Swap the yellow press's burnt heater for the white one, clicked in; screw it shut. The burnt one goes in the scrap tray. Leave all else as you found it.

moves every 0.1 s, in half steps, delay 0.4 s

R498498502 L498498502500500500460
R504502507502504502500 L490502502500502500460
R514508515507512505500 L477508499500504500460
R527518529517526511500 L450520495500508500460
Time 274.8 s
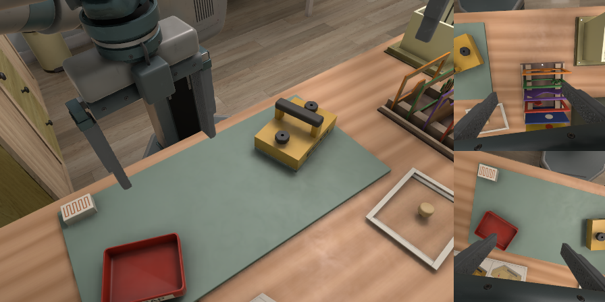C550 R473582318500600500580500560128e390528328 L596577385500600500580500560128e603524468

R543528544528540516500 L422534491500512500468
R553536554539552520500 L395548488500516500500
R559538561546558521500e586518483 L379554488500518500500e489508459
R561538564551562515500e572528482 L370556486500520500500e485506452
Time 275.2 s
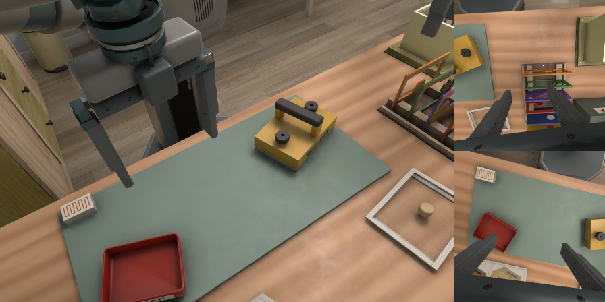C550 R475583320498600504583500556128e393527327 L593578384500600500581500559048e603524468

R566536565552562511500e555536482 L366556487498520500500e479506443
R570534564553564507500 L364558487498520502500e477510435
R571534562554564502500 L366560487500520502500e475512432
R575534561553562499500 L372556487500520502500e469512427
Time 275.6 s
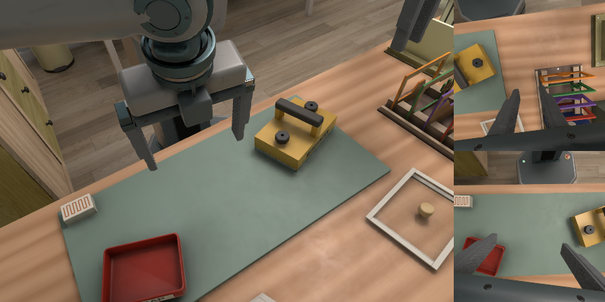C550 R484589329492595529596500528128e405530324 L575586382501600500586499551038e602525462

R577532559554562492500 L380552488500520502500e467512427
R578530556553564488500 L399542490500516502500
R580528554551564482500 L427532494498512502500
R579528552549564479500 L454518498498508500500
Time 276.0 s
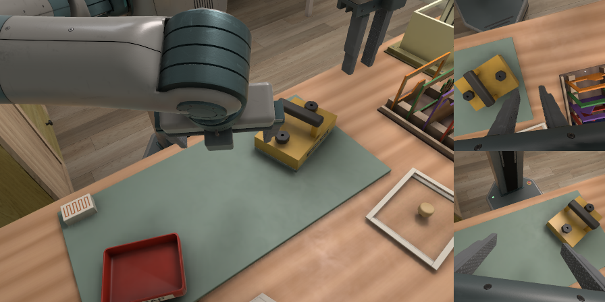C550 R495595339504583556600500493128e409537322 L554596379501600500591499541038e597526452

R579528550546562476500 L478508501
R569522542539554475500
R554516531530544479500e461560500
R535508519519530485500e476538501
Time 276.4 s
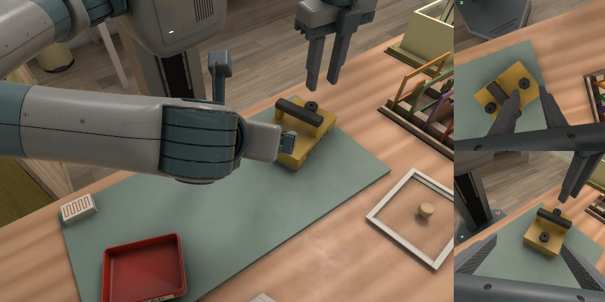C550 R508601348532563571591500459128e404549319 L540602377500600500594500534038e593527444

R519504510
R508500507
hold
R501498504500500498500
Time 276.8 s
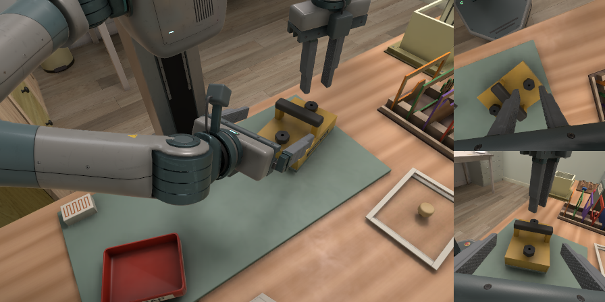C550 R518604353557544569577500437128e396560319 L539603377500600500594500533038e593528443

hold
hold
hold
hold
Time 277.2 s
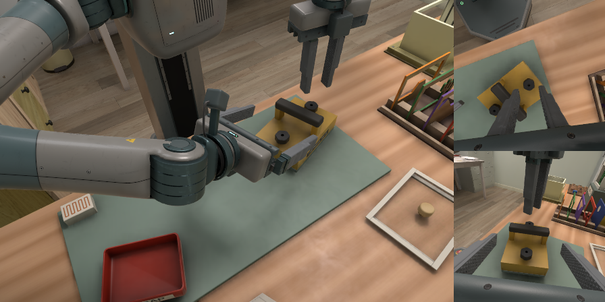C550 R519604353559542568575500434128e395561319 L539602377500600500594500533038e593528443

R499498504
R499496506 L501498504
hold
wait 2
R501500504 L498500502
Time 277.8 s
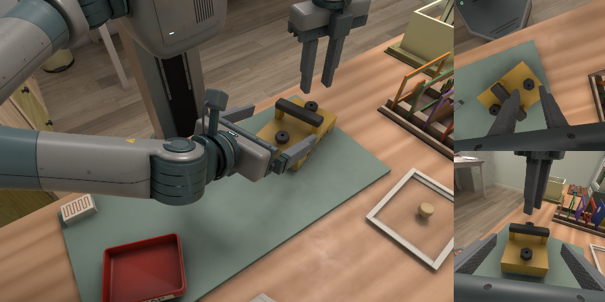C550 R519604354559542568576500434128e395561319 L539602377500600500594500533038e593528443

R506508507 L498512502500502500500
R509522512 L498528502
R517542521 L500550502
R520560524 L500568502e506536482
R520570524 L500568502e507536484
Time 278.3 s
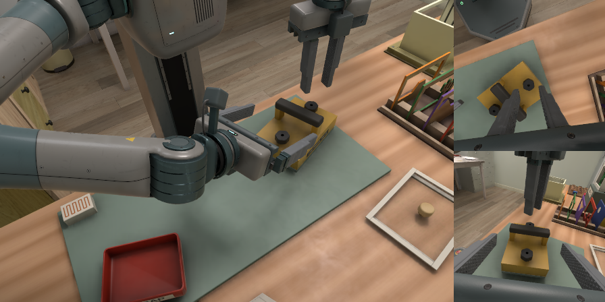C550 R519604354560542568576500434128e395561319 L539603378500600500594500533038e593528443

R515568519 L498560502500502502500e505532487
R509560514 L498542502
R507548511 L498528502
R506532507 L501514504500500500500
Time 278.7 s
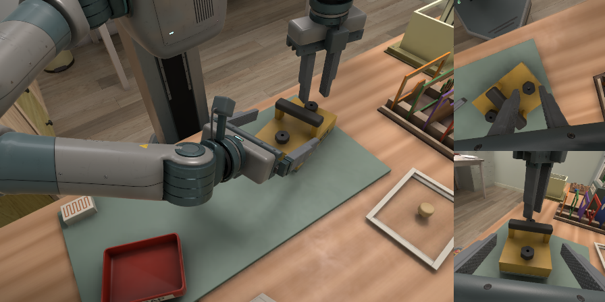C550 R522613357559542569576500435128e399565318 L539612377500600500595500532038e594532441

R503522505
hold
hold
hold
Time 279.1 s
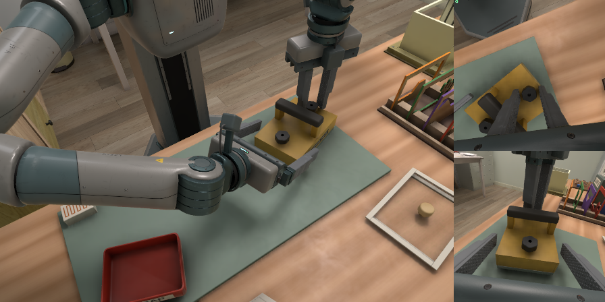C550 R523622359559542569576500435128e401570318 L539618377500600500595500531038e595536440

R500498502500502500460 L500498502500500500462
R500498502500502500460
R500498502500500500460
R500498502498500500490
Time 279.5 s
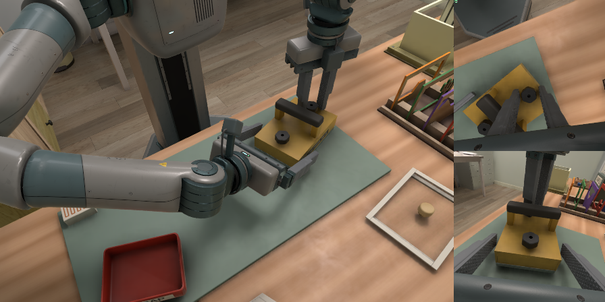C550 R523623359559542568576500435128e401571318 L539618378500600500595500532038e595536440

R500498502498500500490
R500498502498500500490
hold
hold
hold
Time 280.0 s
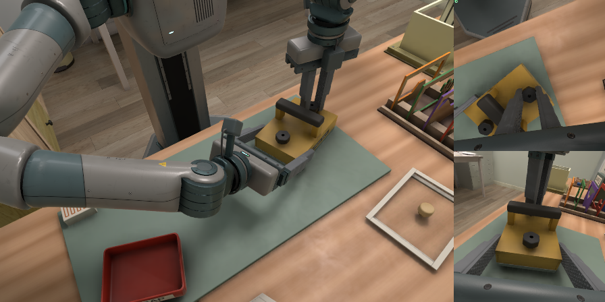C550 R523623359560542568575500434110e401571318 L539618378500600500595500532025e595536440

hold
L498498502500460500500
L498498502500418500500
L498498502500380500500e491478498
L498498502500362500500
L498498502500354500500e485466499
L500498502500352500500
L500498502500350500500
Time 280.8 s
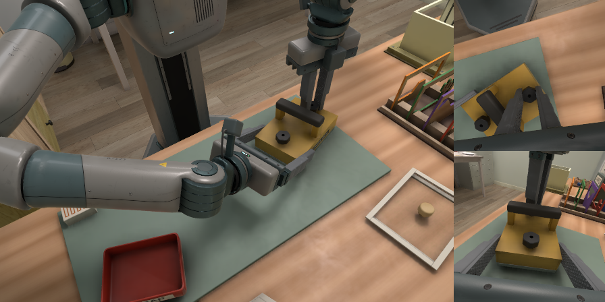C550 R523623359560542568575500434110e401571318 L539618378500600500584500554025e594534440

L500498502500350500500e481464498
L500498502500350500500
L500498502500350500500
L500498502500348500500e475460497
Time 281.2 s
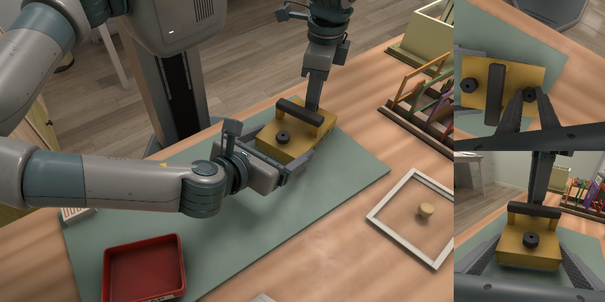C550 R523623359560542568575500434110e401571318 L539618377499600500520500598025e592529441

L500498502500348500500
L498498502500348500500
L498498502500350500500e468454495
L499498504500350500500
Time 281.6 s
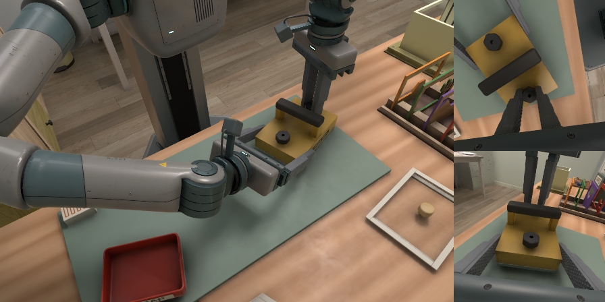C550 R523623359560542568575500434110e401571318 L539618377500600500441500581025e589522441

L499498504500350500500
L499498504500350500500e456450493
L500498502500348500500
L498498502500348500500
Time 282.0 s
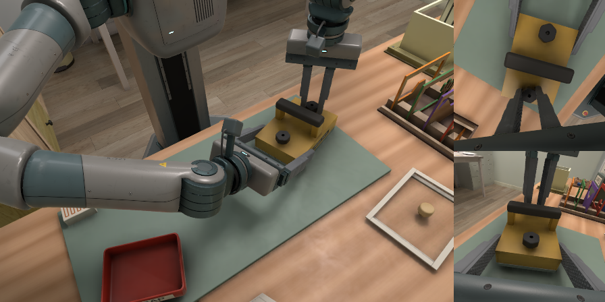C550 R523623359560542568575500434110e401571318 L539618377500600500400500510025e584514441

L498498502500348500500
L498498502500350500500e438450487
L500498502500352500500
L500498502500356500500e455468490
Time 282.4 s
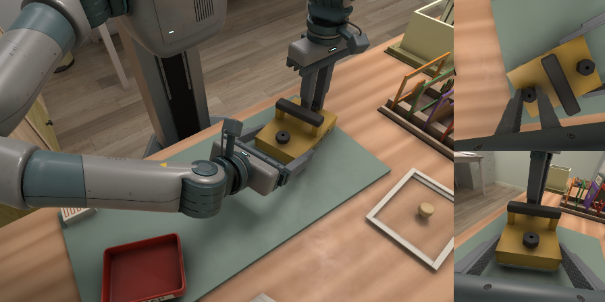C550 R523623359559542569576500435110e401571318 L539618377500600500426500433025e576506440

L500498502500368500500
L500498502500406500500
hold
L500498502500478500500
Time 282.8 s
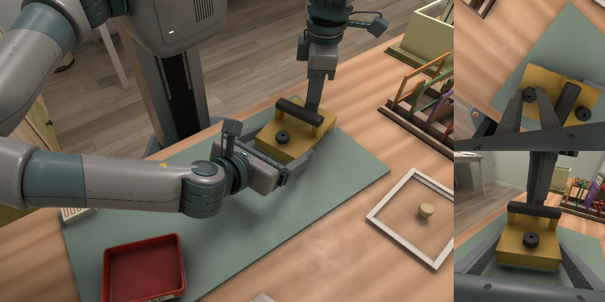C550 R523623359559542569576500435110e401571318 L539618377500600500500500400025e567498439

hold
hold
hold
hold
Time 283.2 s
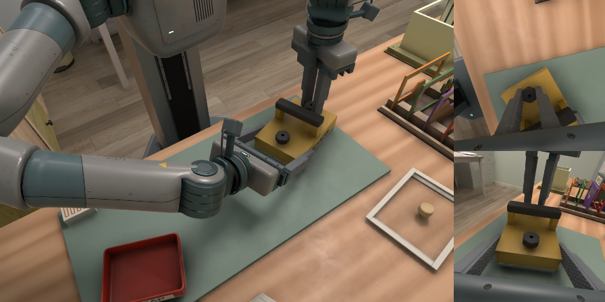C550 R523623359559542569576500435110e401571318 L539618378500600500548500412025e563495438

L498498502500502500511
L498498502500510500500
L498500502500550500500e546536502
L501500504500594500500e594576510
L503500503500626500500e609592511
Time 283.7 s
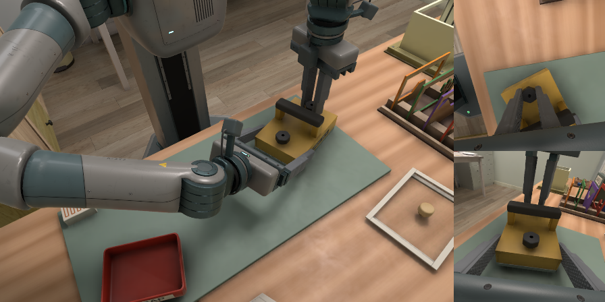C550 R523623359559542569576500434110e401571318 L539618377500600500550500413025e563495438

L505498503498642500500
L502498502498646500500
L500498502498648500500
L500498502500650500500
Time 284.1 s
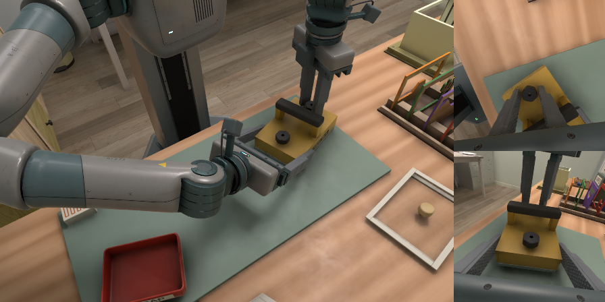C550 R523623359560542568575500434110e401571318 L539618378500600501521501402036e573503439

L500498502500650500500e537554500
L500498502500650500500
L500498502500650500500
L500500502500650500500e526548498
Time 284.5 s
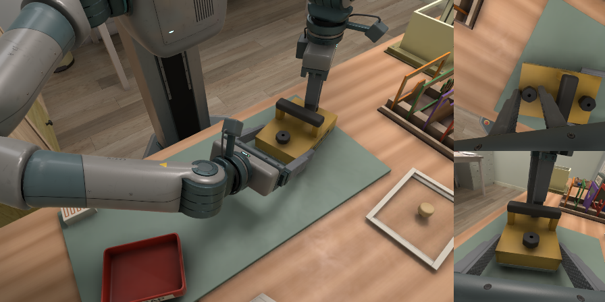C550 R523623359560542568576500434110e401571318 L539618377500600500443500418036e583514440

L500500502500650500500
L500498502500650500500
L498498502500652500500e522542499
L500498502500652500500
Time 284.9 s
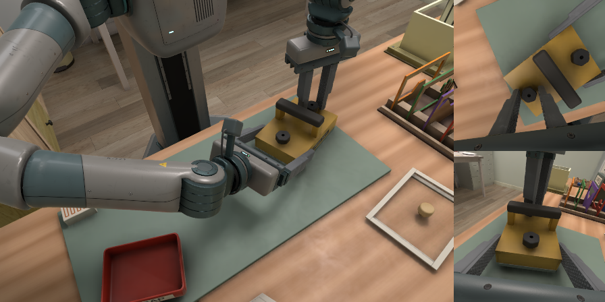C550 R523623359560542568575500434110e401571318 L539618377500600500401500487036e588521441

L501500504500650500500
L501500504500650500500e516538498
L501498504500650500500
L498498502500650500500
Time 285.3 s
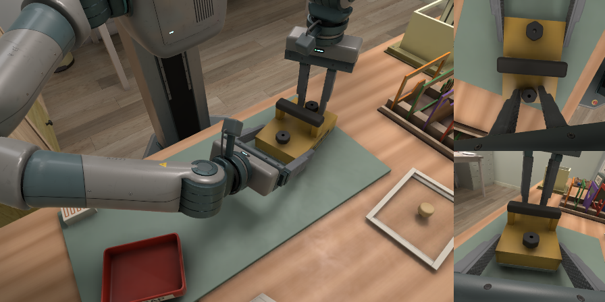C550 R523623359560542568575500434110e401571318 L539618377500600500424500565036e592528441

L498498502500650500500e511536495
L500498502500650500500
L500498502500652500500e507530496
L501500504500652500500
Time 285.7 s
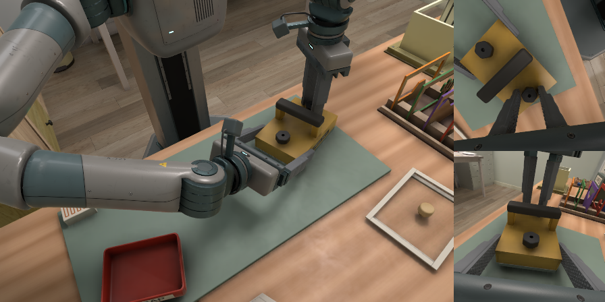C550 R523623359560542568575500434110e401571318 L539618378500600500497500600036e594534440

L500498502500646500500
L500498502500622500500
L498498502500592500500e501516494
L498498502500560500500
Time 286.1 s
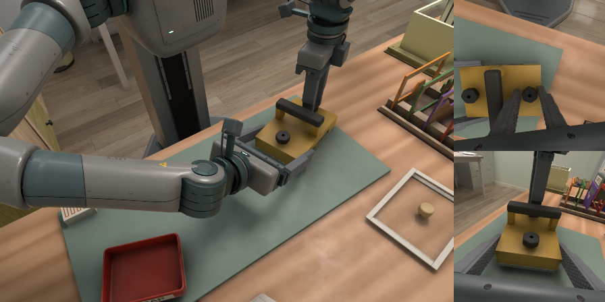C550 R523623359560542568575500434110e401571318 L539618377500600500572500569036e596539440

L498498502500534500464
L500500502500518500500
L500500502500504500500
L498500502500474500500
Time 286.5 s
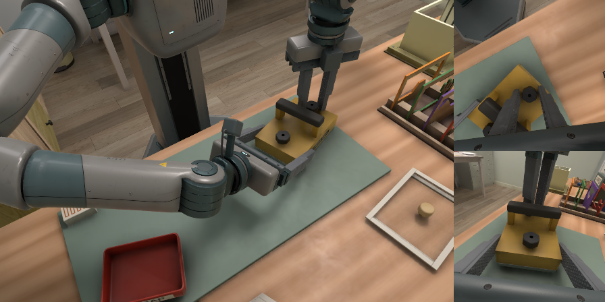C550 R523623359560542568575500434110e401571318 L539618377500600500599500512036e596542440

L498500502500438500500
L498500502500400500500e496484501
L498498502500374500500
L498498502500360500500
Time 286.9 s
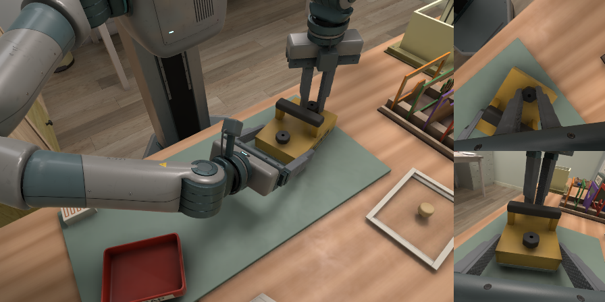C550 R523623359560542568576500434110e401571318 L539618377500600501600500501025e596542440

L498498502500352500500e489474498
L498498502500350500500
L498498502500350500500
L500498502500350500500e488468501
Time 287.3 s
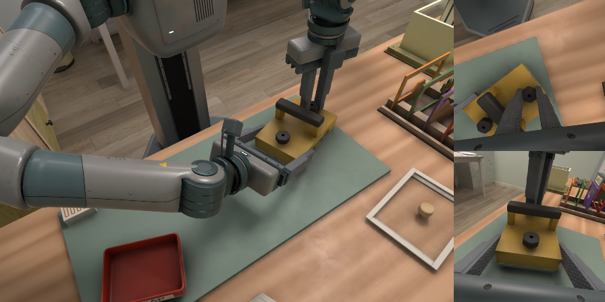C550 R523623359560542569576500434110e401571318 L539618377500600500585500553025e596539440

L500498502500350500500
L500498502500348500500
L500498502500348500500e483466498
L500498502500348500500
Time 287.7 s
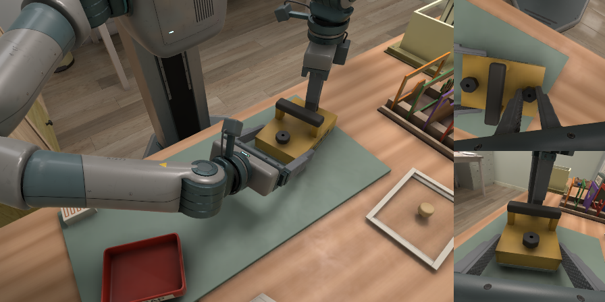C550 R523623359559542569576500435110e401571318 L539618377499600500519500598025e594534441

L500498502500350500500
L500498502500350500500e479462497
L500498502500350500500
L500498502500348500500
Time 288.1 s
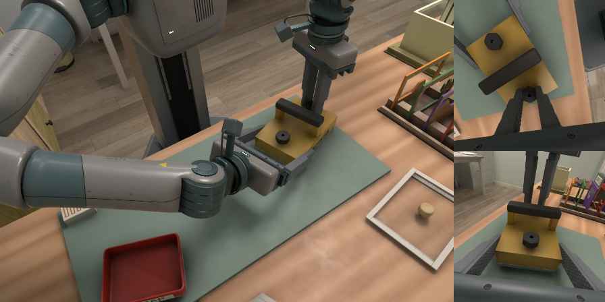C550 R523623359559542569576500434110e401571318 L539618377500600500440500580025e592528441

L500498502500348500500e472458496
L500498502500348500500
L500498502500350500500
L500498502500350500500e462454494
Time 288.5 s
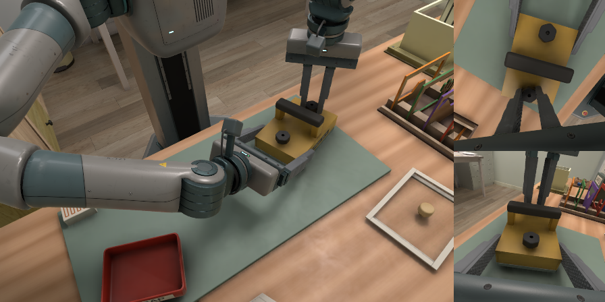C550 R523623359560542568576500434110e401571318 L539618377500600500400500509025e589521441

L500498502500350500500
L500498502500350500500
L500498502500348500500
L500498502500348500500
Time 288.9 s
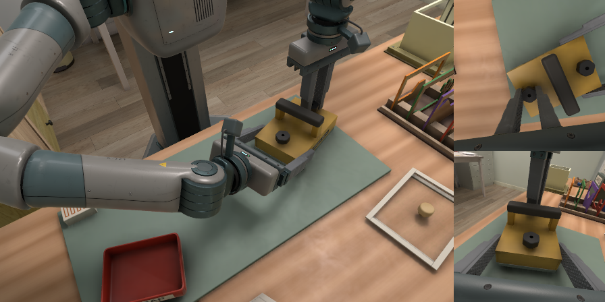C550 R523623359560542568575500434110e401571318 L539618377500600500427500432025e584514441

L500498502500352500500
L500498502500364500500
L500498502500384500500
L500498502500420500500
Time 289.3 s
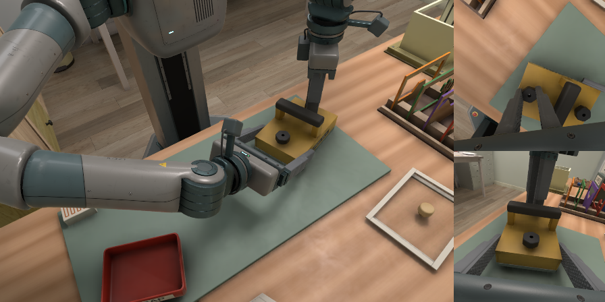C550 R523623359560542568575500434110e401571318 L539618377500600500501500400025e576506440

hold
hold
hold
hold
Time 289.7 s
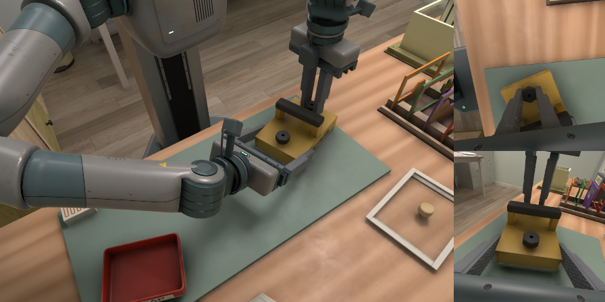C550 R523623359560542568575500434110e401571318 L539618377500600500568500426025e568499439

hold
L498498502500502500511
L498498502500510500500
L499498504500548500500
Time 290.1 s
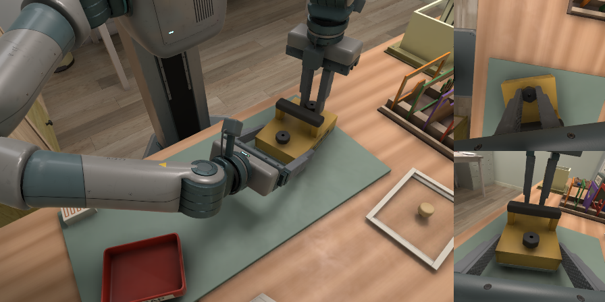C550 R523623359560542568575500434110e401571318 L539618377500600500576500435025e568498439

L501500504500592500500
L501500504500626500500
L502500502500642500500e556554502
L500498502500648500500
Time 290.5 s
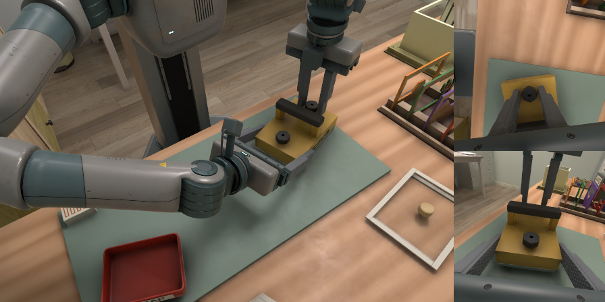C550 R523623359560542568575500434110e401571318 L539618377500600500571500430036e568499439

L500498502500650500500
L501498504500650500500
L501498504500650500500
L500498502498650500500e539552502
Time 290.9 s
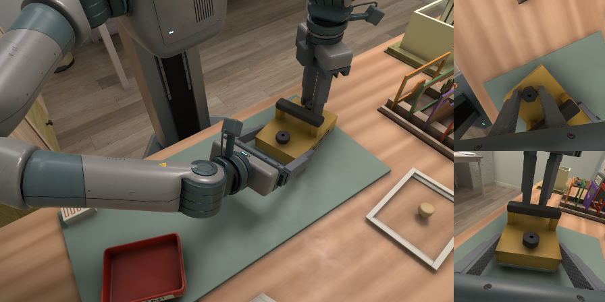C550 R523623359560542568575500434110e401571318 L539618377500600500506500400036e577506440

L500500502498650500500
L500500502500650500500
L501500504500650500500
L500498502500650500500e524546499
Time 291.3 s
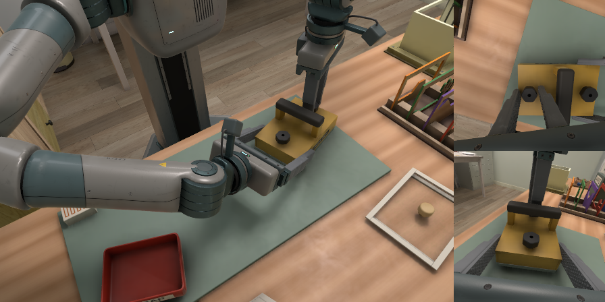C550 R523623359560542568575500434110e401571318 L539618377500600500430500429036e584515441

L500498502500652500500
L498498502500652500500
L500498502500650500500e520542498
L501500504500650500500
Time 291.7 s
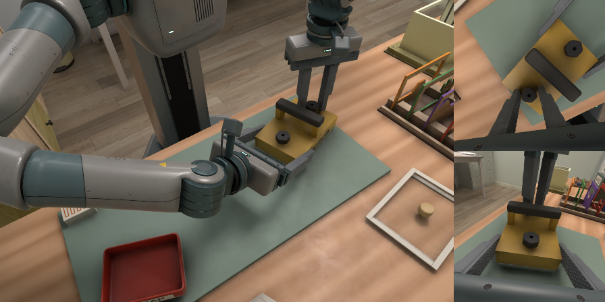C550 R523623359560542568575500434110e401571318 L539618377500600500400500504036e589523441

L500498502500650500500
L499500504500652500500e514538497
L498498502500650500500
L500498502500650500500
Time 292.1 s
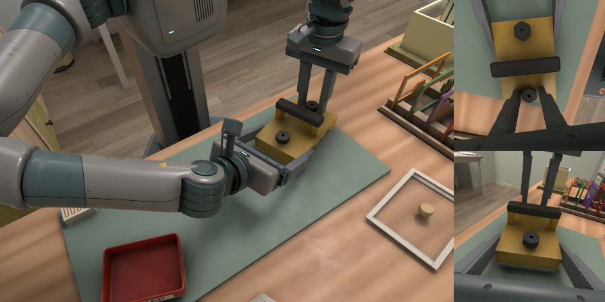C550 R523623359560542568575500434110e401571318 L539618377500600500436500577036e592529441

L500498502500650500500e509534496
L501500504500650500500
L501498504500646500500
L498498502500624500500
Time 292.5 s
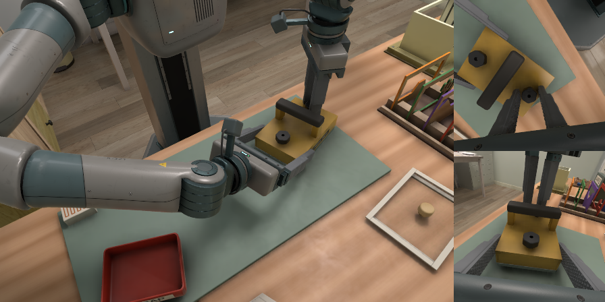C550 R523623359560542568575500434110e401571318 L539618377500600500514500599036e594535440

L500498502500594500500e503518495
L498498502500560500500
L500498502500534500464
L500498502500518498500
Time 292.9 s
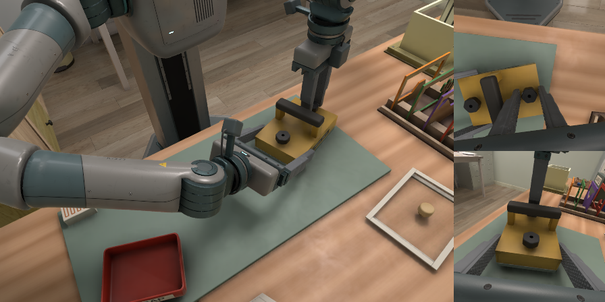C550 R523623359560542568575500434110e401571318 L539618377500600500581500559036e596540440

L500498502500504500500
L498498502500472500500
L498498502500436500500
L498498502500400500500e494482499
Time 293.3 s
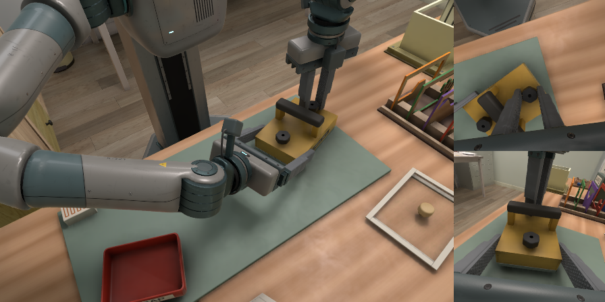C550 R523623359560542568575500434110e401571318 L539618377500600500594500535026e596541440

L498498502500374500500
L498498502500360500500
L500498502500352500500e490472500
L500498502500350500500
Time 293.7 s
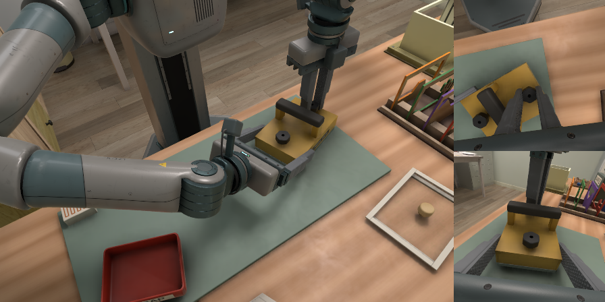C550 R523623359560542568575500434110e401571318 L539618377500600500581500559025e596539440

L500498502500350500500
L500498502500350500500e485468499
L500498502500348500500
L500498502500348500500
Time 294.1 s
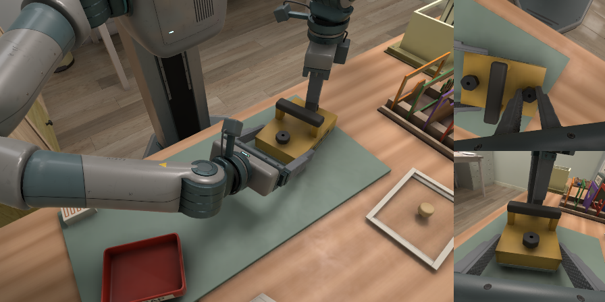C550 R523623359560542568575500434110e401571318 L539618377500600500515500599025e595535441

L500498502500348500500e484464500
L501498504500350500500
L499498504500350500500
L499498504500350500500e477460499
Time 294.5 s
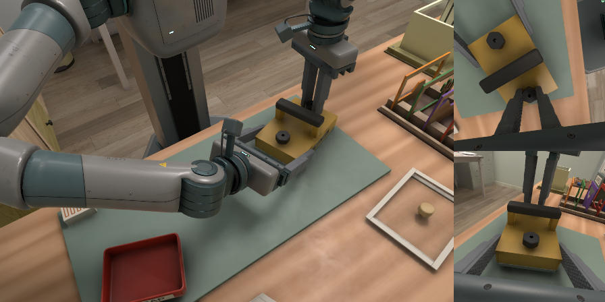C550 R523623359560542568575500434110e401571318 L539618377500600500437500577025e592529441

L499498504500348500500
L498498502500348500500
L498498502498350500500e470456496
L498498502498350500500
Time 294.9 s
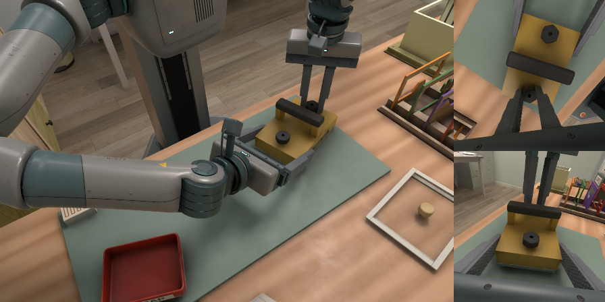C550 R523623359560542568576500434110e401571318 L539618377500600500400500505025e589523441

L498498502498350500500
L498498502498348500500e460452495
L498498502498348500500
L498498502500350500500
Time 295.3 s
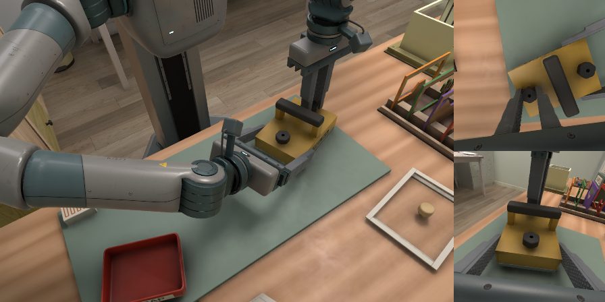C550 R523623359559542569576500435110e401571318 L539618377500600500429500429025e584515441

L500498502500352500500
L500498502500364498500
L500498502500384498500
L500498502500420498500
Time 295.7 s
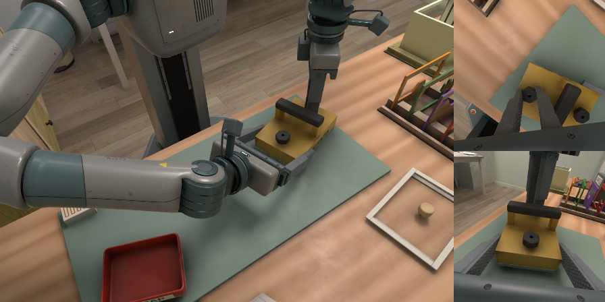C550 R523623359559542569576500435110e401571318 L539618378500600501505501400025e578507440

hold
hold
hold
hold
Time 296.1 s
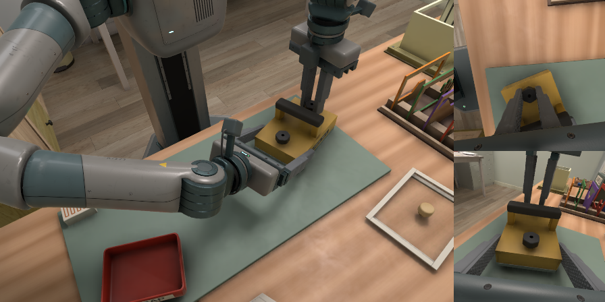C550 R523623359559542569576500435110e401571318 L539618378500600501566501425025e571501439

hold
L500498502498502498511
L500498502498510498500
L500498502500548498500
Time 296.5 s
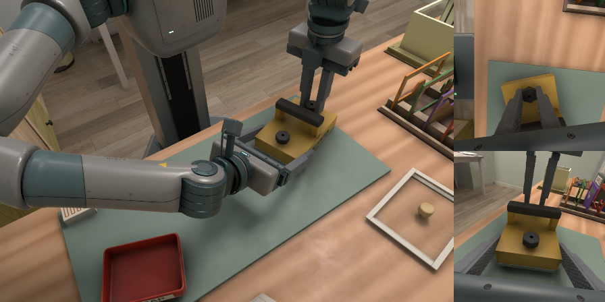C550 R523623359559542569576500435110e401571318 L539618378500600501572501430025e570500439

L500498502500592500500
L500500502500626500500
L501500504500642500500e552554503
L501500504500648500500
L500498502500650500500
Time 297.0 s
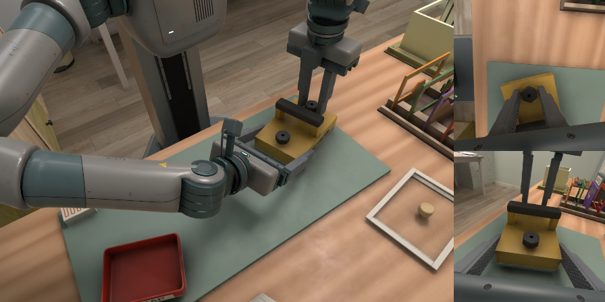C550 R523623359560542569576500434110e401571318 L539618377500600500562500421036e572502439

L500498502500650500500
L500498502498650500500e539552502
L501498504498650500500
L501498504500650500500
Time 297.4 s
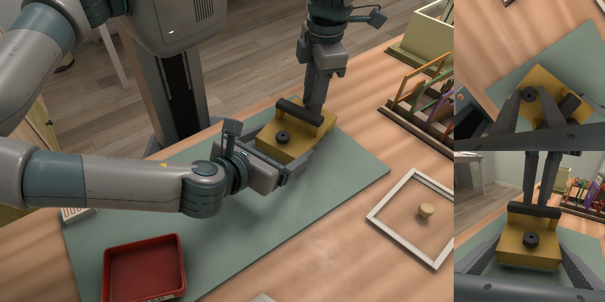C550 R523623359559542569576500435110e401571318 L539618378500600500489500401036e580510440

L500498502500650500500
L500500502500650500500e526548498
L500500502500650500500
L500498502500652500500
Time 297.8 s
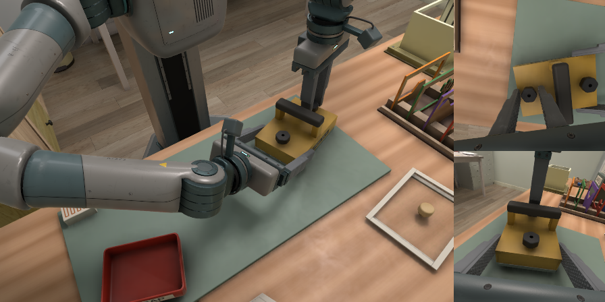C550 R523623359559542569576500434110e401571318 L539618377500600500419500441036e586518441

L498498502500652500500e520544496
L500498502500650500500
L500498502500650500500e516538497
L501500504500650500500
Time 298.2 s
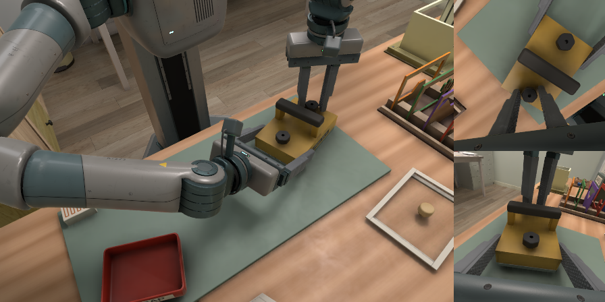C550 R523623359559542569576500434110e401571318 L539618377500600500402500520036e590525441

L498500502500650500500
L499500504500650500500e511536495
L500498502500652500500
L501498504500652500500
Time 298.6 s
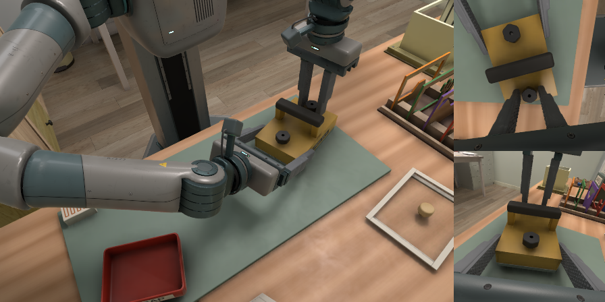C550 R523623359560542569576500434110e401571318 L539618377500600500450500586036e593531441

L500498502500652500500e510532498
L500500502500646500500
L500498502500622500500
L498498502500592500500
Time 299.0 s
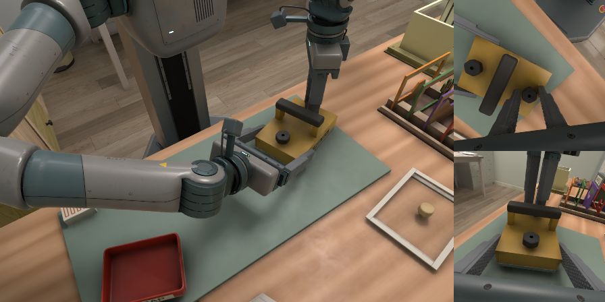C550 R523623359560542569576500434110e401571318 L539618377500600500531500595036e595537440

L498498502500558500500
L500498502500534500464
L500498502500518500500
L500498502500504500500
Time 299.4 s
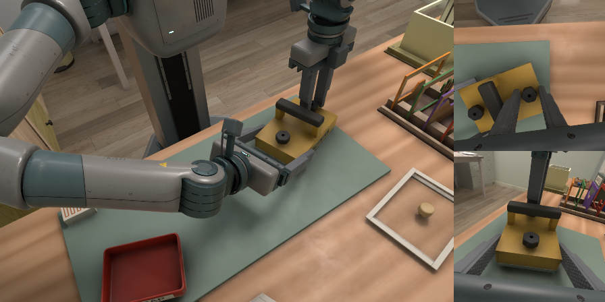C550 R523623359560542569576500434110e401571318 L539618377500600500588500548036e596541440

L498498502500470500500e496488499
L498498502500434500500
L498498502500396500500
L498498502500372500500
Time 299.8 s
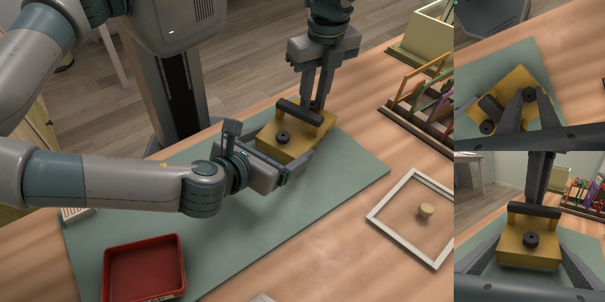C550 R523623359560542568576500434110e401571318 L539618377500600500596500529026e597542440

L498498502500358500500e492474500
L498498502500352500500
L500498502500350500500
L500498502500348500500e487470499
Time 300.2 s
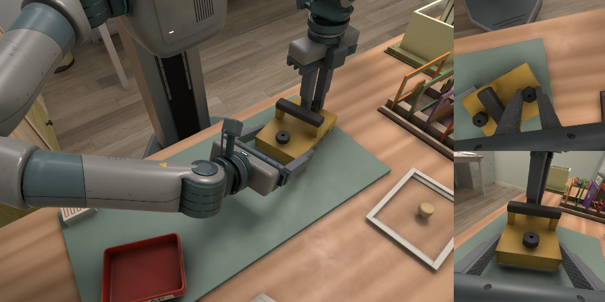C550 R523623359560542569576500434110e401571318 L539618377500600500579500562026e596539440

L500498502500348500500
L500498502500348500500
L500498502500350502500e486466501
L500498502500350502500
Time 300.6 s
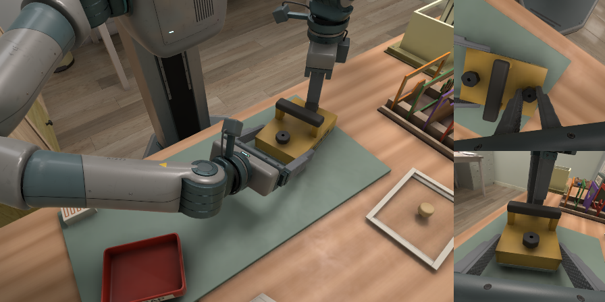C550 R523623359559542569576500435110e401571318 L539618377500600500509500600026e594534441

L498498502500350502500
L498498502500348502500
L498498502500348500500e479462498
L498498502498348500500
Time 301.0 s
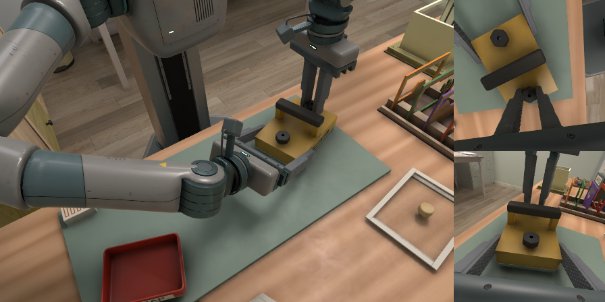C550 R523623359560542568575500434110e401571318 L539618377500600500432500573026e592528441

L498498502498350500500e475458499
L498498502498350500500
L500498502498350500500e469456499
L500498502498350500500
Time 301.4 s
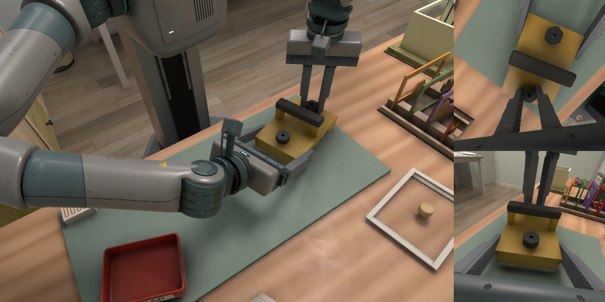C550 R523623359560542568575500434110e401571318 L539618377501600500400501499026e589522441

L500498502498350500500
L498498502498350500500
L500498502498348498500e454448494
L498498502498350498500
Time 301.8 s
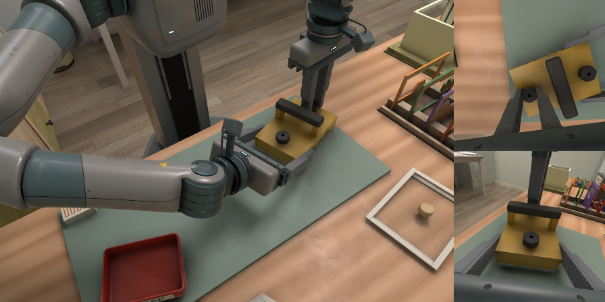C550 R523623359560542569576500434110e401571318 L539618377501600501434501425026e584514440

L500498502498360498500
L500498502498380498500
L500498502500418498500
L500498502500454498500
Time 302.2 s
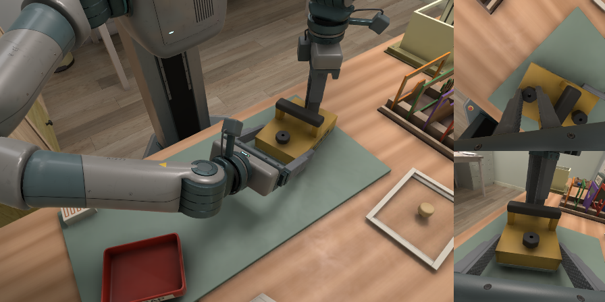C550 R523623359560542568576500434110e401571318 L539618377500600501511501401026e577506440

hold
hold
hold
hold
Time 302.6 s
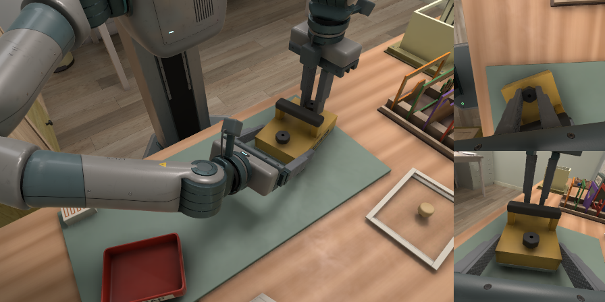C550 R523623359560542568576500434110e401571318 L539617377499600501567501426026e571501440

L500498502500502498510
L500498502500510498500
L500498502498550498500
L501500504498592498500
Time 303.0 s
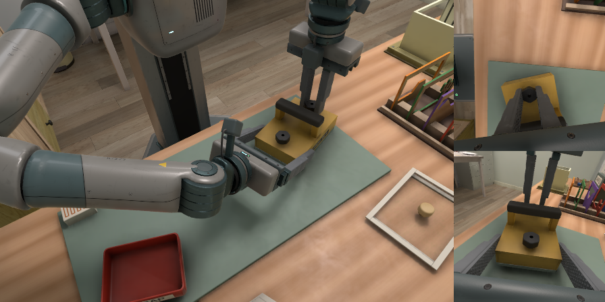C550 R523623359560542568576500434110e401571318 L539617377499600501571501429026e571501439

L501500504500626500500
L501498504500642500500
L500498502500648500500
L500498502500650500500e546554502
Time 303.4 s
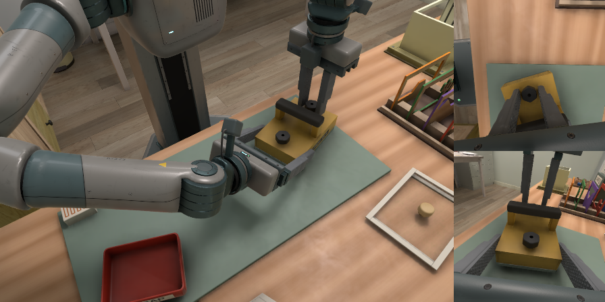C550 R523623359560542568576500434110e401571318 L539617377500600500554500416036e573503440

L500500502498650500500
L500498502498650500500
L500498502500650500500e535550500
L500498502500650500500
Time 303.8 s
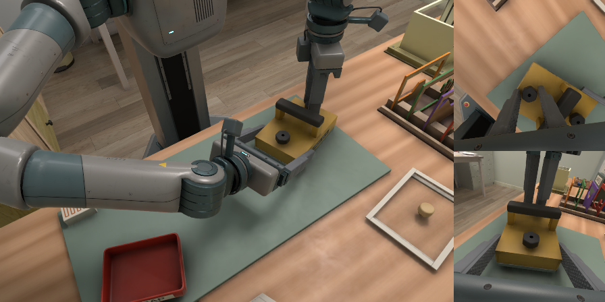C550 R523623359560542569576500434110e401571318 L539617377500600500477500403036e581511440

L500500502500650500500
L500500502500650500500e527546500
L501500504500650500500
L501498504500652500500
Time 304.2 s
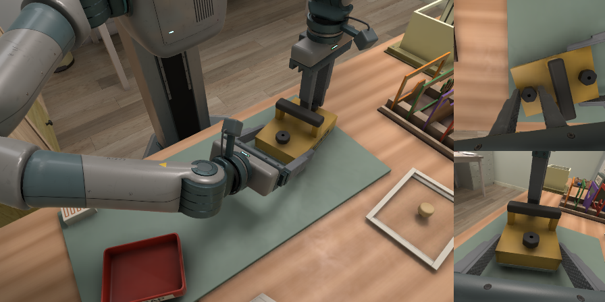C550 R523623359560542569576500434110e401571318 L539617377500600500412500452036e587519441

L500498502500652500500e520542498
L500498502500650500500
L500498502500650500500
L500500502500650500500e514538497
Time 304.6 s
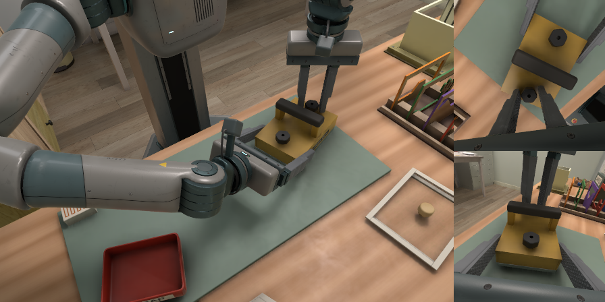C550 R523623359560542569576500434110e401571318 L539617377500600500405500533036e591526441

L499498504500650500500
L500498502500650500500
L501498504500652500500e509534496
L500500502500652500500
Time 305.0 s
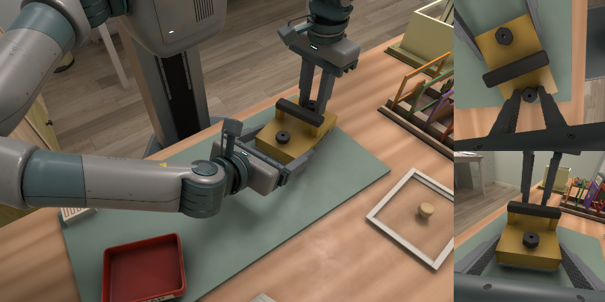C550 R523623359560542569576500434110e401571318 L539617377500600500461500592036e594532440

L501500504500650500500
L498498502500648500500e507532494
L500498502500632500500
L498498502500610500500
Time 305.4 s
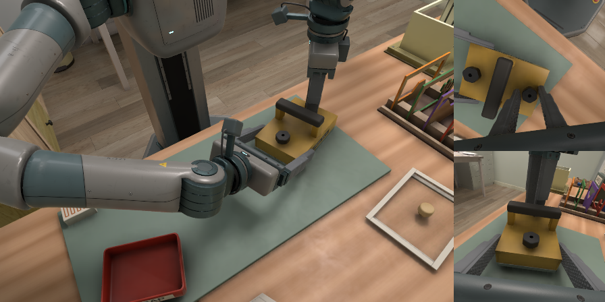C550 R523623359560542568576500434110e401571318 L539617377500600500542500591036e595537440

L500498502500574500500
L500498502500542500464
L500500502500522500500
L501498504500508500500
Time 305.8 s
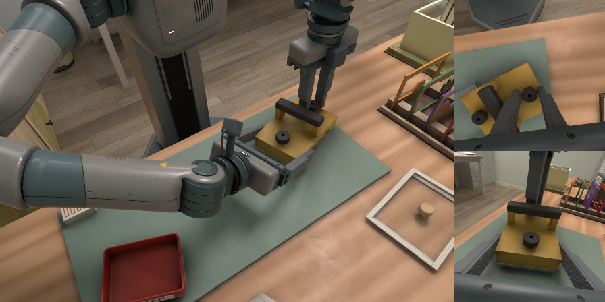C550 R523623359560542568576500434110e401571318 L539617377500600500593500537036e596542440

L498498502500482500500e498494498
L498498502500454500500
L498498502500414500500
L498498502500384500500e494478501
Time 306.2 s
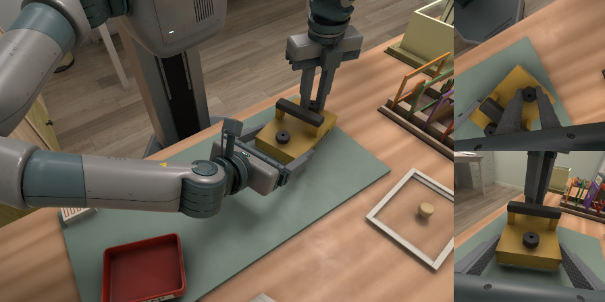C550 R523623359560542568576500434110e401571318 L539617377500600500598500519025e597543440

L498498502500364500500
L498498502500356500500
L498498502500352500500e490472500
L498498502500352500500
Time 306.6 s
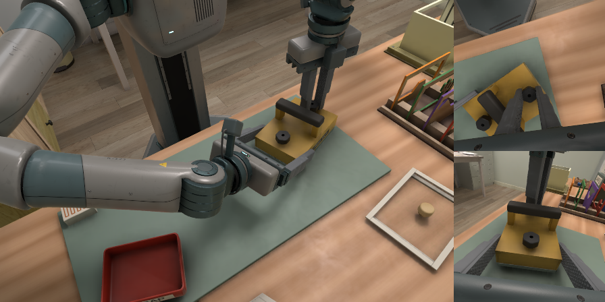C550 R523623359559542569576500434110e401571318 L539617377500600500584500554025e596541440

L498498502500352500500
L498498502500352500500e487470499
L498498502500350500500
L500498502500350500500
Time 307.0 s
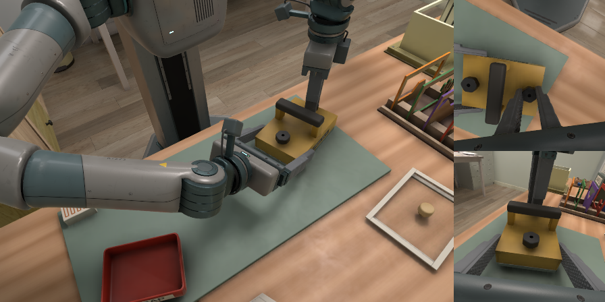C550 R523623359559542569576500435110e401571318 L539617377500600500519500598025e595536441

L500498502500350500500e483466498
L500498502500350500500
L500498502500350500500
L500498502500350500500e479462498
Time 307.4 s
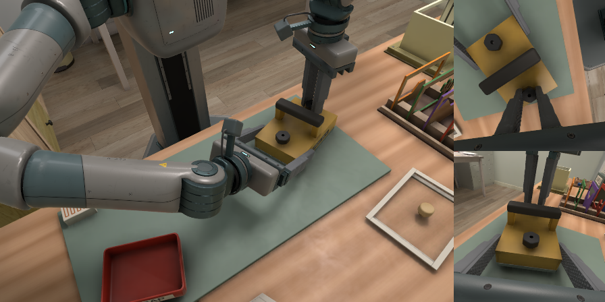C550 R523623359559542569576500435110e401571318 L539617377500600500441500581025e593531441

L500498502500352500500
L500498502500352500500
L500498502500352500500e472458496
L500498502500350500500
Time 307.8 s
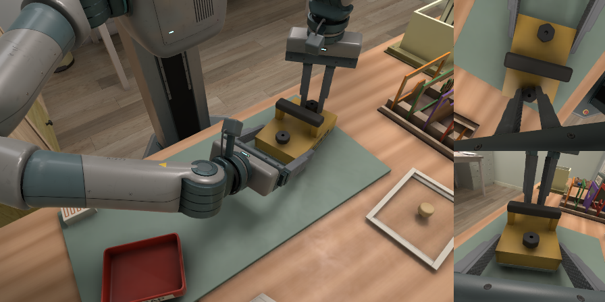C550 R523623359559542569576500434110e401571318 L539617377500600500401500511025e590524441

L500498502500350500500
L500496502500350500500
L500494502500350500500e458450495
L500494502500354500500
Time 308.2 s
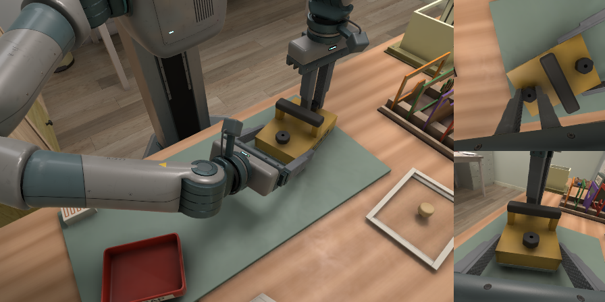C550 R523623359560542568576500434110e401571318 L539617377500600500424500435025e586517441

L500492502500374500500
L501492504500400500500
L501494504500436500500
hold
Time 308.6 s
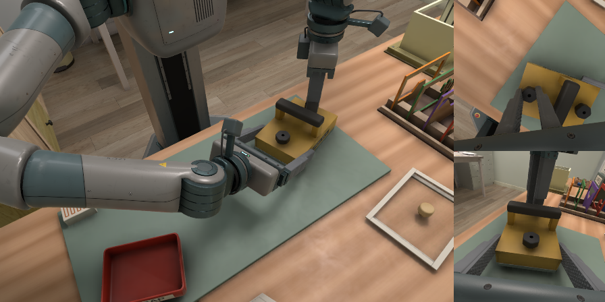C550 R523623359560542568575500434110e401571318 L539617377500600500497500400025e580509441

hold
hold
hold
hold
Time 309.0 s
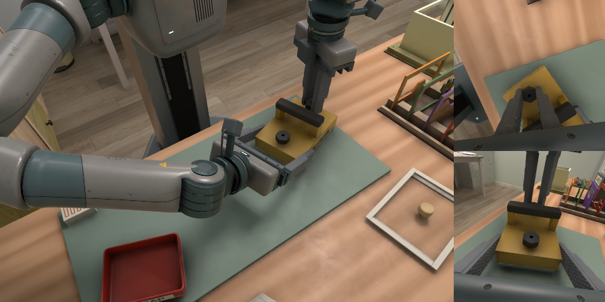C550 R523623359560542568575500434110e401571318 L539616377500600500540500408025e576504441

L500484502
L500468502500504500500
L507444494500520500500
L513430485500540500500
L527432465500572500500
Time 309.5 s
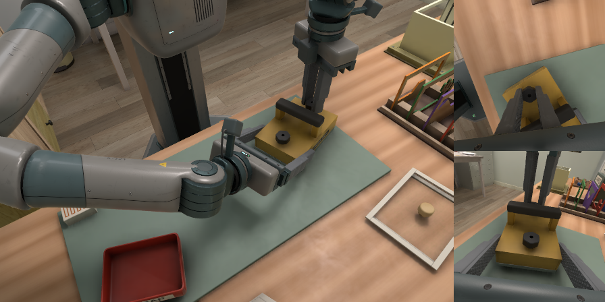C550 R523623359560542568575500434110e401571318 L539616377500600500542500409025e575504441

L539444446500598500500
L551468433500616500500
L555490426498624500500
L557510424498628498500e525580456
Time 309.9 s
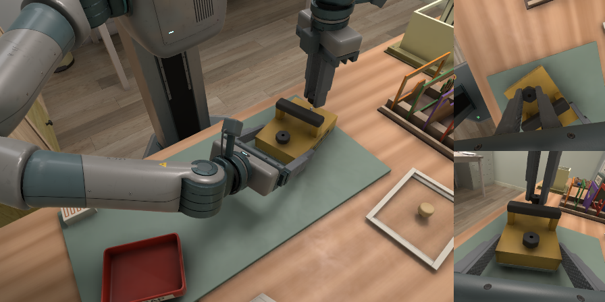C550 R523623359560542568575500434110e401571318 L540608376500600500529500404025e577503443

L557524424498630498500e518582453
L554538429498630498500e513584450
L550548431498630500500e510588451
L547558436498630500500
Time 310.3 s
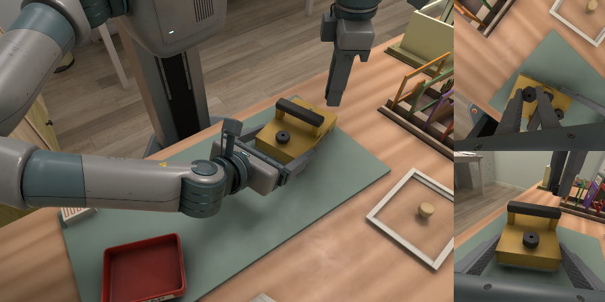C550 R523623359560542568575500434110e401571318 L548603365500600501468501405025e583514439

L545564443498628500500
L539574453498614498500
L531580462498594498500
L520576477498562498500
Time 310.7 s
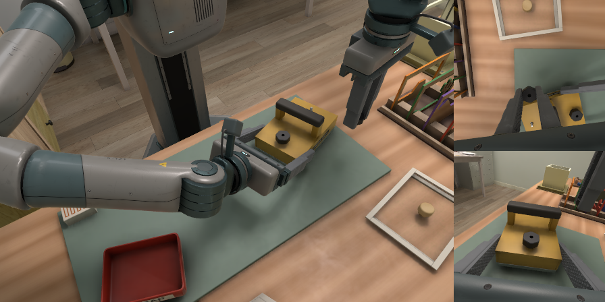C550 R523623359560542568575500434110e401571318 L556609353500600500413500450025e584528431

L510564490
L503546497
L500528502500504500500
L500514502
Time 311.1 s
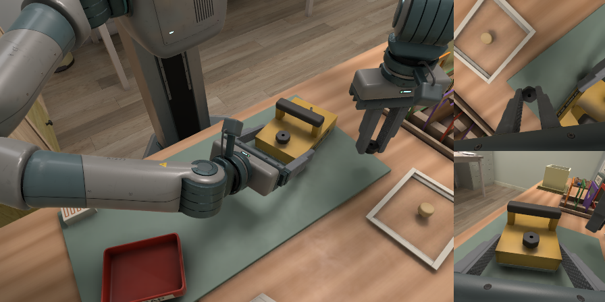C550 R523623359560542568575500434110e401571318 L563621345500600500400500509025e585540426

L500504502
hold
hold
L500500502500500500513
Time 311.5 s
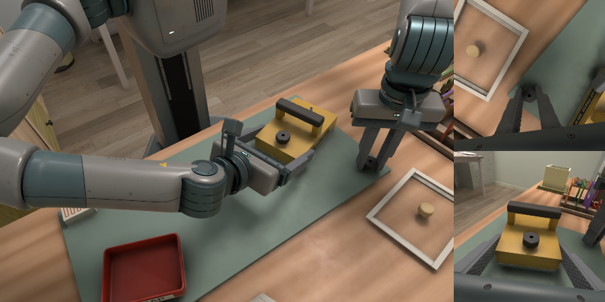C550 R523623359560542568575500434110e401571318 L563629344500600500402500518025e585544425

hold
hold
hold
L499490504
L499478504
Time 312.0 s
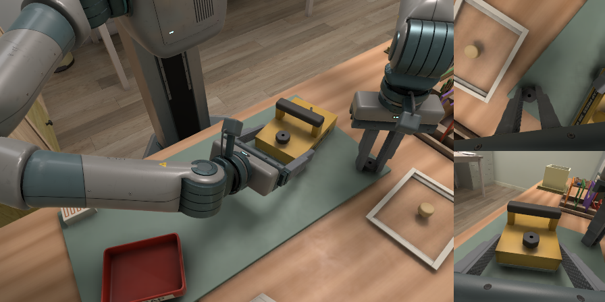C550 R523623359560542568575500434110e401571318 L563629344500600500402500518038e585545425

L499460504498504500500
L495440505500508500500
L487430507500528500500
L475426510500556500500
L462428513500584500500e490470502
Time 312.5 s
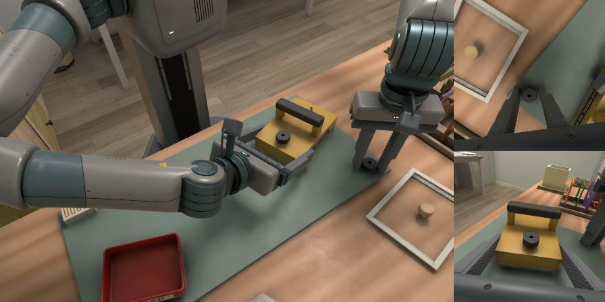C550 R523623359560542568575500434110e401571318 L563628344500600500402500518038e585543425

L452432517500606500500
L443438519500618500500
L437446522500624500500
L433452523500626500500
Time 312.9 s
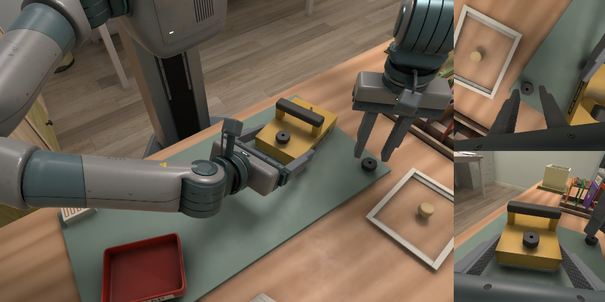C550 R523623359560542568575500434110e401571318 L561617344500600500407500536038e585538426

L429458524500626500500
L426462525502628500500e485494487
L424468525502628500500e482496484
L422472526502628500500e482500482
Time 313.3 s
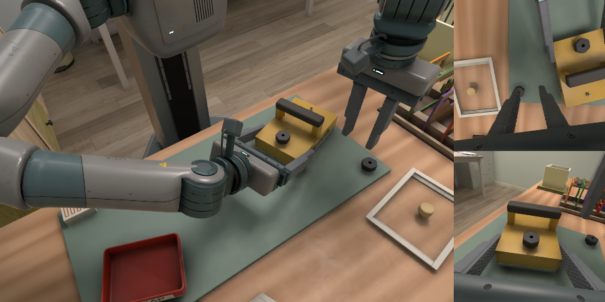C550 R523623359560542568575500434110e401571318 L552608347500600499447500585038e584535427

L422480526500628500500e481504480
L422488528500626500500e483514477
L422500526500626500500e482520475
L428516524500614500500
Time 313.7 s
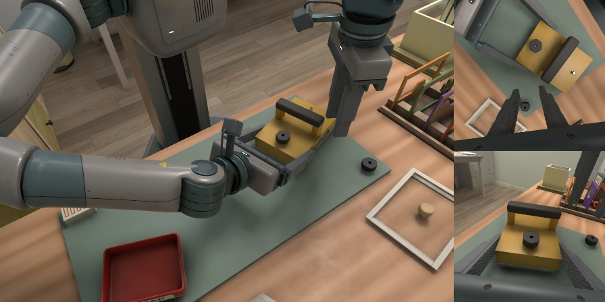C550 R523623359560542568575500434110e401571318 L540602350500600500516500599038e581534425

L439536522500596500500
L456546516500568500500
L476546511
L489534507
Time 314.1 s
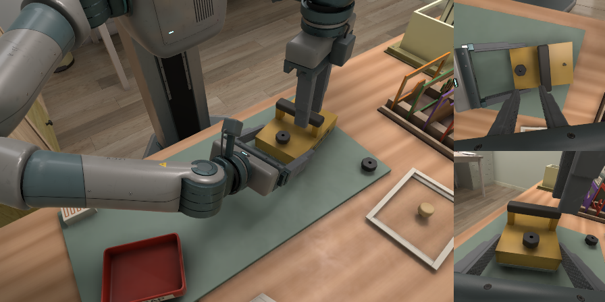C550 R523623359560542568575500434110e401571318 L527601354500600500576500565038e579536421

L497520505500506502500
hold
hold
hold
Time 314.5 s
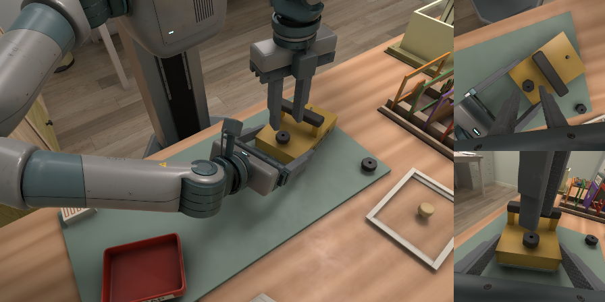C550 R523623359560542568575500434110e401571318 L521607356500600500594500534038e578541419

hold
L502510500500498500500
L504524499500496500500
L504540499
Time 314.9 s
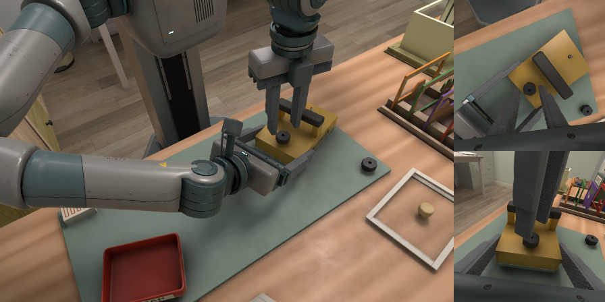C550 R523623359560542568575500434110e401571318 L520609356500600500595500532038e578542419

L502546502
L500538502
L500526502
hold
L499506504
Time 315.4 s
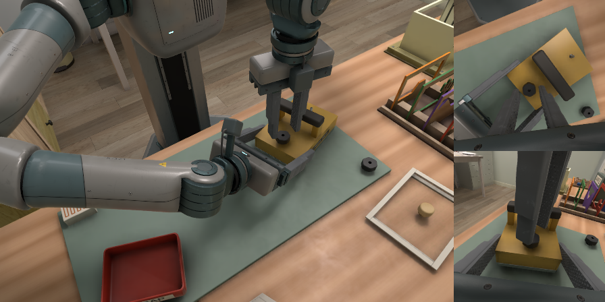C550 R523623359560542568575500434110e401571318 L521614356500600500594500533038e579545418

hold
hold
hold
L500498502500500500462
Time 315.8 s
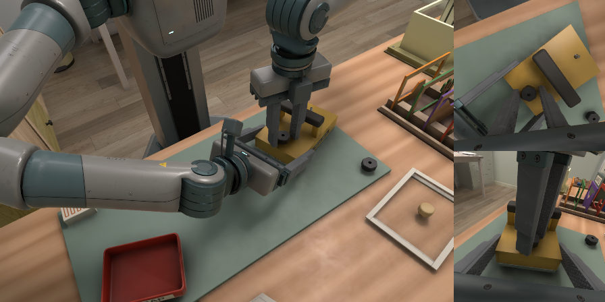C550 R523623359560542568575500434110e401571318 L521618356500600500594500534038e579547418

hold
hold
hold
L501498504500480498500
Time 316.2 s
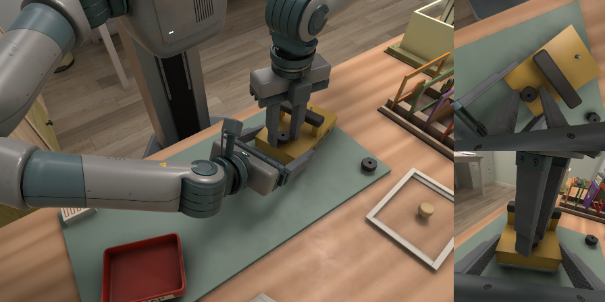C550 R523623359560542568575500434110e401571318 L521618356500600500594500534030e579547418

L500498502500444500500e496488499
L500498502500406500500
L500498502500376500500
L500498502500360500500
L500498502500352500500
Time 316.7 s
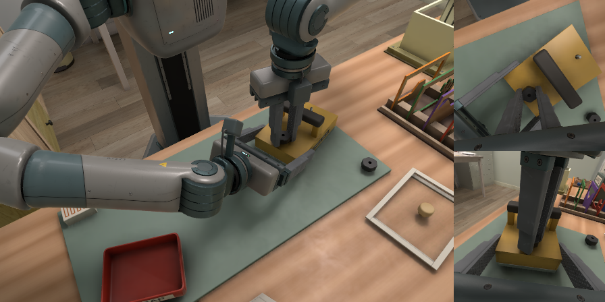C550 R523623359560542568575500434110e401571318 L521618356500600500592500538025e579547418

L500498502500350500500e490472500
L500498502500350500500
L500498502500350500500
L500498502500350500500
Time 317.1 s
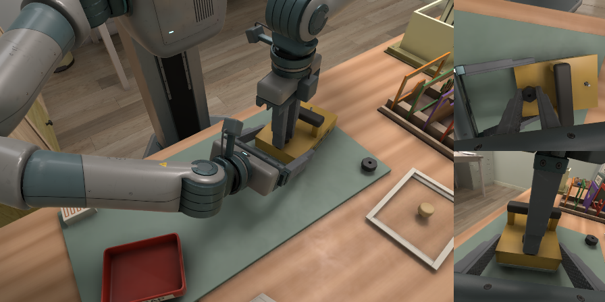C550 R523623359560542568575500434110e401571318 L521618356500600500549500587025e578543418

L500498502500348500500
L500498502500348500500e486468501
L500498502500348500500
L500498502500350500500
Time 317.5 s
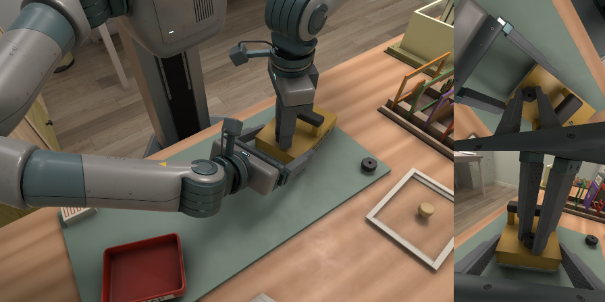C550 R523623359560542568575500434110e401571318 L521618356500600500469500595025e577538419

L500498502500350500500
L500498502500350500500e482462502
L502498502500350500500
L502498502500348500500
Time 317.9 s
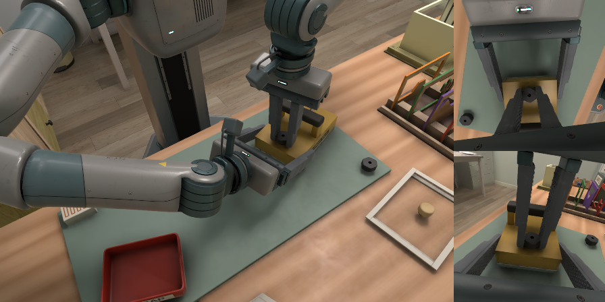C550 R523623359560542568575500434110e401571318 L521618356500600500408500540025e575533419

L503498503498348500500
L503498503498348500500e472458502
L503498503498350500500
L503498503498350500500
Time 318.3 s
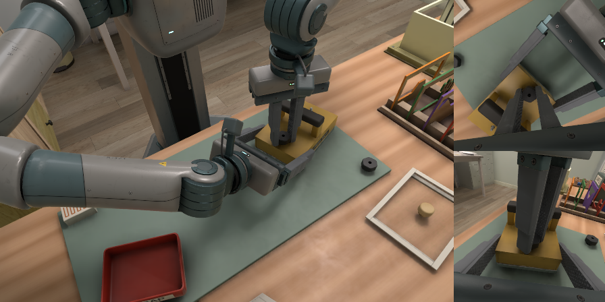C550 R523623359560542568575500434110e401571318 L520618356500600500409500459025e571526419

L503498503498354500500
L503498503500362500500
L503498503500390500500
L501498504500432500500
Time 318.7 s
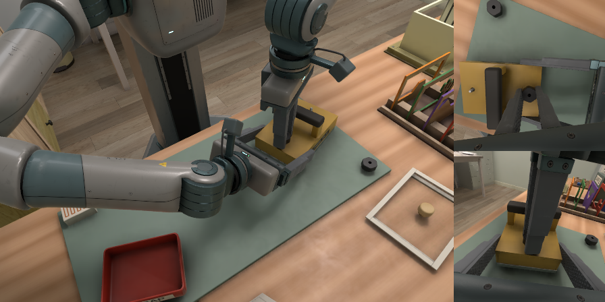C550 R523623359560542568575500434110e401571318 L520618356500600500469500405025e567519420

hold
L501498504500488500500
hold
hold
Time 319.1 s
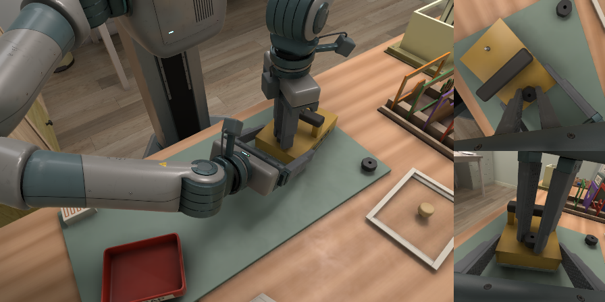C550 R523623359560542568575500434110e401571318 L521618356500600500539500408025e562513420

hold
L501498504500502500511
L501498504500510500500
L501498504500548500500
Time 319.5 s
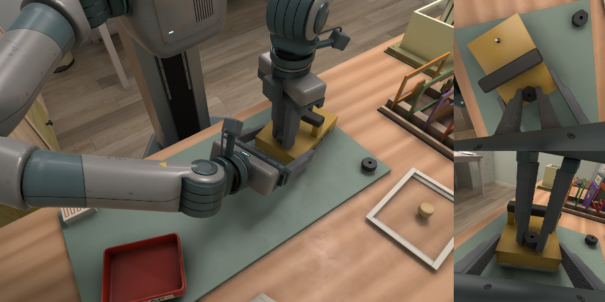C550 R523623359560542568575500434110e401571318 L521618356500600500547500412025e561513421

L500498502500592500500
L500498502498626500500e532542495
L500498502498642500500
L500498502498648500500
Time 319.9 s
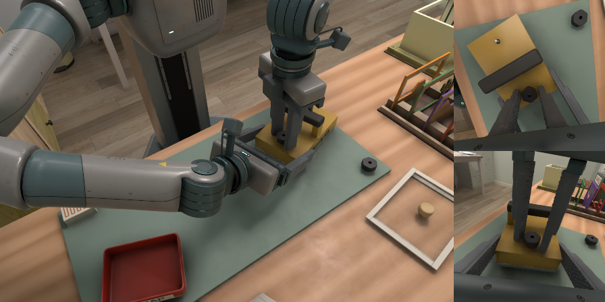C550 R523623359560542568575500434110e401571318 L521618356500600500541500409036e562513421

L500498502500650500500
L500498502500652500500
L500498502500650500500
L501498504498650500500
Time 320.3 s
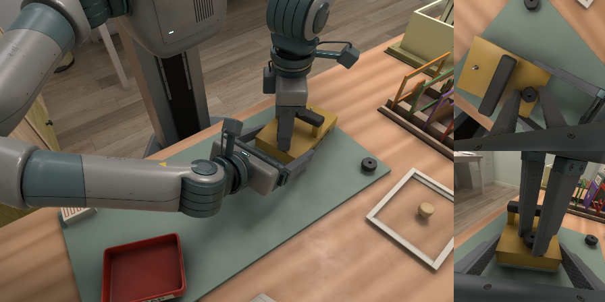C550 R523623359560542568575500434110e401571318 L521618356500600500469500405036e568520420

L498498502498650500500e520540496
L501500504500650500500
L500498502500652500500
L500498502500652500500
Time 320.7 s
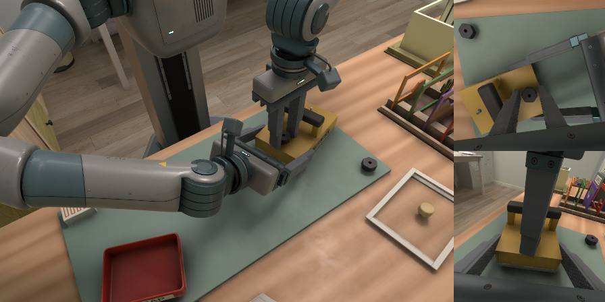C550 R523623359560542568575500434110e401571318 L521618356500600500409500459036e572528420

L500498502500650500500
L499500504500650500500
L498500502500650500500e509534496
L501498504500650500500
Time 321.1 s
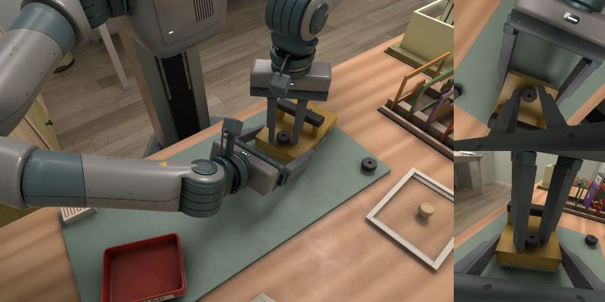C550 R523623359560542568575500434110e401571318 L521618356500600500409500541036e575534419

L500498502500650500500
L501498504500652500500
L500498502500652500500
L500498502500652500500e505526497
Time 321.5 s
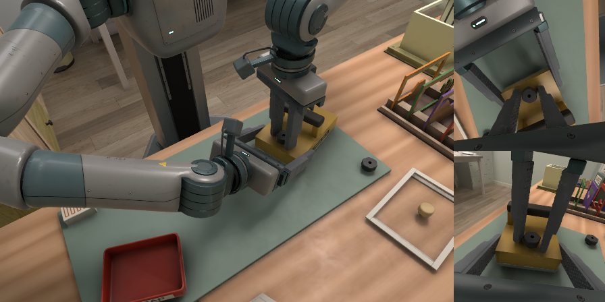C550 R523623359560542568575500434110e401571318 L521618356500600500469500595036e577539419

L500498502500650500500
L501498504500650500500
L501500504500646500500
L500498502500622500500
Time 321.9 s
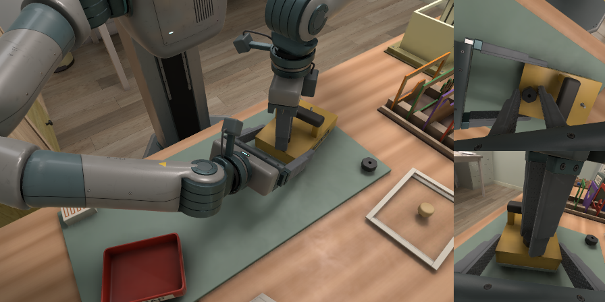C550 R523623359560542568575500434110e401571318 L521618356500600500550500587036e578544418

L498498502500594500500
L500498502500558500500
L500498502500534500464
L501498504500518500500
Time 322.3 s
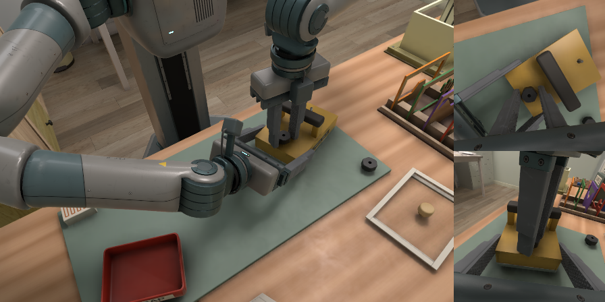C550 R523623359560542568575500434110e401571318 L521618356500600500597500525036e579548418

L501498504500506500500
L501498504500482500500
L501498504500452500500e498490500
L501498504500414500500
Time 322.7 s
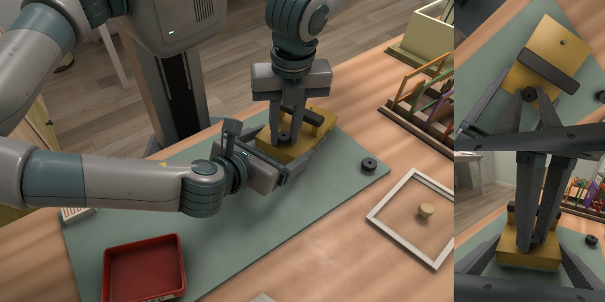C550 R523623359560542568575500434110e401571318 L521618356500600500600500499026e579549418

L501498504500384500500
L500498502500362500500
L500498502500354500500
L500498502500350500500e492476500
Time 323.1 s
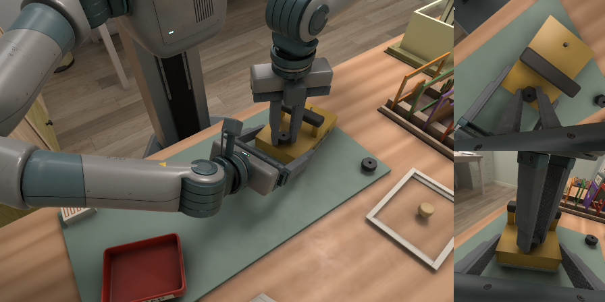C550 R523623359560542568575500434110e401571318 L521618356500600500598500519026e579548418

L500498502500350500500
L500498502500350500500
L500498502500350500500
L500498502500348500500e490472500
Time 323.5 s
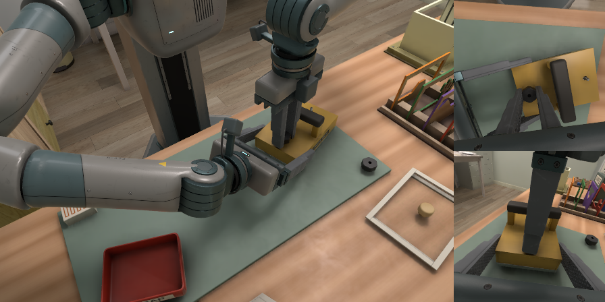C550 R523623359560542568575500434110e401571318 L521618356500600500557500582026e579545418

L500498502500348500500
L500498502500348500500
R500500502500500500500 L500498502500350500500
L500498502500350500500e484466500
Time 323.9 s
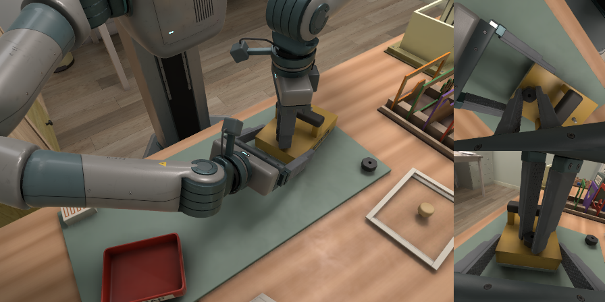C550 R523623359560542568575500434110e401571318 L521618356500600500478500597026e578540419

L500498502500350500500
L500498502500348500500
L500498502500348500500
L500498502500350500500
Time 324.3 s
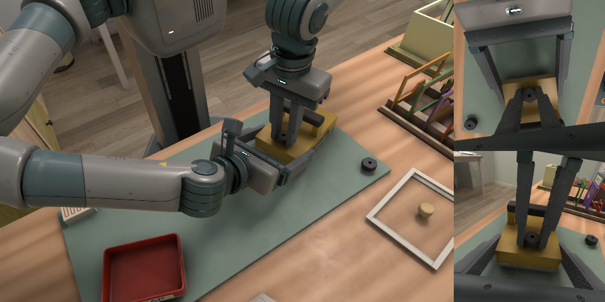C550 R523623359560542568575500434110e401571318 L521618356500600500413500549026e576535419

L500498502498350500500e478460503
L500498502498350500500
L500498502498348500500
L500498502498348500500
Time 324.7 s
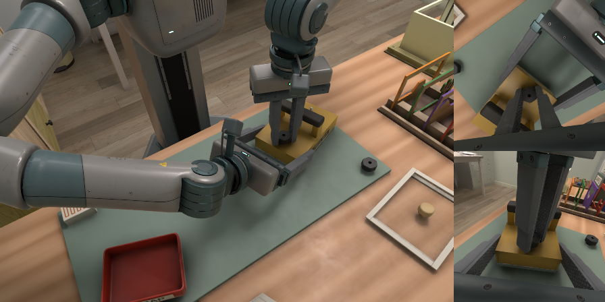C550 R523623359560542568575500434110e401571318 L521618356500600500405500467026e573528419

L500498502498348500500e466454502
L500498502498350500500
L500498502498354498500
L500498502500374498500
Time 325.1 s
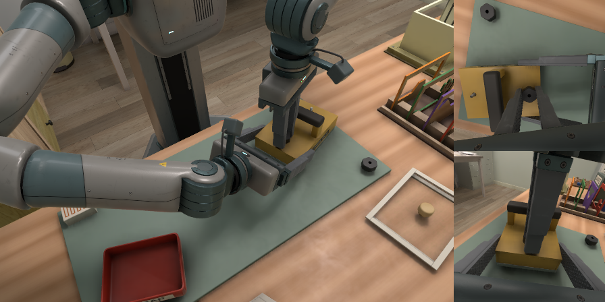C550 R523623359560542568575500434110e401571318 L521618356500600501461501408026e569521420

L500498502500398498500
L501498504500436498500
L501498504500466498500
hold
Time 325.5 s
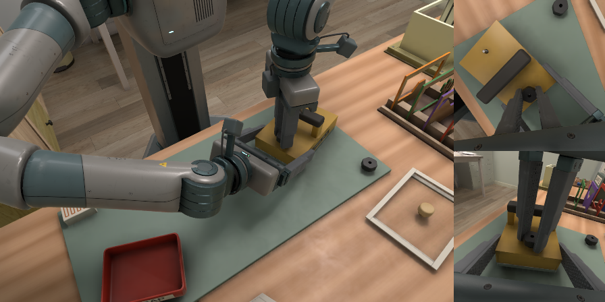C550 R523623359560542568575500434110e401571318 L521618356499600500539501408026e563514421

hold
hold
hold
L500498502500502498510
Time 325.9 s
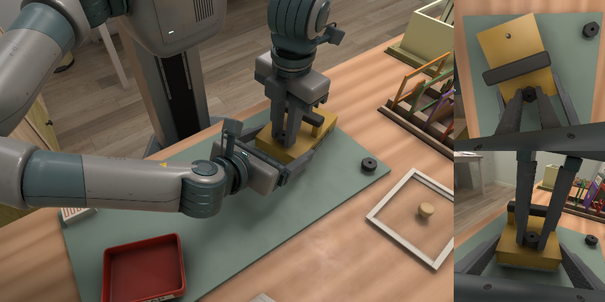C550 R523623359560542568575500434110e401571318 L521618356499600500563501422026e560511421

L500498502500510498500
L500498502500548498500
L500498502500592498500
L500498502500628500500
L503498503500644500500
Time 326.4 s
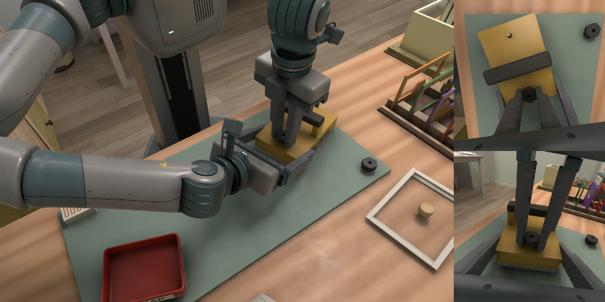C550 R523623359560542568575500434110e401571318 L521618356499600500563501422036e560511421

L500498502498648500500
L500498502498650500500
L500500502500650500500
L500500502500650500500
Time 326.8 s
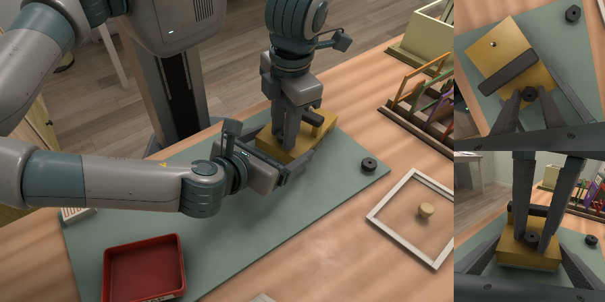C550 R523623359560542568575500434110e401571318 L521618356500600501519500402036e565517420

L500500502500650500500e523546495
L501498504500650500500
L501498504500650500500
L500498502500650500500
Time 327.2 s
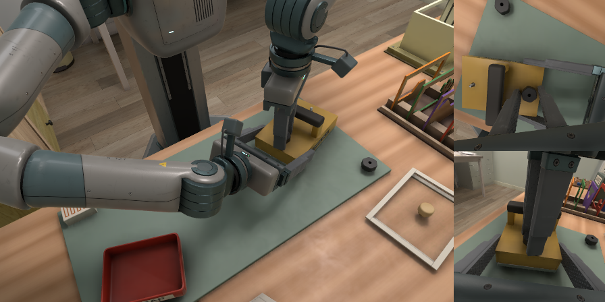C550 R523623359560542568575500434110e401571318 L521618356500600500440500420036e571525420

L500500502500650500500
L500498502500650500500e513538495
L500498502500650500500
L500498502500652500500
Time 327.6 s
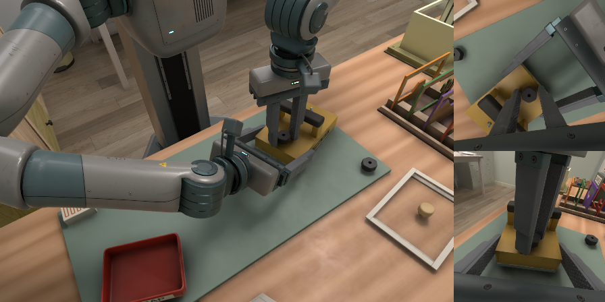C550 R523623359560542568575500434110e401571318 L521618356500600500400500491036e574531419

L501500504500652500500
L500498502500650500500e509534496
L501498504500650500500
L500498502500650500500
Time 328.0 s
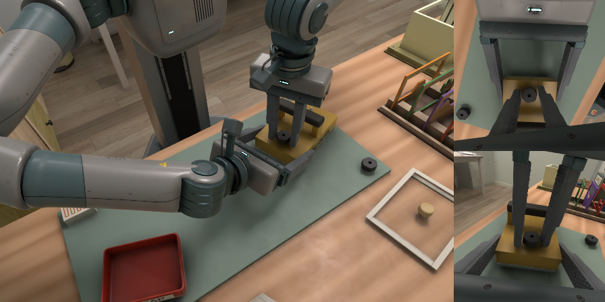C550 R523623359560542568575500434110e401571318 L521618356500600500426500567036e576537419

L500500502500650500500
L500500502500650500500e503526495
L500498502500652500500
L500498502500646500500
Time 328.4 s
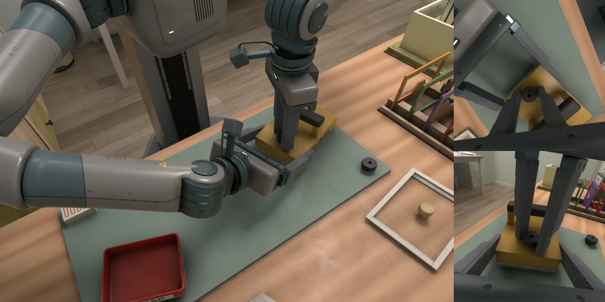C550 R523623359560542568575500434110e401571318 L521618356500600500500500600036e578542418

L500498502500624500500
L501498504500594500500
L501500504500560500500
L500498502500534500464
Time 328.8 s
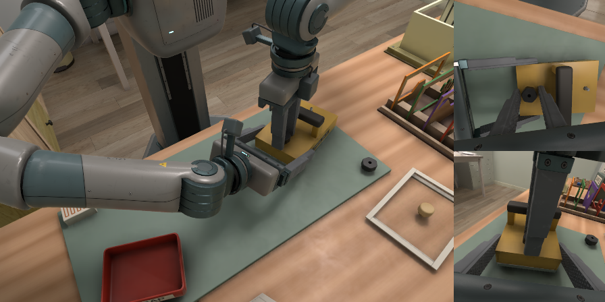C550 R523623359560542568575500434110e401571318 L521618356500600500575500567036e579546418

L498498502500516498500
L498498502500502498500
L500498502500468500500
L500498502500430500500e496488499
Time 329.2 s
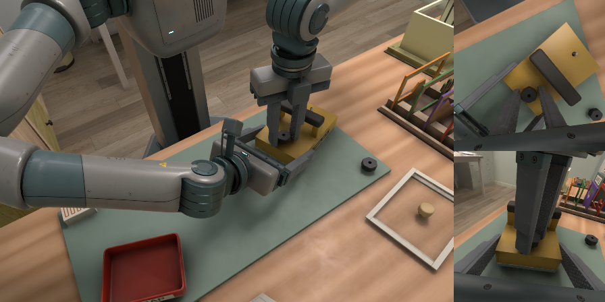C550 R523623359560542568575500434110e401571318 L521618356500600500598500522036e579549418

L500498502500392500500
L500498502500368500500
L500498502500356500500
L500498502500352500500e492474500
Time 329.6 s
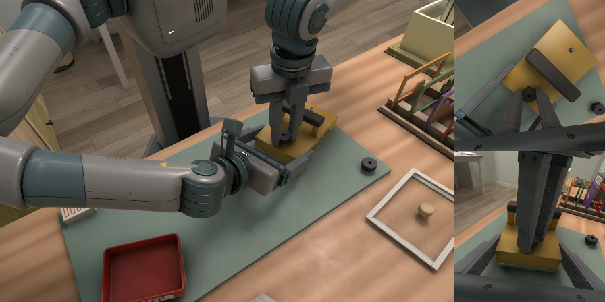C550 R523623359560542568575500434110e401571318 L521618356500600500597500526026e579548418

L500498502500350500500
L500498502500350500500
L500498502500350500500
L500498502500348500500
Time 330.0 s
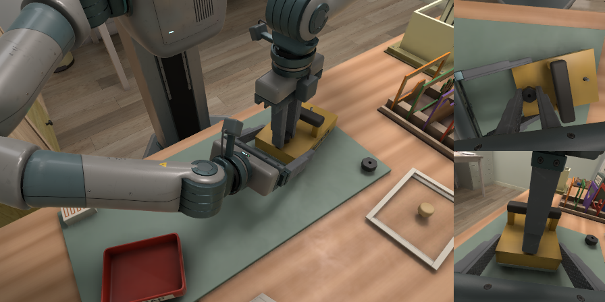C550 R523623359560542568575500434110e401571318 L521618356500600500556500583026e579544418

L500498502500348500500e488470501
L500498502500348500500
L500498502500350500500
L500498502500350500500
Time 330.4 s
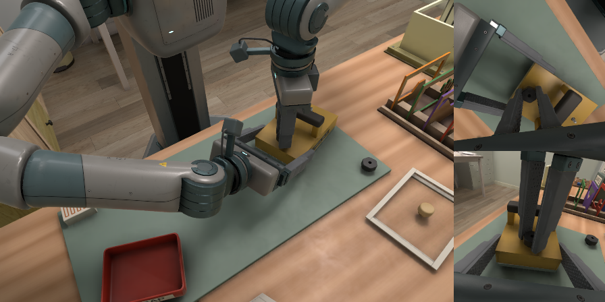C550 R523623359560542568575500434110e401571318 L521618356500600500477500597026e577540419

L500498502500350500500e484466502
L500498502498348500500
L500498502498348500500
L500498502498348500500
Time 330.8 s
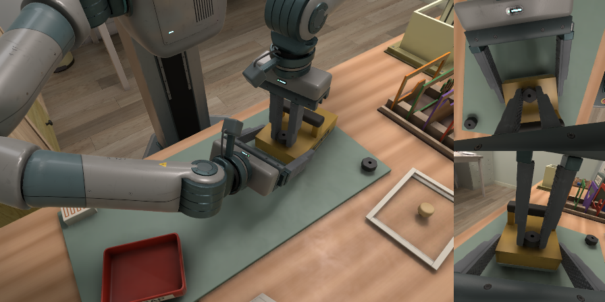C550 R523623359560542568575500434110e401571318 L521618356500600500412500548026e575534419

L500498502498350500500
L500498502498350500500e476458503
L500498502498350500500
L500498502498350500500
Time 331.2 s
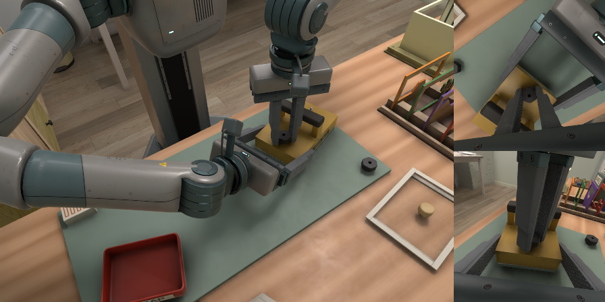C550 R523623359560542568575500434110e401571318 L521618356500600500406501467026e572528419

L500498502498350500500
L500498502498350498500
L500498502500358498500
L500498502500374498500
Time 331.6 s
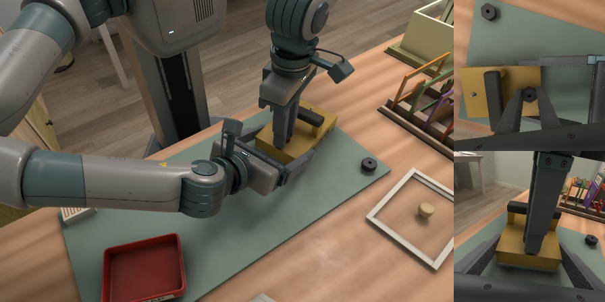C550 R523623359560542568575500434110e401571318 L521618356500600501461501408026e568521420

L500498502500412498500
hold
hold
hold
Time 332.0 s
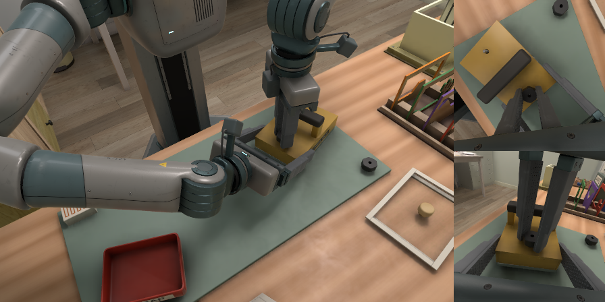C550 R523623359560542568575500434110e401571318 L521618356499600500540501408026e563514421

hold
hold
L500498502500500498510
L500498502500510498500
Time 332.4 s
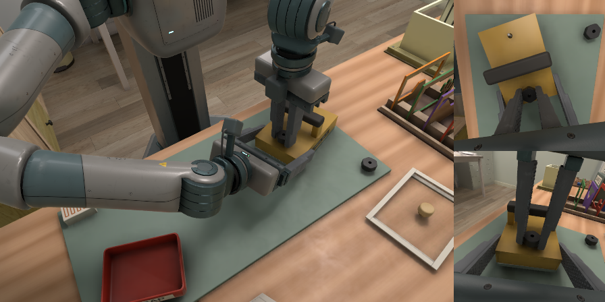C550 R523623359560542568575500434110e401571318 L521618356499600500565501424026e561512421

L500498502498548498500
L500498502498592498500
L501498504500626500500
L501498504500642500500
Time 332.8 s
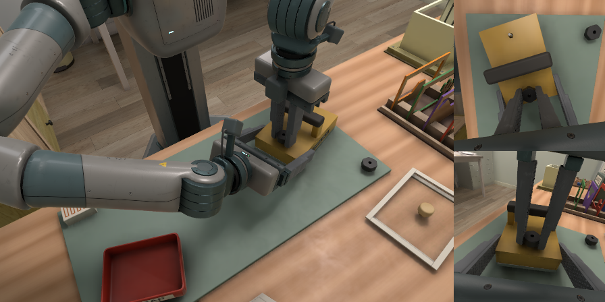C550 R523623359560542568575500434110e401571318 L521618356500600501564501423036e561512421

L501498504500648500500e534550495
L500498502500650500500
L500498502500650500500
L500500502500650500500
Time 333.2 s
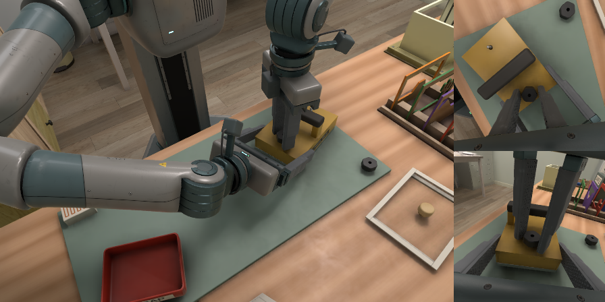C550 R523623359560542568575500434110e401571318 L521618356500600500511500401036e566518420

L502500502498650500500
L500500502498652500500
L500498502500652500500e520542496
L500498502500650500500
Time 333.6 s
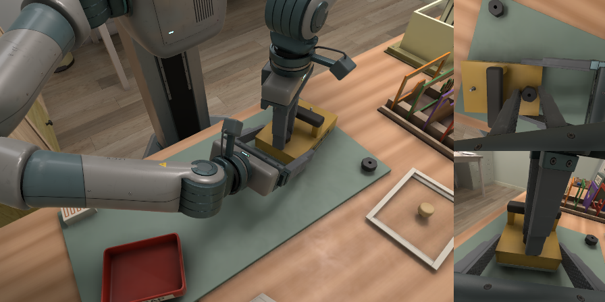C550 R523623359560542568575500434110e401571318 L521618356500600500434500425036e571525420

L500498502500650500500
L501498504500650500500
L501498504500650500500e511536495
L500498502500650500500
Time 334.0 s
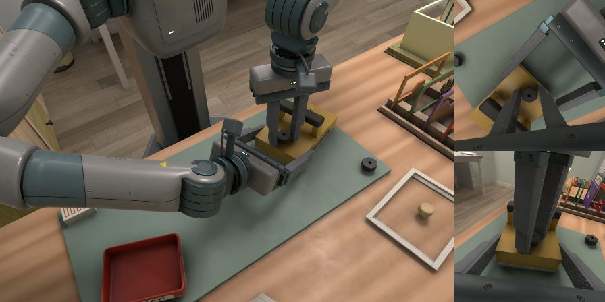C550 R523623359560542568575500434110e401571318 L521618356500600500400500499036e574532419

L500500502500650500500
L500500502500652500500
L500500502500652500500e507530496
L500498502500650500500
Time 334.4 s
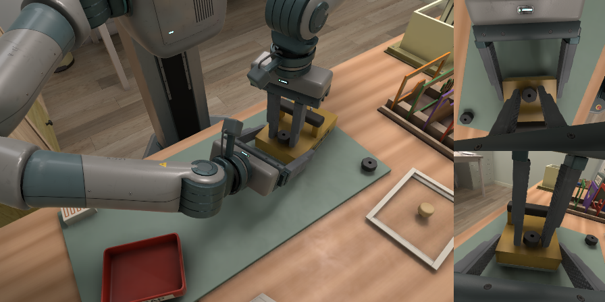C550 R523623359560542568575500434110e401571318 L521618356500600500432500573036e577537419

L500498502500650500500
L500498502500650500500
L501498504500650500500
L501498504500646500500
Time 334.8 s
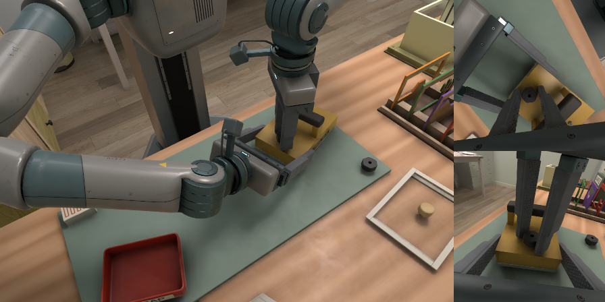C550 R523623359560542568575500434110e401571318 L521618356500600500509500600036e578542418

L500498502500624500500e501520496
L498500502500594500500
L498498502500560500500
L498498502500534500464
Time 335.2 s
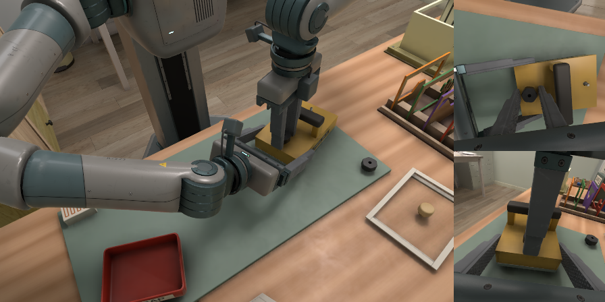C550 R523623359560542568575500434110e401571318 L521618356500600500579500561036e579547418

L500498502500518500500
L500498502500504500500
L500498502500470500500
L500498502500432500500
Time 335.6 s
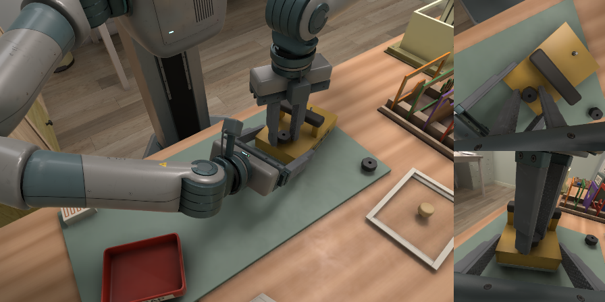C550 R523623359560542568575500434110e401571318 L521618356500600500597500522031e579548418

L500498502500394500500
L500498502500370500500e497478503
L500498502500358500500
L500498502500352500500
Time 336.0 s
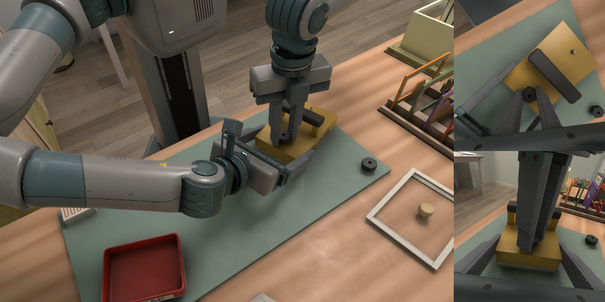C550 R523623359560542568575500434110e401571318 L521618356500600500594500533026e579548418

L500498502500350500500
L500498502500348500500
L501498504500348500500e492472502
L501498504500350500500
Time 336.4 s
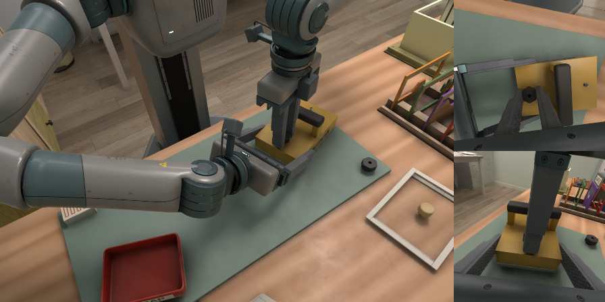C550 R523623359560542568575500434110e401571318 L521618356500600500547500588026e578544418

L501498504500350500500
L501498504500350500500
L501498504500348500500e486468501
L501498504500348500500
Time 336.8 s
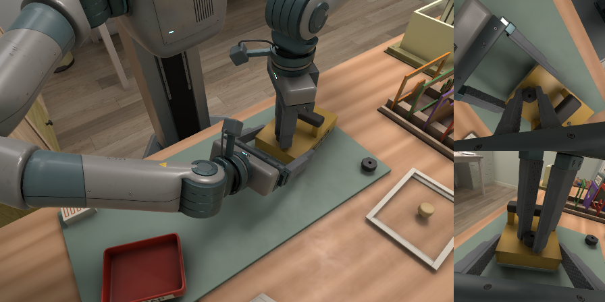C550 R523623359560542568575500434110e401571318 L521618356500600500466500594026e577540419

L501498504500348500500
L501498504500350500500
L501498504500350500500
L501498504500350500500e480462500
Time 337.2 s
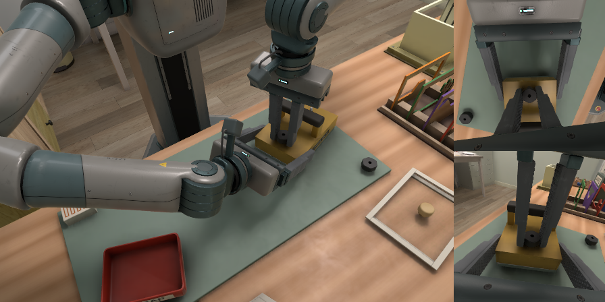C550 R523623359560542568575500434110e401571318 L521618356500600500407500538026e576535419

L501498504500350500500
L501498504500350500500
L501498504500348500500
L501498504500348500500e467456501
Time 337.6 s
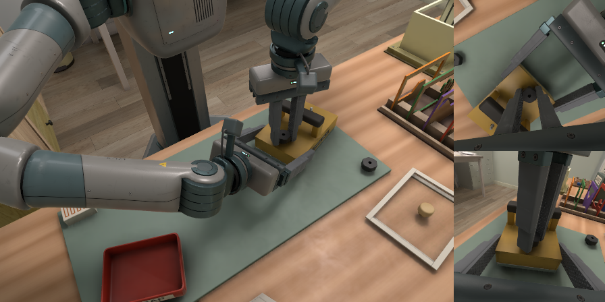C550 R523623359560542568575500434110e401571318 L521618356500600500410500457026e573529420

L500498502500348500500
L500498502500352500500
L500498502500362500500
L500498502500378500500
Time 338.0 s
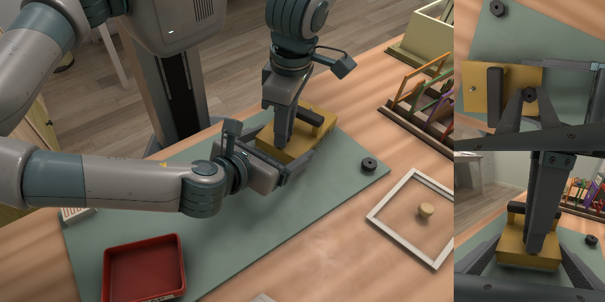C550 R523623359560542568575500434110e401571318 L521618356500600500472500404026e569522420

L500498502500416500500
L500498502500452500500
hold
hold
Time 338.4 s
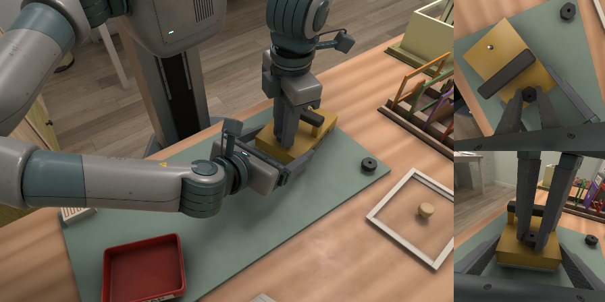C550 R523623359560542568575500434110e401571318 L521618356500600500547500412026e563514421

hold
hold
L500498502500502500510
L500498502500510500500
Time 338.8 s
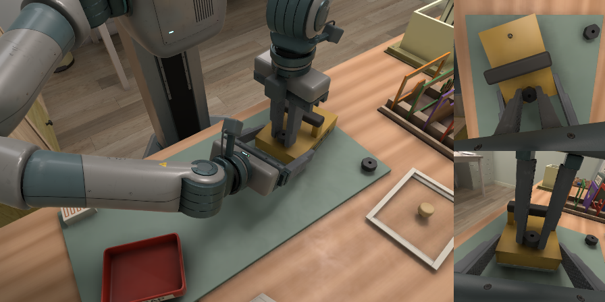C550 R523623359560542568575500434110e401571318 L521618356500600500564500424026e561512421

L500498502500550500500
L501498504498592500500
L501500504498626500500
L500498502500642500500
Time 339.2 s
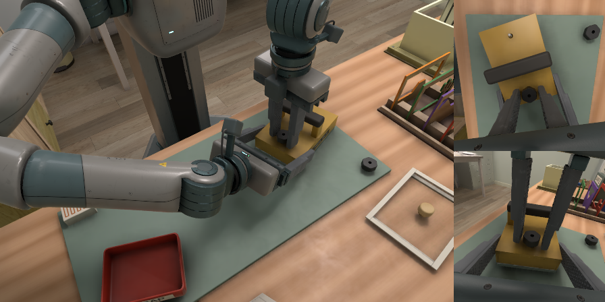C550 R523623359560542568575500434110e401571318 L521617356500600500563500423036e561512421

L500500502500648500500
L500498502500650500500
L500498502500650500500
L500498502500650500500e523544495
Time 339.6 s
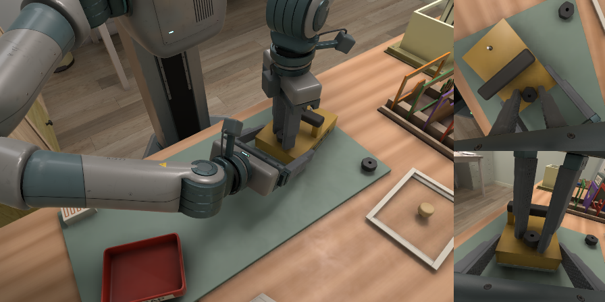C550 R523623359560542568575500434110e401571318 L521617356500600500510500401036e567518421

L500500502500650500500
L500498502498650500500
L500498502498652500500
L501498504500652500500
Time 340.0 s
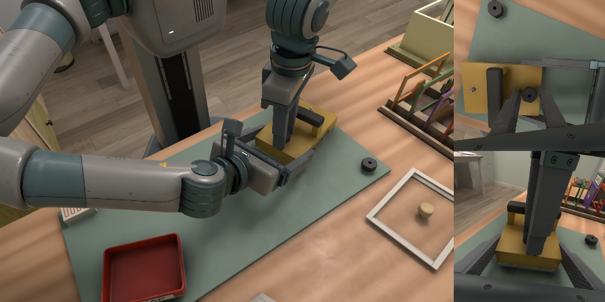C550 R523623359560542568575500434110e401571318 L521617356500600500433500425036e572526420

L501500504500650500500
L500500502500650500500e511536495
L500498502500650500500
L500498502500650500500
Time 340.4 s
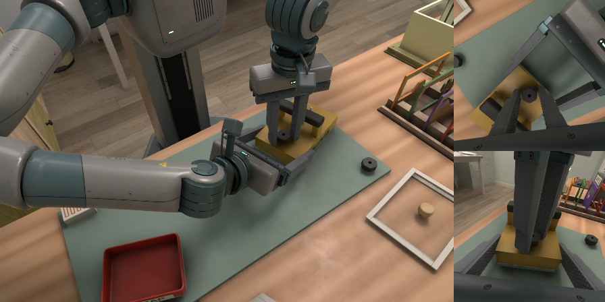C550 R523623359560542568575500434110e401571318 L521617356500600500400500500036e575532419

L500498502500650500500
L500500502500652500500
L500498502500652500500e507530496
L501498504500652500500
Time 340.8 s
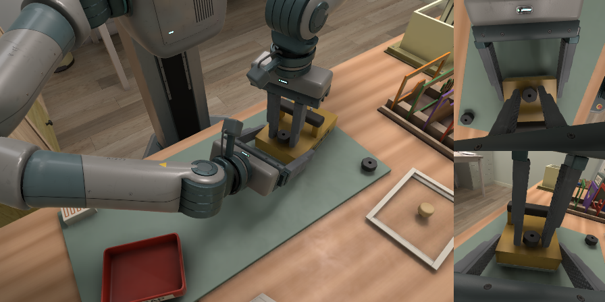C550 R523623359560542568575500434110e401571318 L521617356500600500433500574036e577538419

L501498504500650500500
L499498504500650500500
L500500502500650500500
L500500502500648500500e501520496
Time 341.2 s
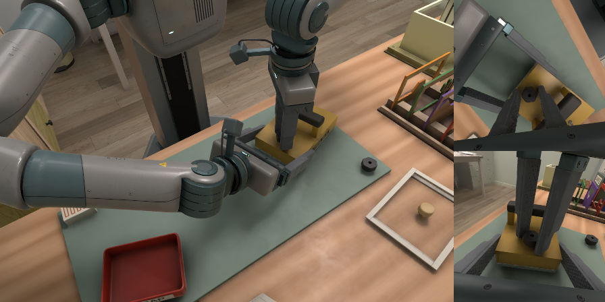C550 R523623359560542568575500434110e401571318 L521617356500600500510500599036e578543418

L500498502500632500500
L500498502500612500500
L500498502500576500500
L500498502500546498464
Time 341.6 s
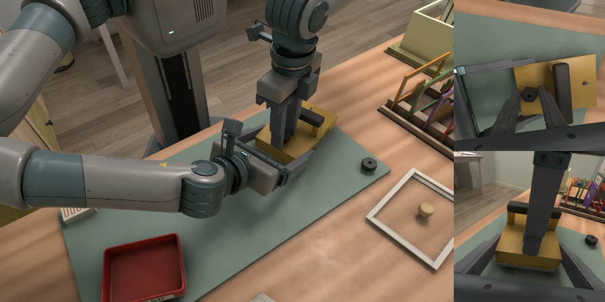C550 R523623359560542568575500434110e401571318 L521618356500600500580500560036e579547418

L500498502500522498500
L498498502500508500500
L500498502500482500500
L500498502500452500500
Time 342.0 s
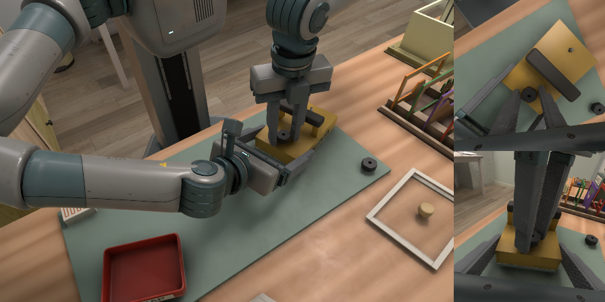C550 R523623359560542568575500434110e401571318 L521617356500600500599500513036e579549418

L501498504500412500500
L501498504498382500500
L501498504498362500500
L500498502500354500500e497478503
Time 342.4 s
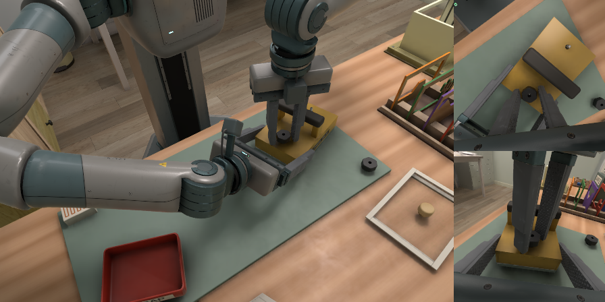C550 R523623359560542568575500434110e401571318 L521618356500600500598500519026e579548418

L500498502500350500500
L500498502498350500500
L500498502498350500500
L500498502498350500500
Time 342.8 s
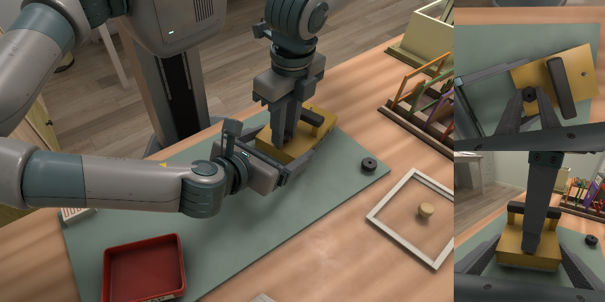C550 R523623359560542568575500434110e401571318 L521617356500600500563500577026e579546418

L500498502498350500500e492474502
L500498502498348498500
L500498502500348498500
L500498502500348498500e486466501
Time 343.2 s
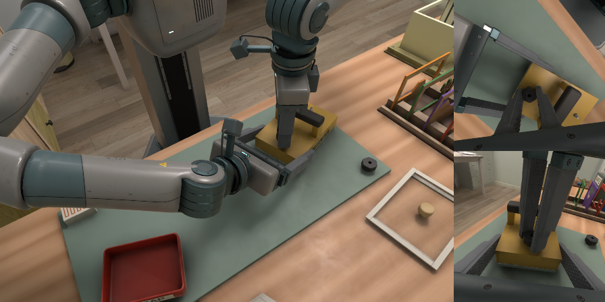C550 R523623359560542568575500434110e401571318 L521617356500600501486499599026e578542418

L500498502500350498500
L500498502500350498500
L500498502500350498500
L500498502500350498500e480462500
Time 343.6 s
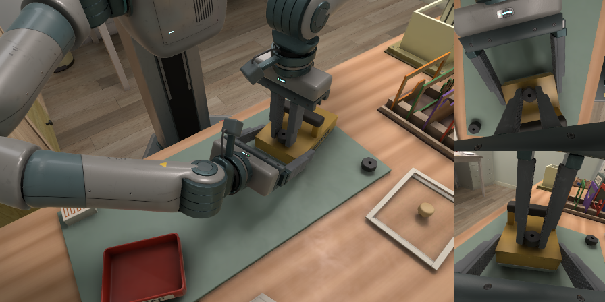C550 R523623359560542568575500434110e401571318 L521617356499600500417499555026e577537419

L500498502500348498500
L500498502500348498500
L500496502502348500500
L500496502502350500500e469456501
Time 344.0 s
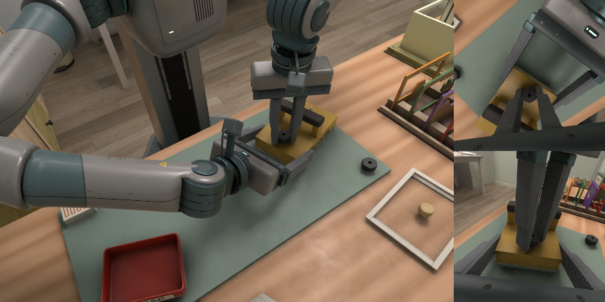C550 R523623359560542568575500434110e401571318 L521617356499600500403499476026e575531420

L500494502502350500500
L500492502502354500500
L501492504502372500500
L501490504500396500500
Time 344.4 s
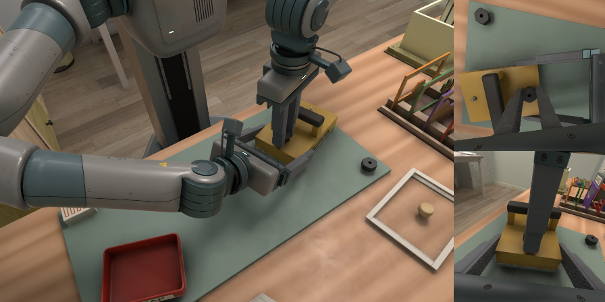C550 R523623359560542568575500434110e401571318 L521617356500600499453499412026e571524420

L500494502500434500500
hold
hold
L502498502500496500500
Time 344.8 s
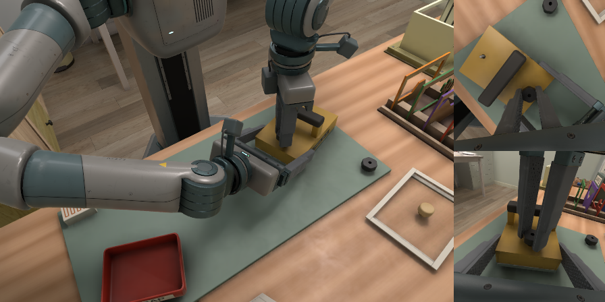C550 R523623359560542568575500434110e401571318 L521617356500600500525500403026e566517421

hold
L501498504
hold
L501492504
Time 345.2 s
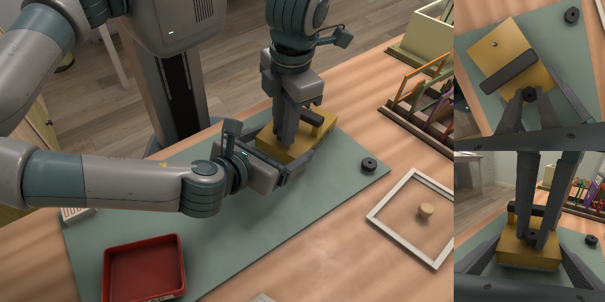C550 R523623359560542568575500434110e401571318 L521616356500600500539500408026e564515421

L500478502
L509452504500510500500
L524426507500530500500
L550412513500558500500
L578418520500586500500
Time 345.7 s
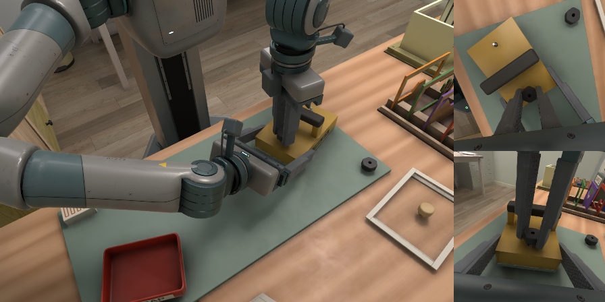C550 R523623359560542568575500434110e401571318 L521615356500600500539500408026e564515421

R501496504 L602438527500608500500
R501490504 L619464529500620500500
R500480502 L627486529500626500500
R500468502 L630508531500628500500
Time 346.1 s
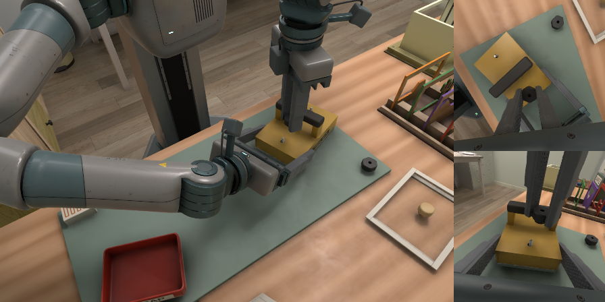C550 R523623359560542568575500434110e401571318 L527603357500600500514500401026e570512427

R498454502 L626528532500628500500e579566550
R499438504 L620548531500628498500
R498430502 L608568527500628498500
R498430502e494462501 L597584523500628498500
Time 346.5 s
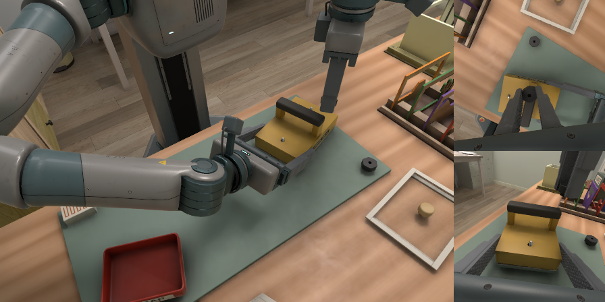C550 R523621359560543568575500434110e401570318 L546599361500600500449500414026e585520437

R485442499502502500500 L578600520500620498500
R461456492502508498500 L558608514500604500500
R435468484502514498500 L535604511500578500500
R410476475500522498500 L518588506500548500500
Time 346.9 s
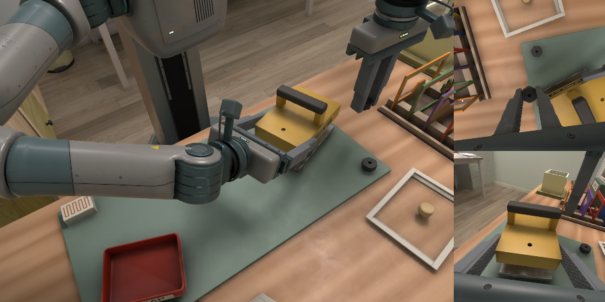C550 R523612359560543568575500434110e400564318 L565609365500600500405500468026e596532444

R398484473500526500500 L505564505500524498500
R393490470500528500500e365496546 L501542504
R391496471502528500500 L500522502
R391500471502528500500 L500510502
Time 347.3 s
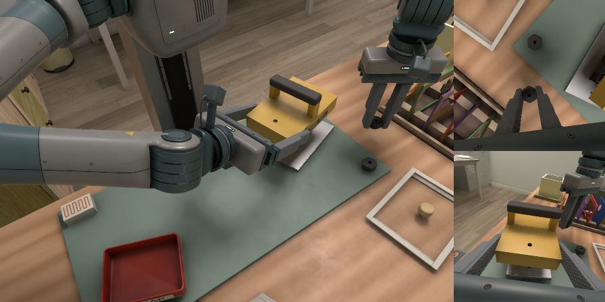C550 R515606356564542564571500429110e388561321 L572626367500600500401499516026e601544446

R391508471502530500500
R391516471500530500500
R395528470500530500500
R399540471500530500500
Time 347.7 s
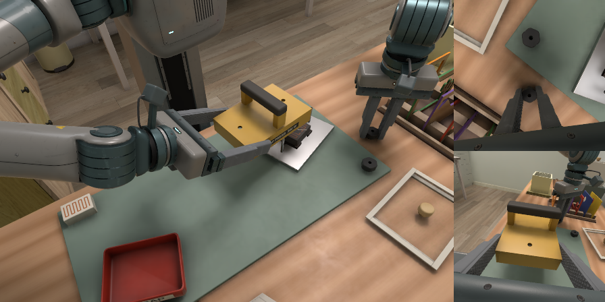C550 R497605351574542553558500419110e365561329 L573631367500600500402500520026e601547446

R410556475502526500500
R428570479500522500500
R450576487500516500500
R474568493500510500500
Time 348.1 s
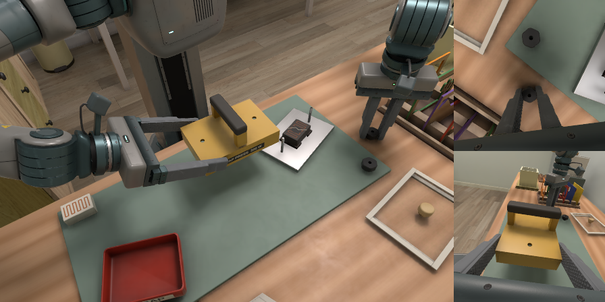C550 R480609346582542539543500410110e345566342 L573631367500600500402500520026e601547446

R489552498
R496534501
R498520502
hold
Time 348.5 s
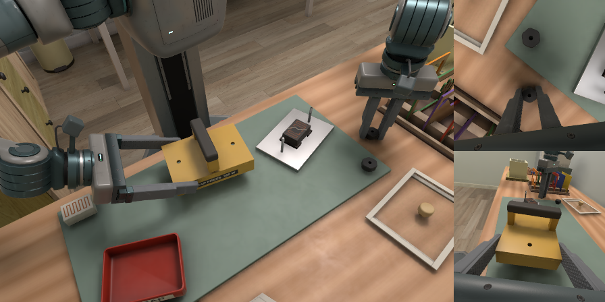C550 R471621343585542531534500406110e336569350 L573631367500600500402500520026e601548446

hold
hold
hold
R500500502500500500518 L500500502500500500513
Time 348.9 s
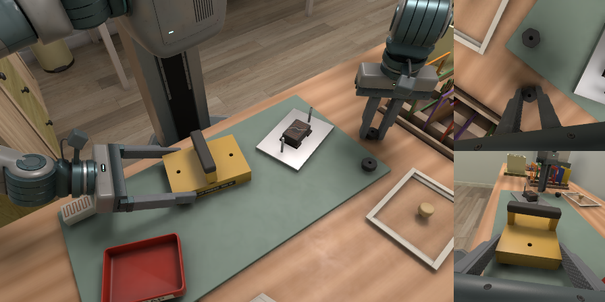C550 R470625343586542530533500406110e336570350 L573631367500600500402500520026e601548446

hold
hold
hold
R499490504 L498490502
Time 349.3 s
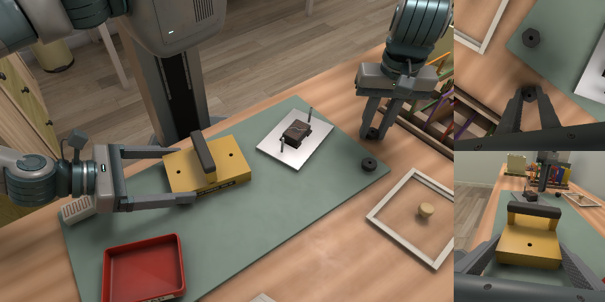C550 R470626343586542530533500406118e336570350 L573631367500600500402500520039e601548446

R497476503 L498478502e498488502
R494458499 L498460502498502500500e497476505
R489438498 L497440503494502501500e499466513
R492418502497498505500 L486428503486506503500
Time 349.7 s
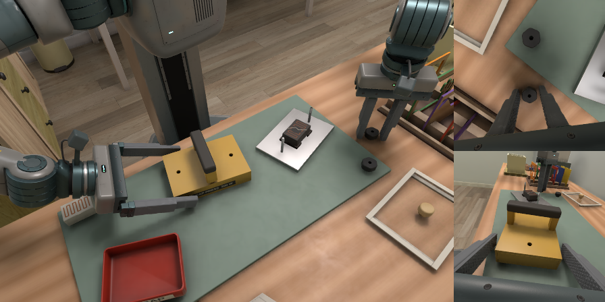C550 R470626343586542530533500406128e336570350 L573631367500600500402500520039e601548446

R501400506494496511500 L472424502475512508500
R520392514490490521500 L458430503463520510500
R542394523487484532500e562452439 L444438504454526514500
R567410532482480541460e601424410 L433444505449528518500
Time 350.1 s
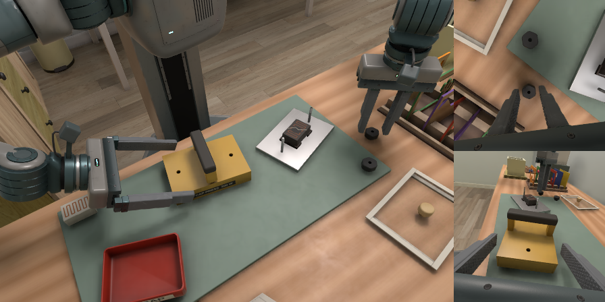C550 R469618342585543530533500406128e334569352 L572624367500600498402500521039e601543448

R589434540479480546460e640402393 L423450505447528522500
R605462546478478548460 L416460508448528524500
R616482550474478547464 L412466509448530526500
R618504552473478545500 L409474514449530528500
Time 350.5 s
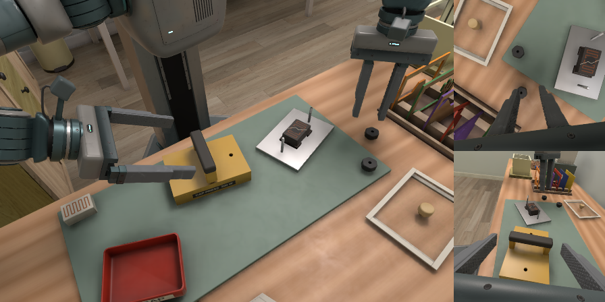C550 R474601345576556533540499409113e341563346 L564613367492597476406501533039e607541460

R616520552471478543500 L407480515449530530500
R616530550471476543500e737394460 L409492516450528534540e524582562
R614538551468476542500e744400483 L413508515452528535540
R613544549468476540500 L429518514458526532533
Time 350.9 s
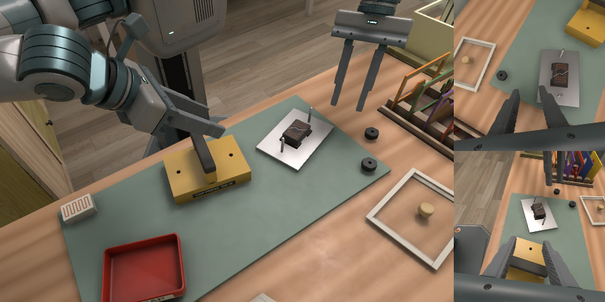C550 R491597352554578532552500414052e370545329 L550608368474584452412500548039e612549473

R613548547465476538500 L451524511467520526500
R606548542465478538500 L473522506477514517500
R596546536465478536500
R576540530468480530500
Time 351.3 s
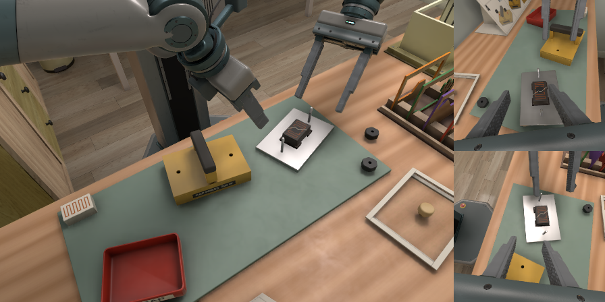C550 R510603360529593524563500422052e408529324 L536608370453563439421500561079e615562482

R556530522472484523500e640480557
R534518513481488515500e591488541
R516508507e548492524
hold
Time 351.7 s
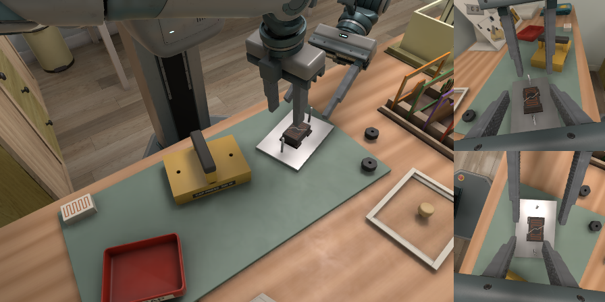C550 R526611366507599508572501431052e444522332 L534611370444553436425500566080e616570485

hold
hold
hold
hold
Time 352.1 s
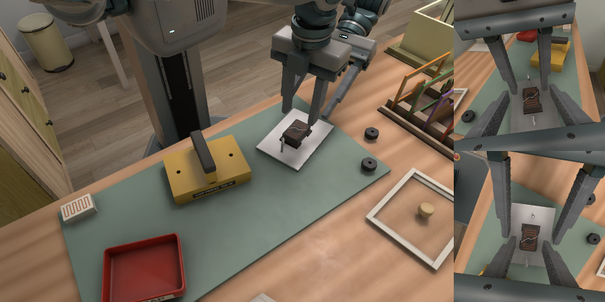C550 R530613367500600500575500434052e455520337 L533611371444553436425500566080e616570485

hold
R496498499 L496498499
R495498497 L494498499
hold
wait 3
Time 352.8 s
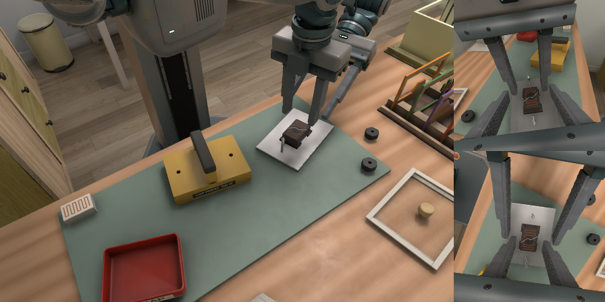C550 R530613367500600500575500434052e455520337 L533611370444553436425500566080e616570485

L495510497
L493522495500498500500
L493542495
L495556495
L498558498
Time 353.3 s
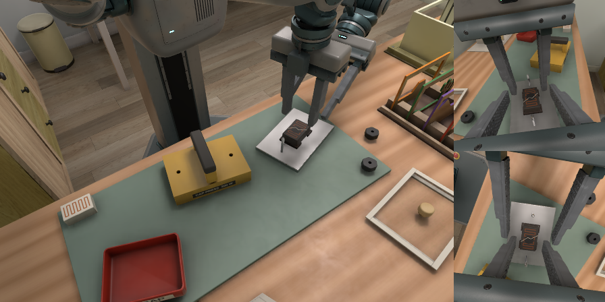C550 R530613367500600500575500434052e455520337 L533611370444553436425500566080e616570485

L500550502
L501542504
R496500501 L501536506
R496510499 L501532506
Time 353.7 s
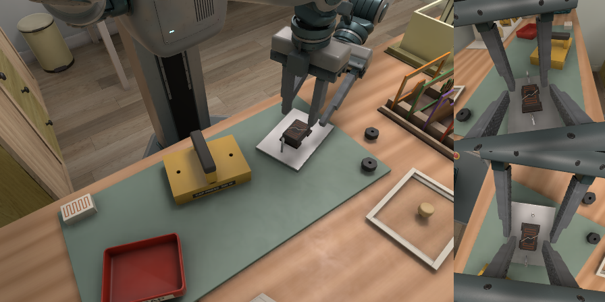C550 R530613367500600500575500434052e455520337 L532618369445553436424500565080e615575484

R498522498 L501526504e500508502
R497540497500498500500 L501522504
R497554497
R499556496
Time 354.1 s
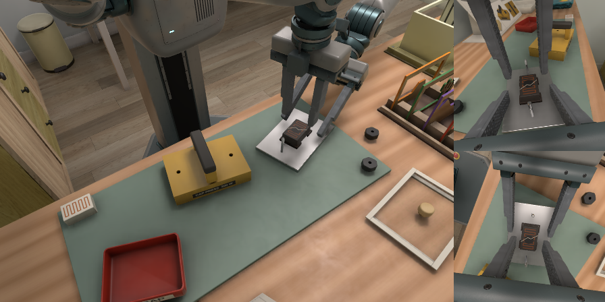C550 R530614367500600500575500434052e455520337 L533625370445553435424500565080e615578485

R500546498
R500532498
R498520500
hold
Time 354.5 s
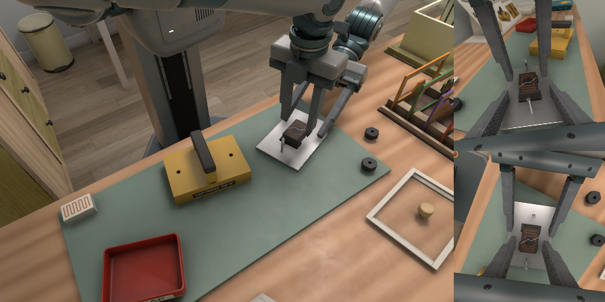C550 R530620367500600500576500435052e456524336 L533625370444550434424500565080e615578486

hold
hold
R498500498500500500460
R498500498500500500460
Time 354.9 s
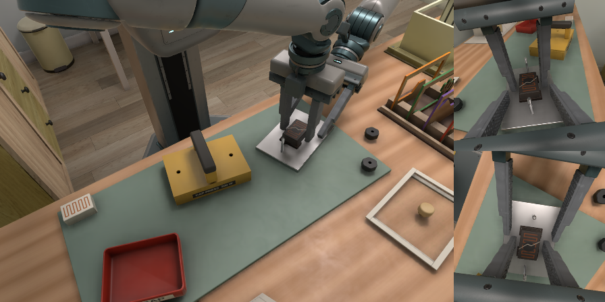C550 R530625366500600500576500435052e457527335 L533625370444550434424500565080e615578486

R498500498500500500460
R500500498500500500490
R500498498500500500490
R500494500500500500490
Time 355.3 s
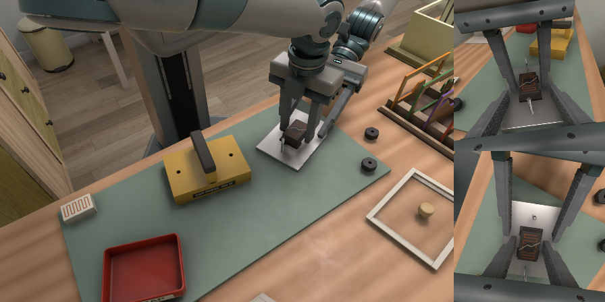C550 R530626366500600500576500435037e457527335 L533625370444550434424500565080e615578486

R498488500 L498524502
R498484500
R498482500
R500482500 L499526504
R500482498
R498486498 L499528504
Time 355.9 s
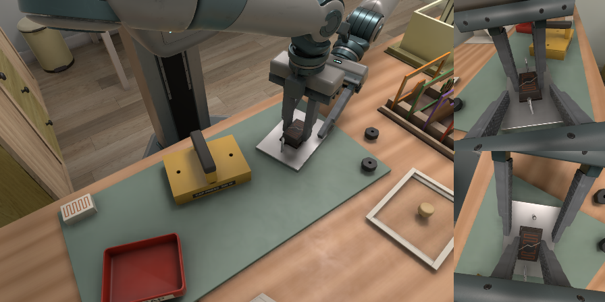C550 R530625366500600500576500435037e457527335 L533625370444550434424500565080e615578486

hold
hold
hold
hold
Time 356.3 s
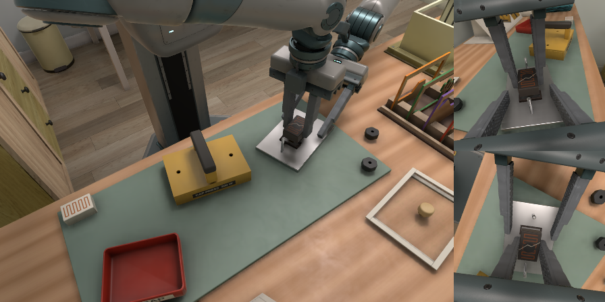C550 R530622366500600500576500435037e457525335 L533625370444550434424500565080e615579486

hold
R500498498
R500500498
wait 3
R500484498
R497466497e491480506 L501526504
R487436488500502500500e475464506 L501514504
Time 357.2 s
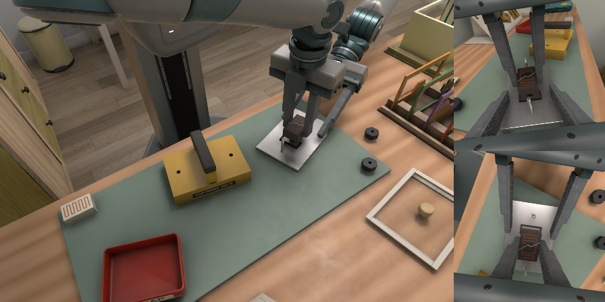C550 R530622366500600500576500435037e456525335 L533625370444550434424500565080e615579486

R474416475500506500500e453456502 L501498506
R451410454500510500500e426458492 L502474508
R428418434500512500500e404468482 L504448509
R410436419500514500500e390480475 L505426505503498497500
R402454411500514500500e385492472 L509424502505494495500
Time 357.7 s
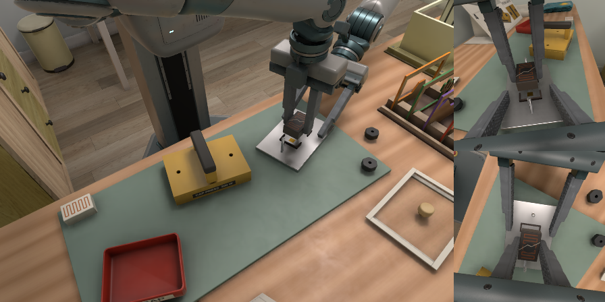C550 R529616365500600500576500435037e453521336 L534625370444550434424500565080e615578486

R402472409500516500500e390504473 L519442485512480491500e500468482
R404484411500514500500e394510476 L532460468521464485463e497472458
R404494411500516500500e397516480 L547480453531444481500e489466423
R404500409500514502500 L557492444540428479500e482446393
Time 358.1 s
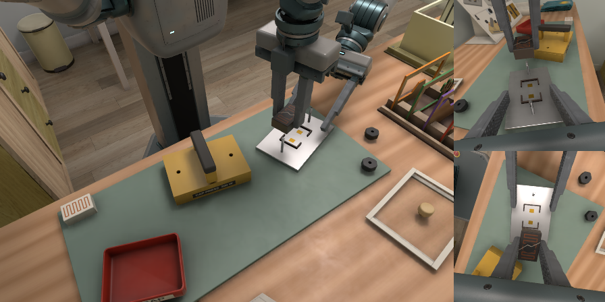C550 R519604355500600500571500430037e436516333 L535618371445553435424500565080e616572487

R402504407500516500500 L563500443547416481500e465432362
R397510404498516500500 L565506443552410484500e451428345
R397514404498516500500 L564512447557408489500e441428343
R396518402498516500500 L561516450559408497500e429434346
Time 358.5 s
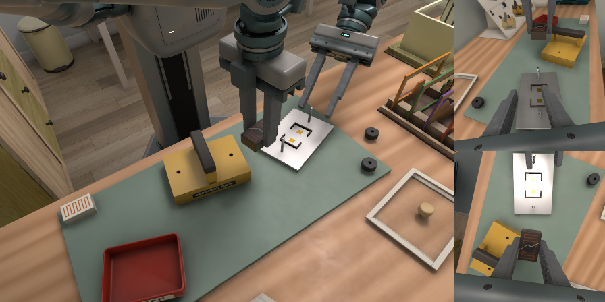C550 R504601340501600500565500424037e418518329 L540612367463565434412499548043e615566478

R399520404500516502500 L556518455561408505500
R397522404500516502500 L550518456558408512500
R399526406500516502500 L544518457555408518500
R399530406498516500500e427542502 L538518457553410525500
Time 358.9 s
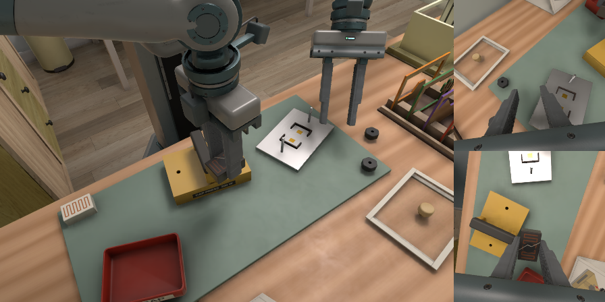C550 R488603324501600500558500419037e401523328 L551613357498585447400498502043e607555454

R404534411498516500500e437540504 L530516461543420527500
R414536419498516500500e448536503 L524514468532438524500
R431534437498514500500e463536500 L516508480518460516500
R452528457498510500500e477532497 L510504490
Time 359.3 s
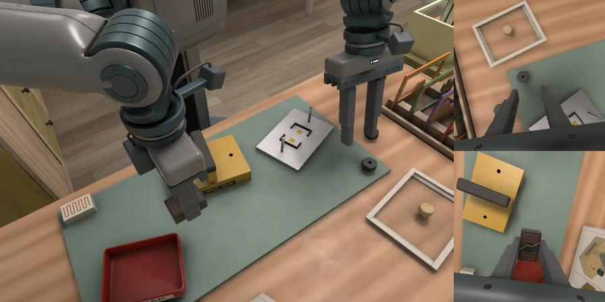C550 R471607308500600501551501414037e387530327 L559616349510597480412499452043e595551434

R472518475e489524496
Re499514496
R495502497
L500498502
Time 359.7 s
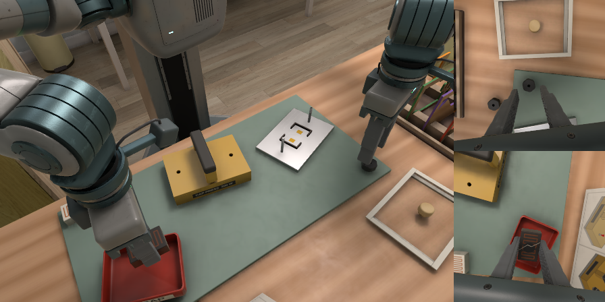C550 R458613296501600501543500410037e379536328 L563619344501600500433500426043e588553426

hold
hold
R501498504
hold
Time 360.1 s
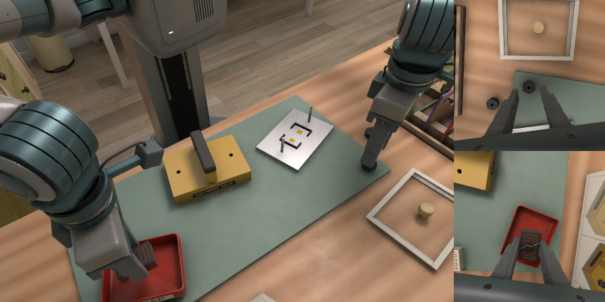C550 R456615293500600500542500409037e378537328 L563619344500600500435500424043e588553426

L503498503500498500500
hold
hold
L503498503
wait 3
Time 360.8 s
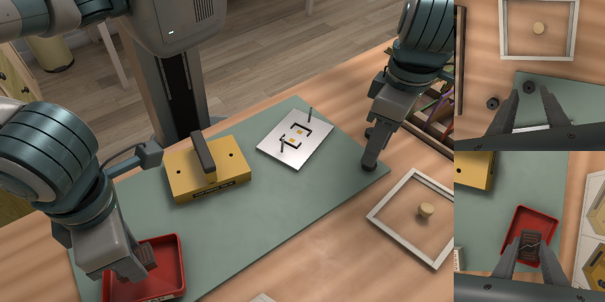C550 R456615293500600500542500409037e378538328 L563619344500600500435500424043e588553426

R501508504500520500500
R499520506500538500500
R500534508500542500500
R499544506500534500500
R499548506
R501546504e506536489
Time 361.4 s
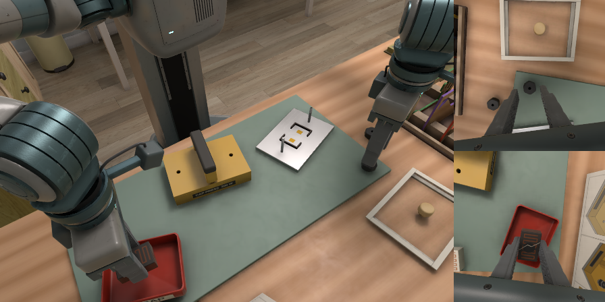C550 R456616293500600500537500407037e378538328 L563619344500600500435500424043e588553426

R500534502e506536489
R500524502
hold
hold
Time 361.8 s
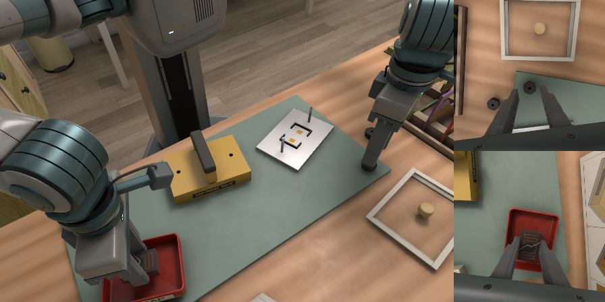C550 R456623294500600500520500402037e378541327 L563619344500600500435500424043e588553426

hold
hold
R499500504500502500513
hold
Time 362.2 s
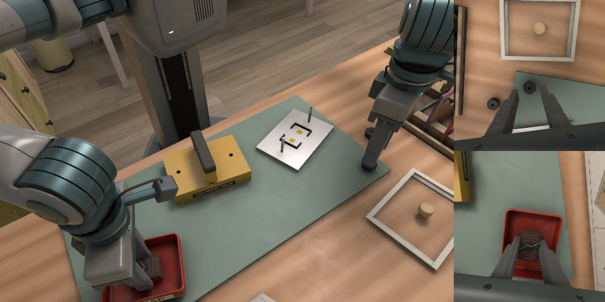C550 R456627294500600500520500402037e378544326 L563619344500600500435500424043e588553426

hold
R500498502
R500490502
R500478502
R500460502
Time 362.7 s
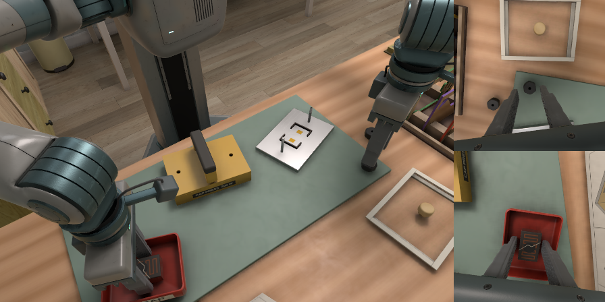C550 R456628294500600500519500402050e378545326 L563619344500600500435500424043e588553426

R501444504
R490436510500498500500
R473436525500494500500
R448450544500488500500e448494524
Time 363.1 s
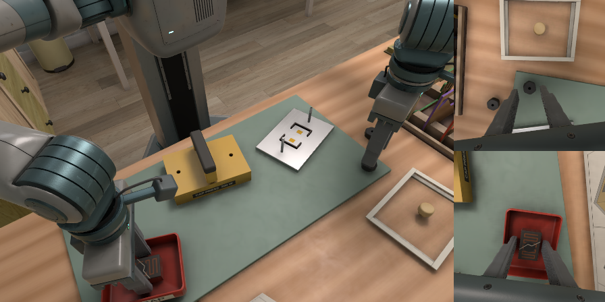C550 R455625294500600500519500402050e377544326 L563619344500600500435500424043e588553426

R424466564500484500500e420504536
R407482578500480500500
R400494586500478500500
R397504588500476502500
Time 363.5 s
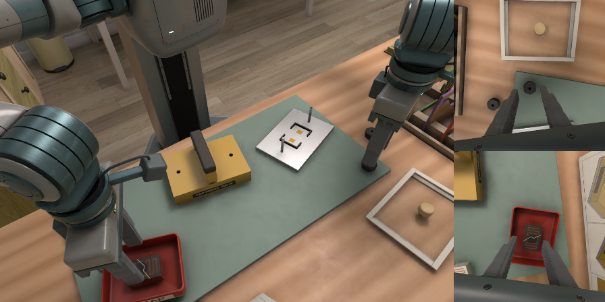C550 R452616297501600500522500402050e373542329 L563619344500600500435500424043e588553426

R396510587500476502500
R402514583500476502500
R409514578500478502500
R424514564500480502505
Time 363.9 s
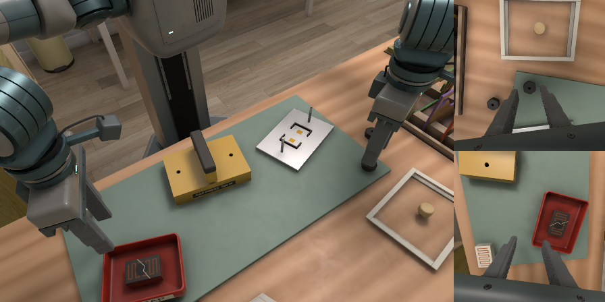C550 R437614309501600499533499406050e355547337 L563619344500600500435500424043e588553426

R445510549502484502500
R466506530
hold
hold
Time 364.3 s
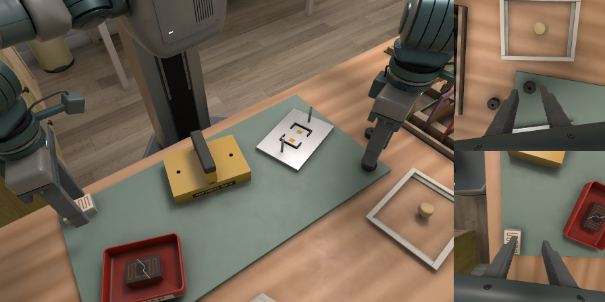C550 R422617321501600499545499411054e341558347 L563619344500600500435500424043e588553426

hold
R499498504
hold
hold
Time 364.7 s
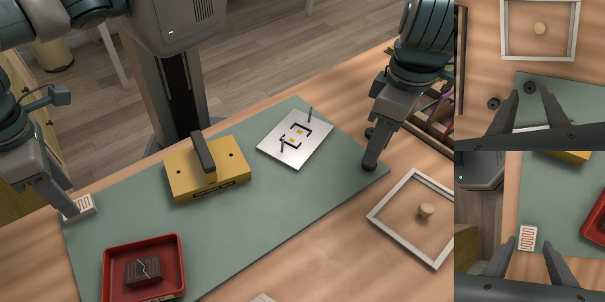C550 R418618325500600500548500412055e337561350 L563619344500600500435500424043e588553426

hold
hold
hold
R501496504
R501496506
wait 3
R501506504498498500500
R501516504
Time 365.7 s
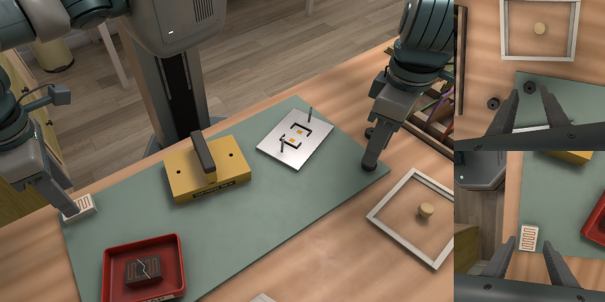C550 R418618325500600500548500412055e337561350 L563619344500600500435500424043e588553426

R501532504
R500542502
R500542502
R498536502
R501524504
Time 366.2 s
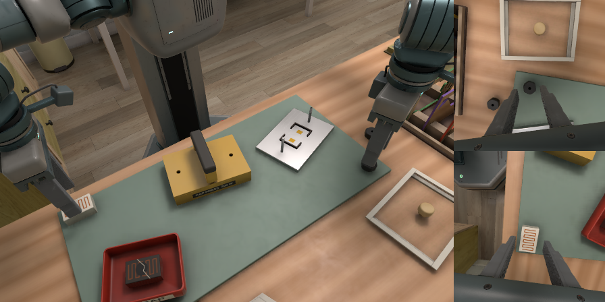C550 R418620325500600499549500413055e337562350 L563619344500600500435500424043e588553426

R501514504
R500506502
hold
hold
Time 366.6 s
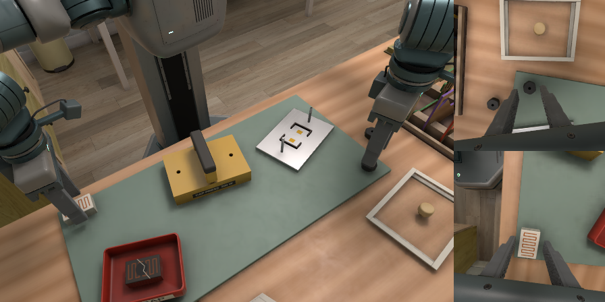C550 R418626325500600500549500413055e336563350 L563619344500600500435500424043e588553426

hold
R501498504500500500460
R501498504500500500460
R501498504500500500462
hold
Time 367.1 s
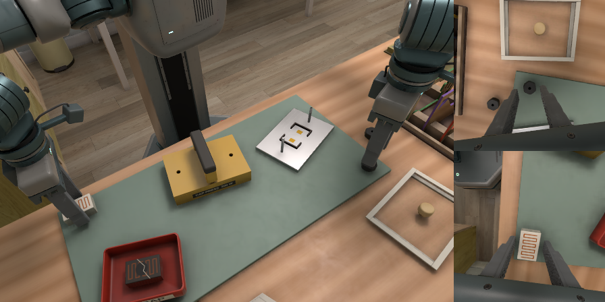C550 R418628325500600499549500413055e336563350 L563619344500600500435500424043e588553426

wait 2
R500482502
R505464503
R523436509500498500500
R547418518500496500500e540446467
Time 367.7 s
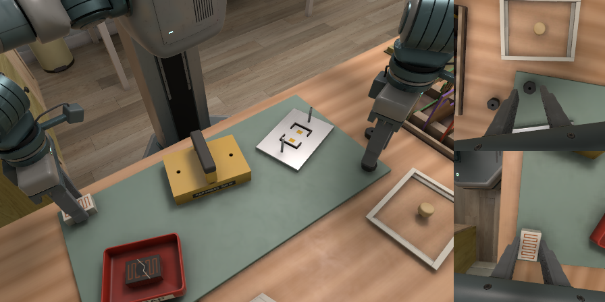C550 R418628325500600499549500413037e336563350 L563619344500600500435500424043e588553426

R579412532500492500500e565418451
R603418541500490500500
R619432547500490500500
R628444550500490500500
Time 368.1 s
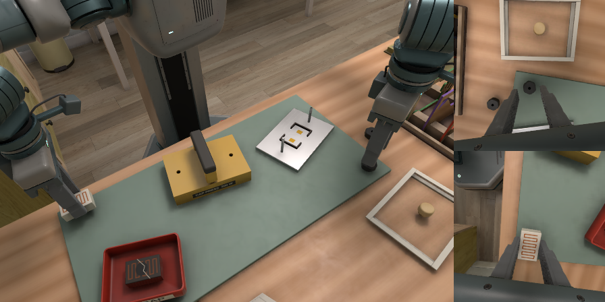C550 R420620326500600500550500413037e339560348 L563619344500600500435500424043e588553426

R633454553500488500500e629404443
R635460554502488500500e636408449
R637466556502488498500e644416458
R639472555502488498500e648428463
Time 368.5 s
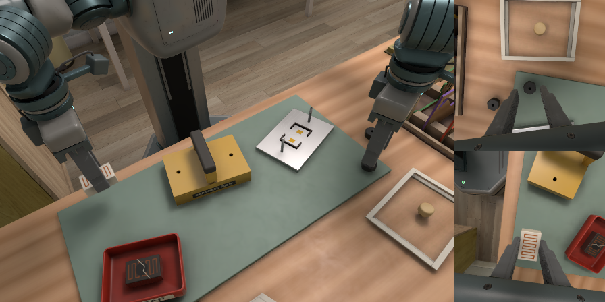C550 R438608333500600499554500416037e354544339 L564619344500600500435500424043e588553426

R641478555500488498500e651436471
R641480553500488498500e655444478
R641486555500488498500e657452486
R641488555502488498500e656460492
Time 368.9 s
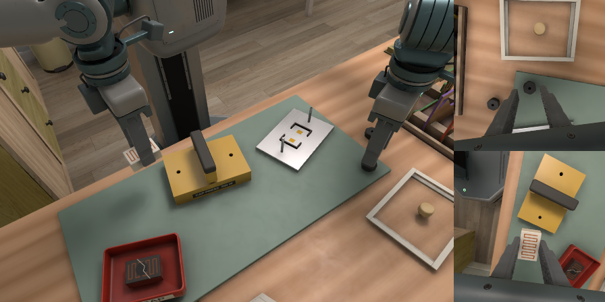C550 R459603341499600500560500420037e376530331 L563619344500600500435500424043e588553426

R641492555502488498500e658470500
R641496555502490498500e657478506
R641502555500490498500e656488512
R641508553500488498500e653496517
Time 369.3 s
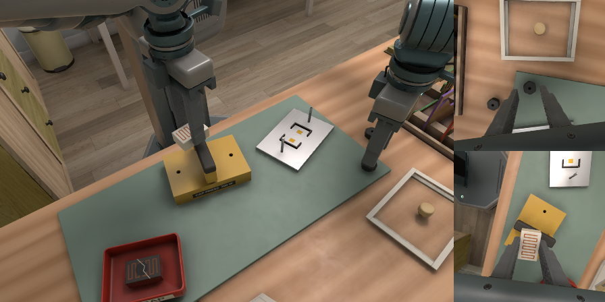C550 R482600349499600499565500424037e401521329 L563619344500600500435500424043e588553426

R639516553500488498500e652506522
R636526552500488498500e647516525
R623540546500488498500e632528524
R603552541500488498500e613536522
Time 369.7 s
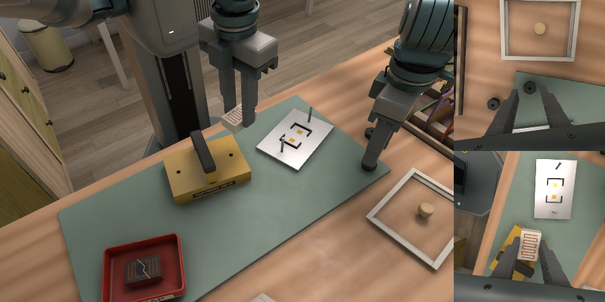C550 R504601357499600500569501428037e426517330 L564619344500600500435500424043e588553426

R572552527
R540544516500494498500
R518528506
hold
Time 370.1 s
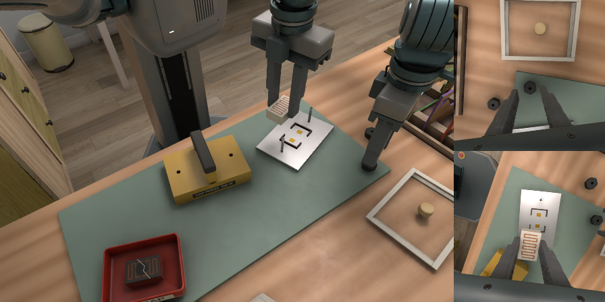C550 R525606365499600500574501433037e448520335 L564619344500600500435500424043e588553426

hold
hold
hold
hold
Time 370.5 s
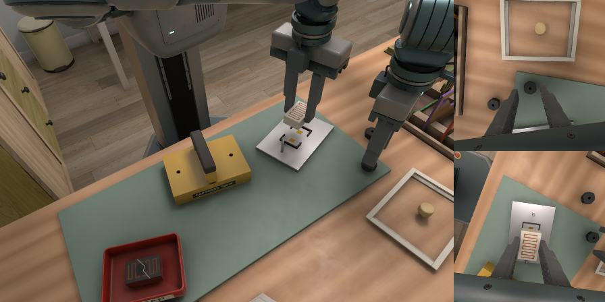C550 R530612367500600500576500435037e454523336 L564619344500600500435500424043e588553426

hold
R496498501
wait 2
R498498500
R498498500
hold
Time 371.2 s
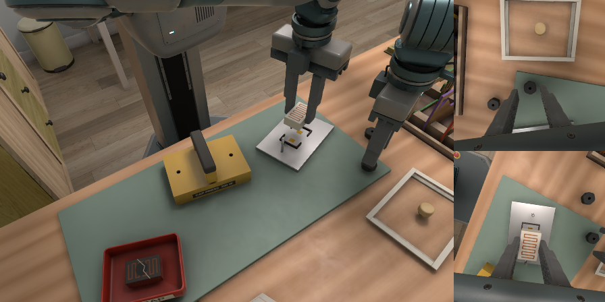C550 R530612367500600500576500435037e454524335 L564619344500600500435500424043e588553426

hold
R498510500
R498524500500498500500 L498498502
R498544500
R500556500
R500554500
R500546502
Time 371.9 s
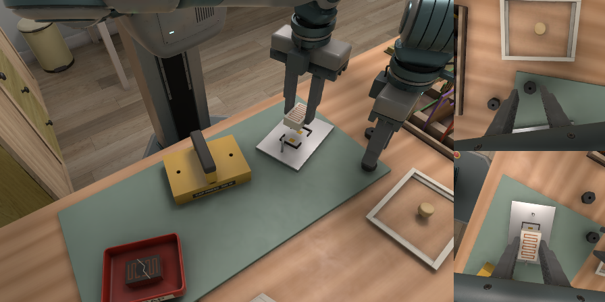C550 R530613366500600500576500435037e454524335 L564619344500600500435500424043e588553426

R498532502
R498522502
R498518500
R498518500
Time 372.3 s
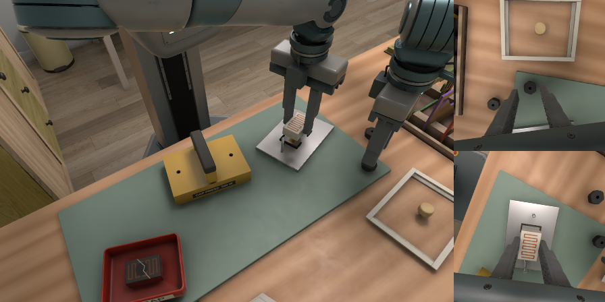C550 R530622366500600500576500435037e456529334 L564619344500600500435500424043e588553426

R498526500
R498532500
R498538500e509522496
R498544500e512522497
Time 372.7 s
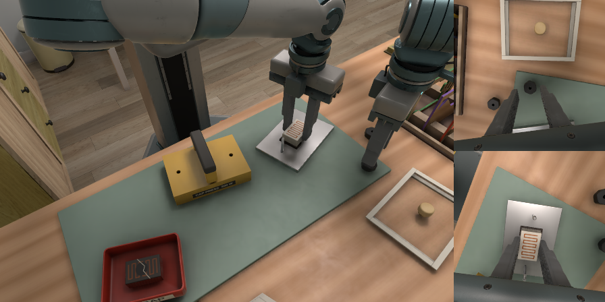C550 R530625366500600499576500435037e457531333 L563619344500600500435500424043e588553426

hold
hold
hold
hold
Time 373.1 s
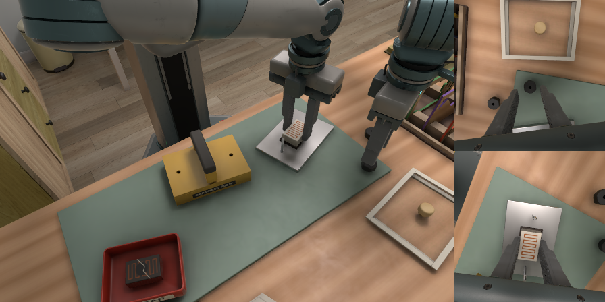C550 R530625367500600499576499435037e457531333 L563619344500600500435500424043e588553425

hold
R498530500
R498514500
R498506500
R498500500
R498496500
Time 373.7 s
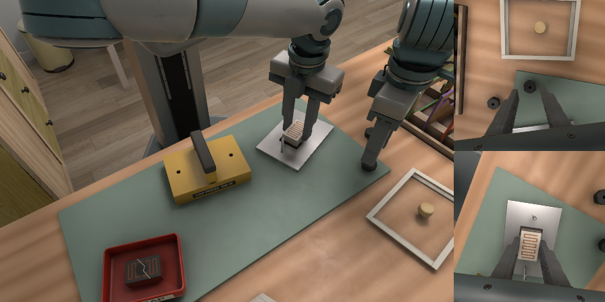C550 R530625367500600499576500435037e457531333 L563619344500600500435500424043e588554425

R498494500
hold
hold
R498496502
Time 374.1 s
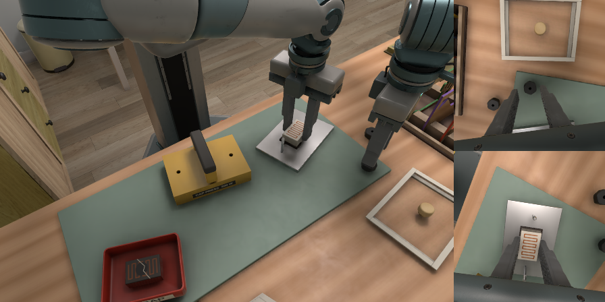C550 R530625366500600500576500436037e457531333 L564619344500600500435500424043e588553426

R498500502
R498502502
hold
hold
R498502500500500500513
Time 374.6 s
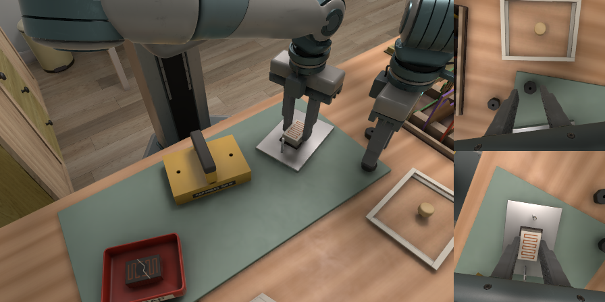C550 R530625366500600500576500435037e457530333 L564619344500600500435500424043e588553426

hold
hold
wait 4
R498498502
R498496502
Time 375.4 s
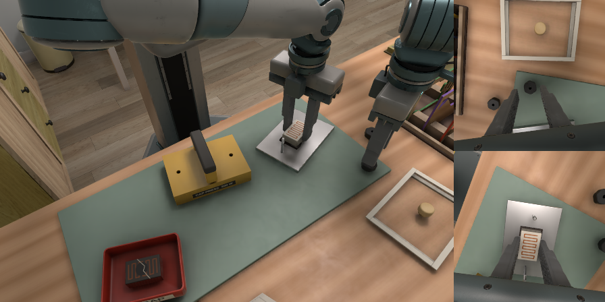C550 R530625366500600500576500435042e457531333 L564619344500600500435500424043e588553426

R498484502
R496466501
R492440500502502498500
R481420496507504494500
R454410488515510486500e400474473
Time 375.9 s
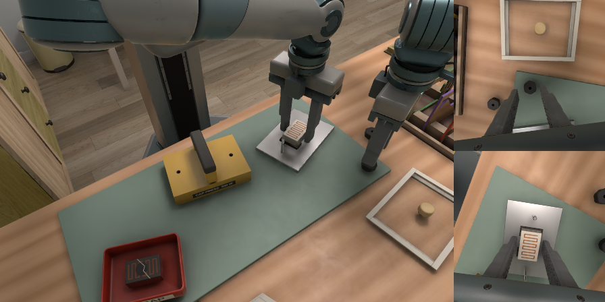C550 R530625366500600500576500435050e457530333 L564619344500600500435500424043e588553426

R427414477526514478500e347490456
R403426468532520468500
R390442465535524464500
R383456460536524461500
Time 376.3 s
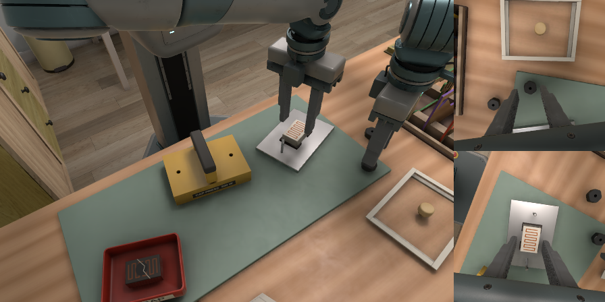C550 R527614366503600503575500434050e449526332 L564619344500600500435500424043e588553426

R379466461536524459500
R378476457534524458500e251596506
R376482458534526458500
R377488455531526456500
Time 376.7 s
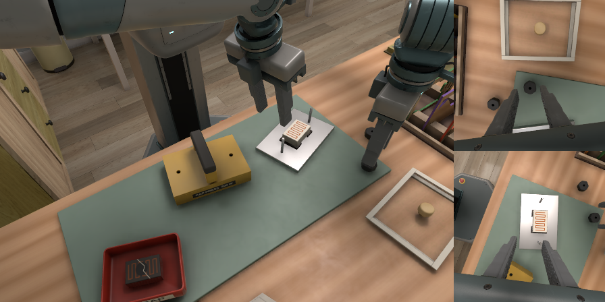C550 R511604360523595519566499425050e415530324 L563619344500600500435500424043e588553426

R377494454531526454540
R379502451528526453540
R381508453526526453540
R390518457524524452539
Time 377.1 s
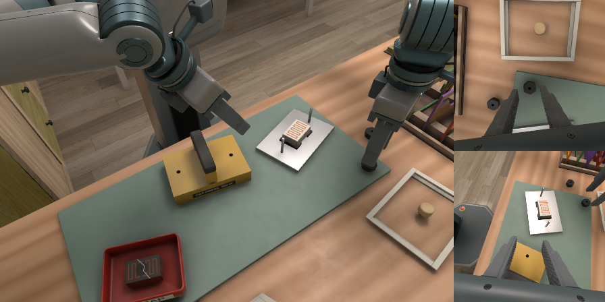C550 R492601353548582531555499417050e375546327 L563619344500600500435500424043e588553426

R405524462521524454500
R432528470516520462500
R459526480510516471500
R481520490506510482500
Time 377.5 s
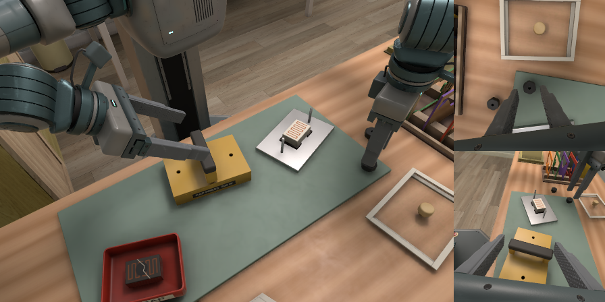C550 R473602345572561534543500410127e342563344 L563619344500600500435500424043e588553426

R493510495
hold
hold
hold
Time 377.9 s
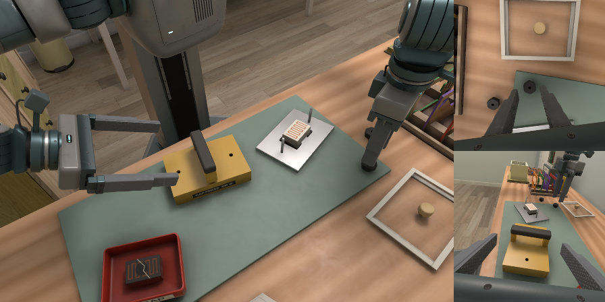C550 R464606341585543530534500406128e330568357 L563619344500600500435500424043e588553426

hold
hold
hold
R503498505
hold
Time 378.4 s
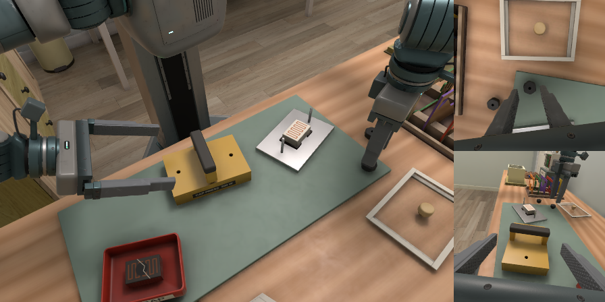C550 R463607340586542530533500406128e330569358 L563619344500600500435500424043e588553426

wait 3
R507508505
R516520507
R525542509
R531558512
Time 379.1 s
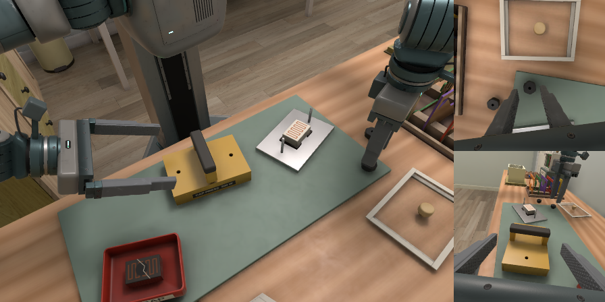C550 R464607341586542530533500406128e330569357 L563619344500600500435500424043e588553426

R529568512
R521568510
R514558507
R510546506
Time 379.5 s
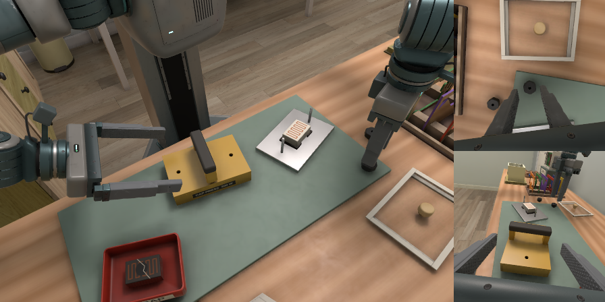C550 R467612341586542530533500406128e332569354 L563619344500600500435500424043e588553426

R507532505
R505522503
hold
hold
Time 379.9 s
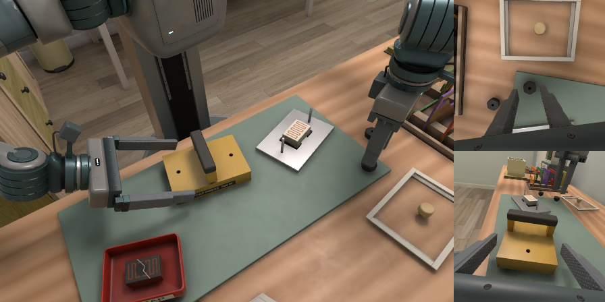C550 R470622342586542530533500406128e336570351 L563619344500600500435500424043e588553426

hold
R501498504498500500460
R501498504498500500460
R500498502500500500460
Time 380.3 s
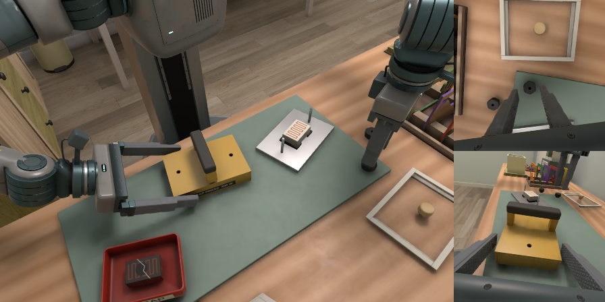C550 R470625343586542530533500406128e337570350 L563619344500600500435500424043e588553426

R500498502500500500490
R500498502500500500490
R500498502500500500490
hold
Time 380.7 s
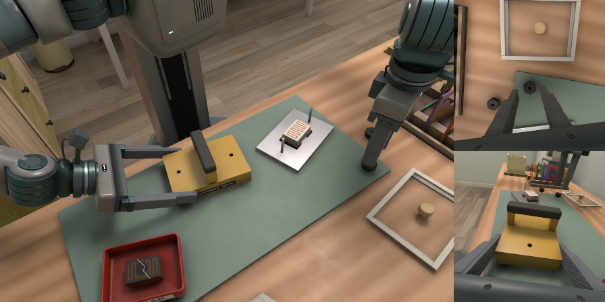C550 R471626343586542530533500406110e337570350 L563619344500600500435500424043e588553426

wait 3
R501484504
R501468504
R507442505
R516424507500496500500
R538418514500490500500e526482472
R564420521500484498500e556476447 Le498500498
R586434528500478498500
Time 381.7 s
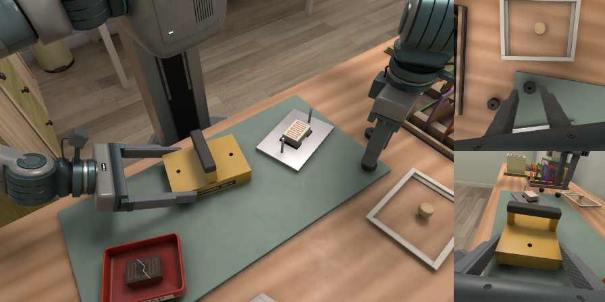C550 R471623343585543530533500406110e336570350 L563619344500600500435500424043e588553426

R597448532500474498500
R604462534500472498500
R607470538500470498500
R609478537500470498500
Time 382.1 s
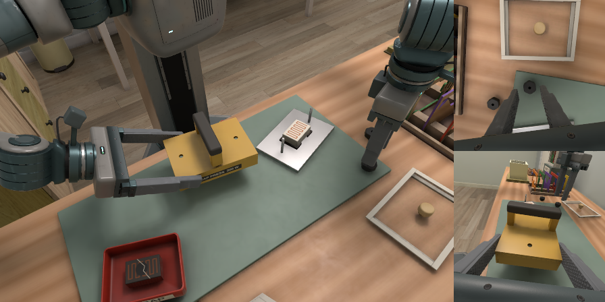C550 R477611345584543535538500408110e343567344 L563619344500600500435500424043e588553426

R611484537500470500500e640488428
R610490535500470500500e648490436
R610496535500472498500e646498445
R604502534500472498500e646504455
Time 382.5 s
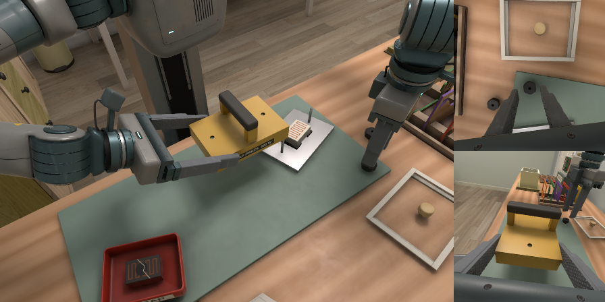C550 R494605349577543548553500415110e362563331 L563619344500600500435500424043e588553426

R595508532500474498500
R574516527502478498500
R549518520502484500500
R525512511
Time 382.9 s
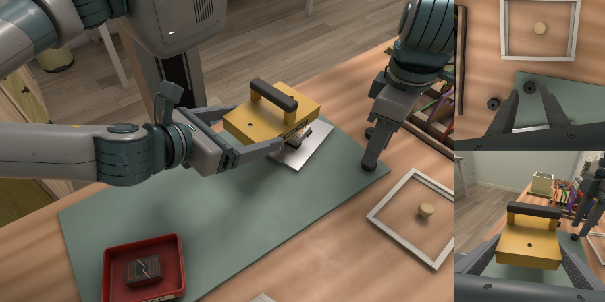C550 R511605355568543560566500425110e385562321 L563619344500600500435500424043e588553426

hold
R503500503500498498500
hold
hold
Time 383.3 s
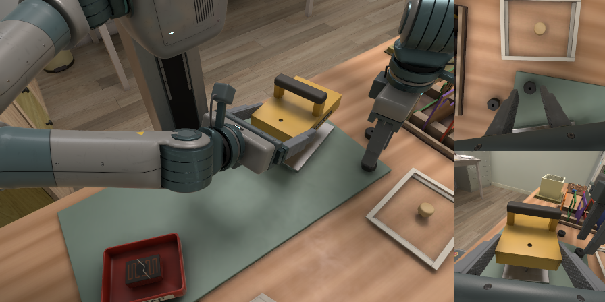C550 R523607358560542568575500434110e399564318 L564619344500600500435500424043e588553426

hold
L505498515500502500500
L511498530
L525498558500504500500
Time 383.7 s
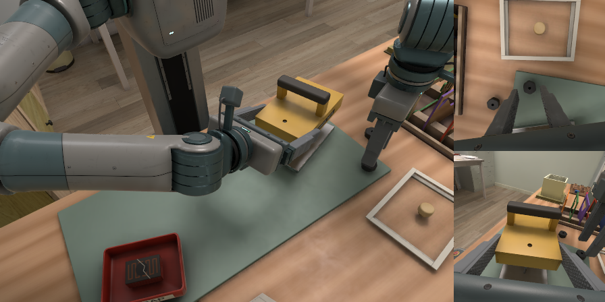C550 R523608359559542569576500435110e400565318 L563619344500600500435500424043e588553426

L535498582500506500500
L540498596500508500500
L540498596500508500500
L531498577500508502500
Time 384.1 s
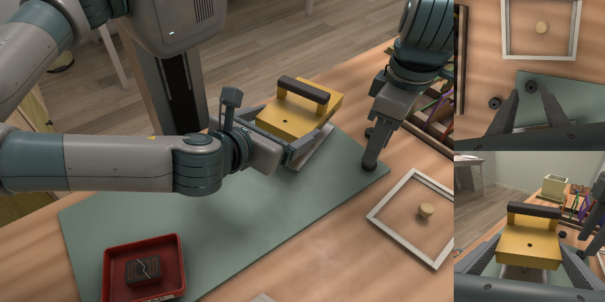C550 R523608358559542569576500435110e400565318 L564619346500600500435500424043e591553429

L523498556
L511498532
hold
hold
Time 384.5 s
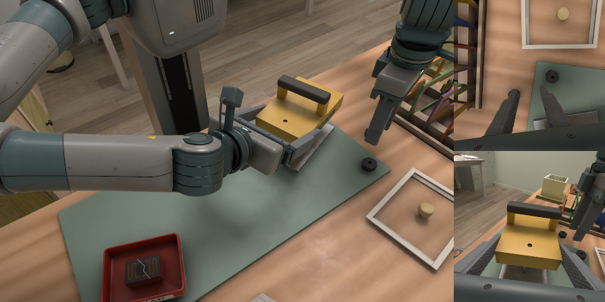C550 R524608359559542569576500435110e400565318 L571619360501600500432500427043e600553442

hold
R498510502502500500500 L501506506500488498500
R498522500503500497500 L504518507500478498500
R498534500 L504532507500478500500
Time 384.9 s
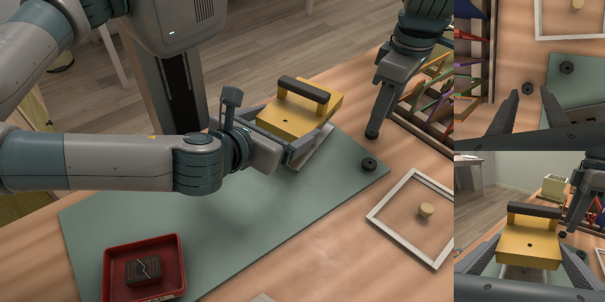C550 R524608359559542569576500435110e400565318 L573619365500600500430500428043e602553446

R500536500 L503544505500484500500
R500536502 L501544504
R501536504 L501538504
R499534504 L498524502
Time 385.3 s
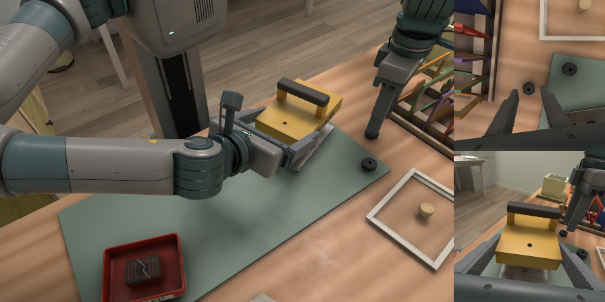C550 R523611358559541569576500435110e400567318 L573621366500600500437500423043e603554446

R498534502 L498516502
R498532502
R498530502
R500524502 L500500502
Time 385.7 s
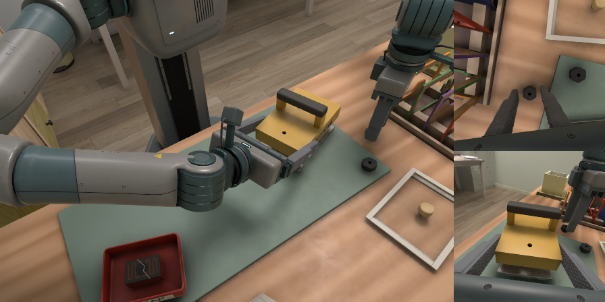C550 R524617358559541569576500435110e400571318 L573628366500600500439500421043e603558446

R500518502
R500510502
hold
hold
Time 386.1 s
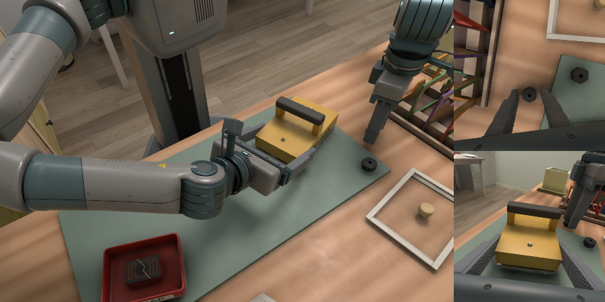C550 R523623358559541569576500435110e401575318 L573629366500600500439500421043e603559446

L500498502500500500460
L500498500500500500460
L500498502500500500465
hold
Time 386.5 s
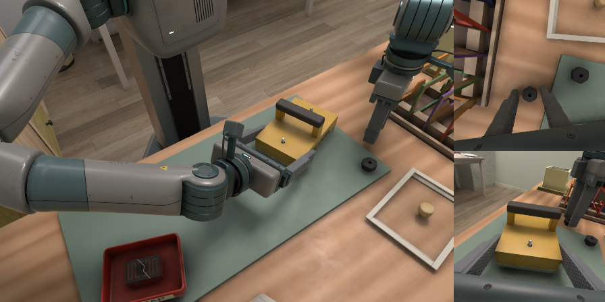C550 R524623358559541569576500435110e401575318 L573629366500600500439500421043e603559446

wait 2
L498486500
L496470501500498500500
L485446505500488500500
L468428511500476500500
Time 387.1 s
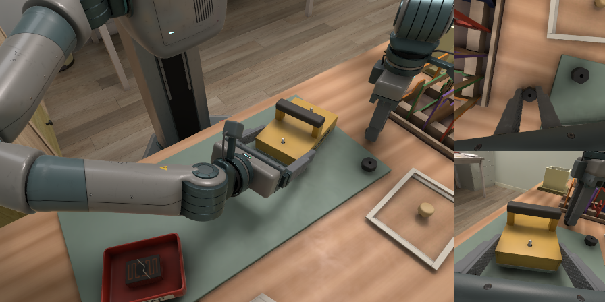C550 R524623358559541569576500435110e401575318 L573629367500600500439500421027e603559446

L445420518500452500500e491446498
L424422525500428500500
L408430531500410500500
L399442535500400502500
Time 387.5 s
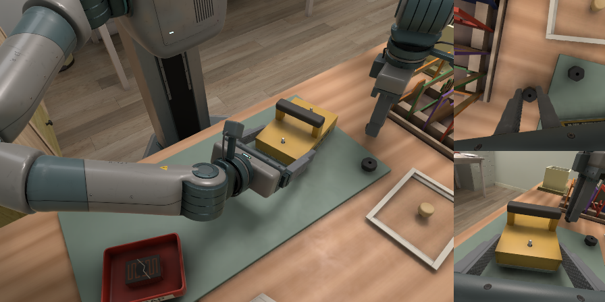C550 R524623358559541569576500435110e401575318 L571623367500600500444500417027e603555446

L395454536500398502500
L393468536500398502500
L407490533500410502500
L424510527500426502500
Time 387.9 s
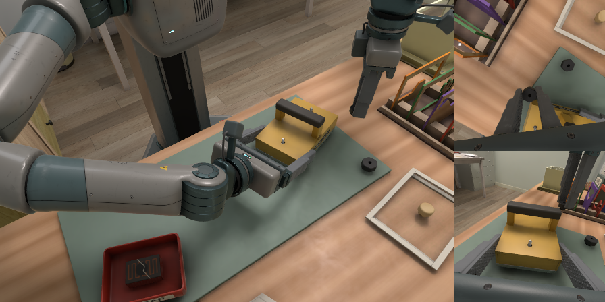C550 R524623358559541569576500435110e401575318 L558611371501600499484500401027e601546445

L453526519500452502500
L475530510
L491522506
L497512503500496500500
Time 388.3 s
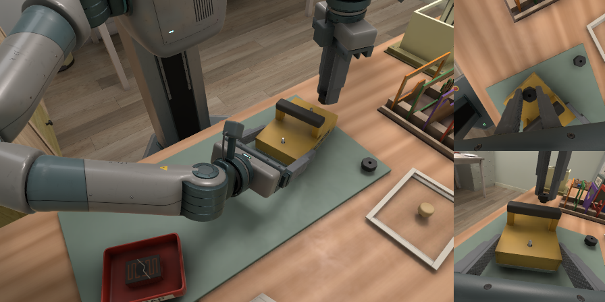C550 R524623358559541569576500435110e401575318 L543608376501600500534499406027e597540441

hold
hold
hold
L500484502e496488501
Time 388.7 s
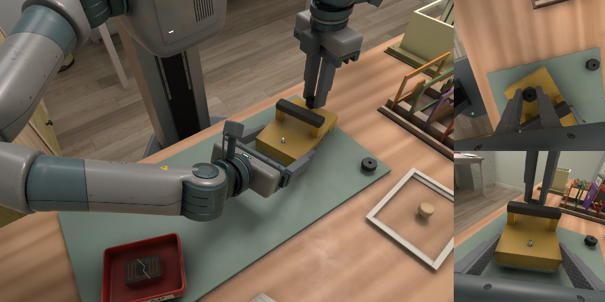C550 R524623358559541569576500435110e401575318 L540612377500600500545500411027e597542440

L500468502e495478503
L502446500500502500500
L505430495500506500500
L518430478500522500500
L535440455502538498500
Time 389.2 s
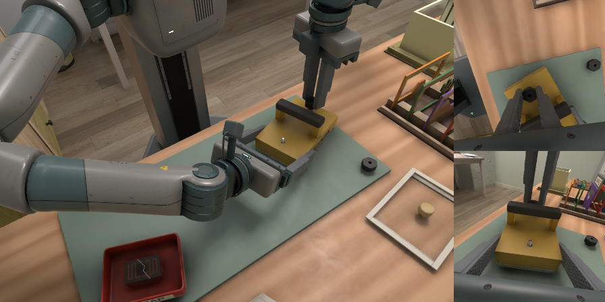C550 R524623358559541569576500435110e401575318 L539611377500600500545500411027e596540440

L554466429502558498500
L568494409502572498500
L576526401499582496500
L576546399497586497500
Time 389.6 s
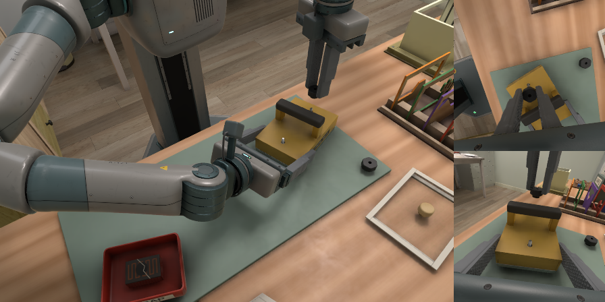C550 R524623358559541569576500435110e401575318 L541601375500600500539500408027e595535440

L573566404497586495500
L568580409497584495500
L557594424497576495500
L547600443497562497500
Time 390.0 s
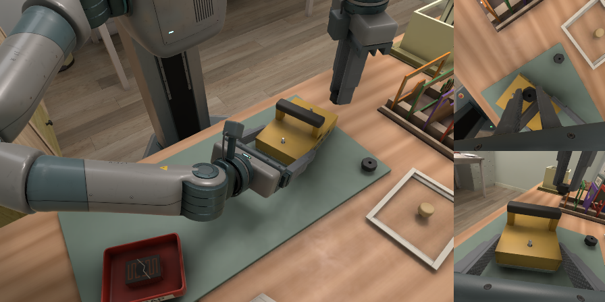C550 R524623358559541569576500435110e401575318 L551601361501600501501501400027e592541433

L529592465497542497500
L516574482
L507550492
L502532500
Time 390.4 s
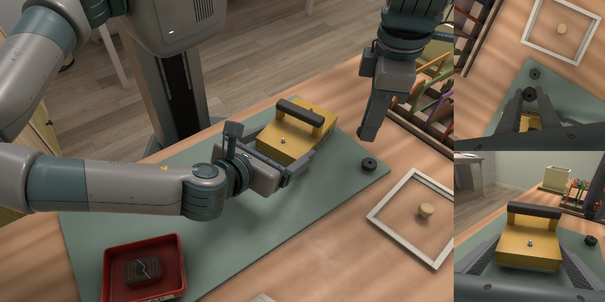C550 R524623358559541569576500435110e401575318 L561613347503600500457501410026e589551427

hold
hold
hold
L502532502500500500513
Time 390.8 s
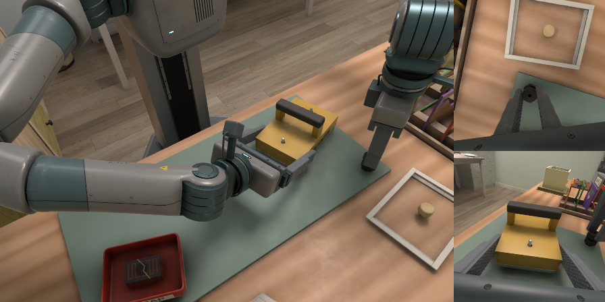C550 R523623358559541569576500435110e401575318 L564622343504600498445500416026e588555426

hold
hold
hold
L498488502498500500500
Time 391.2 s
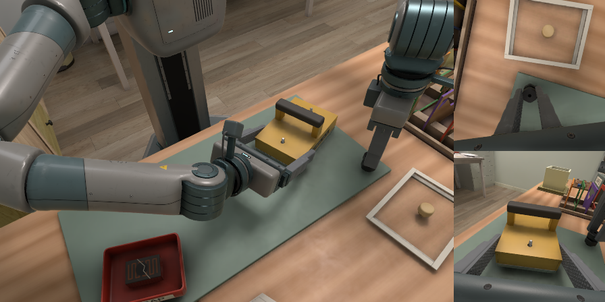C550 R523623359559541569576500435110e402575318 L564622343504600498445500416027e588556425

L500482502
L500474502
L500464502
L497462505500500502504
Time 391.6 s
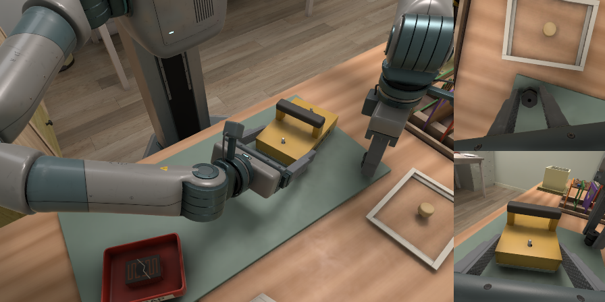C550 R524623358559541569576500435110e401575318 L564627343504600498445500416039e589557426

L493466508503500505500
L494476510506500507500
L495486507
hold
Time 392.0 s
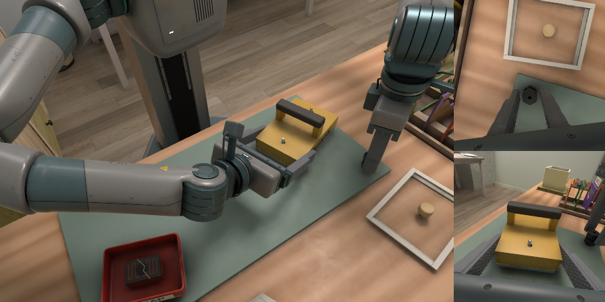C550 R524623358559541569576500435110e401575318 L564623343504600498445500416039e589555426

L498498502500500502500
hold
hold
hold
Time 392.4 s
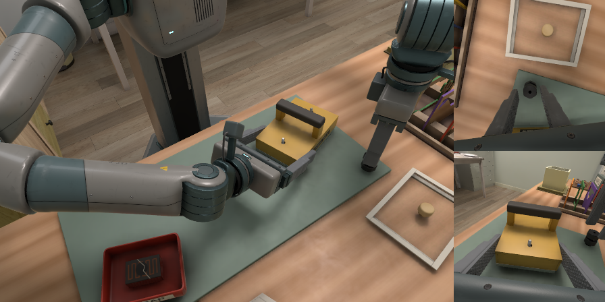C550 R524623358559541569576500435110e401575318 L563619344500600500445500416043e588554426

hold
L500506502500510500500
L502516502500520500500
L502524502500520500500
L502528502
L500524502
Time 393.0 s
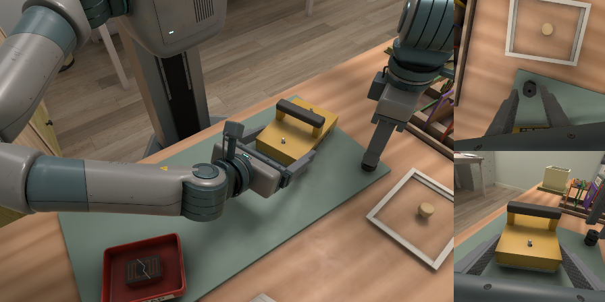C550 R524623358559541569576500435110e401575318 L563619344500600500445500417043e588554426

L500518502
L498510502
hold
hold
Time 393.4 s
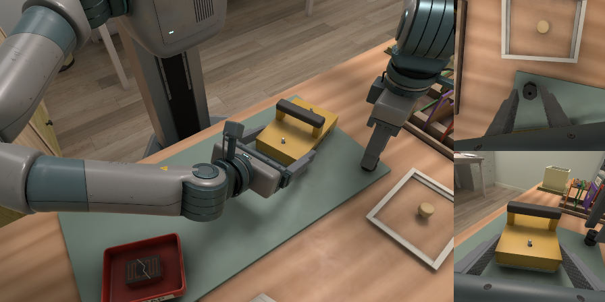C550 R524623358559541569576500435110e401575318 L563623344500600500437500422043e589557426

L500500502
L500500502500500500460
L500500502500500500460
L500498502500500500475
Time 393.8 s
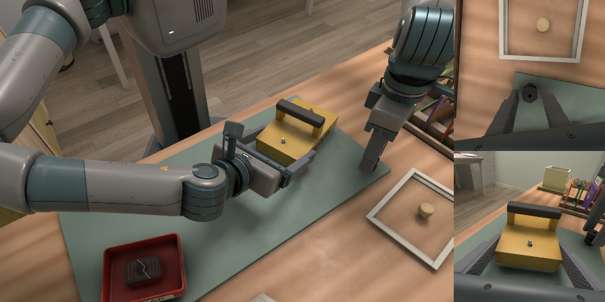C550 R524623358559541569576500435110e401575318 L563625344500600500437500422043e589557426

hold
hold
hold
L500484502
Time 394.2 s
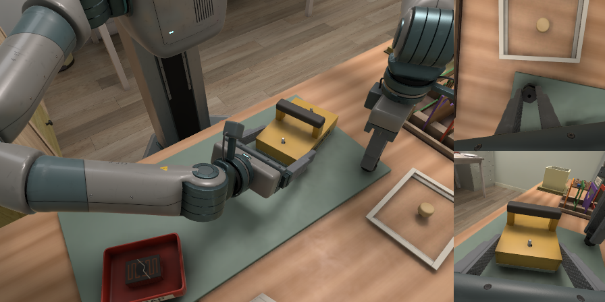C550 R524623358559541569576500435110e401575318 L563625344500600500437500422025e589557426

L497464503500498500500
L481434506500486500500
L460412513500470500500
L431404521500446498500e483436496
L406412529500426500500e478436493
L385428534500412500500e470438486
L371446537500404502500
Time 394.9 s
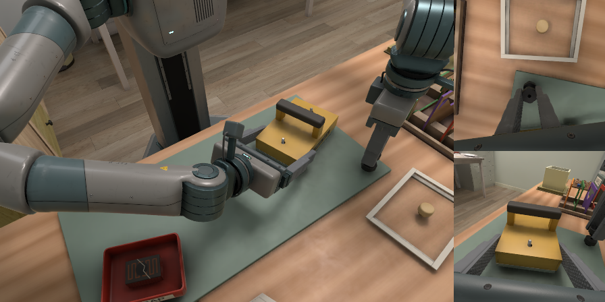C550 R524623358559541569576500435110e401575318 L562619344500600500440500420025e588553426

L365470538500400502500
L365494538500402502500
L383524534500410502500
L408546529500424502500
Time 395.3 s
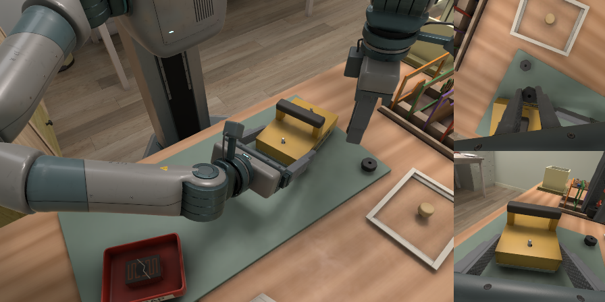C550 R524623358559541569576500435110e401575318 L547605348501600500476500403025e584542424

L443554521500448502500
L470548513500470502500
L489532507
hold
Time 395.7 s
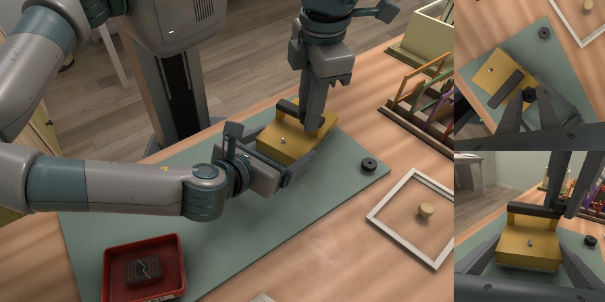C550 R524623358559541569576500435110e401575318 L526605354501600500528499404025e578538420

hold
hold
hold
L502504502
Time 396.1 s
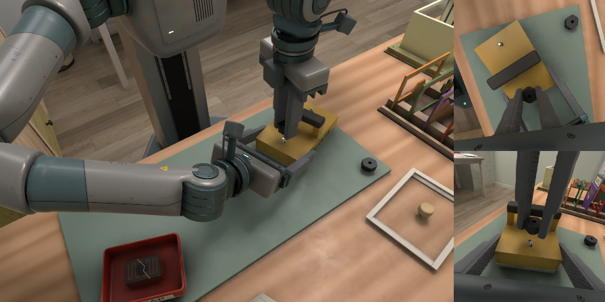C550 R524623358559541569576500435110e401575318 L521612356500600500545500411025e578541419

L502510502500502500500
L502516502500514500500
L502516500500526500500
L502514502500538500500
L500512502500544500500
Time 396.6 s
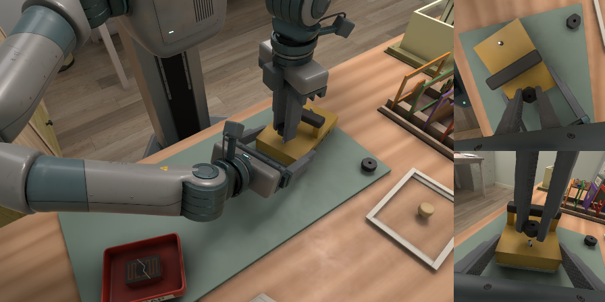C550 R524623358559541569576500435110e401575318 L521613355500600500545500411025e578541419

L500512502500548500500
L500510502500550500500
L500510502500550500500
L502512502500554500500
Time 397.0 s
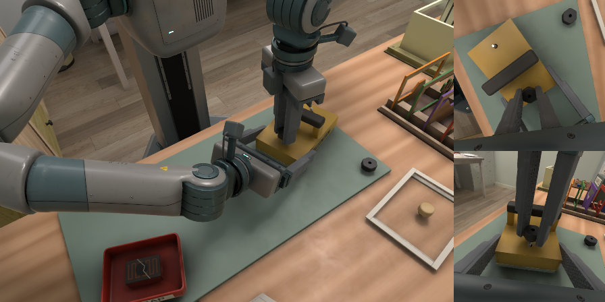C550 R524623358559541569576500435110e401575318 L521615355500600500532500405025e578544418

L502510502500570498500
L502504502498592500500
R499508504500500500500 L502500502500616500500
L502500502500634500500
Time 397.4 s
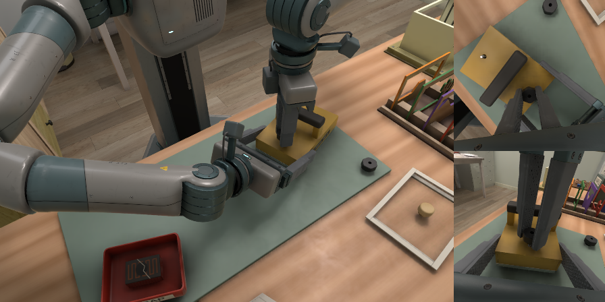C550 R524623358559541569576500435110e401575318 L521617355500600500504500400025e579546418

L502500502500644500500
L502500502500648500500
L502500502500650500500
L502500502498650500500
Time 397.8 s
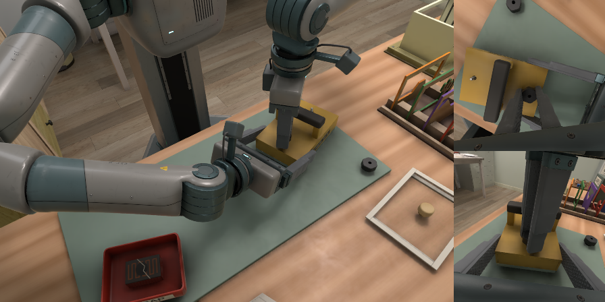C550 R524623358559541569576500435110e401575318 L521618355500600500454500411025e579549417

L502500502498650500500
L502500502500650500500
L502500502500652500500
L502500502500652500500
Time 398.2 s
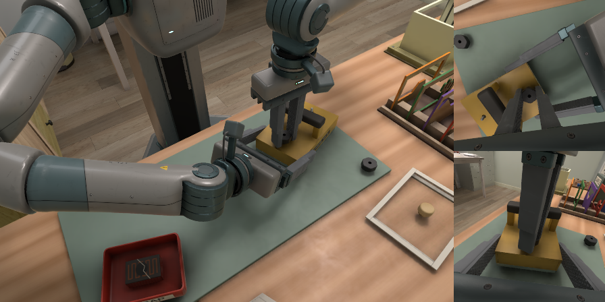C550 R524623358559541569576500435110e401575318 L521618355500600500404500473025e579552417

L502500502500652500500
L502500502500650500500
L502500502500650500500e500512498
L502500502500650500500
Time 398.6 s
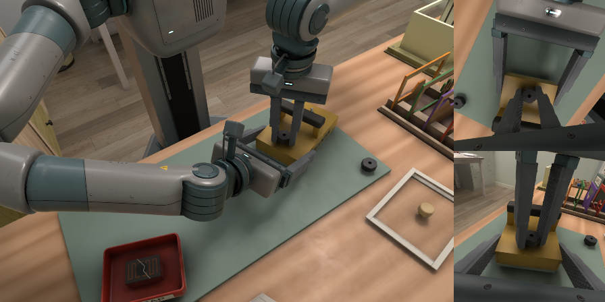C550 R524623358559541569576500435110e401575318 L521618355500600500415500553025e580555417

L502500502500650500500
L502500502500652500500
L502500502500652500500
L502500502500652500500
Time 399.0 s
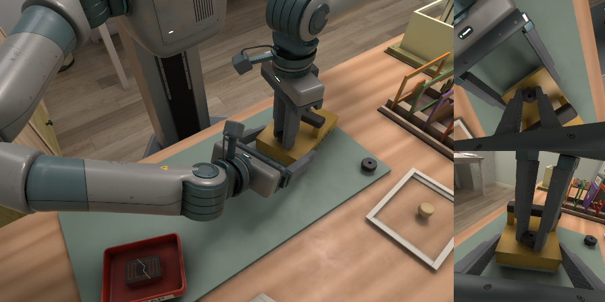C550 R524623358559541569576500435110e401575318 L521618355500600500483500598025e580557417

L502500502500650500500
L502500502500650500500
L502500502500650500500
L502500502500650500500
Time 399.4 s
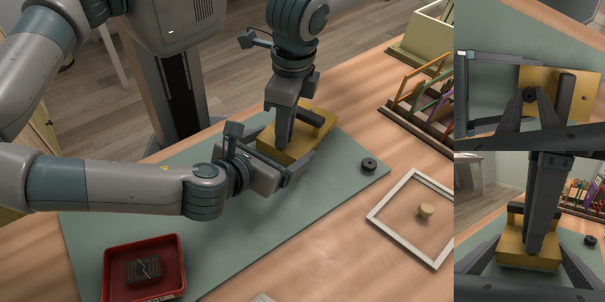C550 R524623358559541569576500435110e401575318 L521618355500600500562500579025e580559416

L502500502500640500500
L502500502500624500500
L502500502500586500500
L502500502500548500500
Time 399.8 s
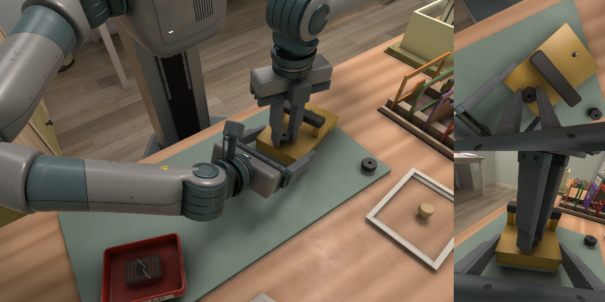C550 R524623358559541569576500435110e401575318 L521618355500600500600500507025e580560416

hold
hold
hold
hold
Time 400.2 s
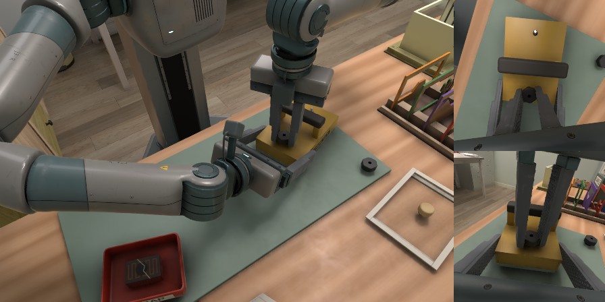C550 R524623358559541569576500435110e401575318 L521618355500600500585500447025e580561416

L502500502500498500511
L502500502500490500500
L500500502500452500500
L498498502500408500500
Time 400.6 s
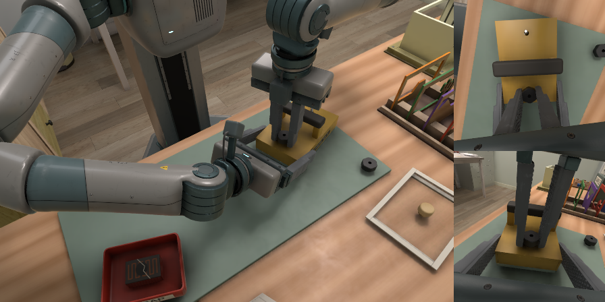C550 R524623358559541569576500435110e401575318 L521618355500600500582500442025e580561416

L498498502500372500500e498490498
L500498502500356500500
L500498502500352500500
L500496502500350500500
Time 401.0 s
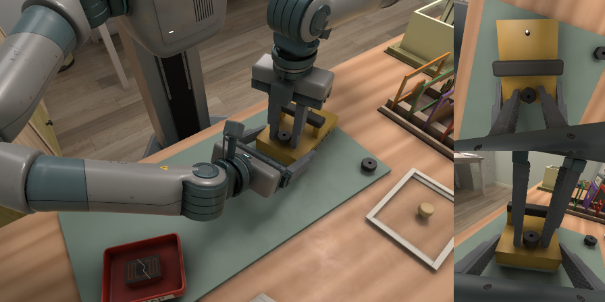C550 R524623358559541569576500435110e401575318 L521618355500600500589500454036e580561416

L500498502500350500500
L500498502500350500500
L500498502500350500500
L500498502498348500500
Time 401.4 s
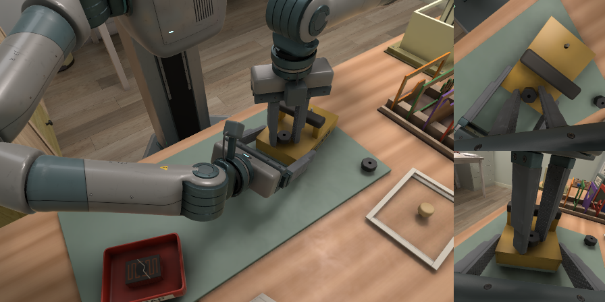C550 R524623358559541569576500435110e401575318 L521618355500600500596500529036e580559416

L500498502498348500500
L500498502498348500500e500488502
L500498502500350500500
L500498502500350500500
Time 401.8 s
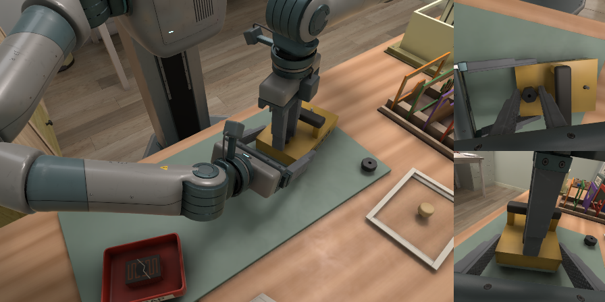C550 R524623358559541569576500435110e401575318 L521618355500600500543500590036e579558416

L500498502500350500500
L500498502498350500500
L500498502498348500500
L500498502498348500500e501482504
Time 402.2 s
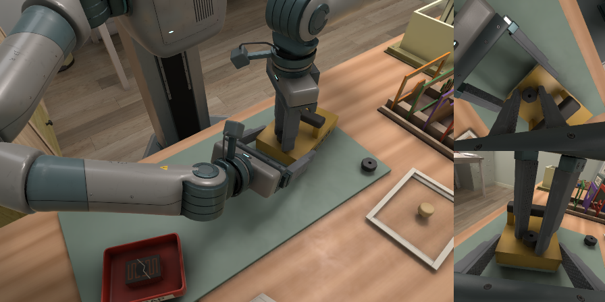C550 R524623358559541569576500435110e401575318 L521618355500600500461500592036e579556417

L500498502500348500500
L502498502500350500500
L500498502500350500500
L500498502498350500500
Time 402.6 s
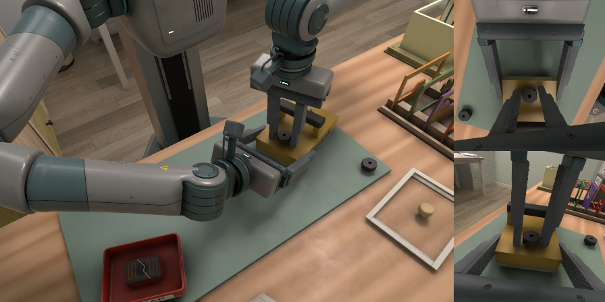C550 R524623358559541569576500435110e401575318 L521618355500600500406500533036e579554417

L500498502498350500500
L501498504498354500500
L501498504500376500500
L501498504500406500500
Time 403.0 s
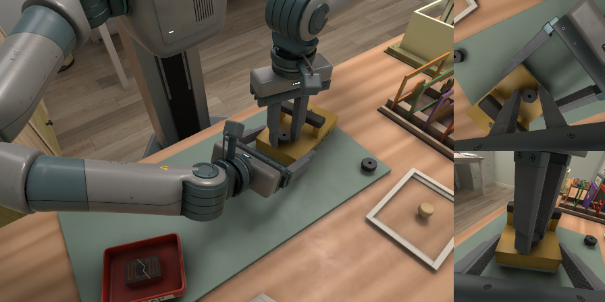C550 R524623358559541569576500435110e401575318 L521618355500600500412500452036e579550417

L500498502500440500500
L500498502500466500464
L500498502500484500500
L500498502500498500500
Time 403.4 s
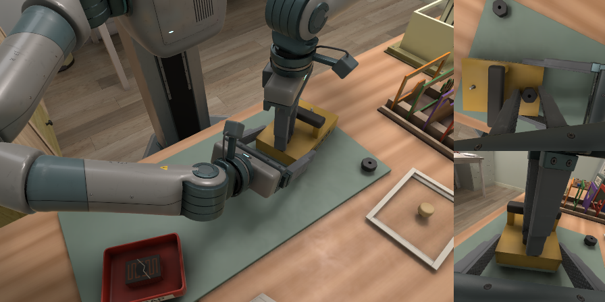C550 R524623358559541569576500435110e401575318 L521618355501600500469500405036e579548418

L500498502500534500500
L500498502500576500500
L500498502500612500500
L500498502500634500500
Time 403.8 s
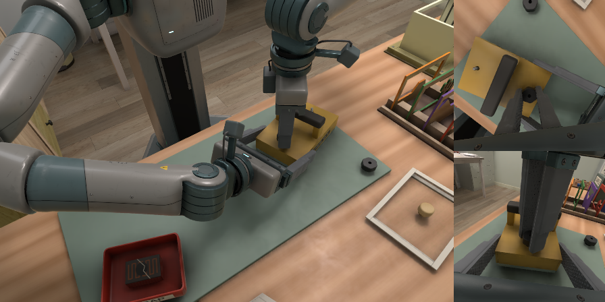C550 R524623358559541569576500435110e401575318 L521618355501600500489500401025e579547418

L500498502500644500500
L500498502500648500500
L500498502500650500500
L500498502500650500500
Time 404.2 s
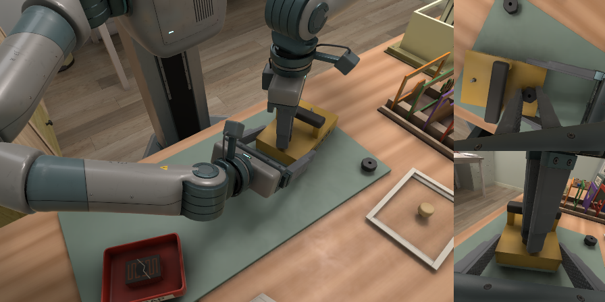C550 R524623358559541569576500435110e401575318 L521618355501600500451500413025e579549417

L500500502500652500500
L500500502500652500500
L502498502500652500500
L502498502500650500500e500510498
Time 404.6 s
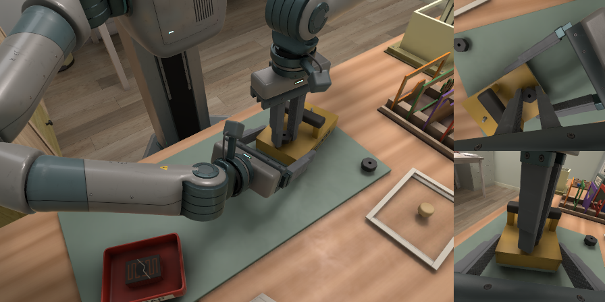C550 R524623358559541569576500435110e401575318 L521618355500600500403500477025e580553417

L502498502500650500500
L502498502500650500500
L502500502500650500500
L502500502500652498500
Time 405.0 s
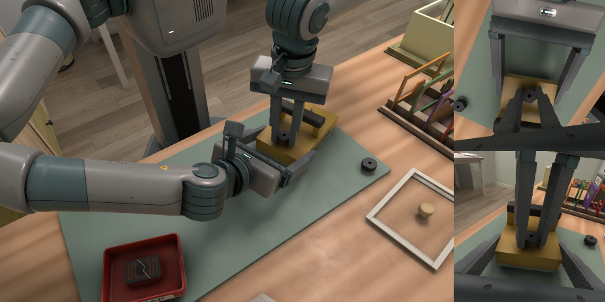C550 R524623358559541569576500435110e401575318 L521618355500600500418500557025e580555417

L502498502500652498500
L502498502500652498500
L502498502500650500500
L502498502500650500500
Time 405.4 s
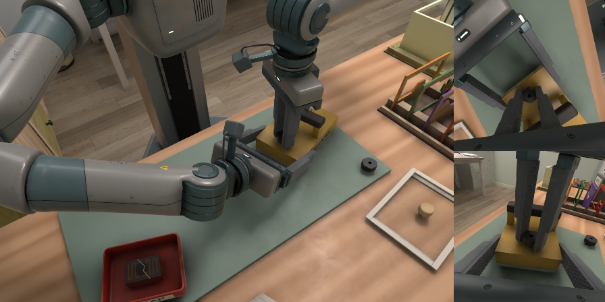C550 R524623358559541569576500435110e401575318 L521618355499600500487500599025e580557417

L502500502500650500500
L502500502500650498500
L502500502500650498500
L502498502500650500500
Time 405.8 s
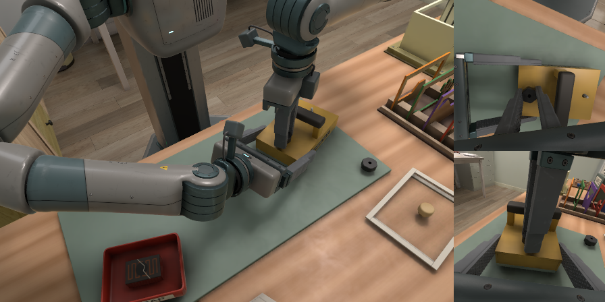C550 R524623358559541569576500435110e401575318 L521618355499600500565500576025e580559416

L502498500500644500500
L502498500500630500500
L502498500498592500500
L502498500498552500500
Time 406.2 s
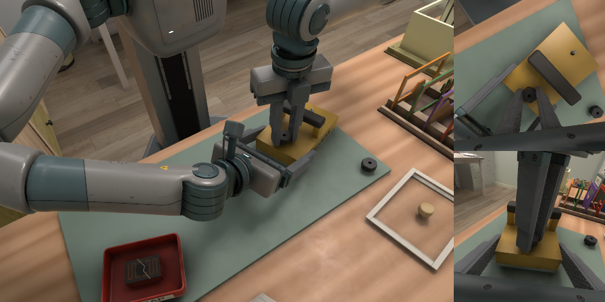C550 R524623358559541569576500435110e401575318 L521618355500600501600500504025e579560416

hold
hold
hold
hold
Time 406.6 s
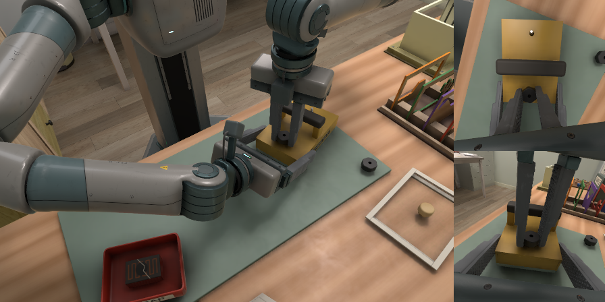C550 R524623358559541569576500435110e401575318 L521618355500600501581500442025e579561416

L500498502500498500511
L500498502500488500500
L500498502500450498500
L500500502498406498500
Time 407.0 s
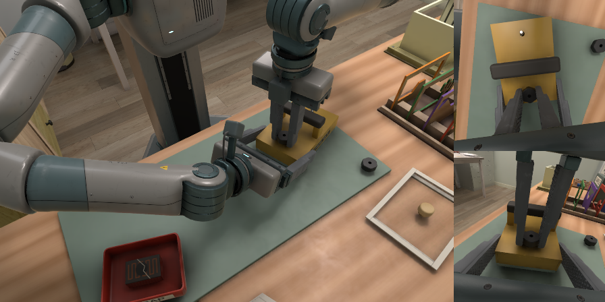C550 R524623358559541569576500435110e401575318 L521618355500600500578500437025e579561416

L500500502498374500500
L500500502498358500500e503490503
L500498502500352500500
L500498502500350500500
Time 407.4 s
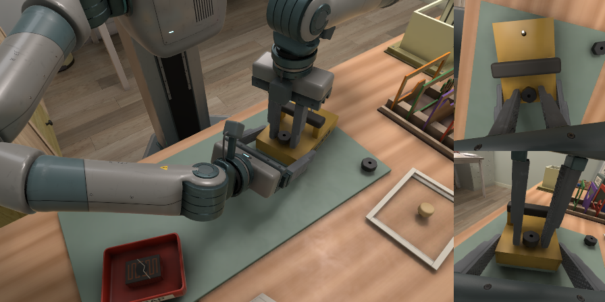C550 R524623358559541569576500435110e401575318 L521618355500600501585500448036e579561416

L500498502500350502500
L500498502500350502500
L500498502500348500500
L500498502500348500500
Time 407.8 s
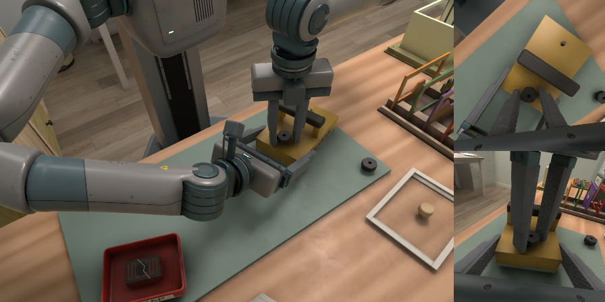C550 R524623358559541569576500435110e401575318 L521618355500600500597500523036e579559416

L500500502500348500500
L500498502498350500500
L500498502498350500500
L500498502498350500500
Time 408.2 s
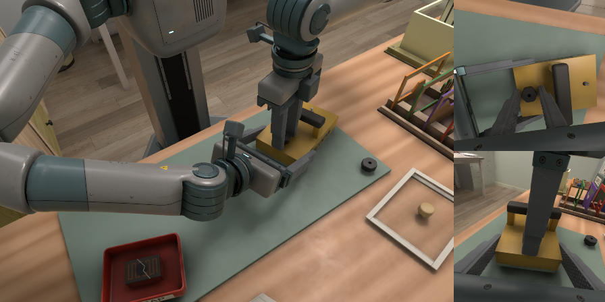C550 R524623358559541569576500435110e401575318 L521618355500600500549500587036e579558416

L500498502500350500500
L500500502500348500500e498484500
L500500502500348500500
L500498502500348500500
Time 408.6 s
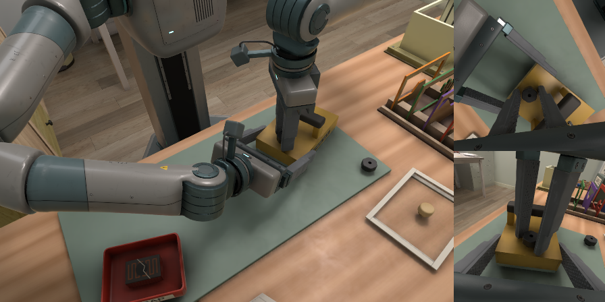C550 R524623358559541569576500435110e401575318 L521618355500600500468500595036e580556417

L500498502498350500500
L500498502498350500500
L500498502498350500500
L500498502500350500500
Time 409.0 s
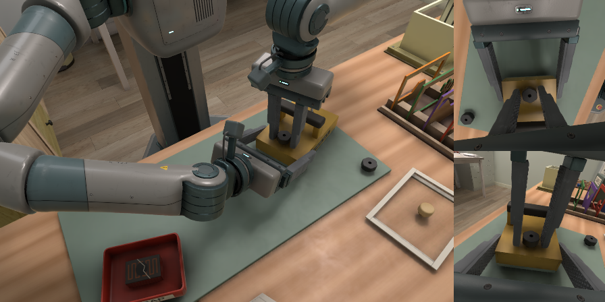C550 R524623358559541569576500435110e401575318 L521618355500600500408500539036e579554417

L500498502500350500500
L500498502500354500500
L500498502500376500500
L500498502500406500500
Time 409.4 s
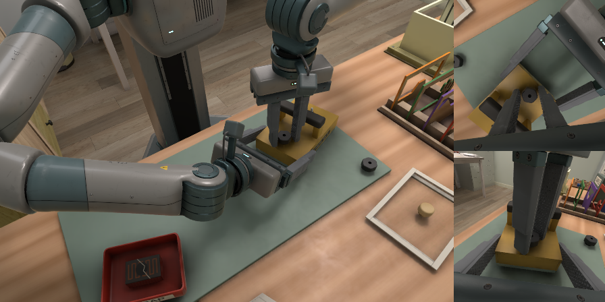C550 R524623358559541569576500435110e401575318 L521618355500600500409500458036e579551417

L500500502500440500500e498492500
L500500502500466500464
L500498502500482500500
L500498502500496500500
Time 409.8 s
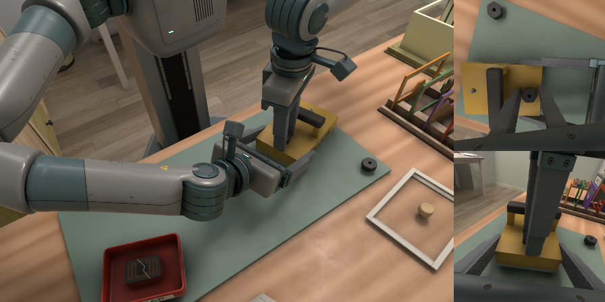C550 R524623358559541569576500435110e401575318 L521618355500600500463500407036e579549417

L500498502500530500500
L500498502500570500500
L500498502500608500500
L500498502500630500500
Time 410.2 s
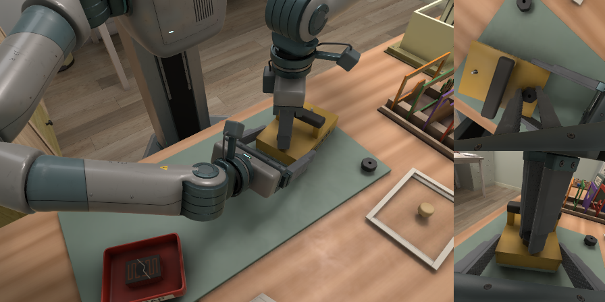C550 R524623358559541569576500435110e401575318 L521618355500600500483500401026e579548417

L500498502500642500500
L500498502500648500500
L500498502500650500500
L500498502500652500500
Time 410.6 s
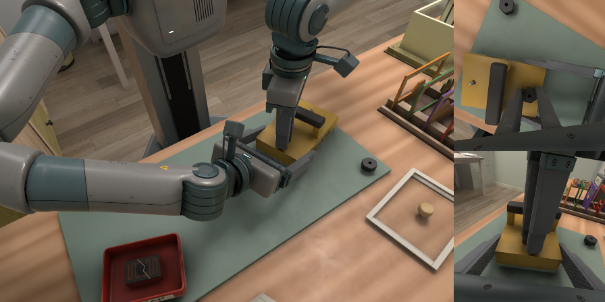C550 R524623358559541569576500435110e401575318 L521618355500600500447500415026e579550417

L500498502500650500500
L503498503500650500500
L503498503500650500500
L503498503500652500500
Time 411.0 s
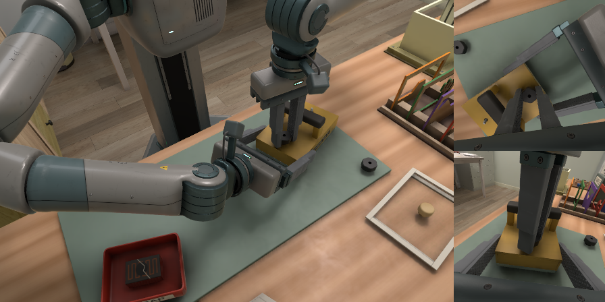C550 R524623358559541569576500435110e401575318 L521618355500600500402500480025e579553417

L503498503500652500500
L502498502500652500500
L502498502500650500500
L502498502500650500500
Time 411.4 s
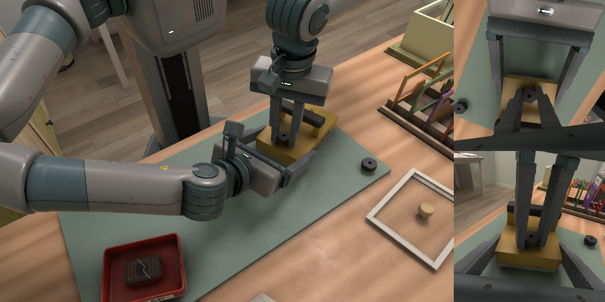C550 R524623358559541569576500435110e401575318 L521618355500600500419500559025e580556417

L502498502500650500500
L502498502500650500500e500504500
L502498502500650500500
L502498502500652500500
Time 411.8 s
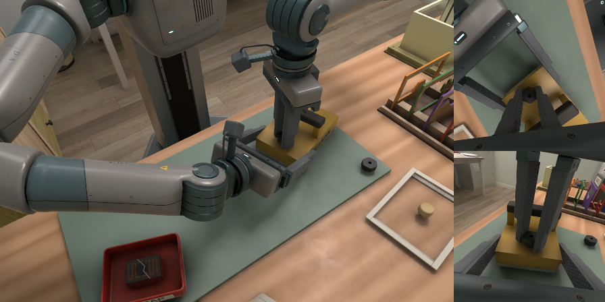C550 R524623358559541569576500435110e401575318 L521618355500600500490500600025e580558416

L502498502500652500500
L502498502500652500500
L502498502500650500500
L502498502500648500500
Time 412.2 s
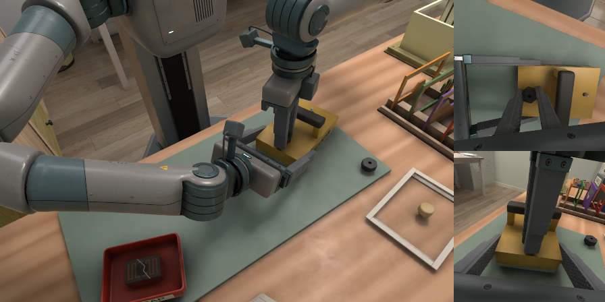C550 R524623358559541569576500435110e401575318 L521618355500600500567500574025e579559416

L502498502500640500500
L502498502500624502500
L502498502500586502500
hold
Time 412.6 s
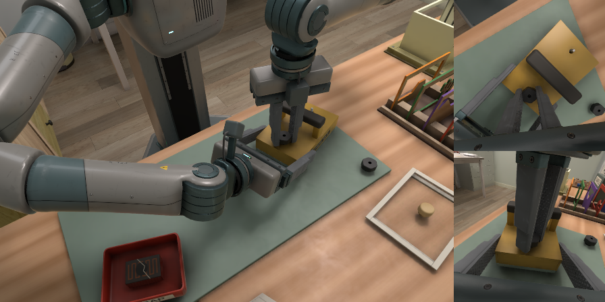C550 R524623358559541569576500435110e401575318 L521618355501600500600499500025e579560416

hold
hold
hold
hold
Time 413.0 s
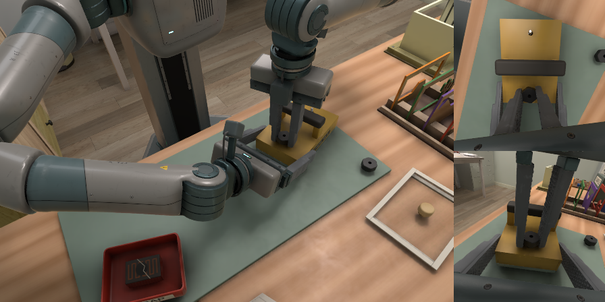C550 R524623358559541569576500435110e401575318 L521618355500600500581500441025e580561416

L500498502500498500510
L500498502500490500500
L500498502500452500500
L500498502500408500500
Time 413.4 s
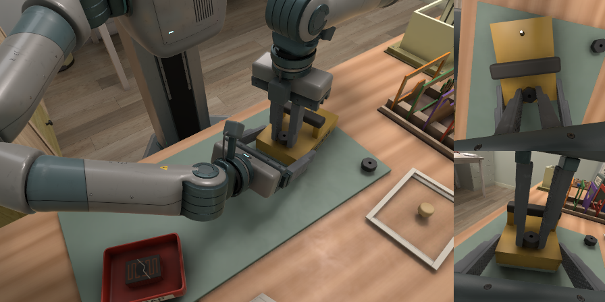C550 R524623358559541569576500435110e401575318 L521618355500600500578500437025e580561416

L500498502500372500500
L500498502500356502500
L500500502500352502500
L500500502500350502500
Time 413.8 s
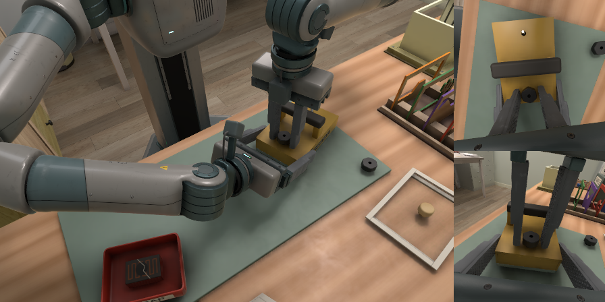C550 R524623358559541569576500435110e401575318 L521618355500600500585500448035e580561416

L500498502500350500500
L500498502500350500500e500484502
L500498502500350500500
L500498502500348500500
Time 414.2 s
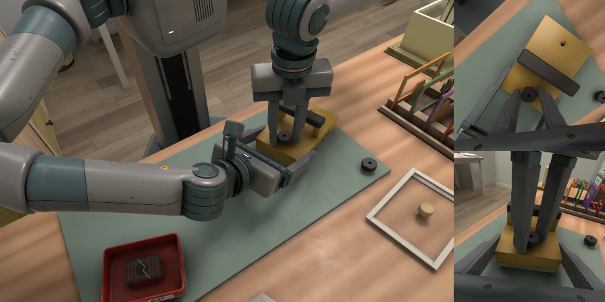C550 R524623358559541569576500435110e401575318 L521618355500600500597500523035e580560416

L500500502500348500500
L500498502498348500500
L500498502498350500500
L500498502498350500500
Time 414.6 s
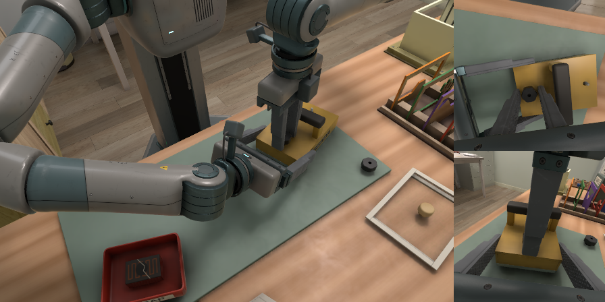C550 R524623358559541569576500435110e401575318 L521618355500600500549500587035e580558416

L500498502500350500500
L500500502500350500500
L500498502500350500500
L500498502498348500500
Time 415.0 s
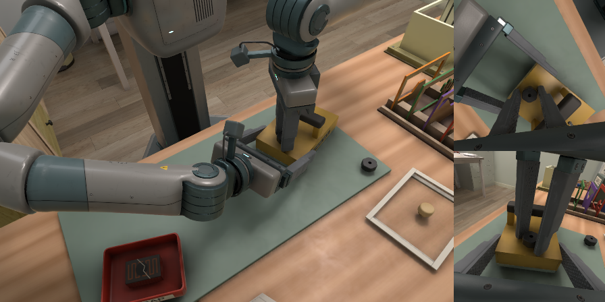C550 R524623358559541569576500435110e401575318 L521618355500600500468500595035e580556417

L500498502498348500500
L500498502498348500500
L500498502500350500500
L500498502500350500500
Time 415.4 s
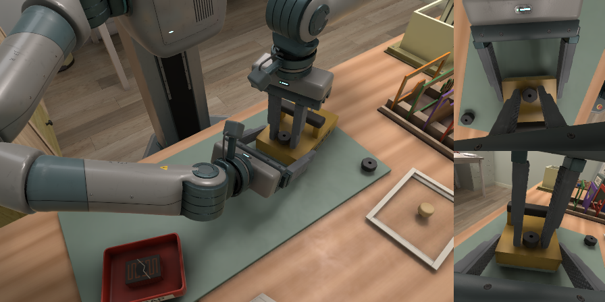C550 R524623358559541569576500435110e401575318 L521618355500600500408500540035e579554417

L500500502500350500500e496480501
L500500502500354500500
L500498502500378500500
L500498502498406500500
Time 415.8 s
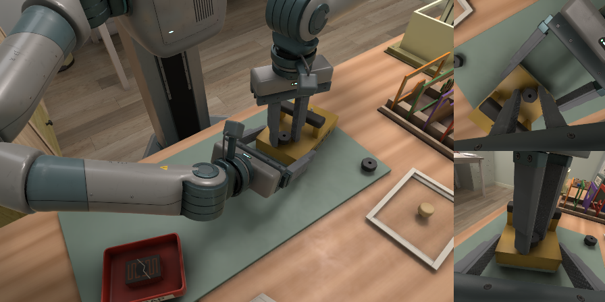C550 R524623358559541569576500435110e401575318 L521618355500600500409500458035e579552417

L501498504500440500500
L501498504500466500465
L500498502500482500500
L500498502500496500500
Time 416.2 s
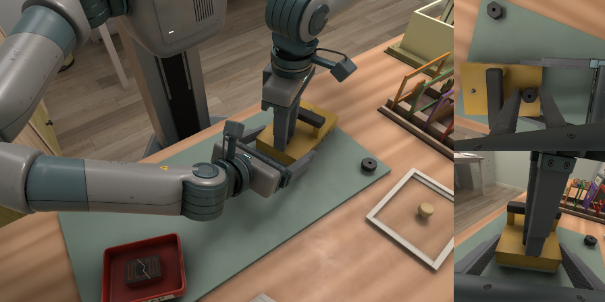C550 R524623358559541569576500435110e401575318 L521618355500600500463500407035e579549417

L500498502500530500500
L500498502500570500500
L500498502500608500500
L500498502500630500500
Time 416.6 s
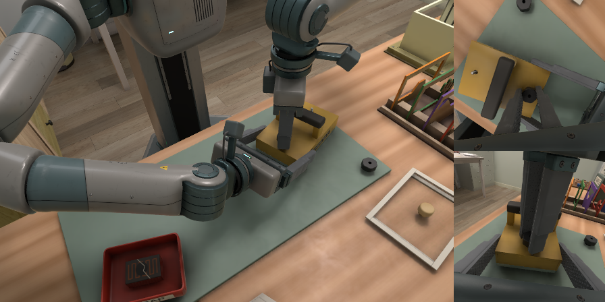C550 R524623358559541569576500435110e401575318 L521618355500600500483500401026e579548417

L500498502500642500500
L500498502500648500500
L500500502500650500500
L500500502500652500500
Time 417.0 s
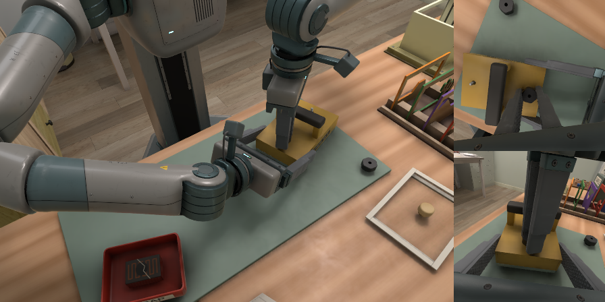C550 R524623358559541569576500435110e401575318 L521618355500600500447500415026e579550417

L501498504500652500500
L501498504500652500500
L503498503500650500500
L503498503500650500500
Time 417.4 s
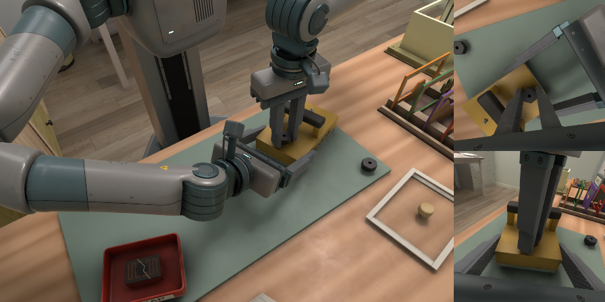C550 R524623358559541569576500435110e401575318 L521618355500600500402500480026e580553417

L503500503500650500500
L502500502500650500500
L502498502500650500500
L502498502500652500500
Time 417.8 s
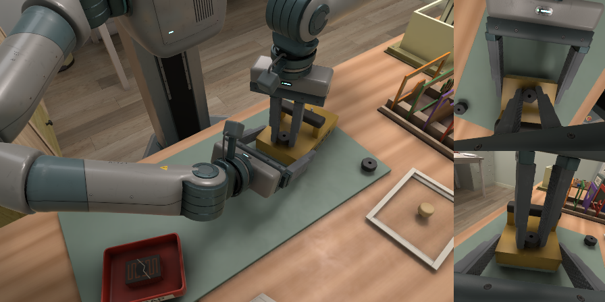C550 R524623358559541569576500435110e401575318 L521618355500600500420500560026e580556417

L502498502500652500500
L502498502498652500500
L502498502498650500500
L502498502498650500500
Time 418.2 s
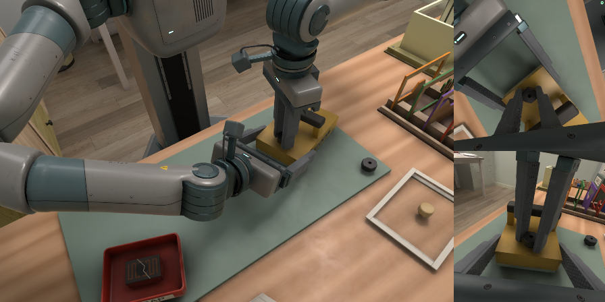C550 R524623358559541569576500435110e401575318 L521618355500600500490500600026e580558416

L502498502498650500500
L502498502500650500500
L502498502500650502500
L502498500500650502500e500502500
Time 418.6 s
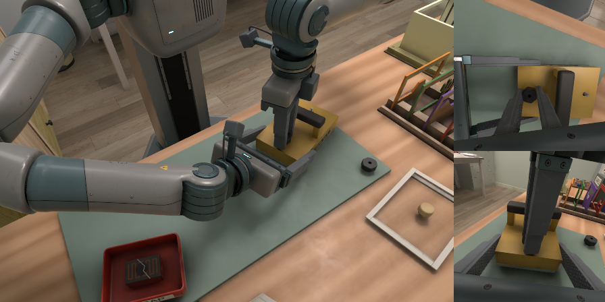C550 R524623358559541569576500435110e401575318 L521618355500600501568499574026e579560416

L502498500500640502500
L502498500500624502500
L502498500500586502500
hold
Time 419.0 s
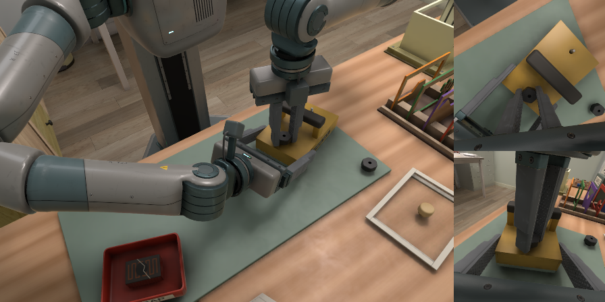C550 R524623358559541569576500435110e401575318 L521618355501600500600499500026e579561416

hold
L500498502500506500500
hold
hold
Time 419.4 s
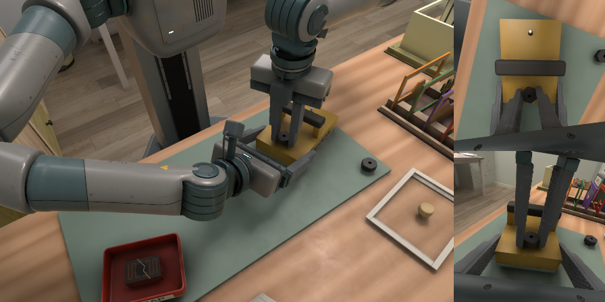C550 R524623358559541569576500435110e401575318 L521618355500600500580500441026e580561416

hold
L500498502500498500510
L500498502500490500500
L500500502500452500500
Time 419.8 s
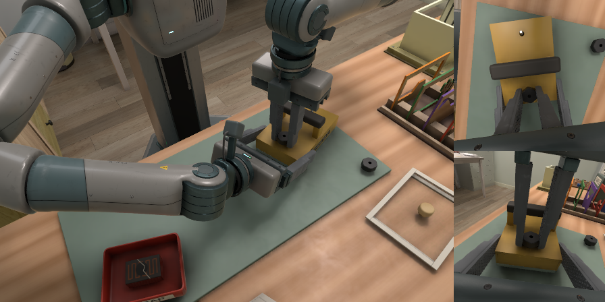C550 R524623358559541569576500435110e401575318 L521618355500600500577500437026e580561416

L500500502500408502500
L500500502500372502500
L500498502500356500500
L500498502500352500500
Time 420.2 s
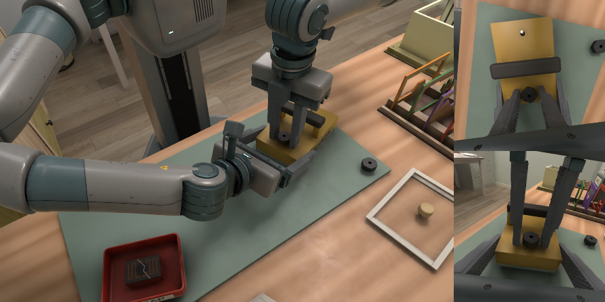C550 R524623358559541569576500435110e401575318 L521618355500600500582499442036e580561416

L500498502500350500500
L500498502500350500500
L500498502500350500500
L500498502500350500500
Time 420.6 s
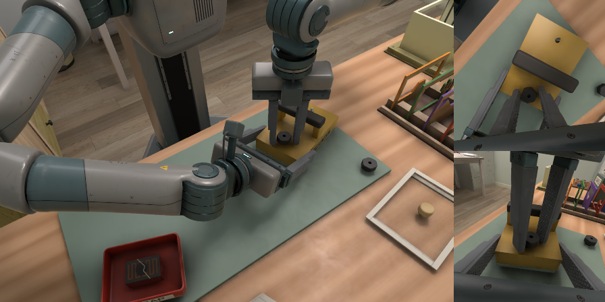C550 R524623358559541569576500435110e401575318 L521618355500600500599500512036e579560416

L500500502498350500500
L500500502498348500500
L500498502498348500500
L500498502498348500500
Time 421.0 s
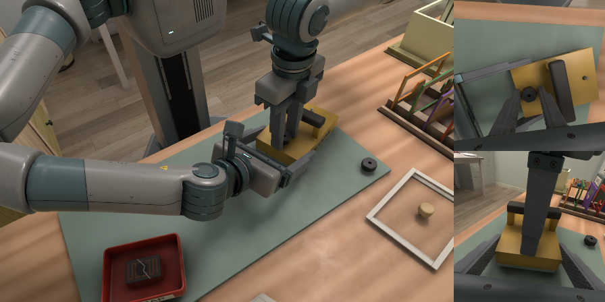C550 R524623358559541569576500435110e401575318 L521618355500600500558499581036e579559416

L500498502500350500500e500488502
L500498502500350502500
L500498502500350502500
L500500502500350500500
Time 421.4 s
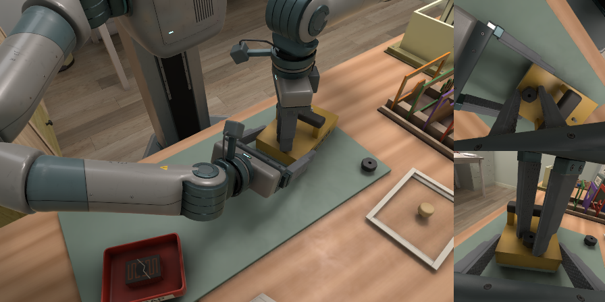C550 R524623358559541569576500435110e401575318 L521618355500600500478500598036e580557417

L500500502500350500500
L500498502498348500500
L500498502498348500500
L500498502500348500500e498480502
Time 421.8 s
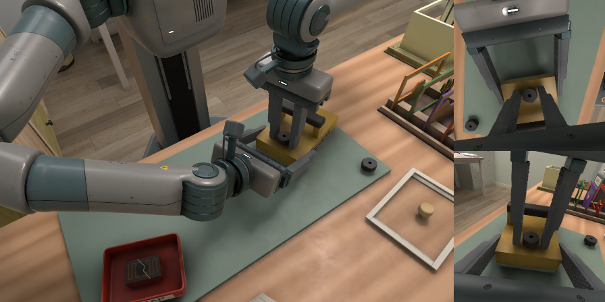C550 R524623358559541569576500435110e401575318 L521618355500600500413500550036e580555417

L500498502500350500500
L500498502500350500500
L500498502500352500500
L500498502500370500500
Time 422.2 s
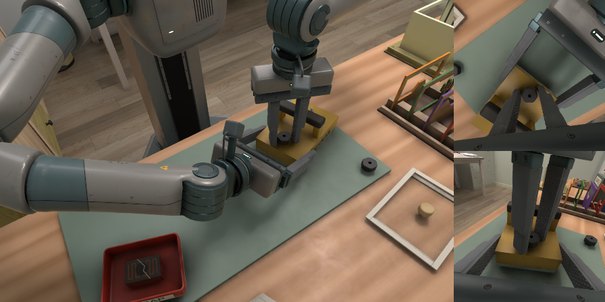C550 R524623358559541569576500435110e401575318 L521618355500600500405500468036e580553417

L500498502500392500500
L500500502500428500500
L500498502500456500464
L500498502500478500500
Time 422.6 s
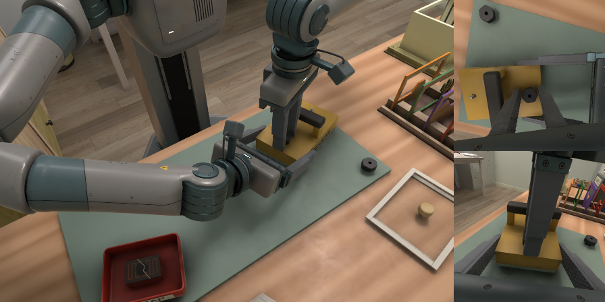C550 R524623358559541569576500435110e401575318 L521618355500600500457500410036e579550417

L500498502500492500500
L500498502500518500500
L500498502500548500500
L500498502500586500500
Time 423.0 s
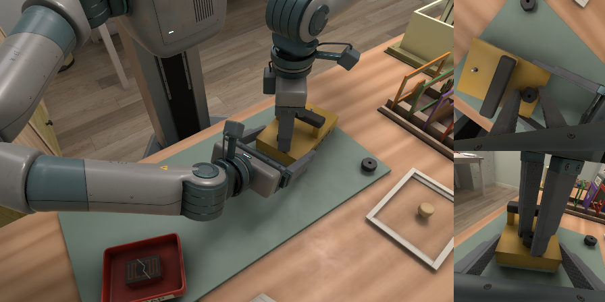C550 R524623358559541569576500435110e401575318 L521618355500600500489500401026e579548418

L500498502500616500500
L500498502500636500500
L500498502500644500500
L500498502500648500500
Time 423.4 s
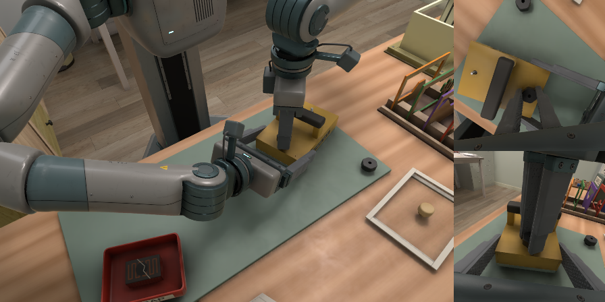C550 R524623358559541569576500435110e401575318 L521618355500600500469500405025e579549417

L500498502500650500500
L501498504500650500500
L501498504500650500500
L501498504500650500500
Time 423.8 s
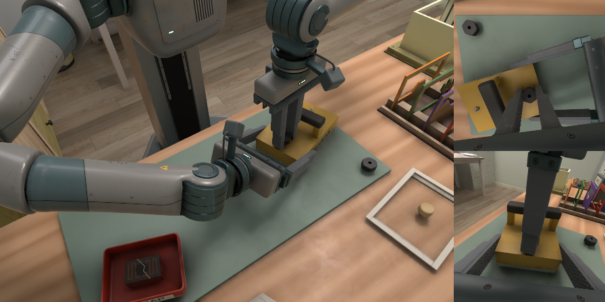C550 R524623358559541569576500435110e401575318 L521618355500600500412500453025e579552417

L503498503500650500500
L503498503500650500500
L503498503500650500500
L503498503500650500500
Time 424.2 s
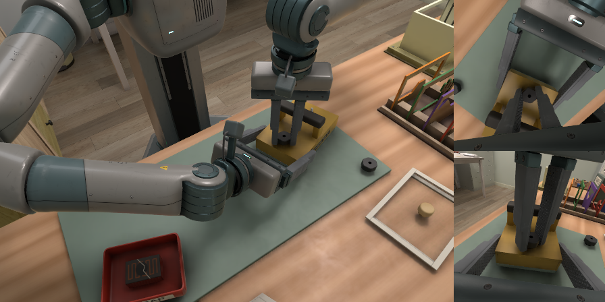C550 R524623358559541569576500435110e401575318 L521618355500600500406500534025e580555417

R497506503 L502498502500650500500
L502498502500650500500
L502498502500650500500
L502498502500650500500
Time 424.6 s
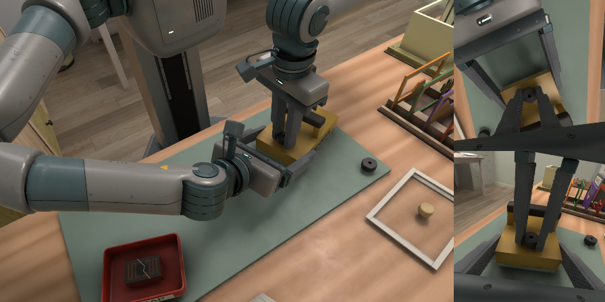C550 R524623358559541569576500435110e401574318 L521618355500600500461500592025e580557417

L502498502500650500500e500502500
L502498502500650500500
L502498502500646500500
L502498502500628500500
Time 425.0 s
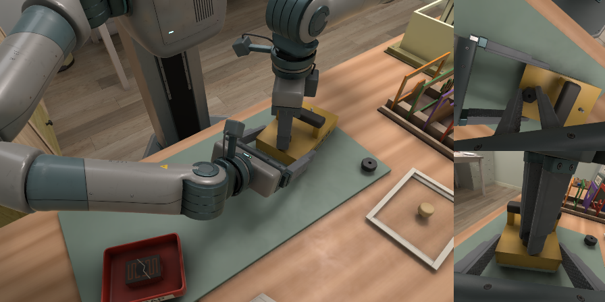C550 R524623358559542569576500435110e401574318 L521618355500600500542500591025e580559416

L502498502500602500500
L502498502500566500500
L502498502500536500500
hold
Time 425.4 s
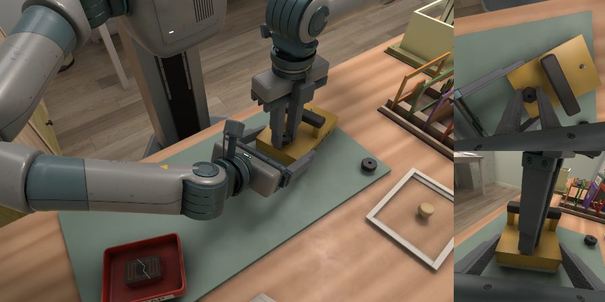C550 R524623358560542569576500435110e401574318 L521618355500600500594500534025e579560416

hold
hold
hold
L502498502498534500500
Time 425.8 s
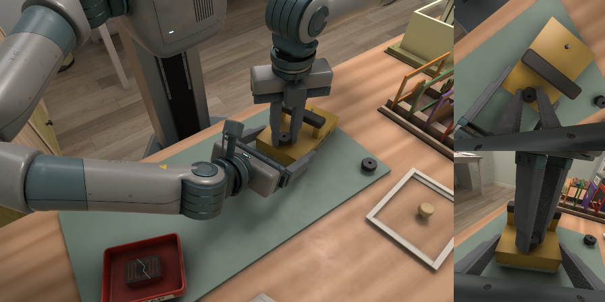C550 R524623358560541568575500434110e401574318 L521618355500600501600500507025e579560416

L502498502500558500500
L502498502500556500500
L502498502500538500500
hold
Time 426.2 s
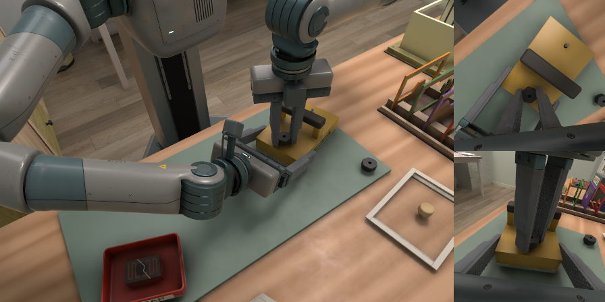C550 R524623358560541568575500434110e401574318 L521618355500600500600500503025e579560416

R497506505
hold
hold
L500498502500504500513
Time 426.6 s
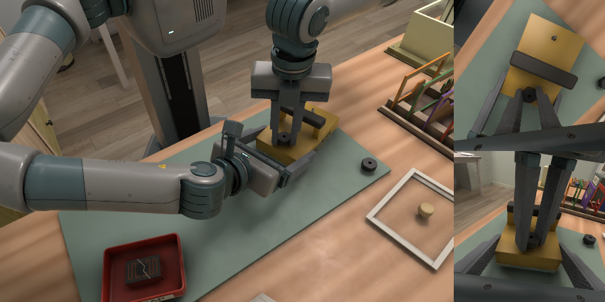C550 R524623358561541568574500433110e401574318 L521618355500600500598500480025e579561416

hold
hold
hold
L501492504
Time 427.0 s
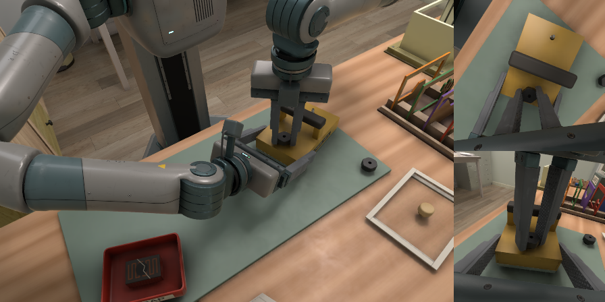C550 R524623358561541568575500433110e401574318 L521618355500600500598500479037e579561416

L501478504
L502460502500496500500
L502442502500492500500
L508432500500474500500
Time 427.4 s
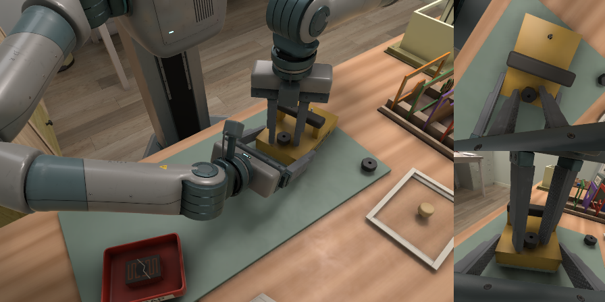C550 R524623358560541569576500435110e401575318 L521618355500600501598500478038e579560416

L518428498500448500500
L531432493500420500500
L545442490500398500500
L557452487498386500500
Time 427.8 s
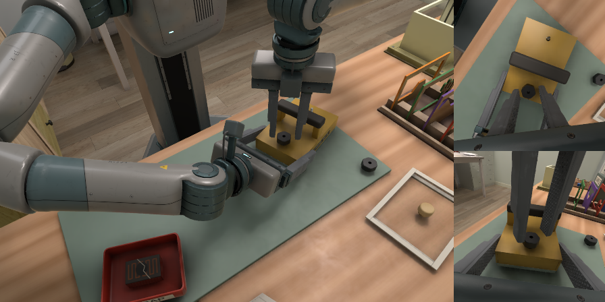C550 R524623358559542569576500435110e401575318 L522611355500600501598500482038e579556416

L564464486498380500500
L570476484500378500500
L574488482500378500500
L576496481500378500500
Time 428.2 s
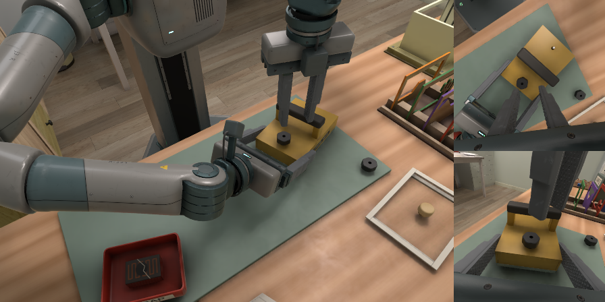C550 R524623358559542569576500435110e401574318 L528601353500600500595500532038e580549418

L574504482500378498500
L574512482500378498500
L572520482500378500500e513500513
L570528484498378500500
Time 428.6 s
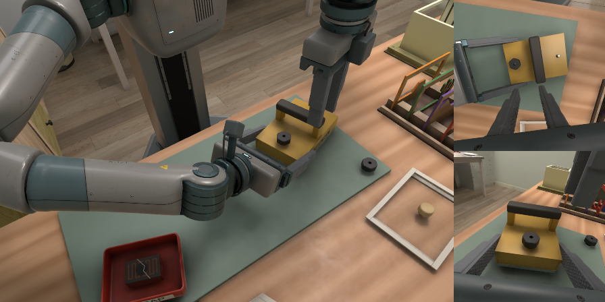C550 R524623358559542569576500435110e401575318 L539598350499600500554500584038e583546422

L566536485498378500500
L561542487500378498500
L557550487500376498500
L547556490500378498500
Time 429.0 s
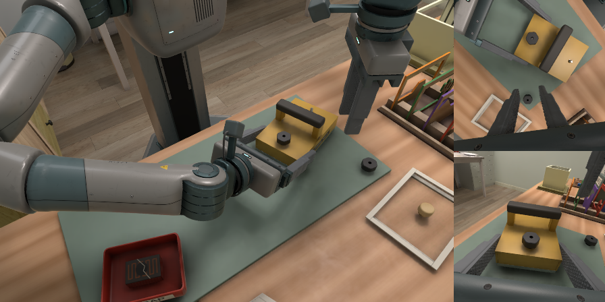C550 R524623358559542569576500435110e401574318 L551601347500600500489499599038e585546424

L539562491498380500500
L527560494498394500505
L518552498500416500500
L508536500500444500500
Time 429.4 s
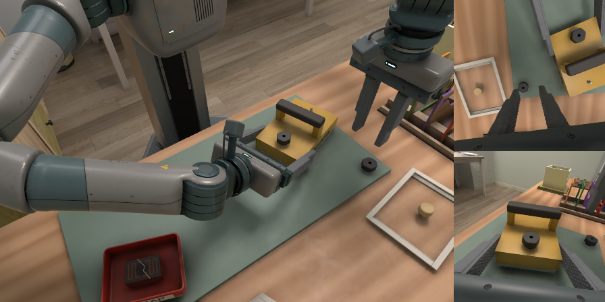C550 R524623358559542569576500435110e401574318 L560609345500600500428500570038e587549425

L504520501500468500500
hold
L500502502
hold
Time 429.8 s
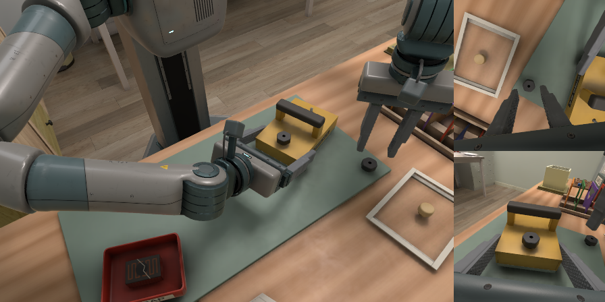C550 R524623358559542569576500435110e401574318 L563617344500600500403500526043e588553425

hold
hold
hold
L500508500500498500500
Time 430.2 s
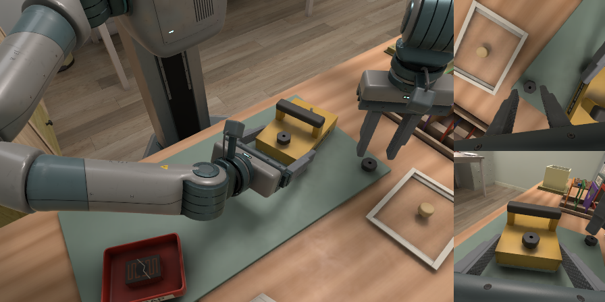C550 R524623358559542569576500435110e401574318 L564619344500600500402500520043e588554426

L500518500
L500534500498496500500
L500544500
L500544500
L498538502
L498526502
L500516502
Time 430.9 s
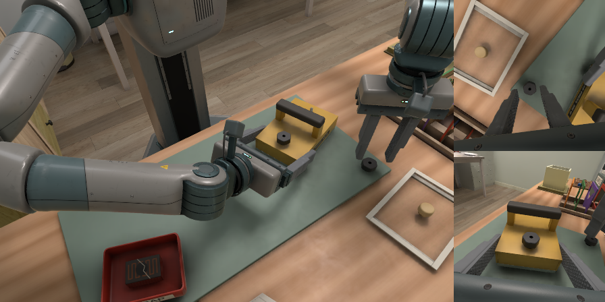C550 R524623358559542569576500435110e401574318 L564622344500600500402500518043e589557425

hold
L500504502
hold
L500500502500500500460
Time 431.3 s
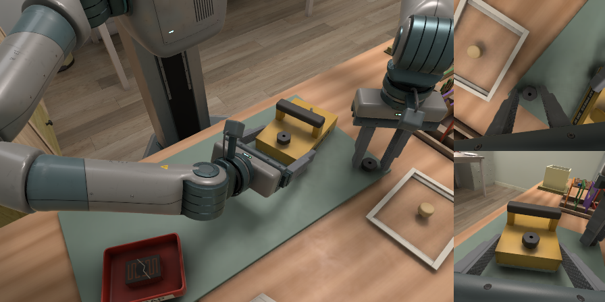C550 R524623358559542569576500435110e401574318 L563628344500600500402500518043e589560425

L500498502500500500460
L500498502500500500460
L498498502500500500490
L498498502500500500490
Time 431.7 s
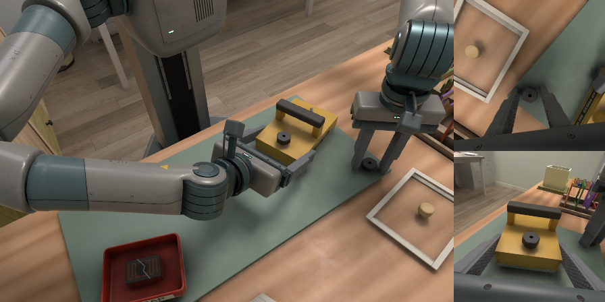C550 R524623358559542569576500435110e401574318 L564629343500600499402500518043e589560425

L498498502500500500490
hold
hold
hold
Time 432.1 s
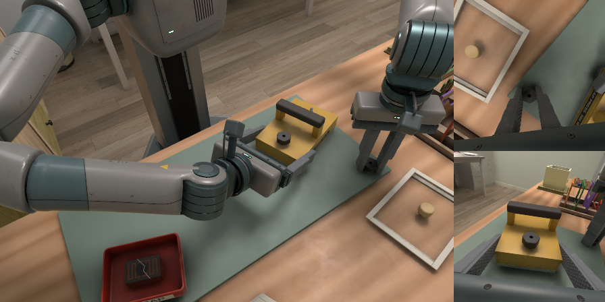C550 R524623358559542569576500435110e401574318 L563629344500600500402500518025e589560425

hold
L500484502
L500468502500498500500
L496444509500484500500
L489428517500464500500
L478420531500432500500
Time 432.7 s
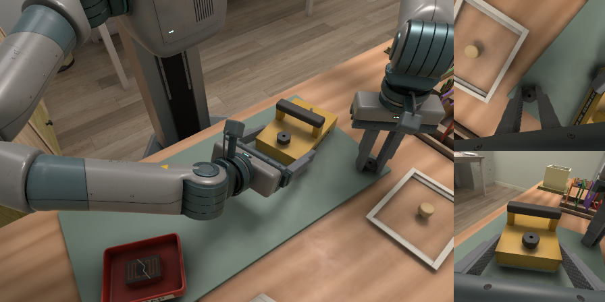C550 R524623358559542569576500435110e401574318 L563629344500600500402500518025e589560425

L469422544500404500500e509444523
L463430553500384500500
L458438561502378500500
L455448565502374502500
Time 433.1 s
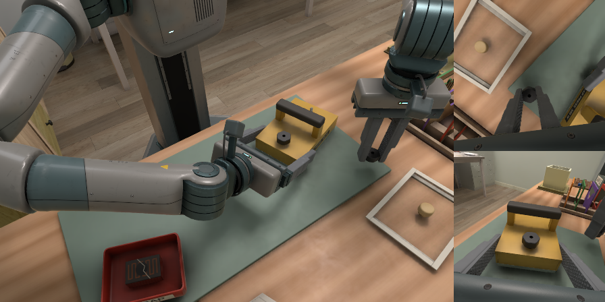C550 R524623358559542569576500435110e401574318 L562619346500600499400500501025e589554427

L454454568502374502500
L451464572500374502500
L451470574500374502500
L447482575500374502500e507456531
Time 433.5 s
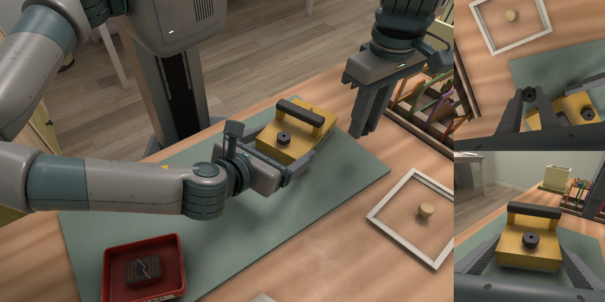C550 R524623358559542569576500435110e401574318 L556609354501600499420500440025e592545432

L447492575502374502500
L451514572502382502500
L457534563502396502500
L469548546500422502500
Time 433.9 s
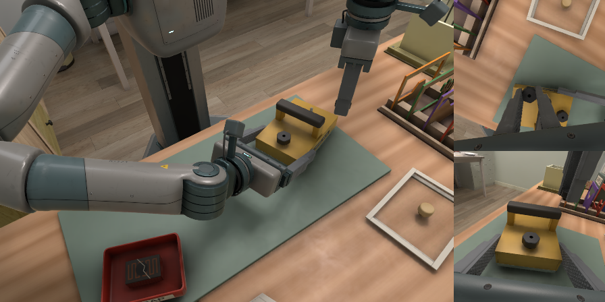C550 R524623358559542569576500435110e401574318 L548604365500600499477499403025e594538438

L482546529500452500500
L493534514
L497520505
L498508502
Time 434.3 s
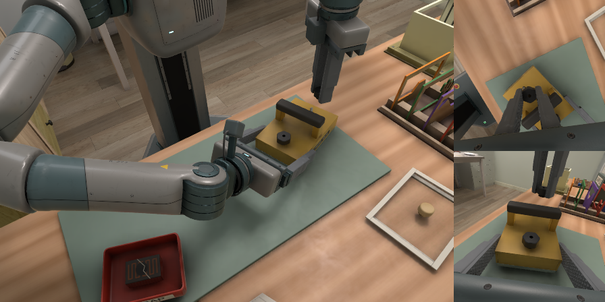C550 R524623358559542569576500435110e401575318 L540608376500600500535500406025e594534441

hold
hold
hold
L500506500
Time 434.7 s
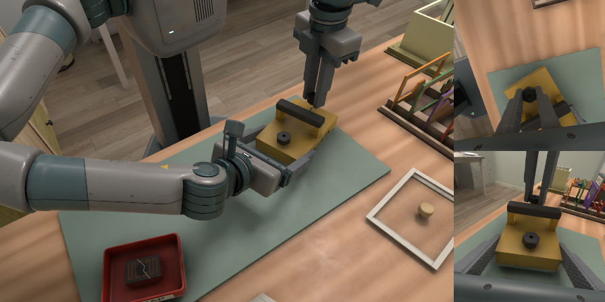C550 R524623358559542569576500435110e401574318 L539612377500600500544500410025e595535441

L500514500500502500500
L500518500500512500500
L500516500500526500500
L500514502500538500500
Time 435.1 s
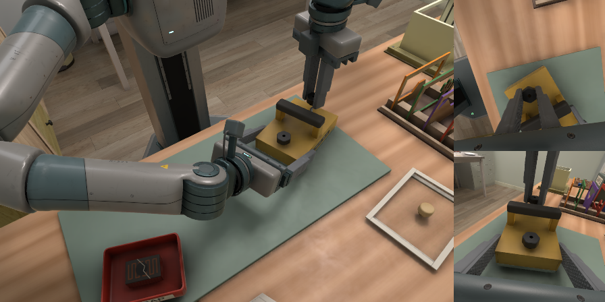C550 R524623358559542569576500435110e401574318 L539612377501600500544500410025e595536441

L500512502500546500500
L500512502500548500500
L500512502500550500500
L500510502500550500500
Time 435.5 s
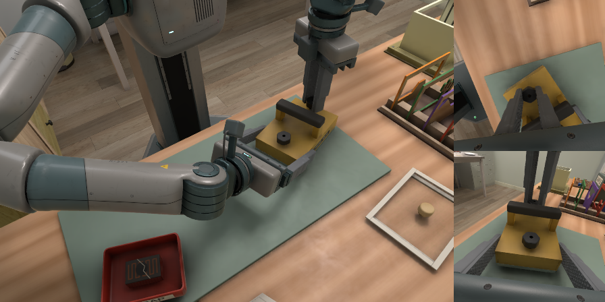C550 R524623358559542569576500435110e401574318 L539615377501600500534500406025e595538440

L500508502500552500500
L500504502498570500500
L500502502500590500500
L500502502500616500500e503520497
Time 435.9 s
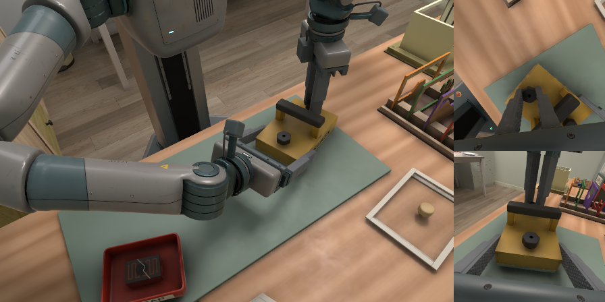C550 R524623358559542569576500435110e401574318 L539617377500600500507500400025e596541439

L500502502500632500500
L500502502500644500500
L500502502500648500500
L500502502500650500500
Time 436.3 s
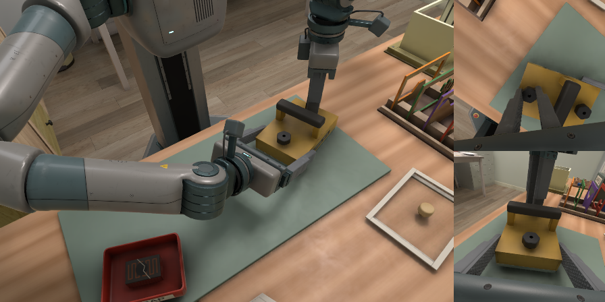C550 R524623358559542569576500435110e401574318 L539617377500600500463500407025e597543439

L500502502500650500500e503524497
L500502502500652500500
L500502502500652500500
L502502502500652498500
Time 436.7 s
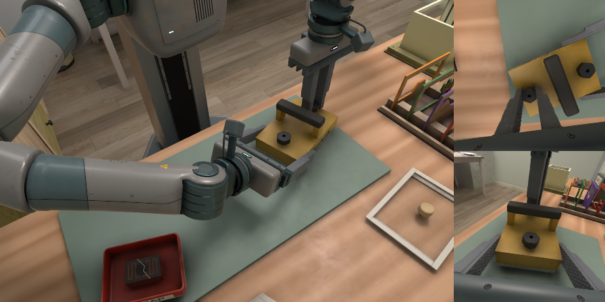C550 R524623358559542569576500435110e401574318 L539618377500600499407500462025e598547439

L502502502500650498500
L502502502500650498500e499518494
L502502502500650498500
L502502502500652498500
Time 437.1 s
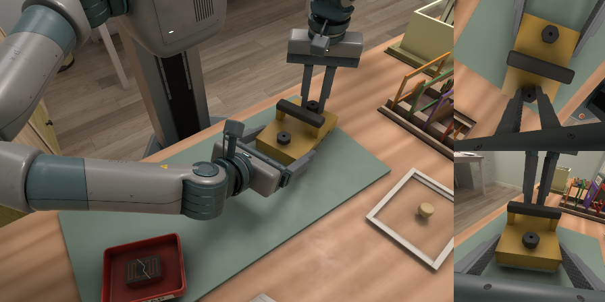C550 R524623358559542569576500435110e401574318 L539618377500600500410500544025e598551439

L502502502500652498500
L502502502500652498500
L500502500500650500500e499514496
L500502500500650500500
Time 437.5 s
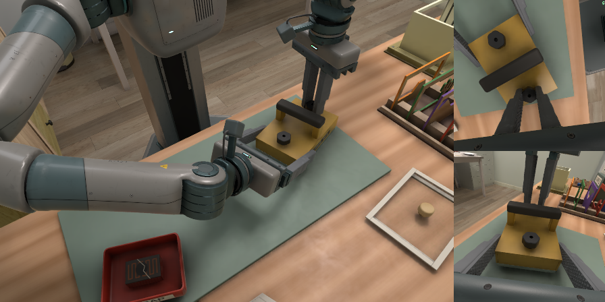C550 R524623358559542569576500435110e401574318 L539618377499600500472500596025e598553439

L500502500500650500500
L500502500498652500500
L500502502498652500500
L500502502498652500500
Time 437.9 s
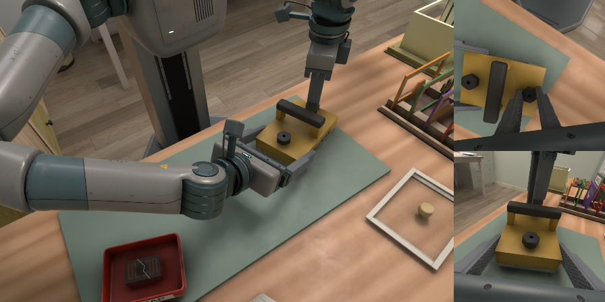C550 R524623358559542569576500435110e401575318 L539618377500600500552500585025e598556438

L500502502500648500500e499516496
L500502500500640500500
L500502500500624500500
L498502500500586500500
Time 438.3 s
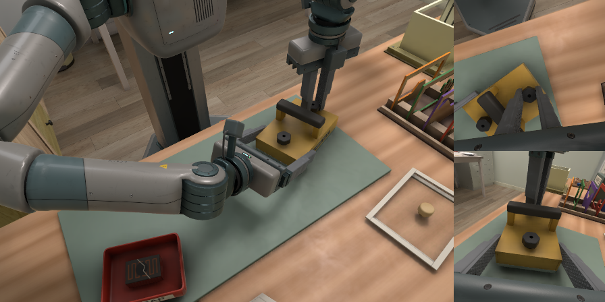C550 R524623358560542569576500435110e401575318 L540618377500600501598500518025e598559437

hold
hold
hold
hold
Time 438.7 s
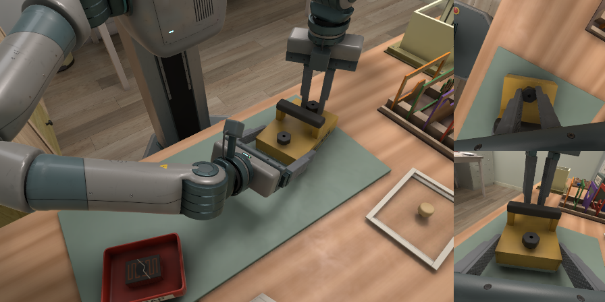C550 R524623358560542569576500435110e401574318 L540618377500600501587500450025e598560437

L500502502
L500502502500500500511
hold
L500502502500472500500
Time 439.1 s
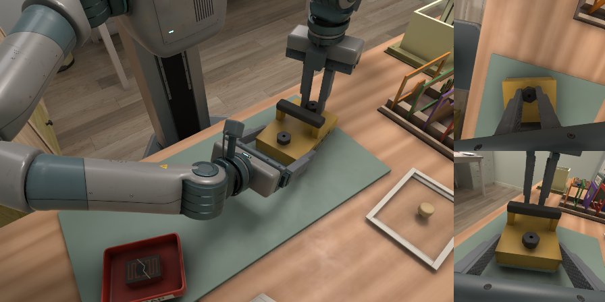C550 R524623358559542569576500435110e401574318 L539618377500600500583500444025e598560437

L498500502498428500500e500492502
L498498502498388500500
L500498502500364500500
L500498500500354500500
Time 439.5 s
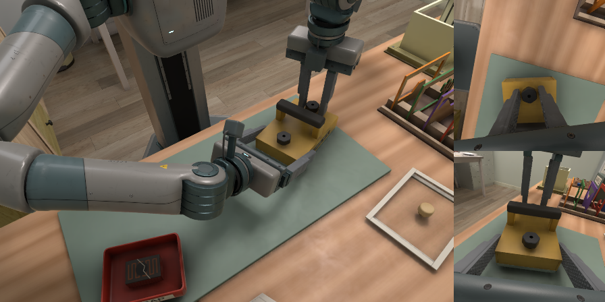C550 R524623358559542569576500435110e401574318 L539618377500600501584500446036e598561437

L500498500500350500500e500486502
L498498502500350500500
L500498502498350500500
L500498502498350500500
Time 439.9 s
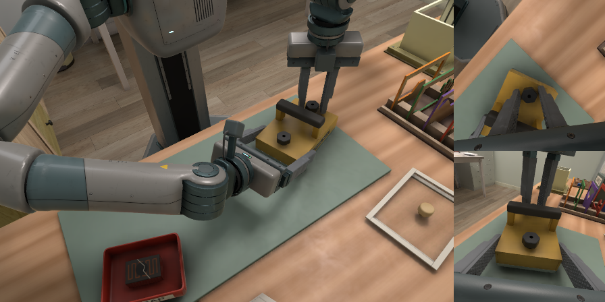C550 R524623358559542569576500435110e401574318 L540618377500600500600500510036e598559437

L500498502498348500500e501486504
L500498502500348502500
L500498502500348502500
L500498500500350500500
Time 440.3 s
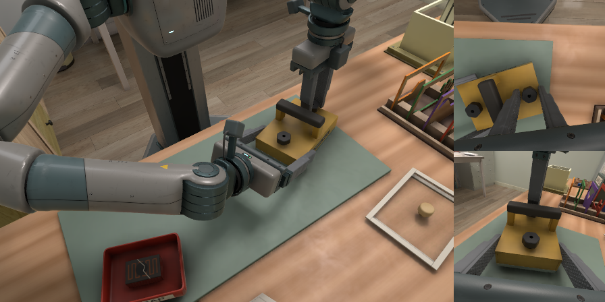C550 R524623358559542569576500435110e401574318 L539618377500600500560500580036e598556438

L500498500500350500500e498480502
L498498502500350500500
L500498502498350500500
L500498502498350500500
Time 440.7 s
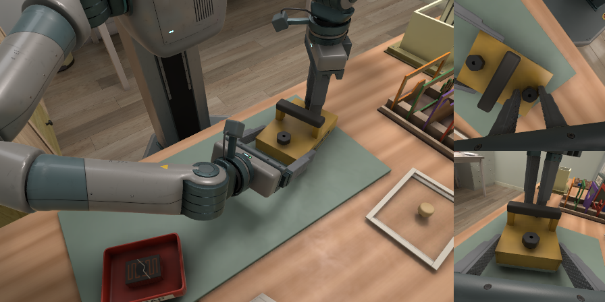C550 R524623358559542569576500435110e401574318 L540618377500600500480500598036e598554438

L500498502500348500500
L500498502500348500500e496478501
L500498500500348500500
L500498502500350500500
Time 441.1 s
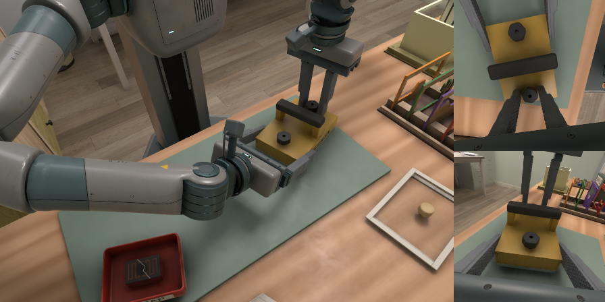C550 R524623358559542569576500435110e401574318 L540618377500600500414500552036e598551439

L500498502500350500500
L500500502500350500500
L500498502500350500500
L498498502500364500500e494478499
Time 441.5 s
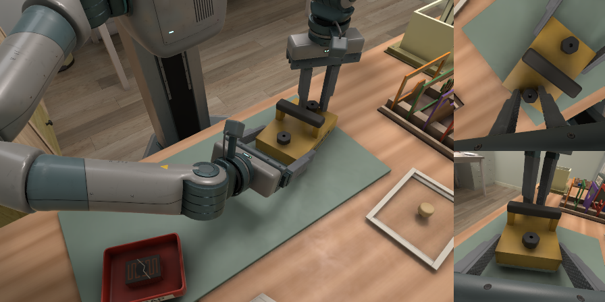C550 R524623358559542569576500435110e401574318 L540618377500600500404500470036e597547439

L498498502500390500500
L498498502500424500500
L500498502500454500500
L500500502500476500464
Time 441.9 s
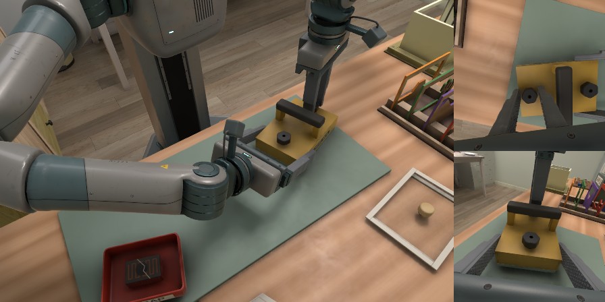C550 R524623358559542569576500435110e401574318 L540618377500600500456500410036e597544439

L500500500500488500500
L500500500500516500500
L500500500500556500500
L500500500500598500500
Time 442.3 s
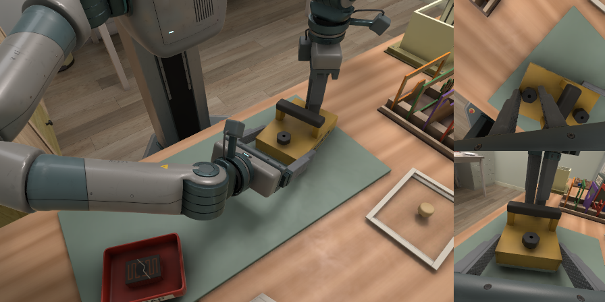C550 R524623358559542569576500435110e401574318 L540618377500600500489500401028e596542440

L500500500500626500500
L500500502500642500500e503522497
L500500502500648500500
L500500502500650500500
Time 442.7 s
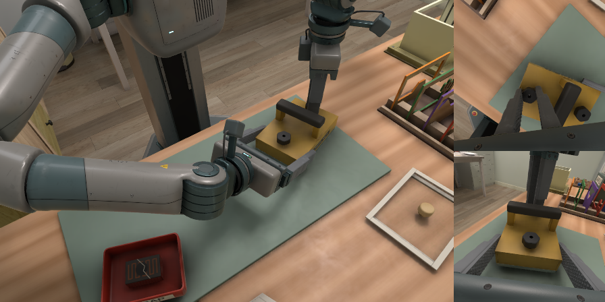C550 R524623358559542569576500435110e401574318 L540618377500600500468500405025e597543439

L500500502500650500500
L500500502500650500500
L500500502500650500500e503524497
L500500502500652500500
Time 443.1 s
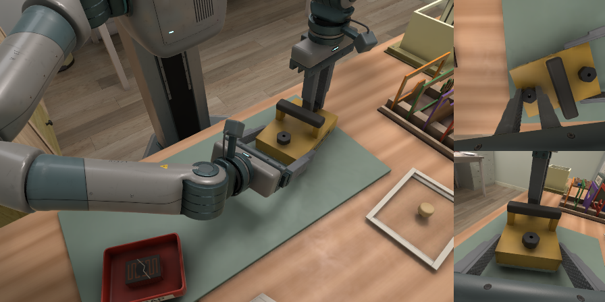C550 R524623358559542569576500435110e401574318 L539618377500600500410500457025e597547439

L500500502500652500500
L500500502500652500500e502518498
L502500502500650500500
L502500502500650500500
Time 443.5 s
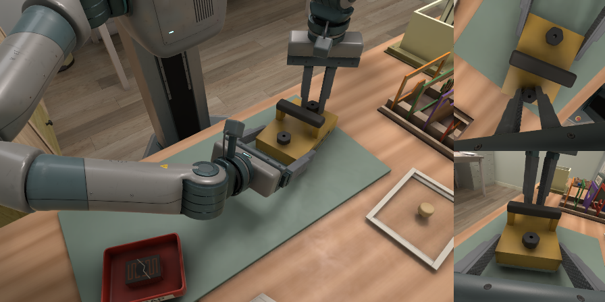C550 R524623358559542569576500435110e401574318 L539618377500600500408500538025e598550439

L502500502500650500500
L502500502500650500500
L502500502500650500500e502514500
L500500502500652500500
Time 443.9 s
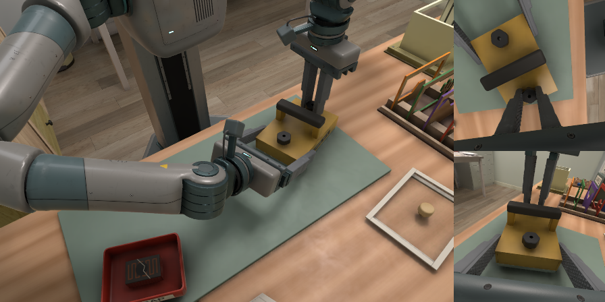C550 R524623358559542569576500435110e401574318 L539618377500600500466500594025e598553438

L500500502500652500500
L500500502500652500500
L500500502500650500500
L500500500500650500500
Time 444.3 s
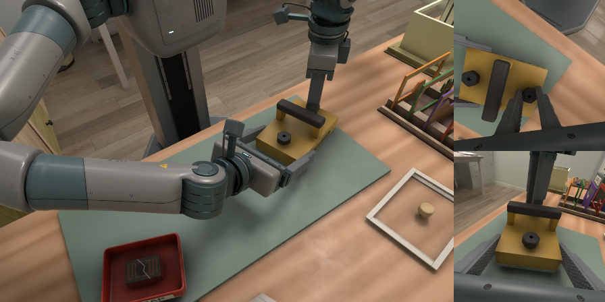C550 R524623358560542568575500434110e401574318 L539618377500600500547500588025e598556438

L500500500500650500500
L500500500500648500500e500508498
L500500500500642500500
L500500500500614500500
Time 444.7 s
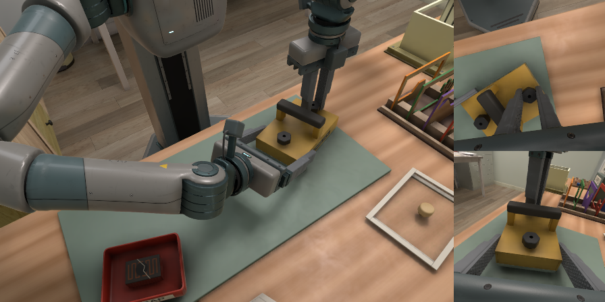C550 R524623358560542568575500434110e401574318 L540618377500600500597500524025e598559438

L498500500500572500500
L498500500500536500500
hold
hold
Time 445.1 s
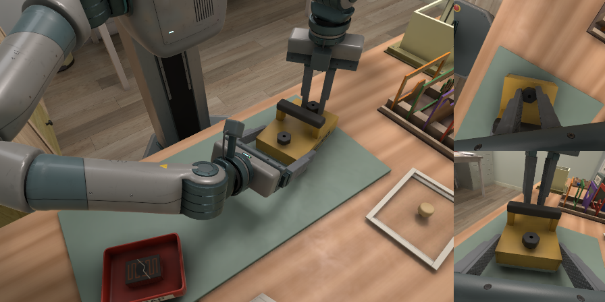C550 R524623358560542568575500434110e401574318 L540618377500600500586500449025e598560438

hold
hold
L498500500500498500511
L498500500500488500500
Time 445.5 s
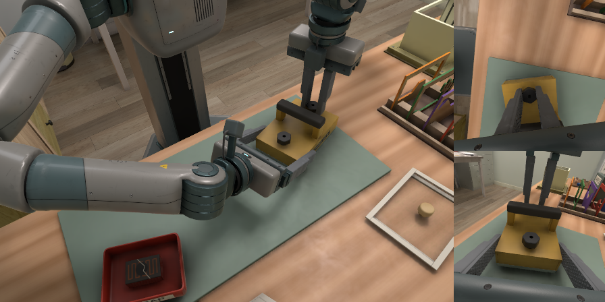C550 R524623358560542569576500434110e401574318 L540618377500600500577500436025e598560437

L500498502500450500500
L500498502500406500500
L500498502500374500500
L500498502500358500500
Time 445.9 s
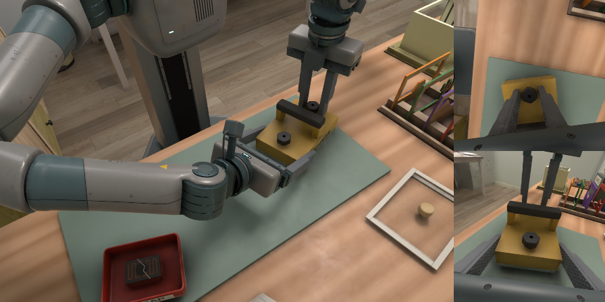C550 R524623358559542569576500435110e401574318 L539618377500600500578500437036e598560437

L498498502500352500500
L498498502500350500500e500488502
L500498502500350500500
L500498502500350500500
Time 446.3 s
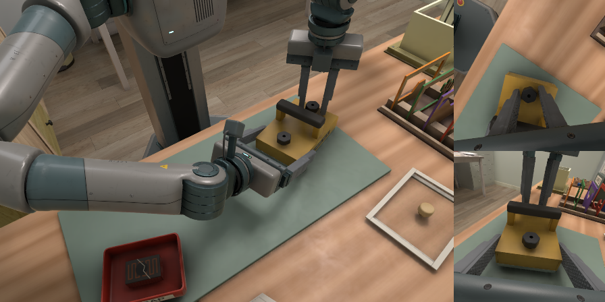C550 R524623358559542569576500435110e401574318 L540618377500600500600500491036e598559437

L500500502498348500500e501486504
L500498502498348500500
L500498502500348500500
L500500502500350500500
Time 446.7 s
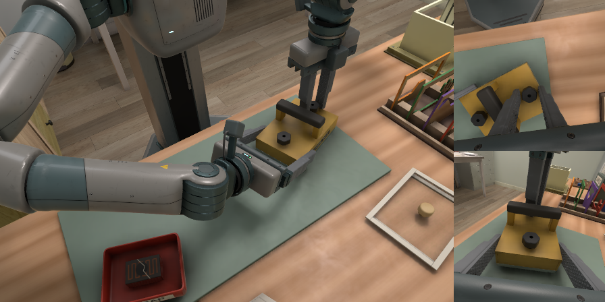C550 R524623358559542569576500435110e401574318 L540618377500600501574500567036e598557438

L500500500500350500500e498484500
L498498500500350500500
L498498502498350500500
L498498502498348500500
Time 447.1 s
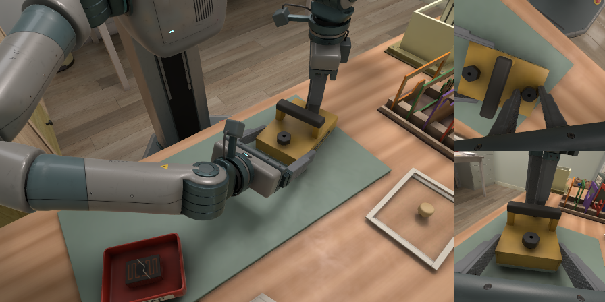C550 R524623358559542569576500435110e401574318 L540618377500600500499500600036e598555438

L500498502498348500500e499480504
L500498502500348500500
L500498502500350500500
L500500500500350500500
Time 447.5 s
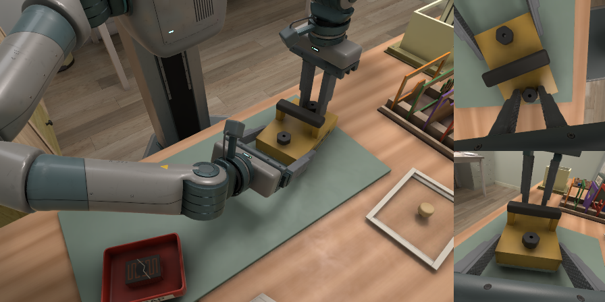C550 R524623358559542569576500435110e402574318 L539618377500600500425500567036e598552439

L500500502500350500500
L500498502500350500500e496478501
L500498502500350500500
L500498502500354500500
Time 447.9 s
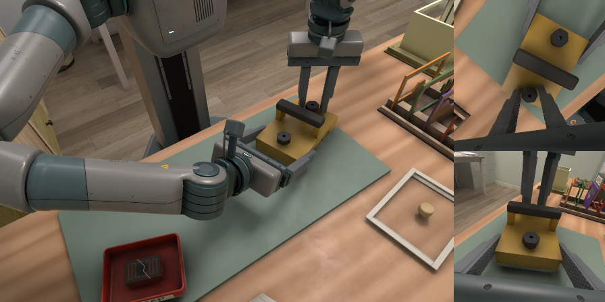C550 R524623358559542569576500435110e402574318 L539618377500600500401500489036e598549439

L500498502500376500500
L500500502500406500500
L498500500500440500500
L498498500500466500464
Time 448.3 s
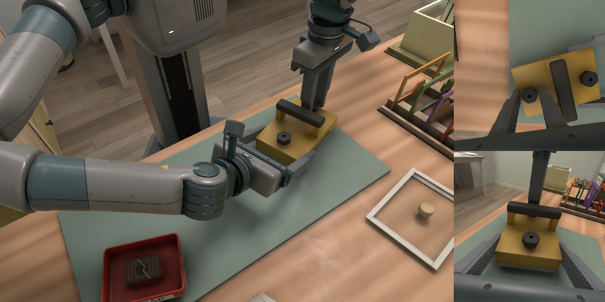C550 R524623358559542569576500435110e402574318 L540618377500600500441500419036e597545439

L500498502500482500500
L500498502500496500500
L500498500498530500500
L500498500498570500500e502510500
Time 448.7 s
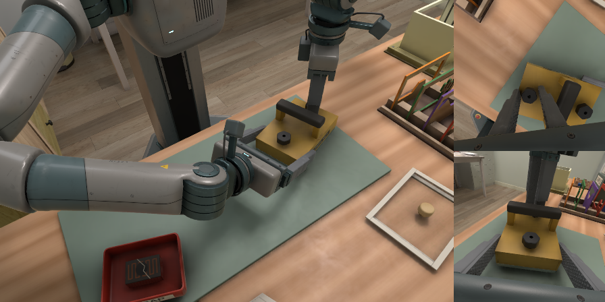C550 R524623358559542569576500435110e402574318 L539618377500600500480500402034e597543439

L500498502498606500500
L500498502500630500500
L500498502500642500500
L500498502500648500500
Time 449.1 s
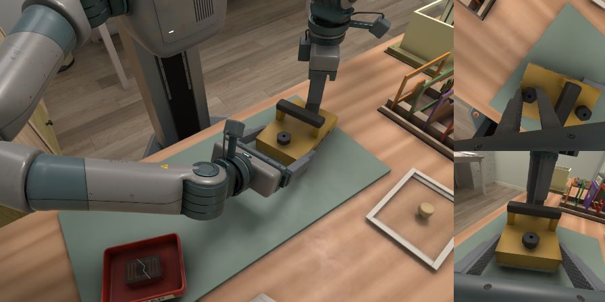C550 R524623358559542569576500435110e401574318 L540618377500600500469500405025e597544439

L500498502500650500500e504520499
L500498502500652500500
L500498502500652500500
L500498502500652500500
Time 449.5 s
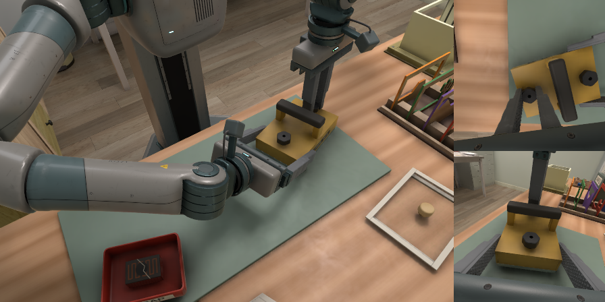C550 R524623358559542569576500435110e401574318 L540618377500600500413500451025e597547439

L500498502500650500500
L500498502500650500500e502518498
L500498502500650500500
L500498502500650500500
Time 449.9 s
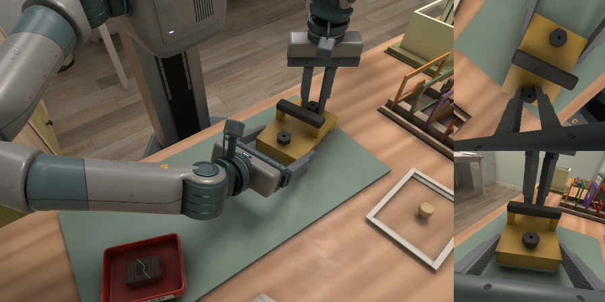C550 R524623358559542569576500435110e401574318 L539618377500600500405500532025e598550439

L500498502500650500500
L502498502500652500500
L502498502500652500500
L502498502500652500500e499516496
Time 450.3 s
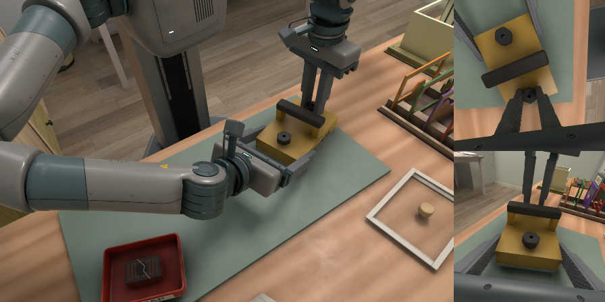C550 R524623358559542569576500435110e401574318 L539618377500600500460500592025e598553438

L500498502500650500500
L500498502500650500500
L500498502500650498500
L500498502500652498500e497508495
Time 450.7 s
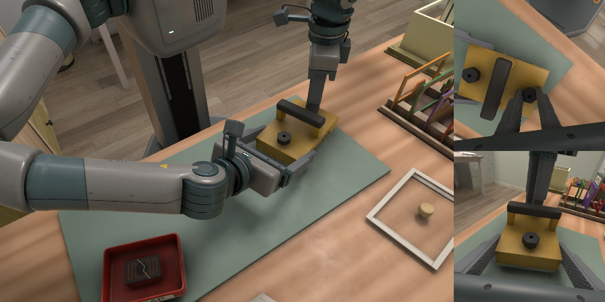C550 R524623358560542568575500434110e401574318 L539618377499600500542500591025e598557438

L500498502500652498500
L500500500500650498500
L500498500500640498500
L500498500500622498500
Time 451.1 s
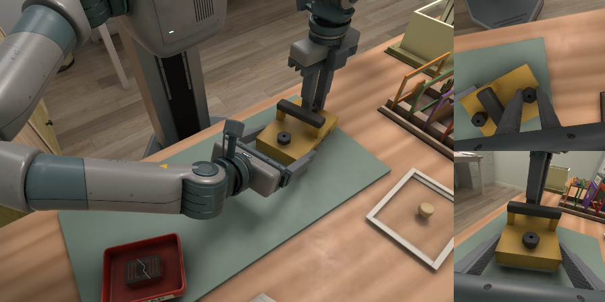C550 R524623358560542568575500434110e401574318 L540618377499600500595500530025e598559438

L498498500498584498500
L498498500498548500500
hold
hold
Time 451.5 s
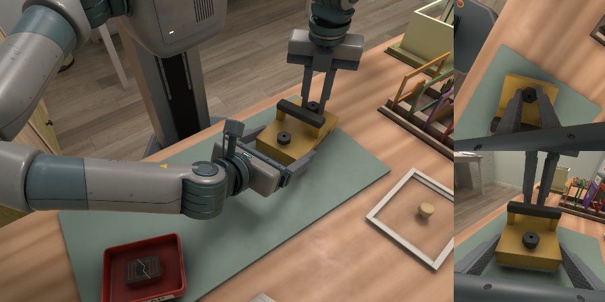C550 R524623358560542568575500434110e401574318 L540618377500600501589501454025e598561437

hold
hold
L498498500498498498511
L498498500498488498500
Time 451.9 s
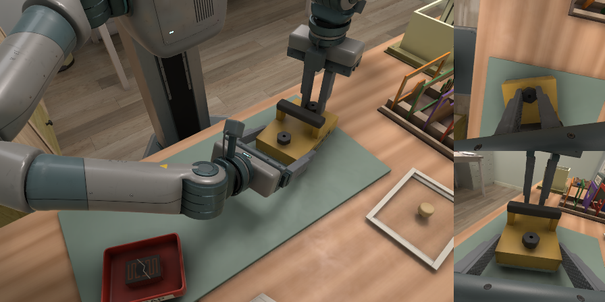C550 R524623358559542569576500435110e401574318 L540618377500600501577501437025e598561437

L500498500498450498500
L500500502500406500500e500488502
L500500502500374500500
L500498502500358500500
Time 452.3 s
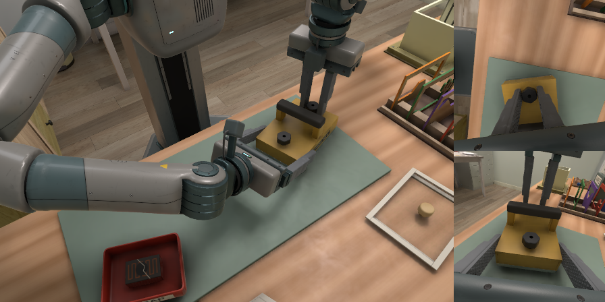C550 R524623358559542569576500435110e401574318 L539618377500600500578500438036e598561437

L498498502498352500500
L500498502500350500500
L500500502500350500500
L500500502500350500500
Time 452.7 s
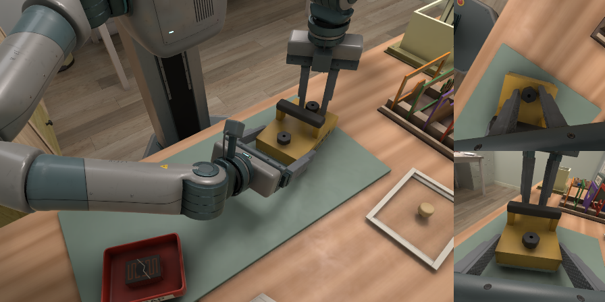C550 R524623358559542569576500435110e401574318 L539618377500600500600500491036e598559437

L500498502498348500500e501486504
L500498502498348500500
L500498500498348500500
L498500502500350502500e498486500
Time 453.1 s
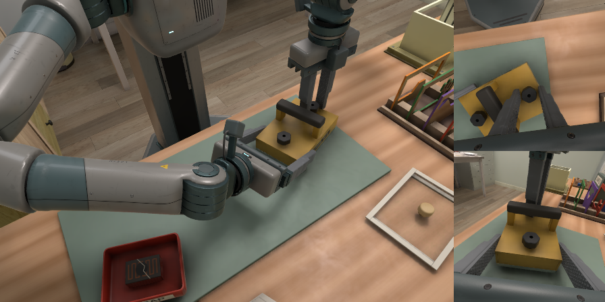C550 R524623358559542569576500435110e401574318 L540618377500600501574500568036e598558438

L498498500500350502500
L498498500500350500500
L500498502500350500500
L500500502500348500500e498482502
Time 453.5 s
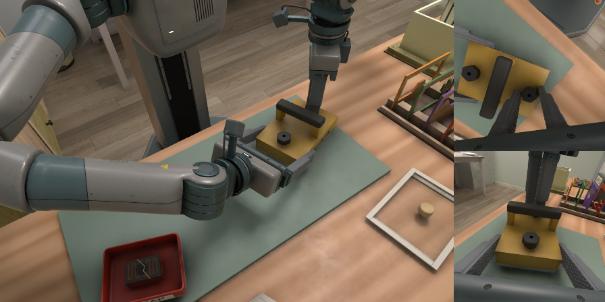C550 R524623358559542569576500435110e401574318 L540618377500600500499500600036e598555438

L500498502498348500500
L500498502500348500500
L500498502500350500500
L500498502500350500500
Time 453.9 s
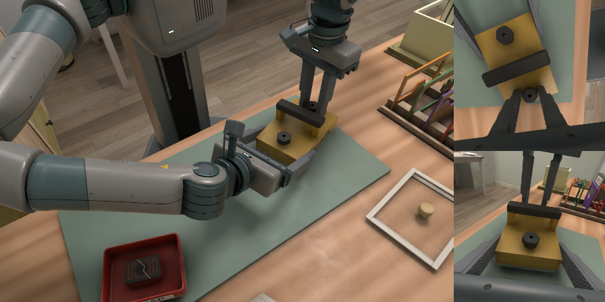C550 R524623358559542569576500435110e402574318 L539618377500600500425500566036e598552438

L500498502500350500500e496478501
L500498502500350500500
L498498500500350500500
L498500500500354500500
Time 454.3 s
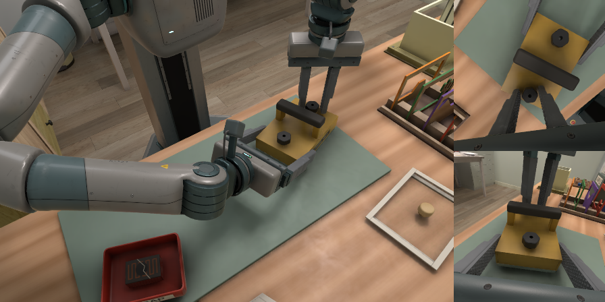C550 R524623358559542569576500435110e402574318 L540618377500600500401500489036e598549439

L500498500500376500500
L500498502500406500500
L500500502500440500500
L500500502500466500464
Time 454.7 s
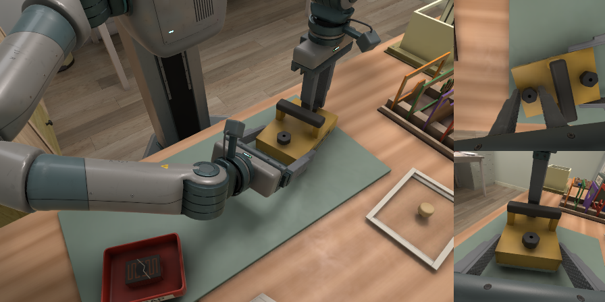C550 R524623358559542569576500435110e402574318 L539618377500600500441500419036e597546439

L500500502500482500500
L498498500500496500500
L498498500500530500500
L498498500500570500500e500504498
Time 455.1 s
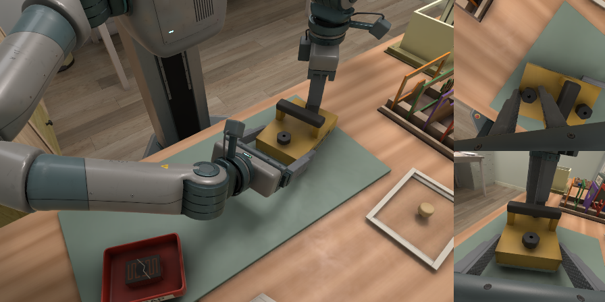C550 R524623358559542569576500435110e402574318 L540618377500600500480500402026e597544439

L498498500500608500500
L498498502500632500500
L498498502500644500500
L498500502498648500500
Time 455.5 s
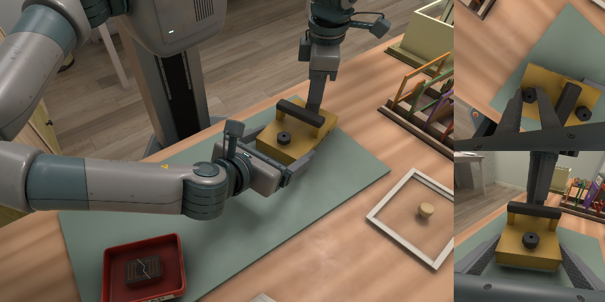C550 R524623358559542569576500435110e401574318 L540618377500600500470500405026e597544439

L500500502498650500500
L500498502500650500500
L500498502500650500500e504520499
L500498502500650500500
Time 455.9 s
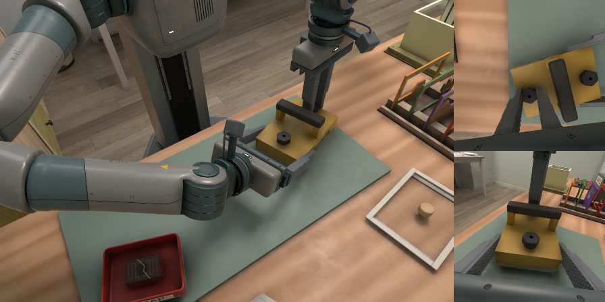C550 R524623358559542569576500435110e401574318 L539618377500600500413500451026e597547439

L500498502500650500500
L500498502500650500500
L502498502500652500500
L502498502500652500500e502514500
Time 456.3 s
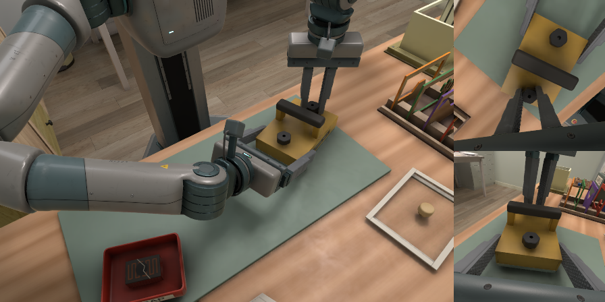C550 R524623358559542569576500435110e402574318 L539618377500600500405500532026e598551439

L502498502500652500500
L502498502500650500500
L502498502500650500500
L502498502500650500500
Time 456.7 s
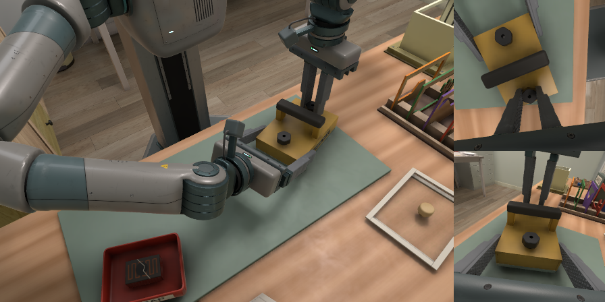C550 R524623358559542569576500435110e401574318 L539618377500600500460500592026e598554438

L500498502500650500500
L500498502500650500500e499516496
L500498502500652500500
L500498500500652500500
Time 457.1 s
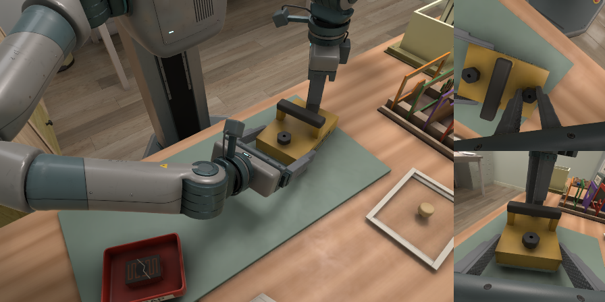C550 R524623358560542568575500434110e401574318 L539618377500600500541500591026e598556438

L500498500500652500500e500510498
L500500500500648500500
L500500500500640500500
L498498500500624500500
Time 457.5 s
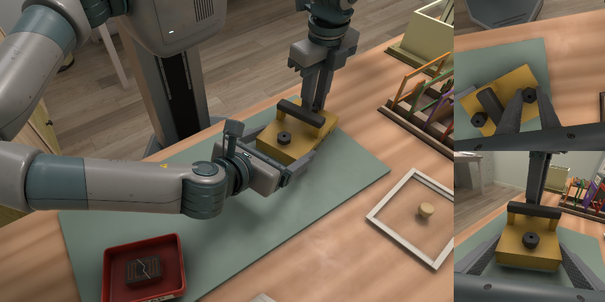C550 R524623358560542568575500434110e401574318 L540618377500600500595500530026e598559438

L498498500500586500500
hold
hold
hold
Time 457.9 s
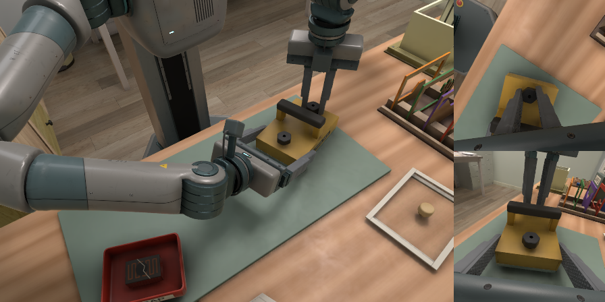C550 R524623358560542568575500434110e401574318 L540618377500600500589500454026e598561437

hold
hold
L498500500500500500510
L498500500500490500500
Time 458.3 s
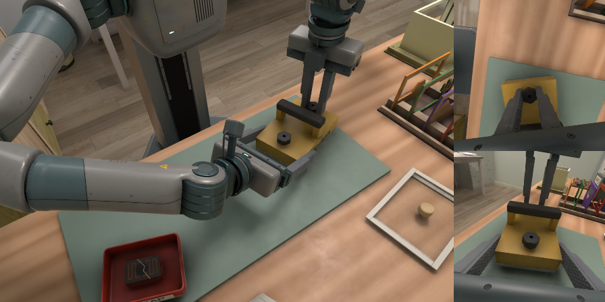C550 R524623358560542569576500434110e401575318 L540618377500600500578500437026e598561437

L498500502500452500500
L500498502500406500500
L500498502498372500500e500490502
L500498502498358500500
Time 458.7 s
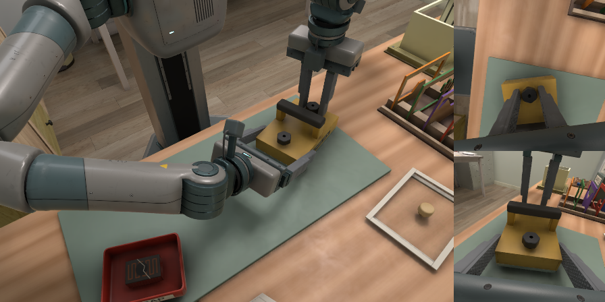C550 R524623358559542569576500435110e401574318 L540618377500600500578500438036e598561437

L498498502500352500500
L498498502500350502500e501484504
L498500500500350502500
L500500502500350500500
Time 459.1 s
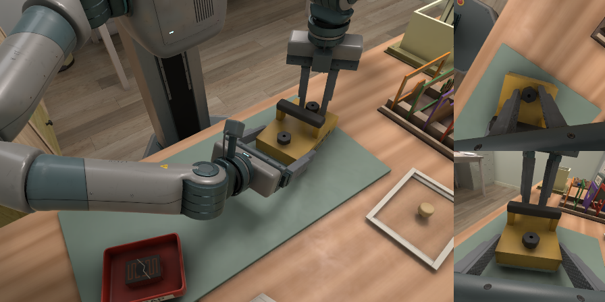C550 R524623358559542569576500435110e401574318 L540618377500600500600500492036e598560437

L500498500500350500500
L500498502500348500500
L500498502500348500500
L500498502500348500500
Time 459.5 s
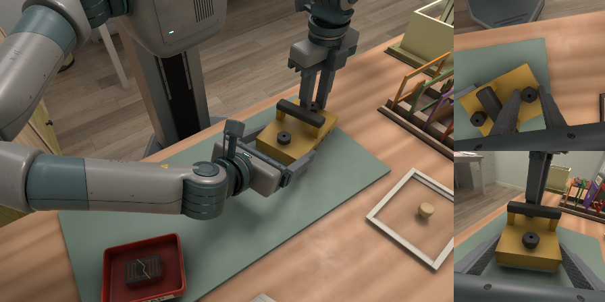C550 R524623358559542569576500435110e401574318 L539618377500600500574500568036e598557438

L498498502500350500500e498484500
L498498500498350500500
L500498500498350500500
L500500502500350500500
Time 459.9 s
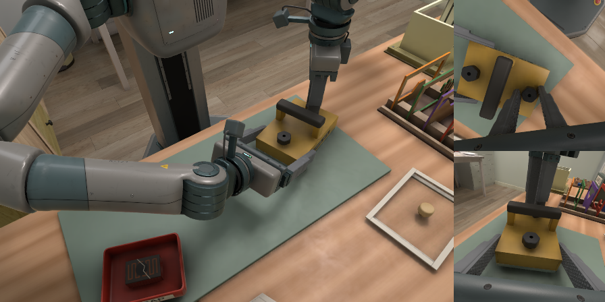C550 R524623358559542569576500435110e401574318 L540618377500600500499500600036e598555438

L500500502500348500500e498480502
L500498502500348500500
L500498502500348500500
L500498502500350500500
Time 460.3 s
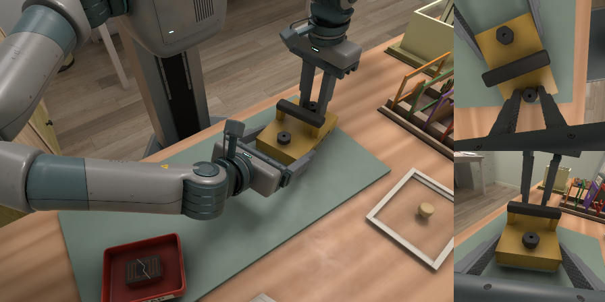C550 R524623358559542569576500435110e401574318 L540618377500600500425500566036e598553439

L500500502500350500500
L500498500500350500500
L498498500500350500500e494476499
L498498500500352500500
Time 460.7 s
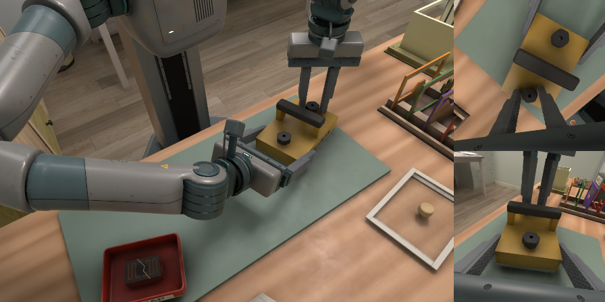C550 R524623358559542569576500435110e402574318 L540618377500600500401500488036e598549439

L500498502500370500500
L500498502500394500500
L500500502500428500500
L500498502500458500464
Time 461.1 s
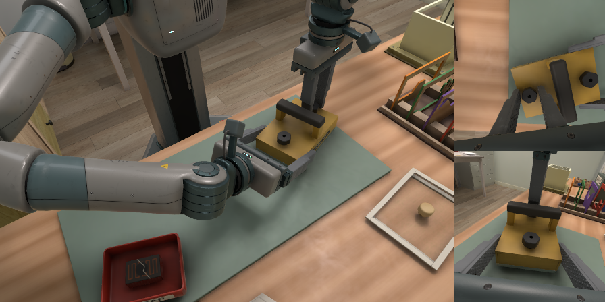C550 R524623358559542569576500435110e402574318 L540618377500600500441500419036e597546439

L500498502500478500500
L498498500500494500500
L498498500500518500500
L498498500500546500500
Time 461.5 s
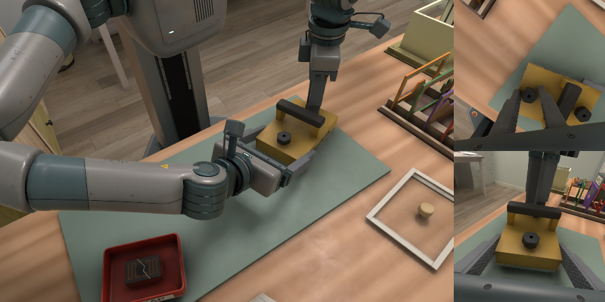C550 R524623358559542569576500435110e401574318 L540618377500600500486500401026e597544439

L498498500500586500500
L498498502500616500500
L498498502500638500500e503520497
L498498502498646500500
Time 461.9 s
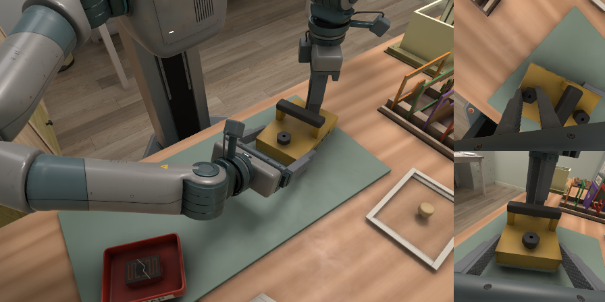C550 R524623358559542569576500435110e401574318 L540618377500600500481500402026e597544439

L500498502498650500500
L500498502500650500500
L500498502500650500500
L500498502500650500500e502518498
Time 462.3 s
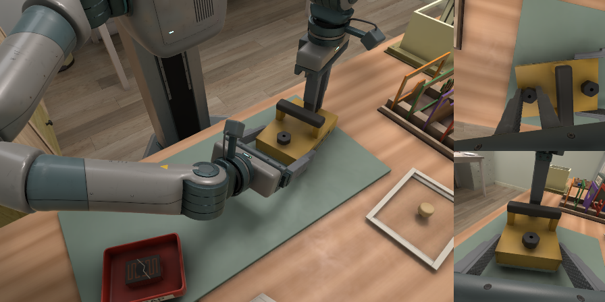C550 R524623358559542569576500435110e401574318 L540618377500600500423500436026e597547439

L500498502500650500500
L500498502500650500500
L500498502500650500500
L502498502500650500500
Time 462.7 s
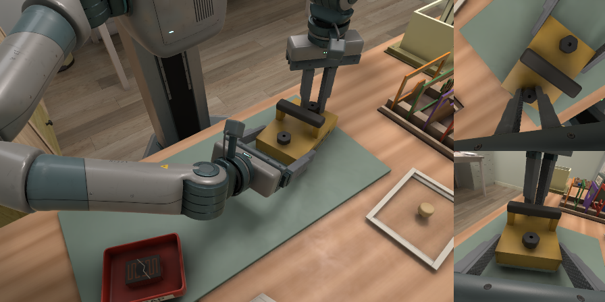C550 R524623358559542569576500435110e401574318 L539618377500600500401500514026e598551439

L502498502500650500500e502518498
L502498502500650500500
L500498502500650500500
L500498502500650500500
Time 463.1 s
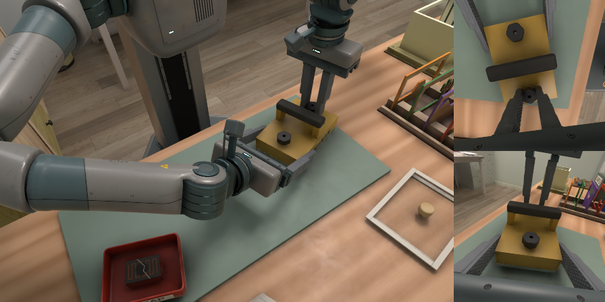C550 R524623358559542569576500435110e401574318 L539618377500600500444500583026e598554438

L500498502500650500500e499516496
L500498502500650500500
L500498502500650500500
L500498502500646500500
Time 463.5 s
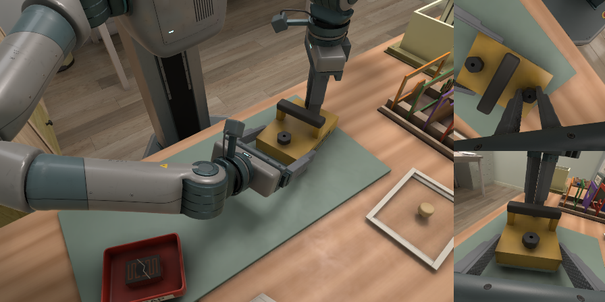C550 R524623358560542568575500434110e401574318 L539618377500600500523500597026e598556438

L500498500500628500500e500508498
L500498500500602500500
L498498500500568500500
L498498502
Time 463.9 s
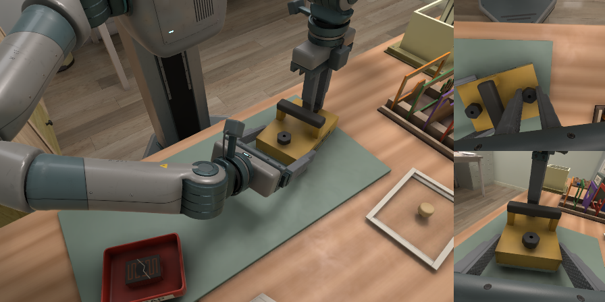C550 R524623358560542568575500434110e401574318 L540618377500600500587500549026e598559438

hold
hold
hold
hold
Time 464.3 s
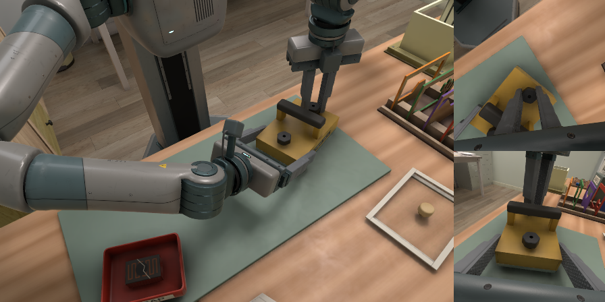C550 R524623358560542568575500434110e401574318 L540618377500600500600500508026e598559437

R497508505502496500518 L498498502500504500514
hold
hold
hold
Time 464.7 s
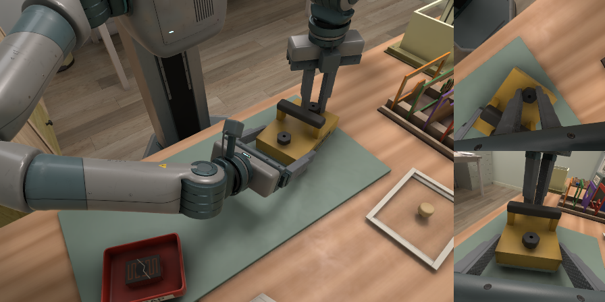C550 R524623358560542568575500434110e401574318 L540618377500600500600500506026e598559437

R498490502 L500492502
R498476498 L500482502
R495458495e496474499 L500464502
R492438493 L498446502
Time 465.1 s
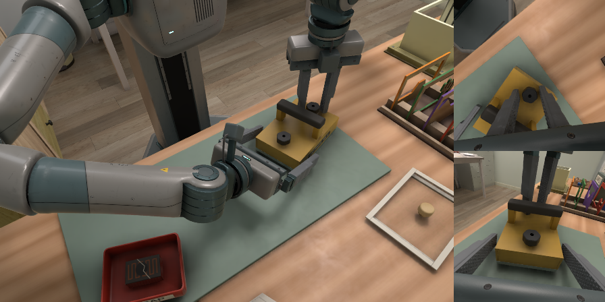C550 R523624358559541569576500435128e401575318 L540618377500600501600500505040e598559437

R485420487 L501432504
R476406477 L501426506500498500500
R467402464 L512426516500488500500
R459404456 L525426531500474500500
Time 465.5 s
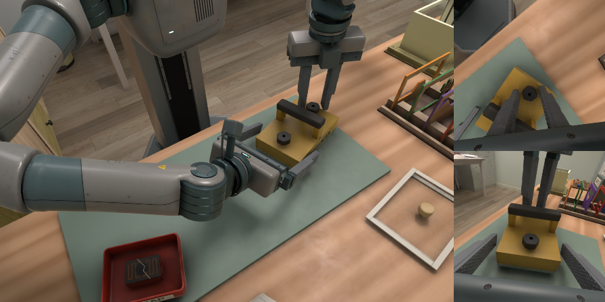C550 R523619357559541569576500435128e400572318 L540614377500600501600500504040e598556437

R459420456e469462507 L537434547500456500500
R466440465 L545442556500442500500e528462561
R477462479 L543456554500442500500e528470561
L536468543500452500500e521474551
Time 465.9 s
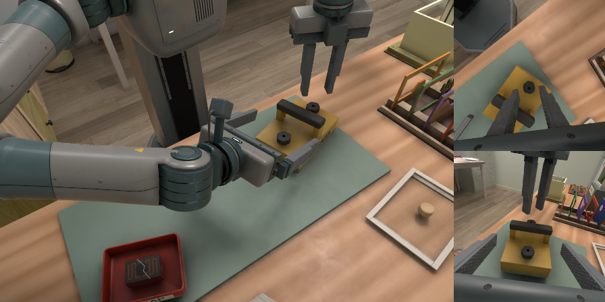C550 R518604352559541569576500435128e395565319 L541602379500600500600500510040e598550439

L523482530500466500500e516488535
L512490516
R500498500
hold
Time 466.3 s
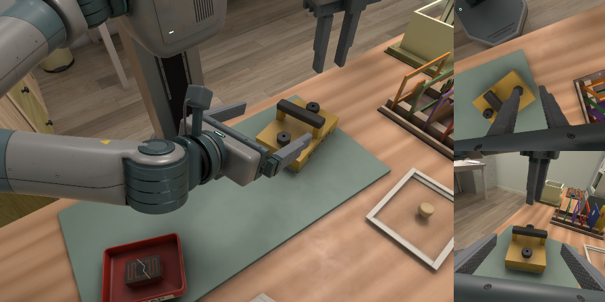C550 R514597347559541569576500435128e391561320 L548595387500600500592500539040e602544449

hold
hold
hold
hold
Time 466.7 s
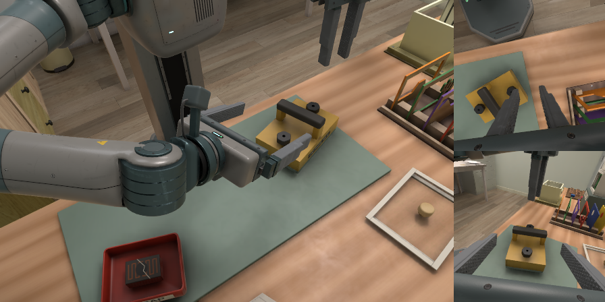C550 R514597347559541569576500435128e391561320 L549593388500600500589500546040e603543451

hold
hold
hold
hold
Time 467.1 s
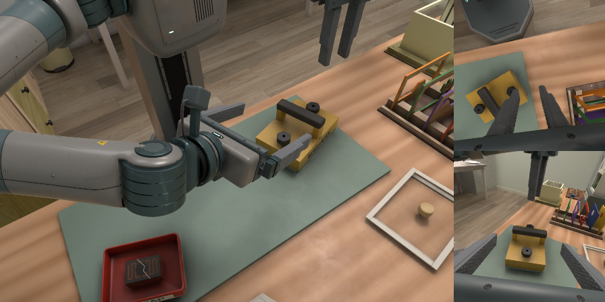C550 R514597347559541569576500435128e391561320 L549593388500600500589500546040e603543451

hold
hold
hold
hold
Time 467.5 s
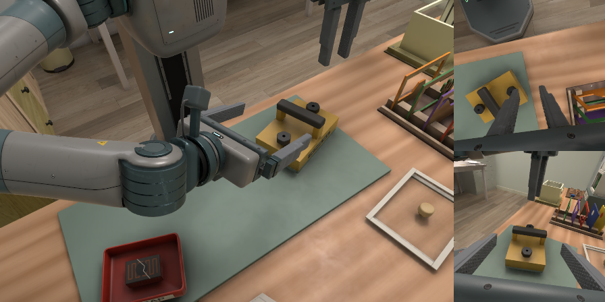C550 R514597347559541569576500435128e391561320 L549593388500600500589500546040e603543451

done
